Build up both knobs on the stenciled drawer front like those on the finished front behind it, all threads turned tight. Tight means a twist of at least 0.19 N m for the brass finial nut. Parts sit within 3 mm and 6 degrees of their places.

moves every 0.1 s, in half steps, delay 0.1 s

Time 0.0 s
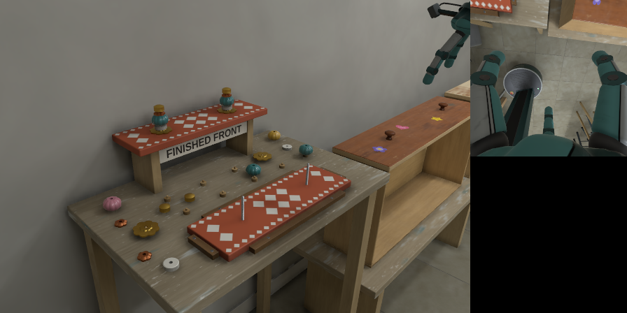C525 R624554461495599513594500533148t500416653i573542653m427542653e649520398

hold
B500500495
B500500483
B500500466
R504500501 B500500449
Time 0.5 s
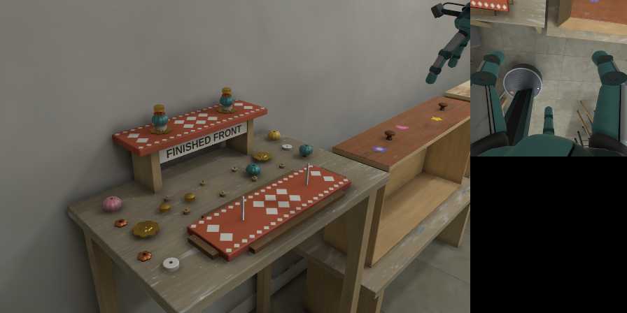C525 R628554463496599513595500530148t500416653i573542653m427542653e650520399

B500500438
B500500431
R502500500 B500500429
B500500431
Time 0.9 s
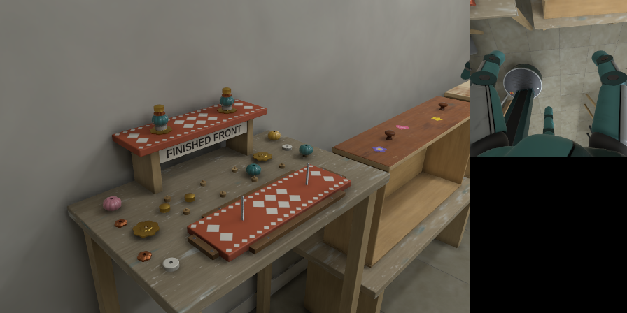C525 R655554469498599514599500513148t500416653i573542653m427542653e664520401

B500500439
B500500451
B500500465
R496500499 B500500482
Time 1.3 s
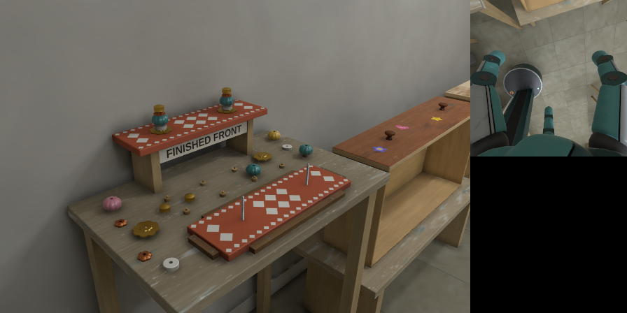C525 R680554470500599514600500496148t500416653i573542653m427542653e679520402

B503500498
R494500501 B511500511
R496500501 B522500520
B533501528
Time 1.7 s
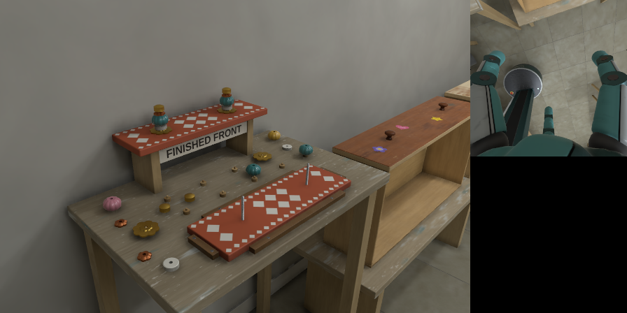C525 R678554471500599514600501496148t500416653i573542653m427542653e679520403

R493504507 B543501535
R491504507 B552502541
B559502546
B564503552
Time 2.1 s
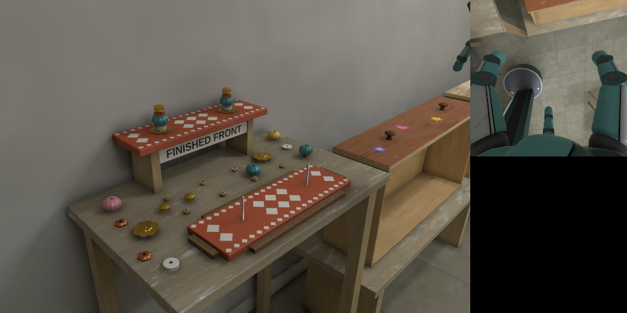C525 R650554486499599514600500506148t500416653i573542653m427542653e661521416

B567503555
B569504556
B570504556
B570504555
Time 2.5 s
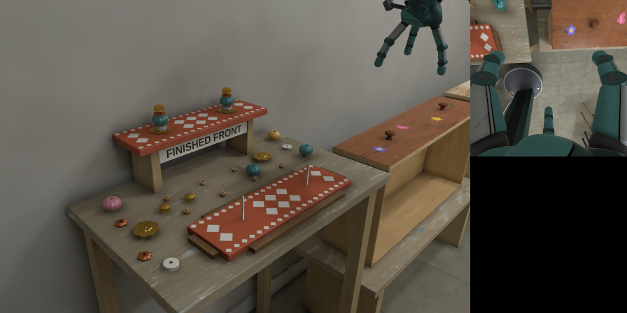C525 R606554502497599513597500522148t500416653i573542653m427542653e628521435

B567503552
B562503549
B556503544
B548502538
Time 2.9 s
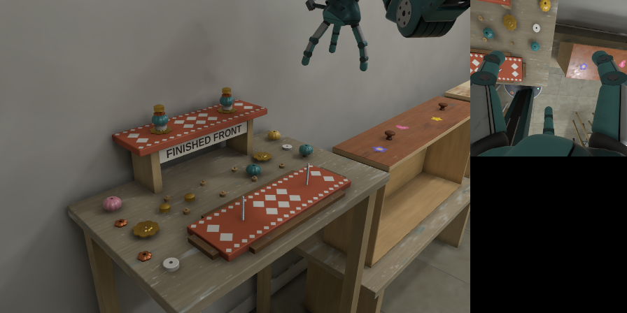C525 R561555512495599513593500537148t500416653i573542653m427542653e593521448

B539502530
B529501523
B519501514
R508498499 B509501505
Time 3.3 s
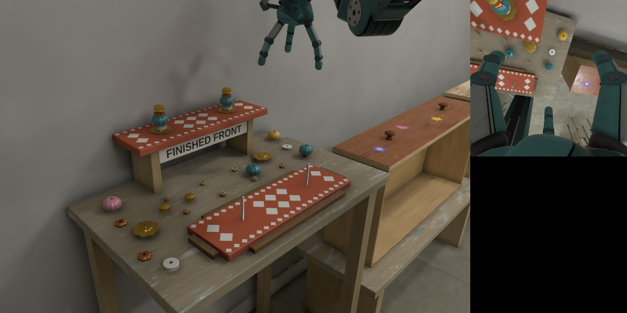C525 R536555513494599512589500545148t500416653i573542653m427542653e571520453

hold
hold
hold
hold
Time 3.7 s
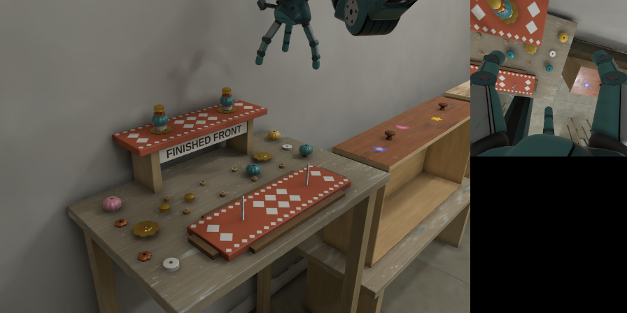C525 R535554514494599512589500545148t500416653i573542653m427542653e568520454

hold
hold
hold
hold
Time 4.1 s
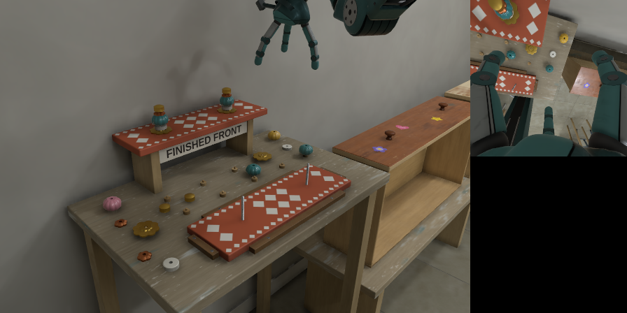C525 R534554514494599512589500545148t500416653i573542653m427542653e568520454

R501508490504500501500t500502500i498499500m502499500 B500500500
R501520478510498499500t500508500i493496500m507496500
R502538458518496499500t500512500i490494500m510494500
R502552442524494499500t500511500i490495500m510495500
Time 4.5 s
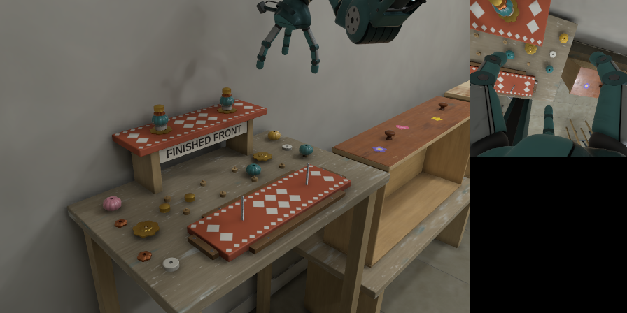C525 R535557511494598517589498546140t500421653i568539653m432539653e568524451

R504566428530494500500t500508500i491495500m509495500
R502572426535494499500t500505500i491495500m509495500
R500578431535494499500t500505500i491495500m509495500
R494578445533494499500t500506500i491495500m509495500
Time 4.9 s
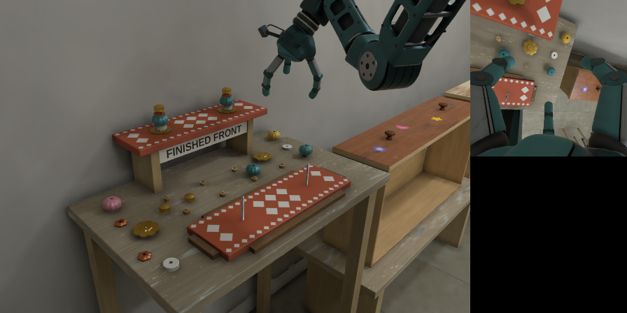C525 R535571497493592538587487548115t500432653i556532653m444532653e571541429

R491566464524494499500t500507500i491495500m509495500
R489556480520496499500t500508500i490494500m510494500
R479566491522496499500t500508500i490494500m510494500
R468586496530494500500t500508500i496498500m504498500
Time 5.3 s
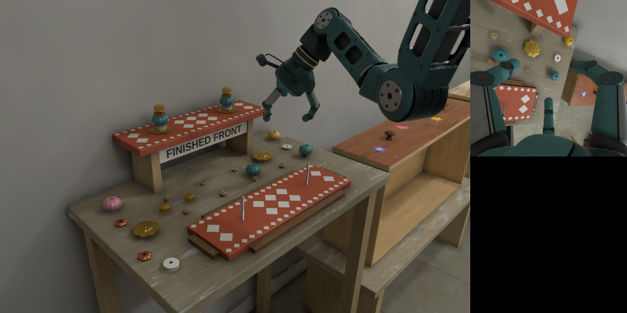C525 R533584491492584554585477547092t500441653i545526653m455526653e575549410

R461592507534492501500t500508500i496498500m504498500
R455588518536492499500t500508500i497498500m503498500
R452578528534494501500t500499500i498499500m502499500
R453570530530494500500t500508498i486492497m514492497
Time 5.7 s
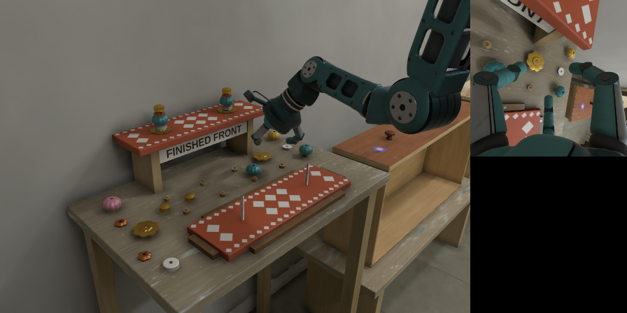C525 R525602493490568572582465545078t500451653i540523653m460523653e577551402

R466552526520496501500t500503500i499499500m501499500
R477532517512496500500t500505500
R489514509506498501500
hold
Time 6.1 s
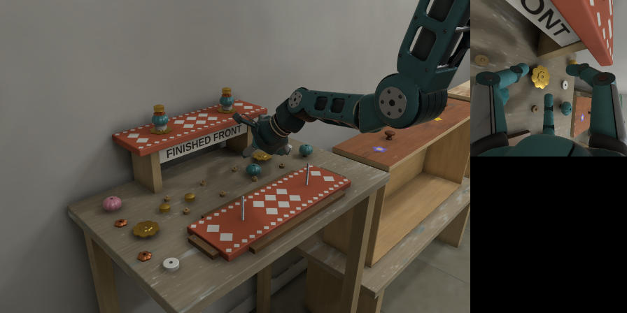C525 R518612498488558581581459542071t500455653i537521653m463521653e573550405

hold
R505500507
R510502516
R511510522
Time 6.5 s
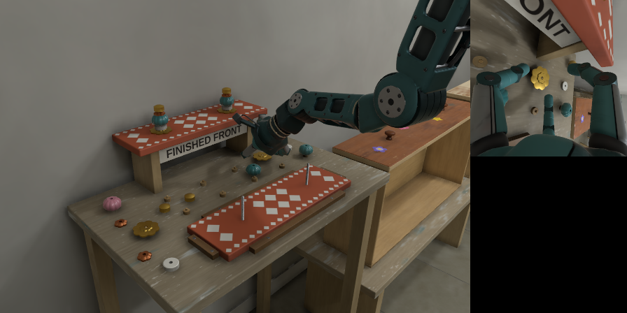C525 R519612499487557581581459542072t500455653i538522653m462522653e573550406

R509516525
R503522525
R499524520
R498522516
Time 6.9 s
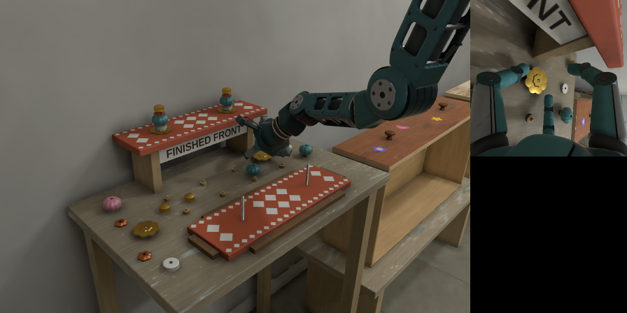C525 R520615504487557581581459541072t500455653i538522653m462522653e571549411

R498518514t500503500i497498500m503498500
R499512506t500508500i492496500m508496500
R500504502t500512500i489494500m511494500
R500504498t500509500i493496500m507496500
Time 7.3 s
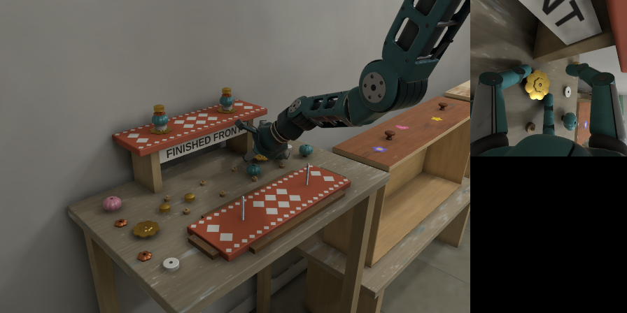C525 R520619506487557581581459541062t500460653i534520653m466520653e569547416

R500502500t500503499i496498498m505497498
R500502500t500505497i495497497m509495496
Rt500506497i495497497m510494496
Rt500509498i494496498m511494497
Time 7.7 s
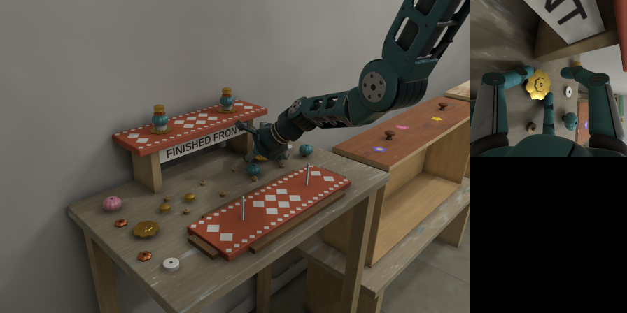C525 R520619506487557581581459542053t500462652i526515651m469518652e569547416

hold
hold
hold
R500490500
R500478498
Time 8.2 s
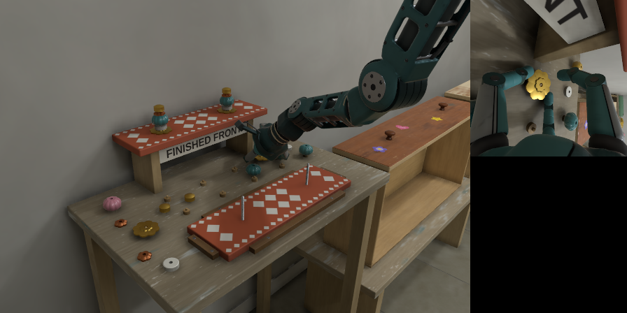C525 R520619506487557581581459542049t500463652i522512649m468518652e569547416

R508466487500496500500
R516464472500490500500
R527464451502484500500
R535466434502480500500
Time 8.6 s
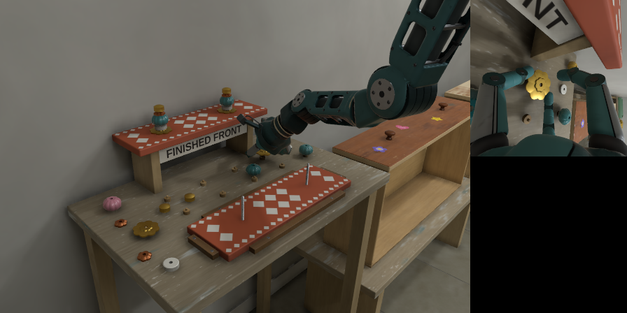C525 R521613503485558580580460544049t500463652i522512649m468518652e573549410

R543466421500476500500
R546464418500472500500
R546464416500472500500
R544466415502472500500
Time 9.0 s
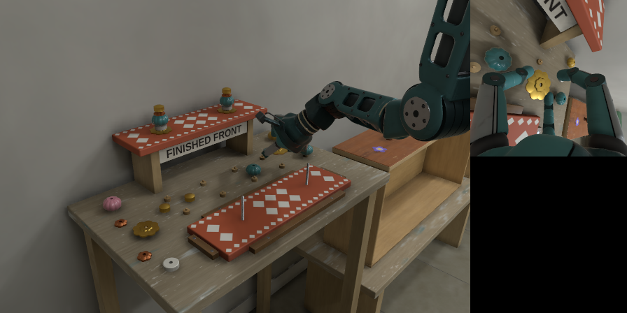C525 R529606488471558576571459557049t500463652i522512649m468518652e582552393

R541468421502474500500
R538472433500478500500
R527478451500484500500
R516488470500490500500
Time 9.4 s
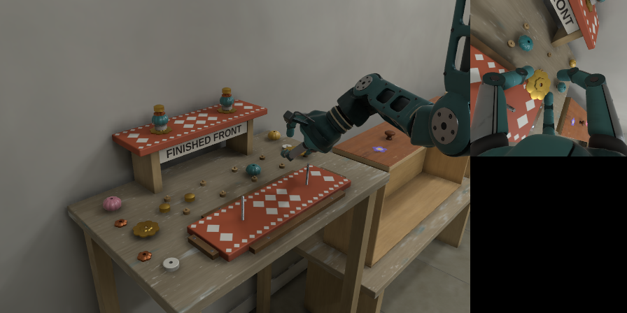C525 R538599471458557570559459569049t500463652i521512649m468518652e585552379

R506496487
hold
hold
hold
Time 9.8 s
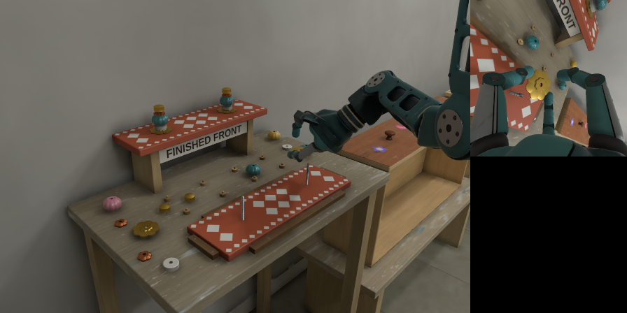C525 R540597467454557568556459572049t500463652i521512649m468518652e585551375

hold
R507502491
R513504480
R516508470
R517510468
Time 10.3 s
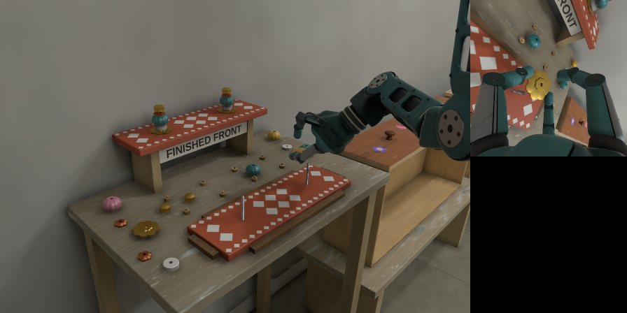C525 R541598465454557568556459572049t500463652i521512649m468518652e585551373

R512512475
R506514487
R503516496
R500520500
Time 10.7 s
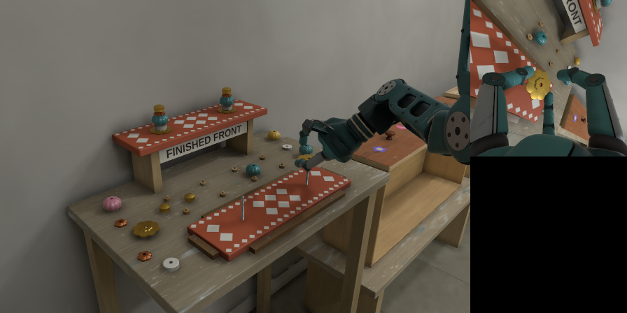C525 R544600460454557568556459572049t500463652i521512649m468518652e585550368

R500526502
R500534500
R500542500
R500544500t500507498m508495498
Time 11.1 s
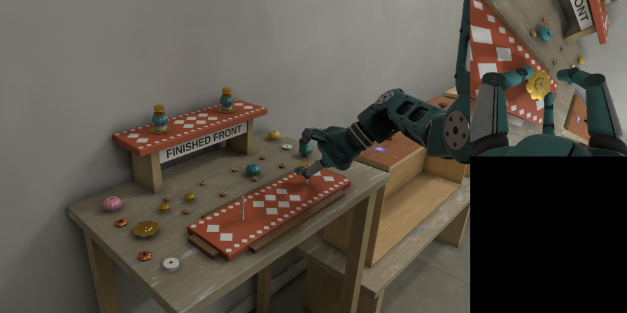C525 R544606460454557568556459572049t500463652i521512649m468518652e585550369

R500538500t500502499m503498499
R500530500t500499500m499500500
R500516500t500499500i501501500m499501500
Rt500498500i502501500m499501500
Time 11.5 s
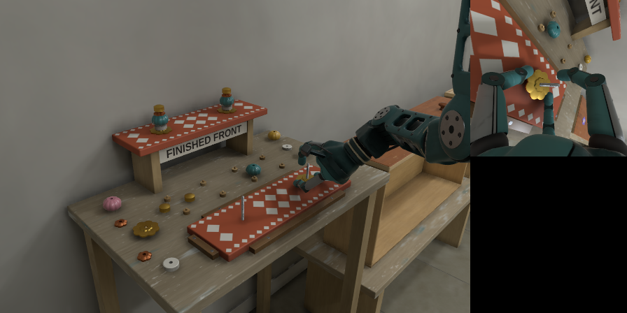C525 R544614460454557568556459572050t500462652i521512649m468519652e585551372

Rt500497500i503502500m498501500
Rt500494500i508504501m496503500
R500500500t500491500i513507502m495503500
Rt500490501i512507503
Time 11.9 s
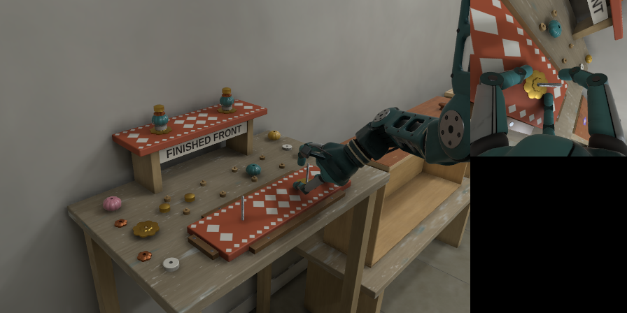C525 R544614460454557568556459572056t500460652i525514650m465520653e585551372

R500500498t500491501i509505502
Rt500492501m498501500
Rt500493500
Rt500493500m501500500
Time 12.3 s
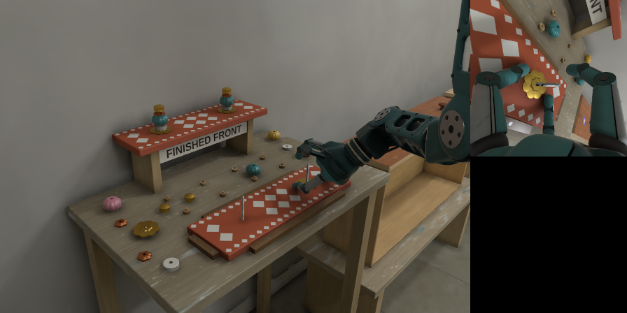C525 R544614460454557568557459572072t500455652i537521652m461522653e585551372

R498502498i501501500
R498492498t500494501
R496478499t500499501m499500500
R487460506500496500500t500505500i496498499m504498499
R474446511500490500500t500510499i492495499m509495499
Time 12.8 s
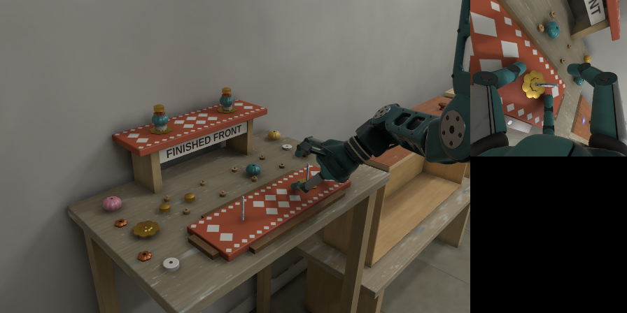C525 R543612460454557568556459572076t500449653i538522652m462522653e585551371

R452436509500486500500t500501500i501501500m499500500
R433434505500484500500t500500501
R421448491500480500500t500498501
R417468474500478500500
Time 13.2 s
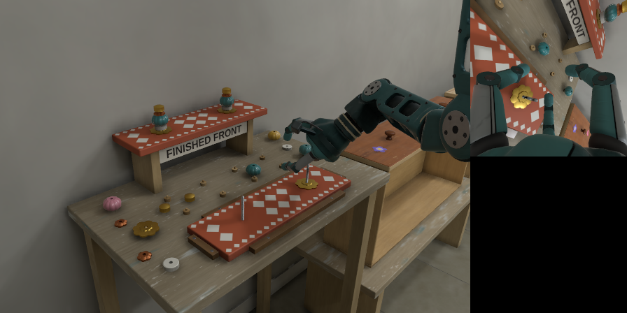C525 R534599462449558564550459577069t500455653i536521652m464521652e587551374

R413484459502478500500t500500499
R410494453502478502500
R408500449500480502500
R408500449500480500500
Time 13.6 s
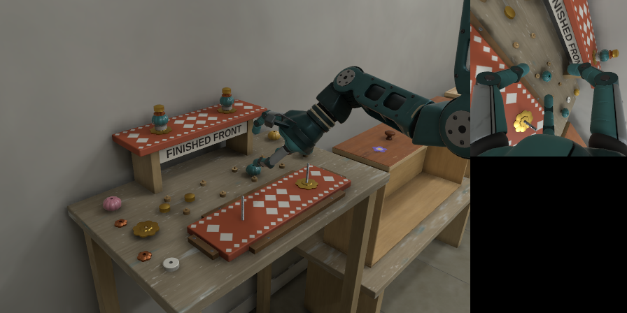C525 R516595454440557556538459583073t500455652i538522652m462522652e589552379

R408500449500480500500
R408500449500480502500
R408500449498480502500
R408500449498480500500
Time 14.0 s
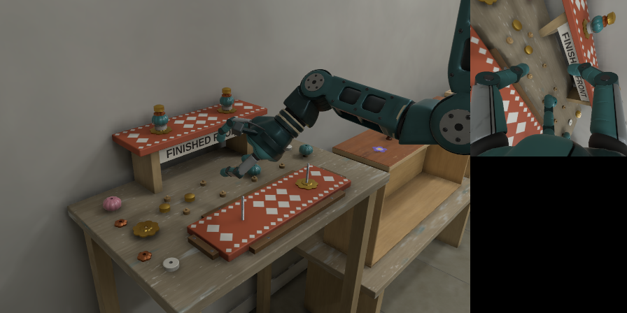C525 R496595443433557547526459587073t500455652i538522652m462522652e587552386

R406500448500480500500
R408500449500480500500
R412504449500478500500
R418508450500476502500
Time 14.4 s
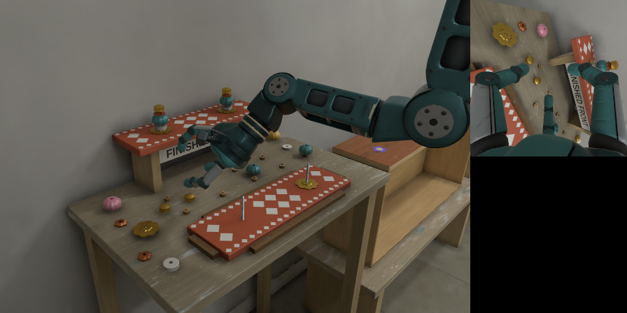C525 R476595432427558538514459590073t500455652i538522652m462522652e578552393

R433524448500476502500
R453540449498478500500
R480558453498480500500
R505566462500482500500
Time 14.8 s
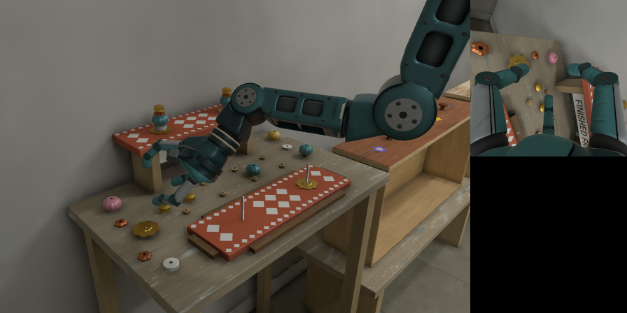C525 R462600421422557525499459591073t500455652i538522652m462522652e567550396

R516556476500486500500
R516534488500492500500
R508514497
R504506499
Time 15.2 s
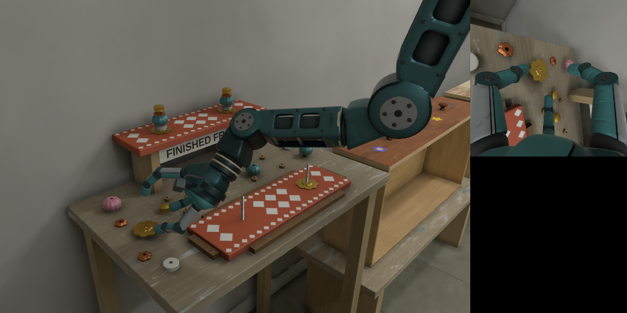C525 R463611415420557518491459591073t500455652i538522652m462522652e566550397

hold
hold
R488500502500496500500
R475500505500492500500
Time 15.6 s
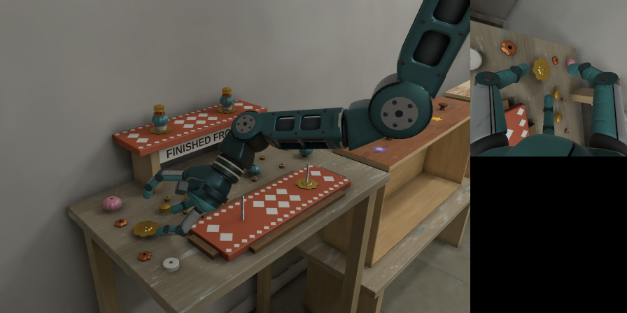C525 R464612415420557517490459591073t500455652i538522652m462522652e566550396

R465506507500490500500
R459514506500490498500
R463520507
R471524504
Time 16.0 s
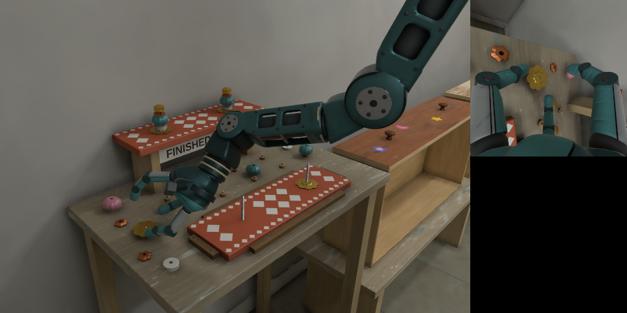C525 R456613416419557512484459590073t500455652i538522652m462522652e557548400

R482526501500498500500
R486522500t500502500i498499500m502499500
R492514501t500508500i493496500m507496500
Rt500512500i490494500m510494500
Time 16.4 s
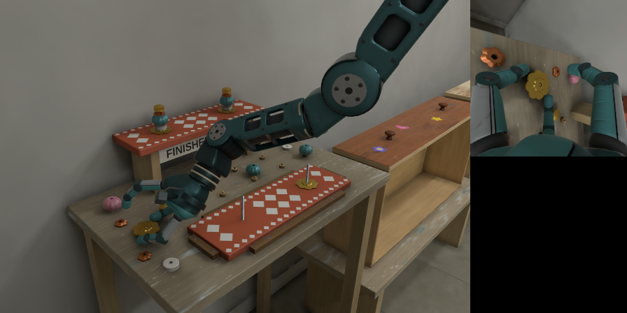C525 R452618417419557511483459589071t500456652i538522652m462522652e548544404

R500504500t500511500i490494500m510494500
R500504500t500501500i498499500m502499500
Rt500503499i497498499m507496498
Rt500505498i496498498m509495497
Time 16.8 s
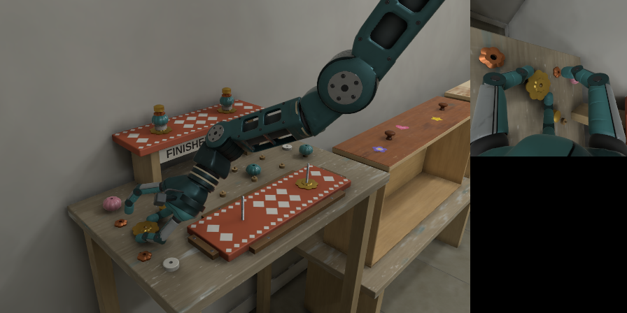C525 R452619417419557511483459589056t500462653i529517652m467519653e547543405

hold
Rt500509498i494497498m511494497
hold
hold
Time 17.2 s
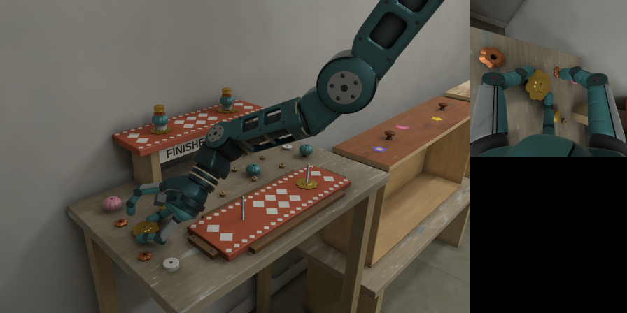C525 R452619417419557511483459590051t500463652i524514650m468518652e547543405

R502490500
R504480501
R520466505
R539460510500502500500
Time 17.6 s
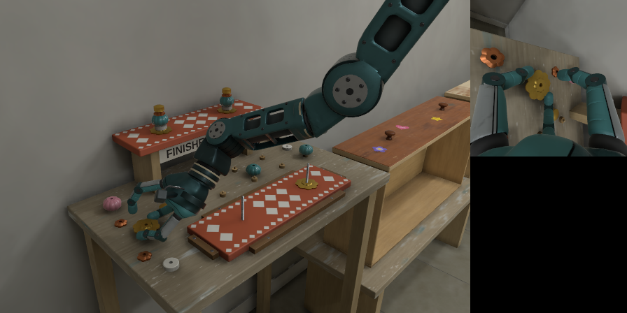C525 R452616417419558511483459590049t500463652i522513649m468518652e549544404

R567460513
R584464518500502502500
R592468519
R592468521500502502500
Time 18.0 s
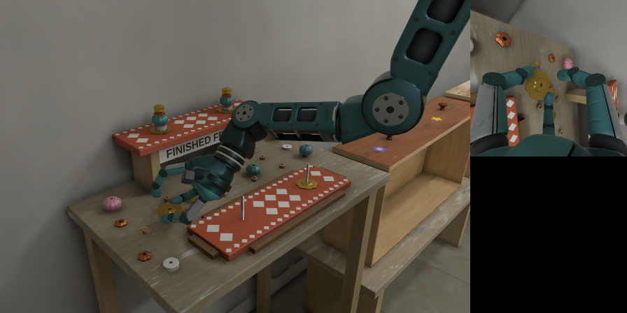C525 R467609420419558512484459590049t500463652i522513649m468518652e564550399

R590468521500502500500
R588470518500502500500
R582472518
R572476516
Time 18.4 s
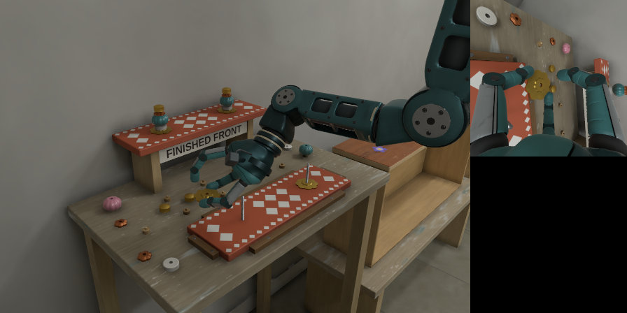C525 R486602424419558512485459590049t500463652i522513649m468518652e579552392

R551482511
R529488506500502500500
R512494504
hold
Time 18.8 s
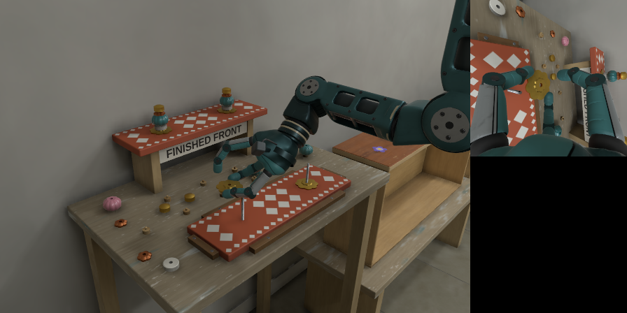C525 R496599426419558513486459590049t500463652i522513649m468518652e585552387

hold
R500500500
R502500498
R509500493500502500500
R518502486500504500500
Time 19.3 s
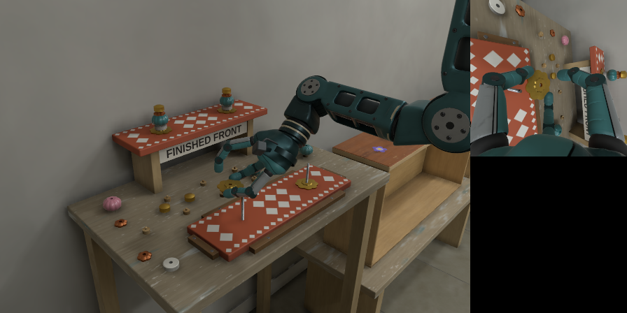C525 R496599426419558513486459590049t500463652i522513649m468518652e586552387

R527504482500506500500
R531506480500508500500
R522508485
R511512491
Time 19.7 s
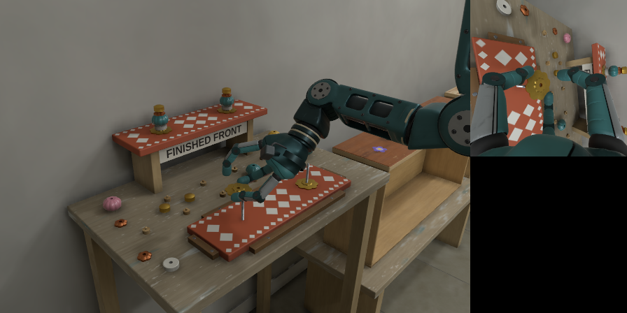C525 R501599423420558516489459591049t500463652i522513649m468518652e591552382

R502514498
R500518500
R500528502
R500536500
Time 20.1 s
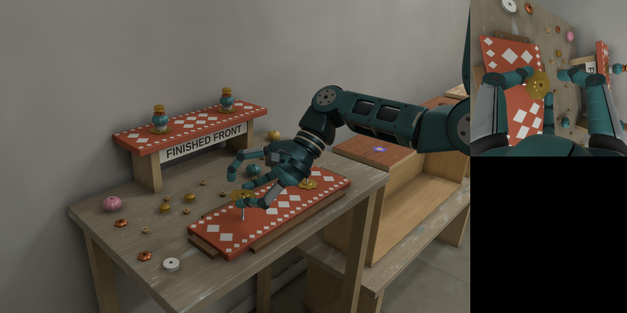C525 R503602421420558517490459591049t500463652i522513649m468518652e592552380

R500540500
R500542500t500506498m508495498
R500538500t500502499m503498499
R500530500t500499500i501500500m499500500
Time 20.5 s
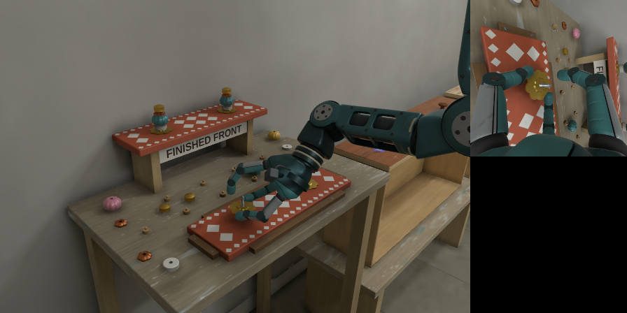C525 R503610422420557517490459591049t500463652i522513649m468518652e590552382

R500516500t500499500i501501500m499501500
Rt500499500i502501500m498501500
Rt500498500i503502500m498501500
Rt500494500i508504501m496503500
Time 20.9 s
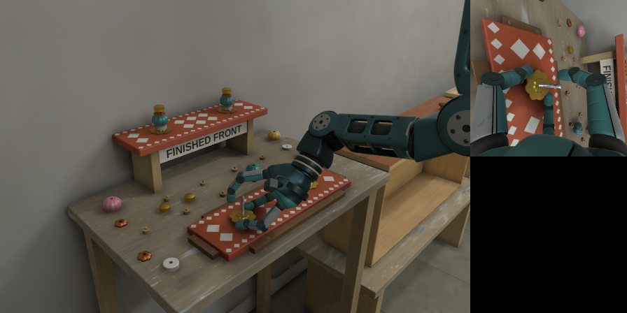C525 R503614422420558517490459591053t500462652i523513649m466520653e589552383

R500498500t500491500i512507502m495503500
Rt500490500i511507502
Rt500492501i508505502
Rt500493501m499500500
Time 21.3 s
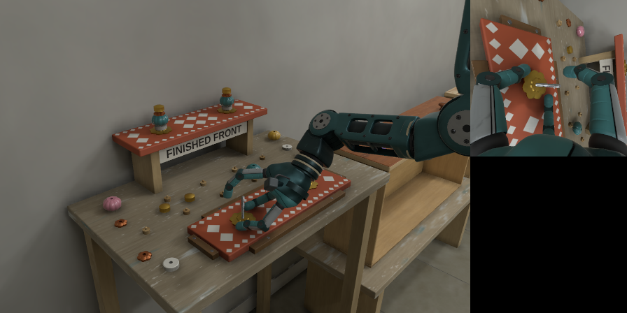C525 R503614422420558517490459591068t500456652i533519651m462522653e589552383

R500502498t500493501i503501501
hold
R500502498
R498492498
R496482497t500499501i497498500m502499500
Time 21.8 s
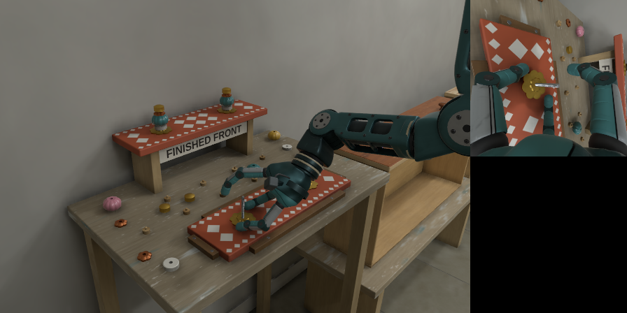C525 R503614422420557517490460591073t500454652i538522653m461522652e589552383

R488474496500496498500t500510500i492496500m507496500
R477474493500490498500t500512500i489494500m510494500
R453476487501480496500t500512500i495497500m510494500
R436480479501470494500t500506500i495497500m505497500
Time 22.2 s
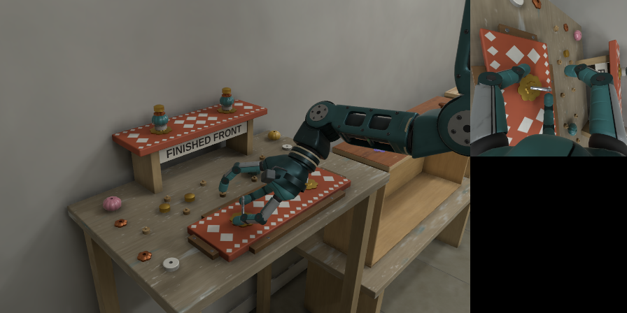C525 R500609421420558514487460590061t500459653i532518653m467519653e589552383

R434488468501466492500t500506500m503498500
R441498459501466490500t500503499i496498499m503498499
R450508451501468492500t500506498i492496497m508496497
R459516446499468492500t500502499i498499499m502499499
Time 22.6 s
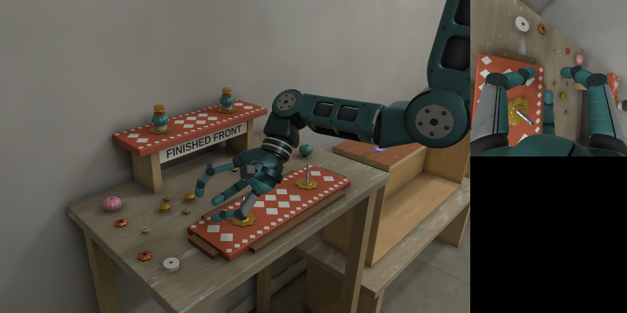C525 R487607414422563497465460585047t500467653i527516653m473516652e579552392

R466522441499468492500t500504499i496498499m504498499
R470524441501470492500t500499501i504502502m497502502
R478520453501476494500t500499501
R486514470501486496500
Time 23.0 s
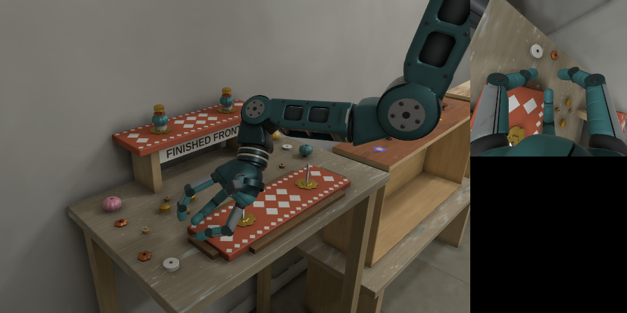C525 R480611402428567481445462574039t500471651i523513651m477513651e569551397

R494506487498494498500
hold
R502498500
hold
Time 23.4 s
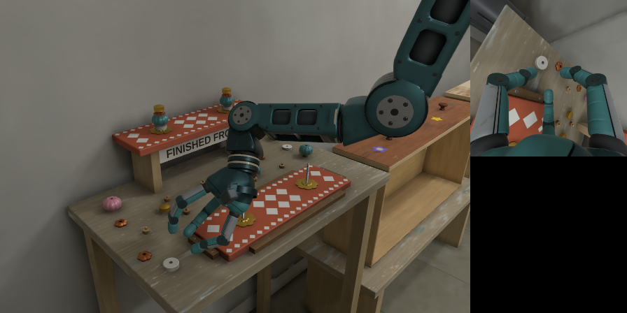C525 R478613397431568476439464571045t500469652i527515653m474515653e565550397

R498500498
R493504493
R486506484500504500500
R476508472502508502500
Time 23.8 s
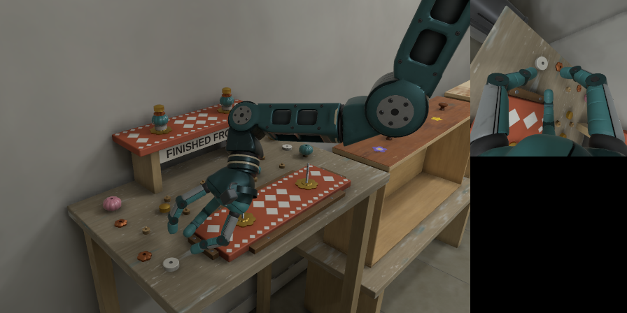C525 R478613397431568476439464571045t500469652i527515653m474515653e565550397

R469512465502510500500
R472518470500506500500
R476524481
R483524492
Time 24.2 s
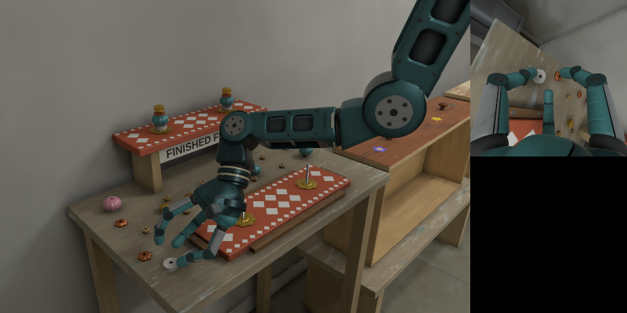C525 R472616391430568480443463574045t500469652i527515653m474515653e562549396

R486520496
hold
R498504500500502500500
hold
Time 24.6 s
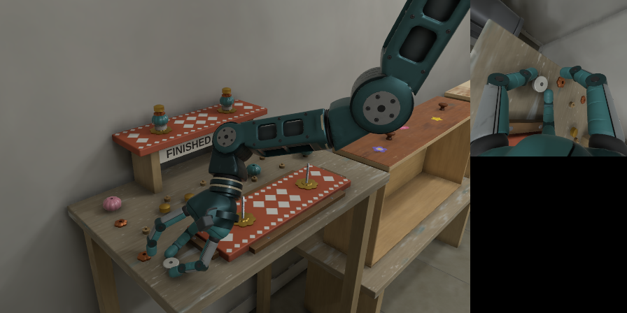C525 R469620390430568480443463574044t500470652i527515653m474515653e558548397

Rt500505501i495497500m505497500
Rt500510501i490494500m509495500
R500504500t500502500i496497499m504498499
Rt500503498i494496497m506496497
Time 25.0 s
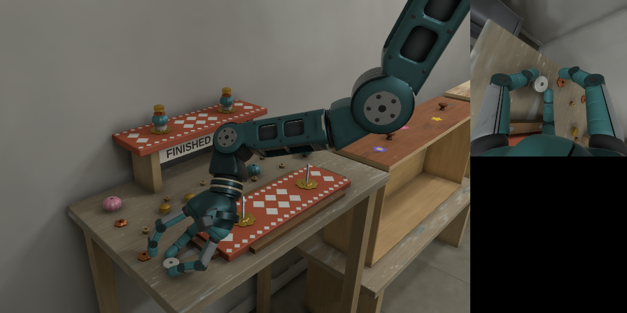C525 R469620390430568480444463574035t500474653i523513653m477513653e558548397

Ri497498498m505497497
Rt500505499i495497499m507496498
hold
R500502500
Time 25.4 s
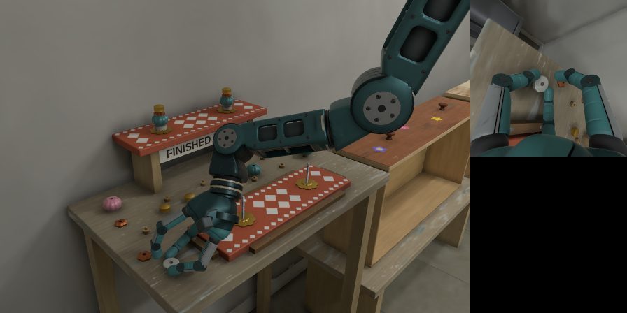C525 R469620390430568480444463574029t500475652i517510651m479512652e558548397

hold
hold
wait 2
R501490504
R505478507
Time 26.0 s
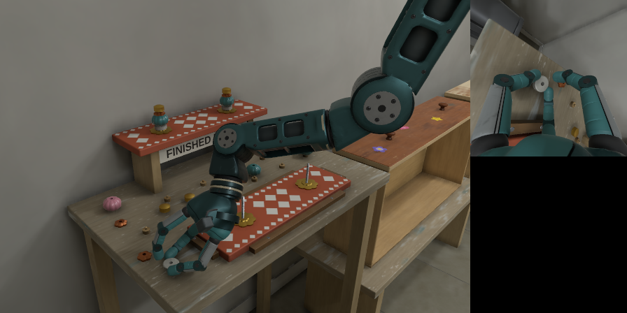C525 R469620389430568480444463574027t500476652i515508651m479512653e558548397

R514470516500508500500
R525466526500516500500
R543460542500524500500
R553452556500530502500
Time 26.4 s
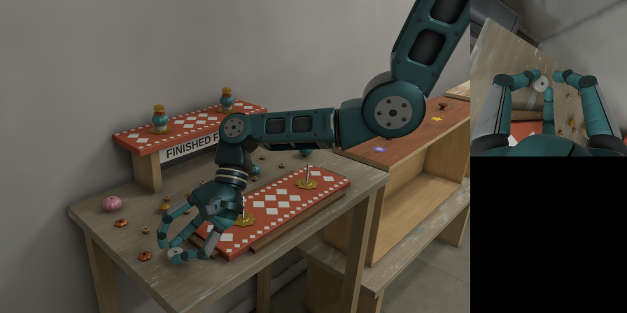C525 R472615393429569484448464577027t500476653i515508651m479512653e564550396

R560448563500536502500
R562446565500536500500
R554454558500534500500
R547466553502534500500
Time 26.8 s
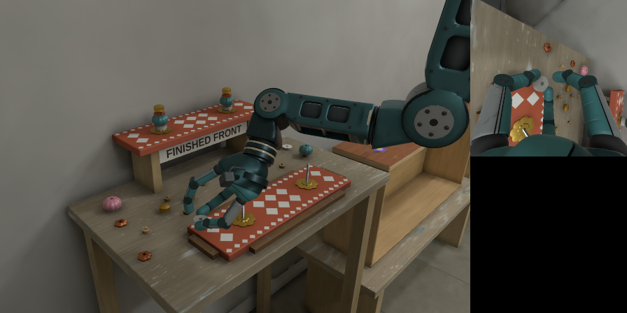C525 R484604406427568501467464587027t500476653i515508651m479512653e579552391

R547478553502530500500
R551484556500524500500
R540490544500518500500
R526496528500512500500
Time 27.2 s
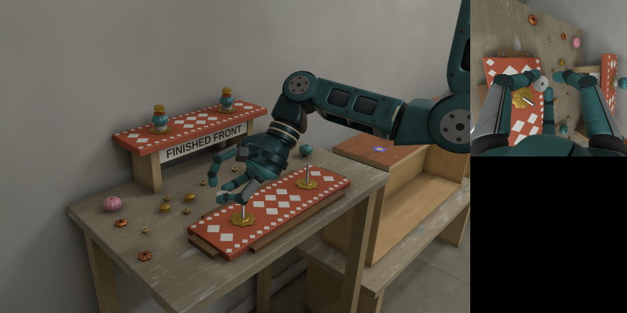C525 R495599418429568516486464592027t500476653i515508651m479512653e587552386

R512500514
hold
hold
hold
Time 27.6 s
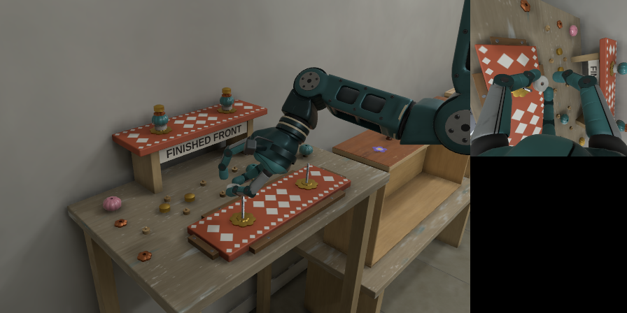C525 R498598421430568520491464593027t500476653i515508651m479512653e589552385

R510502499
R520502501
R524506499
R520508499
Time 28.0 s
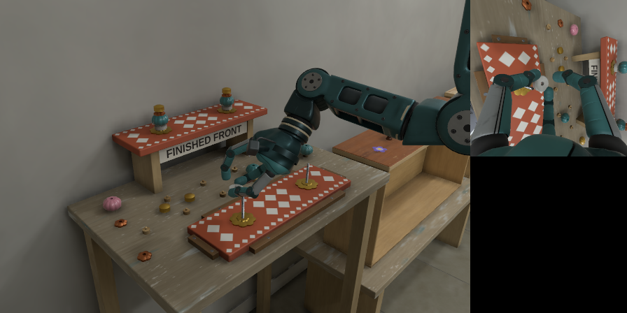C525 R500598421430568520491464593027t500476653i515508651m479512653e590552384

R512512500
R506514501i501500500m505496498
R502516500
R500520500
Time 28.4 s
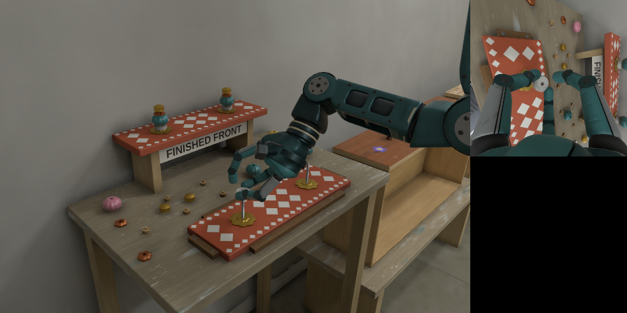C525 R503601421430568520491464593027t500476653i515508651m479512653e591552382

R500528500
R500536500m505496498
R500540500m505496498
R500540500t500503499m504497499
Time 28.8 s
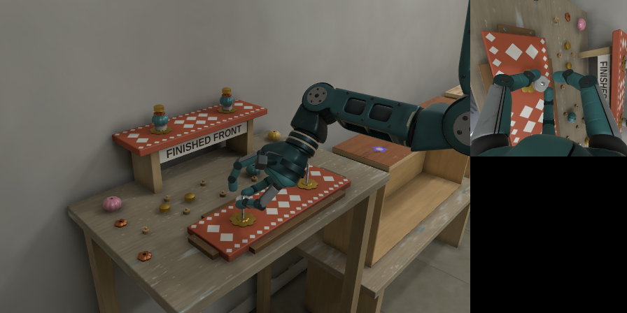C525 R503606421430568520491464593027t500476653i515509651m479512653e591552382

R500534500t500501500m501499500
R500526500t500499500m499500500
Rt500499500i501501500
R500504500t500498499i502501500m499501499
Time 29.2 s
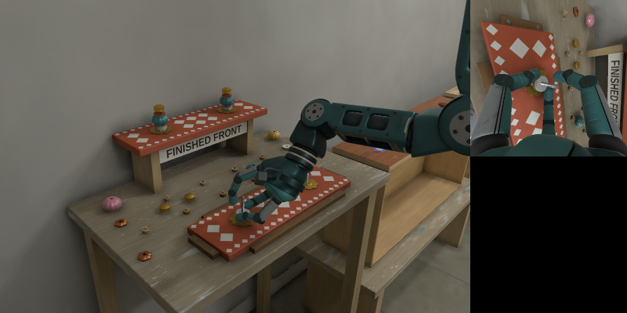C525 R503614421430568520491464593029t500475653i515509651m478513653e590552383

R500500500t500498499i503502500m498501499
Rt500495500i507504501m495503500
R500498500t500496500i508505501m496502500
Rt500498500i507504501
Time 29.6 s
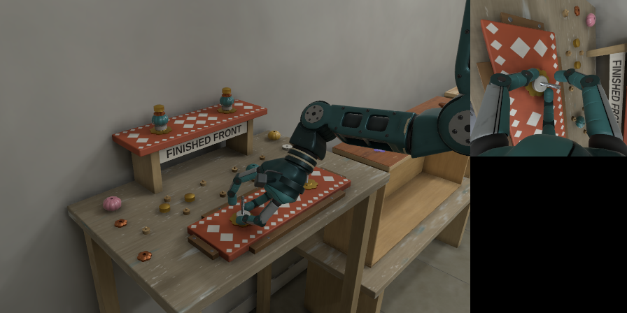C525 R503614421430568520491464593035t500472652i519511651m476514652e590552383

hold
Ri502501501
R500498500
R500488500
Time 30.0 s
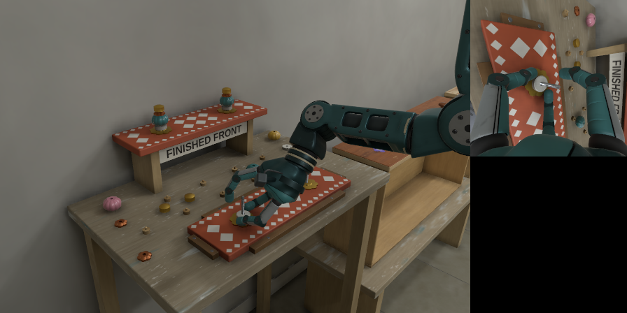C525 R503614421430568520491464593044t500470652i525515652m474515652e590552383

R502476500i501501500
R512464502500502500500
R527458506500506502500
R549458523502512502500
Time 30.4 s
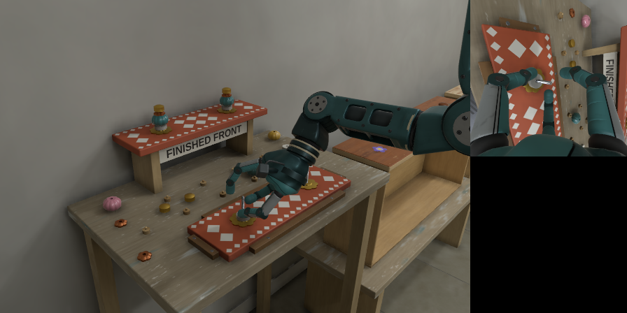C525 R505608422430568521492464593045t500470652i526515653m474515652e591552382

R564464547502516502500
R558478573502518500500
R546492591500520500500
R536498602500520500500
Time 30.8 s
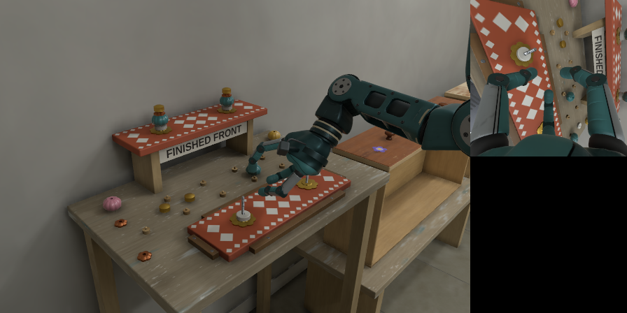C525 R517602433432567529503463593045t500470652i527515652m473515652e592551376

R534500606502520500500
R534500604502518500500
R536500602502518500500
R534502604502520500500
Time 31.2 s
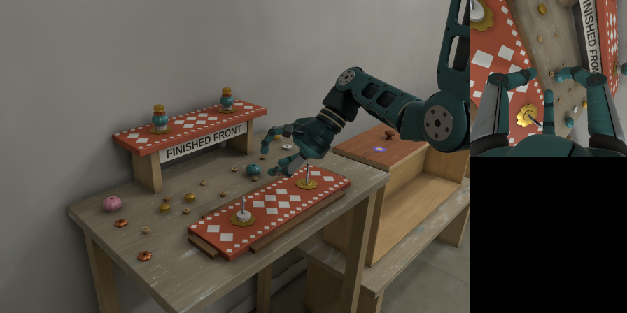C525 R524602455436566538516463591045t500470652i527515652m473515652e585552385

R532504603502522500500
R528506605502522502500
R526508605502522502500
R522512604502520500500
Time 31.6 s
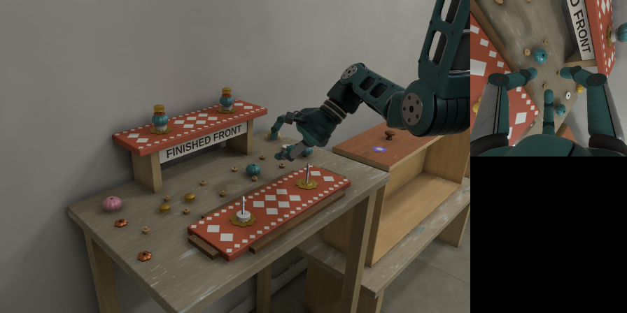C525 R531603477441565548530462588045t500470652i527515652m473515652e582552398

R520514604500516500500
R517518605500516500500
R514520605502516500500
R511520596502516500500
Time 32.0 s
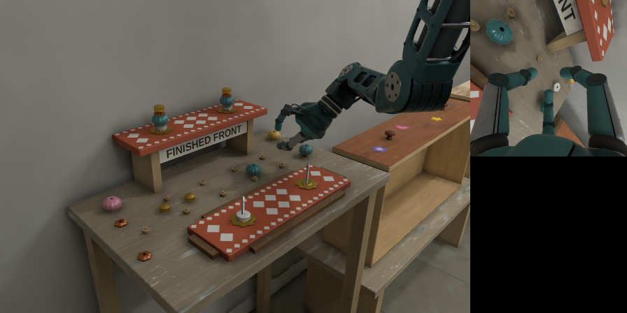C525 R535606499447564555540462583045t500470652i527515652m473515652e580548416

R508520586500514500500
R504516561500510500500
R501510538500506500500
R502506514
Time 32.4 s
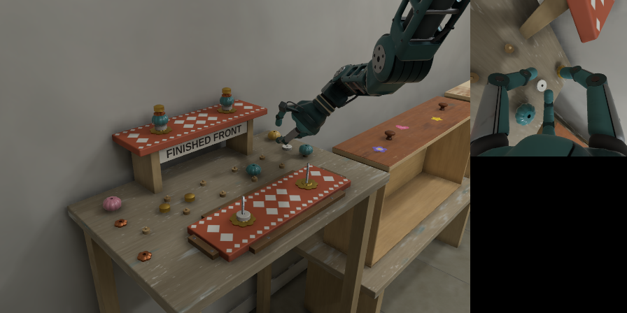C525 R536610516451564560547462579045t500470652i527515652m473515652e579540434

R501502504
hold
hold
R498500498
hold
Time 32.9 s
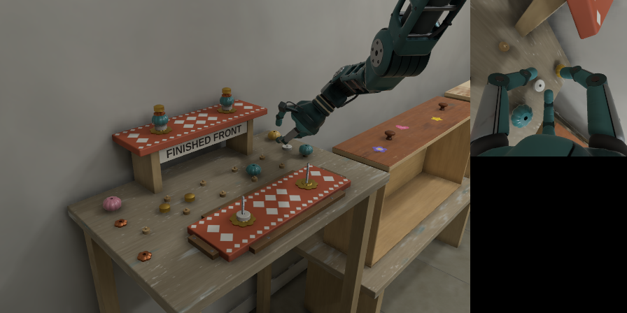C525 R537610517452564560548461579045t500470652i527515652m473515652e579537437

Re499518490
R500498500e500530486
Re501540482
Re500542484
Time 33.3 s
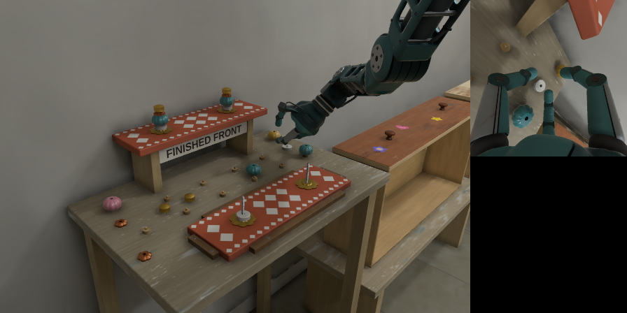C525 R536610517452564560548462579045t500470652i527515652m473515652e579541436

Re500546484
Re500548486
Re500548486
Re499548490
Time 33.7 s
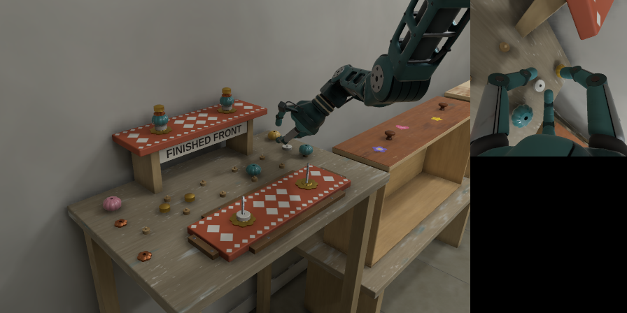C525 R536610517452564560548462579045t500470652i527515652m473515652e579550432

Re501544492
Re501540494
Re501536496
R500502500e500530498
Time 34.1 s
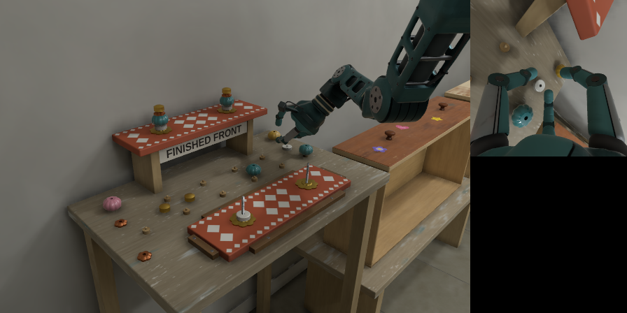C525 R536610517452564560548462579045t500470652i527515652m473515652e579559431

Re500522498
hold
hold
hold
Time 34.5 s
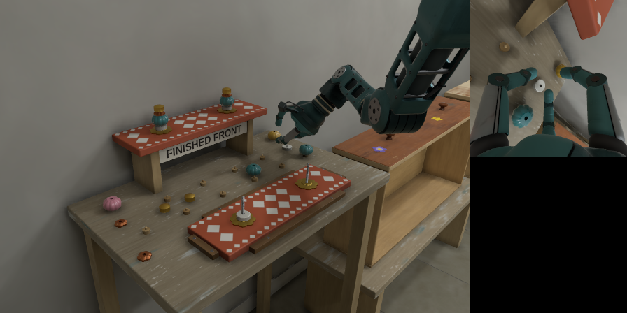C525 R536610517452564560548462579045t500470652i527515652m473515652e579564430

hold
R505504505
R513508510
R520520517500502498500
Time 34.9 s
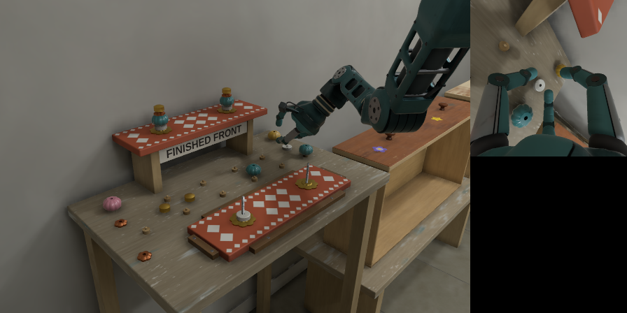C525 R537611517452564560548462579045t500470652i527515652m473515652e579564431

R522532519
R513534520
R500530516
R492524513
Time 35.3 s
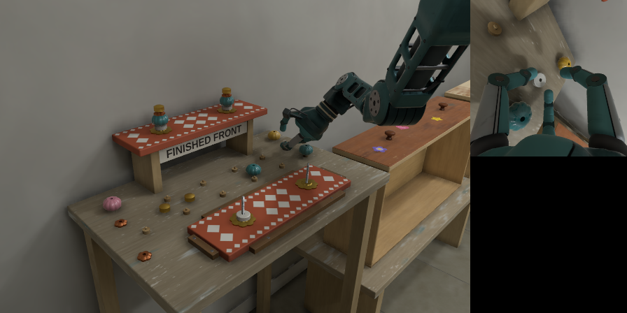C525 R540617521453564561548461578045t500470652i527515652m473515652e580561435

R493520507498500500500t500502500i498499500m502499500
R495512505t500508500i493496500m507496500
Rt500504500i497498500m502499500
R500504500t500503499i495497498m505497498
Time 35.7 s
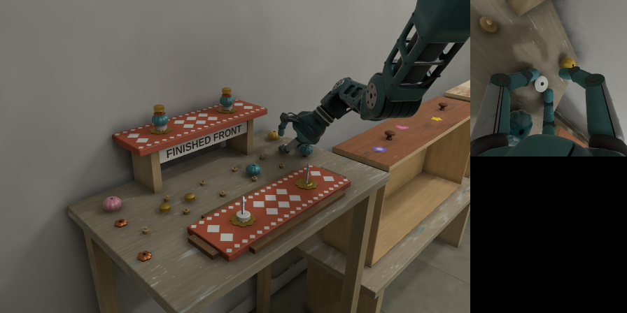C525 R539620523453564560548462579036t500474652i523513653m477513653e580559439

Rt500502499i496498498m505497498
Ri496498499
R500502500t500503500
hold
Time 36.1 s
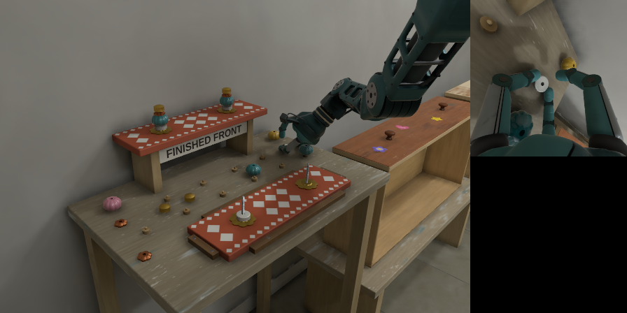C525 R539620523453564560548462579031t500475652i519511651m479512652e580559439

hold
hold
R500492500
R499480494
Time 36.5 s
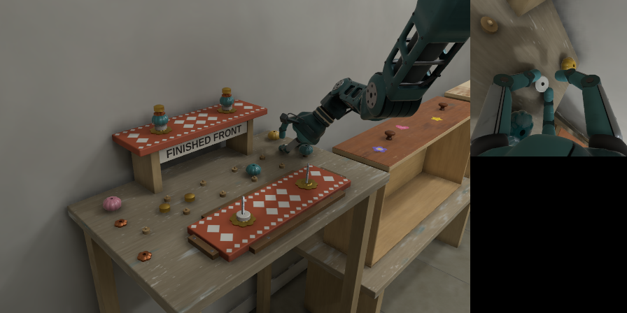C525 R539620523453565560548462579030t500476652i518511651m478512652e580559439

R496464473
R493452451500502500500
R491442432502504500500
R491440420502504500500
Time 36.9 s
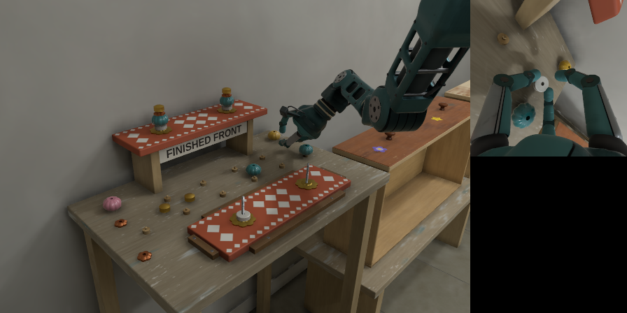C525 R538612516454565561549462578030t500475652i518511651m478512652e580563431

R490446414500504500500
R492452414
R494462426500502502500
R497472437500502502500t500504499i498499500m504497499
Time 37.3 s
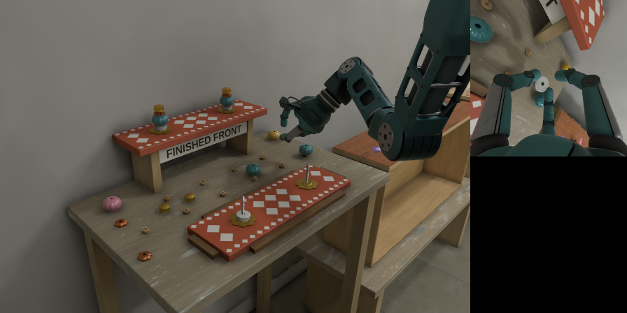C525 R537601499456565562551461577030t500475652i518511651m478512652e580571414

R499480433500502500500t500504498m504497499
R501484421500502500500i499499500m504497499
R505488410502504500500t500503499m504497499
R508496402
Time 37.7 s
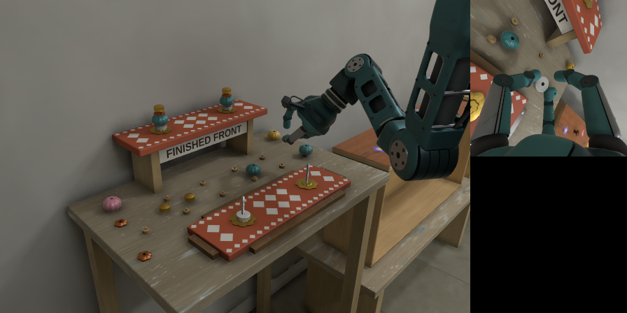C525 R537597484457565563553462576029t500476652i517510651m478513653e581574401

R509502408500504500500
R509508421
R508508445
R505506466500502502500
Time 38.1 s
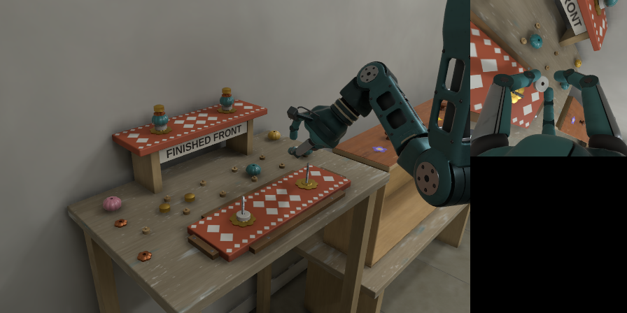C525 R539598465458565564554461574029t500476652i517510651m478512653e585574382

R502502484
hold
hold
hold
R507502495
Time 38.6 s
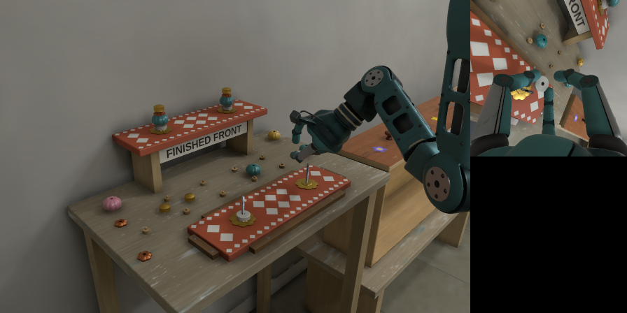C525 R539598462458564564555462574029t500476652i517510651m478512653e586574376

R516504490
R520506487
R518508488
R511512491
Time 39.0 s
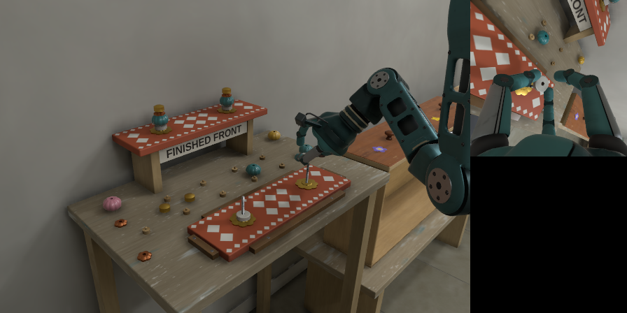C525 R542599460458564564555462574029t500476652i517510651m478512653e586573374

R506514497
R502516500
R500520500
R500528500
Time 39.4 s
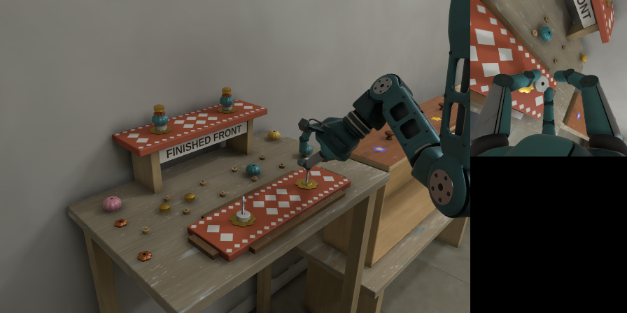C525 R543602460458564564555462574029t500476652i517510651m478512653e586573372

R500536500m504496498
R500540500m504496498
R500540500t500502499m503497499
R500536500t500501500m501499500
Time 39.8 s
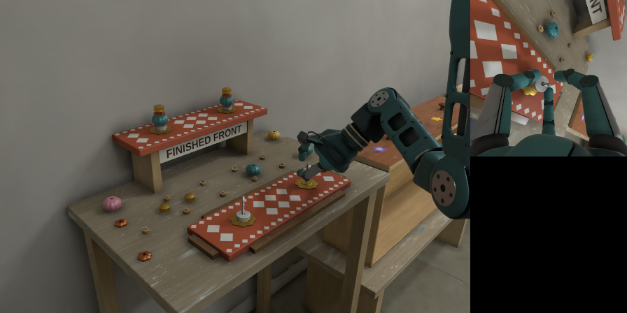C525 R543610460458564564555462574029t500476652i517510651m479512653e586573371

R500526500t500499500m499500500
R500514500t500499500i501501500m499501500
Rt500498500i502501500m498501500
Rt500498500i503502500m498501500
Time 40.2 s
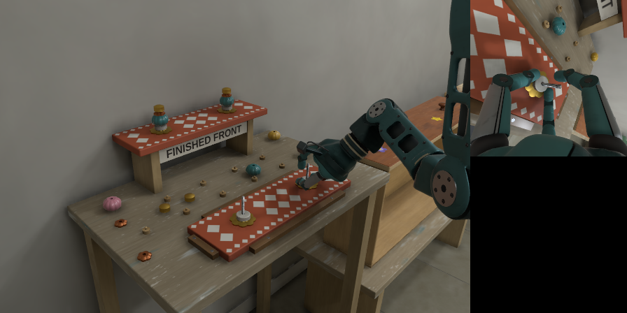C525 R543614460458564564555462574031t500474652i517510651m477513653e586572370

R500498500t500495500i506504501m496502500
Rt500497500i507504501
Rt500498500
hold
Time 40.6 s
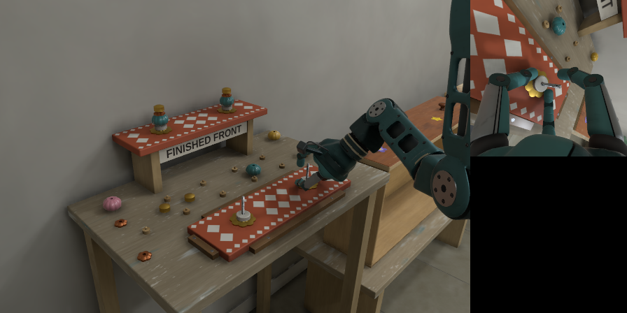C525 R543614460458564564555462574042t500470653i523513652m474515653e586572370

hold
R500488500i501501500m500500499
R499474504t500497500i503502500m499501499
R497464522502504500500t500493500i507504501m494503500
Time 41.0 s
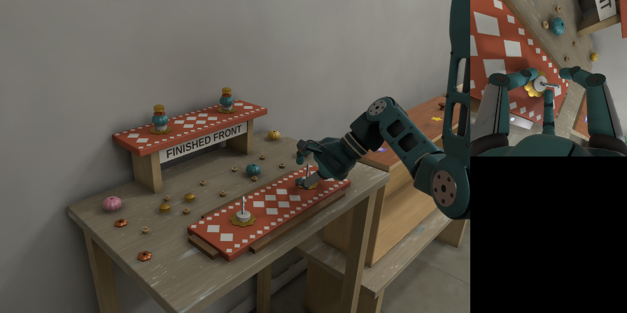C525 R543612460458564564555462574044t500470653i526515652m473515653e586572370

R496462546502508500500t500493500i506504500
R497470576504512503500
R502480599506516503500i502501500
R513496607506520503500
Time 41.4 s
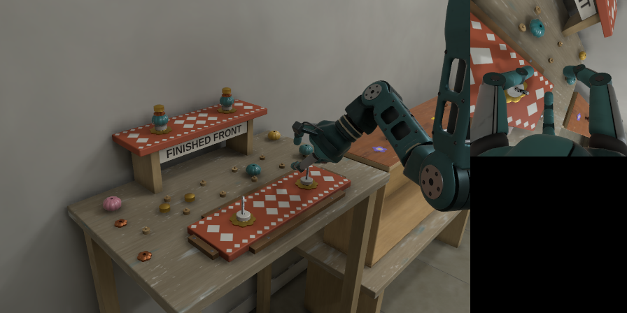C525 R543606471462562568560461569057t500463653i532518652m468518653e585574378

R524508602506520503500
R534518592506518503500
R537522580506516503500
R530518557504512501500
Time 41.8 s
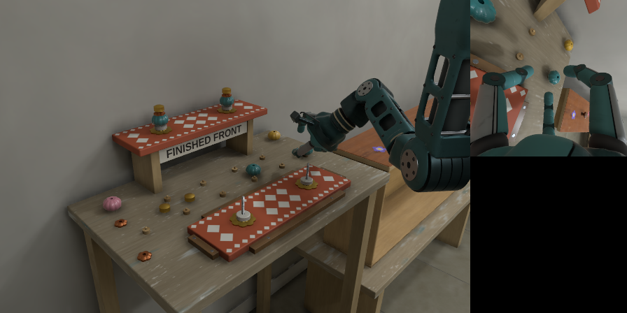C525 R549608492471559575570460559058t500463653i532519653m468519653e583575393

R519512535502508500500
R508506515
hold
R500500498
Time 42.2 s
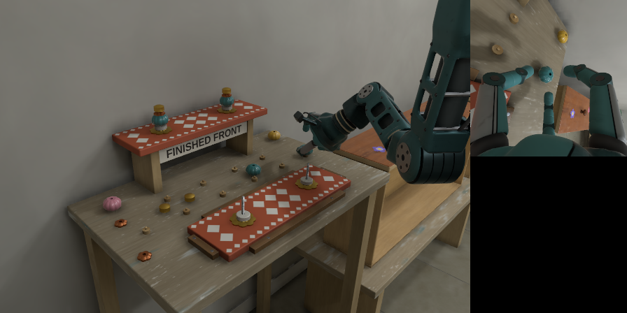C525 R552610499474558577573459555058t500463653i532519653m468519653e583574398

hold
R500500500
R501502510
R501504520
R501508533502500500500
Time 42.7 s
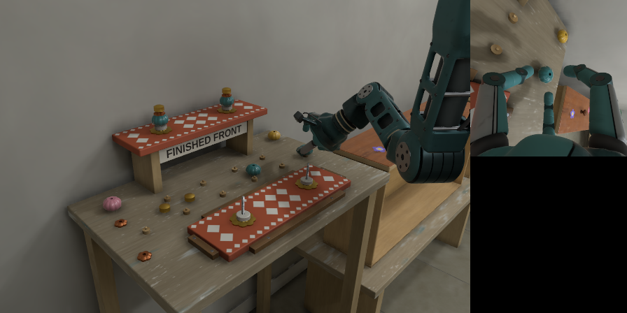C525 R552610500474558577573459555058t500463653i532519653m468519653e583574399

R500514540
R499520536
R496524528
R495524520
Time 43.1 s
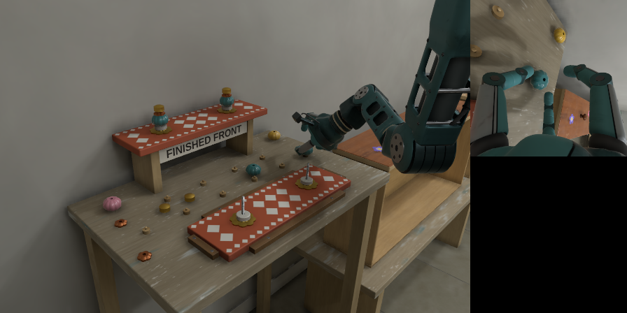C525 R552614508474557578573459555058t500463653i532519653m468519653e583573406

R496518514
R497510506
hold
R500500500
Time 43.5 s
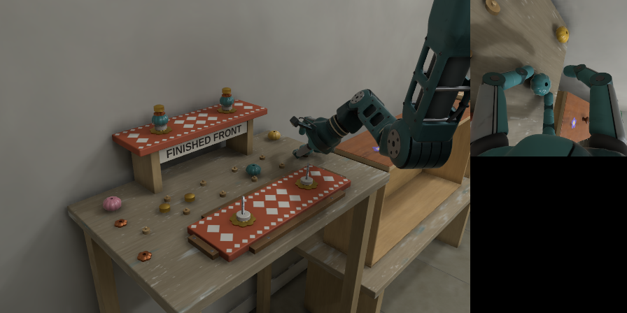C525 R552617510474557578573459555058t500463653i532519653m468519653e582572409

Rt500503500i497498500m503498500
Rt500509500i493496500m508496500
Rt500512500i489494500m511494500
Rt500503499i496498499m504498499
Rt500504498i494497498m507496497
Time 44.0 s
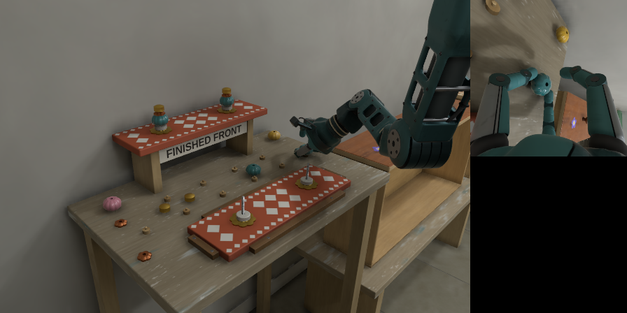C525 R552617510474557578573459555043t500470653i525514653m473515654e582572409

hold
Rt500508498i495497498m508495497
Rm507496498
hold
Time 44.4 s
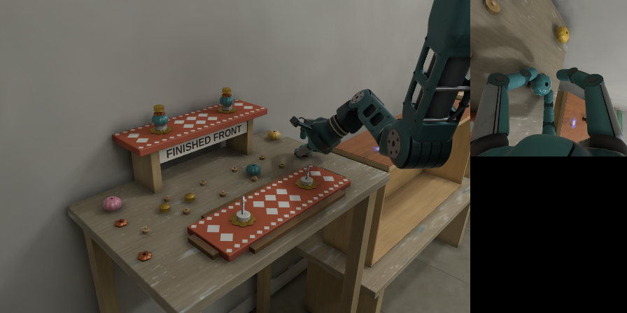C525 R552617510474557578573459555039t500470652i520512650m474515652e582572409

Rt500506499
hold
R500498500
R500488500
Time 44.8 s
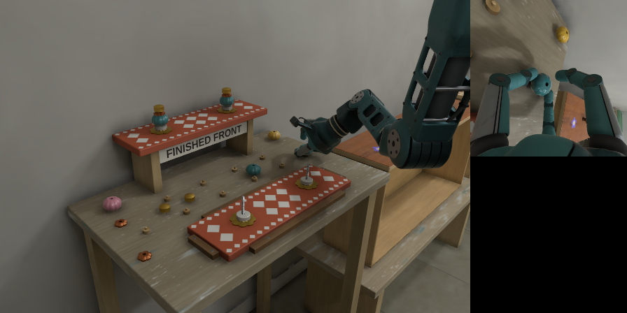C525 R552617510474557578573459555038t500470653i519511650m474515652e582572409

R499476496
R495468479500496500500
R491464460500492500500
R487464436500486500500
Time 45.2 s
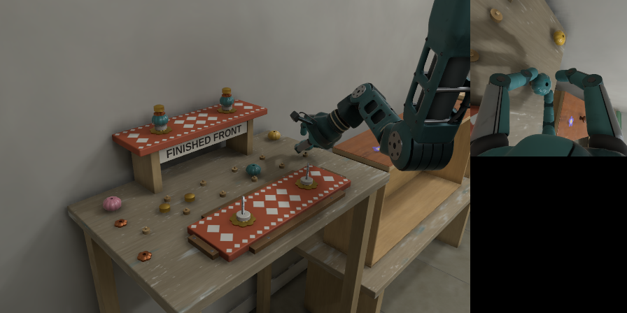C525 R551612507472557577572459556038t500470653i519511650m474515652e582573407

R481468417500482500500
R479470406500480500500
R479470404500478500500
R479470404500478500500
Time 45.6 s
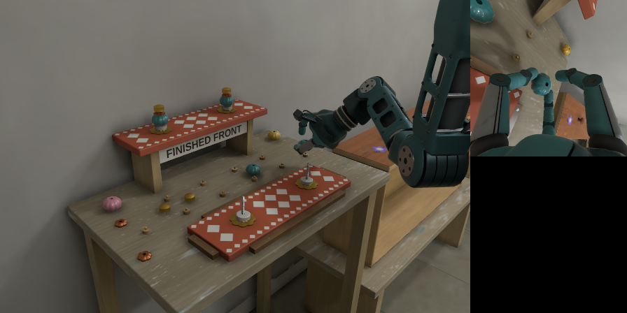C525 R547605490463557573564459565038t500470653i519511650m474515652e583574396

R479470404500480500500
R480472410500480500500
R483474421500482502500
R486482443500486502500
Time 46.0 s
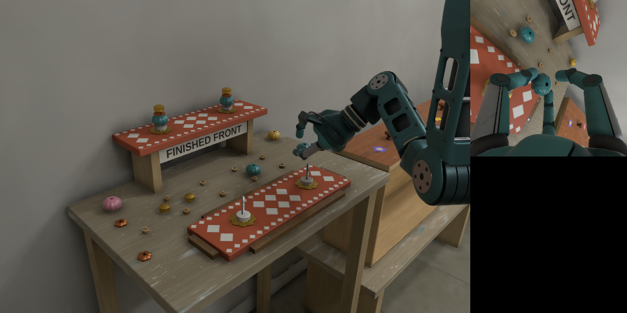C525 R543599470453557567554458573038t500470653i519511650m474515652e584574382

R491490466500492500500
R496496485
hold
R500500500
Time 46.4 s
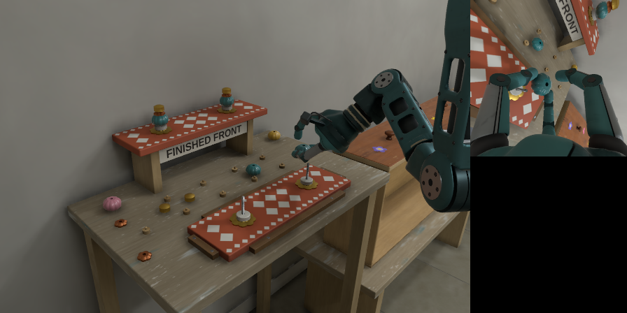C525 R541597464450557565550459576038t500470653i519511650m474515652e584574376

hold
R502500498
R505502491
R511502481
R511504477
R511508481
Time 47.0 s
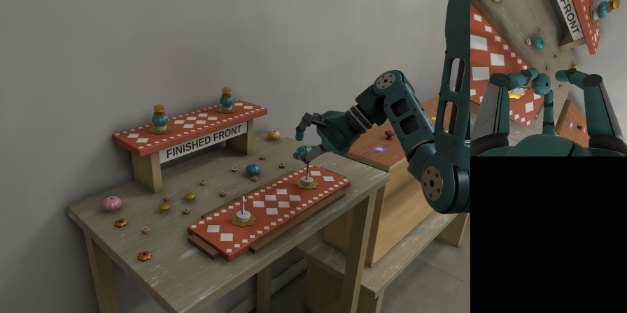C525 R542597462450557564550459576038t500470653i519511650m474515652e584573374

R506512489
R503516496
R500520500
R500526500
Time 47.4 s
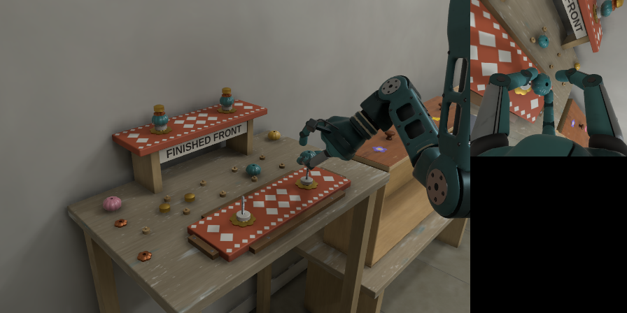C525 R543599459449557565550459576038t500470653i519511650m474515652e584573371

R500536500
R500540500t500505498m506497498
R500536500t500502499m502499499
R500528500t500499500i501500500m499500500
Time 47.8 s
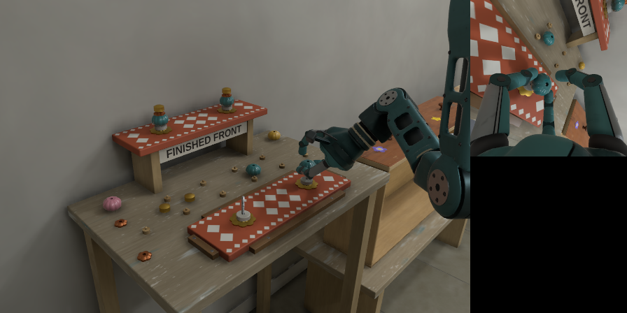C525 R543606459449557565550459576038t500471653i519511650m474515653e584572370

R500516500t500498500i501501500
Rt500498500i502501500m499501500
Rt500498500i503502500m498501500
Rt500495500i507504501m495503500
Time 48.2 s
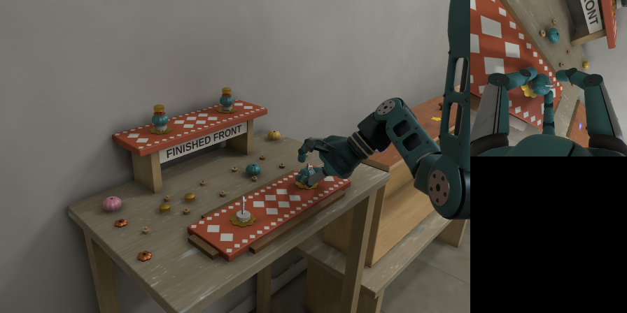C525 R543610459450557565550459576041t500468653i520512650m472516653e584572370

R500498500t500495500i509505502
Ri508505502m498501500
hold
Ri503502501
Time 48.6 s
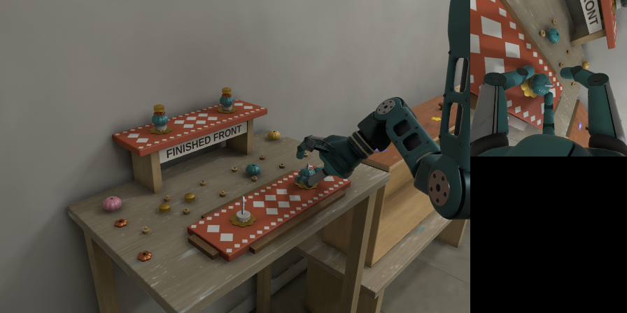C525 R543610459450557565550459576054t500463653i528516652m468519653e584572370

R500498500
R500486500
R496474501i502501500m499500500
R477470517498504500500
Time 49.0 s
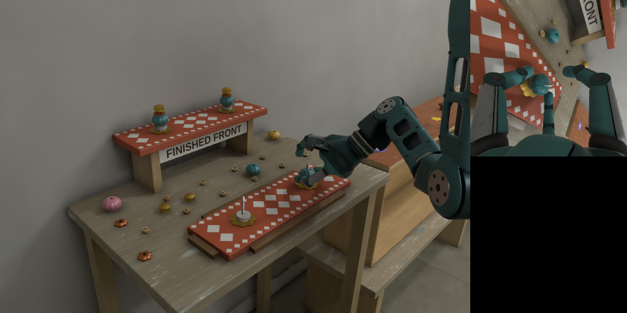C525 R543609459450557565550459576056t500463653i531518652m468518653e584572370

R455472534496508497500
R430484551496510497500
R413500556494514497500
R411524546494514497500
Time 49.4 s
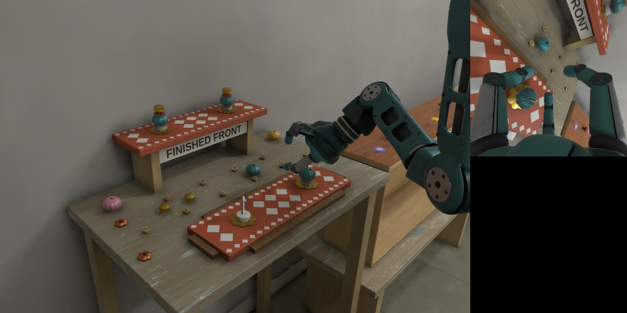C525 R535604466454559566553459574058t500463653i532519652m468519653e586574378

R419538529494512497500
R446538511496508497500
R469530502498506500500
R488518498
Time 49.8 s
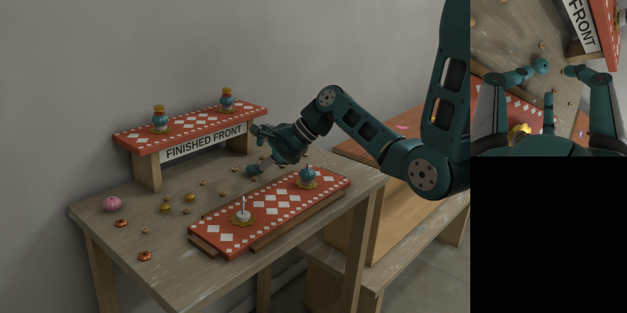C525 R519610473461563567559461571058t500463653i533519652m468519653e584575389

R498506500500500500500
hold
R500500500
R498500500
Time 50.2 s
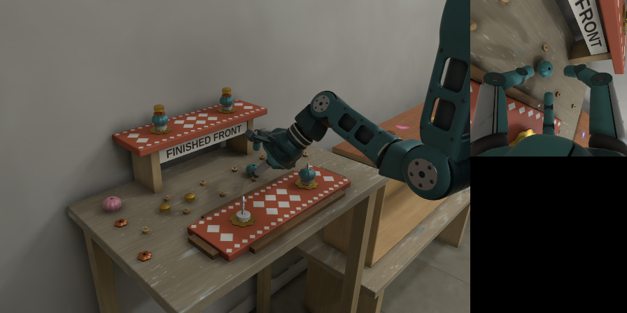C525 R518612473462563568560461570058t500463653i533519652m468519653e583575389

R495500507500508500500
R490502517500516500500
R480504525500524500500
R478506529500528500500
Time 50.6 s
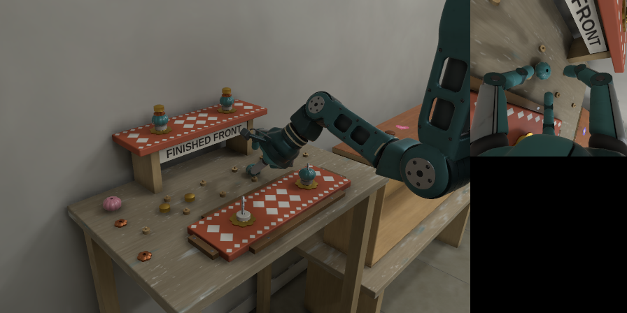C525 R516612475467563570565461565058t500463653i533519652m468519653e583575390

R483508524500522500500
R490510515500512500500
R494516513
R496524516
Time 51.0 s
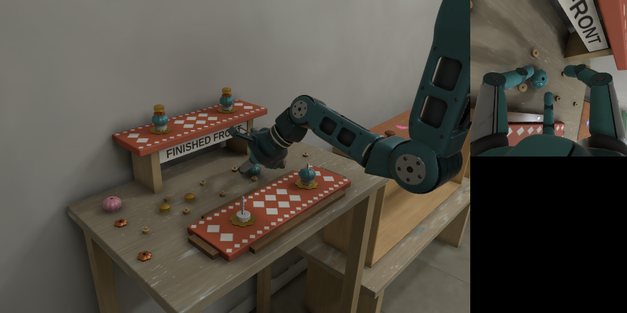C525 R513614480477563574573461556058t500463653i533519652m468519653e580574394

R496526516
R496520514
R497510508
R500504502
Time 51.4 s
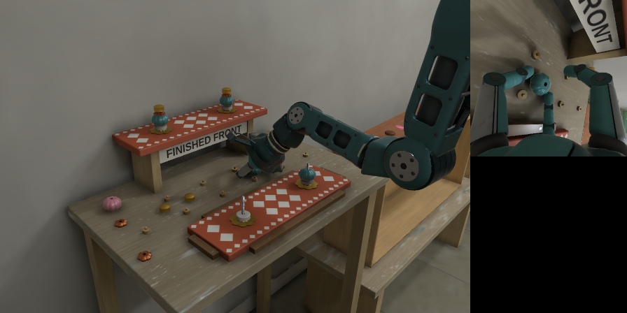C525 R512619483477563574573461556058t500463653i533519652m468519653e578574396

hold
Rt500504500i498499500m503498500
Rt500509500i493496500m508495500
Rt500512500i490494500m511494500
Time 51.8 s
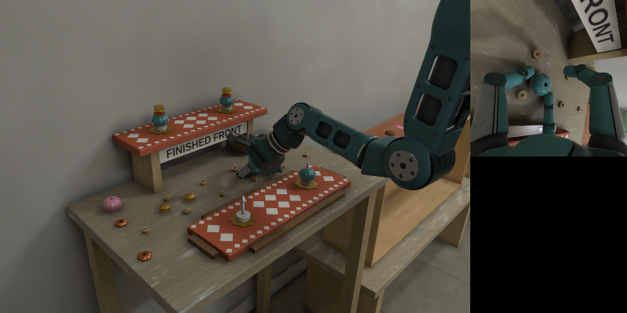C525 R512619483477563574573461556055t500465653i532518652m469518653e578574397

Rt500506500i490495500m505497500
Rt500501499i496497500m501500499
Rt500504498m505497498
Rt500508498i496498498m510494497
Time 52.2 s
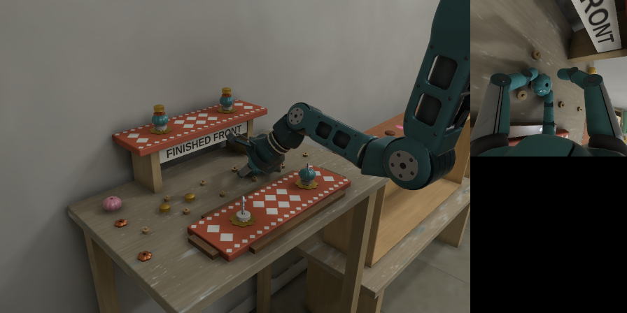C525 R512619483477563574573461556042t500470653i523513652m473516653e578574397

Rm510494497
Rt500508498i496498498
hold
hold
R499486496
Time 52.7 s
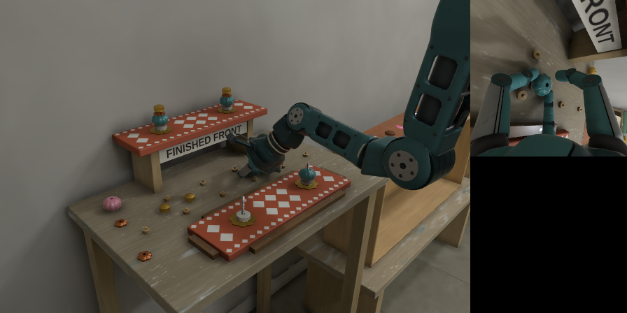C525 R512619483477563574573461556037t500472653i519511650m474515653e578574397

R497476490500498500500
R495474479500490500500
R495476467500480500500
R491474448500472500500
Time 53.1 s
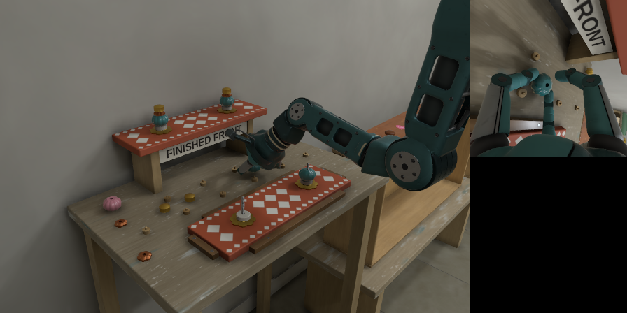C525 R511615480475563573571461558037t500472653i518511650m474515653e578574396

R487470434500466500500
R486470425500462500500
R484468425500460500500
R484470427500460500500
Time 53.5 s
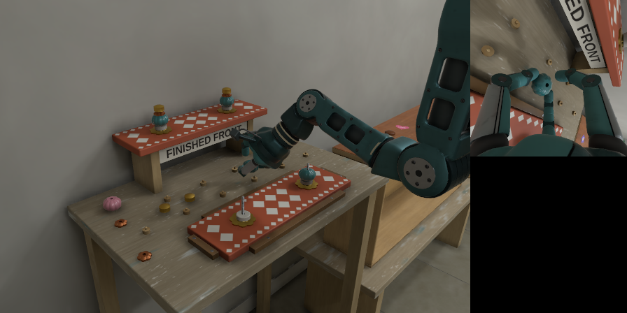C525 R509609467458563566556461573037t500472653i518511650m474515653e582575390

R484470427500460500500
R486472429500462500500
R485474433498462500500
R488478442498462500500
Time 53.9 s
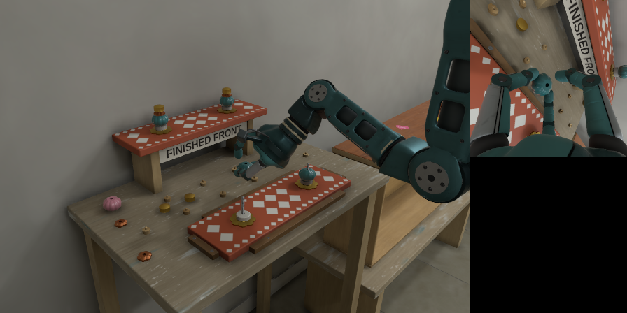C525 R505603452441563551533461586037t500472653i518511650m474515653e585575387

R489480450500462500500
R487484446500466500500
R485486437500470500500
R483488423498470500500
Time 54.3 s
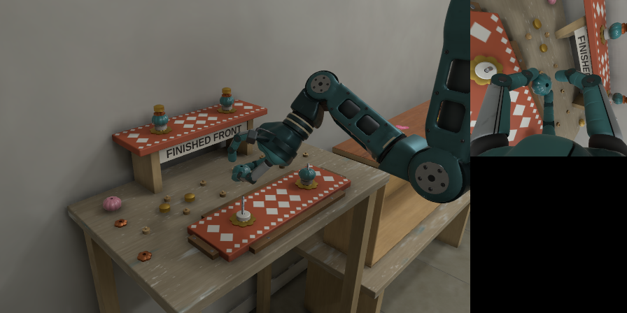C525 R502599439430563534509461591037t500472653i518511650m474515653e585575387

R483490419500468500500
R485494435500474502500
R489498460500482500500
R495500481498490500500
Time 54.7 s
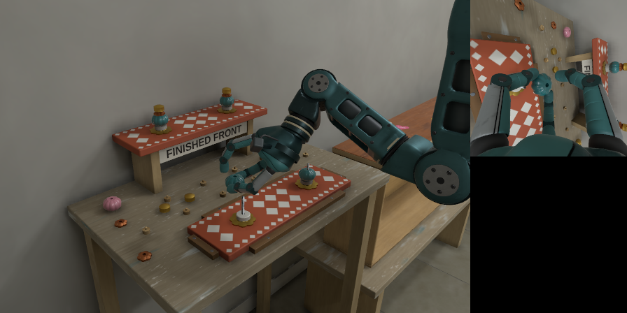C525 R499597423425563519490461591037t500472653i518511650m474515653e586575386

hold
hold
hold
R512500500
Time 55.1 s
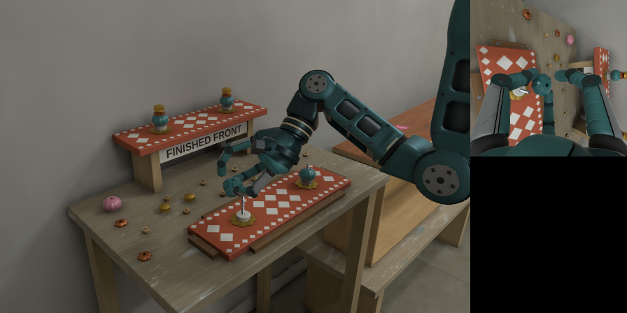C525 R498597421424563515486461591037t500472653i518511650m474515653e586575387

R522502501
R526506502
R522508501
R514512500
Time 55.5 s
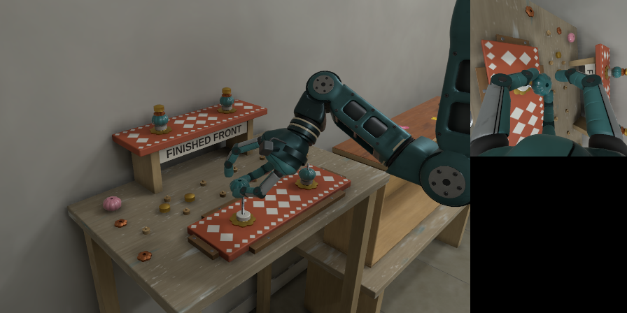C525 R502598421424563515486461591037t500472653i518511650m474515653e588574385

R504516499
R500522500
R500526500
R500534500
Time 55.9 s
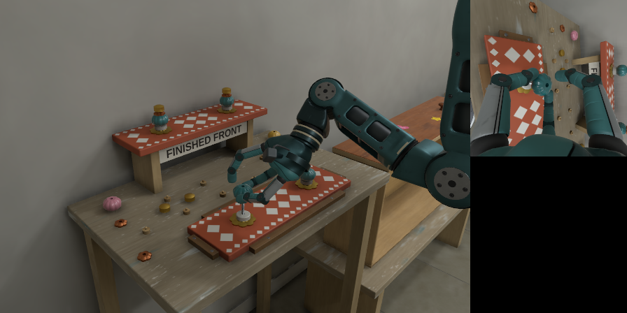C525 R503602421424563515486461591037t500472653i518511650m474515653e589574383

R500538500t500506498m507496498
R500536500t500502499m502499499
R502530500t500499500i501500500m499500500
R500516500t500499500i501501500
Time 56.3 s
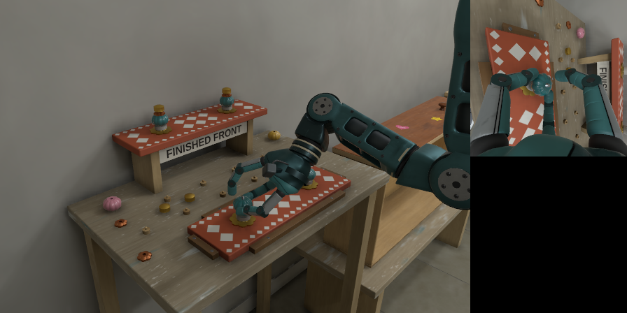C525 R503609421424563515486461591038t500471653i518511650m473516653e590574382

Rt500498500i502501500m499501500
Rt500498500i503502500m498501500
Rt500494500i507504501m495503500
Rt500493499i510506501m495503499
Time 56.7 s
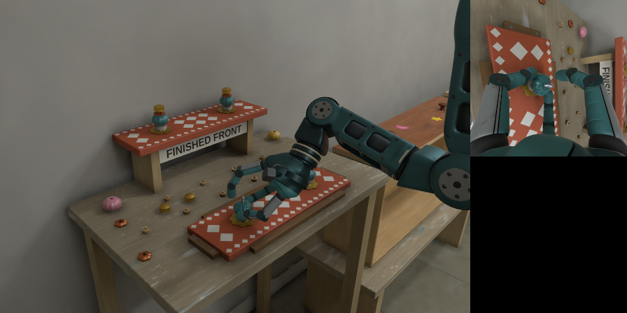C525 R503610421424563515486461591043t500469653i521512650m471517654e591574382

Rt500495499i509505501m498501499
Ri506504501
hold
Ri502501501
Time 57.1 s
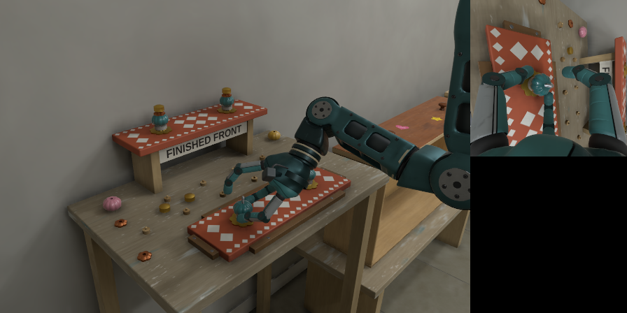C525 R503610421424563515486461591057t500463652i531518652m468519653e591574382

R500494500t500501500
R500488500
R500486500
R500486500
hold
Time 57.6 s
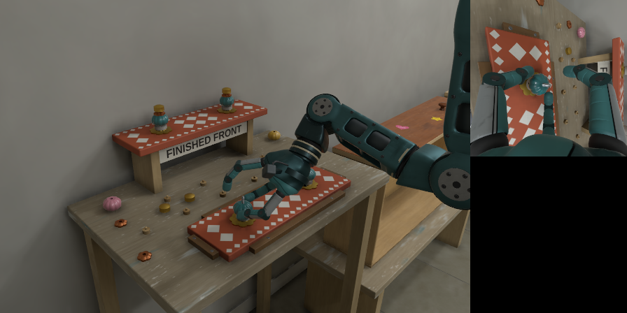C525 R503608421424563515486461591057t500463652i532518652m468519653e590574382

R500496500
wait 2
Rt500499500
Rt500493502i506504502m494503502
Rt500478504i519511504m481511504
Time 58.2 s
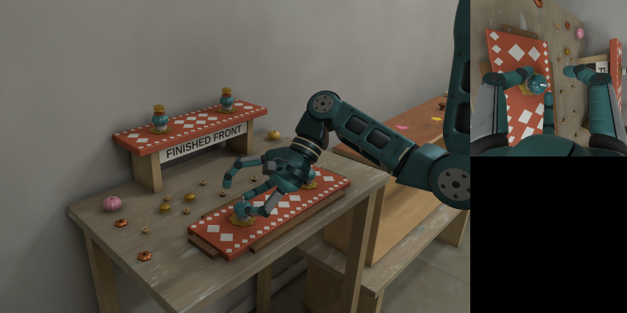C525 R503607421424563515486461591057t500463652i532518652m468519653e590574382

Rt500463502i532519502m468519502
Rt500464499i534520498m466520498
Rt500474496i524514496
hold
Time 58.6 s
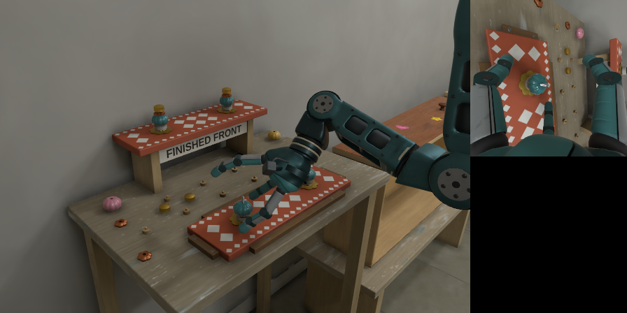C525 R503607421424563515486461591136t500424655i566538655m434538655e590574382

Rm496502498
hold
hold
R488494498499502496500t500506500i498499500m502499500
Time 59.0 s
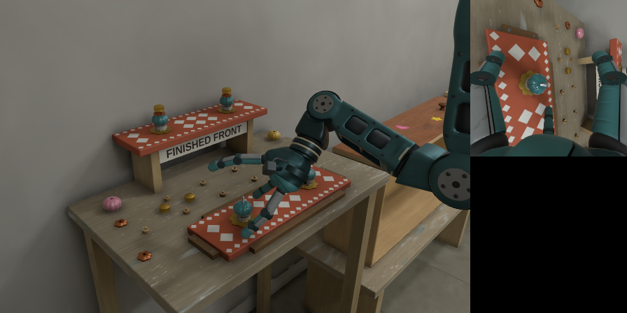C525 R503607421424563515486461591148t500416652i573542653m428542653e590574382

R473488494495506489500t500513500i493496500m507496500
R449482489491510479500t500512500i490494500m510494500
R432478484488514472500t500509500i491495500m510495500
R420482479486514470500t500505500i491495500m509495500
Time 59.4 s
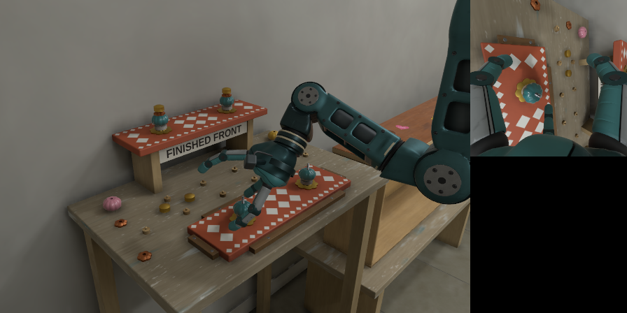C525 R496605419432571516487467593130t500428653i564537653m436537653e586575387

R419490472484516469500t500504500i491495500m509495500
R427500472486516468500t500504500i491495500m509495500
R437506471486516470500t500506500i491495500m509495500
R445514472486516470500t500507500i491495500m510494500
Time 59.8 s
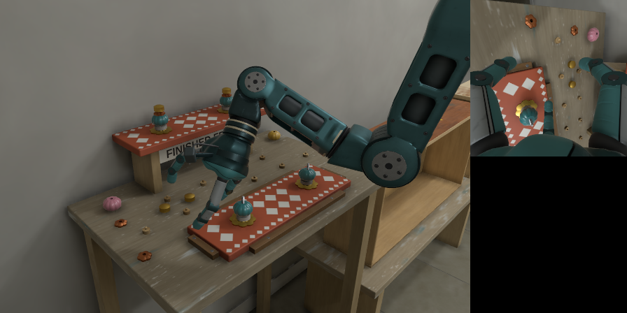C525 R480604414452586515492478597110t500434653i554531653m447531653e566573397

R448520470484516469500t500508500i491495500m510494500
R446528468484514469500t500508500i491495500m510494500
R448532466486514472500t500508500i490494498m510494496
R459528472491512479500t500508500i490494494m510494491
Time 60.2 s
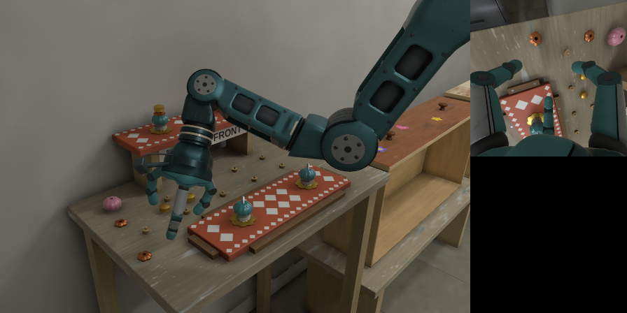C525 R470609407474596510500490600086t500444653i543525653m458524653e549566400

R475522480494508485500t500508500i490494489m510494487
R489512490t500510497i489494486m510494488
R498502498498500498500t500512491i490494489m509495492
Rt500512488i497498494m503498496
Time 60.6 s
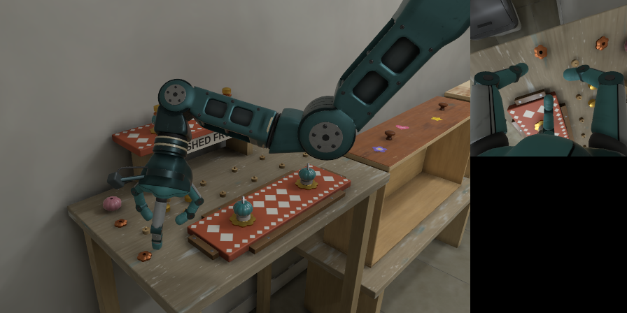C525 R465613404484598507504493600057t500456651i529517640m472516639e539561401

R500500500t500512487i498499498m502499499
Rt500510492i498499500m502499500
R500500500t500503502i496498499m504498499e500506500
Rt500494506i499499500m501499500e500514500
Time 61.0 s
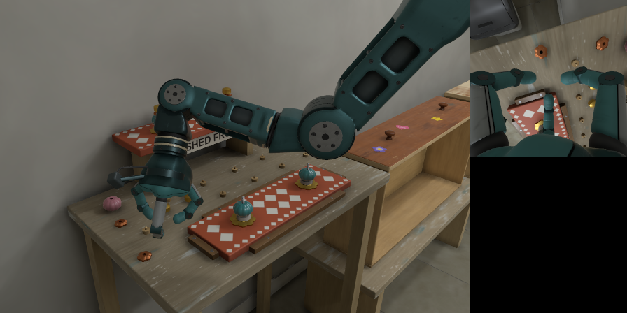C525 R465613404484598507504494600041t500470637i525515637m476514637e539561401

R500498500t500498500i499499500e498522502
Rt500503494e496528501
Rt500505494e496532501
Rt500504497e494532503
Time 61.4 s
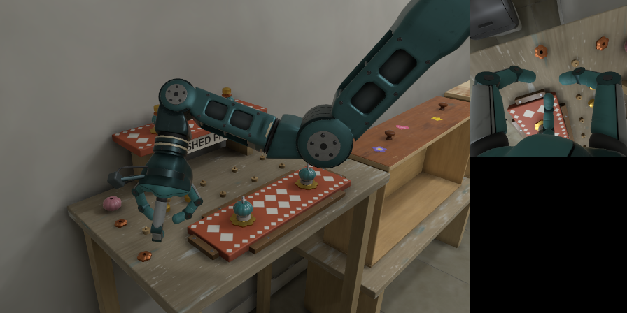C525 R465613404484598507504494600040t500470638i524514636m477514637e538565401

Re494532503
Rt500502500e494530503
R500500500e494526503
Re496520501
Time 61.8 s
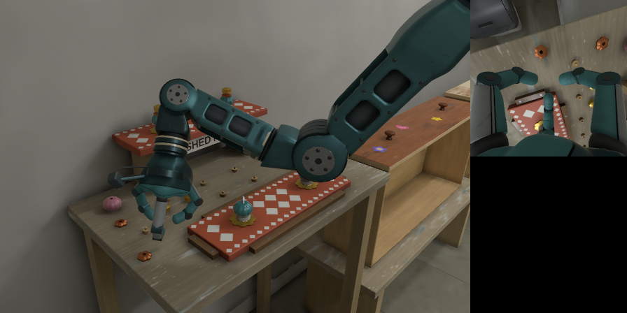C525 R465613404484598507504494600038t500473636i523514636m477514637e537572401

hold
hold
hold
hold
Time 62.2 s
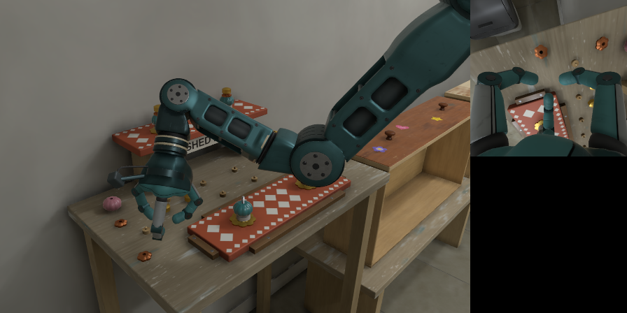C525 R465612404484598507504494600038t500473636i523514636m477514637e536574401

R493508495497502495500
R484516488495506491500
R471526480492508485500
R463532473491510481500
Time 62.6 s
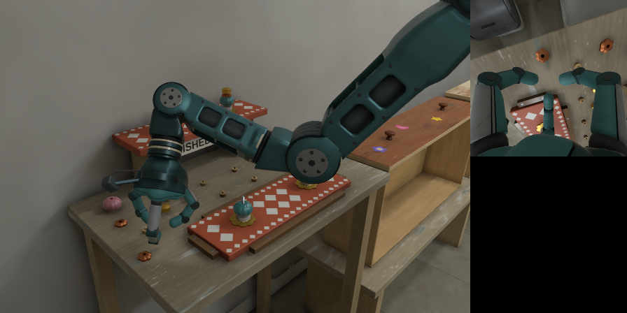C525 R463615402488599505506496600038t500473636i523514636m476514637e534573402

R467528475492510483500
R478518483496506487500
R489508492
R496502497498502500500
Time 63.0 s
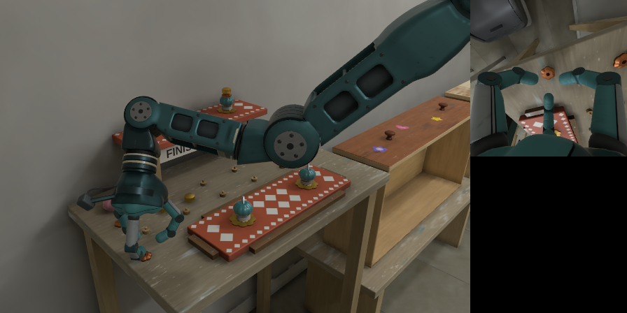C525 R458620397500600500511500599038t500473636i523514636m476514637e525565401

hold
R502500502500500500500
hold
R500502500
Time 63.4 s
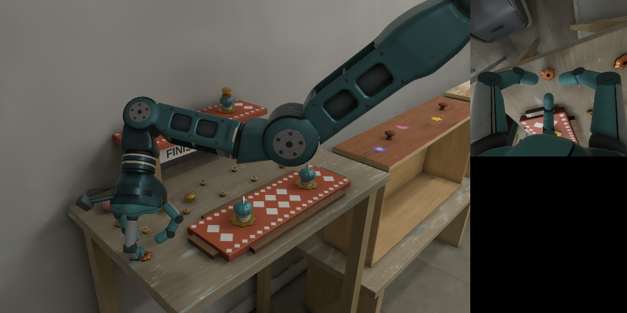C525 R457620397500600500512500599038t500473636i523514636m476514637e524565401

R496512499500494500500
R496520497500490500500
R496522497500492500500
R496524497500496500500
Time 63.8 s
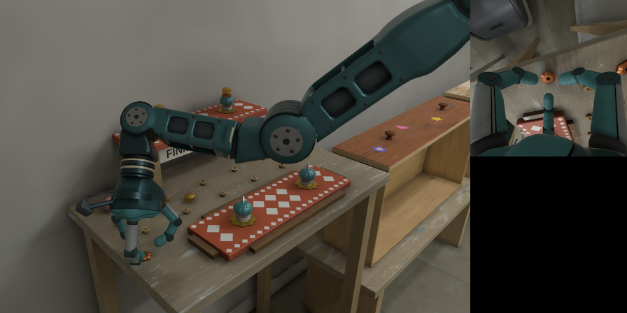C525 R457623397500600500507500600038t500473636i523514636m476514637e523563402

R496522499
R500518500
hold
hold
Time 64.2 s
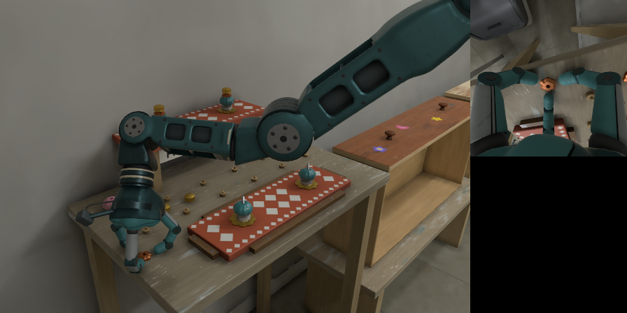C525 R456627397500600500506500600038t500473636i523514636m477514636e522562402

R500504500
Rt500505500i495497500m505497500
Rt500511500i491495500m509495500
Rt500505500i495497500m505497500
Ri498499499m502499499
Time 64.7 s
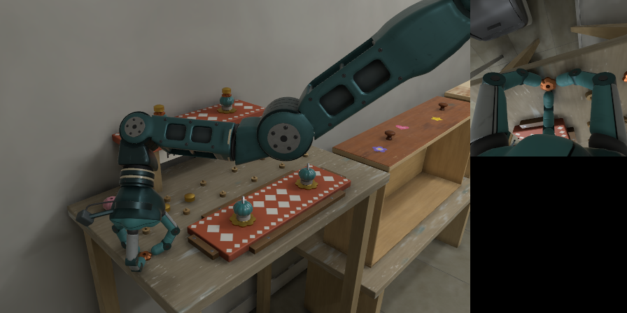C525 R456627397500600500506500600025t500480636i518510636m482510636e522562402

Rt500500499i497498498m503498498
hold
Rt500502499
Ri497498499m503498499
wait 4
R504490501
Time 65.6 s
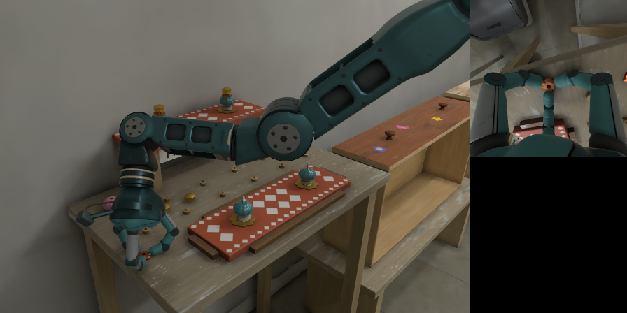C525 R456627397500600500506500600022t500480635i517510635m483510635e522562402

R508478503
R513474508500510500500
R522478513500520500500i497498498
R536480517500528500500m503498498
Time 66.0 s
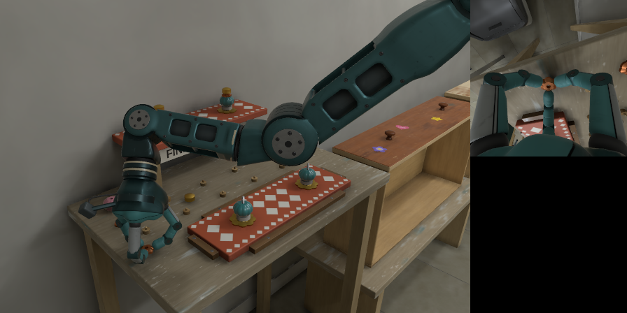C525 R458623398500600500511500599022t500480635i517510636m483510636e524564402

R546476521500534500500
R551476525500538500500
R551476525500538500500
R549476525500536500500
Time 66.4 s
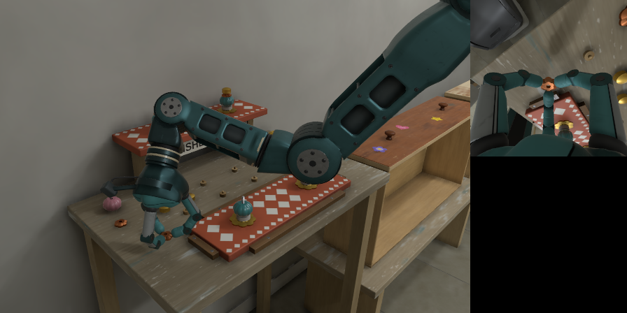C525 R468618403500600500535500594022t500480635i517510636m483510636e535573402

R549476525500536500500
R549476525500538498500
R549476525500538498500
R549476525500538500500
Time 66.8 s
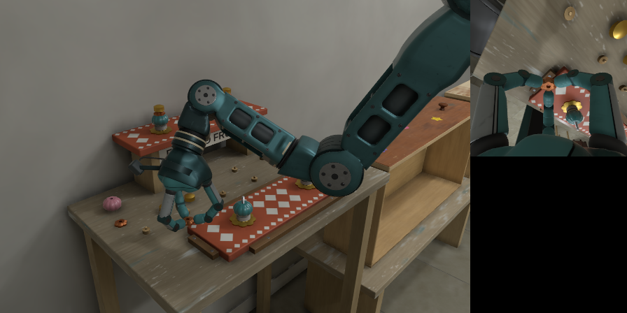C525 R478613408500600500559500581022t500480635i517510636m483510636e545580402

R551478525500536500500
R551478525500536498500
R549476523500536498500i497498498
R549476523500538498500i497498498
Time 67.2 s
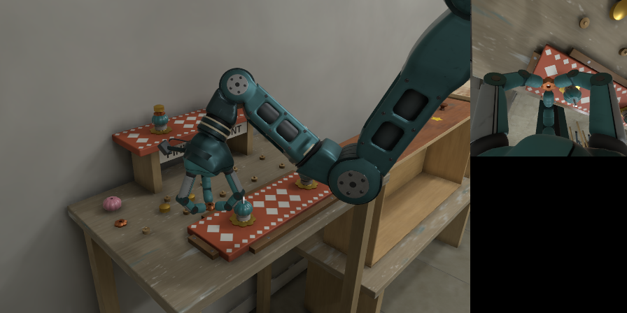C525 R489608413500600500578500562022t500480635i517510636m483510636e554584402

R549476525500538500500
R549478525500538500500
R549478525500536498500m503498498
R540480520500528498500m503498498
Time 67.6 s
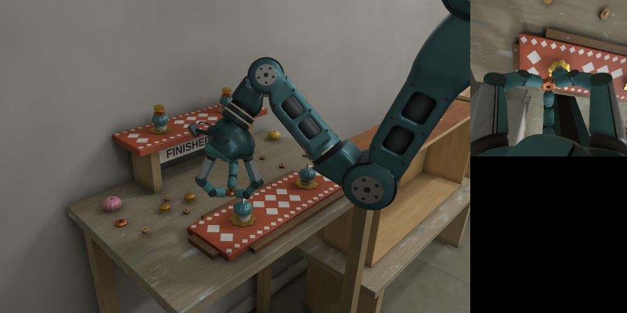C525 R499603418499600499592501539022t500480635i517510635m483510636e561586401

R528486514502520498500m503498498
R513494508502512500500
R504498503500504500500i497498498
Ri497498498
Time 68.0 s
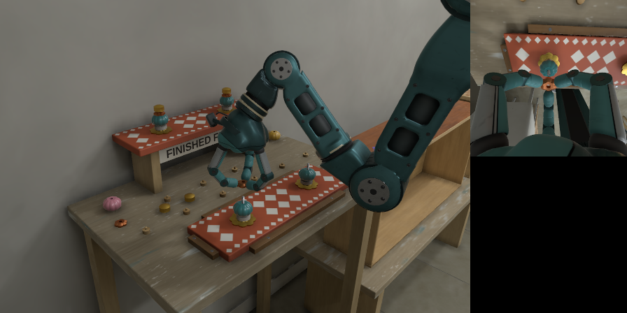C525 R504601421499600500597501526022t500480635i517510635m483510635e564587400

hold
R500502500
R500510500i498498499
R500520500i498497499
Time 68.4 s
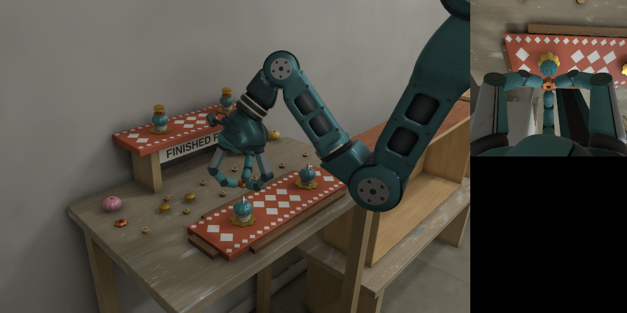C525 R504601421500600500596500526022t500480635i517510635m483510635e564587400

R500524500i498497499
R500524502i497497498m502498498
R500520502i497497498m502498499
R500518500i497497498m502498499
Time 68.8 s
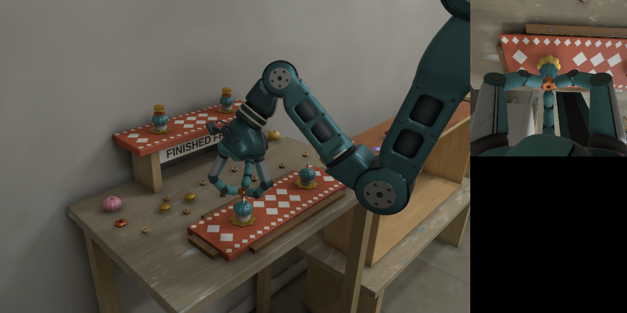C525 R504606421500600500596500527022t500480635i517510636m483510635e567587399

R500516500i497497498m502497499
R500516500t500501500i498498499m502498499
R500518500i499499500m501499500
R502520500t500499500i501500500m499500500
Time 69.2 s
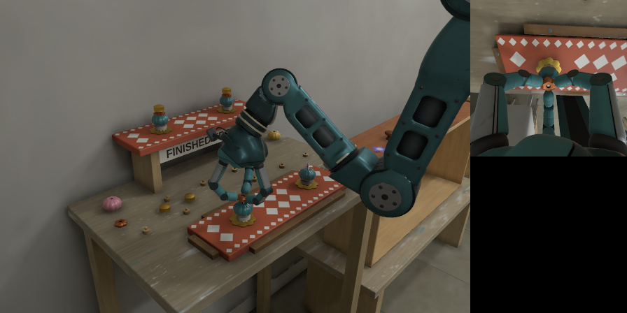C525 R504609421500600500596500527022t500480636i517510636m483510636e569588398

R500514500i501501500
R500504500t500498499i502501499m498501499
Rt500497500i502501500m498501500
Rt500495500i505503500m495503500
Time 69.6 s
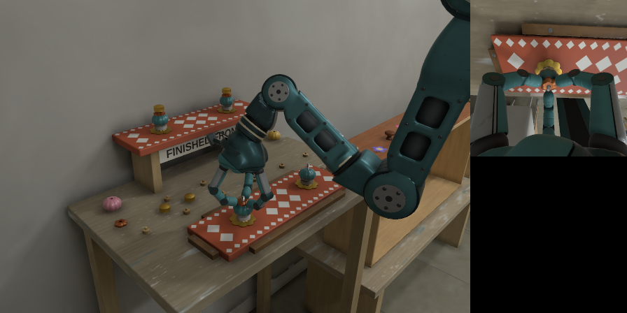C525 R504612421500600500596500527026t500479635i518511636m482511636e570588397

R500498500t500496501
Rt500497501
Rm498501501
hold
hold
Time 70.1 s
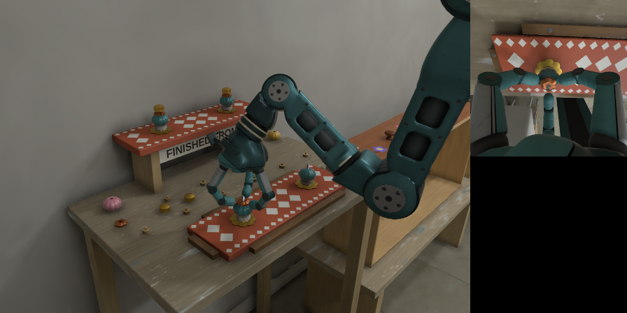C525 R504611421500600500596500527037t500473636i523513636m477513637e570588397

hold
R498488500
R492478499t500499500i501500500
R468478498500502500500
R440486496500504500500
R414496496500506500500
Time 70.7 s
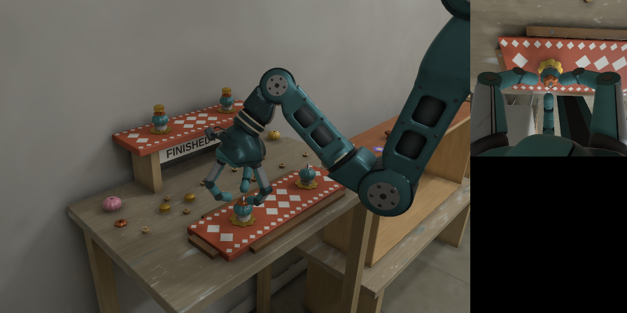C525 R502608421500600500597500526037t500473636i523513636m477513637e567587399

R402506496500506500500
R397512498500506500500
R397518500500506500500
R396522504500508502500
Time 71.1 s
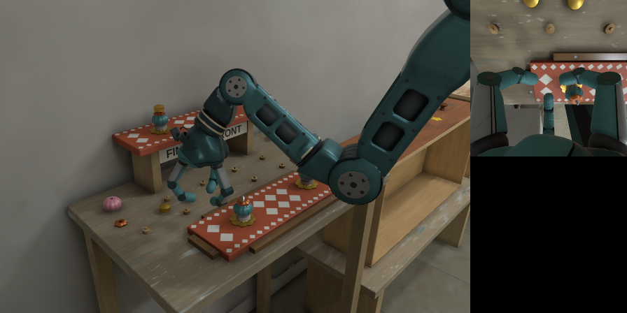C525 R482609420501600500598500522038t500473636i524514636m477513637e553583402

R398526508502508502500
R400530510502506502500
R402532510500506502500
R408530511500506502500
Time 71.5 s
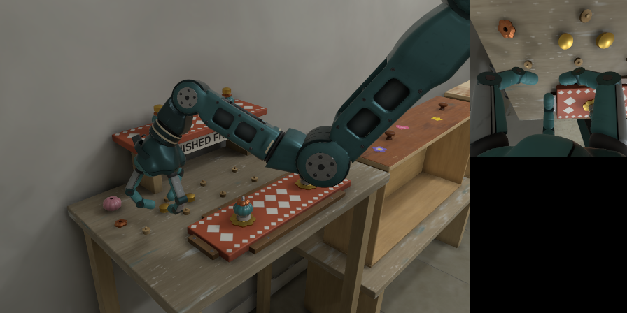C525 R461614421501600500599499517038t500473636i524514636m477513637e538575404

R418526509502506502500
R440520508502504502500
R465512505
R483506504500502502500
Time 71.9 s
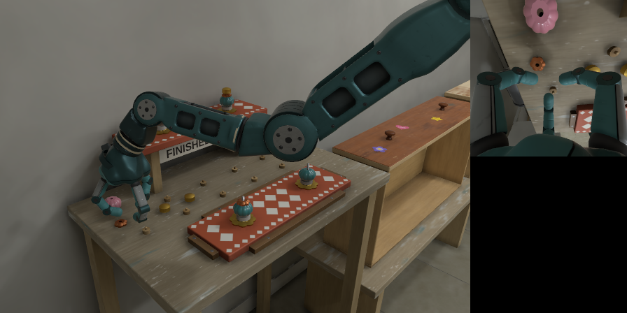C525 R444619423501600500599499513038t500473636i524514636m477513637e524564407

hold
hold
hold
R492504503500496502500
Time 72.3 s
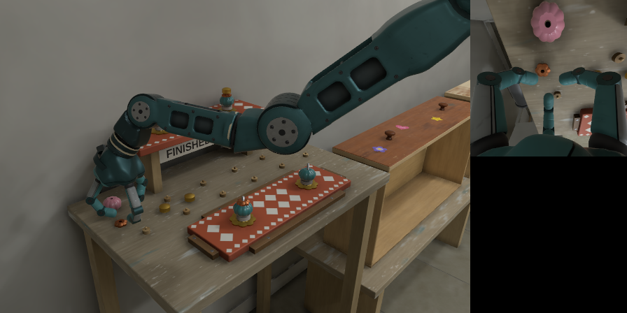C525 R442620423501600500599499512038t500473636i524514636m477513637e523562407

R483506504500494502500
R481512505500494500500
R485518504500494500500
R492522503
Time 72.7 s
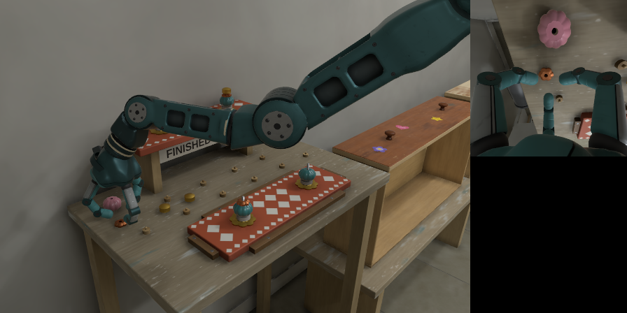C525 R440622424500600500599500516038t500473636i524514636m477513637e520558408

R496520501500498500500
R498518502
R500516500
R500510500
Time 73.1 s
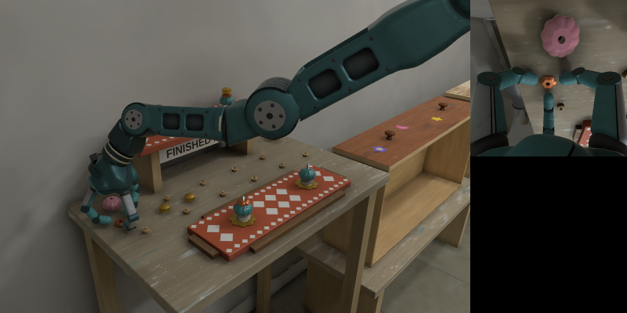C525 R438626424500600500598500518038t500473636i524514636m477513637e517555409

hold
hold
Rt500503500i498499500m502499500
Rt500508500i493496500m507496500
Rt500511500i490494500m510494500
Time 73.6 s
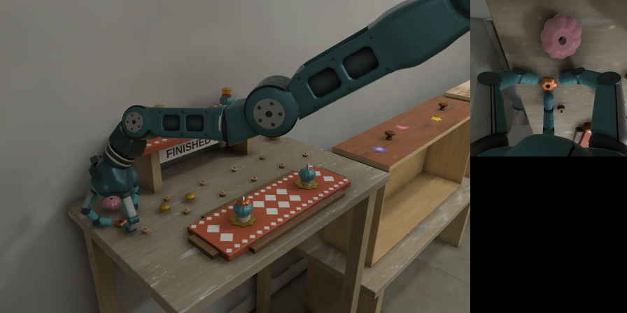C525 R438627424500600500598500518037t500473636i523513636m477513636e517555409

Rt500500499i498499499m502499499
Rt500501499i497498498m503498498
hold
hold
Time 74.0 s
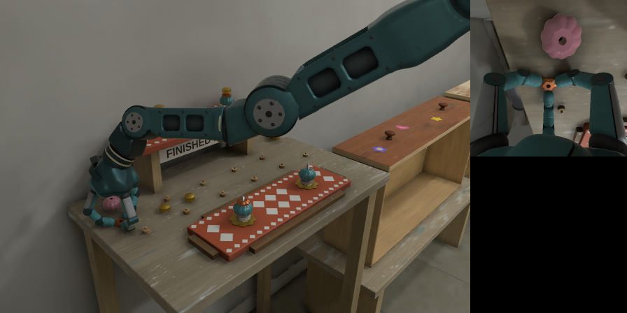C525 R438627424500600500598500518025t500479635i518510635m483510635e517555409

Rt500502500m503498499
Ri497499499
Rt500503499
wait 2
R504490501
R510476501
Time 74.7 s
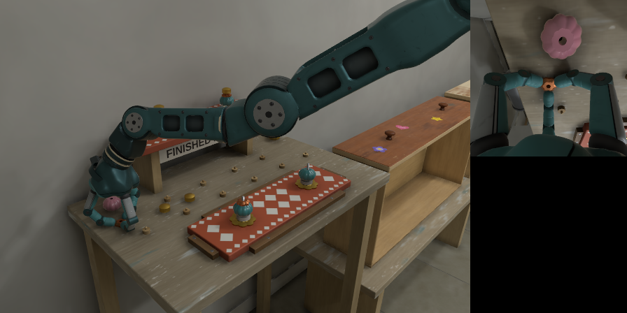C525 R438627424500600500598500518022t500480635i517510635m484510635e517555409

R528460502500502502500
R550450505500504500500
R570444508500508500500
R581438509500510500500
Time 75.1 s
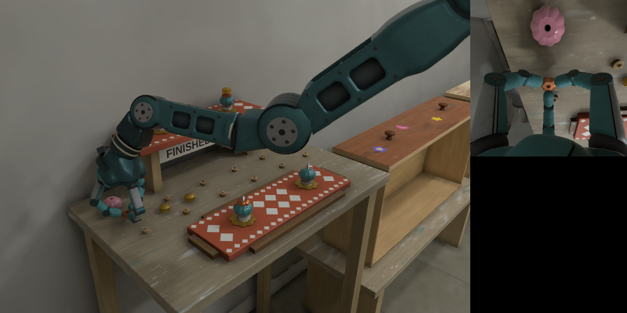C525 R444620425500600500599500516022t500480635i517510635m483510635e525563408

R591440511500510498500
R597444516500508498500
R598452518500508498500
R602460522498508498500
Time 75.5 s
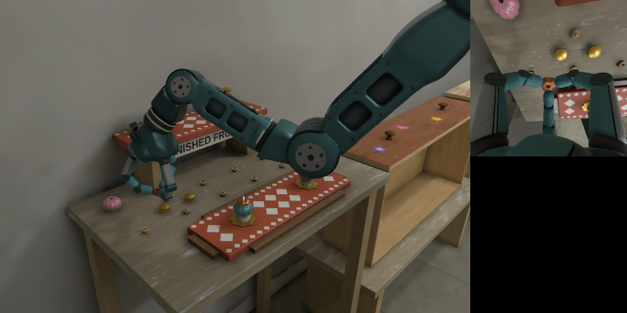C525 R462608427499600501600501510022t500481635i517510635m483510635e538574407

R603468529498510498500
R604476533498512498500
R604486535500512498500
R606494537500510498500
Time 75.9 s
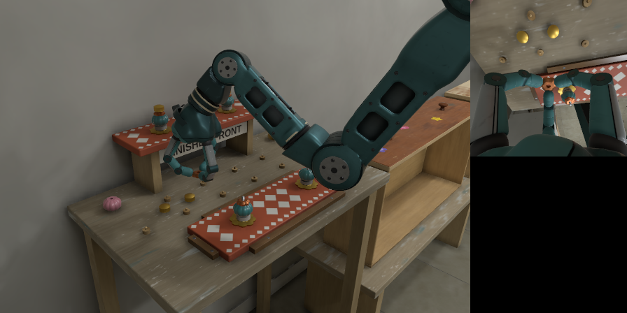C525 R483600433499600500600501503022t500481635i517510635m483510635e550581407

R606502539500510498500
R603506543500510498500
R603508545500510498500
R603510545498510498500
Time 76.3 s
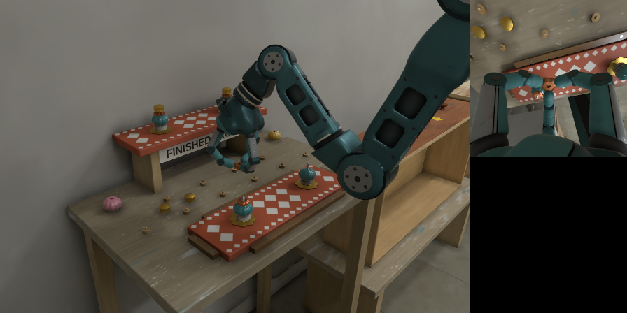C525 R505600441499600500600501495022t500481635i517510635m483510635e562585407

R601510542500510498500
R601510542500508498500
R597508540500508498500
R590508537500508498500
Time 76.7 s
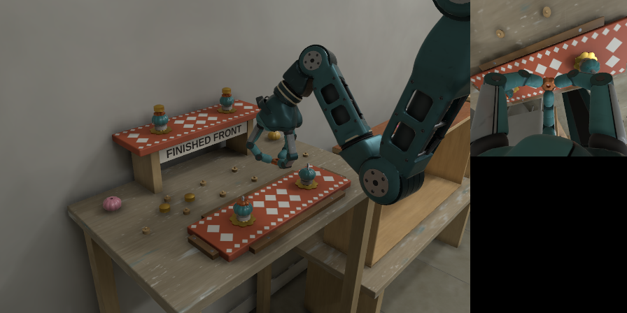C525 R527602450499600500599501488022t500481635i517510635m483510635e572587406

R569508528500506498500
R546504521500504498500
R523502509
R508500503
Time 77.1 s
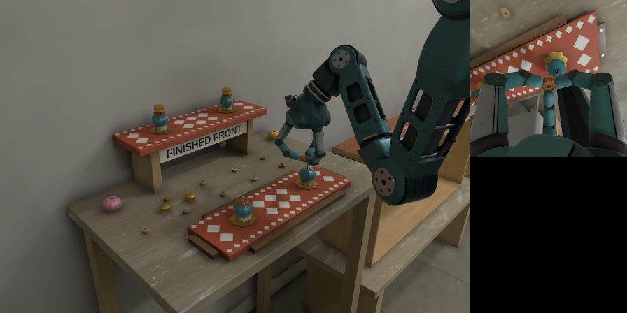C525 R542604456499600500599501484022t500481635i517510635m483510635e577588405

hold
hold
R503506508
R508514515t500502499i497499499m504499498
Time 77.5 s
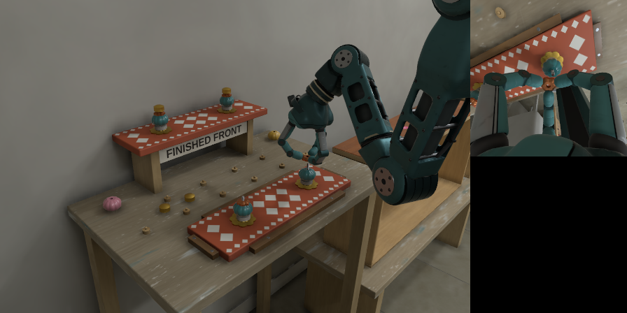C525 R543604456500600500599500483022t500481635i517510635m483510635e577588405

R508516513
R505516507
R502516502
R500518500t500501499i498500499m503499498
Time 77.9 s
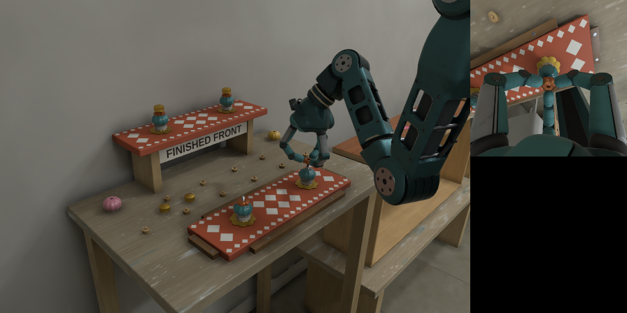C525 R544607459500600500599500483022t500480635i517510635m484509635e578588405

R500520500t500501500i499500500m501500500
R500522498t500499500i501500500m499500500
R500514500t500499500i501501500m499501500
Rt500498500i502501500m498501500
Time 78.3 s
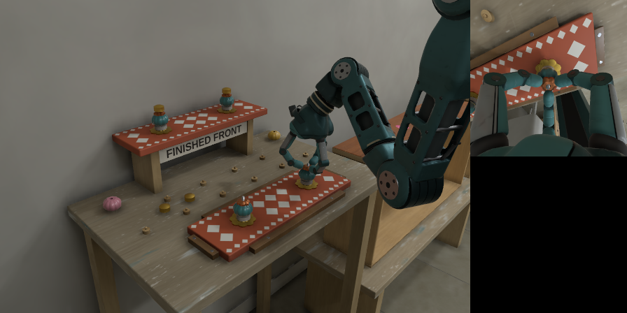C525 R544611459500600500599500483024t500479636i517510636m483510636e579588403

Rt500497500i502501500m498501500
Rt500495500i504503500m496503500
hold
R498498500i503502500m497502500
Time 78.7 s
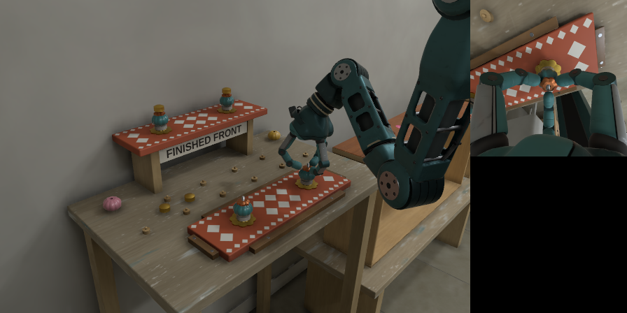C525 R544611459500600500599500483031t500475636i520512636m480512636e579588402

Ri502501501m498501501
Rt500499501
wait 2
R500494500
R500488500
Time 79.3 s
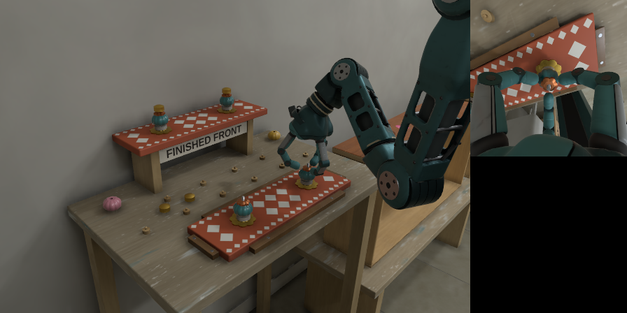C525 R544611459500600500599500483036t500473637i523513637m477513637e579588403

R500484500
R500486500
R500492500
hold
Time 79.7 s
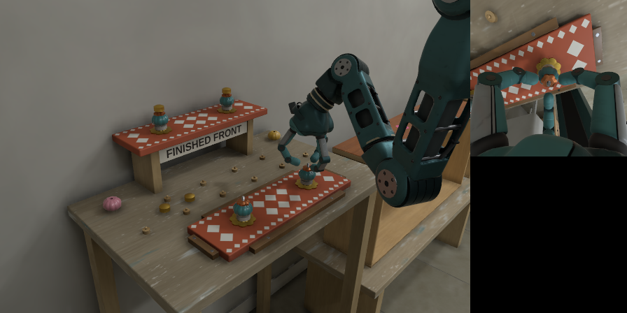C525 R544609459500600500599500483036t500473637i523513637m477513637e578588404

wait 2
Rt500494506i506504506m494504506
Rt500481513i521512515m478512515
Rt500460516i534520516m466520516
Rt500455510i539522510m461522510
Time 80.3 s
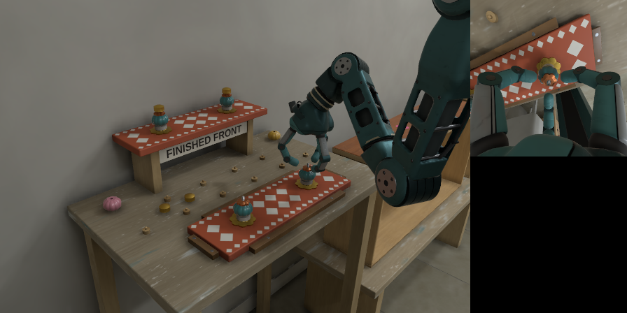C525 R544608459500600500599500483052t500466643i530517644m470517644e578588404

Rt500464502
Rt500480498i518510498m482510498
hold
hold
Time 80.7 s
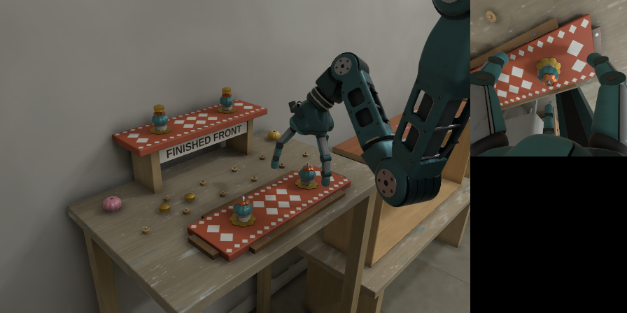C525 R544608459500600500599500483143t500418653i568539654m432539654e578588404

hold
hold
R489500494504494501500t500510500i496498500m504498500
R475500490510486501500t500514500i491495500m509495500
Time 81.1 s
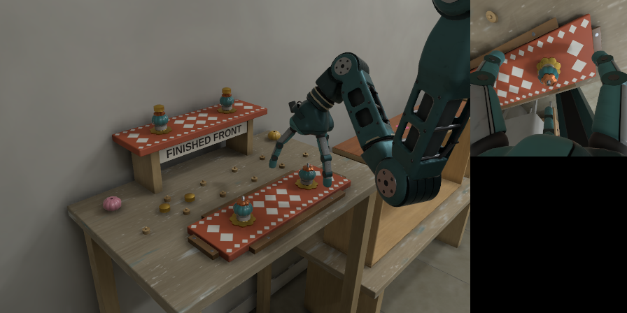C525 R544608459500600500599500483148t500415652i572542652m427542652e578588404

R462500485516478502500t500512500i490494500m510494500
R452498481520472503500t500507500i490494500m510494500
R448500479522468503500t500505500i490494500m510494500
R448500481522468503500t500504500i490494500m510494500
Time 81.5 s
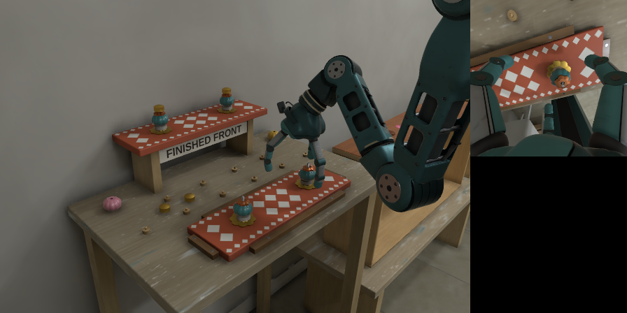C525 R537608456498599510600502498125t500430653i562536653m438536653e578589401

R448502481522470503500t500505500i490494500m510494500
R446502478522470503500t500506500i490494500m510494500
R448502479522468503500t500508500i490494500m510494500
R448502479522468503500t500508500i490494500m510494500
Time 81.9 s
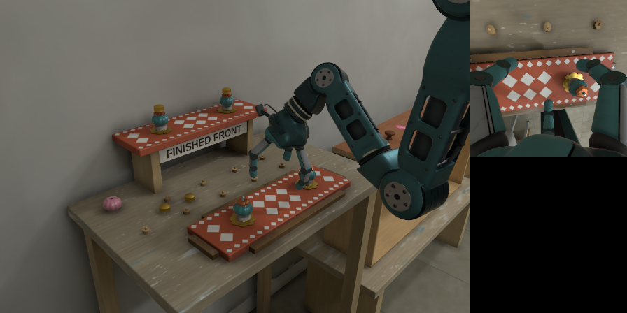C525 R526608452493596525598502521102t500436653i549529653m451529653e578589396

R448502481522470505500t500508500i490494500m510494500
R448504481520470505500t500508500i490494500m510494500
R448504481520468503500t500509500i489494500m510494500
R448504481522468503500t500511500i489494500m511494500
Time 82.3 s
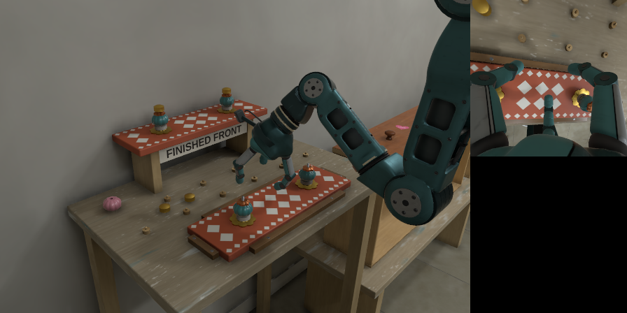C525 R515609449484591537591499542077t500447653i538522653m462522653e579589393

R450504481522470503500t500512500i490494500m510494500
R450506481522470503500t500512500i495497500m505497500
R450506481522468503500t500512500i496498500m504498500
R450506481522468503500t500503499i498499499m502499499
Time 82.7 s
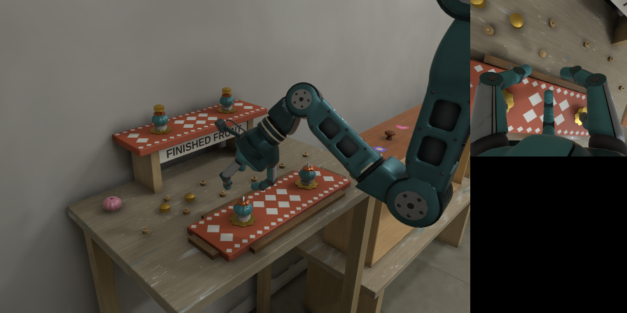C525 R503609445473584547579492561050t500461653i526515653m474515653e579589392

R450506481520468503500t500503499i493496498m507496498
R448506483520468503500t500503500i499500500m501500500
R448506483522468503500
R450506483522470503500t500504501
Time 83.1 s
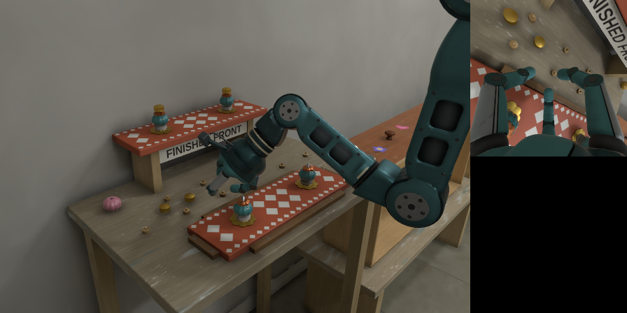C525 R492611441460576551563482575039t500467652i522513652m478513652e578589393

R450508481522470503500t500501500i499499500m501499500
R450508481522468503500t500502500i501501500m499500500
R450508481520468503500
R452508483520470503500
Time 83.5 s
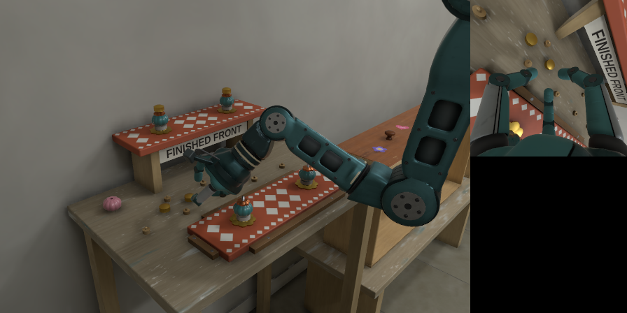C525 R481612437447567553546470584039t500470653i523513652m477514652e576589393

R458506486518474503500
R469504490514480502500
R483502494
hold
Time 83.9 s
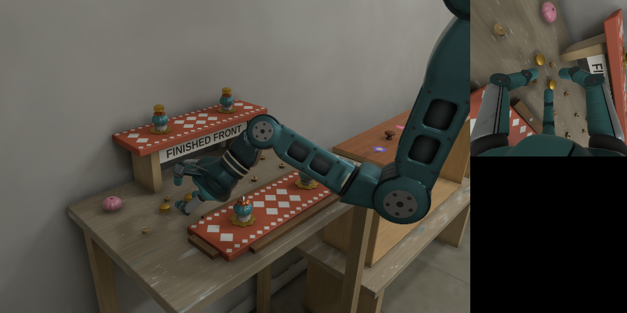C525 R472613434437559550531460586040t500471653i525514653m475514652e572589394

hold
hold
R490500503500498500500
R475502505500494500500
R460506509500490500500
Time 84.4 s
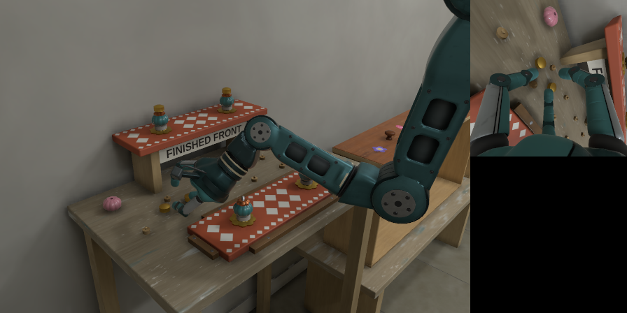C525 R471613434436559549529459587041t500471653i525514653m475514652e571589395

R456514510500490500500
R462522509500492500500
R473526508
R483524508500498500500
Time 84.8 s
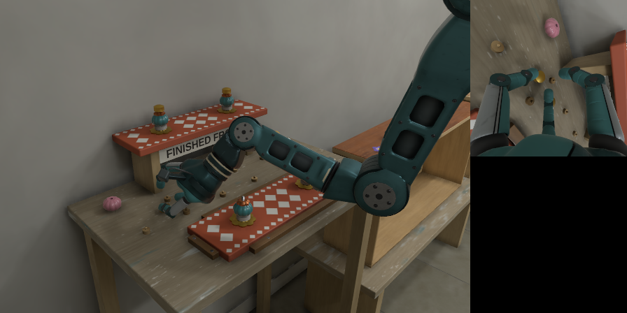C525 R463616436433559545524459588041t500471653i525514653m475514652e564587398

R487520506
R493512505
hold
hold
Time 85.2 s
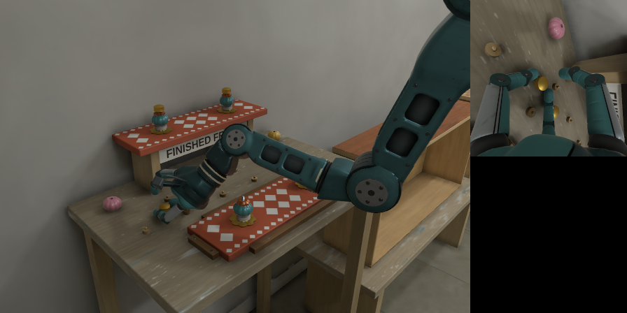C525 R459620437432559544523459588040t500472652i525514653m475514652e562586399

Rt500503500i497499500m502499500
R500504500t500508500i493496500m507496500
Rt500507500i494497500m506497500
Rt500504499i494497498m506497498
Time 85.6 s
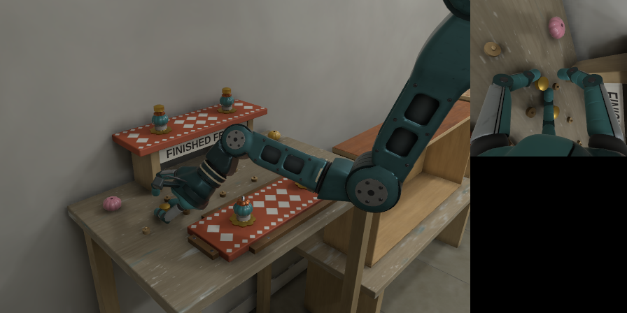C525 R460621437432559544523459588031t500477652i521512653m479512653e562586399

Rt500503499i495497498m505497498
Rt500504498m505497498
Rt500504499
R500500500
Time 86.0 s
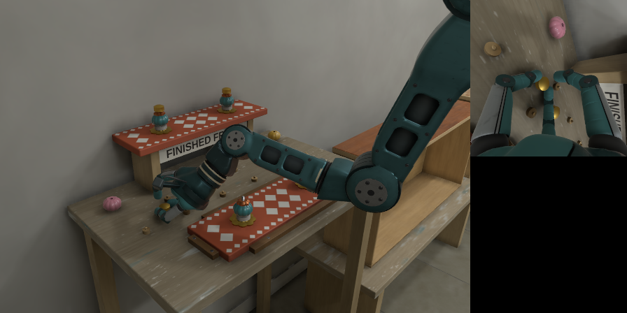C525 R460621437432559544523459588024t500478652i516509651m481511652e562586399

hold
hold
hold
hold
R504488499i499499500
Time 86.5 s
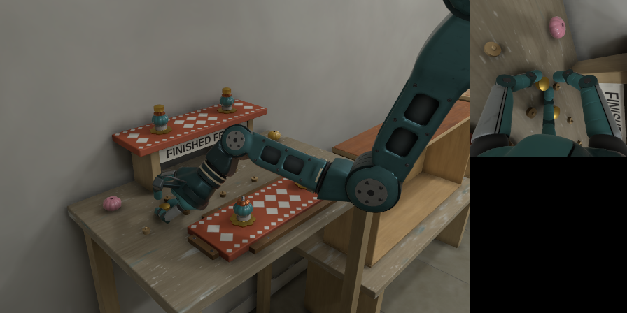C525 R460621437432559544523459588024t500479652i515509651m481511652e562586399

R511476495500498500500
R536466487500494500500
R562460476500490500500t500504498m505497498
R583456469500486500500
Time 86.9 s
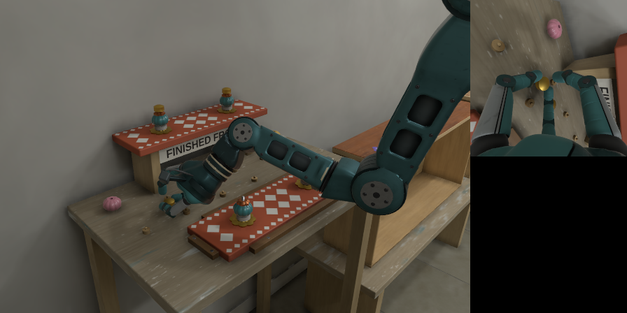C525 R464616435431559542520459589023t500479652i514508651m481511652e564587398

R590454464500484500500
R594454463500484500500
R592456462500484500500i499500499
R588458466500486500500
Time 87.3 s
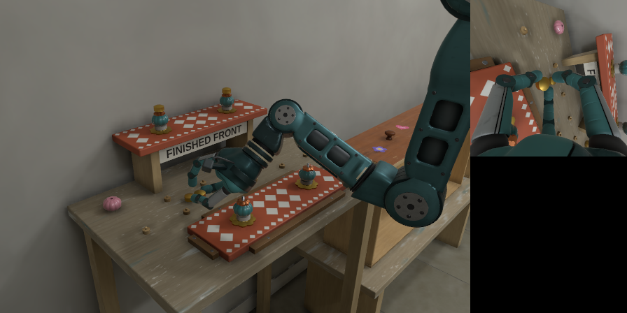C525 R483606428427559534510460591023t500479652i514508651m481511652e578589393

R579462469500488500500
R558472478500490500500
R536484487500494500500
R515494494
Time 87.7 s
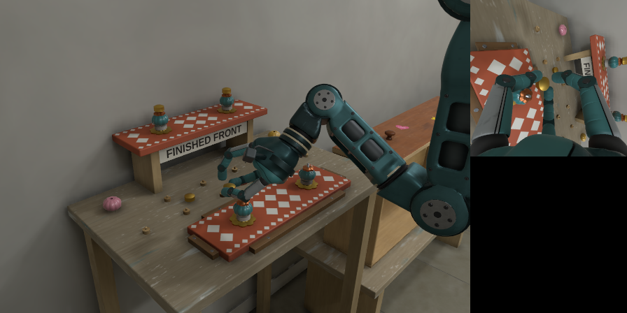C525 R497599422424558528503459591022t500479652i513508650m481511652e587589386

hold
R500500500
hold
R502500500
R510500499
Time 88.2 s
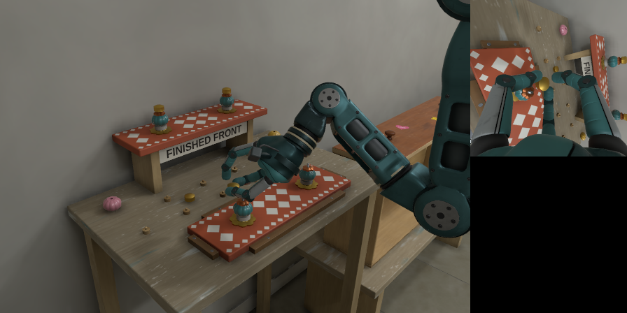C525 R499599421424559528503460591022t500479652i513508650m481511652e588589385

R520502499
R525506497
R521508497
R512512500
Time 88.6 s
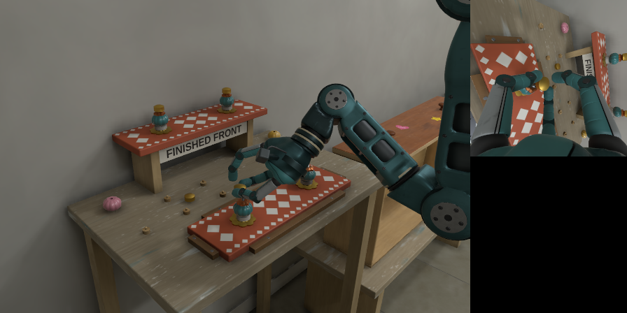C525 R503599421424559528503460591022t500479652i513508650m481511652e590589383

R506514501t500503499m504497499
R502516502t500501500m501499500
R500512502t500499500m499500500
R500508500t500499500i501501500
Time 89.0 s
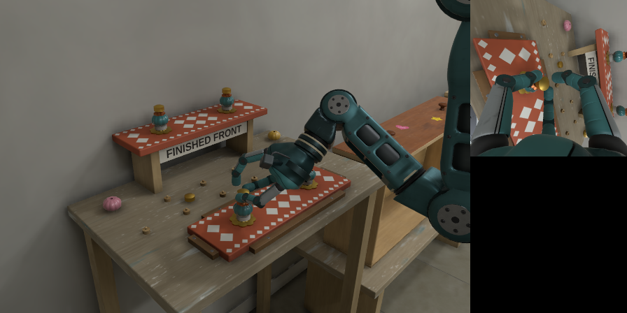C525 R504602421424559528502460591023t500478652i513508650m481511653e592589381

R500502500t500498499i502501500m498501499
Rt500498500i503502501m497501500
Rt500496500i504502500m496502500
Ri505503501
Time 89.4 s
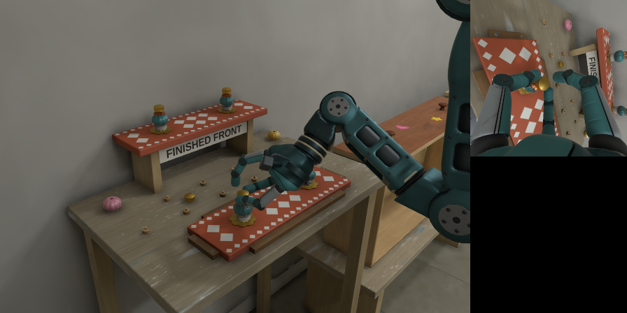C525 R504603421424559528503460591028t500476652i515509650m479512652e593589381

Ri506503501
Rt500499500i506503502
Rt500499500
R500498500i503502501
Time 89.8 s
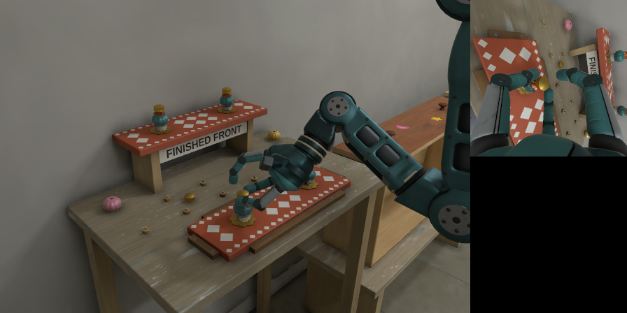C525 R504603421424559528503460591037t500473652i522512651m476514652e593589381

R500490500
R500480500
R500472500499500496500
R500472500495502491500
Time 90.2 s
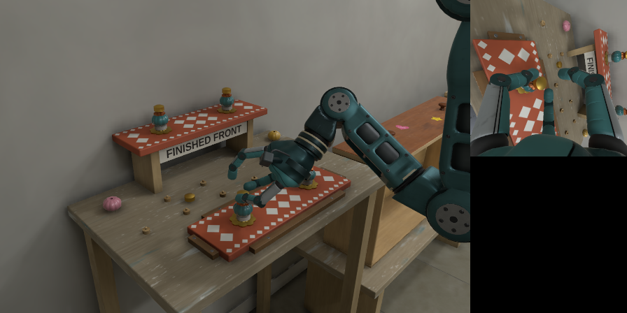C525 R504600421424559528503460591039t500472652i524514652m476514652e592589381

R498482500494504487500
R498492500492504485500
hold
hold
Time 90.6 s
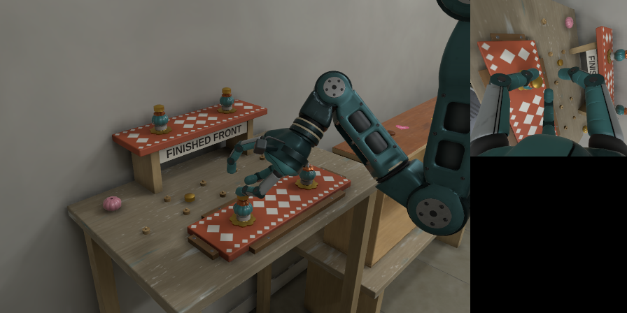C525 R504597421431567527501464593039t500472652i524514652m476514652e586590387

hold
hold
hold
hold
R500502500e503492496
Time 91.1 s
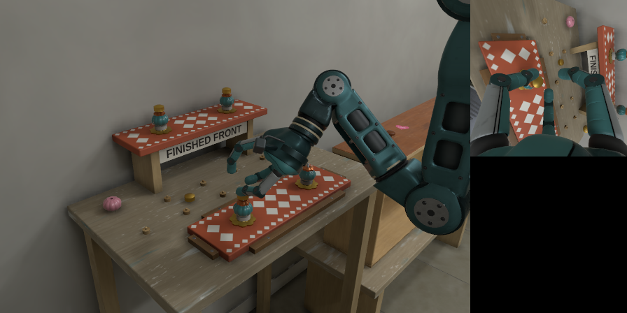C525 R504597421431567527501464593039t500472652i524514652m476514652e585590387

R500502500e507486495
Re509478491
Re512474490
Re514470490
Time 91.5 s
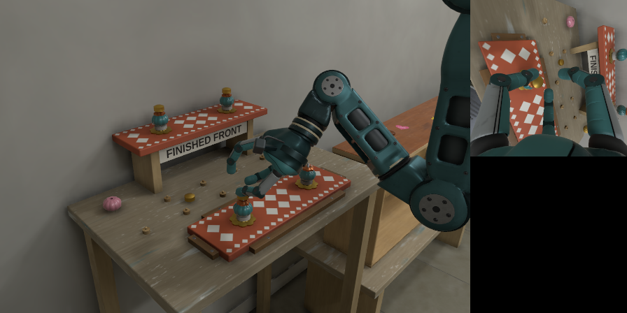C525 R504597421431567527501464593039t500472652i524514652m476514652e587587386

Re514466488
Re514462488
R500502500e514458488
Re514456488
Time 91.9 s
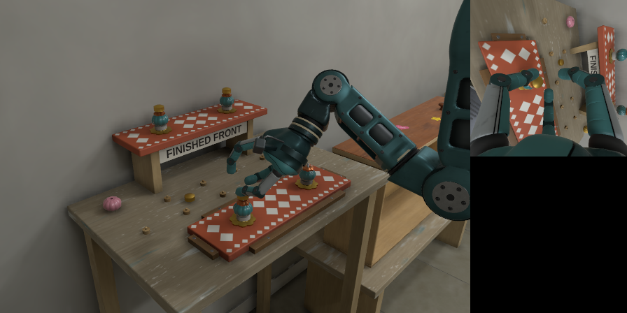C525 R504597421431567527501464593039t500472652i524514652m476514652e590580384

Re514454490
Re511454491
Re509456491
Re507456493
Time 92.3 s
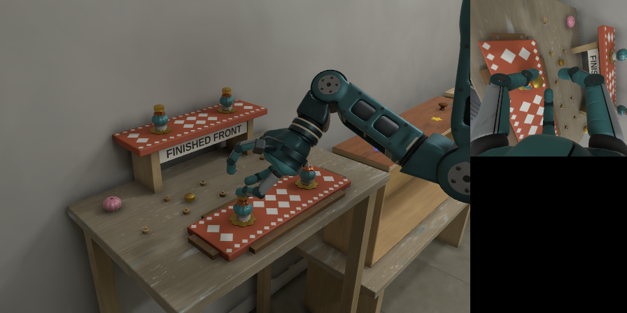C525 R504597421431567527501464593039t500472652i524514652m476514652e592571382

Re507456495
Re507456495
Re505456497
Re502456498
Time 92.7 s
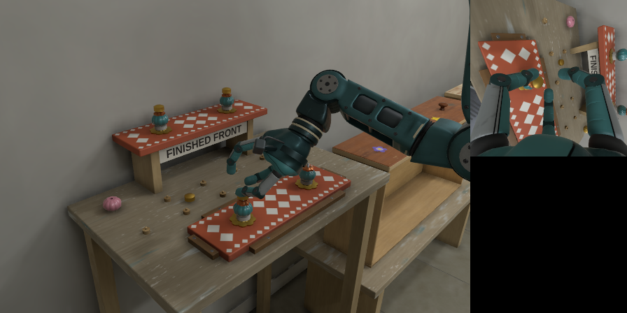C525 R504597421431567527501464593039t500472652i524514652m476514652e594562380

R500498500e502456498
Re500456500
Re500456500
Re500464502
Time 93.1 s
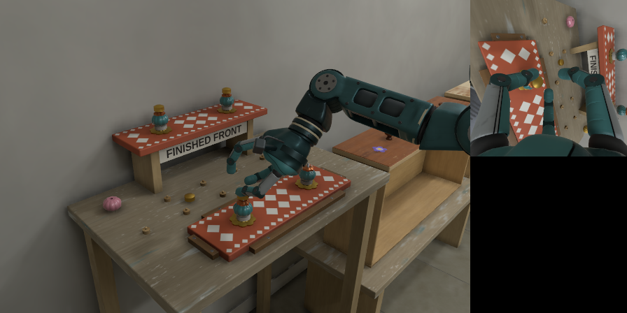C525 R504597421431567527501464593039t500472652i524514652m476514652e594553380

Re498472502
Re498478502
Re498480502
R500498500
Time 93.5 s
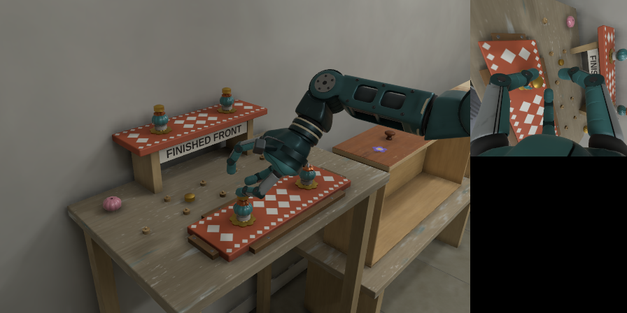C525 R504597421431567527501464593039t500472652i524514652m476514652e594546380

Re500490502
hold
hold
hold
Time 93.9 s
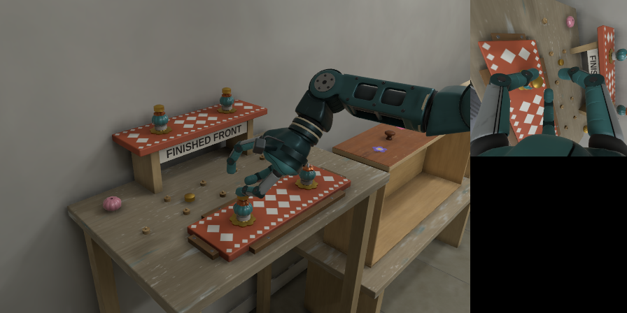C525 R504597421431567527501464593039t500472652i524514652m476514652e594544380

hold
R500498500495502491500
R498498500490504482500
R496500501487506474500
R496502501486508470500
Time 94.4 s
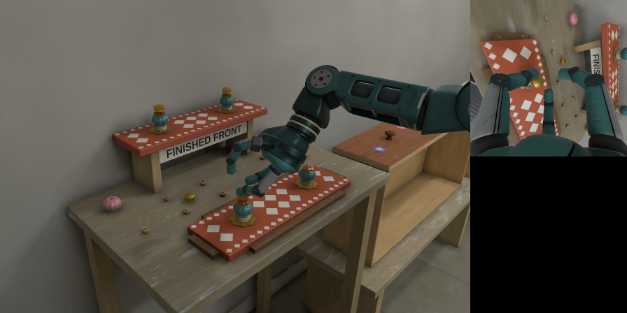C525 R504597421435572525500467594039t500472652i524514652m476514652e592544382

R498502502484508468500
R498504500482508467500
R498506502482508467500
R498506502484508469500
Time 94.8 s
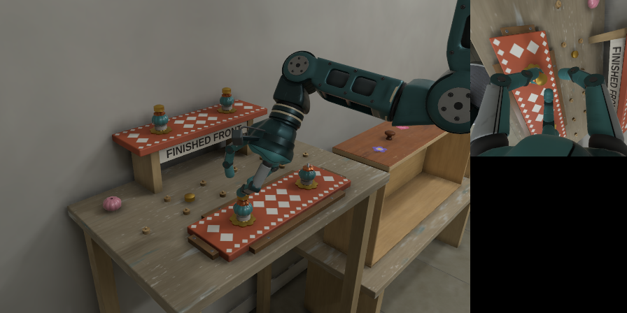C525 R504598421454587520500478597039t500472652i524514652m476514652e584545389

R498504502484508469500
R496504499484508468500
R496504501484508468500
R496506501484508469500
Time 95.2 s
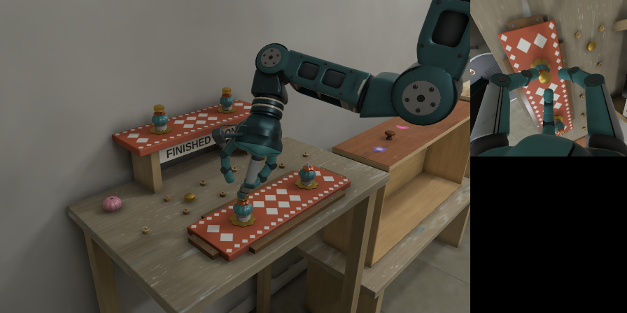C525 R504600421476597511502489599039t500472652i524514652m476514652e573544396

R498508502484508471500
R498512502487506474500t500502500i498499500m502499500
R500516500492504485500i497498499m503498499
R500520500t500504499i495497498m505497498
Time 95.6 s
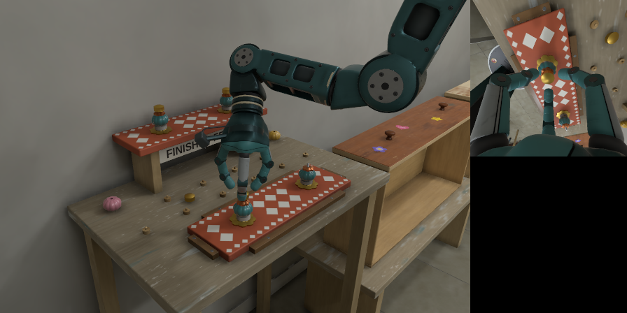C525 R504602421498600501506499600038t500473652i523514652m476514652e562541403

Rt500500501i500500501m501500500
R500504500500500500500t500503499i497498499m503498499
Rt500500501i501501501m499501501
hold
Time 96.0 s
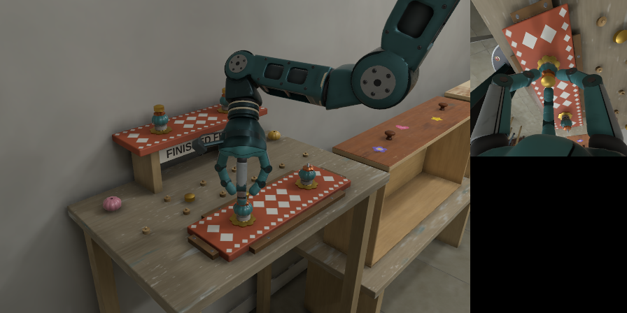C525 R504604421500600500507500600032t500475652i521512652m479512651e561541404

R500500500t500501500i500500501m500500501
R500500500500504500500t500505500i497498501m503498501
R500500500500508500500
R500500500500514500500t500505500i496498500m504498500
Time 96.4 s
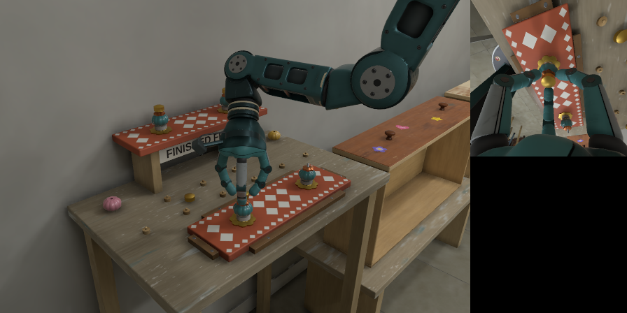C525 R504604421500600500507500600030t500477652i520512652m480512652e561541404

R500500500500524500500t500501499i498499499m502499499
R500500500502556500500t500505498i493496497m507496497
R500500500502590500500t500508497i490494495m510494495
R502500498500608500500t500506498i493496497m508495497
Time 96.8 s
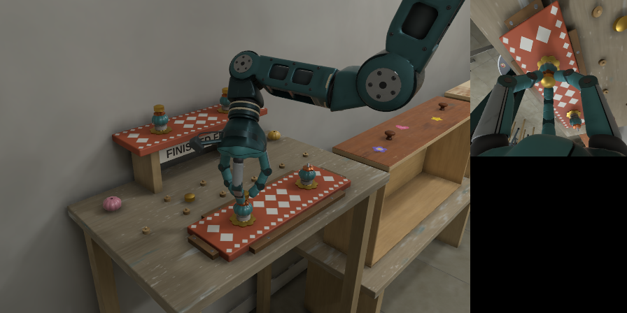C525 R504605421500600500529500596022t500481652i516509652m483510652e564542402

R502500498500610502500t500507497i493496496m509495496
R502500498500610502500t500508496i491495495m510494495
R502500498502610500500t500509496i490494495m511494494
R500500498502606500500t500510496i488493494m512493494
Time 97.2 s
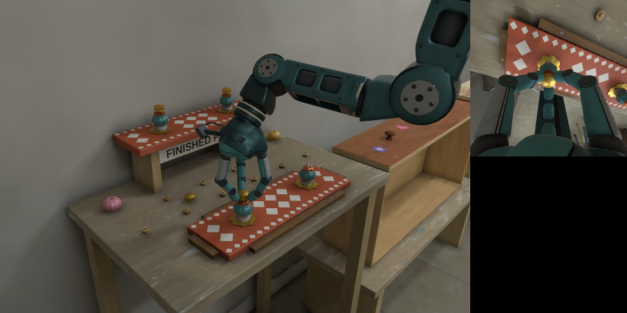C525 R504605421500600500588500548020t500482652i515509651m484509652e575544394

R500500498502598500500t500509496i490494494m511494494
R500498498500566502500t500504499i495497498m505497498
Rt500499500i501500500m499500500
R500500498500496500500t500499500
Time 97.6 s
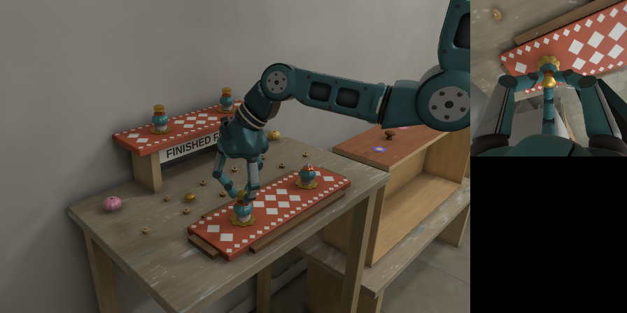C525 R504605421500600500599500484020t500482652i515509651m484509652e581545390

R500500498502482498500t500498500i501501500m498501500
R500500498502456498500t500498500i501501500m498501500
R500500500500426498500
R500500502500404500500i500500499
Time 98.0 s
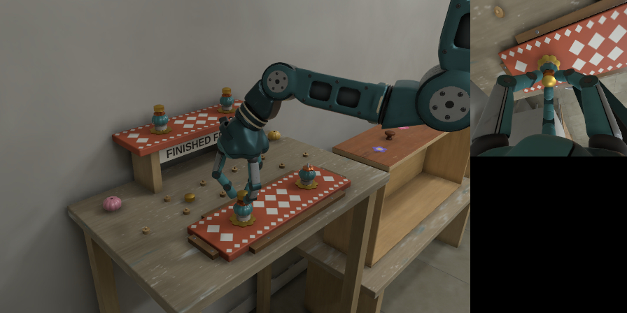C525 R504604421500600500600500497025t500479652i518510652m482510652e581545390

R500500502500394500500i500500499
R498500502500388500500
R498500502498388500500
R498500502498388500500
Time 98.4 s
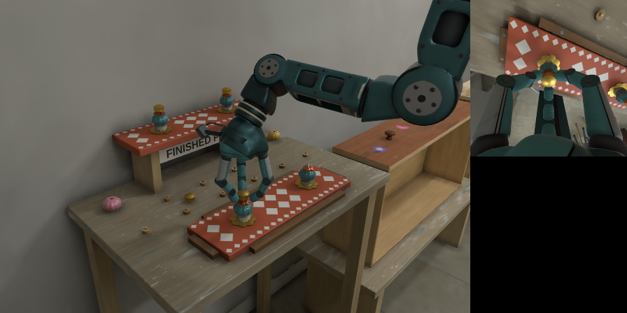C525 R504605421500600501576499565026t500479652i518511651m481511652e573544396

R498500502500388500500t500499500i500500501
R498498500500414498500t500504500i498499501m504498500
R500500500498462498500
R502500500498498500500t500502500i499499500m501499500
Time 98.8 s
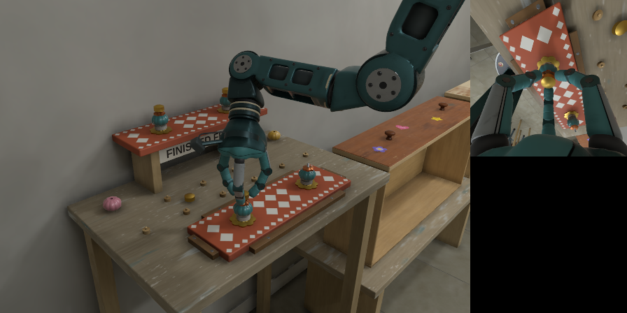C525 R504604421500600500512500599026t500479652i518511652m482511652e562541403

R502500500500516500500t500501499i497498499m504498498
R500500500502540500500t500504497i494497497m507496496
R500500500500576500500t500504498i495497497m505497497
R502500500500600500500t500505498i495497497m506496497
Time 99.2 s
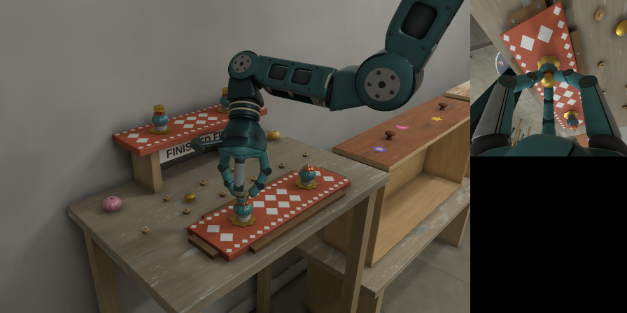C525 R504605421500600500522500598021t500481652i516509652m483510652e563541402

R502500500500610500500t500505498i494496497m507496497
R502500498500610500500t500507497i493496496m509495496
R500500498502612500500t500508496i491495495m510494495
R500500498502608500500t500509496i490494495m511494494
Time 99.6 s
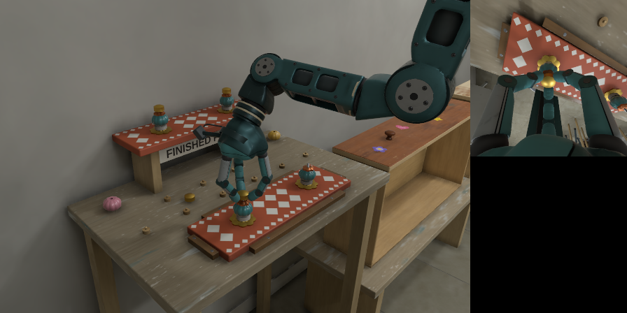C525 R504605421501600500583500556020t500481652i516509651m484509652e574544395

R500498498502602502500i490494495
R500498498502586502500t500505498i493496497m507496497
Rt500501499i498499499m502499499
R500498498500508500500t500499500i501500500m499500500
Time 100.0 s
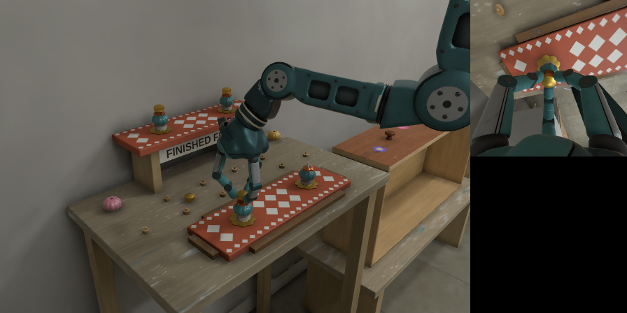C525 R504605421500600500599500488020t500482651i516509651m484509651e581545390

R500500498500488500500t500499500i501501500m499501500
R500500500500472500500t500499500m498501500
R502500500500442498500
R502500500500414498500i500500499
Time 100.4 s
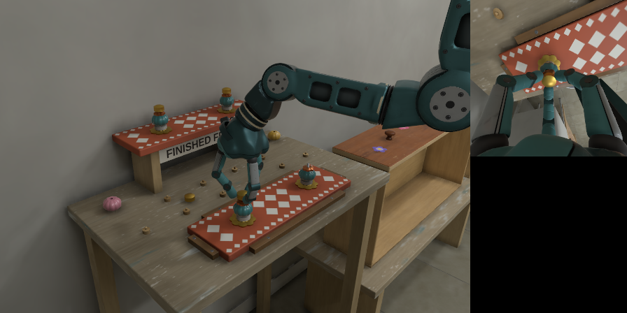C525 R504605421500600500600500491024t500480652i518510652m483510652e581545390

R500500502500396500500
R498500502500390500500
R498500502500388500500
R498500502500388500500
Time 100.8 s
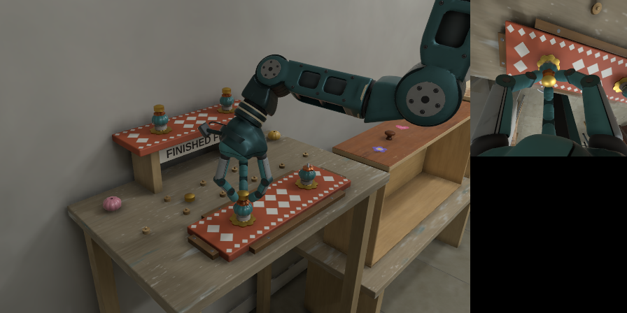C525 R504605421500600500582499557025t500479652i518510651m482510652e574544395

R498500502500390500500
R498500500498398500500t500501501i501500502m501499501
R500498500498438500500t500503501i499499502m503498501
R500498500498482498500i498499501
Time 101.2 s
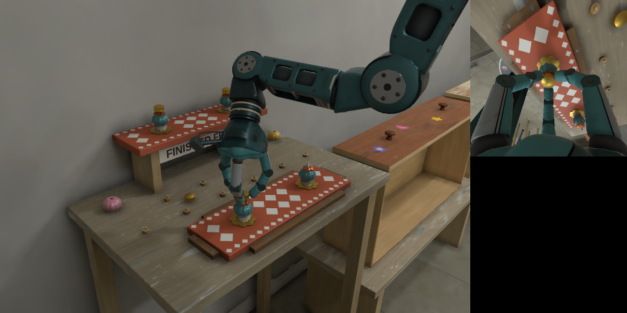C525 R504605421500600500518500598025t500480652i518511651m482511652e563541402

R500500500500508498500t500500499i499500499m501499499
R500500500500522500500t500503498i496498498m505497497
R500500500502556500500t500505497i494496496m508495495
R500500500500590500500t500504498i496497498m506497497
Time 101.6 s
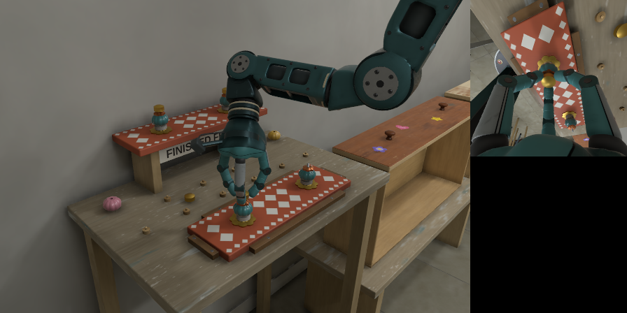C525 R504605421500600500516500599022t500481652i517510652m483510652e562541403

R502500500500608500500t500505498i495497498m507496497
R502500500500612502500t500506498i494496498m508495497
R500500498502612502500t500507498i493496497m509495496
R502500498502610500500t500508497i491495496m510494495
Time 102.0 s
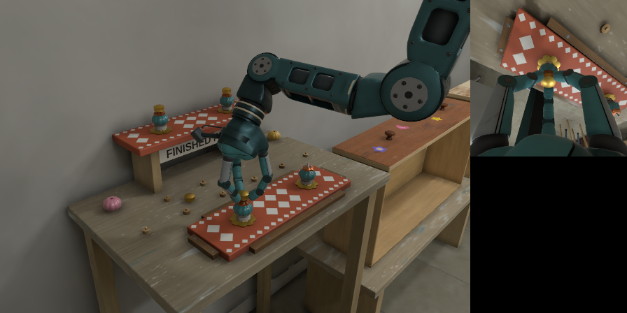C525 R504605421501600500577500564020t500482652i516509651m484509652e572544396

R500500498500606500500t500509496i490494495m511493494
R500500498500600500500
R500500498502566502500t500504499i496497498m505497498
R500500498502524502500t500499500i501500500m499500500
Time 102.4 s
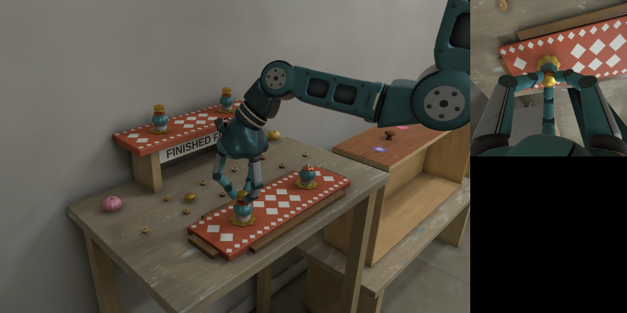C525 R504605421501600499600499493020t500482652i516509651m484509652e580545391

R500500498500496500500t500498500
R500500500500484498500t500498500i501501500m498501500
R500500500500458498500t500498500i502501500m498501500
R500500500500424498500
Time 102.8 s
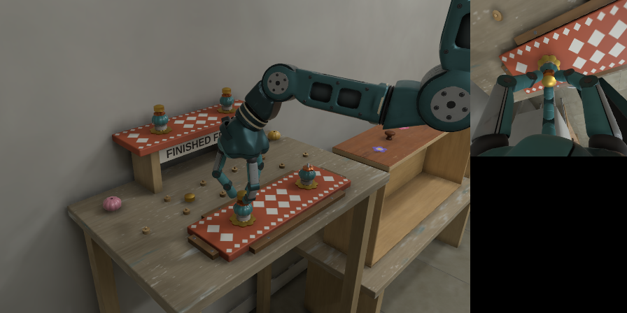C525 R504605421500600500599500487023t500480652i518510652m483510652e581545390

R500500502500402500500
R500500502500394500500t500499500m499501500
R500500502500390500500
R498500502500388500500t500499500m499501500
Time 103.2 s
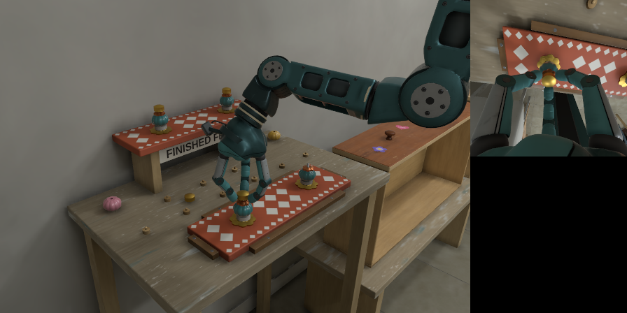C525 R504605421501600500588499548027t500478652i519511652m481511652e575544394

R498500502498388500500t500499500i501500500
R498500502498388500500
R498498500498412500500
R500498500500456500500
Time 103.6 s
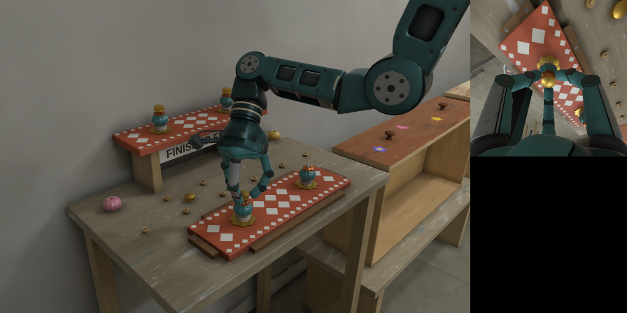C525 R504605421500600500526500597029t500477652i519511652m480511652e564542402

R502500500500488498500
hold
hold
R500500500500504500500t500504500i497498500m504498500
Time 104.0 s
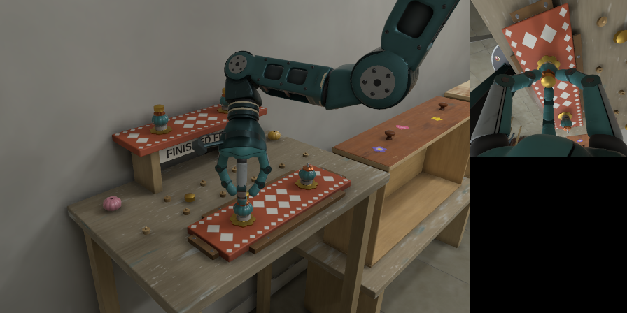C525 R504605421500600500506500600029t500477652i520511652m480511652e561541404

R498500500500508500500
R500500500500514500500t500504500m504498500
R500500500500524500500t500501500i499500500m501499499
R500500500500556500500t500503498i496498498m505497497
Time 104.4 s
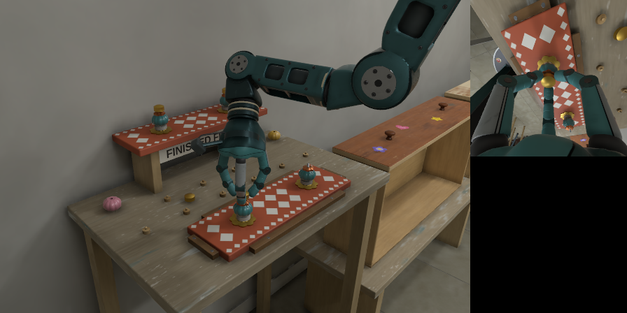C525 R504605421500600500512500599023t500480652i517510652m483510653e561541403

R500500500502590500500t500504498i495497498m506497497
R502500500502608500500t500505498
R502500498500612502500t500506498i495497498m507496497
R502500498500612502500t500507497i493496497m508495496
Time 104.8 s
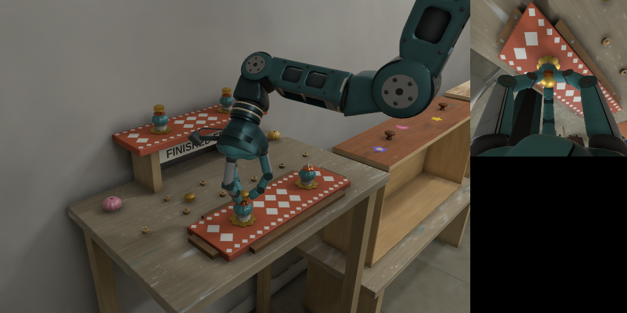C525 R504605421501600500563499578021t500481652i516509651m483510652e570543398

R500500498500610500500t500508497i492495496m510494496
R500500498502604500500t500509496i490494495m511494495
R500500498502598500500
R500500498502566502500t500504499i496497498m505497498
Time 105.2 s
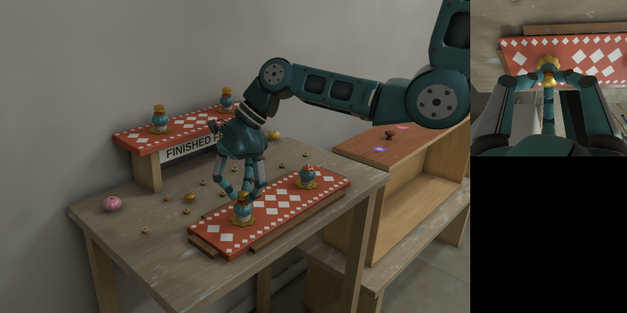C525 R504605421501600500599499511020t500482652i516509651m484509652e579545391

Rt500499500i501500500m499500500
R500500498500496500500m499501500
R500500498500482498500t500498500i501501500m498501500
R500500500500456498500t500498500i501501500
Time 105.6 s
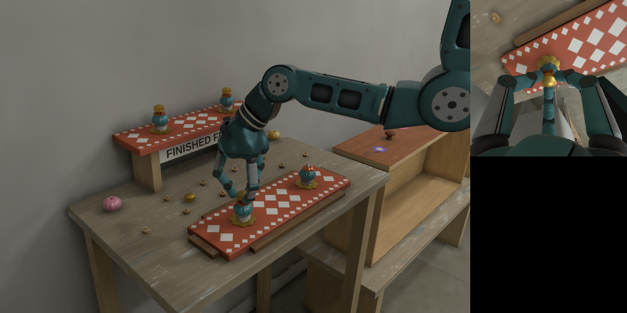C525 R504605421500600500599500484023t500480652i517510652m483510652e581545390

R500500500500426500500
R500500502500404500500
R500500502500394500500
R498500502500388500500
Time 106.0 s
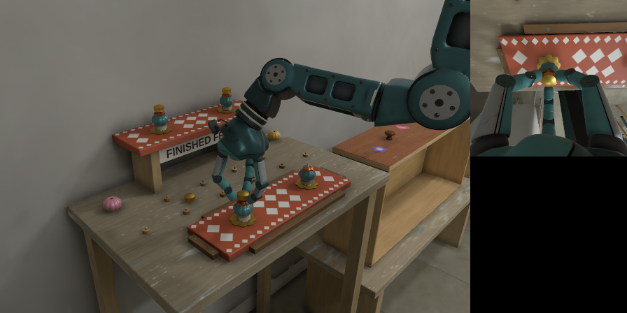C525 R504605421500600500595499530026t500478652i519511652m482510652e578545392

R498500502498388500500m499501500
R498500502498388500500
R498500502500388500500t500499500i501500500
R498500500500414500500t500505500i497498500m504498500
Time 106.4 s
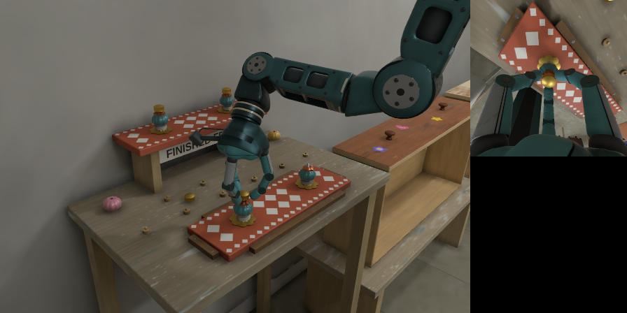C525 R504605421500600500545500589027t500478652i518511652m481511652e567543400

R500498500t500505500
R502498500500500498500
R500500500500516498500t500501499i498499499m503498498
R500500500500538500500t500505497i494497497m507496496
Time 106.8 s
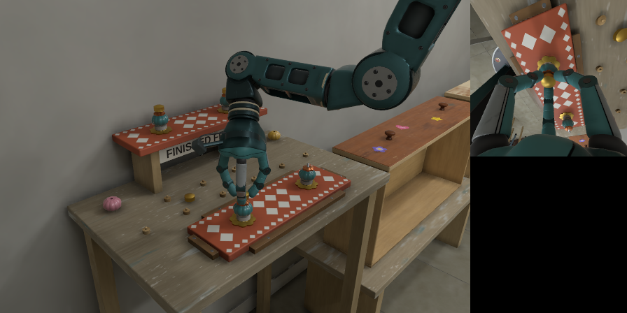C525 R504605421500600500510500599022t500481653i516510652m483510653e561541403

R500500500500574500500t500506497i492496496m509495495
R502500500500602500500t500507497i492495496m510494495
R502500500500612502500t500508497i492495496
R502500498502612502500t500509496i490494495m511493494
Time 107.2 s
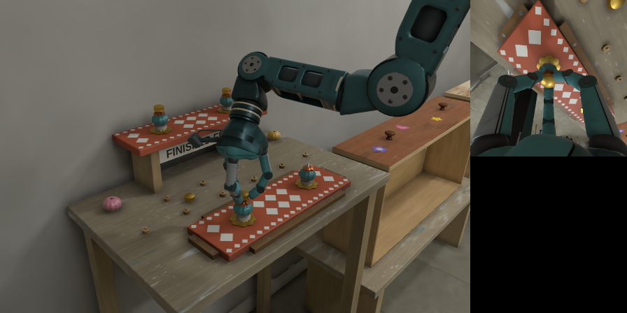C525 R504605421501600500554499584020t500482652i515509651m484509652e568543399

R502498498502612500500t500510496i489494495m512493494
R502500498500608500500i488493494m513492493
R502500498500602500500
R500498498502584502500t500506497i492495496m508495496
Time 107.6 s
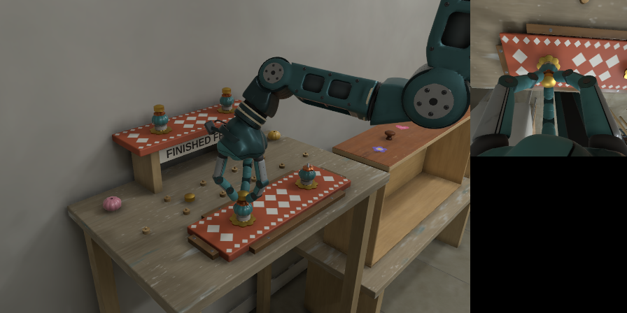C525 R504605421501600500598499520019t500482652i515509651m484509652e578545392

R500498498502544502500t500502499i498499499m502499499
R500498498500508500500t500499500i501500500m499500500
R500500498500490498500t500499500i501501500m499501500
R500500498500472498500t500498500i501501500m498501500
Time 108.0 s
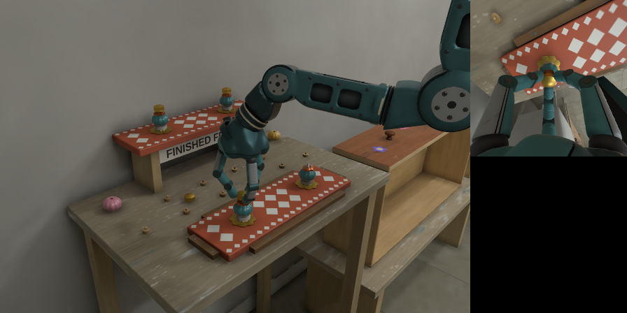C525 R504605421500600500599500483022t500481652i517510652m483510652e581545390

R502500500500440498500t500498500i501501500
R502500500500414500500
R500500502500398500500
R498500502500390500500
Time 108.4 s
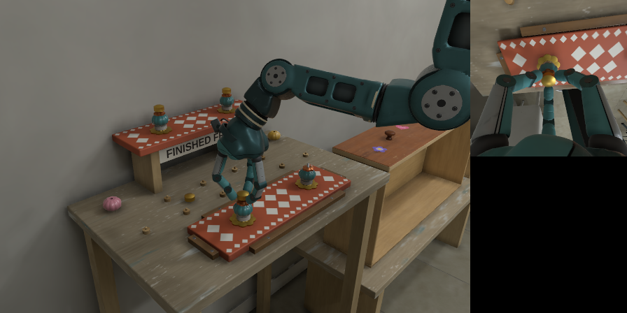C525 R505605421501600500598499521026t500479652i518511652m482511652e579545392

R498500502500388500500
R498500502500388500500t500499500i501500500m499501500
R498500502498388500500
R498500500498398500500t500503500i498499500m502499500
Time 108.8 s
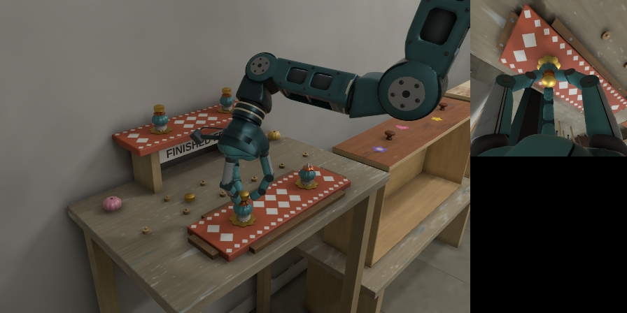C525 R504605421500600501553499585027t500478652i519511652m481511652e569543399

R500500500498438500500t500505500i496498500m503498500
R500500500500482498500
R500500500500508498500t500501499i498499499
R500500500500524500500t500504498i495497497m506497497
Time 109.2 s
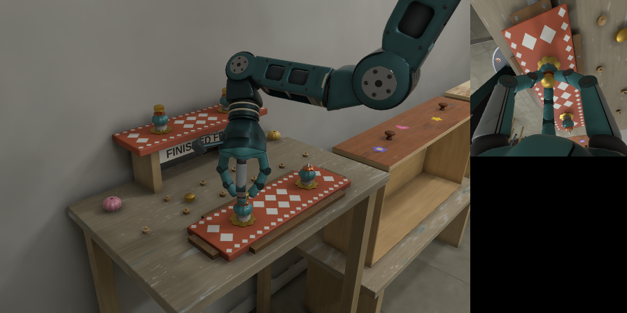C525 R504605421500600500509500600022t500481653i516510652m482510652e561541403

R502500502500558500500t500507496i491495495m510494495
R502500500500590500500t500507497i492495496m509495495
R502500500502608500500m508495496
R502498498502612500500t500507497i492495496m509495496
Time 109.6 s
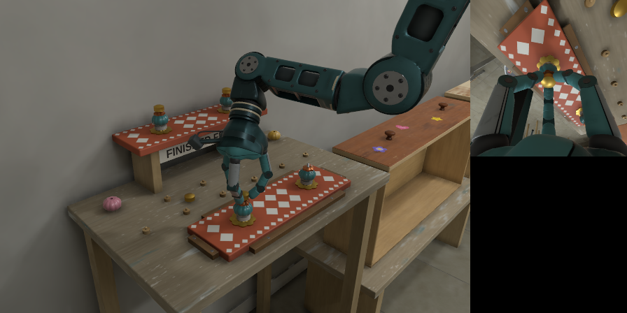C525 R504605421501600500546500589020t500482652i515509651m484509652e567543400

R502498498502612502500t500508496i490494495m510494495
R502500498500610502500t500509496i489493494m511493494
R502498498500606502500
R500498498502600500500i490494495m510494495
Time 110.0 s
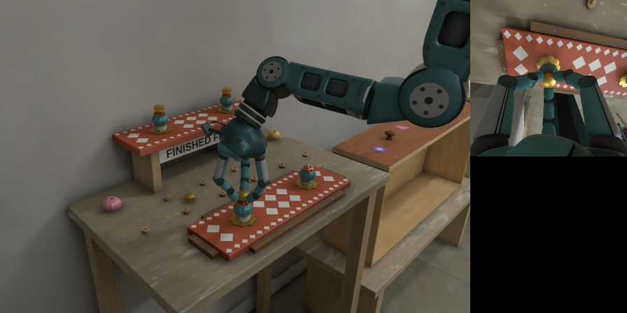C525 R504605421501600500596499530020t500482652i515509651m484509651e577545393

R500498498502566500500t500504499i495497498m504497498
Rt500499500i501500500m499500500
R500498498500496500500
R500500498500482500500t500498500i501501500m499501500
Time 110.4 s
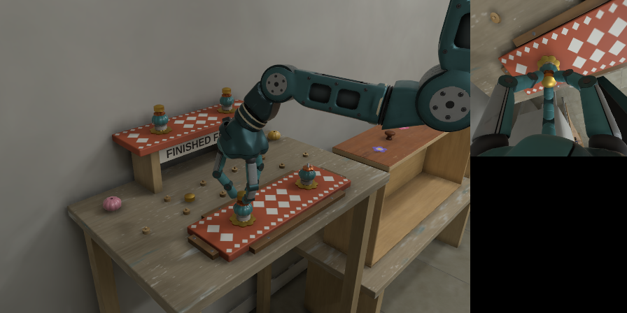C525 R504605421500600500598500482021t500481652i516509652m483510652e581545390

R500500500500458500500i501501500m498501500
R502500500502426500500m499501500
R500500502500402500500
R498500502500392500500t500500499i500500499
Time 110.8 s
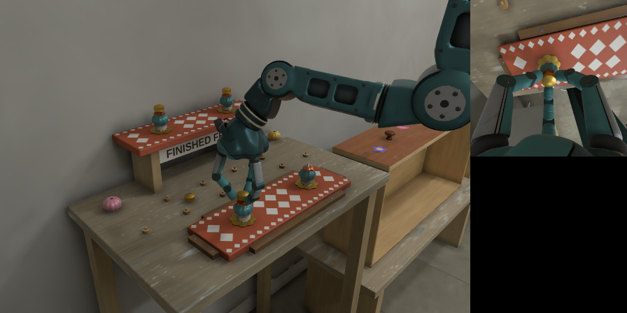C525 R504605421500600500599499512025t500479652i518510652m482510652e580545391

R498500502500390500500
R498500502500390500500t500499500
R498500502498388500500
R500500502498388500500i501500500m499500500
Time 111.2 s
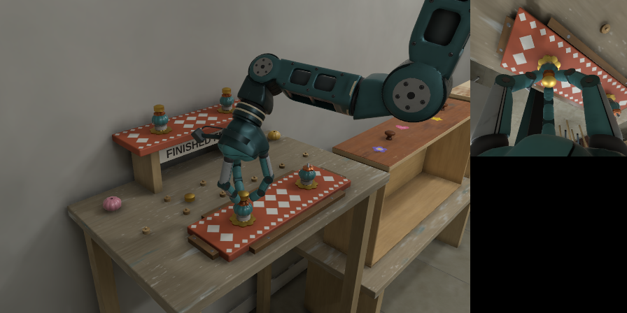C525 R504605421500600501562499578025t500479651i518511651m482510652e570543398

R500498500498412500500i501501501
R500498500500456498500t500499500m499501500
R500500500500488498500i501501501
Rt500499501m499501501
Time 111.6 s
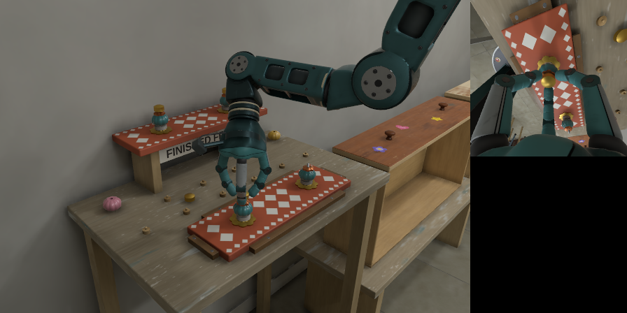C525 R504605421500600500507500600027t500478652i519511652m481511652e561541403

hold
R500500500500504500500t500504500i496498500m503498500
R500500500500506500500t500505500m504497500
R500500500500510500500i496498500m504497500
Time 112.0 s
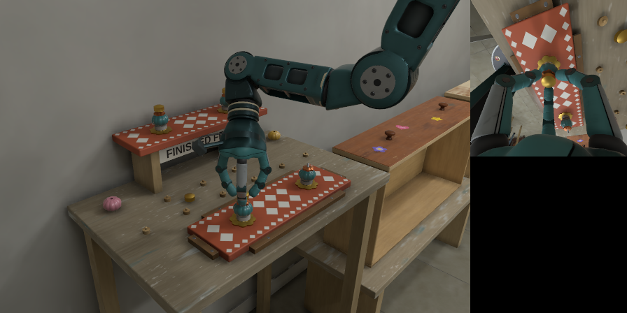C525 R504605421500600500507500600028t500478653i519511652m481511653e561541404

R500500500500516500500t500503499i496498498m504497498
R500500500500540500500t500506497i492495496m509495496
R500500500502574500500t500509496i489494494m512493494
R502500500502600500500
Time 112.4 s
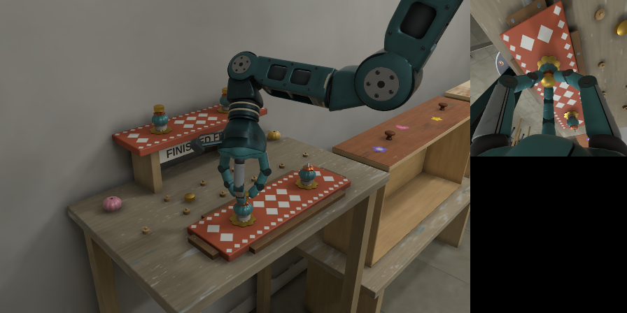C525 R504605421501600500522500598021t500481652i516509652m483510652e563541402

R502500500500610502500t500506497i493496496m508495495
R502500498500612502500t500507497i492495496m509495495
R502500498500612500500t500509496i490494495m510494494
R500500498502608500500t500510495i489493494m512493494
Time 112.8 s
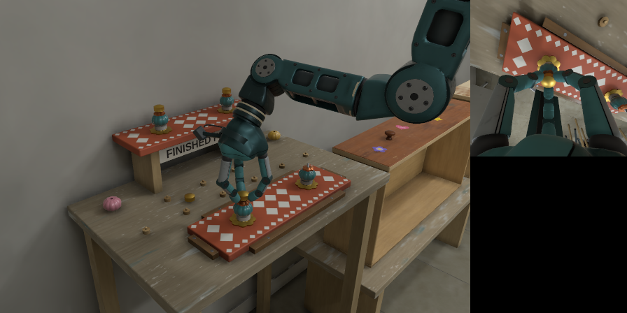C525 R504605421500600500583500556020t500482652i515509652m484509652e574544395

R500500498502602500500
R500498498502586502500t500506497i493496496m508495496
Rt500501500i498499499m502499499
R500498498500508500500t500499500i501500500m499500500
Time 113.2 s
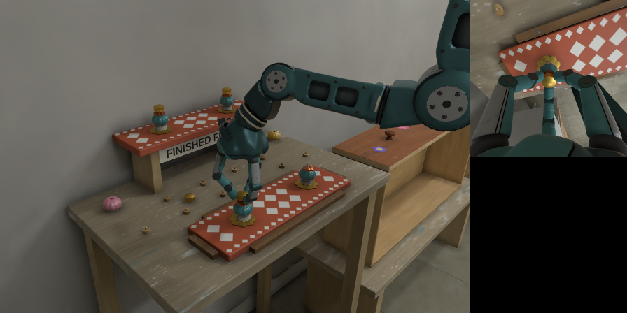C525 R504605421500600500599500487019t500482652i516509652m484509652e581545390

R500498498500488498500t500498500i501501500m499501500
R500500498500472498500t500498500i501501500m498501500
R502502500500442500500t500498500i501501500m498501500
R502500502500414500500
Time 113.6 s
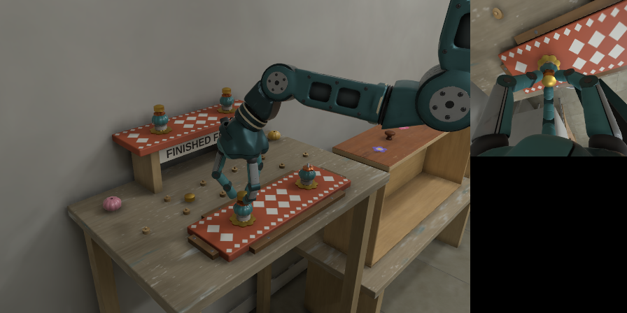C525 R504605421500600500600500492024t500480652i518510652m483510652e581545390

R500500502500398500500
R498500502500390500500
R498500502500388500500t500499500i501500500
R498500502500388500500m499500500
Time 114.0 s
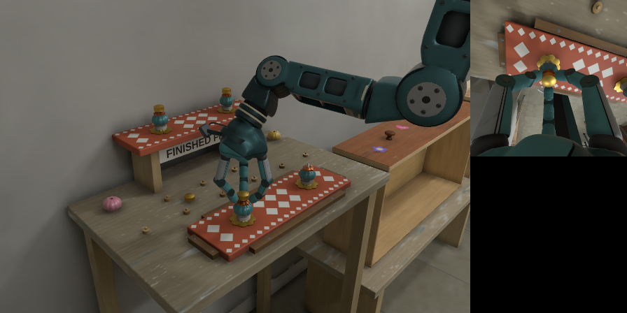C525 R505605421500600500583499556027t500478652i519511652m481511652e574544395

R498500502500388500500
R498498500498396500500t500502500i498499500m502499500
R500498500498438498500t500504500i496498500m503498500
R500500500500482498500t500504500
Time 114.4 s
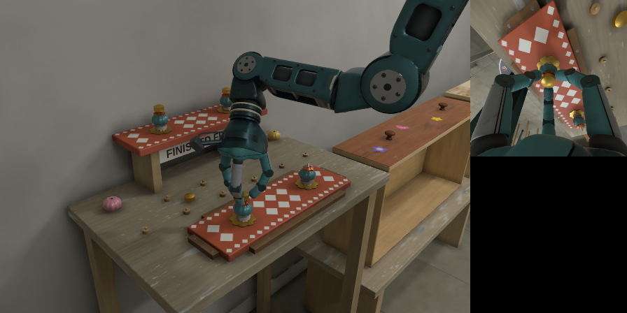C525 R504605421499600500518500598027t500478652i519511652m481511652e563541402

R500500500500508500500t500501499i498499499m502499499
R500500500500524500500t500504498i495497497m506497497
R500500500500558500500t500506497i492495495m509495495
R502500500500590500500
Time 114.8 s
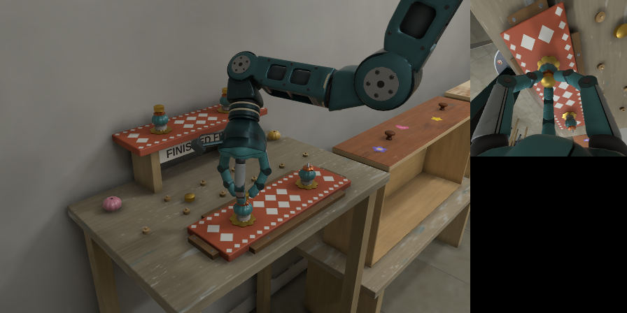C525 R504605421500600500517500599022t500481652i516509652m483510652e562541403

R502500500500608500500i493496497
R502500498500610500500t500507497i492495496m509494496
R502500498502612500500t500508497i490494495m511494495
R502500498502610500500t500509496i489493494m512493494
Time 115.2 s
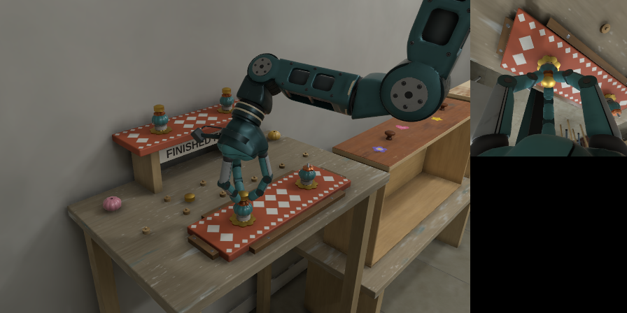C525 R504605421501600500577500564020t500482651i515509651m484509651e572544396

R500500498502606502500
R500500498502600502500t500508497i490494495m510494495
R500498498502566502500t500503499i495497498m505497498
Rt500499500i501500500m499500500
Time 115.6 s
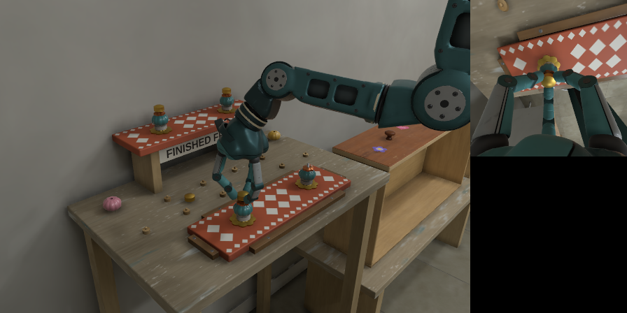C525 R504605421500600500600500493019t500482651i515509651m484509651e581545390

R500500498500496500500t500499500
R500500498500482498500t500498500i501501500m499501500
R500500500500456498500
R502500500500426498500
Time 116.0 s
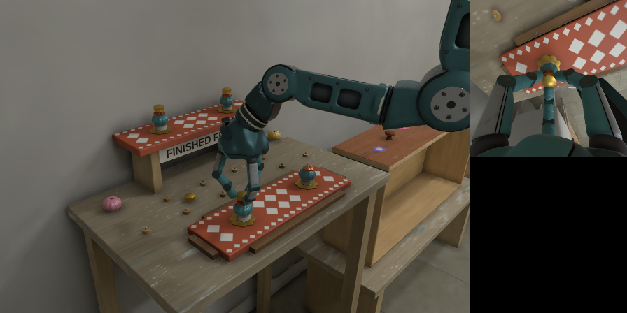C525 R504605421500600500599500487023t500480652i517510652m483510651e581545390

R500500502500404500500i500500499
R498500502500392500500
R498500502500388500500
R498500502500388500500
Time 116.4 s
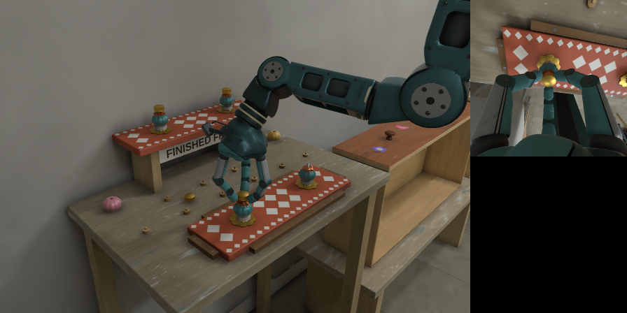C525 R504605421501600500588499548025t500479652i518510651m483510652e575544394

R498500502498390500500
R498500502498388500500m499500500
R500498500498414500500t500503501i498499502m499501501
hold
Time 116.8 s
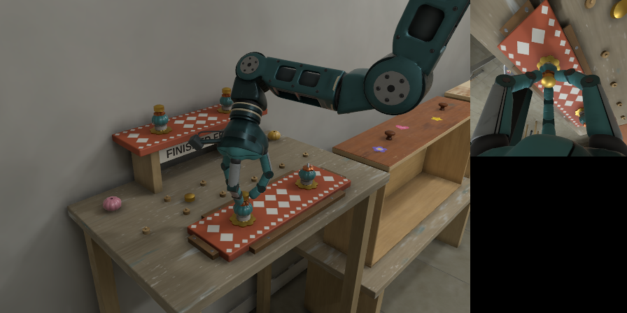C525 R504605421500600500526500596025t500479652i518510651m482510652e564542402

R500500500500498498500t500503501i498499501
R500500500500516498500t500503498i497498498m504498498
R502500500502540500500t500506497i493496496m509495496
R502502500502576500500t500504497i495497497m507496497
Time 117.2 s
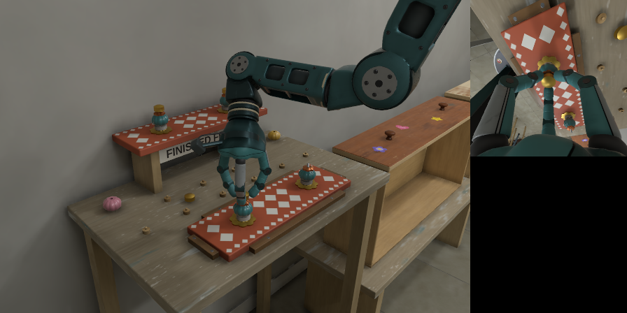C525 R504605421500600500513500599023t500481653i516509653m482511652e561541403

R502500500500600500500t500505498i494497497
R502500500500610502500t500506497i493496496m507496497
R502500500500612502500t500507497i492495495m508495496
R502500498500612500500t500508496i491494495m510494495
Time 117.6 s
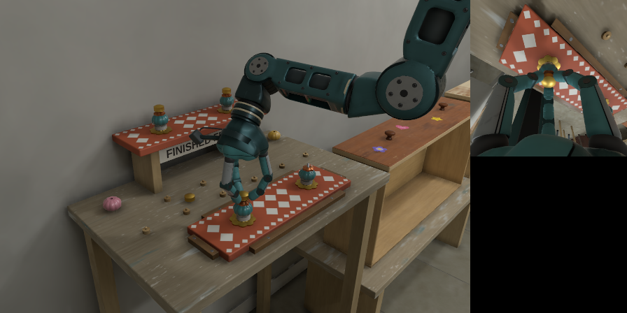C525 R504605421501600500570500572020t500482652i516509652m483510651e571544397

R502500498502608500500t500509496i489493495m511494495
R502500498502602500500
R500498498502586502500t500506498i493495497m507496497
R500498498502546502500t500501499i498499499m502499499
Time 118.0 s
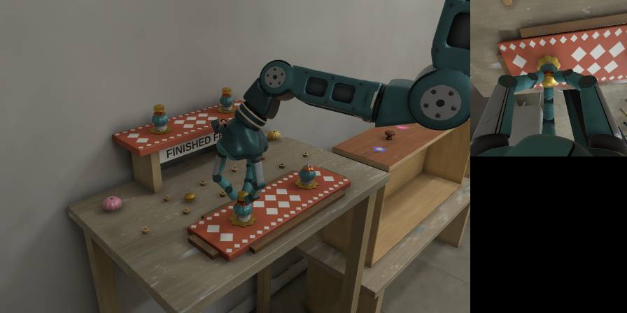C525 R504605421501600500600499502019t500482652i515509652m484509651e580545391

R500500498502508500500t500499500i501500500m499500500
R500500498500488498500t500499500i501501500m499501500
R500500498500472500500t500498500i501501499m498501500
R502500500500442500500
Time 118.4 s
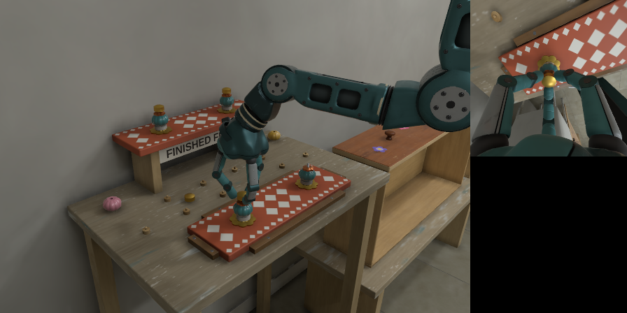C525 R504605421500600500599500486023t500481652i517510652m483510652e581545390

R502500500500414500500m499500500
R500500502500396500500
R497500504500390500500
R497500504500388500500
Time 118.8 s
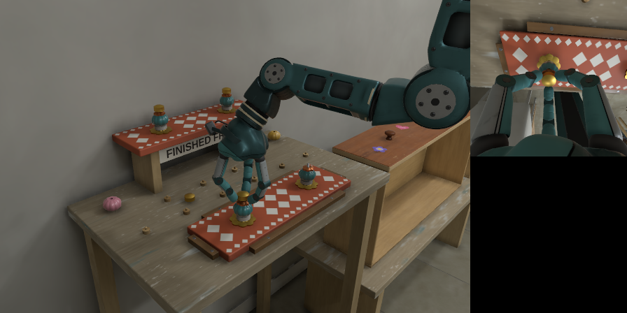C525 R505605421500600500592500539026t500479652i518511651m482511652e577545393

R498500502500390500500
R498500500500390500500t500499500i501500500
R498498500500396500500i501501501m499501501
R500498500498432498500t500498501
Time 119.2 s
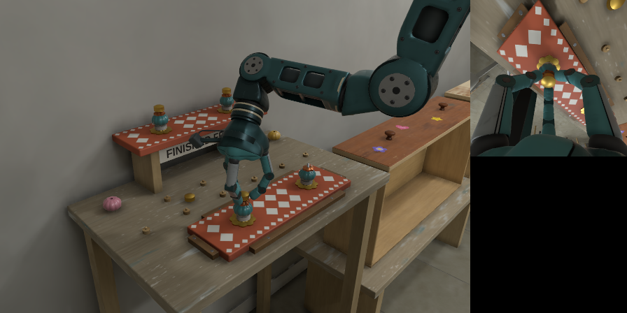C525 R504605421500600501536500593026t500479652i518510651m482511652e566542401

Ri501501501
Rt500499500
R500500500500500500500m499500500
hold
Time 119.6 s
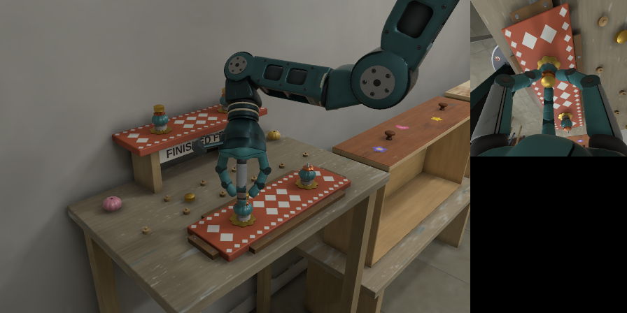C525 R504605421500600500507500600029t500477653i520511652m481511653e561541404

hold
R500500500500506500500t500502500i498499500m503498500
R500500500500510500500t500504500i496498500m504497500
R500500500500514500500t500504500
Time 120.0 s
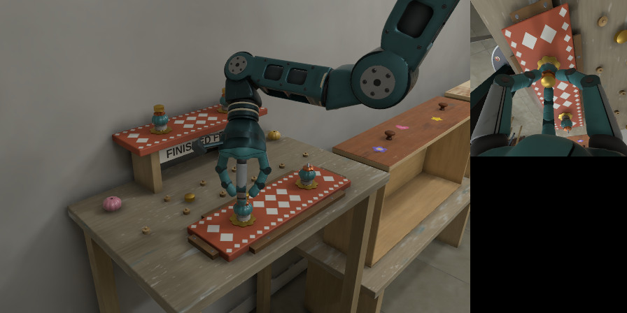C525 R504605421500600500508500600028t500477652i519511652m481511653e561541404

R500500500500522500500t500499500i499500500m501499500
R500500500502556500500t500502499i496498498m505497497
R502502500502590500500t500504498i494496497m508495496
R502500498500608502500i495497497m507496496
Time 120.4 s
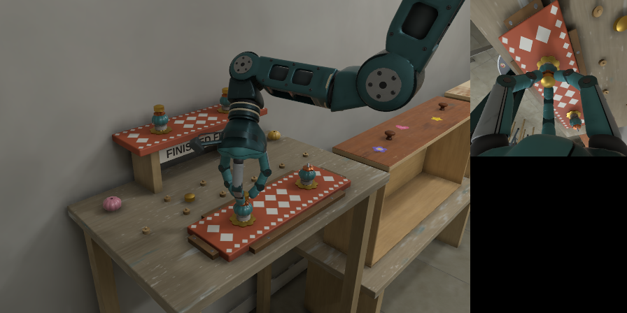C525 R504605421500600500529500596023t500479652i516509652m483510653e564542402

R500500498500610502500t500505498i494497497m507496496
R501500496500610500500t500506498i493496497m508495496
R501500496500610500500t500507497i492495496m510494495
R500500498502606502500t500508497i490494495m511494495
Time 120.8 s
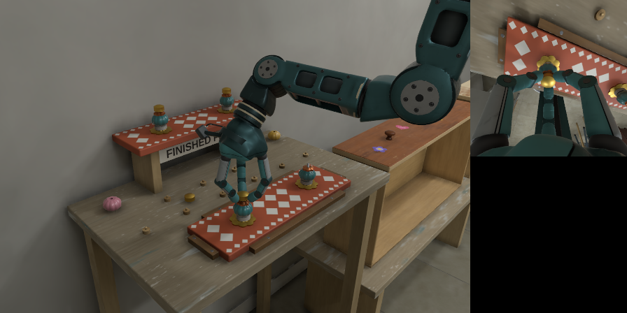C525 R504605421501600500588499547021t500481652i515509651m484509652e575544394

R500500498502598502500
R498498498502566502500t500503499i495497498m505497498
R498498498500526500500t500499500i501500500m499500500
R498500498500496498500i501501500m499501500
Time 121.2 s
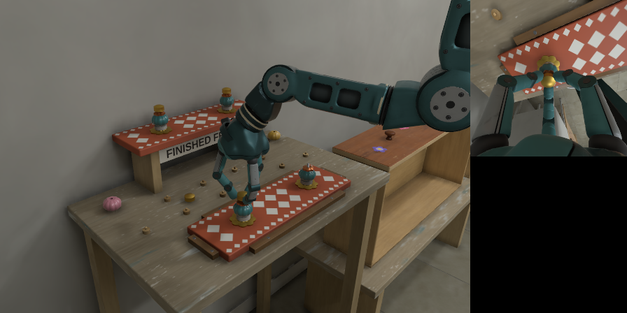C525 R504605421500600500599500484020t500481652i516509652m484509652e582545390

R498500498500482498500t500498500i501501500m498501500
R500500500500456500500
R502500500500426500500
R500500502500404500500i500500499
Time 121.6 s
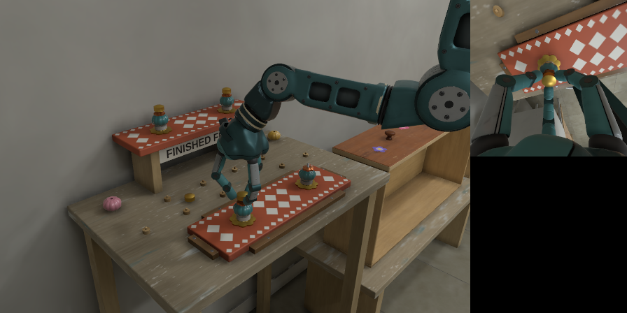C525 R504605421500600500600500497025t500479652i518510652m483510652e581545390

R500500502500392500500
R497500504500388500500
R498500502500388500500
R498500502500390500500
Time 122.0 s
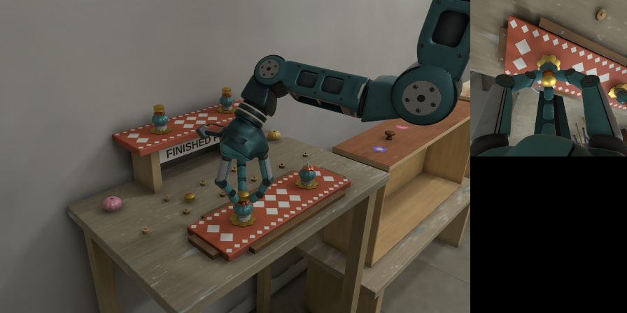C525 R504605421500600500576500565026t500478652i518511651m482510652e573544396

R498500500500390500500i501501501m499501500
R498500500500414498500t500504500i498499501m503498500
R500498500498460498500
R500500500498498500500i496498500
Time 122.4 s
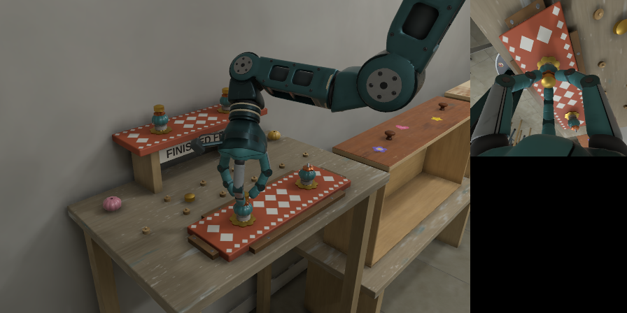C525 R504605421500600501513499599026t500479652i519511652m482510652e562541403

R500500500500516500500t500501499i497498498m503498498
R500500500500540500500t500504498i494497497m507496496
R502500500500574500500t500505497i494496496m508495495
R502500500500602500500
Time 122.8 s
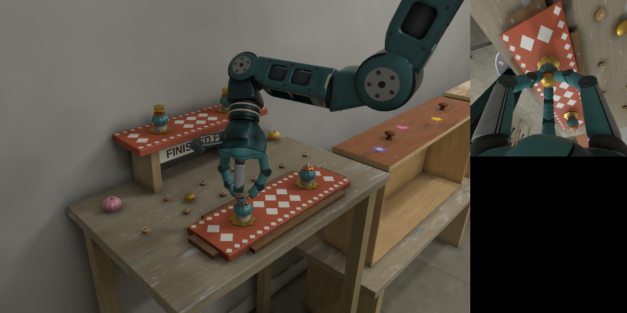C525 R504605421500600500522500598021t500481652i516509652m483510652e563541402

R500500498500610500500
R502498498502612500500t500506497i493496496m509495496
R502498498502612500500t500507497i491495496m510494495
R500500498502608502500t500508496i490494494m511493494
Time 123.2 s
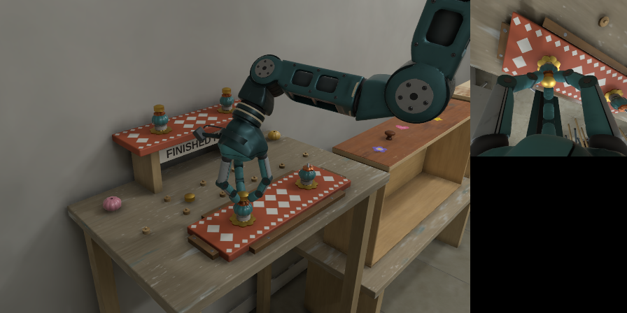C525 R504605421501600500583499556020t500481651i516509651m484509651e574544395

R500498498502602502500i490494495
R500498498502586502500t500505498i493496497m507496497
Rt500501500i499499500m502499500
R500498498500508500500t500499500i501500500m499500500
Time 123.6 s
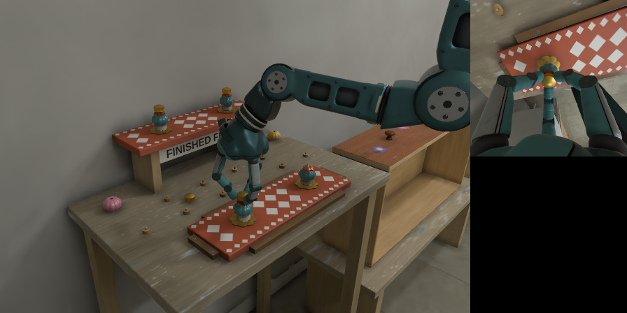C525 R504605421500600500599500487020t500482651i516509651m484509651e581545390

R500498498500488500500t500498500i501501500m499501500
R500500500500472500500
R502500500500442498500
R500500502500414498500
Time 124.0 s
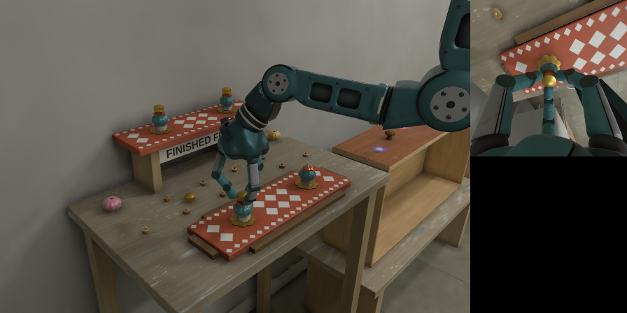C525 R504605421500600500600500491024t500479651i518510652m483510652e581545390

R500500502500396500500
R498500502500390500500t500501500
R498500502500388500500
R498500502500388500500
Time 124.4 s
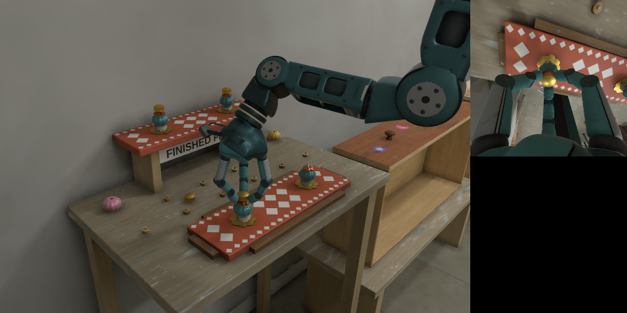C525 R504605421500600500582499557024t500479651i518510652m483510652e574544395

R498500502500388500500
R498500500498398500500t500500501i499499501m501499501
R500500500498438498500t500503501i497498501m499500501
R500500500500482498500t500499500i501500500m501500499
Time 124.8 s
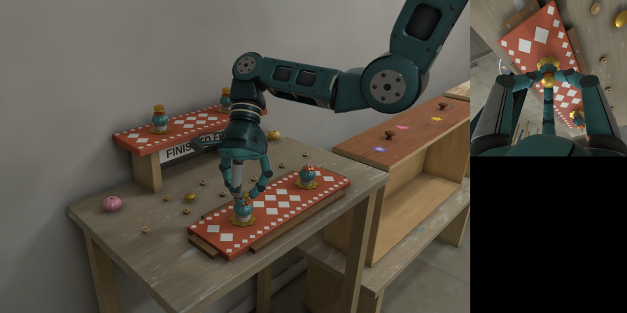C525 R504605421499600500518500598024t500480652i517510652m482510652e563541402

R500500500500508500500t500503498i495497497m506497497
R502500500500524500500t500505497i492495495m510494495
R502500500500556500500t500503499i496498498m506497498
R500500500500590500500t500503499i495497498m506497497
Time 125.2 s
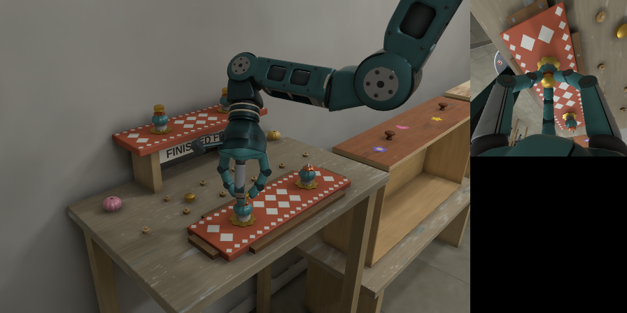C525 R504605421500600500517500599021t500481651i516509651m483510652e562541403

R502498500500608500500t500504498i494496497m507496496
R502498498502612500500t500505498i493496497m509495496
R502500498502612500500t500507497i491495495m510494495
R500500498500610502500i490494495m511494495
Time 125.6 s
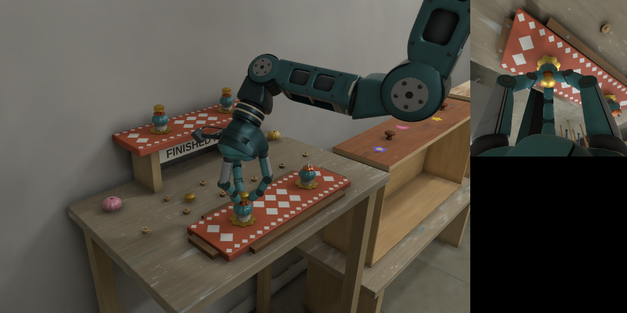C525 R504605421501600500577499564020t500481651i516509651m484509651e573544396

R500498498500606502500t500508496i489494494m511494494
R500498498502598500500t500507497i491494495m510494495
R500498498502566500500t500503499i496497498m504497498
R500498498502526502500t500499500i501500500m499500500
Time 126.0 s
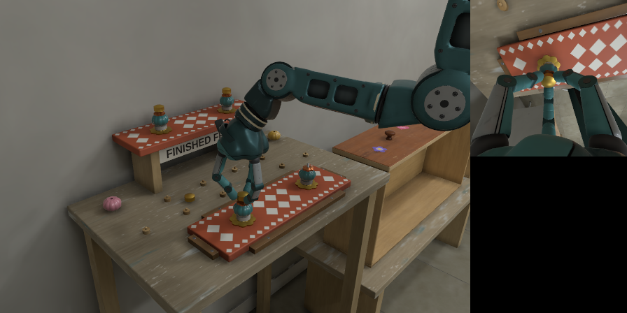C525 R504605421501600500600499493020t500482651i515509651m484509651e581545391

R500498498502496500500
R500500498500482498500t500498500i501501500m499501500
R500500500500458498500
R500500500500426500500
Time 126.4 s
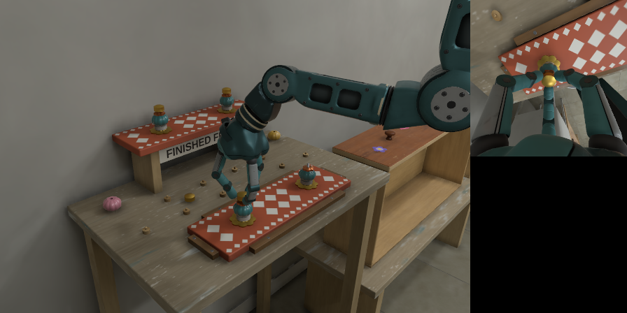C525 R504605421500600500599500487023t500480651i518510652m483510652e581545390

R500500502500402500500
R500500502500392500500t500501500
R498500502500390500500i499499499
R498500502500390500500
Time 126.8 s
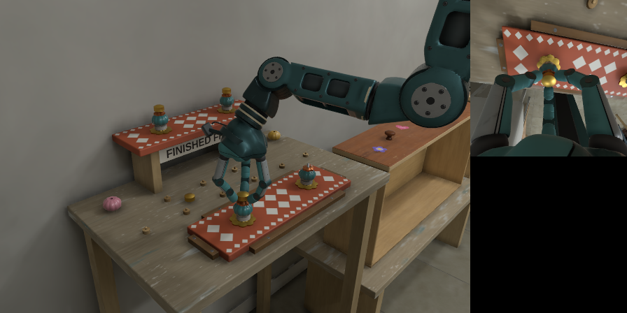C525 R504605421500600501588499548025t500479651i518510652m483510652e576544394

R498500502500388500500
R500500502498388498500
R500498500498412498500
R500498500498456500500
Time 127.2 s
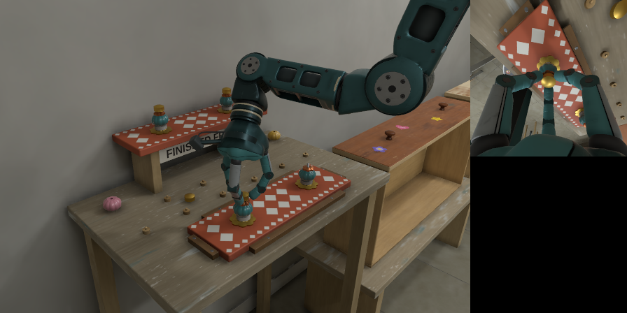C525 R504605421500600501526500596024t500480651i517510651m482510652e564542402

R500500500500488500500
R500500500
hold
R500500500500502500500t500503501i499499502m503498501
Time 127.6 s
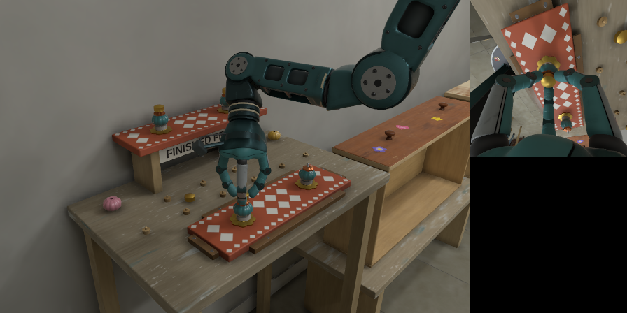C525 R504605421500600500507500600024t500480651i517510651m482510652e561541403

R500500500500506500500
R500500500500512498500i498499501m499500500
R500502500500516498500t500501498i498499498m504498497
R500502500500538500500t500505497i493496496m508495495
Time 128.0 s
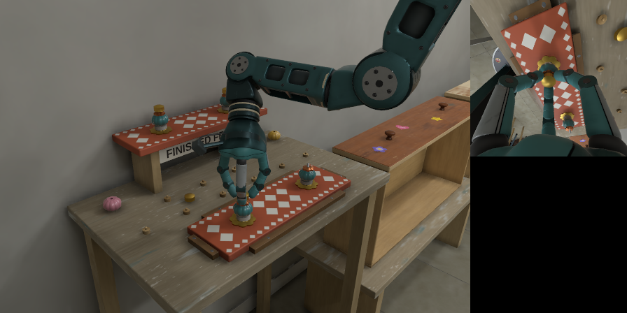C525 R504605421500600500511500599022t500481653i517510653m483510653e561541403

R500500500500574502500t500506497i493496496m510494495
R500500500500600502500
R502500500502610500500i493496497
R502500498502612500500t500507497i492495496m510494495
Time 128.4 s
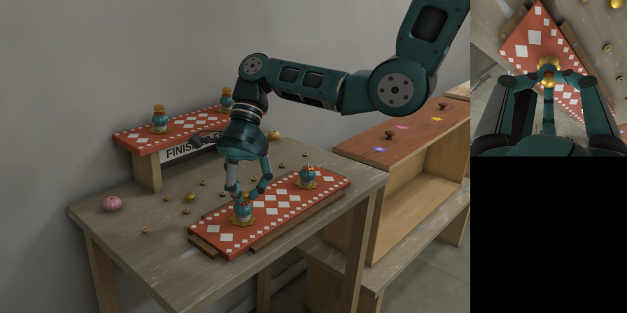C525 R504605421500600500554500584020t500482652i516509652m484509652e568543399

R500500498500612500500t500509496i490495495m511493494
R502500498500608502500t500510496i489494494m512493494
R502500498502602502500t500509496
R500500498502586500500t500506497i493496496m508495496
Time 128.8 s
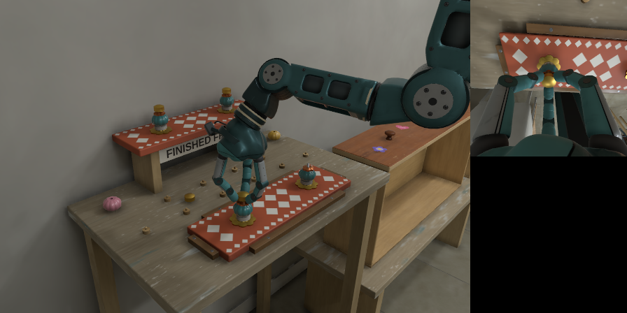C525 R504605421501600500598499520019t500482651i516509651m484509651e578545392

Rt500502499i498499499m502499499
R500498498500508500500t500499500i501500500m499500500
R500500498500488500500t500499500i501501500m499501500
R502500500500472500500t500498500i501501500m498501500
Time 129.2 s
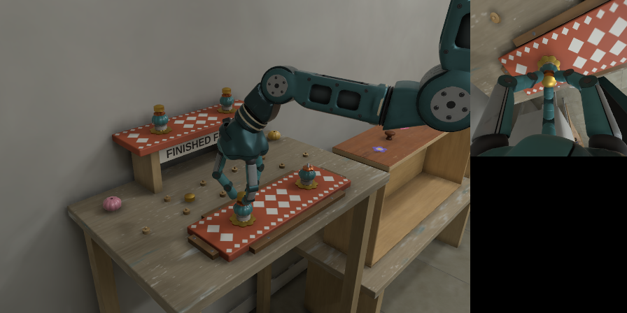C525 R504605421500600500599500483022t500481652i517510652m484509652e581545390

R502500500500442498500
R502500500500414498500
R500500502500396500500
R497500504500390500500
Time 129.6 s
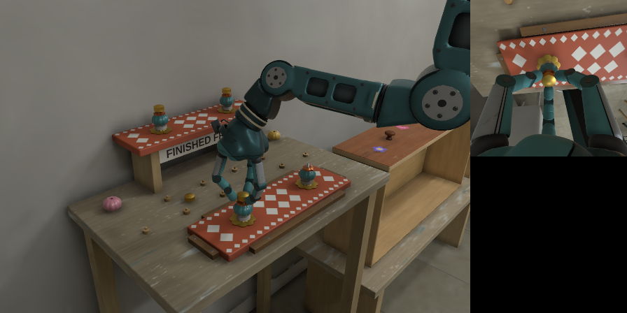C525 R505605421501600500598499521025t500479652i518511652m482510652e579545392

R498500502500388500500
R498500502500388500500
R498500502498390500500t500499500i501500500m499501500
R498500500498398500500t500501501i499499501m501499501
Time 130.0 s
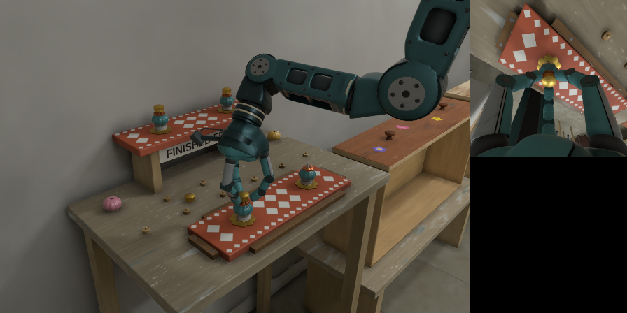C525 R504605421500600501553499585026t500479652i518511652m482510652e569543399

R500498500498436500500t500504501i497498501m503498501
R500500500500482498500
R500500500500510498500t500503499i495497498m505497498
R500500500500524500500t500506496i492495495m508495495
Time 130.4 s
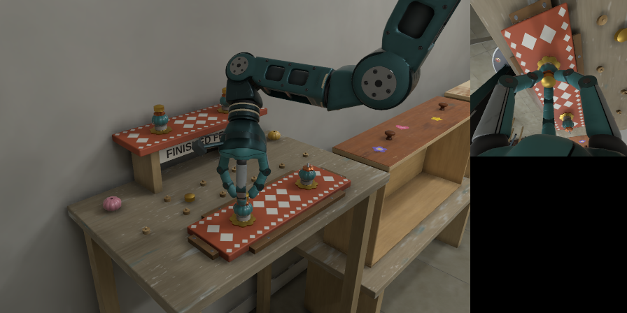C525 R504605421500600500509500600022t500481653i517510653m483510653e561541403

R500500500500556500500t500504497i494496496m507496496
R500500500502590500500t500505497i494496496m507496496
R502498500502608500500i493496497m508495496
R502498498500612502500t500506497i493496496m509495495
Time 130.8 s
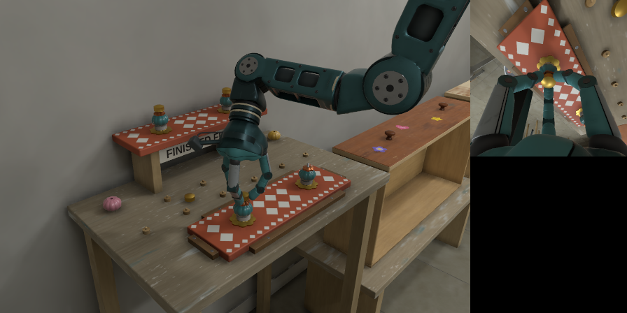C525 R504606421501600500546499589020t500482652i515509652m484509652e567543400

R502498498500612502500t500508497i491495496m510494495
R502500498500610500500t500508496i489494494m511493494
R500498498502604500500t500509496
R500498498502598500500t500508497i490494495m510494495
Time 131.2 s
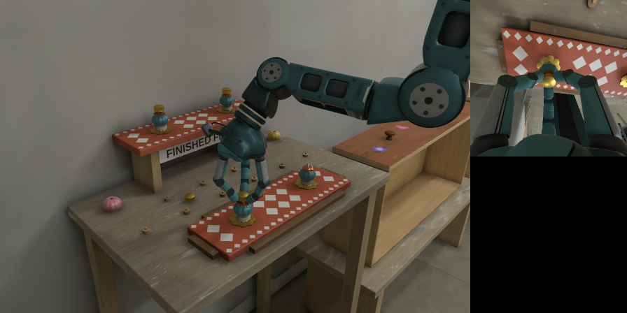C525 R504606421501600500596499529020t500482652i516509652m484509652e577545393

R500498498502566502500t500503499i495497498m505497498
Rt500499500i501500500m499500500
R500498498502496500500
R500500498500482498500t500498500i501501500m498501500
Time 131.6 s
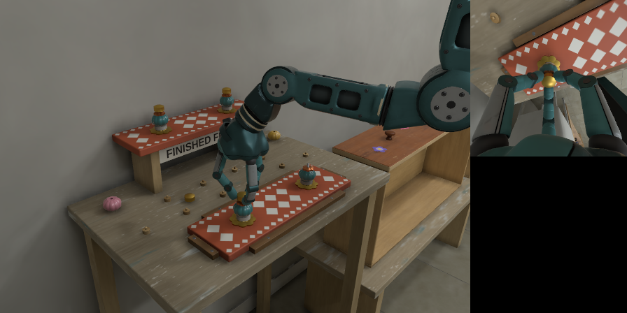C525 R504605421500600500598500482021t500481652i516509652m484509652e581545390

R502500500500458498500t500498500i501501500
R502500500500426500500
R500500502500402500500
R500500502500392500500
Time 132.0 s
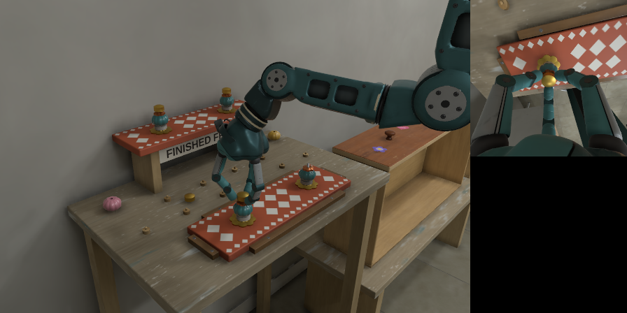C525 R504605421500600500599500512026t500479652i518511652m482510652e580545391

R498500502500390500500
R498500502498390500500t500499500i501501500m499501500
R498500502498388498500
R498500502500388498500
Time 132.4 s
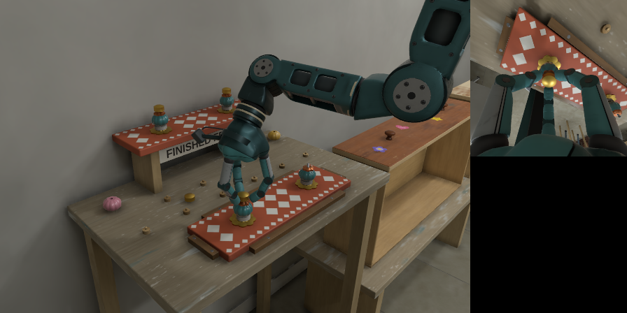C525 R504605421500600501562500578026t500478652i519511652m482511652e570543398

R498500500500414500500t500504500i496498500m504498500
hold
R502500500498498500500
R502498500500516500500t500500499i498499498m503499498
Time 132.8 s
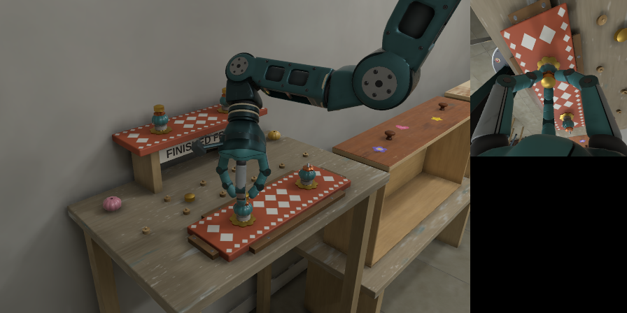C525 R504605421500600500509500600023t500481652i517510653m482510653e561541403

R500500500500540498500t500503498i494497496m507496496
R500500500500576498500t500506497i492495495m508495495
R500500500500602500500
R502500498502610502500i494496497m507496497
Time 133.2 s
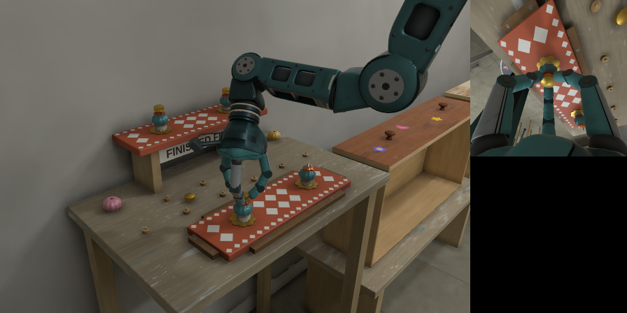C525 R504605421501600500537500593020t500481651i515509651m484509652e565542401

R502498498502610502500t500506498i492495497m508495496
R502500498500612500500t500507497i491494496m510494495
R500500498500608500500t500508496i489493494m511493494
R500500498502602500500
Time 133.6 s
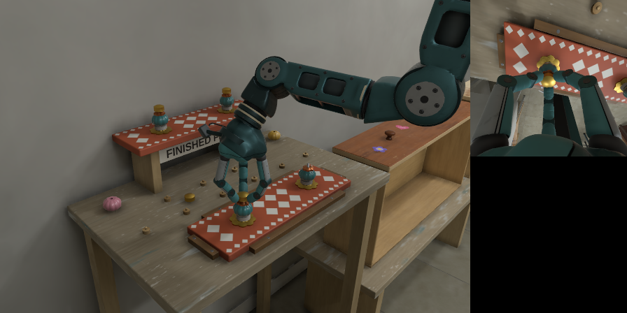C525 R504605421501600500592499538020t500481651i515509651m484509651e576544393

R500500498502584502500t500505498i493496497m507496497
R500498498502546502500t500501500i498499500m502499500
R500498498502510500500t500499500i501500500m499500500
R500500498500488498500t500498500i501501500m499501500
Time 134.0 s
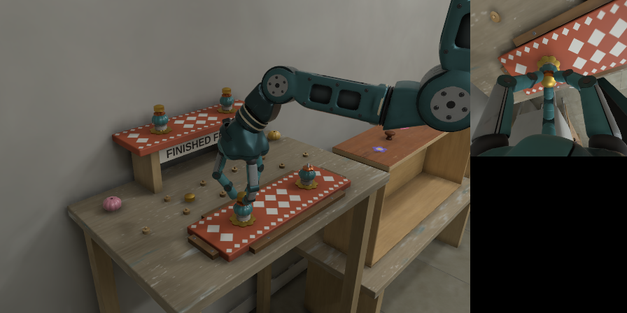C525 R504605421500600500598500482021t500481651i516509652m484509652e582545390

R500500498500472498500m499501499
R500500500500442498500
R500500502500414500500i500500499
R500500502500396500500
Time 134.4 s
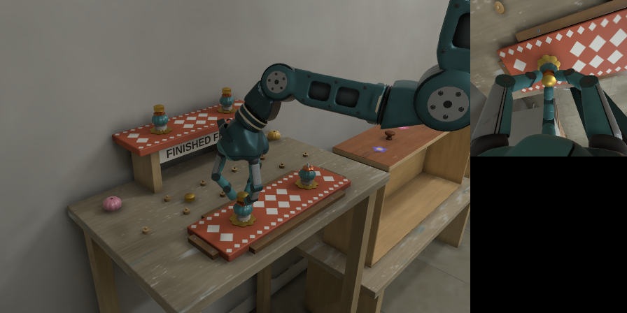C525 R504605421501600500600499503024t500479652i518510652m483510651e580545391

R498500502500390500500
R498500502498388500500
R498500502498388500500
R500500502500388500500
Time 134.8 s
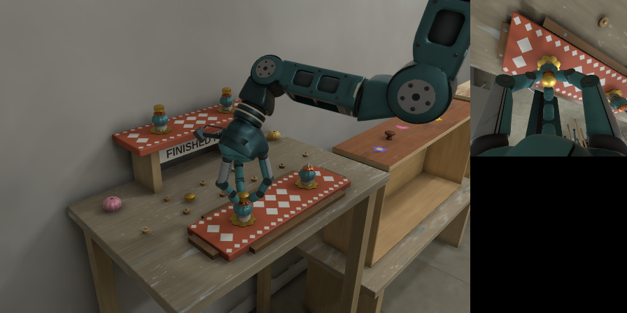C525 R504605421500600501569499572025t500479651i518510651m482510651e571544397

R500500500500396500500
R498500500498434498500
R498500500498474498500i501500500m499500500
hold
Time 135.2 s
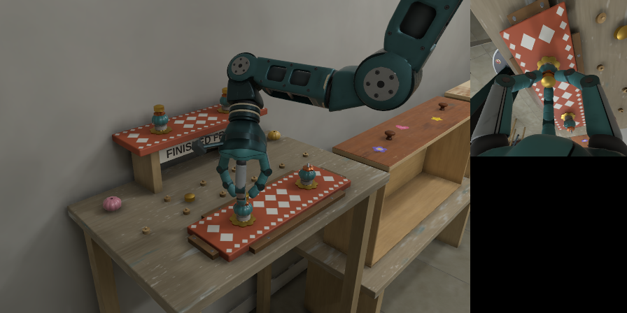C525 R504605421500600500509500600025t500479651i518510651m482510651e561541403

Rm499500500
Rt500501501i500500501m500500501
R502500500500504500500t500503501i498499501m502499501
R500500500500510500500
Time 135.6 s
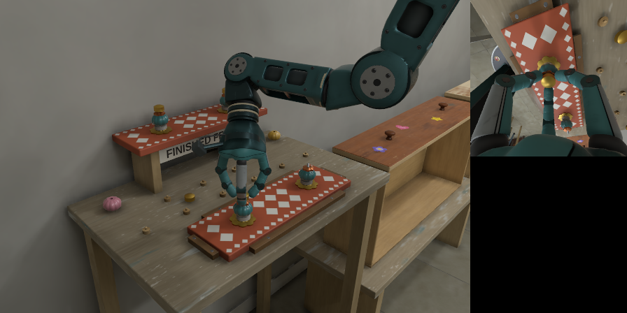C525 R504605421500600500507500600026t500479652i518511652m481511651e560540404

R500500500500514500500t500503500i497498500m503498500
R500500500502524500500t500502498i497498498m503498498
R502500500502556500500t500506497i493496496m507496496
R502500500500590500500t500507497i492495496m508495496
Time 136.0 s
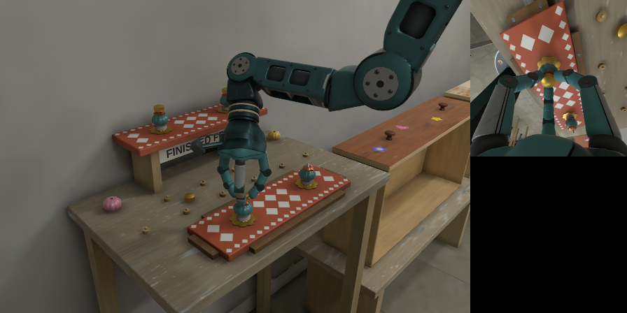C525 R504605421500600500517500599022t500481653i517510652m483510652e562541403

R502500500500608502500
R502498500500610502500t500508497i491495496m509495496
R502498498502610500500t500509496i490494495m510494495
R502500498502610500500t500510495i488493494m511493494
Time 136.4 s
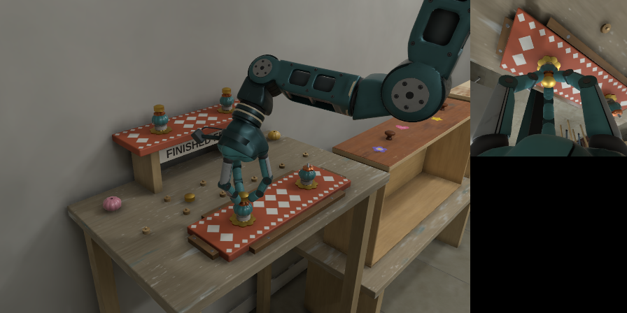C525 R504605421500600500577500564020t500482652i516509652m484509651e573544396

R502500498502606502500
R502498498502600502500t500509496i490494495m509494495
R500498498500568502500t500504499i495497498m504497498
R500498498500526500500t500499500i501500500m499500500
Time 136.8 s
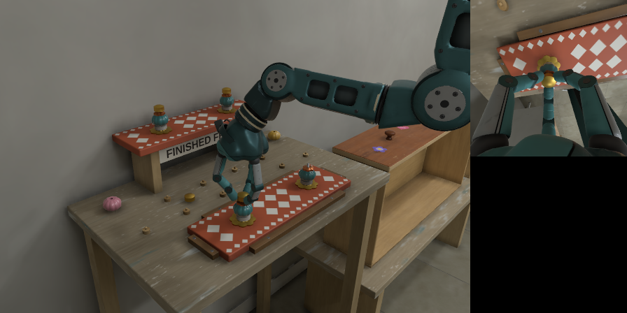C525 R504606421500600500600500494019t500482652i516509652m484509651e581545390

R500498498502496500500
R500500498502482498500t500498500i501501500m498501500
R502500500500458498500t500498500i501501500m498501500
R502500500500426498500
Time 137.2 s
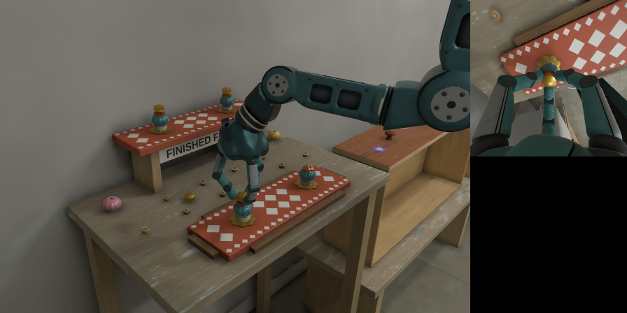C525 R504605421500600500599500487023t500480652i518510652m483510652e581545390

R500500502500402500500
R500500502498392500500
R497500504498390500500
R498500502500388500500t500499500
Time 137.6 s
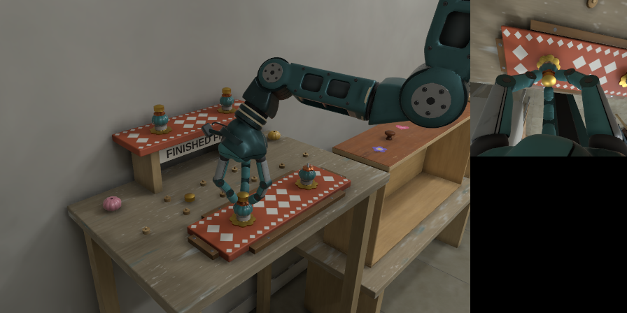C525 R505605421501600501588499548026t500479652i518511652m481511652e575544394

R498500502500388500500
R498500500498390500500i501501500
R498498500498416500500t500505500i497498500m503498501
Rt500505500
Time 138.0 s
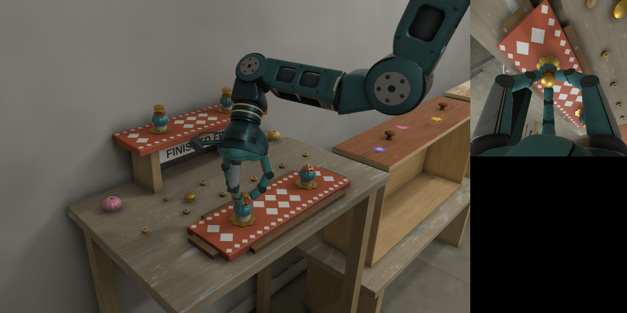C525 R504605421500600501526500596027t500478652i519511652m481511652e564542402

R500500500500498498500
R500500500500514498500t500501499i497499498m503498498
R502500500500538500500t500504497i494496496m507496495
R502502500500574500500t500506497i492495496m509495495
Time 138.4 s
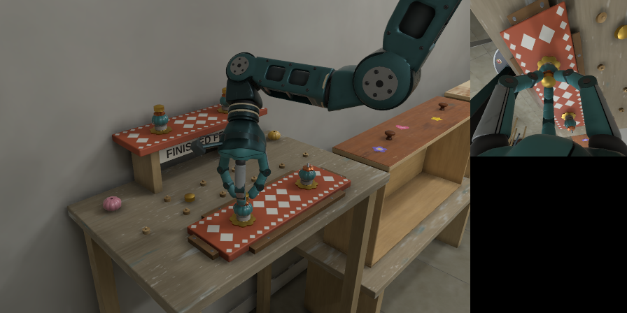C525 R504605421500600500514500599022t500481653i516509652m483510653e562541403

R502500500500602500500t500506497m508496496
R502498498502612500500t500507497i492495496m508495496
R502500498502612502500t500508496i491494495m510494495
R502500498502612502500t500509496i489493494m511493494
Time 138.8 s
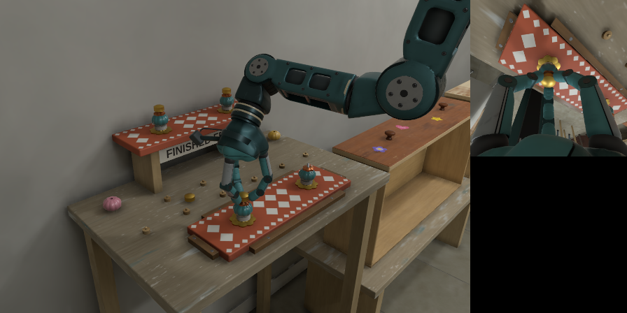C525 R504605421501600500570499571020t500482652i516509652m484509651e571544397

R502500498500608502500
R502500498500602500500
R500498498502586500500t500506498i493496497m507496497
R500498498502548500500t500502499i498499499m502499499
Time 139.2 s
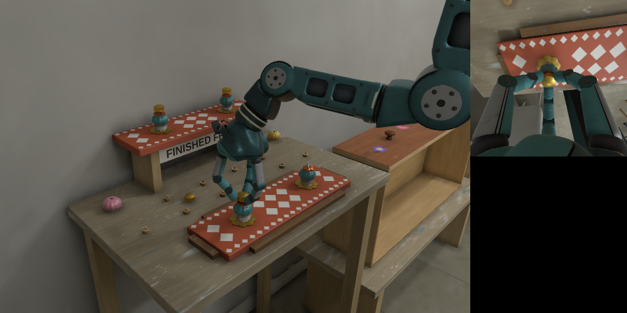C525 R504606421501600499600499502020t500481652i516509651m484509651e580545391

R500500498502510500500t500499500i501500500m499500500
R500500498500488500500t500498500i501500500m498501500
R502500500500472500500i501501500m498501500
R502500500500442500500
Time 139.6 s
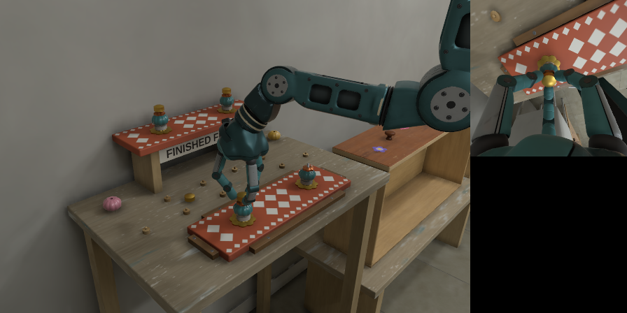C525 R504605421500600500599500485023t500480652i518510652m483510651e581545390

R500500502500414500500i500500499
R500500502500396500500t500500499
R498500502500390500500
R498500502500388500500
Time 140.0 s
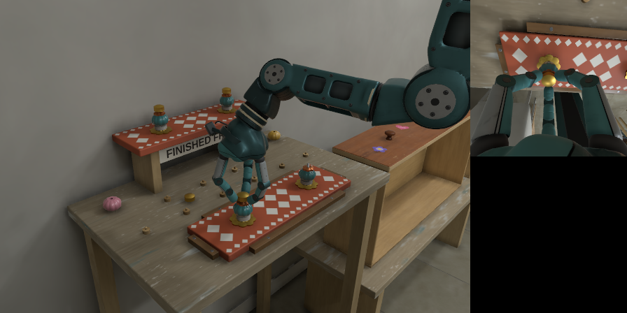C525 R505605421500600500592500539025t500479652i518510651m482510651e577545393

R498500502500388500500
R498500502500388498500
R498500500498396498500t500499501i501501501m499501501
R500498500498434500500
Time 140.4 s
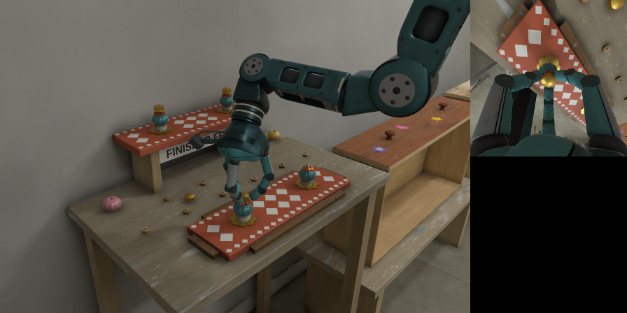C525 R504606421500600501536499593025t500479651i518510651m482510651e566542401

Rt500499501
R500500500500496498500t500499500i501501500m499501500
Rt500499500
hold
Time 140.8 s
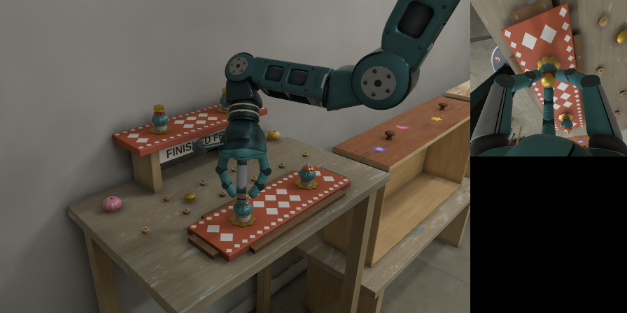C525 R504605421500600500507500600028t500478652i519511652m481511652e561541403

Rt500502500i498499500m502499500
Rt500504500i497498500m504498500
hold
Rt500504500i496498500m504498500
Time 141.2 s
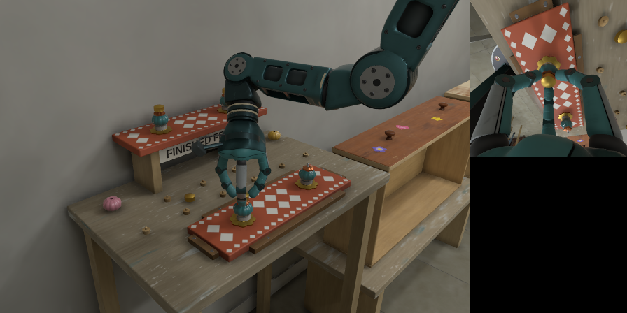C525 R504605421501600500507500600026t500479652i519511652m482511652e560540404

Rt500504500m499500500
Rt500499500i499499500
R500500500t500510495i487493493m514492492
Rt500519490i477487485m525485485
R502500500500502500500t500517491i479488486m523487486
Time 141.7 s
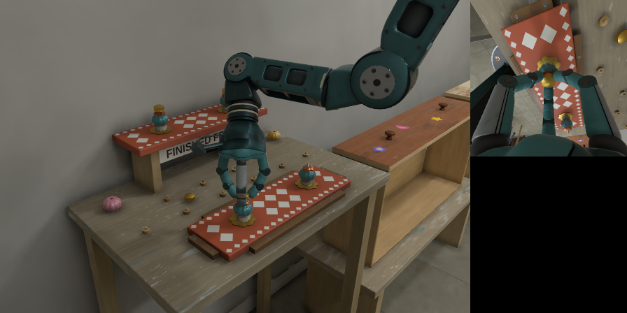C525 R504605421501600500507500600020t500482652i515509652m484509652e560540404

R500498500500508502500t500519490i476486484m525486484
R500498500500518502500t500522488i473484481m528484481
R500498500500536500500t500524486i470483478m531482478
R500498500500554500500t500519490i477486484m524486484
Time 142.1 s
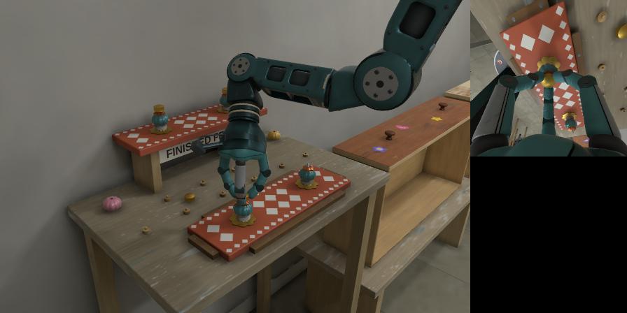C525 R504606421500600500516500599018t500483651i515509651m485509651e562541403

R502498500500564500500t500521488i474485481m527484481
R502498500502564500500t500524486i471483478m530483478
R500500500502548500500t500527483i468481474m533481474
R500500500500532502500m532481475
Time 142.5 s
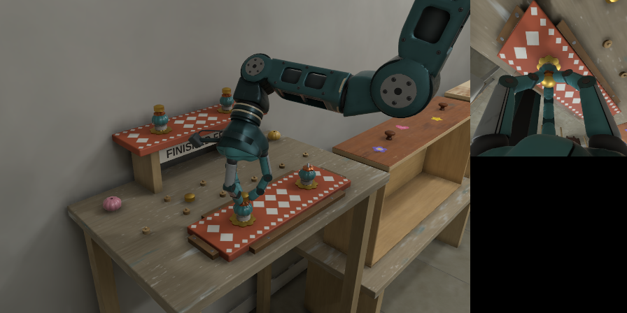C525 R504606421501600500556499583018t500483651i515509651m485509651e568543400

R500498500500524502500
R500498500500524500500t500526484
R500498500500524500500
R502498500500524500500
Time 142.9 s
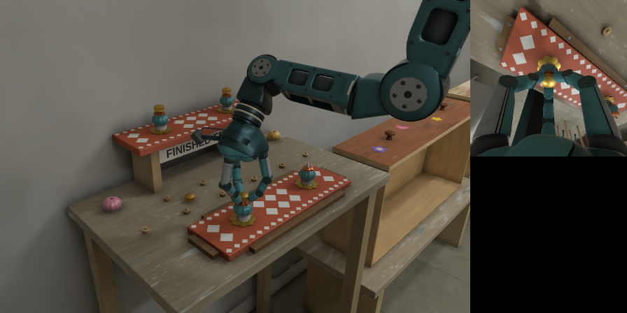C525 R504606421500600500569500573018t500483651i515508651m485509651e571544398

R502498500500524500500
R500498498502524500500
R500498498502524500500
R502498500500524500500
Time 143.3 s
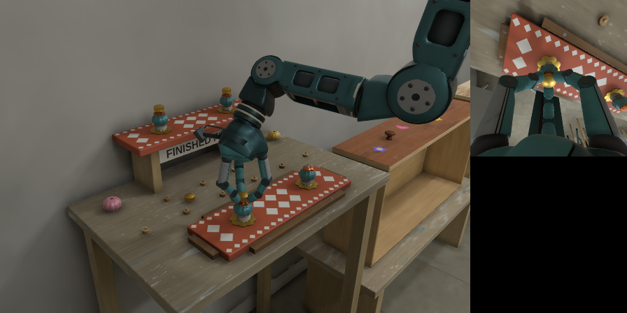C525 R504606421500600501579499561018t500483651i515509651m485509651e573544396

R502498500500524500500
R500498500500524500500
R500498498500524502500
R502498498500526502500
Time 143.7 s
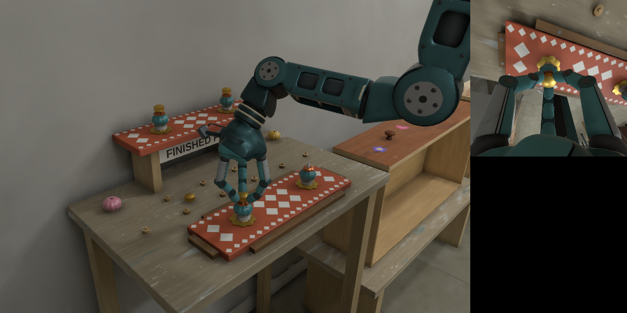C525 R504606421501600500588500548018t500483651i515509651m485509651e575544394

R500500500500498500500
R502500500i468480474
Ri468480474
Ri468480474
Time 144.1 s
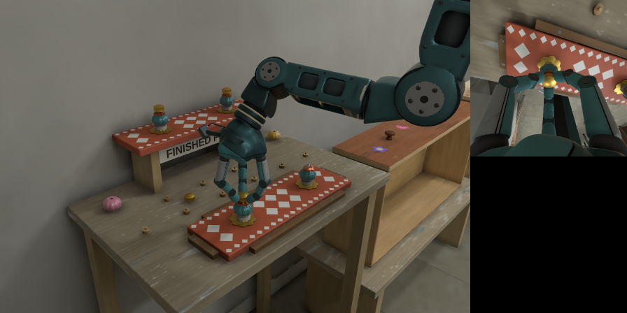C525 R504606421500600500588500548018t500484651i515509651m485509651e575544394

Ri468480474
Rt500522487i472482479m529483480
Rt500510495i487492493m513492493
Rt500499500i500500501m500500501
Rt500499500i501500500m499500500
Rt500499500i501501500m499501500
Rt500499499i501501499m498501499
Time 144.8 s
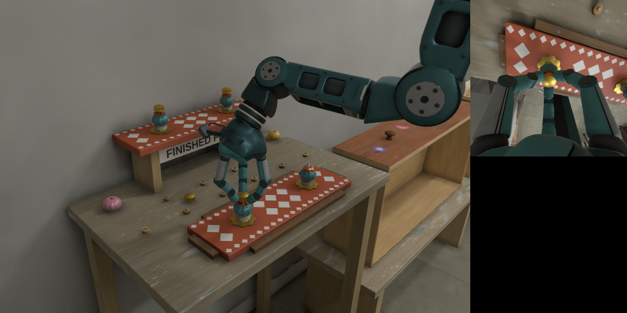C525 R504605421500600500588500548022t500481652i517510653m483510653e575544394

Rt500497499i502501499m497502499
Ri502501499
Rm498501500
Rt500498501i502501501m498501501
Rt500498501i502501501m498501501
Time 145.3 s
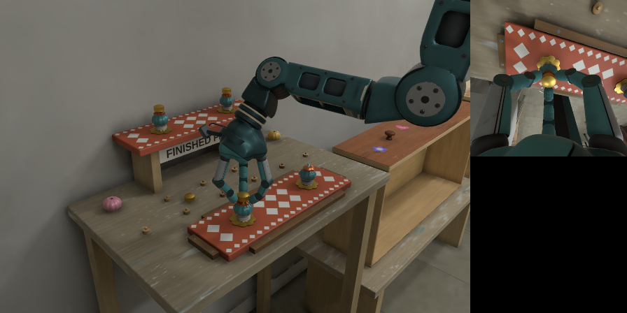C525 R504606421500600500588500547030t500477651i520512652m480512652e575544394

Rt500498501
Rt500498501
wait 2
R500488500
R498474500
R494464503504498501500
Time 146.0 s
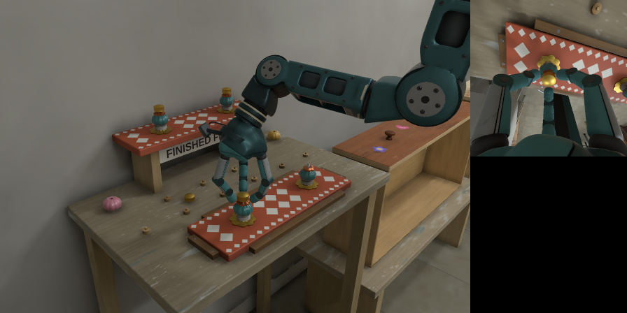C525 R504604421500600500588500547033t500475652i521512652m479512652e575544394

R487462508508496501500t500497500i503502500m497502500
R480474511514494502500
R475488517520490505500t500497500
R467496520525486506500
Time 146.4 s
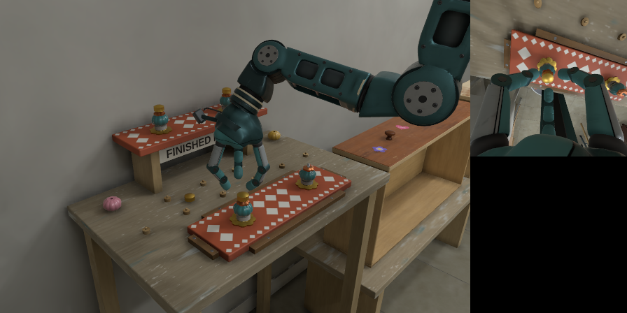C525 R501598423499600507586497550038t500473652i523514652m476514652e574544394

R460500525529486506500
R458506524531484506500
R458512524531484506500
R463514521531484506500
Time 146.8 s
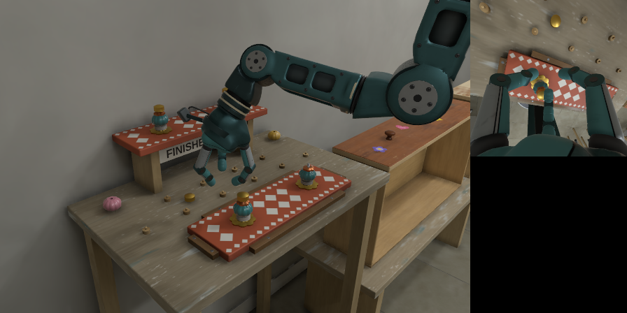C525 R493598428493596528581489558040t500472652i524514652m476514652e572544395

R469518518531484508500
R472522514533484509500
R472528514533484507500
R470532514531484506500
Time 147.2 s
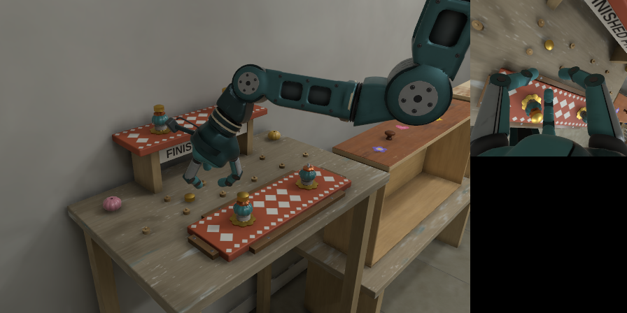C525 R486602433484586548574479563040t500472652i524514652m476514652e570544394

R468536514531484508500
R468538516533484509500
R468538514531484506500
R474532513525486506500
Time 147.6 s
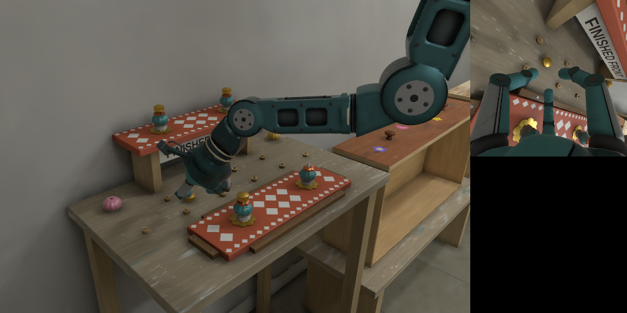C525 R479609437473572564568467565040t500472652i524514652m476514652e568543394

R481522507520490505500
R489512505512494504500
hold
hold
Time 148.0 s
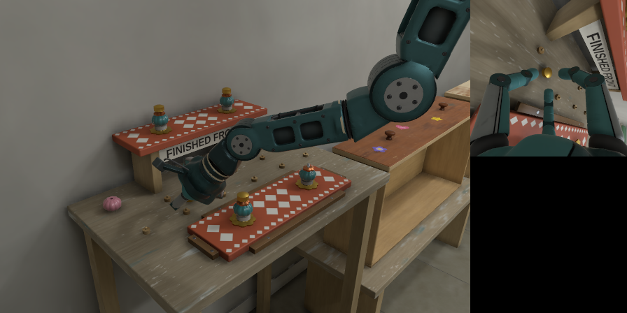C525 R475613438467563571565461565040t500472652i524514652m476514652e564542394

hold
R501502508
R499506520
R495512534
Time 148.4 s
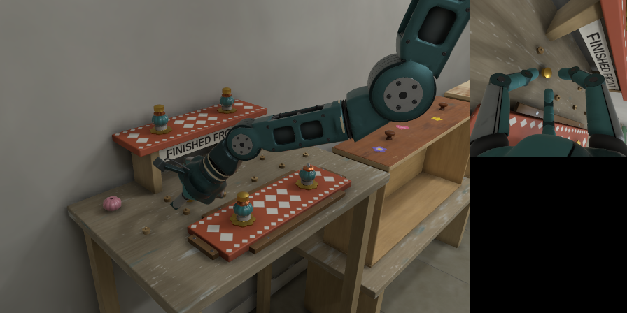C525 R475613439467563571565461565040t500472652i524514652m476514652e563542394

R494518542
R495520538
R494522527500498500500
R494522517
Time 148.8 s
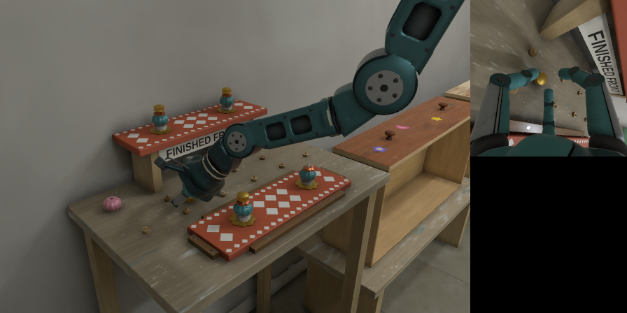C525 R474617447467563571565461565040t500472652i524514652m476514652e559541398

R496518512
R497510506
R500504502
hold
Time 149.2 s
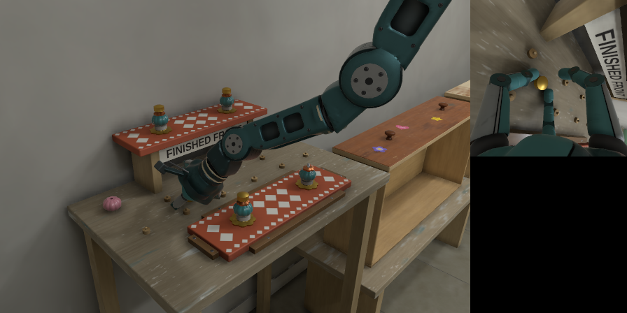C525 R473620449466563570565461566039t500472652i524514652m476514652e554539401

Rt500502500i498499500m502499500
Rt500507500i493496500m507496500
R500502500t500509500i493496500m508496500
Rt500502499i496498498m504498498
Rt500503499i496498498m504497498
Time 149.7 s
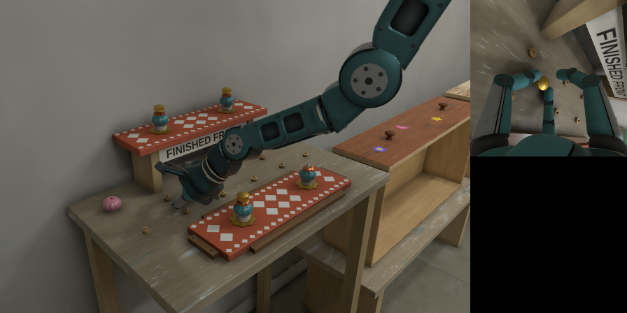C525 R473621449467563570565461566028t500478652i519511652m480511653e554539401

Rt500504499i496498499m506497498
R500500500t500505499m505497499
hold
R500502500i498499499
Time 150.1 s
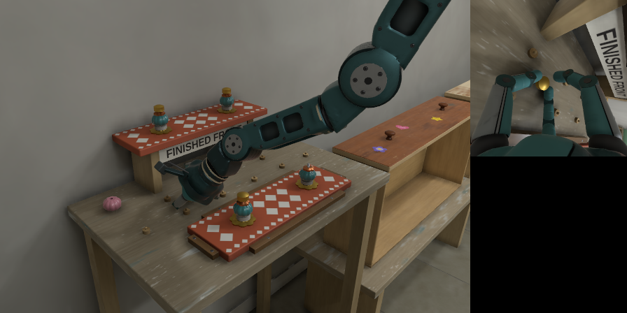C525 R473621449467563570565461566024t500479652i515509651m481511652e554539401

Rm505497498
hold
R500500500
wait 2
R504488501
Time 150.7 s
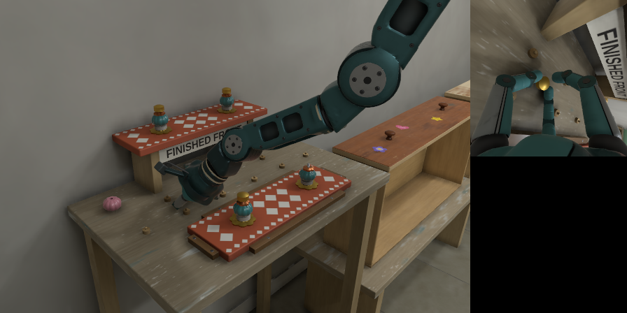C525 R473621449467563570565461566022t500479652i513508650m481511652e553539401

R514476502
R541470508500498500500
R573470514500496500500
R596470520500496500500
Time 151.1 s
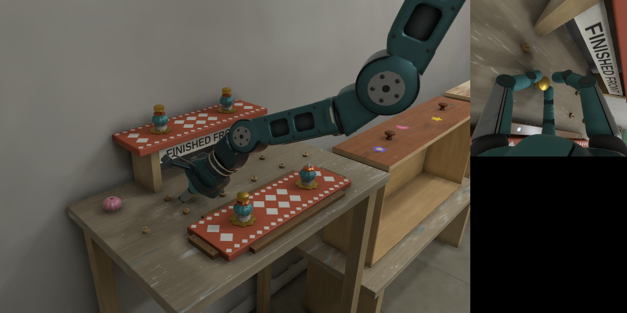C525 R479616450466563570564461566022t500479652i513508650m481511652e561541399

R604468521500496500500
R606468521500496500500
R604470521502494500500
R604470523502494500500
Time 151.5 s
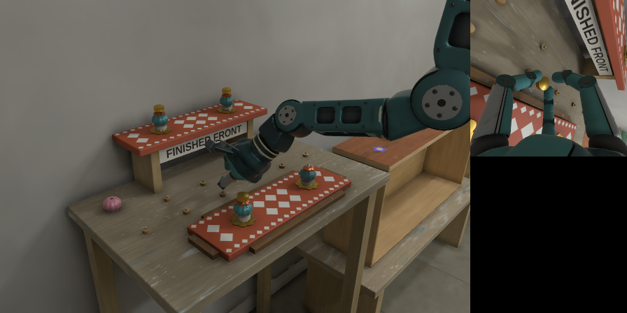C525 R501610454463564568561462569022t500479652i513508650m481511652e580545391

R604470523502496500500
R606470523502496500500
R606472521500496500500
R598472520500496498500
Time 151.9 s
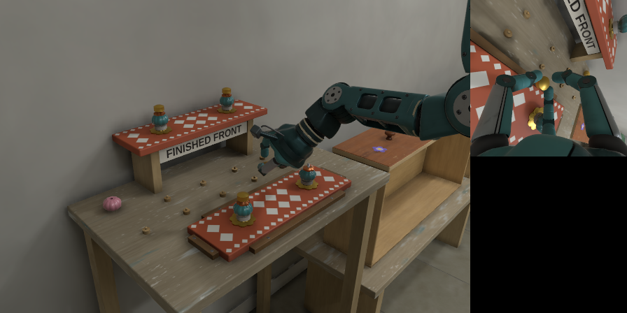C525 R522603458460563566558462572022t500479652i513508650m481511652e590544380

R586476518500496498500
R565482513
R543490510
R519496507
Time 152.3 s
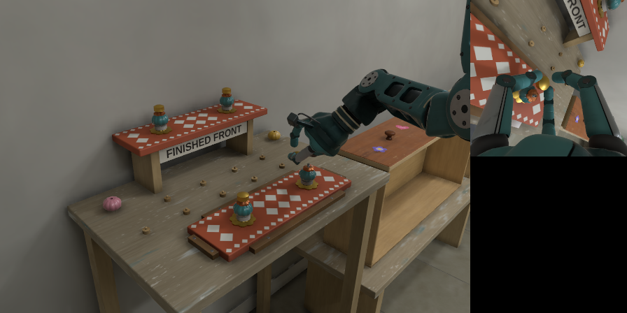C525 R539599461458563565556462573022t500479652i513508650m481511652e587543373

hold
hold
R500500500
R502502498
R509502493
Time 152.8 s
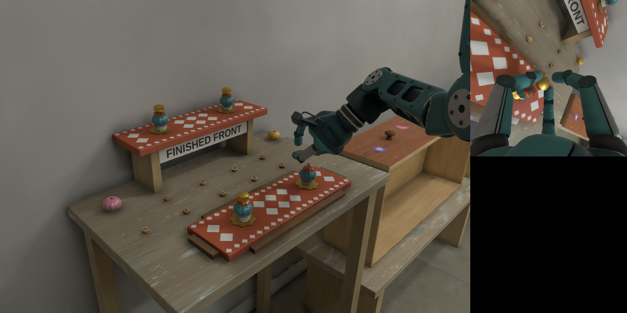C525 R540598462459563565556462573022t500479652i513508650m481511652e586543373

R516504490
R518506488
R518510490
R511514493
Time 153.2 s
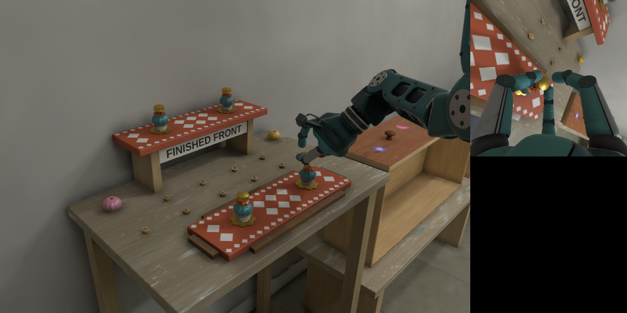C525 R543599460459563565556461573022t500479652i513508650m481511652e586543371

R505514497m504497498
R500514500t500501500m501499500
R500512502t500499500i501500500m499500500
Rt500499500i501501500m499501500
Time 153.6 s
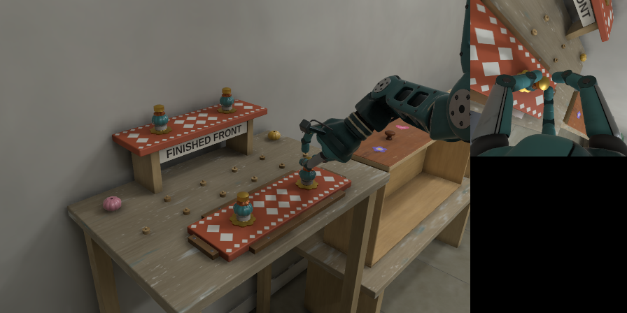C525 R544602459459563565556461573023t500479652i513508650m481511652e586543371

R500502500t500498500i502501500m498501500
Rt500498500i503502500m497501500
Rt500495500i506503501m496502500
Rt500496500i507504502
Ri506504502
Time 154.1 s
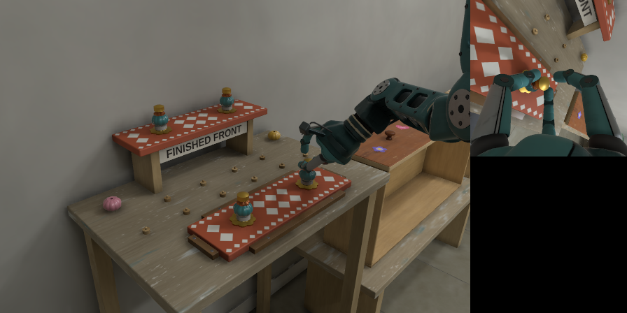C525 R544603459459563565556461573030t500475653i517510650m478513653e586543371

hold
Ri503502501
R500496500
R500486500
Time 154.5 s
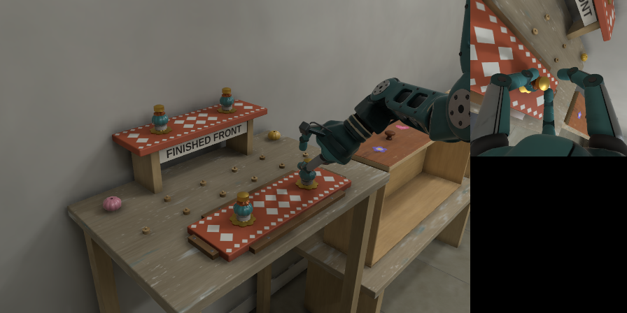C525 R544603459459563565556461573038t500472653i523513652m476514653e586543371

R500474500
R500472498492502497500
R500476500483506492500
R500486502475508488500
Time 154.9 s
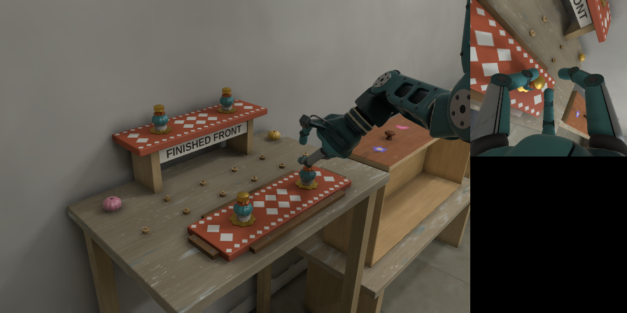C525 R544599459460565564557463573039t500472653i524514652m476514653e586543370

R497496504470510486500
R497502504466512485500
R497504504466512485500
R498504502466512485500
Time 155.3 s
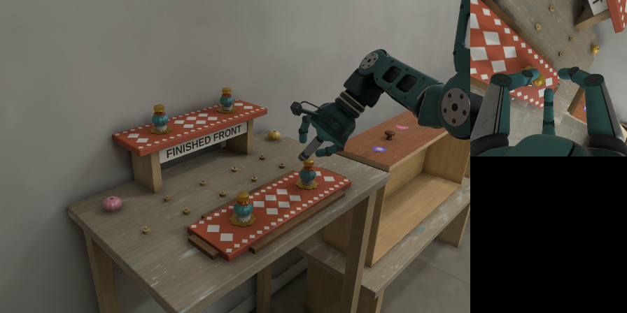C525 R544598459471580552559472576039t500472653i524514652m476514653e586544378

R498506502464512485500
R498506502464512485500
R499506504466510485500
R499506504466510485500
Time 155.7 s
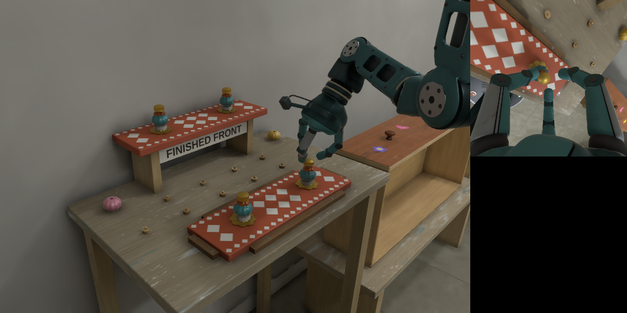C525 R544599459484594531563485576039t500472653i524514652m476514653e583545391

R497506504466512485500
R497508504468512485500
R500512502471510488500t500503500i498499500m502499500
R500518500481506491500t500504499i496498499m504498499
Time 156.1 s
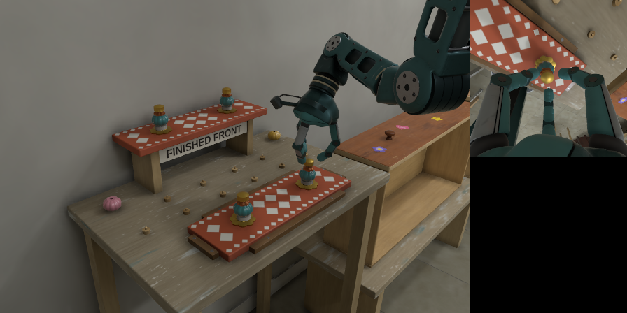C525 R544601459496600509568496573039t500472653i524514652m476514653e579543404

R500522500t500502500i498499500m502499500
R500516500t500503499i497498499m503498499
Rt500500501i500500501m500500501
hold
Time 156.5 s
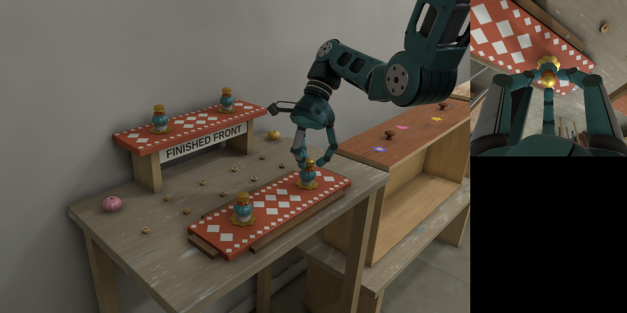C525 R544605459500600500570500571032t500475652i521512652m479512652e577542409

Rt500499500m499501500
R500500500t500503500i497499500m503498500
R500500500500504500500t500506500i495497500m505497500
R500500500500508500500t500505500i495497500
R500500500500514502500t500502499i498499499m502499499
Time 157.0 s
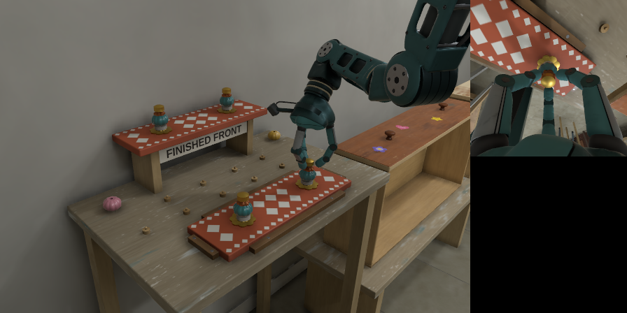C525 R544605459500600500571500571028t500478653i519511653m481511653e577542408

R500498500500524502500t500505498i494497497m506497497
R500500500500556500500t500509496i490494494m511494494
R500500500500588500500t500507497i491495496m510494496
R500500498500606500500m509495496
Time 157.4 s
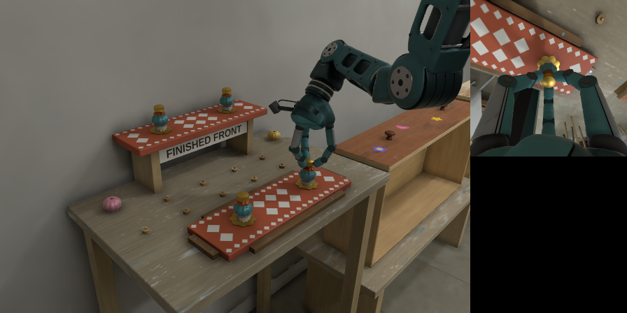C525 R544605459500600500584500554020t500481652i515509651m484509652e578543405

R500500498502610500500t500507497i492495496
R500500498502612500500t500508496i490494495m511494494
R500500498500610500500t500509496i489494494m512493494
R500500498500604500500t500510496i489493494
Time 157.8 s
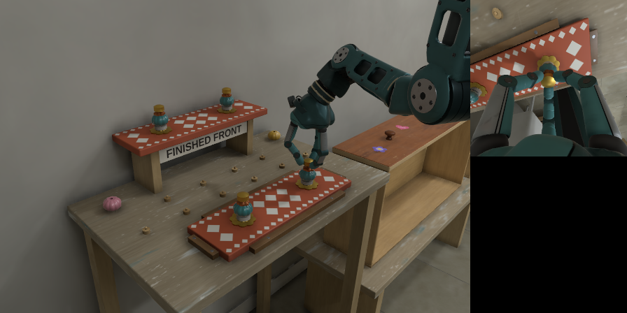C525 R544605459500600500598500479020t500481652i515509651m484509652e582545392

R500500498502596500500t500509496m511493494
R498498498502568500500t500504498i495497497m505497497
R498498500502528500500t500499500i501500500m499500500
R500500500500498500500t500499500
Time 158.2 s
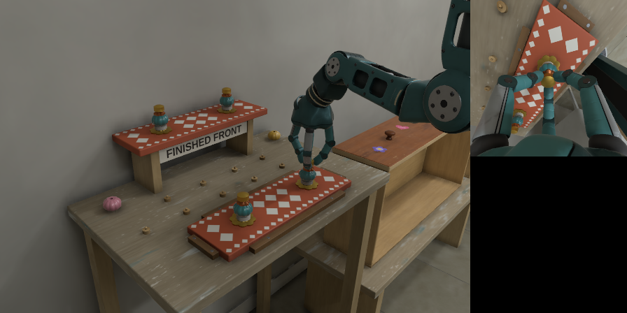C525 R544605459500600500565500424020t500481652i515509651m484509652e585545386

R500500500500484500500t500498500i501501500m499501500
R500500500500462500500t500498500i501501500m498501500
R500500500500432500500
R500500500500408500500
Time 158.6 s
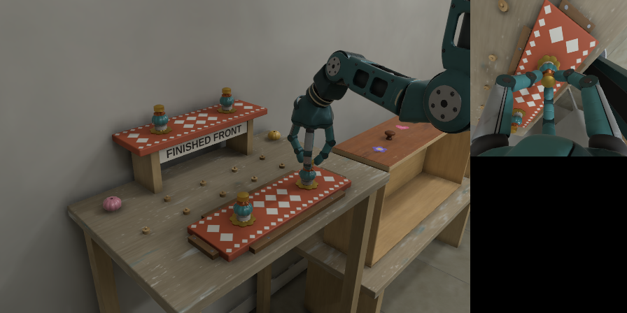C525 R544605458500600500573500431024t500479652i517510652m483510652e585545386

R500500502500396500500
R499500504500390500500
R499500504500388500500
R500500502500388500500
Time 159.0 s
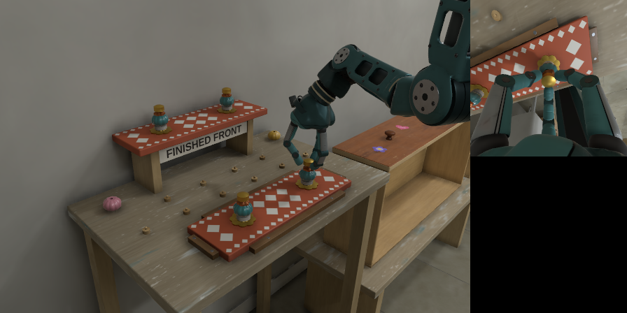C525 R544605458500600501600500495026t500478652i518510652m481511652e582545394

R500500500500388498500i501501500m499500500
R500498500498406498500t500504500i497499500m503498500
R500498500498452500500
R500500500498492500500t500504500
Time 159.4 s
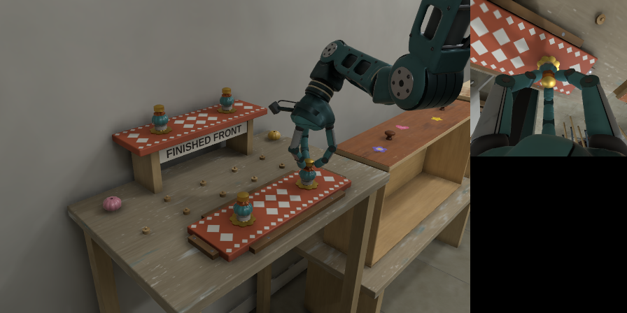C525 R544605459500600501575499566026t500479652i518510652m481511652e578543407

R500500500500514500500t500502499i497498499m504498498
R500500500500532500500t500506497i492496496m509495495
R502502500500568500500
R502502500500598500500
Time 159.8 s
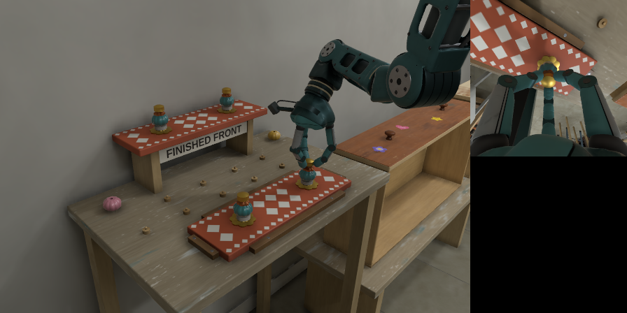C525 R544605459500600500579500562021t500481652i516509652m483510652e578543407

R500500498500610500500t500506497
R500500498502610500500t500507497i492495496m509495496
R500500498502610500500t500508496i491494495m510494495
R500500498500608500500t500508496i490494494m511493494
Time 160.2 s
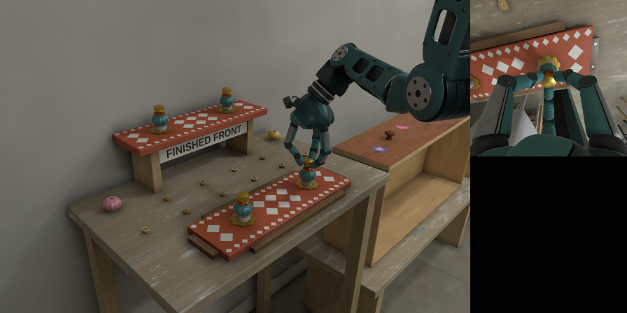C525 R544605459500600500600500493020t500481652i515509651m484509651e582545395

R500500498500602500500
R500500498502592500500t500507497i492495496m509495496
R498498498502556500500t500503499i497498499m503498499
R498498498502516500500t500499500i501500500m499500500
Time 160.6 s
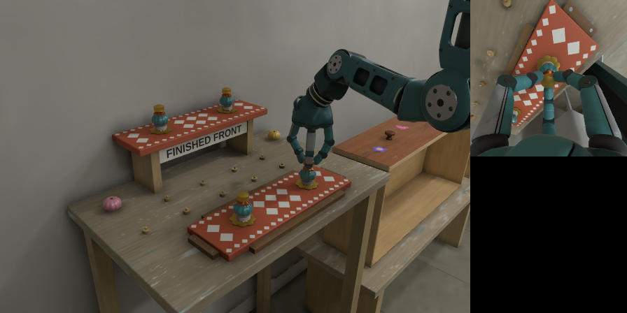C525 R544605459500600500569500428019t500482651i515509651m484509651e585545386

R500500500500492500500t500499500m499501500
R500500500500480500500t500498500i501501500m498501500
R500500500500452500500
R500500498500420500500
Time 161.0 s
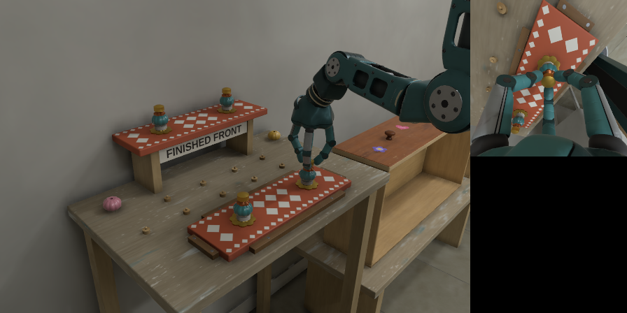C525 R544605459500600500568500427024t500480652i517510651m482510652e585545386

R500500500500400500500
R500500502500392500500
R499500504500388500500
R499500504500388500500i499500499
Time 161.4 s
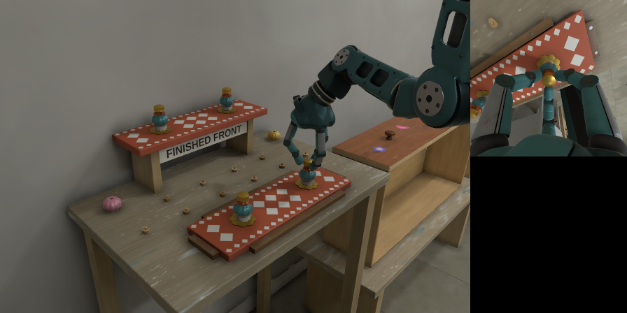C525 R544605458500600500599500483025t500479652i518510652m482511652e582545392

R500500502500388498500
R500500500500390498500t500500501i501500501m500500501
R500498500498424500500t500503501i498499502m503498501
Rt500504500i498499501
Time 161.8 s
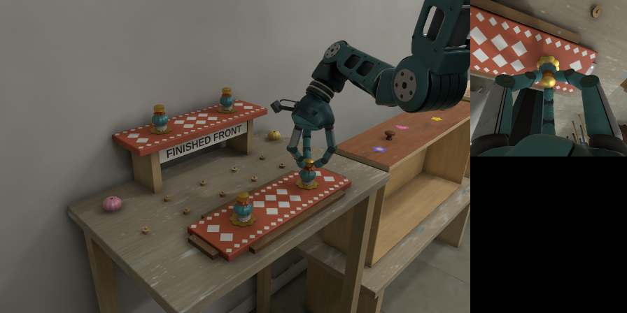C525 R544605459500600501580499559025t500479652i517510651m482511652e578543406

R500500500498504500500t500503499i497498499m504498499
R500500500500518500500t500506497i493496496m508496496
R500500500500546500500t500509496i489494494m512493493
R500500500500582500500t500509496
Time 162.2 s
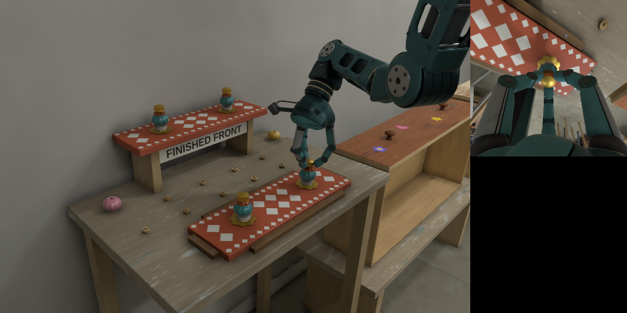C525 R544605459500600500575500566021t500481652i516509652m484509653e578543408

R500500500500604500500
R500500498502610500500t500509496i490494495m512493494
R500500498502610500500i489494494m512493493
R500500498500612500500
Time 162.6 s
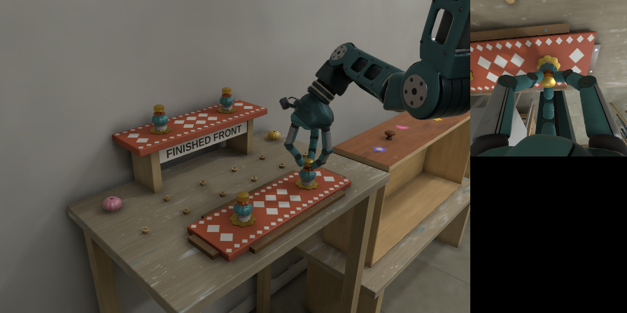C525 R544605459500600500600500505019t500481652i515509652m484509652e581545397

R500500498500606500500
R500500498502598500500t500510496
R500498498502578500500t500506498i493496497m507496497
R498498500502540500500t500501500i499499500m501499500
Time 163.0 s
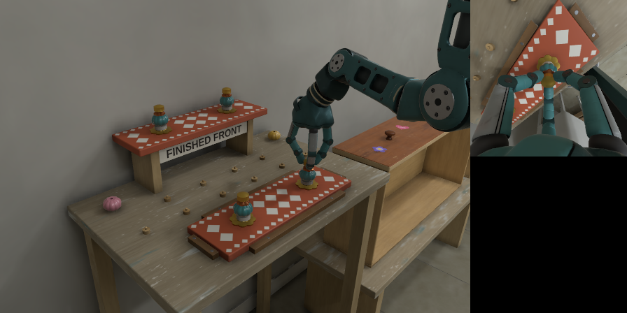C525 R544605459500600500576500435019t500481652i515509651m485509652e584545387

R498500500500506500500t500499500i501500500m499500500
R500500500500488500500t500498500i501501500m499501500
R500500500500470500500t500498499i501501499m499501499
R500500500500438500500t500498499m499501499
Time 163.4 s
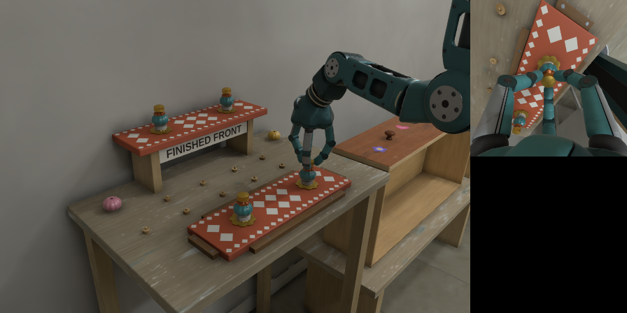C525 R544605459500600501566500425023t500480652i517510652m483510652e585545386

R500500500500412500500t500499500
R500500502500396500500i501500500
R500500502500390500500
R500500502500388500500
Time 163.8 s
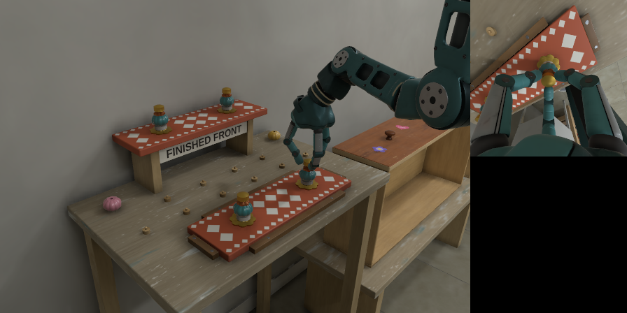C525 R544605458500600501596500472026t500478652i518510651m482510651e583545391

R500500502500388500500
R500500502498388498500m499501501
R500498502498398498500t500499500i501501501
R500498500498438500500i502501501m498501501
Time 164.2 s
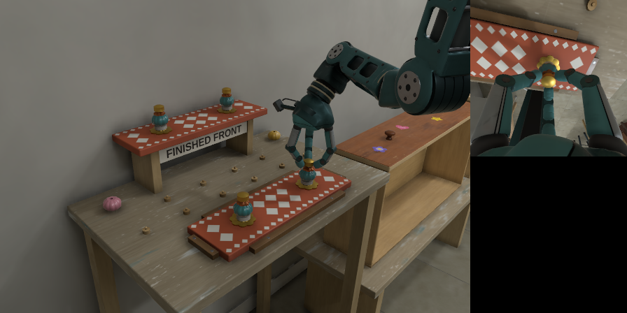C525 R544605459500600501587500550026t500478652i518510652m482511652e579543404

R500500500
R500500498500498500500
R500500500
R500500500500500500500
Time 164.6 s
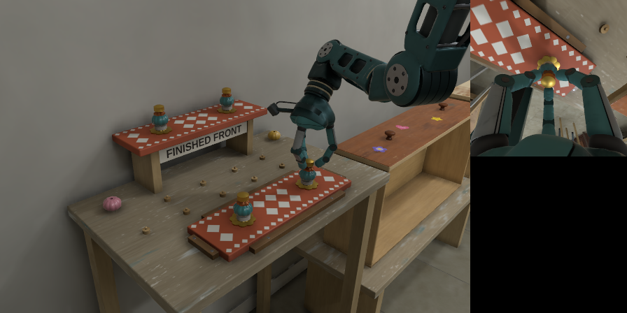C525 R544605459500600500570500571029t500477652i520511652m480511652e577542409

hold
Rt500503500i497498500m503498500
R500500500500504500500t500504500i496498500m504498500
R500500500500510500500t500504500i496497500m504497500
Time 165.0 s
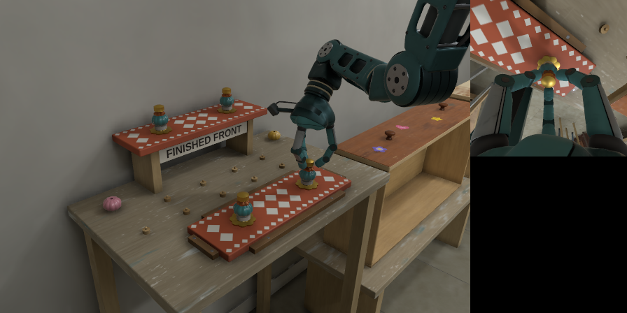C525 R544605459500600500570500572028t500478652i519511652m480511652e577542409

R500500500500514500500t500502500i497498499m503498499
R500500500500526500500t500504498i494497497m507496497
R500500500500560500500t500507497i491495495m510494495
R500500498500592500500m509495495
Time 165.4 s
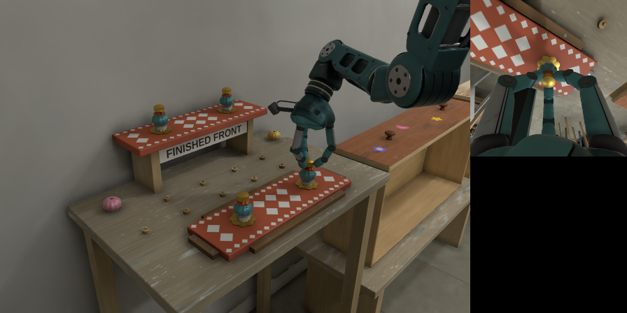C525 R544605459500600500577500563022t500480652i516509652m483510653e578543407

R500500498500608500500t500506497i493496496
R500500498500610500500t500507497m509495495
R500498498502610500500i491495496m510494495
R500498498502610500500t500509496i490494495m511493494
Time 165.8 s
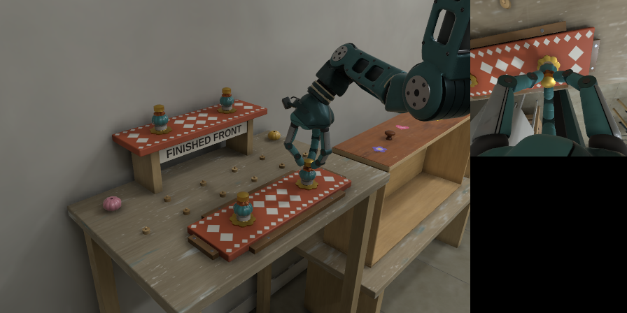C525 R544605459500600500600500497020t500481652i515509651m484509652e581545396

R500500498502604500500m512493494
R498500498500596500500t500508496m511494494
R498498498502564500500t500504499i496497498m505497498
R498498500502524500500t500499500i501500500m499500500
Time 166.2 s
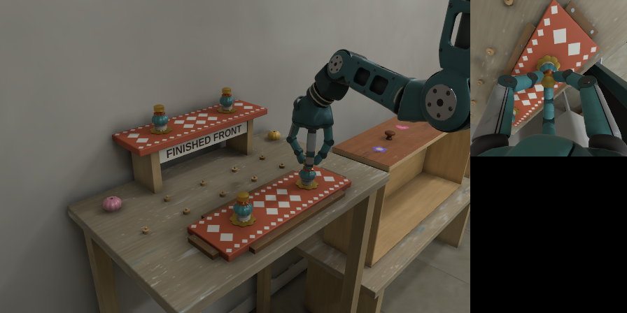C525 R544605459500600500571500430019t500481652i515509651m484509652e585545387

R500498500500494500500
R500500500500482498500t500498500i501501500m498501500
R500500500500458498500t500498500i501501500
R500500500498428500500
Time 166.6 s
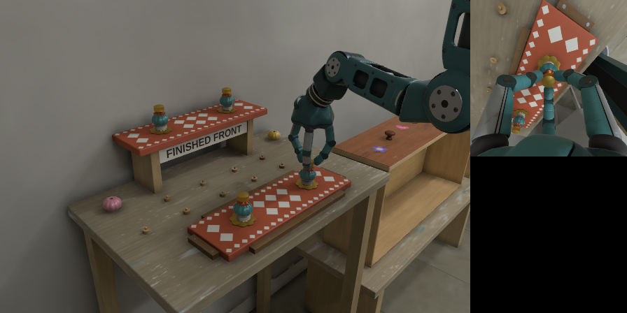C525 R544605459500600500567500426023t500480652i517510652m483510652e585545386

R502500500498406500500
R500500502500396500500
R500500502500390500500i501501500m499501500
R499500504500388500500t500499500
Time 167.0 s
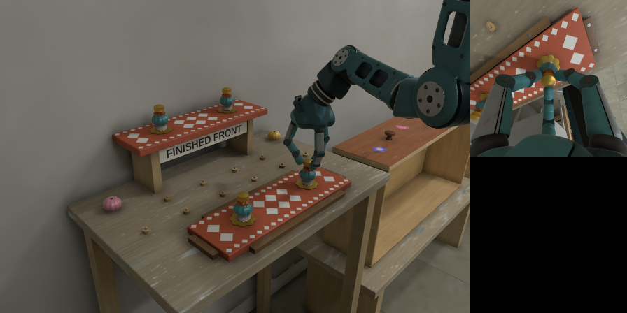C525 R544605458500600500597500478026t500478652i518510652m482510652e582545392

R500500502500390500500
R500500502500390500500i501501500m499501500
R500500500498410500500t500504500i496498500m504498500
hold
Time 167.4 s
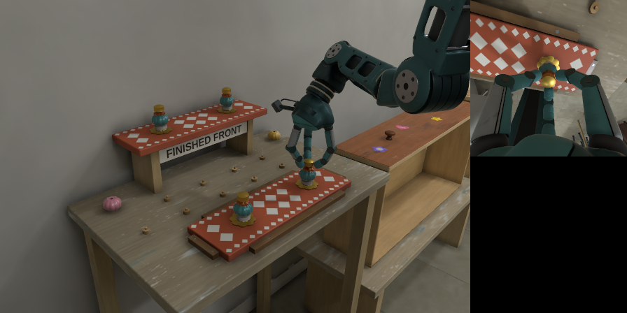C525 R544605459500600501584499554028t500477652i519511652m481511652e579543405

R500500500498496500500t500504500
R500500500500514500500t500501499i498499499m502499499
R500500500500536500500t500505497i494497496m507496496
R500500500500572500500t500508496i490494494m511494494
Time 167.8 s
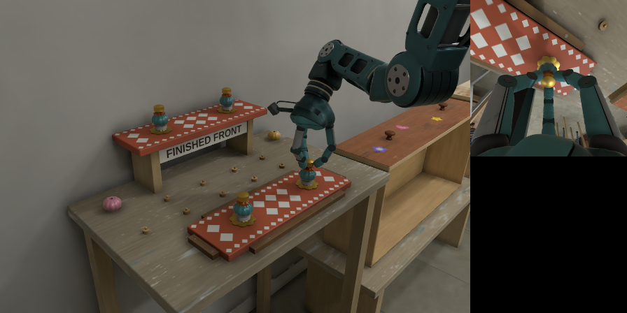C525 R544605459500600500574500567022t500480652i516509652m483510653e577543408

R500500498500598500500
R500500498502610500500t500508496m511494494
R500498498502612500500i490494495m512493494
R500498498500612500500
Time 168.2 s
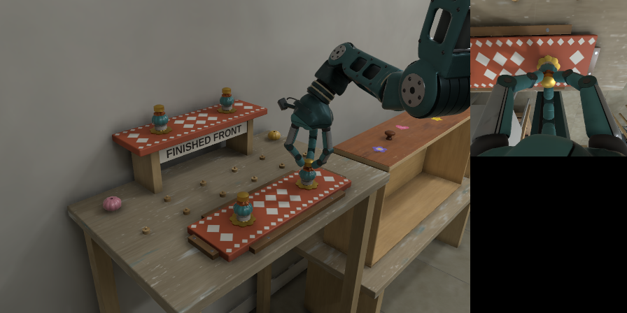C525 R544605459500600500599500511020t500481651i515509651m484509651e581544398

R500500498500608500500t500508497m511493494
R498500498502600500500
R498498498502588500500t500506498i492496497m508495496
R498498500502552500500t500502499i497498499m503498499
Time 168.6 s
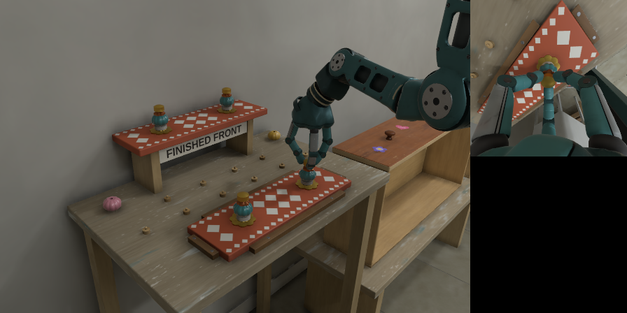C525 R544605459500600500579499438019t500481651i515509651m484509651e584545387

R498500500502514500500t500499500i500500499m499500500
R500500500500490500500t500498500i501500500m499501500
R500500500500478500500
R500500500498450498500
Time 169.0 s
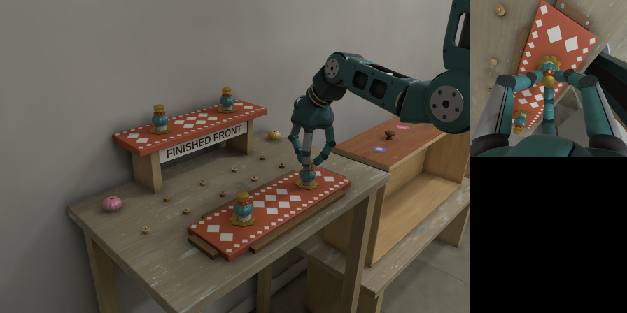C525 R544605459500600500565501424023t500480652i517510652m483510652e585545386

R500500500498420498500i500500499
R500500502500400500500t500501500
R500500502500392500500
R500500502500390500500
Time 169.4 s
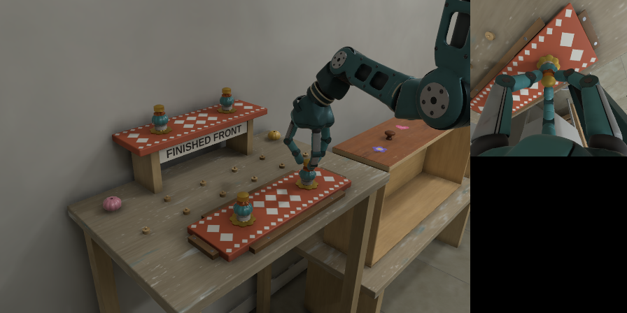C525 R544605458501600500594499465024t500479652i517510651m483510652e583545390

R500500502500390500500
R500500502500388500500
R500500502498390500500t500499501i502501502m500500501
R500498500498424500500i498499502m499501501
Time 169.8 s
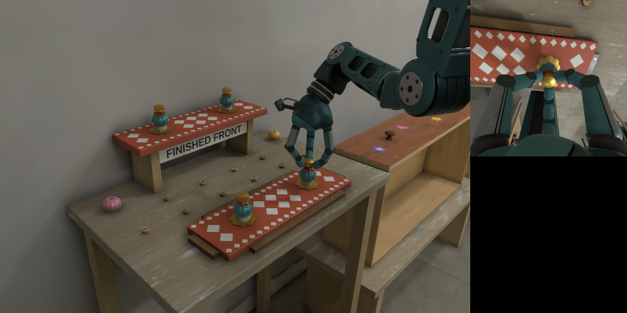C525 R544605459500600501591499542024t500480652i517510651m483510652e579544402

Ri498499501
R500500500500502500500t500503499i497498498m504498498
R500500500500518500500t500508497i493496496m510494496
R502500498500546500500t500510496i490494494m513492494
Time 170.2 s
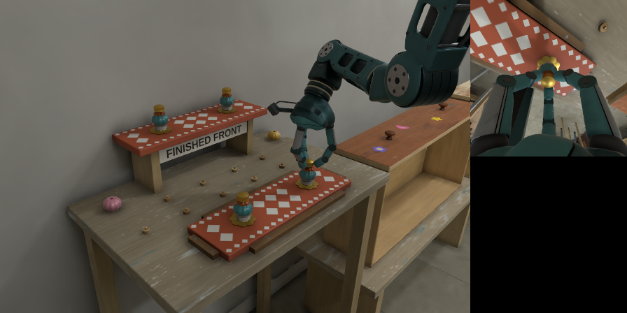C525 R544605459500600500573500569024t500479652i516509652m482510653e577543408

R502500500500582500500
R500500500500604500500t500509496i490494495m512493494
R500500498500612500500t500510496i489494495m513493494
R500500498500612500500
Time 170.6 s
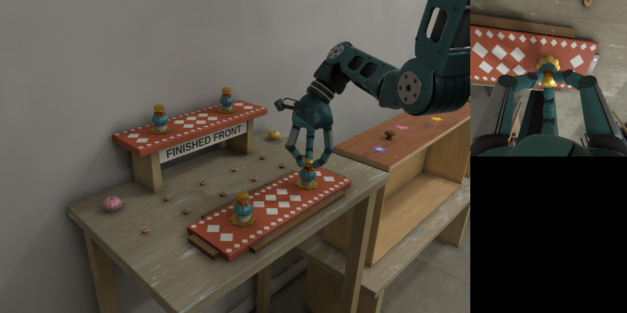C525 R544605459500600500597500525019t500481652i515509651m484509652e580544400

R500500498500610500500i489494494m513493493
R500500498502606500500
R500500498502598500500
R498500498502578500500t500506498i493496497m508496497
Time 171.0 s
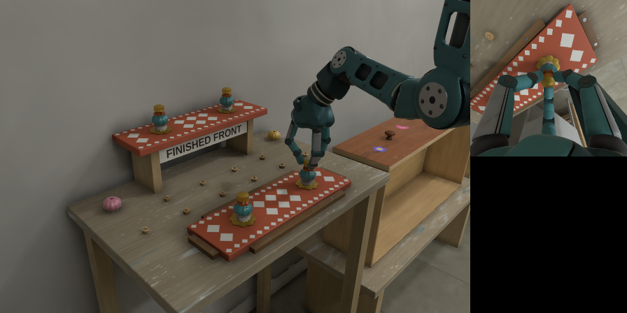C525 R544605459500600499586500448019t500482652i515509651m484509652e584545388

Rt500501500i499499500m501499500
R498500500500506500500t500499500i501500500m499500500
R500500500500488500500t500499500i501501500m499501500
R500500500500470500500t500498499i501501499m498501499
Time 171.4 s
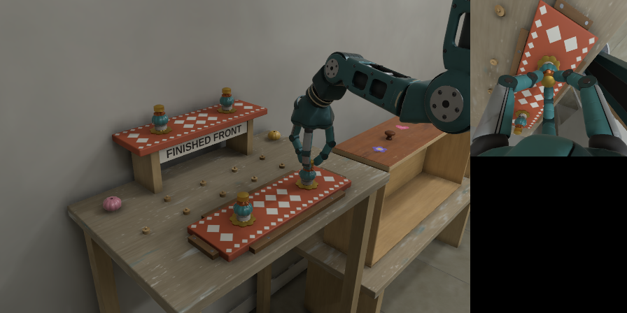C525 R544605459500600500564500423022t500481653i516509652m483510653e585545386

R500502498498440498500i501501499
R500502500498414498500t500498500
R500500502500400500500t500499500
R499498504500392502500
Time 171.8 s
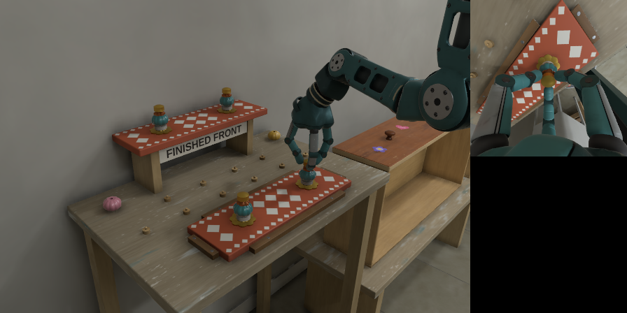C525 R544605458501600500588499453026t500478652i518510651m482511652e583545389

R500500502500388502500i501500501m499501501
R500500502500388500500
R500500502500388500500i501501501
R498498502498396500500
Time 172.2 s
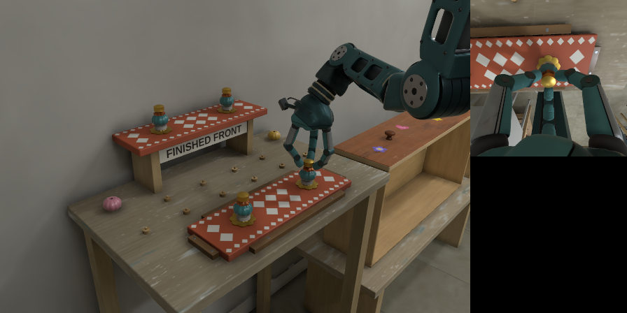C525 R544605459500600501596500529027t500478652i518511652m481511652e580544400

R500498500498434500500t500499501
R500500500i501501501
R500500498500496500500m499500500
Ri501501500
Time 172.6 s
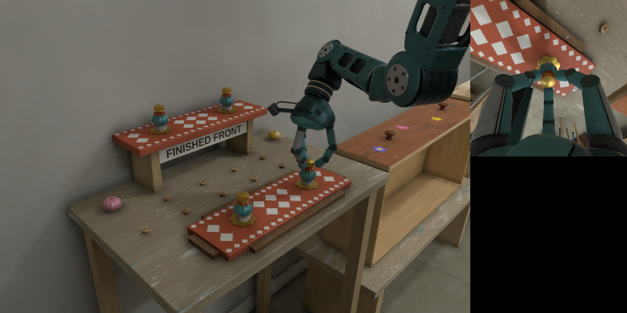C525 R544605459500600500570500571029t500477653i519511652m480511653e577542409

hold
Rt500504500i497498500m503498500
R500502502498504498500t500506500i496498500m505497500
R500502502498508498500i496498500
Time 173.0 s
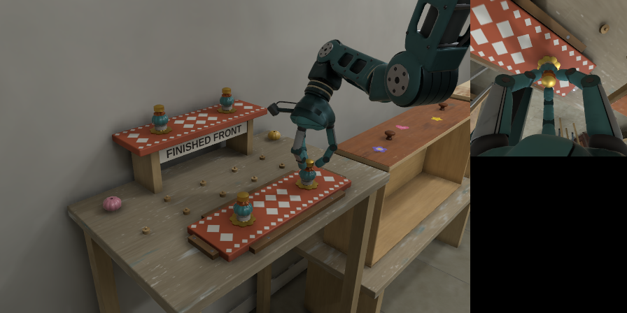C525 R544605459499600500570500571029t500477653i520511652m480511653e577542408

R500500500500514500500t500503498i496498498m504498498
R502498500502524500500t500506497i493496497m508496496
R502500500502556500500t500509495i490494494m511493493
R500500500500590500500t500508497i492495496m509495496
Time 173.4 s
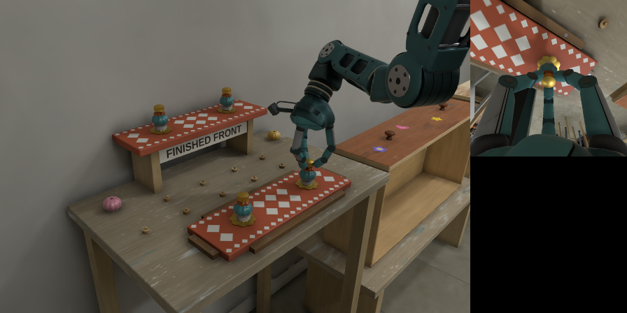C525 R544605459500600500577500564021t500481652i516509652m484509652e578543407

R500498500500608500500
R500498498502610500500t500508497m509495496
R500500498502610500500t500509496i491495496m511494495
R500500498502610500500t500510495i490494494m512493493
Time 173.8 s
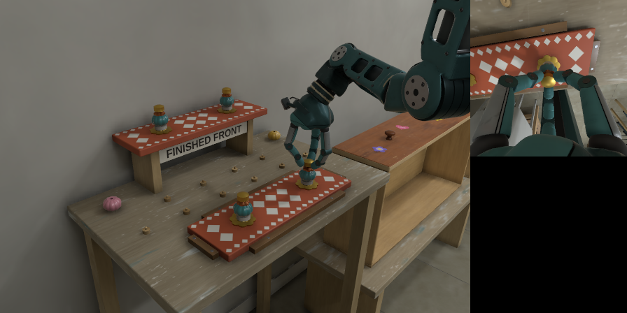C525 R544605459501600500600499499020t500481652i515509652m484509652e581545396

R500500498502604500500t500511495i489493494
R500500498502598500500t500510496m511493494
R500498500502568500500t500505498i495497498m505497498
Rt500499500i500500501m500500501
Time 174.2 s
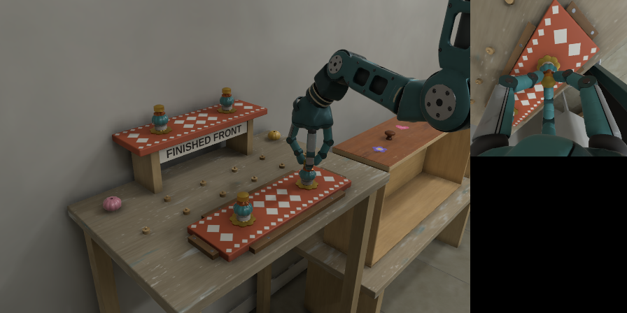C525 R544605459501600500572499431019t500482652i515509651m485509652e585545387

R500498500500498500500i501501500m499501500
R500500500500484500500t500498500i501501500m499501500
R500500500498460500500t500498499i502501499m498501499
R500500500498430500500t500498500
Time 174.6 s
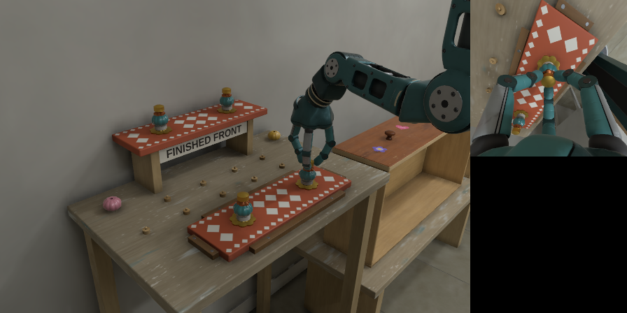C525 R544605459500600501567500425023t500480653i517510652m483510653e585545386

R500500500500408500500
R500500500500398500500t500499500m499501500
R500500502500392500500i501501500
R499500504498388500500t500499500i502501501
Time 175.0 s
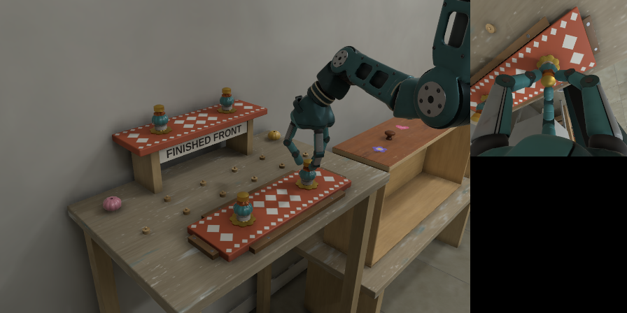C525 R545605458501600500597499475027t500478652i518510652m481511652e583545391

R499500504498388500500m499501500
R500500502498388500500
R500500500498406500500t500504500i497498500m503498500
Ri496498500
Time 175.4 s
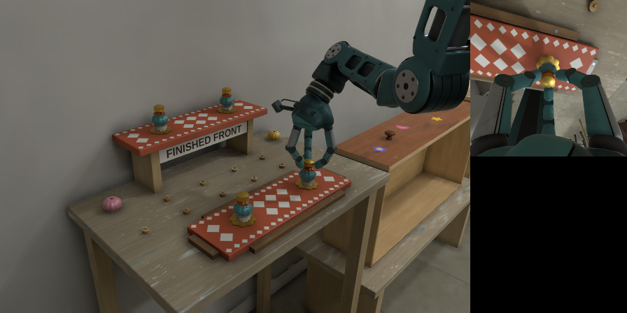C525 R544605459501600501585499553029t500477652i520511652m480511652e578543405

R500500500500492500500t500505500i496498500
R500500498500512500500t500501499i498499499
R500500500500532500500t500504498i495497497m505497497
R502500500500568500500t500506496i492495495m509495495
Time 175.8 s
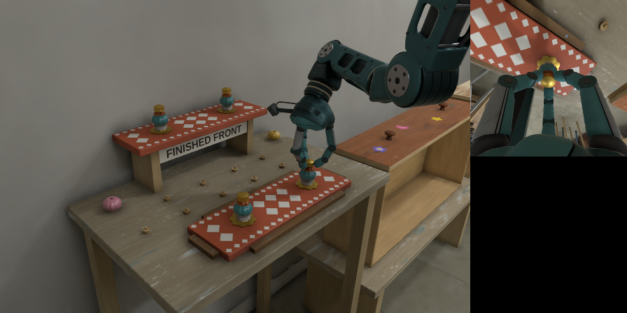C525 R544605459500600500574500567023t500480653i517510652m483510652e577543408

R502500500500598500500t500506497
R500498498500610500500t500507497i492495496m509495496
R500498498502612500500t500508497i491495496m510494496
R500498498502612500500t500509497i489494495m511494495
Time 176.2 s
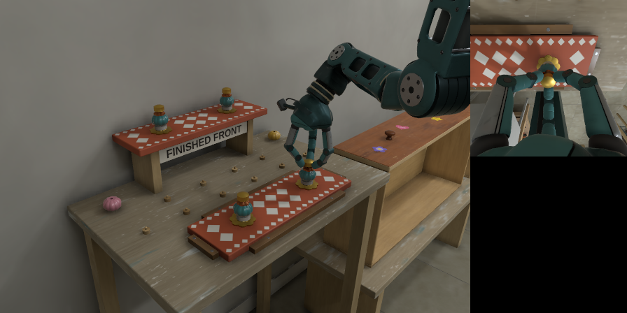C525 R544605459501600499599499513020t500481651i515509651m484509651e581544398

R500498498502608500500t500510496m511493494
R500500498502602500500
R500500498502592500500t500508497i491495496m509495496
R500498498502556500500t500503499i496498499m504498499
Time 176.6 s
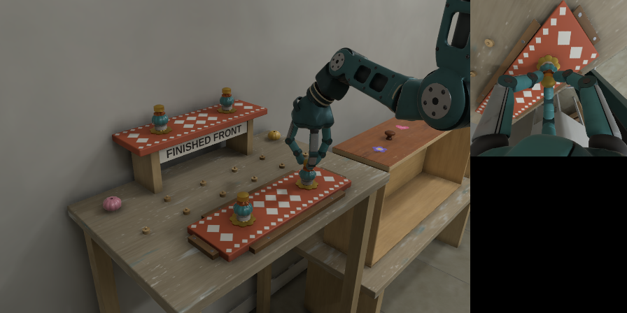C525 R544605459500600499580499440019t500482652i515509651m485509651e584545388

R498498500502516500500t500499500i501500500m499500500
R500500500500492500500t500499500
R500500500500480500500t500498499i501501499m498501499
R500500500500452498500t500498500
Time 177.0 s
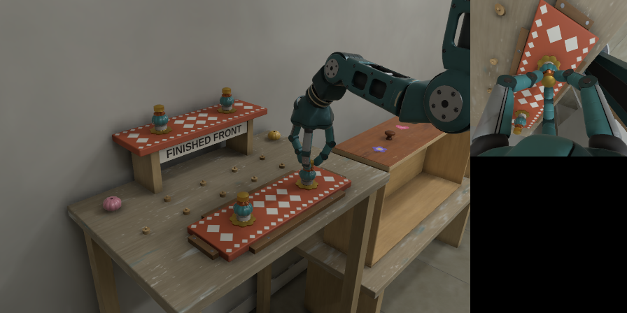C525 R544605459500600500565500424023t500480652i517510652m483510652e585545386

R500500500500424498500i501501500
R500500500500404500500
R500500502498394500500
R499500504500390500500
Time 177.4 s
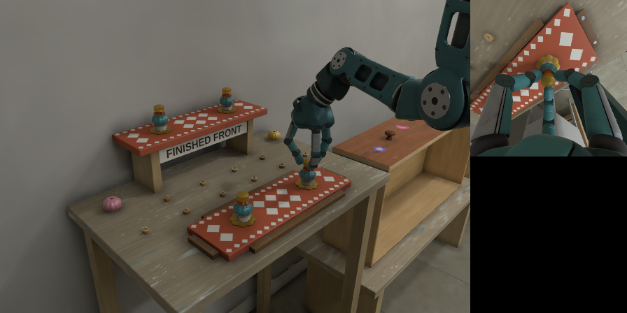C525 R544605458501600500593499463025t500478652i518510652m482510651e583545390

R499500504500388502500
R500500502498388500500i501500500m499500501
R500498502498388500500i501501501m498501502
R500498500498418500500t500504500i497498501m502499501
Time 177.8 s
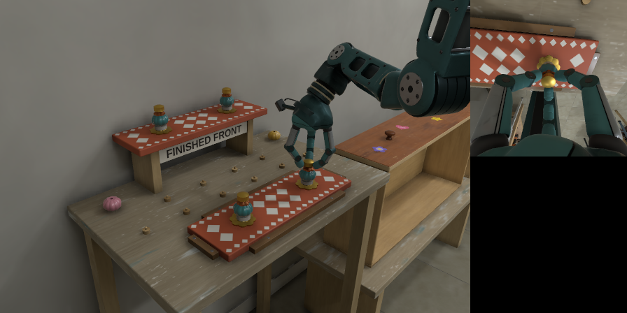C525 R544605459500600501592500540026t500478652i518510652m482511651e579544402

R500500500498466500500m504498500
R500500500500502500500t500502501i499499500m502499500
R500500500500516500500t500502499i496498498m505497498
R502500498500542500500t500507497i491495495m510494495
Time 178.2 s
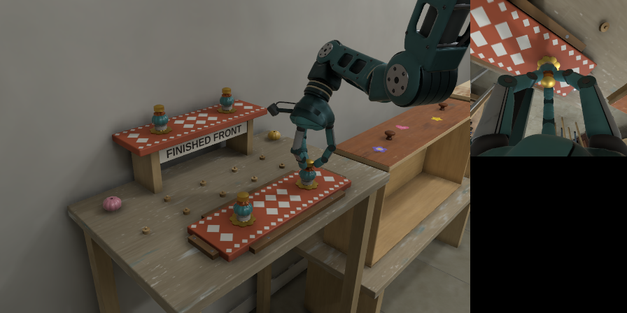C525 R544605459500600500573500569023t500480653i516509653m483510653e577542408

R502502500500578498500t500510495i487493493m513492493
R500500500500604498500
R500500498502612500500i489494494
R500500498502612500500
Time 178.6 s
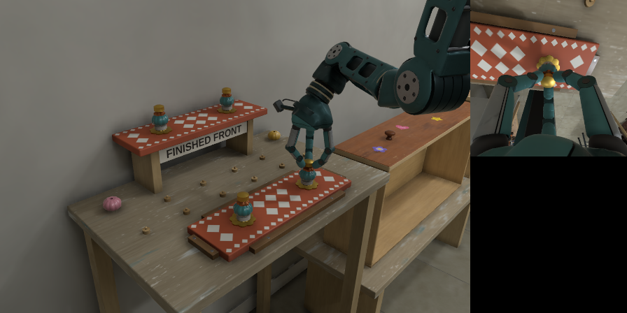C525 R544605459501600499596499526019t500481652i515509652m484509652e580544401

R500500498502612500500
R500500498502606500500
R500500498502598500500
R500500498502582500500t500506497i493496496m507496496
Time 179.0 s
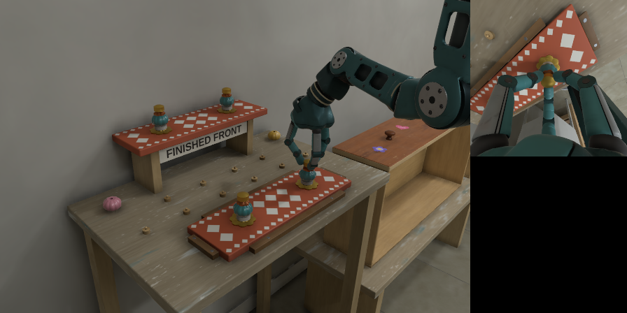C525 R544605459501600500587499450019t500482652i515509652m484509652e583545389

R498498498502544500500t500501499i498499499m502499499
R498498500500508500500t500499500i501500500m499500500
R500500500500488500500t500499500i501501500m499501500
R500500500500472500500t500498500i501501500m498501500
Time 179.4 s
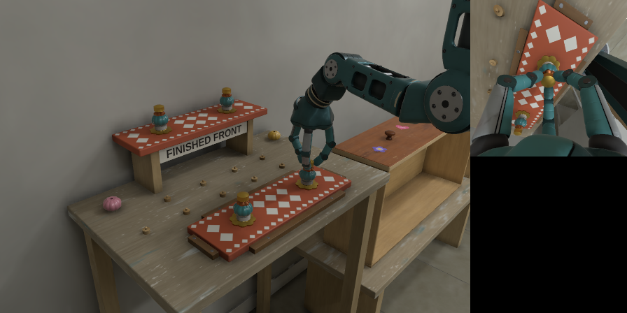C525 R544605459501600500564500423022t500480652i516509652m484509652e585545386

R500500498500442500500i501501500
R500500500498414500500
R500500502498398500500
R499500504500390500500
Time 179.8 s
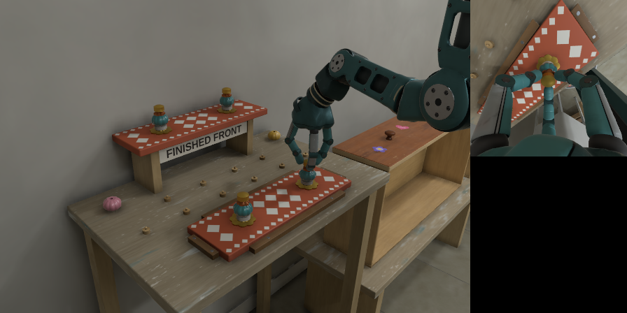C525 R545605458501600500588499452026t500478652i518510652m482510652e584545389

R499500504500388500500i501500500m499500500
R500500502500388500500
R500500502498388500500i501501500
R500500500498396500500t500499500m499501500
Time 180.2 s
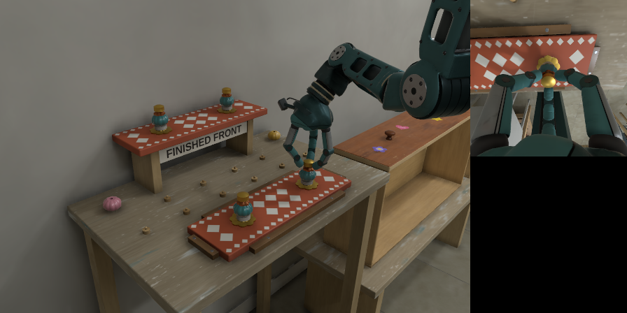C525 R544605459501600501596499529026t500478652i518511652m481511652e580544400

R500498500498434500500i501501500
R500498500498474500500
hold
R500500500
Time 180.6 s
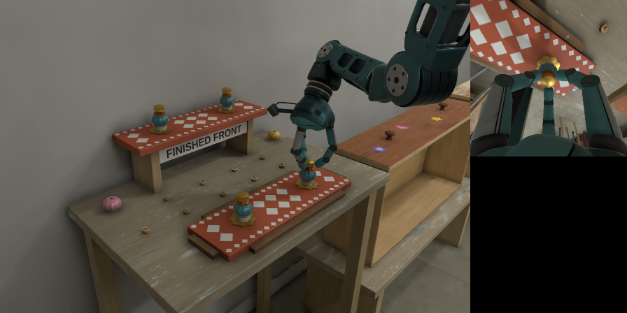C525 R544605459500600500570500571028t500477652i519511652m480511652e577542409

Rt500502500i498499500m501499500
R500500500500504500500t500504500i496498500m503498500
R500500500500510500500
R500500500500514500500t500504500i497498500m503498500
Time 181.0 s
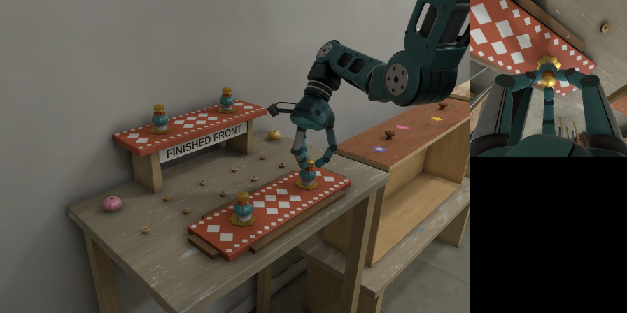C525 R544605459500600500571500571026t500479652i518510652m481511652e577542409

R500500500500524500500t500501499i497498499m502499499
R500500500502556500500t500505497i493496496m507496496
R502502498502590500500t500509495i488493493m512493493
R502500498500608500500
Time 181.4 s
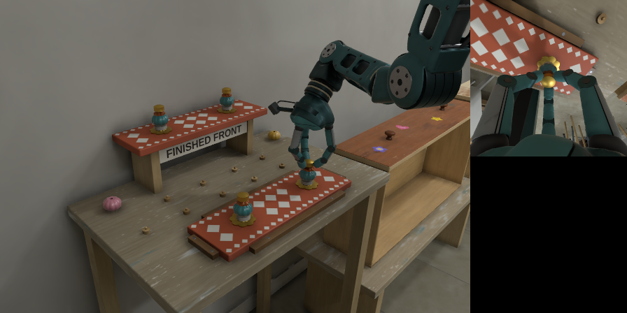C525 R544605459501600500584500554021t500481652i515509652m483510652e578543405

R500500498500610500500
R500500498502610500500
R500498498502610500500
R500498498502604500500
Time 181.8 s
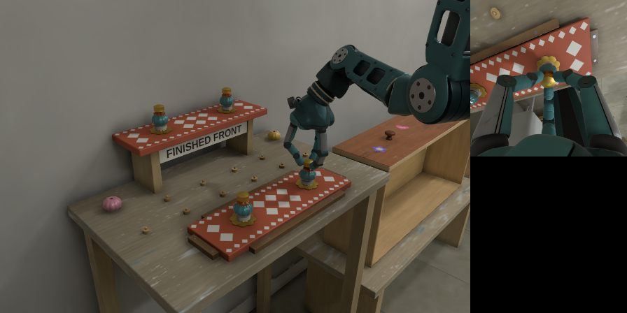C525 R544605459501600499598499479019t500481651i515509651m484509651e582545393

R498500498502596500500t500508497i490494495m510494495
R498500498502568500500t500504499i495497498m505497498
R498498498502528500500t500499500i499500500m500500501
R500498498500498500500i501500500m499501500
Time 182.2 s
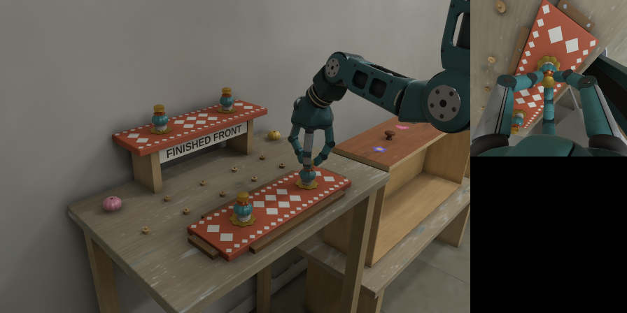C525 R544605459500600500564500423020t500481651i515509652m484509651e585545386

R500500500500484498500t500499499
R500500500500460498500i500500499
R500500500500428498500
R500500500500404500500
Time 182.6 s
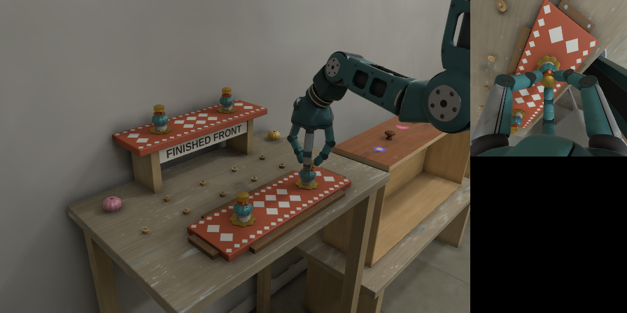C525 R544605458500600500573500431023t500479651i517510652m483510651e585545386

R500500502500394500500
R499500504500390500500
R499500504498388500500
R500500502498388500500
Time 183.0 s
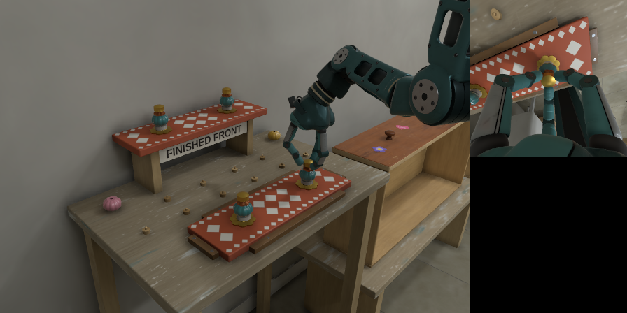C525 R544605459501600501600499497024t500479651i517510651m483510651e582545395

R500500500498388500500
R500500500498410500500t500501502i498499501m498501501
Rt500499501i499499500m501500500
R500500500500496500500t500503499i494496497m506496498
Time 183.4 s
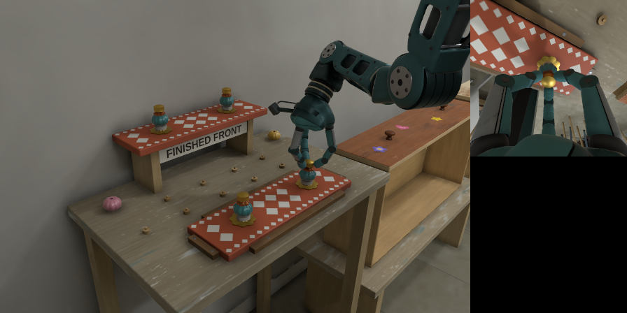C525 R544605459500600500575500566024t500479651i517510652m482510651e577543408

R500500498500514500500t500505497i493496496m508495496
R500500498500536500500t500502499i497498498m504498498
R500500498500572500500t500502499i496498498m504498498
R500498498500600500500t500503499i494497497m505497498
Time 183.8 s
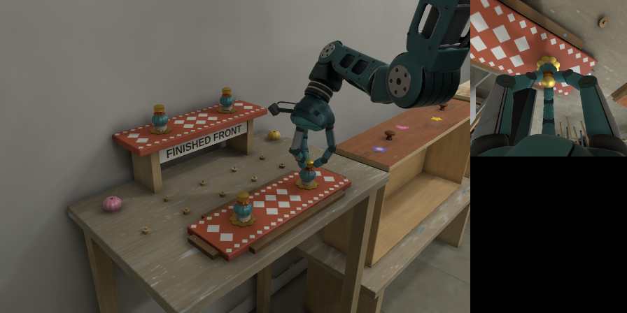C525 R544605459500600500579500561021t500480651i515509651m484509651e578543407

R500498498500610500500t500504498i493496497m507496497
R500500498502612500500t500505498i492495496m508495496
R500500498502612500500t500506497i490494495m509495495
R498498498502608500500t500506497m510494495
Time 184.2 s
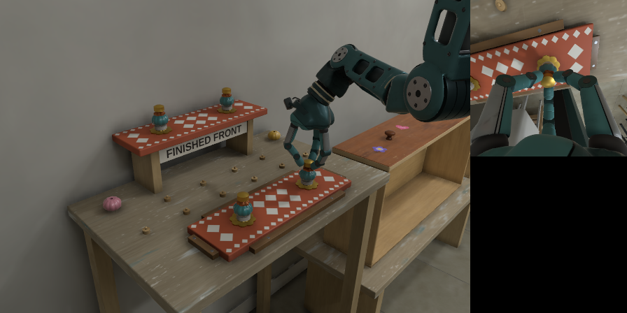C525 R545605459501600499600499490020t500480651i515509651m484509651e582545395

R498498498502600500500
R498498498502588500500t500505498i493496496m507496497
R498498500502552500500t500502500i497498499m502499499
R498498500502514500500t500499500i501500500m499500500
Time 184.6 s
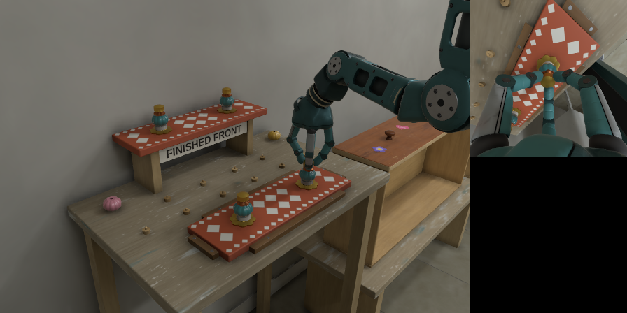C525 R545605458500600499569499427020t500480651i515509651m485509651e585545386

R498498500502492500500
R500500500500478498500
R500500500500448498500
R500500502500418500500
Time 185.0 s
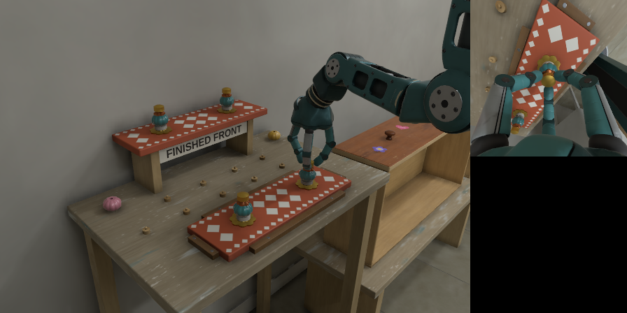C525 R544605458500600500569500427023t500479651i517510652m484509651e585545386

R500500502500400500500
R500500502500392500500i498499499
R500500502500388500500
R499500504500388500500
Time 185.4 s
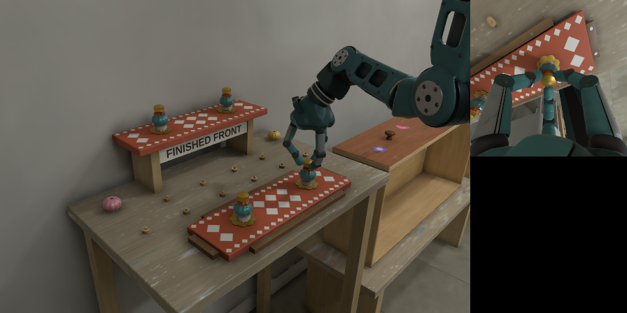C525 R544605458501600500599499485023t500479651i517510651m484509651e582545393

R500500502498388500500i497498499
R500498502498392500500t500498502i501501501m497502502
R498498500498428500500t500498501i500500501m499501501
R500500500498474500500t500503499i495497498m505497498
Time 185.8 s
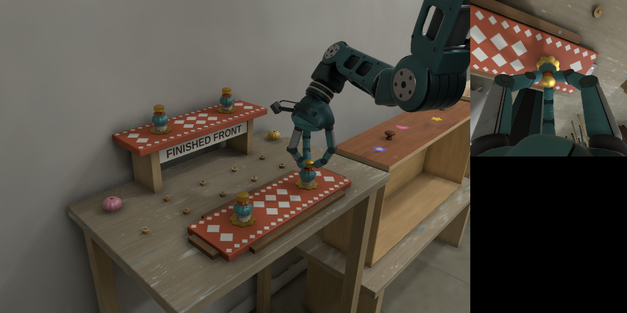C525 R544605459500600501580499560024t500478651i516509651m483510651e578543406

R500500498498506500500t500509497i489494495m512493495
R500500498500518500500t500510496i488493494m513492494
R500500498500548500500t500505498i492496496m508495496
R500500498500584500500t500503498
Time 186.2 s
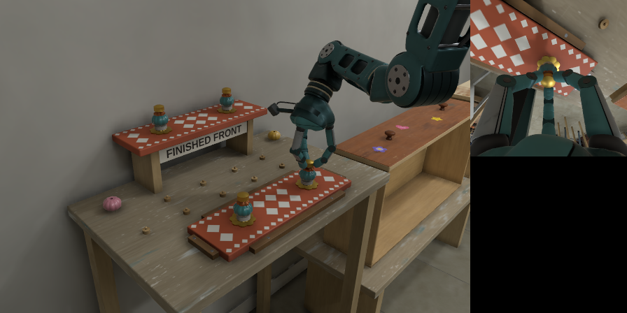C525 R544605459500600500576500565020t500481651i515509651m484509651e578543408

R500500498500606500500t500504498
R500500498502612500500t500506498i491495496m509495496
R500500498502614500500i490494495m511494495
R500500498502612500500t500507497i489494494m511494494
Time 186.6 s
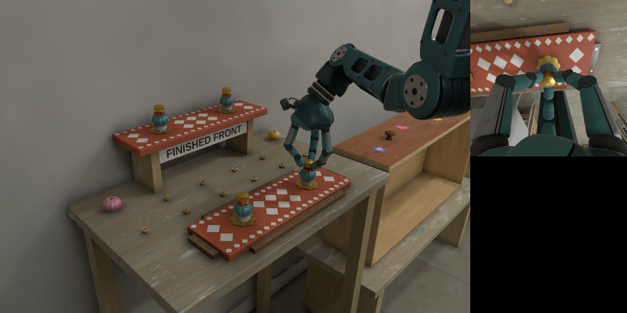C525 R545605459500600500600500503020t500481651i515509651m484509651e581545396

R498500498502606500500m511494494
R498500498502600500500
R498498500502576500500t500504498i494496497m506497497
Rt500501500i499500500m501500500
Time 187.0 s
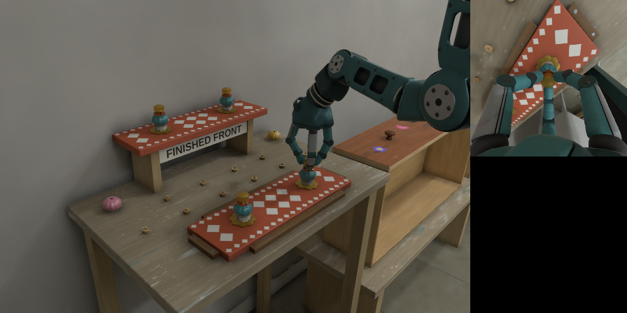C525 R545605458500600499574499433019t500481651i515508651m485509651e584545387

R498500500502504500500t500499500i501500500m499500500
R500500500500488500500t500498500i501501500m499501500
R500500500500466498500
R500500500500434498500
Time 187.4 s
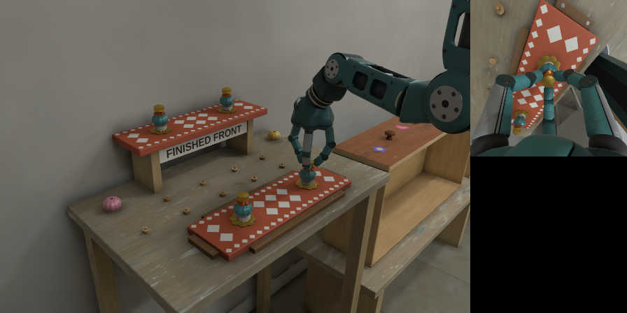C525 R544605458500600500566500425023t500479651i517510652m483510652e585545386

R500500502500408500500
R500500502500396500500
R499500504500390500500i499499499
R500500502498388500500t500501500
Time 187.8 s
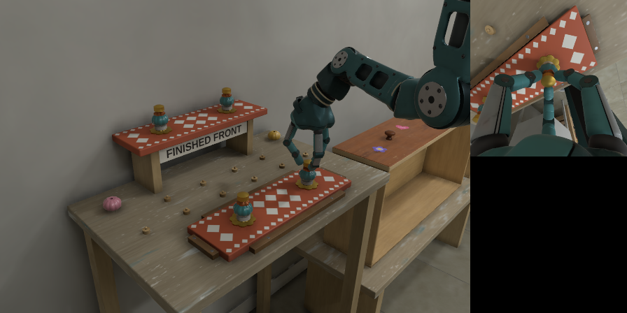C525 R544605458501600500596499473024t500478651i517510652m483510651e583545391

R500498502498388500500
R500500502498388500500t500501500
R498500500498402500500
R498498500498442500500t500501500
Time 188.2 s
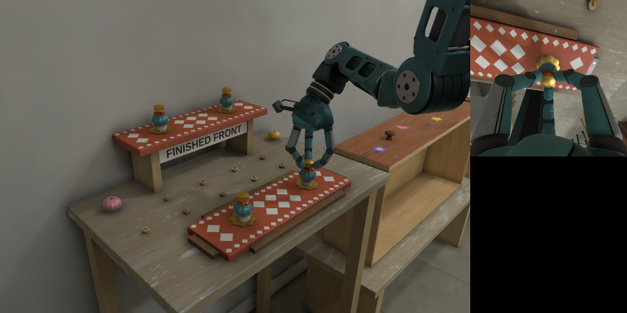C525 R544605459501600501586499551024t500479651i517510651m483510651e579543404

R500498500500480500500
hold
hold
R500500500500504500500t500501501i503501501m502499501
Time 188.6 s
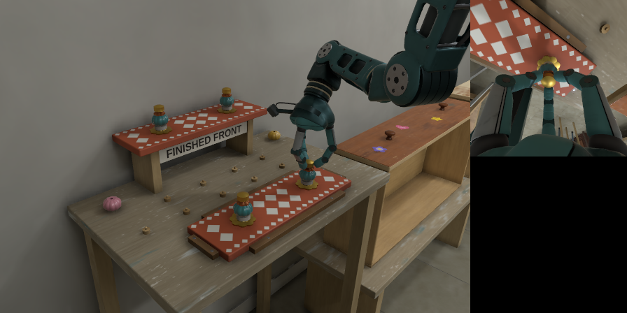C525 R544605459500600500570500571024t500480651i517510651m482510652e577542409

R500500500500510500500t500502501m503498501
R500500500500514500500t500503501
R500500500500524500500t500501499i497498499m503498498
R500502500500556500500t500503498i494497498m505497497
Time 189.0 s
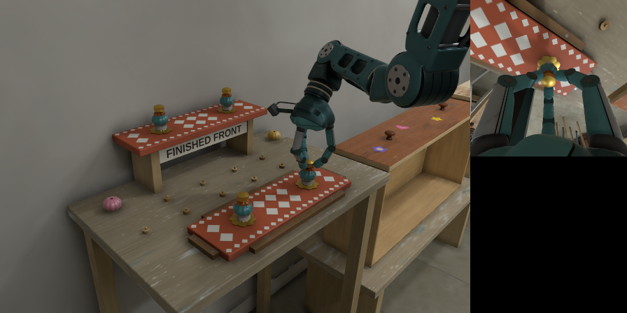C525 R544605459500600500574500567024t500480653i519511652m483510653e577543408

R502502500500590500500
R500500500500608500500t500505498i494497498m506496497
R500500498502610500500t500506498i494496498m507496497
R500500498502610500500t500508497i493496497m509495496
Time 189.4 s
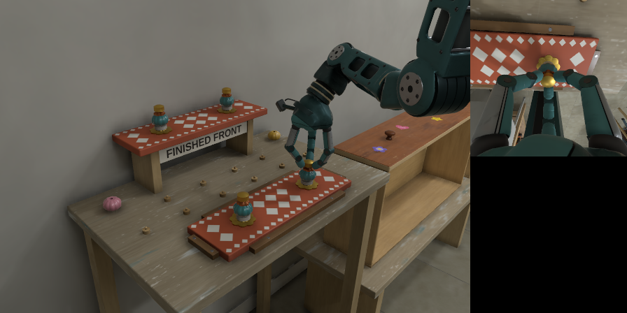C525 R544605459501600499598499518021t500480652i516509651m484509652e580544399

R500500498502610500500t500508497i492495496m510494495
R500500500502604500500t500509496i490494495m511493494
R500500498502596500500t500510496m511493494
R500500500502568502500t500505498i495497498m505497497
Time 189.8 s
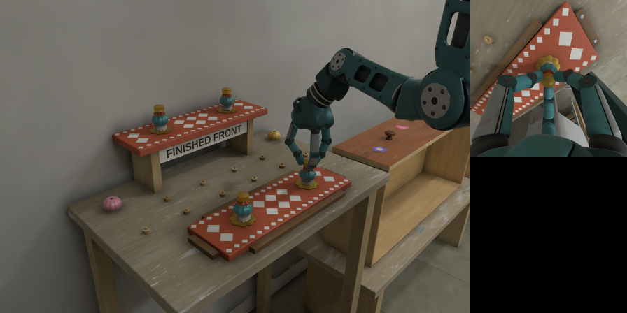C525 R544605458501600500583499444020t500481652i515509651m485509652e584545388

R498500500502528502500t500499500i501500500m499500500
R500500500500498500500i501501500
R500500500498484500500t500498500i502501500m499501500
R500500500498460500500t500498500m499501500
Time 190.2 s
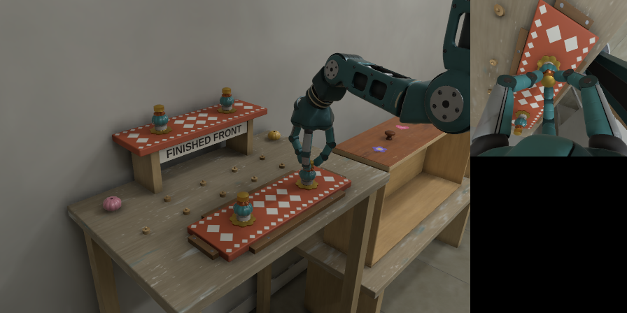C525 R544605458500600500564500423022t500480652i517510652m484510652e585545386

R500500500500428498500
R500500500500406500500
R500500502500394500500m498501500
R499500504500390502500i501500500
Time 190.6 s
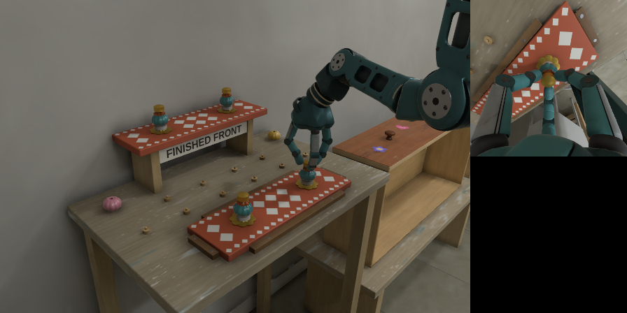C525 R544605458501600500591499459025t500478652i518510652m483510652e583545389

R499500504500388500500
R500500502500388500500
R500500502498388500500t500499500i501501500
R500498500498410500500t500504500i497499501m504498500
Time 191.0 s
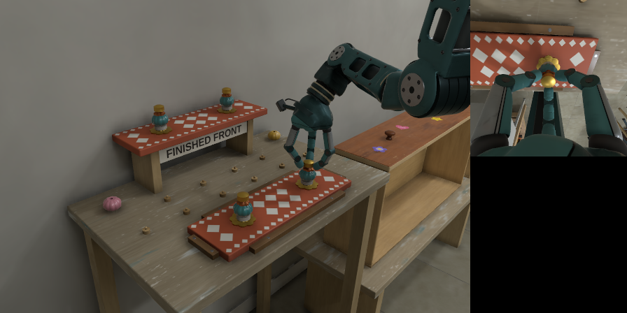C525 R544605459500600501593499536027t500478652i518511652m481511652e580544402

hold
R500500500500496500500t500504500
R500500500500514500500t500501499i498499499m502499499
R500500500500536500500t500504498i495497497m506497497
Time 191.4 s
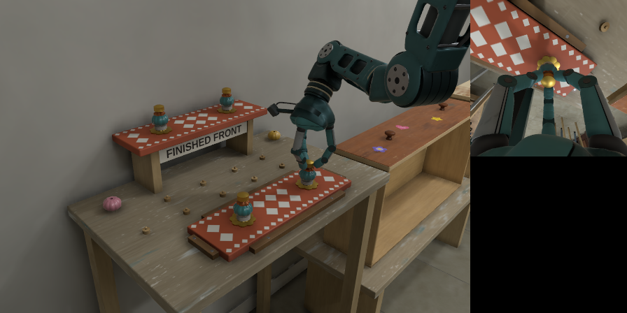C525 R544605459500600500573500569022t500480653i517510653m483510653e577543408

R502502500500572500500t500506497i493496496m508495496
R502500500500600500500i493496496m508495496
R500500498500610500500t500507497m508495496
R500500498500610500500t500508497i492495496m509494495
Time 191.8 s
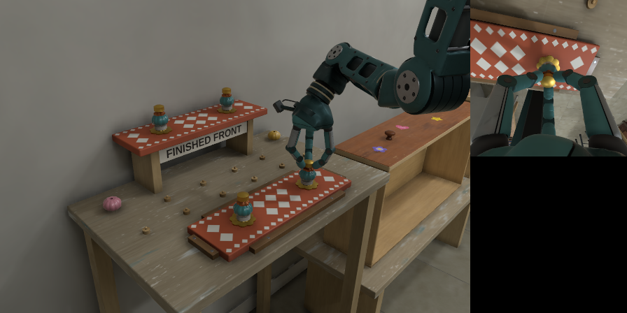C525 R544605459500600500595500530020t500481652i515509651m484509652e580544401

R500500498502612500500t500508496i491495495m511494494
R500500498502608500500t500509496i490494495m511493494
R500500498502600500500
R500500498500588500500t500507497i493496496m508495496
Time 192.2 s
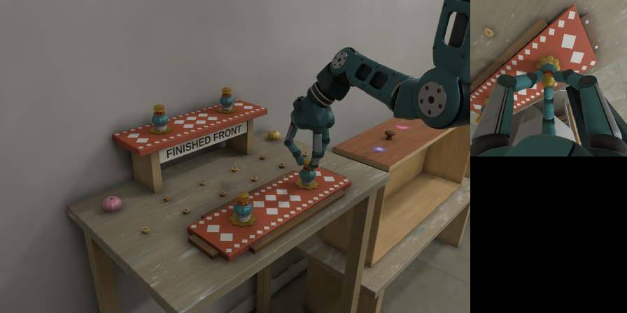C525 R544605459500600500588500453020t500481651i515509651m485509651e583545389

R498498498500552500500t500502499i497498499m503498499
R498498500502514500500t500499500i501500500m499500500
R500500500500492500500t500499500i501501500m499501500
R500500500500478500500t500498500m499501500
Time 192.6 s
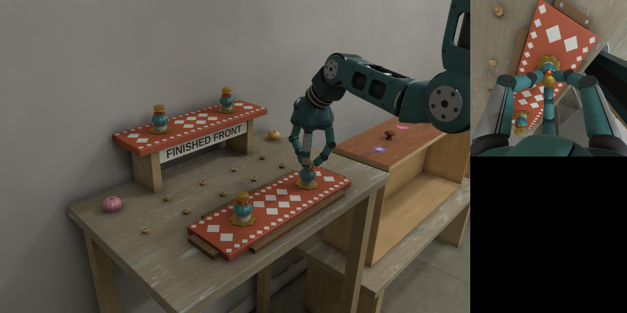C525 R544605459500600500563500422021t500480652i516509652m484509652e585545386

R500500500500448500500
R500500500500418500500
R500500502500398500500
R500500502500390500500
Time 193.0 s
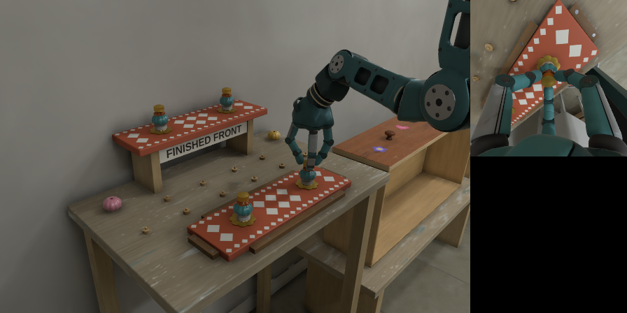C525 R544605458500600500586500448024t500478652i517510652m483510652e584545388

R500500502500388500500t500501500
R500500502500388500500
R500500502498388500500
R500498502498392500500t500500501i500500501m500500501
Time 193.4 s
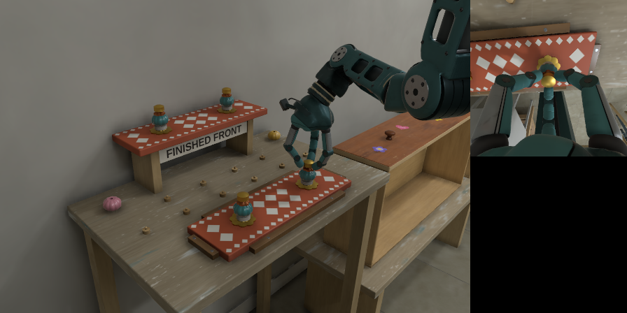C525 R544606459500600501597500525024t500479652i517510652m483510652e580544399

R500498500498428500500t500499501
R500500500498474500500t500503499i496498499m505497498
R500500498500506500500t500509497i490494495m511494495
R500500500500520500500t500504500i498499500m501500500
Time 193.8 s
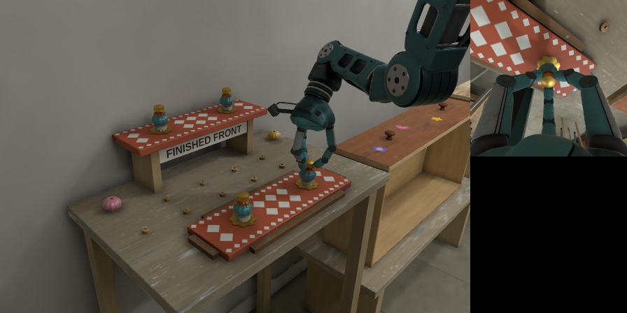C525 R544605459500600500572500570024t500479652i517510652m483510652e577542408

R500500500500550500500t500502500i497498499m504498499
R500500500500584498500t500505497i493496496m508495496
R500500498500606500500t500507496i490495495m511494494
R500500498502612500500
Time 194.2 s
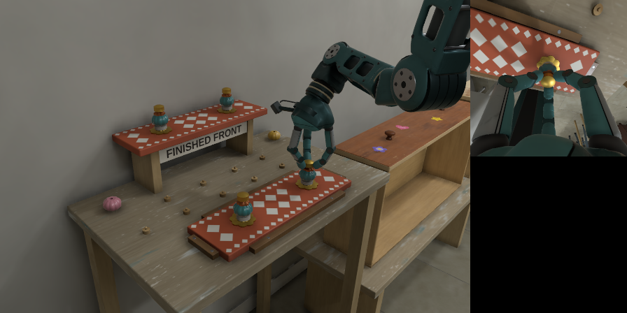C525 R544605459501600500591500541021t500481652i515509652m484509652e579544403

R500500498502612500500t500508497i490495495m511494494
R500500498502610500500t500509496i489494494m512493494
R500498498502604500500i488493494
R500500498500598500500
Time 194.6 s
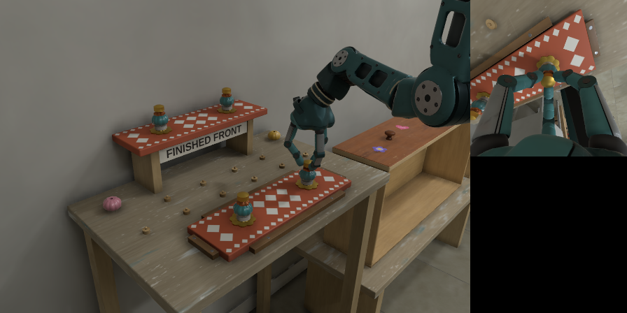C525 R545606459501600500593499463019t500481652i515509651m485509652e583545390

R498500500500576500500t500505498i493496497m507496497
R498498500502536500500t500501500i499500500m501500500
R498498500502502500500t500499500i501500500m499500500
R500500500500486500500t500498500i501501500m499501500
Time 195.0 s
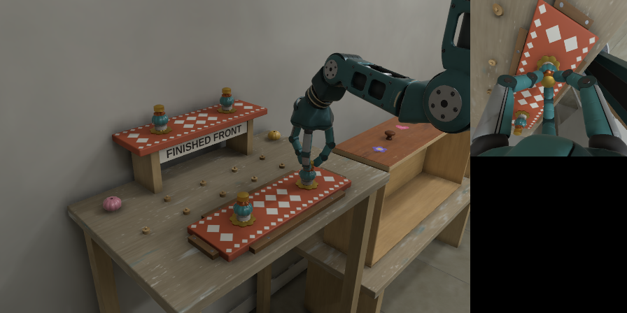C525 R544605458500600500563500422020t500481652i515509652m484509652e585545386

R500500500500468500500t500498499i501501499m498501499
R500500500500436500500
R500500500500408500500t500499500
R500500502500394500500
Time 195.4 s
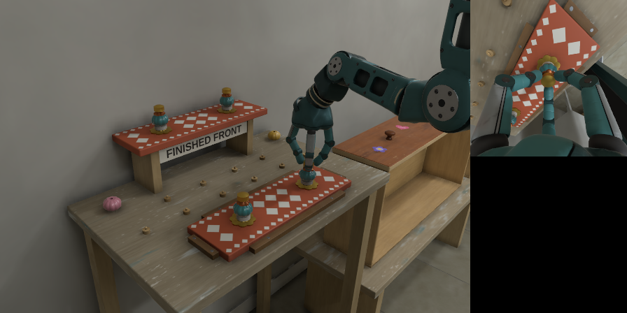C525 R544605458500600500580500440025t500478652i517510651m482510652e584545387

R500500502500390500500
R499500504498388500500t500501500
R500500502498388500500
R500500502500388500500i501500500
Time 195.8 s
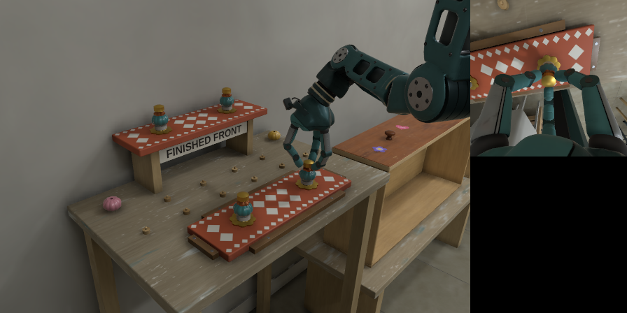C525 R544605458500600500599500513026t500478652i518510651m482511651e581544398

R500500500500402500500t500499501i501501501m499501501
R500498500498442500500
Ri502501501
Rt500499500
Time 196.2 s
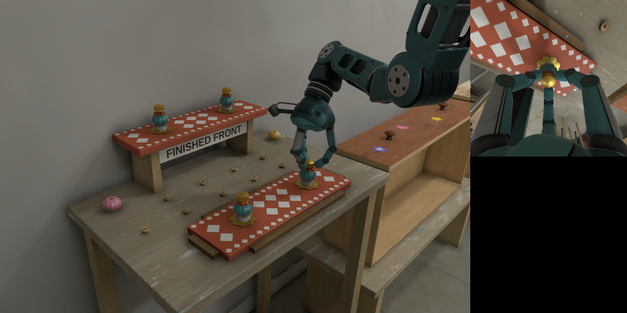C525 R544605459500600500571500571027t500478652i519511652m481511652e577542408

R500500500m499500500
R500500500500502500500t500505500i497498500m503498500
R500500500500506500500i496498500m504498500
R500500500500510500500i496498500
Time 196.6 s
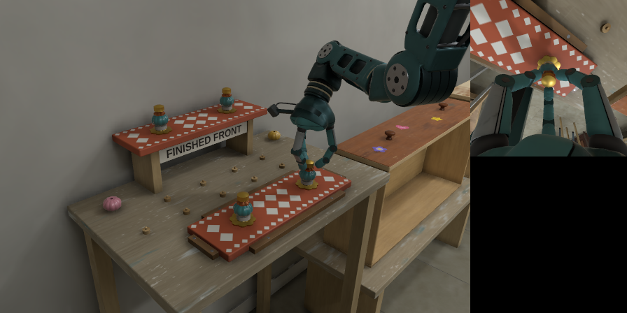C525 R544605459500600500570500571028t500478653i519511652m481511652e577542409

R500500500500514500500t500502498i497498498m503498498
R500500500500528500500t500506497i492495496m508495496
R500502500500564500500t500510495i488493493m513493493
R500500500502594500500
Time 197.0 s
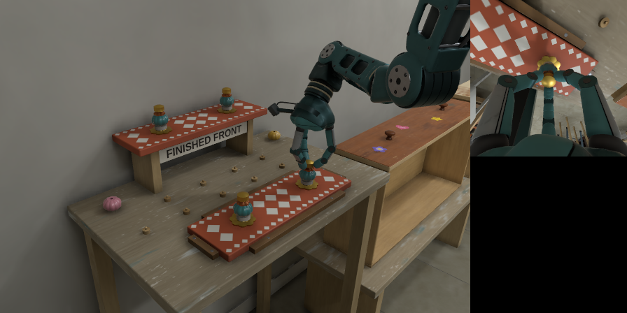C525 R544605459500600500578500562021t500481652i516509652m484509652e578543407

R500500500502608500500
R500500498502612500500
R500500498500612500500
R500500498500610500500m511493494
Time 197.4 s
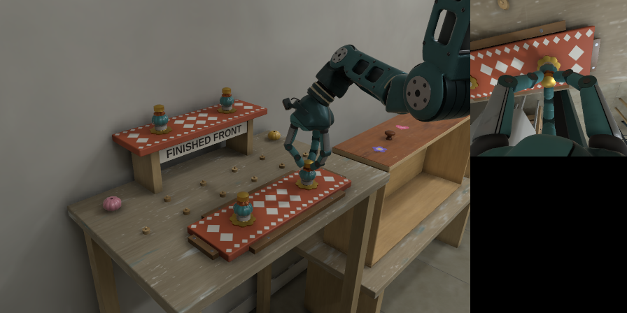C525 R544606459501600500600499494019t500482652i515509651m485509652e582545395

R500500498502604500500
R500500498502594500500t500508497i492495496m509494496
R500498500502558500500t500503499i497498499m503498499
R500498500500518500500t500499500i501500500m499500500
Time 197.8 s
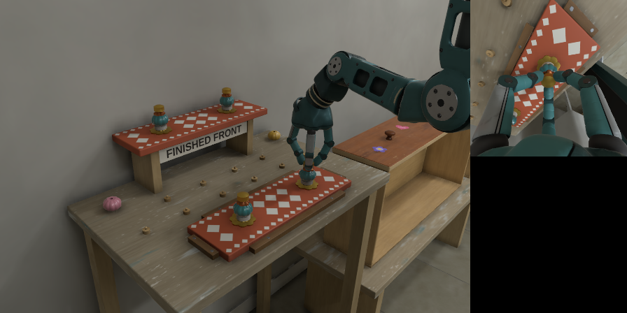C525 R544606459500600500569500428019t500482652i515509651m485509652e585545386

R500500500500492500500t500499500
R500500500500480500500t500498500i501501500m499501500
R500500498500452500500i501501500m499501500
R500500500500420498500
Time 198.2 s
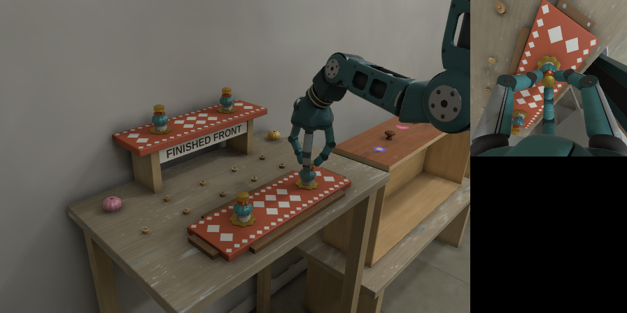C525 R544605459500600500568500427023t500480652i517510652m483510652e585545386

R500500502500400500500
R500500502498392500500t500500499
R500500502500390500500m499500500
R500500502500388500500t500499500i501500500
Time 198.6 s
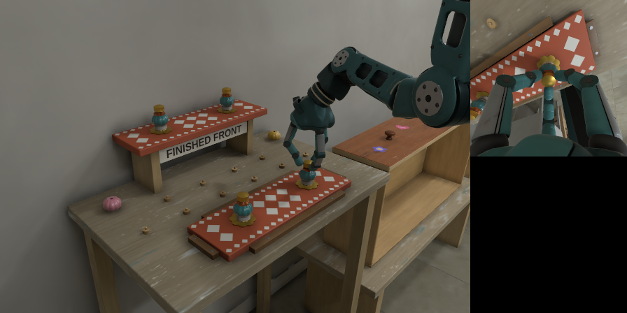C525 R544606458501600500599499483025t500479652i518510652m482510652e582545393

R500500502498388500500
R500500502498390500500i500500501
R500500502498424500500t500504500i497498500m503498500
R500498500
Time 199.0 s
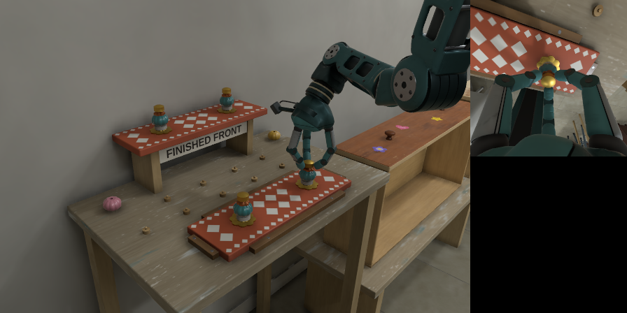C525 R544606459500600501581500559027t500478652i518511652m482511652e578543406

R500498498500502500500t500504500i497498500
R500500498500518500500t500501499i497498498m503498498
R500500500500546500500t500504497i493496496m508496496
R502500500500582500500t500506497i491495495m509495495
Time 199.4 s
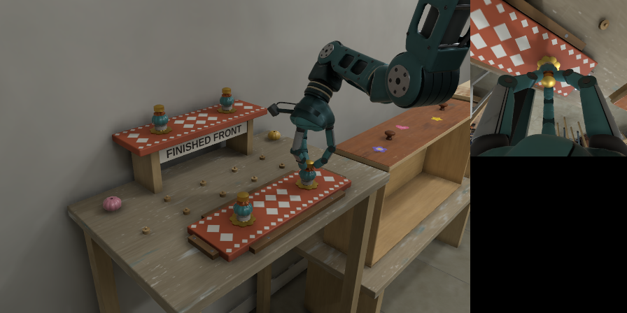C525 R544605459500600500576500566022t500480652i516509652m483510653e578543407

R500500498500604500500
R500500498500612500500
R500498498502612500500t500507497i491495496m509494495
R500500498502612500500t500508497i490494495m511494495
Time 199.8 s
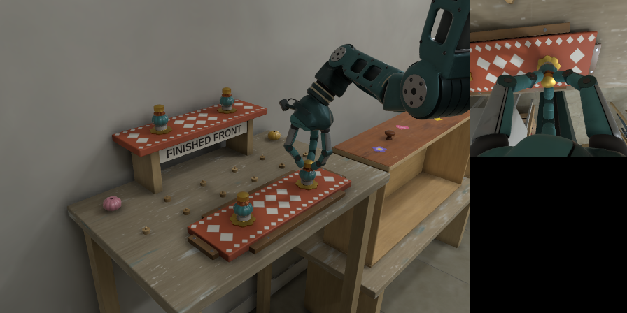C525 R544606459501600499600499504020t500481652i515509651m484509652e581545397

R500500498502608500500t500509496i489493494m512493494
R500498498502602500500
R498498498502578500500t500505498i494496497m506496497
Rt500501500i499500500m501500500
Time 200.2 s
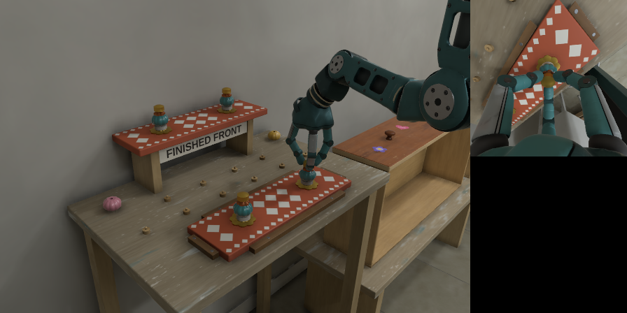C525 R545606458500600499575499434020t500480652i515509651m485509651e584545387

R498500500500504500500t500499500i501500500m499501500
R500500500500488500500t500499500i501501500m498501500
R500500500500468498500t500498500m498501500
R502500500500434498500
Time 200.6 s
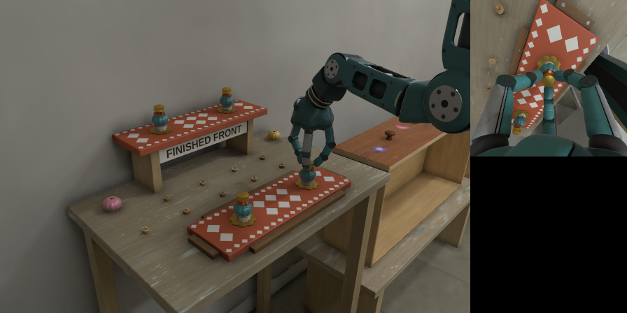C525 R544605458500600500566500425023t500479652i517510652m483510652e585545386

R500500500500408500500
R500500502500396502500
R499500504500390500500t500501500
R499500504500388500500
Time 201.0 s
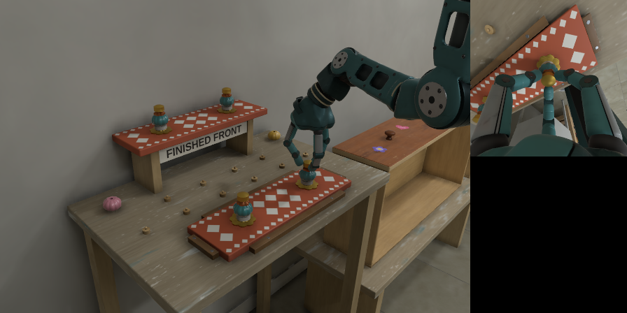C525 R544606458500600500596500473025t500478652i518510652m482510652e583545391

R500500502498388500500
R500500502498388500500i501501500m499501500
R498500500498402500500t500499500i502501500
R498498500498442500500
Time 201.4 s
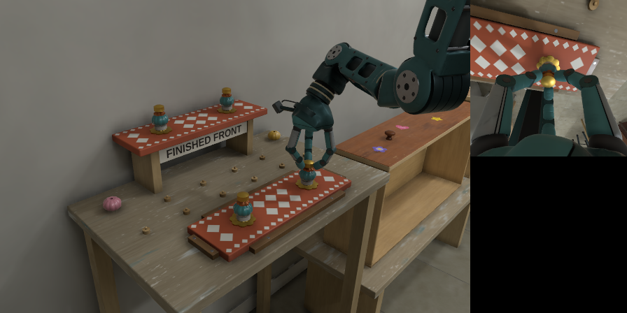C525 R544606459500600500586500551025t500479652i518510652m482510652e579543404

Rm499501500
R502500500500498500500t500499500
Ri501501500
hold
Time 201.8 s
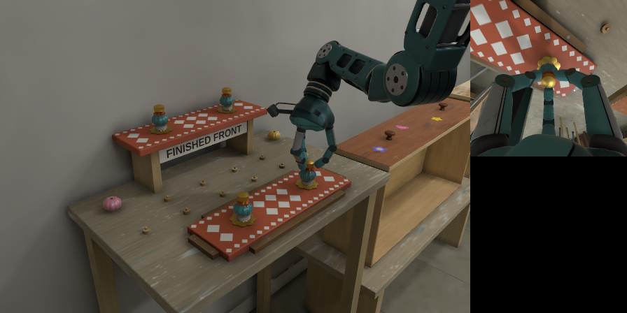C525 R544605459500600500570500571028t500478652i519511652m481511652e577542409

Rt500503500i497499500m502499500
Rt500504500m503498500
Rt500504500
Rt500499500i497498500m503498500
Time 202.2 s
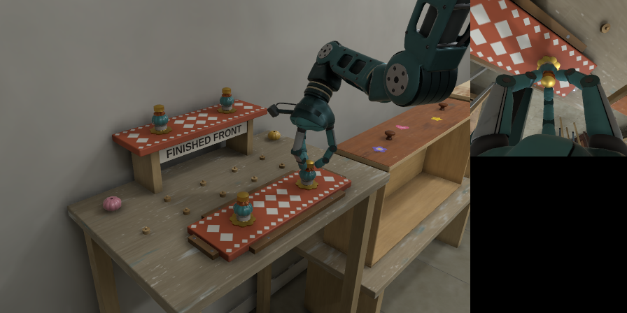C525 R544606459500600500570500571025t500479652i518510652m482511652e577542409

Rt500499500i497498500m504498500
R500500500i496498500m499500500
Rt500509496i491495495m509495495
Rt500520490i478487485m522487485
Rt500522489i476486483m525485483
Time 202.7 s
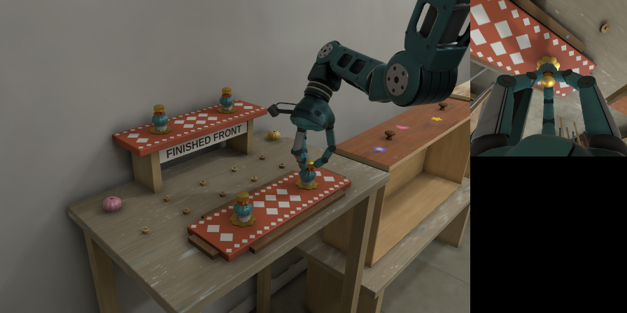C525 R544606459500600500571500571020t500481652i515509652m484509652e577542409

Ri476486483
R500498500500502500500t500523487i473485480m528484480
R500498500500508500500t500525486i470483477m531482477
R500498500500520500500t500527484i468482474m532482475
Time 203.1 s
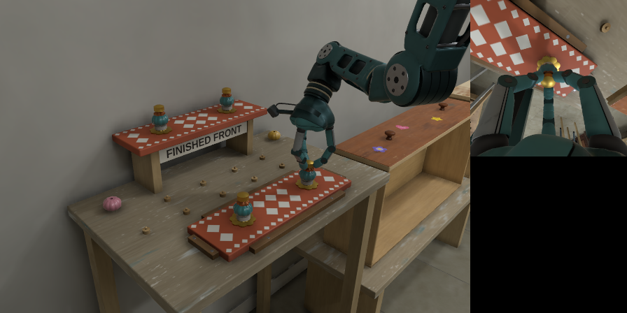C525 R544606459500600500571500570018t500482651i514508651m485509651e577542409

R500498500500540500500t500526485i469482476m532482476
R500498498500558500500t500520489i475486483m525486483
R500498498502564500500t500522488i473485481m527485481
R500498498502566500500t500525486i470483477m530483478
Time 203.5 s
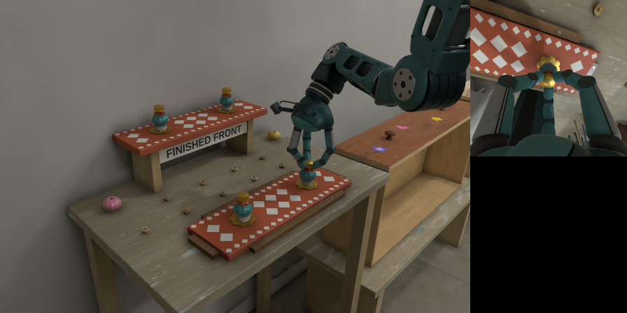C525 R544606459500600500589500545018t500482651i514508651m485509651e579543405

R500498498500566500500t500526484i468482474m532482475
R500498498500566500500m532482475
R500498498500566500500m532482475
R500498498502562500500
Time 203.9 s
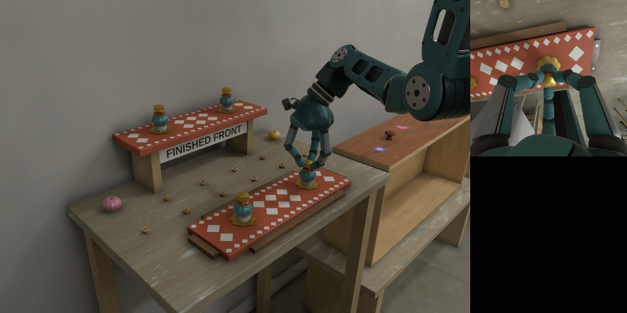C525 R544606459500600500600500500018t500483651i514508651m485509651e581545397

R500498498502548500500
R500498498500532500500
R500498498500524500500i468483475m533483475
R500498498500524500500
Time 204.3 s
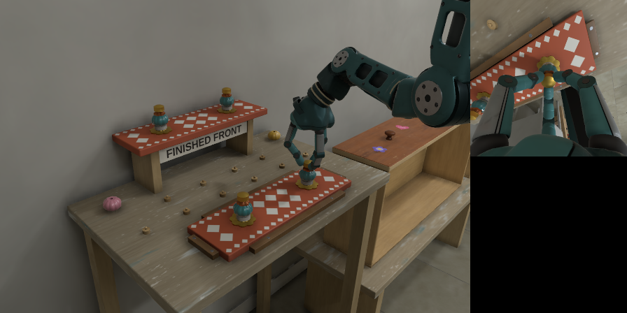C525 R544606459500600500596500471018t500483651i514508651m485509651e583545391

R500498498500526500500i468483475m533483475
R498498498500526500500i468483475m533482475
R499498496500524500500i470484476m534482474
R498498498500522500500t500527484i470484477m534482475
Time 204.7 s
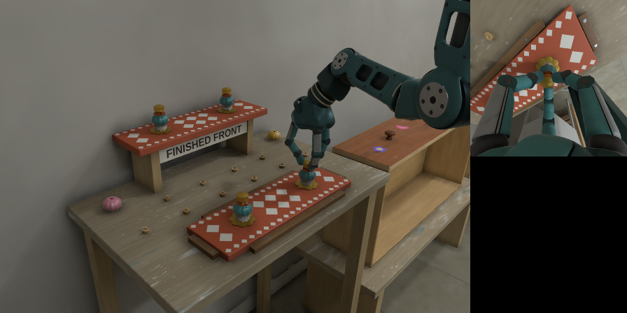C525 R545606459500600500590500455018t500482651i513507651m484509651e583545389

R496500497500522500500i470484477m534482474
R498500498500524500500i470484477m534482474
R498500498500524500500i469484476m534482474
R500500498500520498500i469484475m534482474
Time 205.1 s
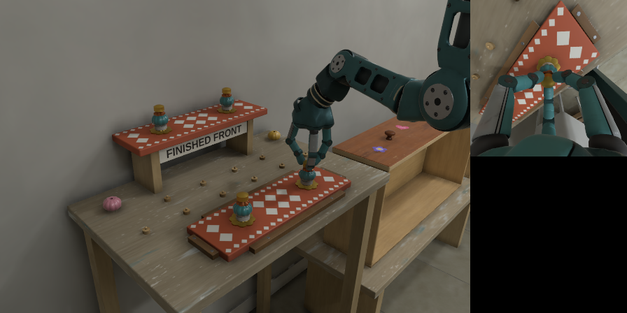C525 R544606459500600500581500442017t500483651i513508651m485509651e584545388

Ri469484475m534482474
Ri469484475m534482474
R500500498500502500500i469484475m534482474
Ri468484475m534483474
Rt500518491i478489486m524488485
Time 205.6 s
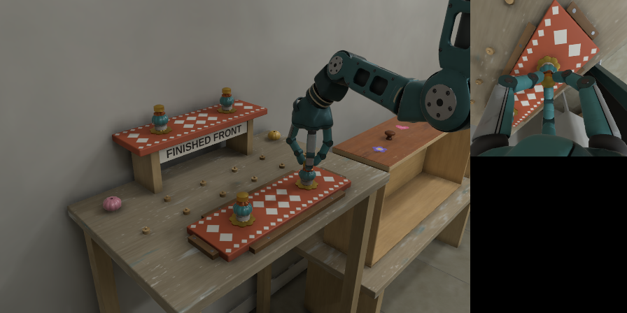C525 R544606459500600500578500437017t500483651i514508651m485509651e584545387

Rt500504498i494497497m506497497
Rt500499500i501500500m499500500
R500500500t500499500m499501500
Rt500499500i501500500m498501500
Rt500498500i501501500m498501500
Rt500497500i502501500m497502500
Rt500497499i502501499m498501500
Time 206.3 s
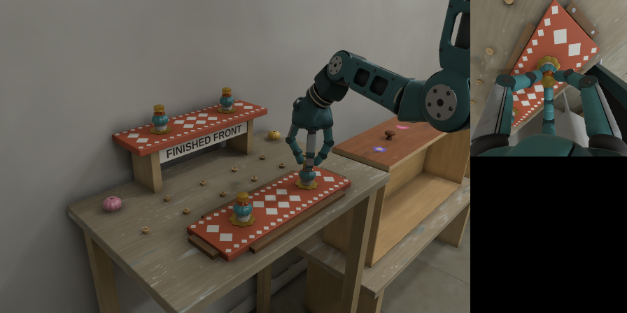C525 R544605459500600500577500436024t500479652i517510652m482510652e584545387

Rt500499500i503502500m498501500
Rt500499500i503502500m498501500
Rt500499501i503502501
Rt500498501m499501501
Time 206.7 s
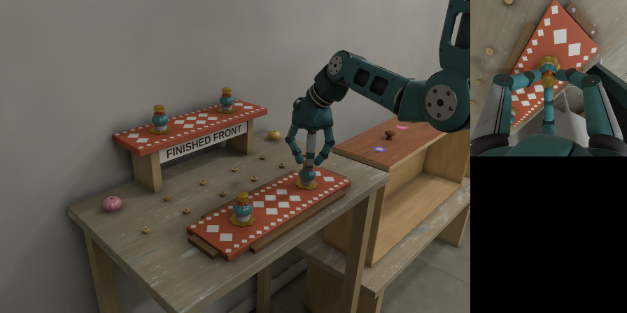C525 R544606459500600500577500436031t500477652i520512652m479512652e584545387

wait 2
R500488500i501501500
R500476498
R503464496
R503456492502498500500t500497500i502501500m497501500
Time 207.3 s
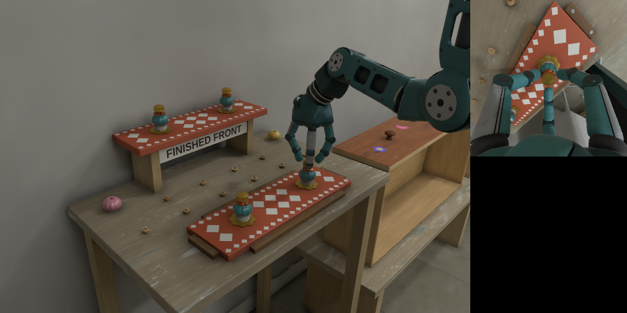C525 R544603458500600500577500436033t500475652i522512652m478512653e584545387

R506454489506490497500t500492500i507504500m493504500
R506456485513478494500t500487500i512507500m488507500
R509456479517472492500t500485500i514508500m486508500
R512454475519472493500
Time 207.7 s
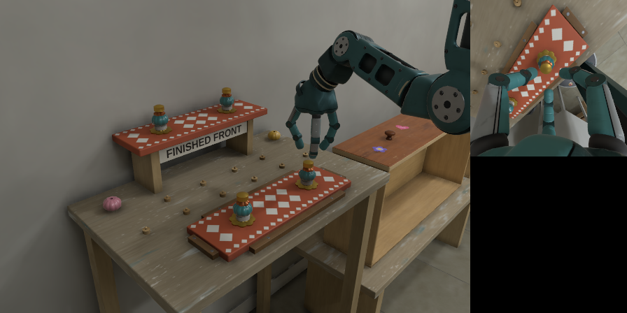C525 R545594456502600505582502442048t500467653i528516652m473516653e586545384

R514454474517472494500
R514452474517472494500
R514452476517472492500
R511454477517472492500
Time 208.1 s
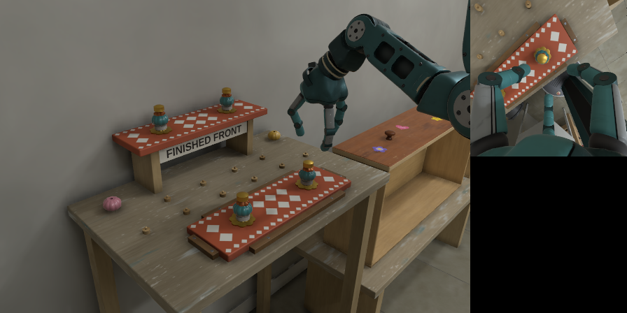C525 R548584452504598519592504461070t500457653i537522652m463522653e590544376

R511464481513478494500
R508474487508484497500
R503486492504492499500
hold
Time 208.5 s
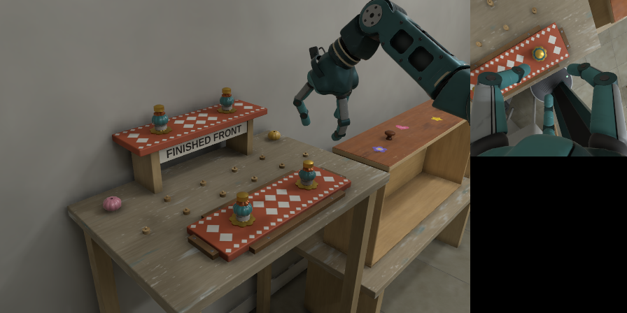C525 R550576448504595530597503477070t500457653i538522652m462522653e593542370

hold
R500500502500500500500
hold
hold
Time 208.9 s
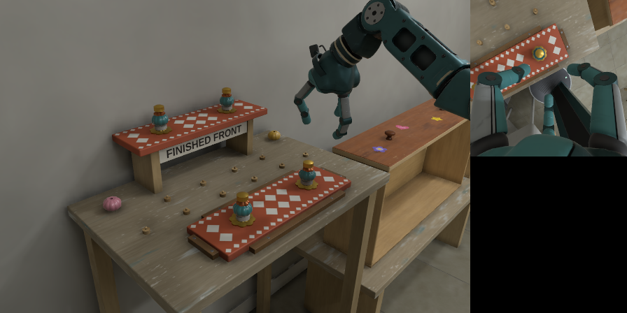C525 R550575447504595531597503478070t500457653i538522652m462522653e593542370

hold
hold
hold
hold
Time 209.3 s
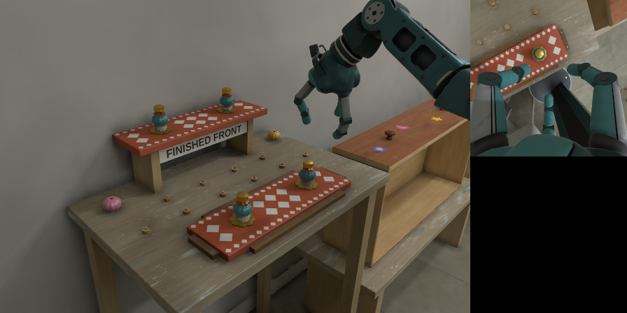C525 R550575448504595531597503478070t500457653i538522652m462522653e593542370

hold
hold
hold
hold
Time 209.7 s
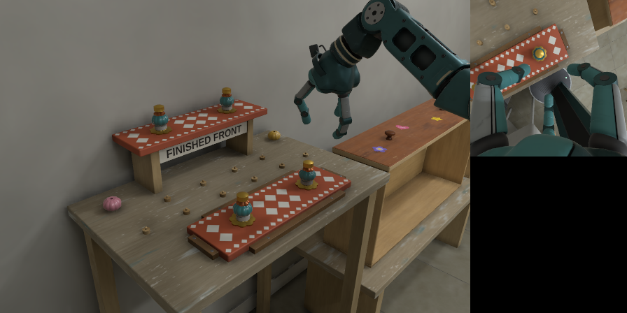C525 R550575448504595531597503478070t500457653i538522652m462522653e593542370

done
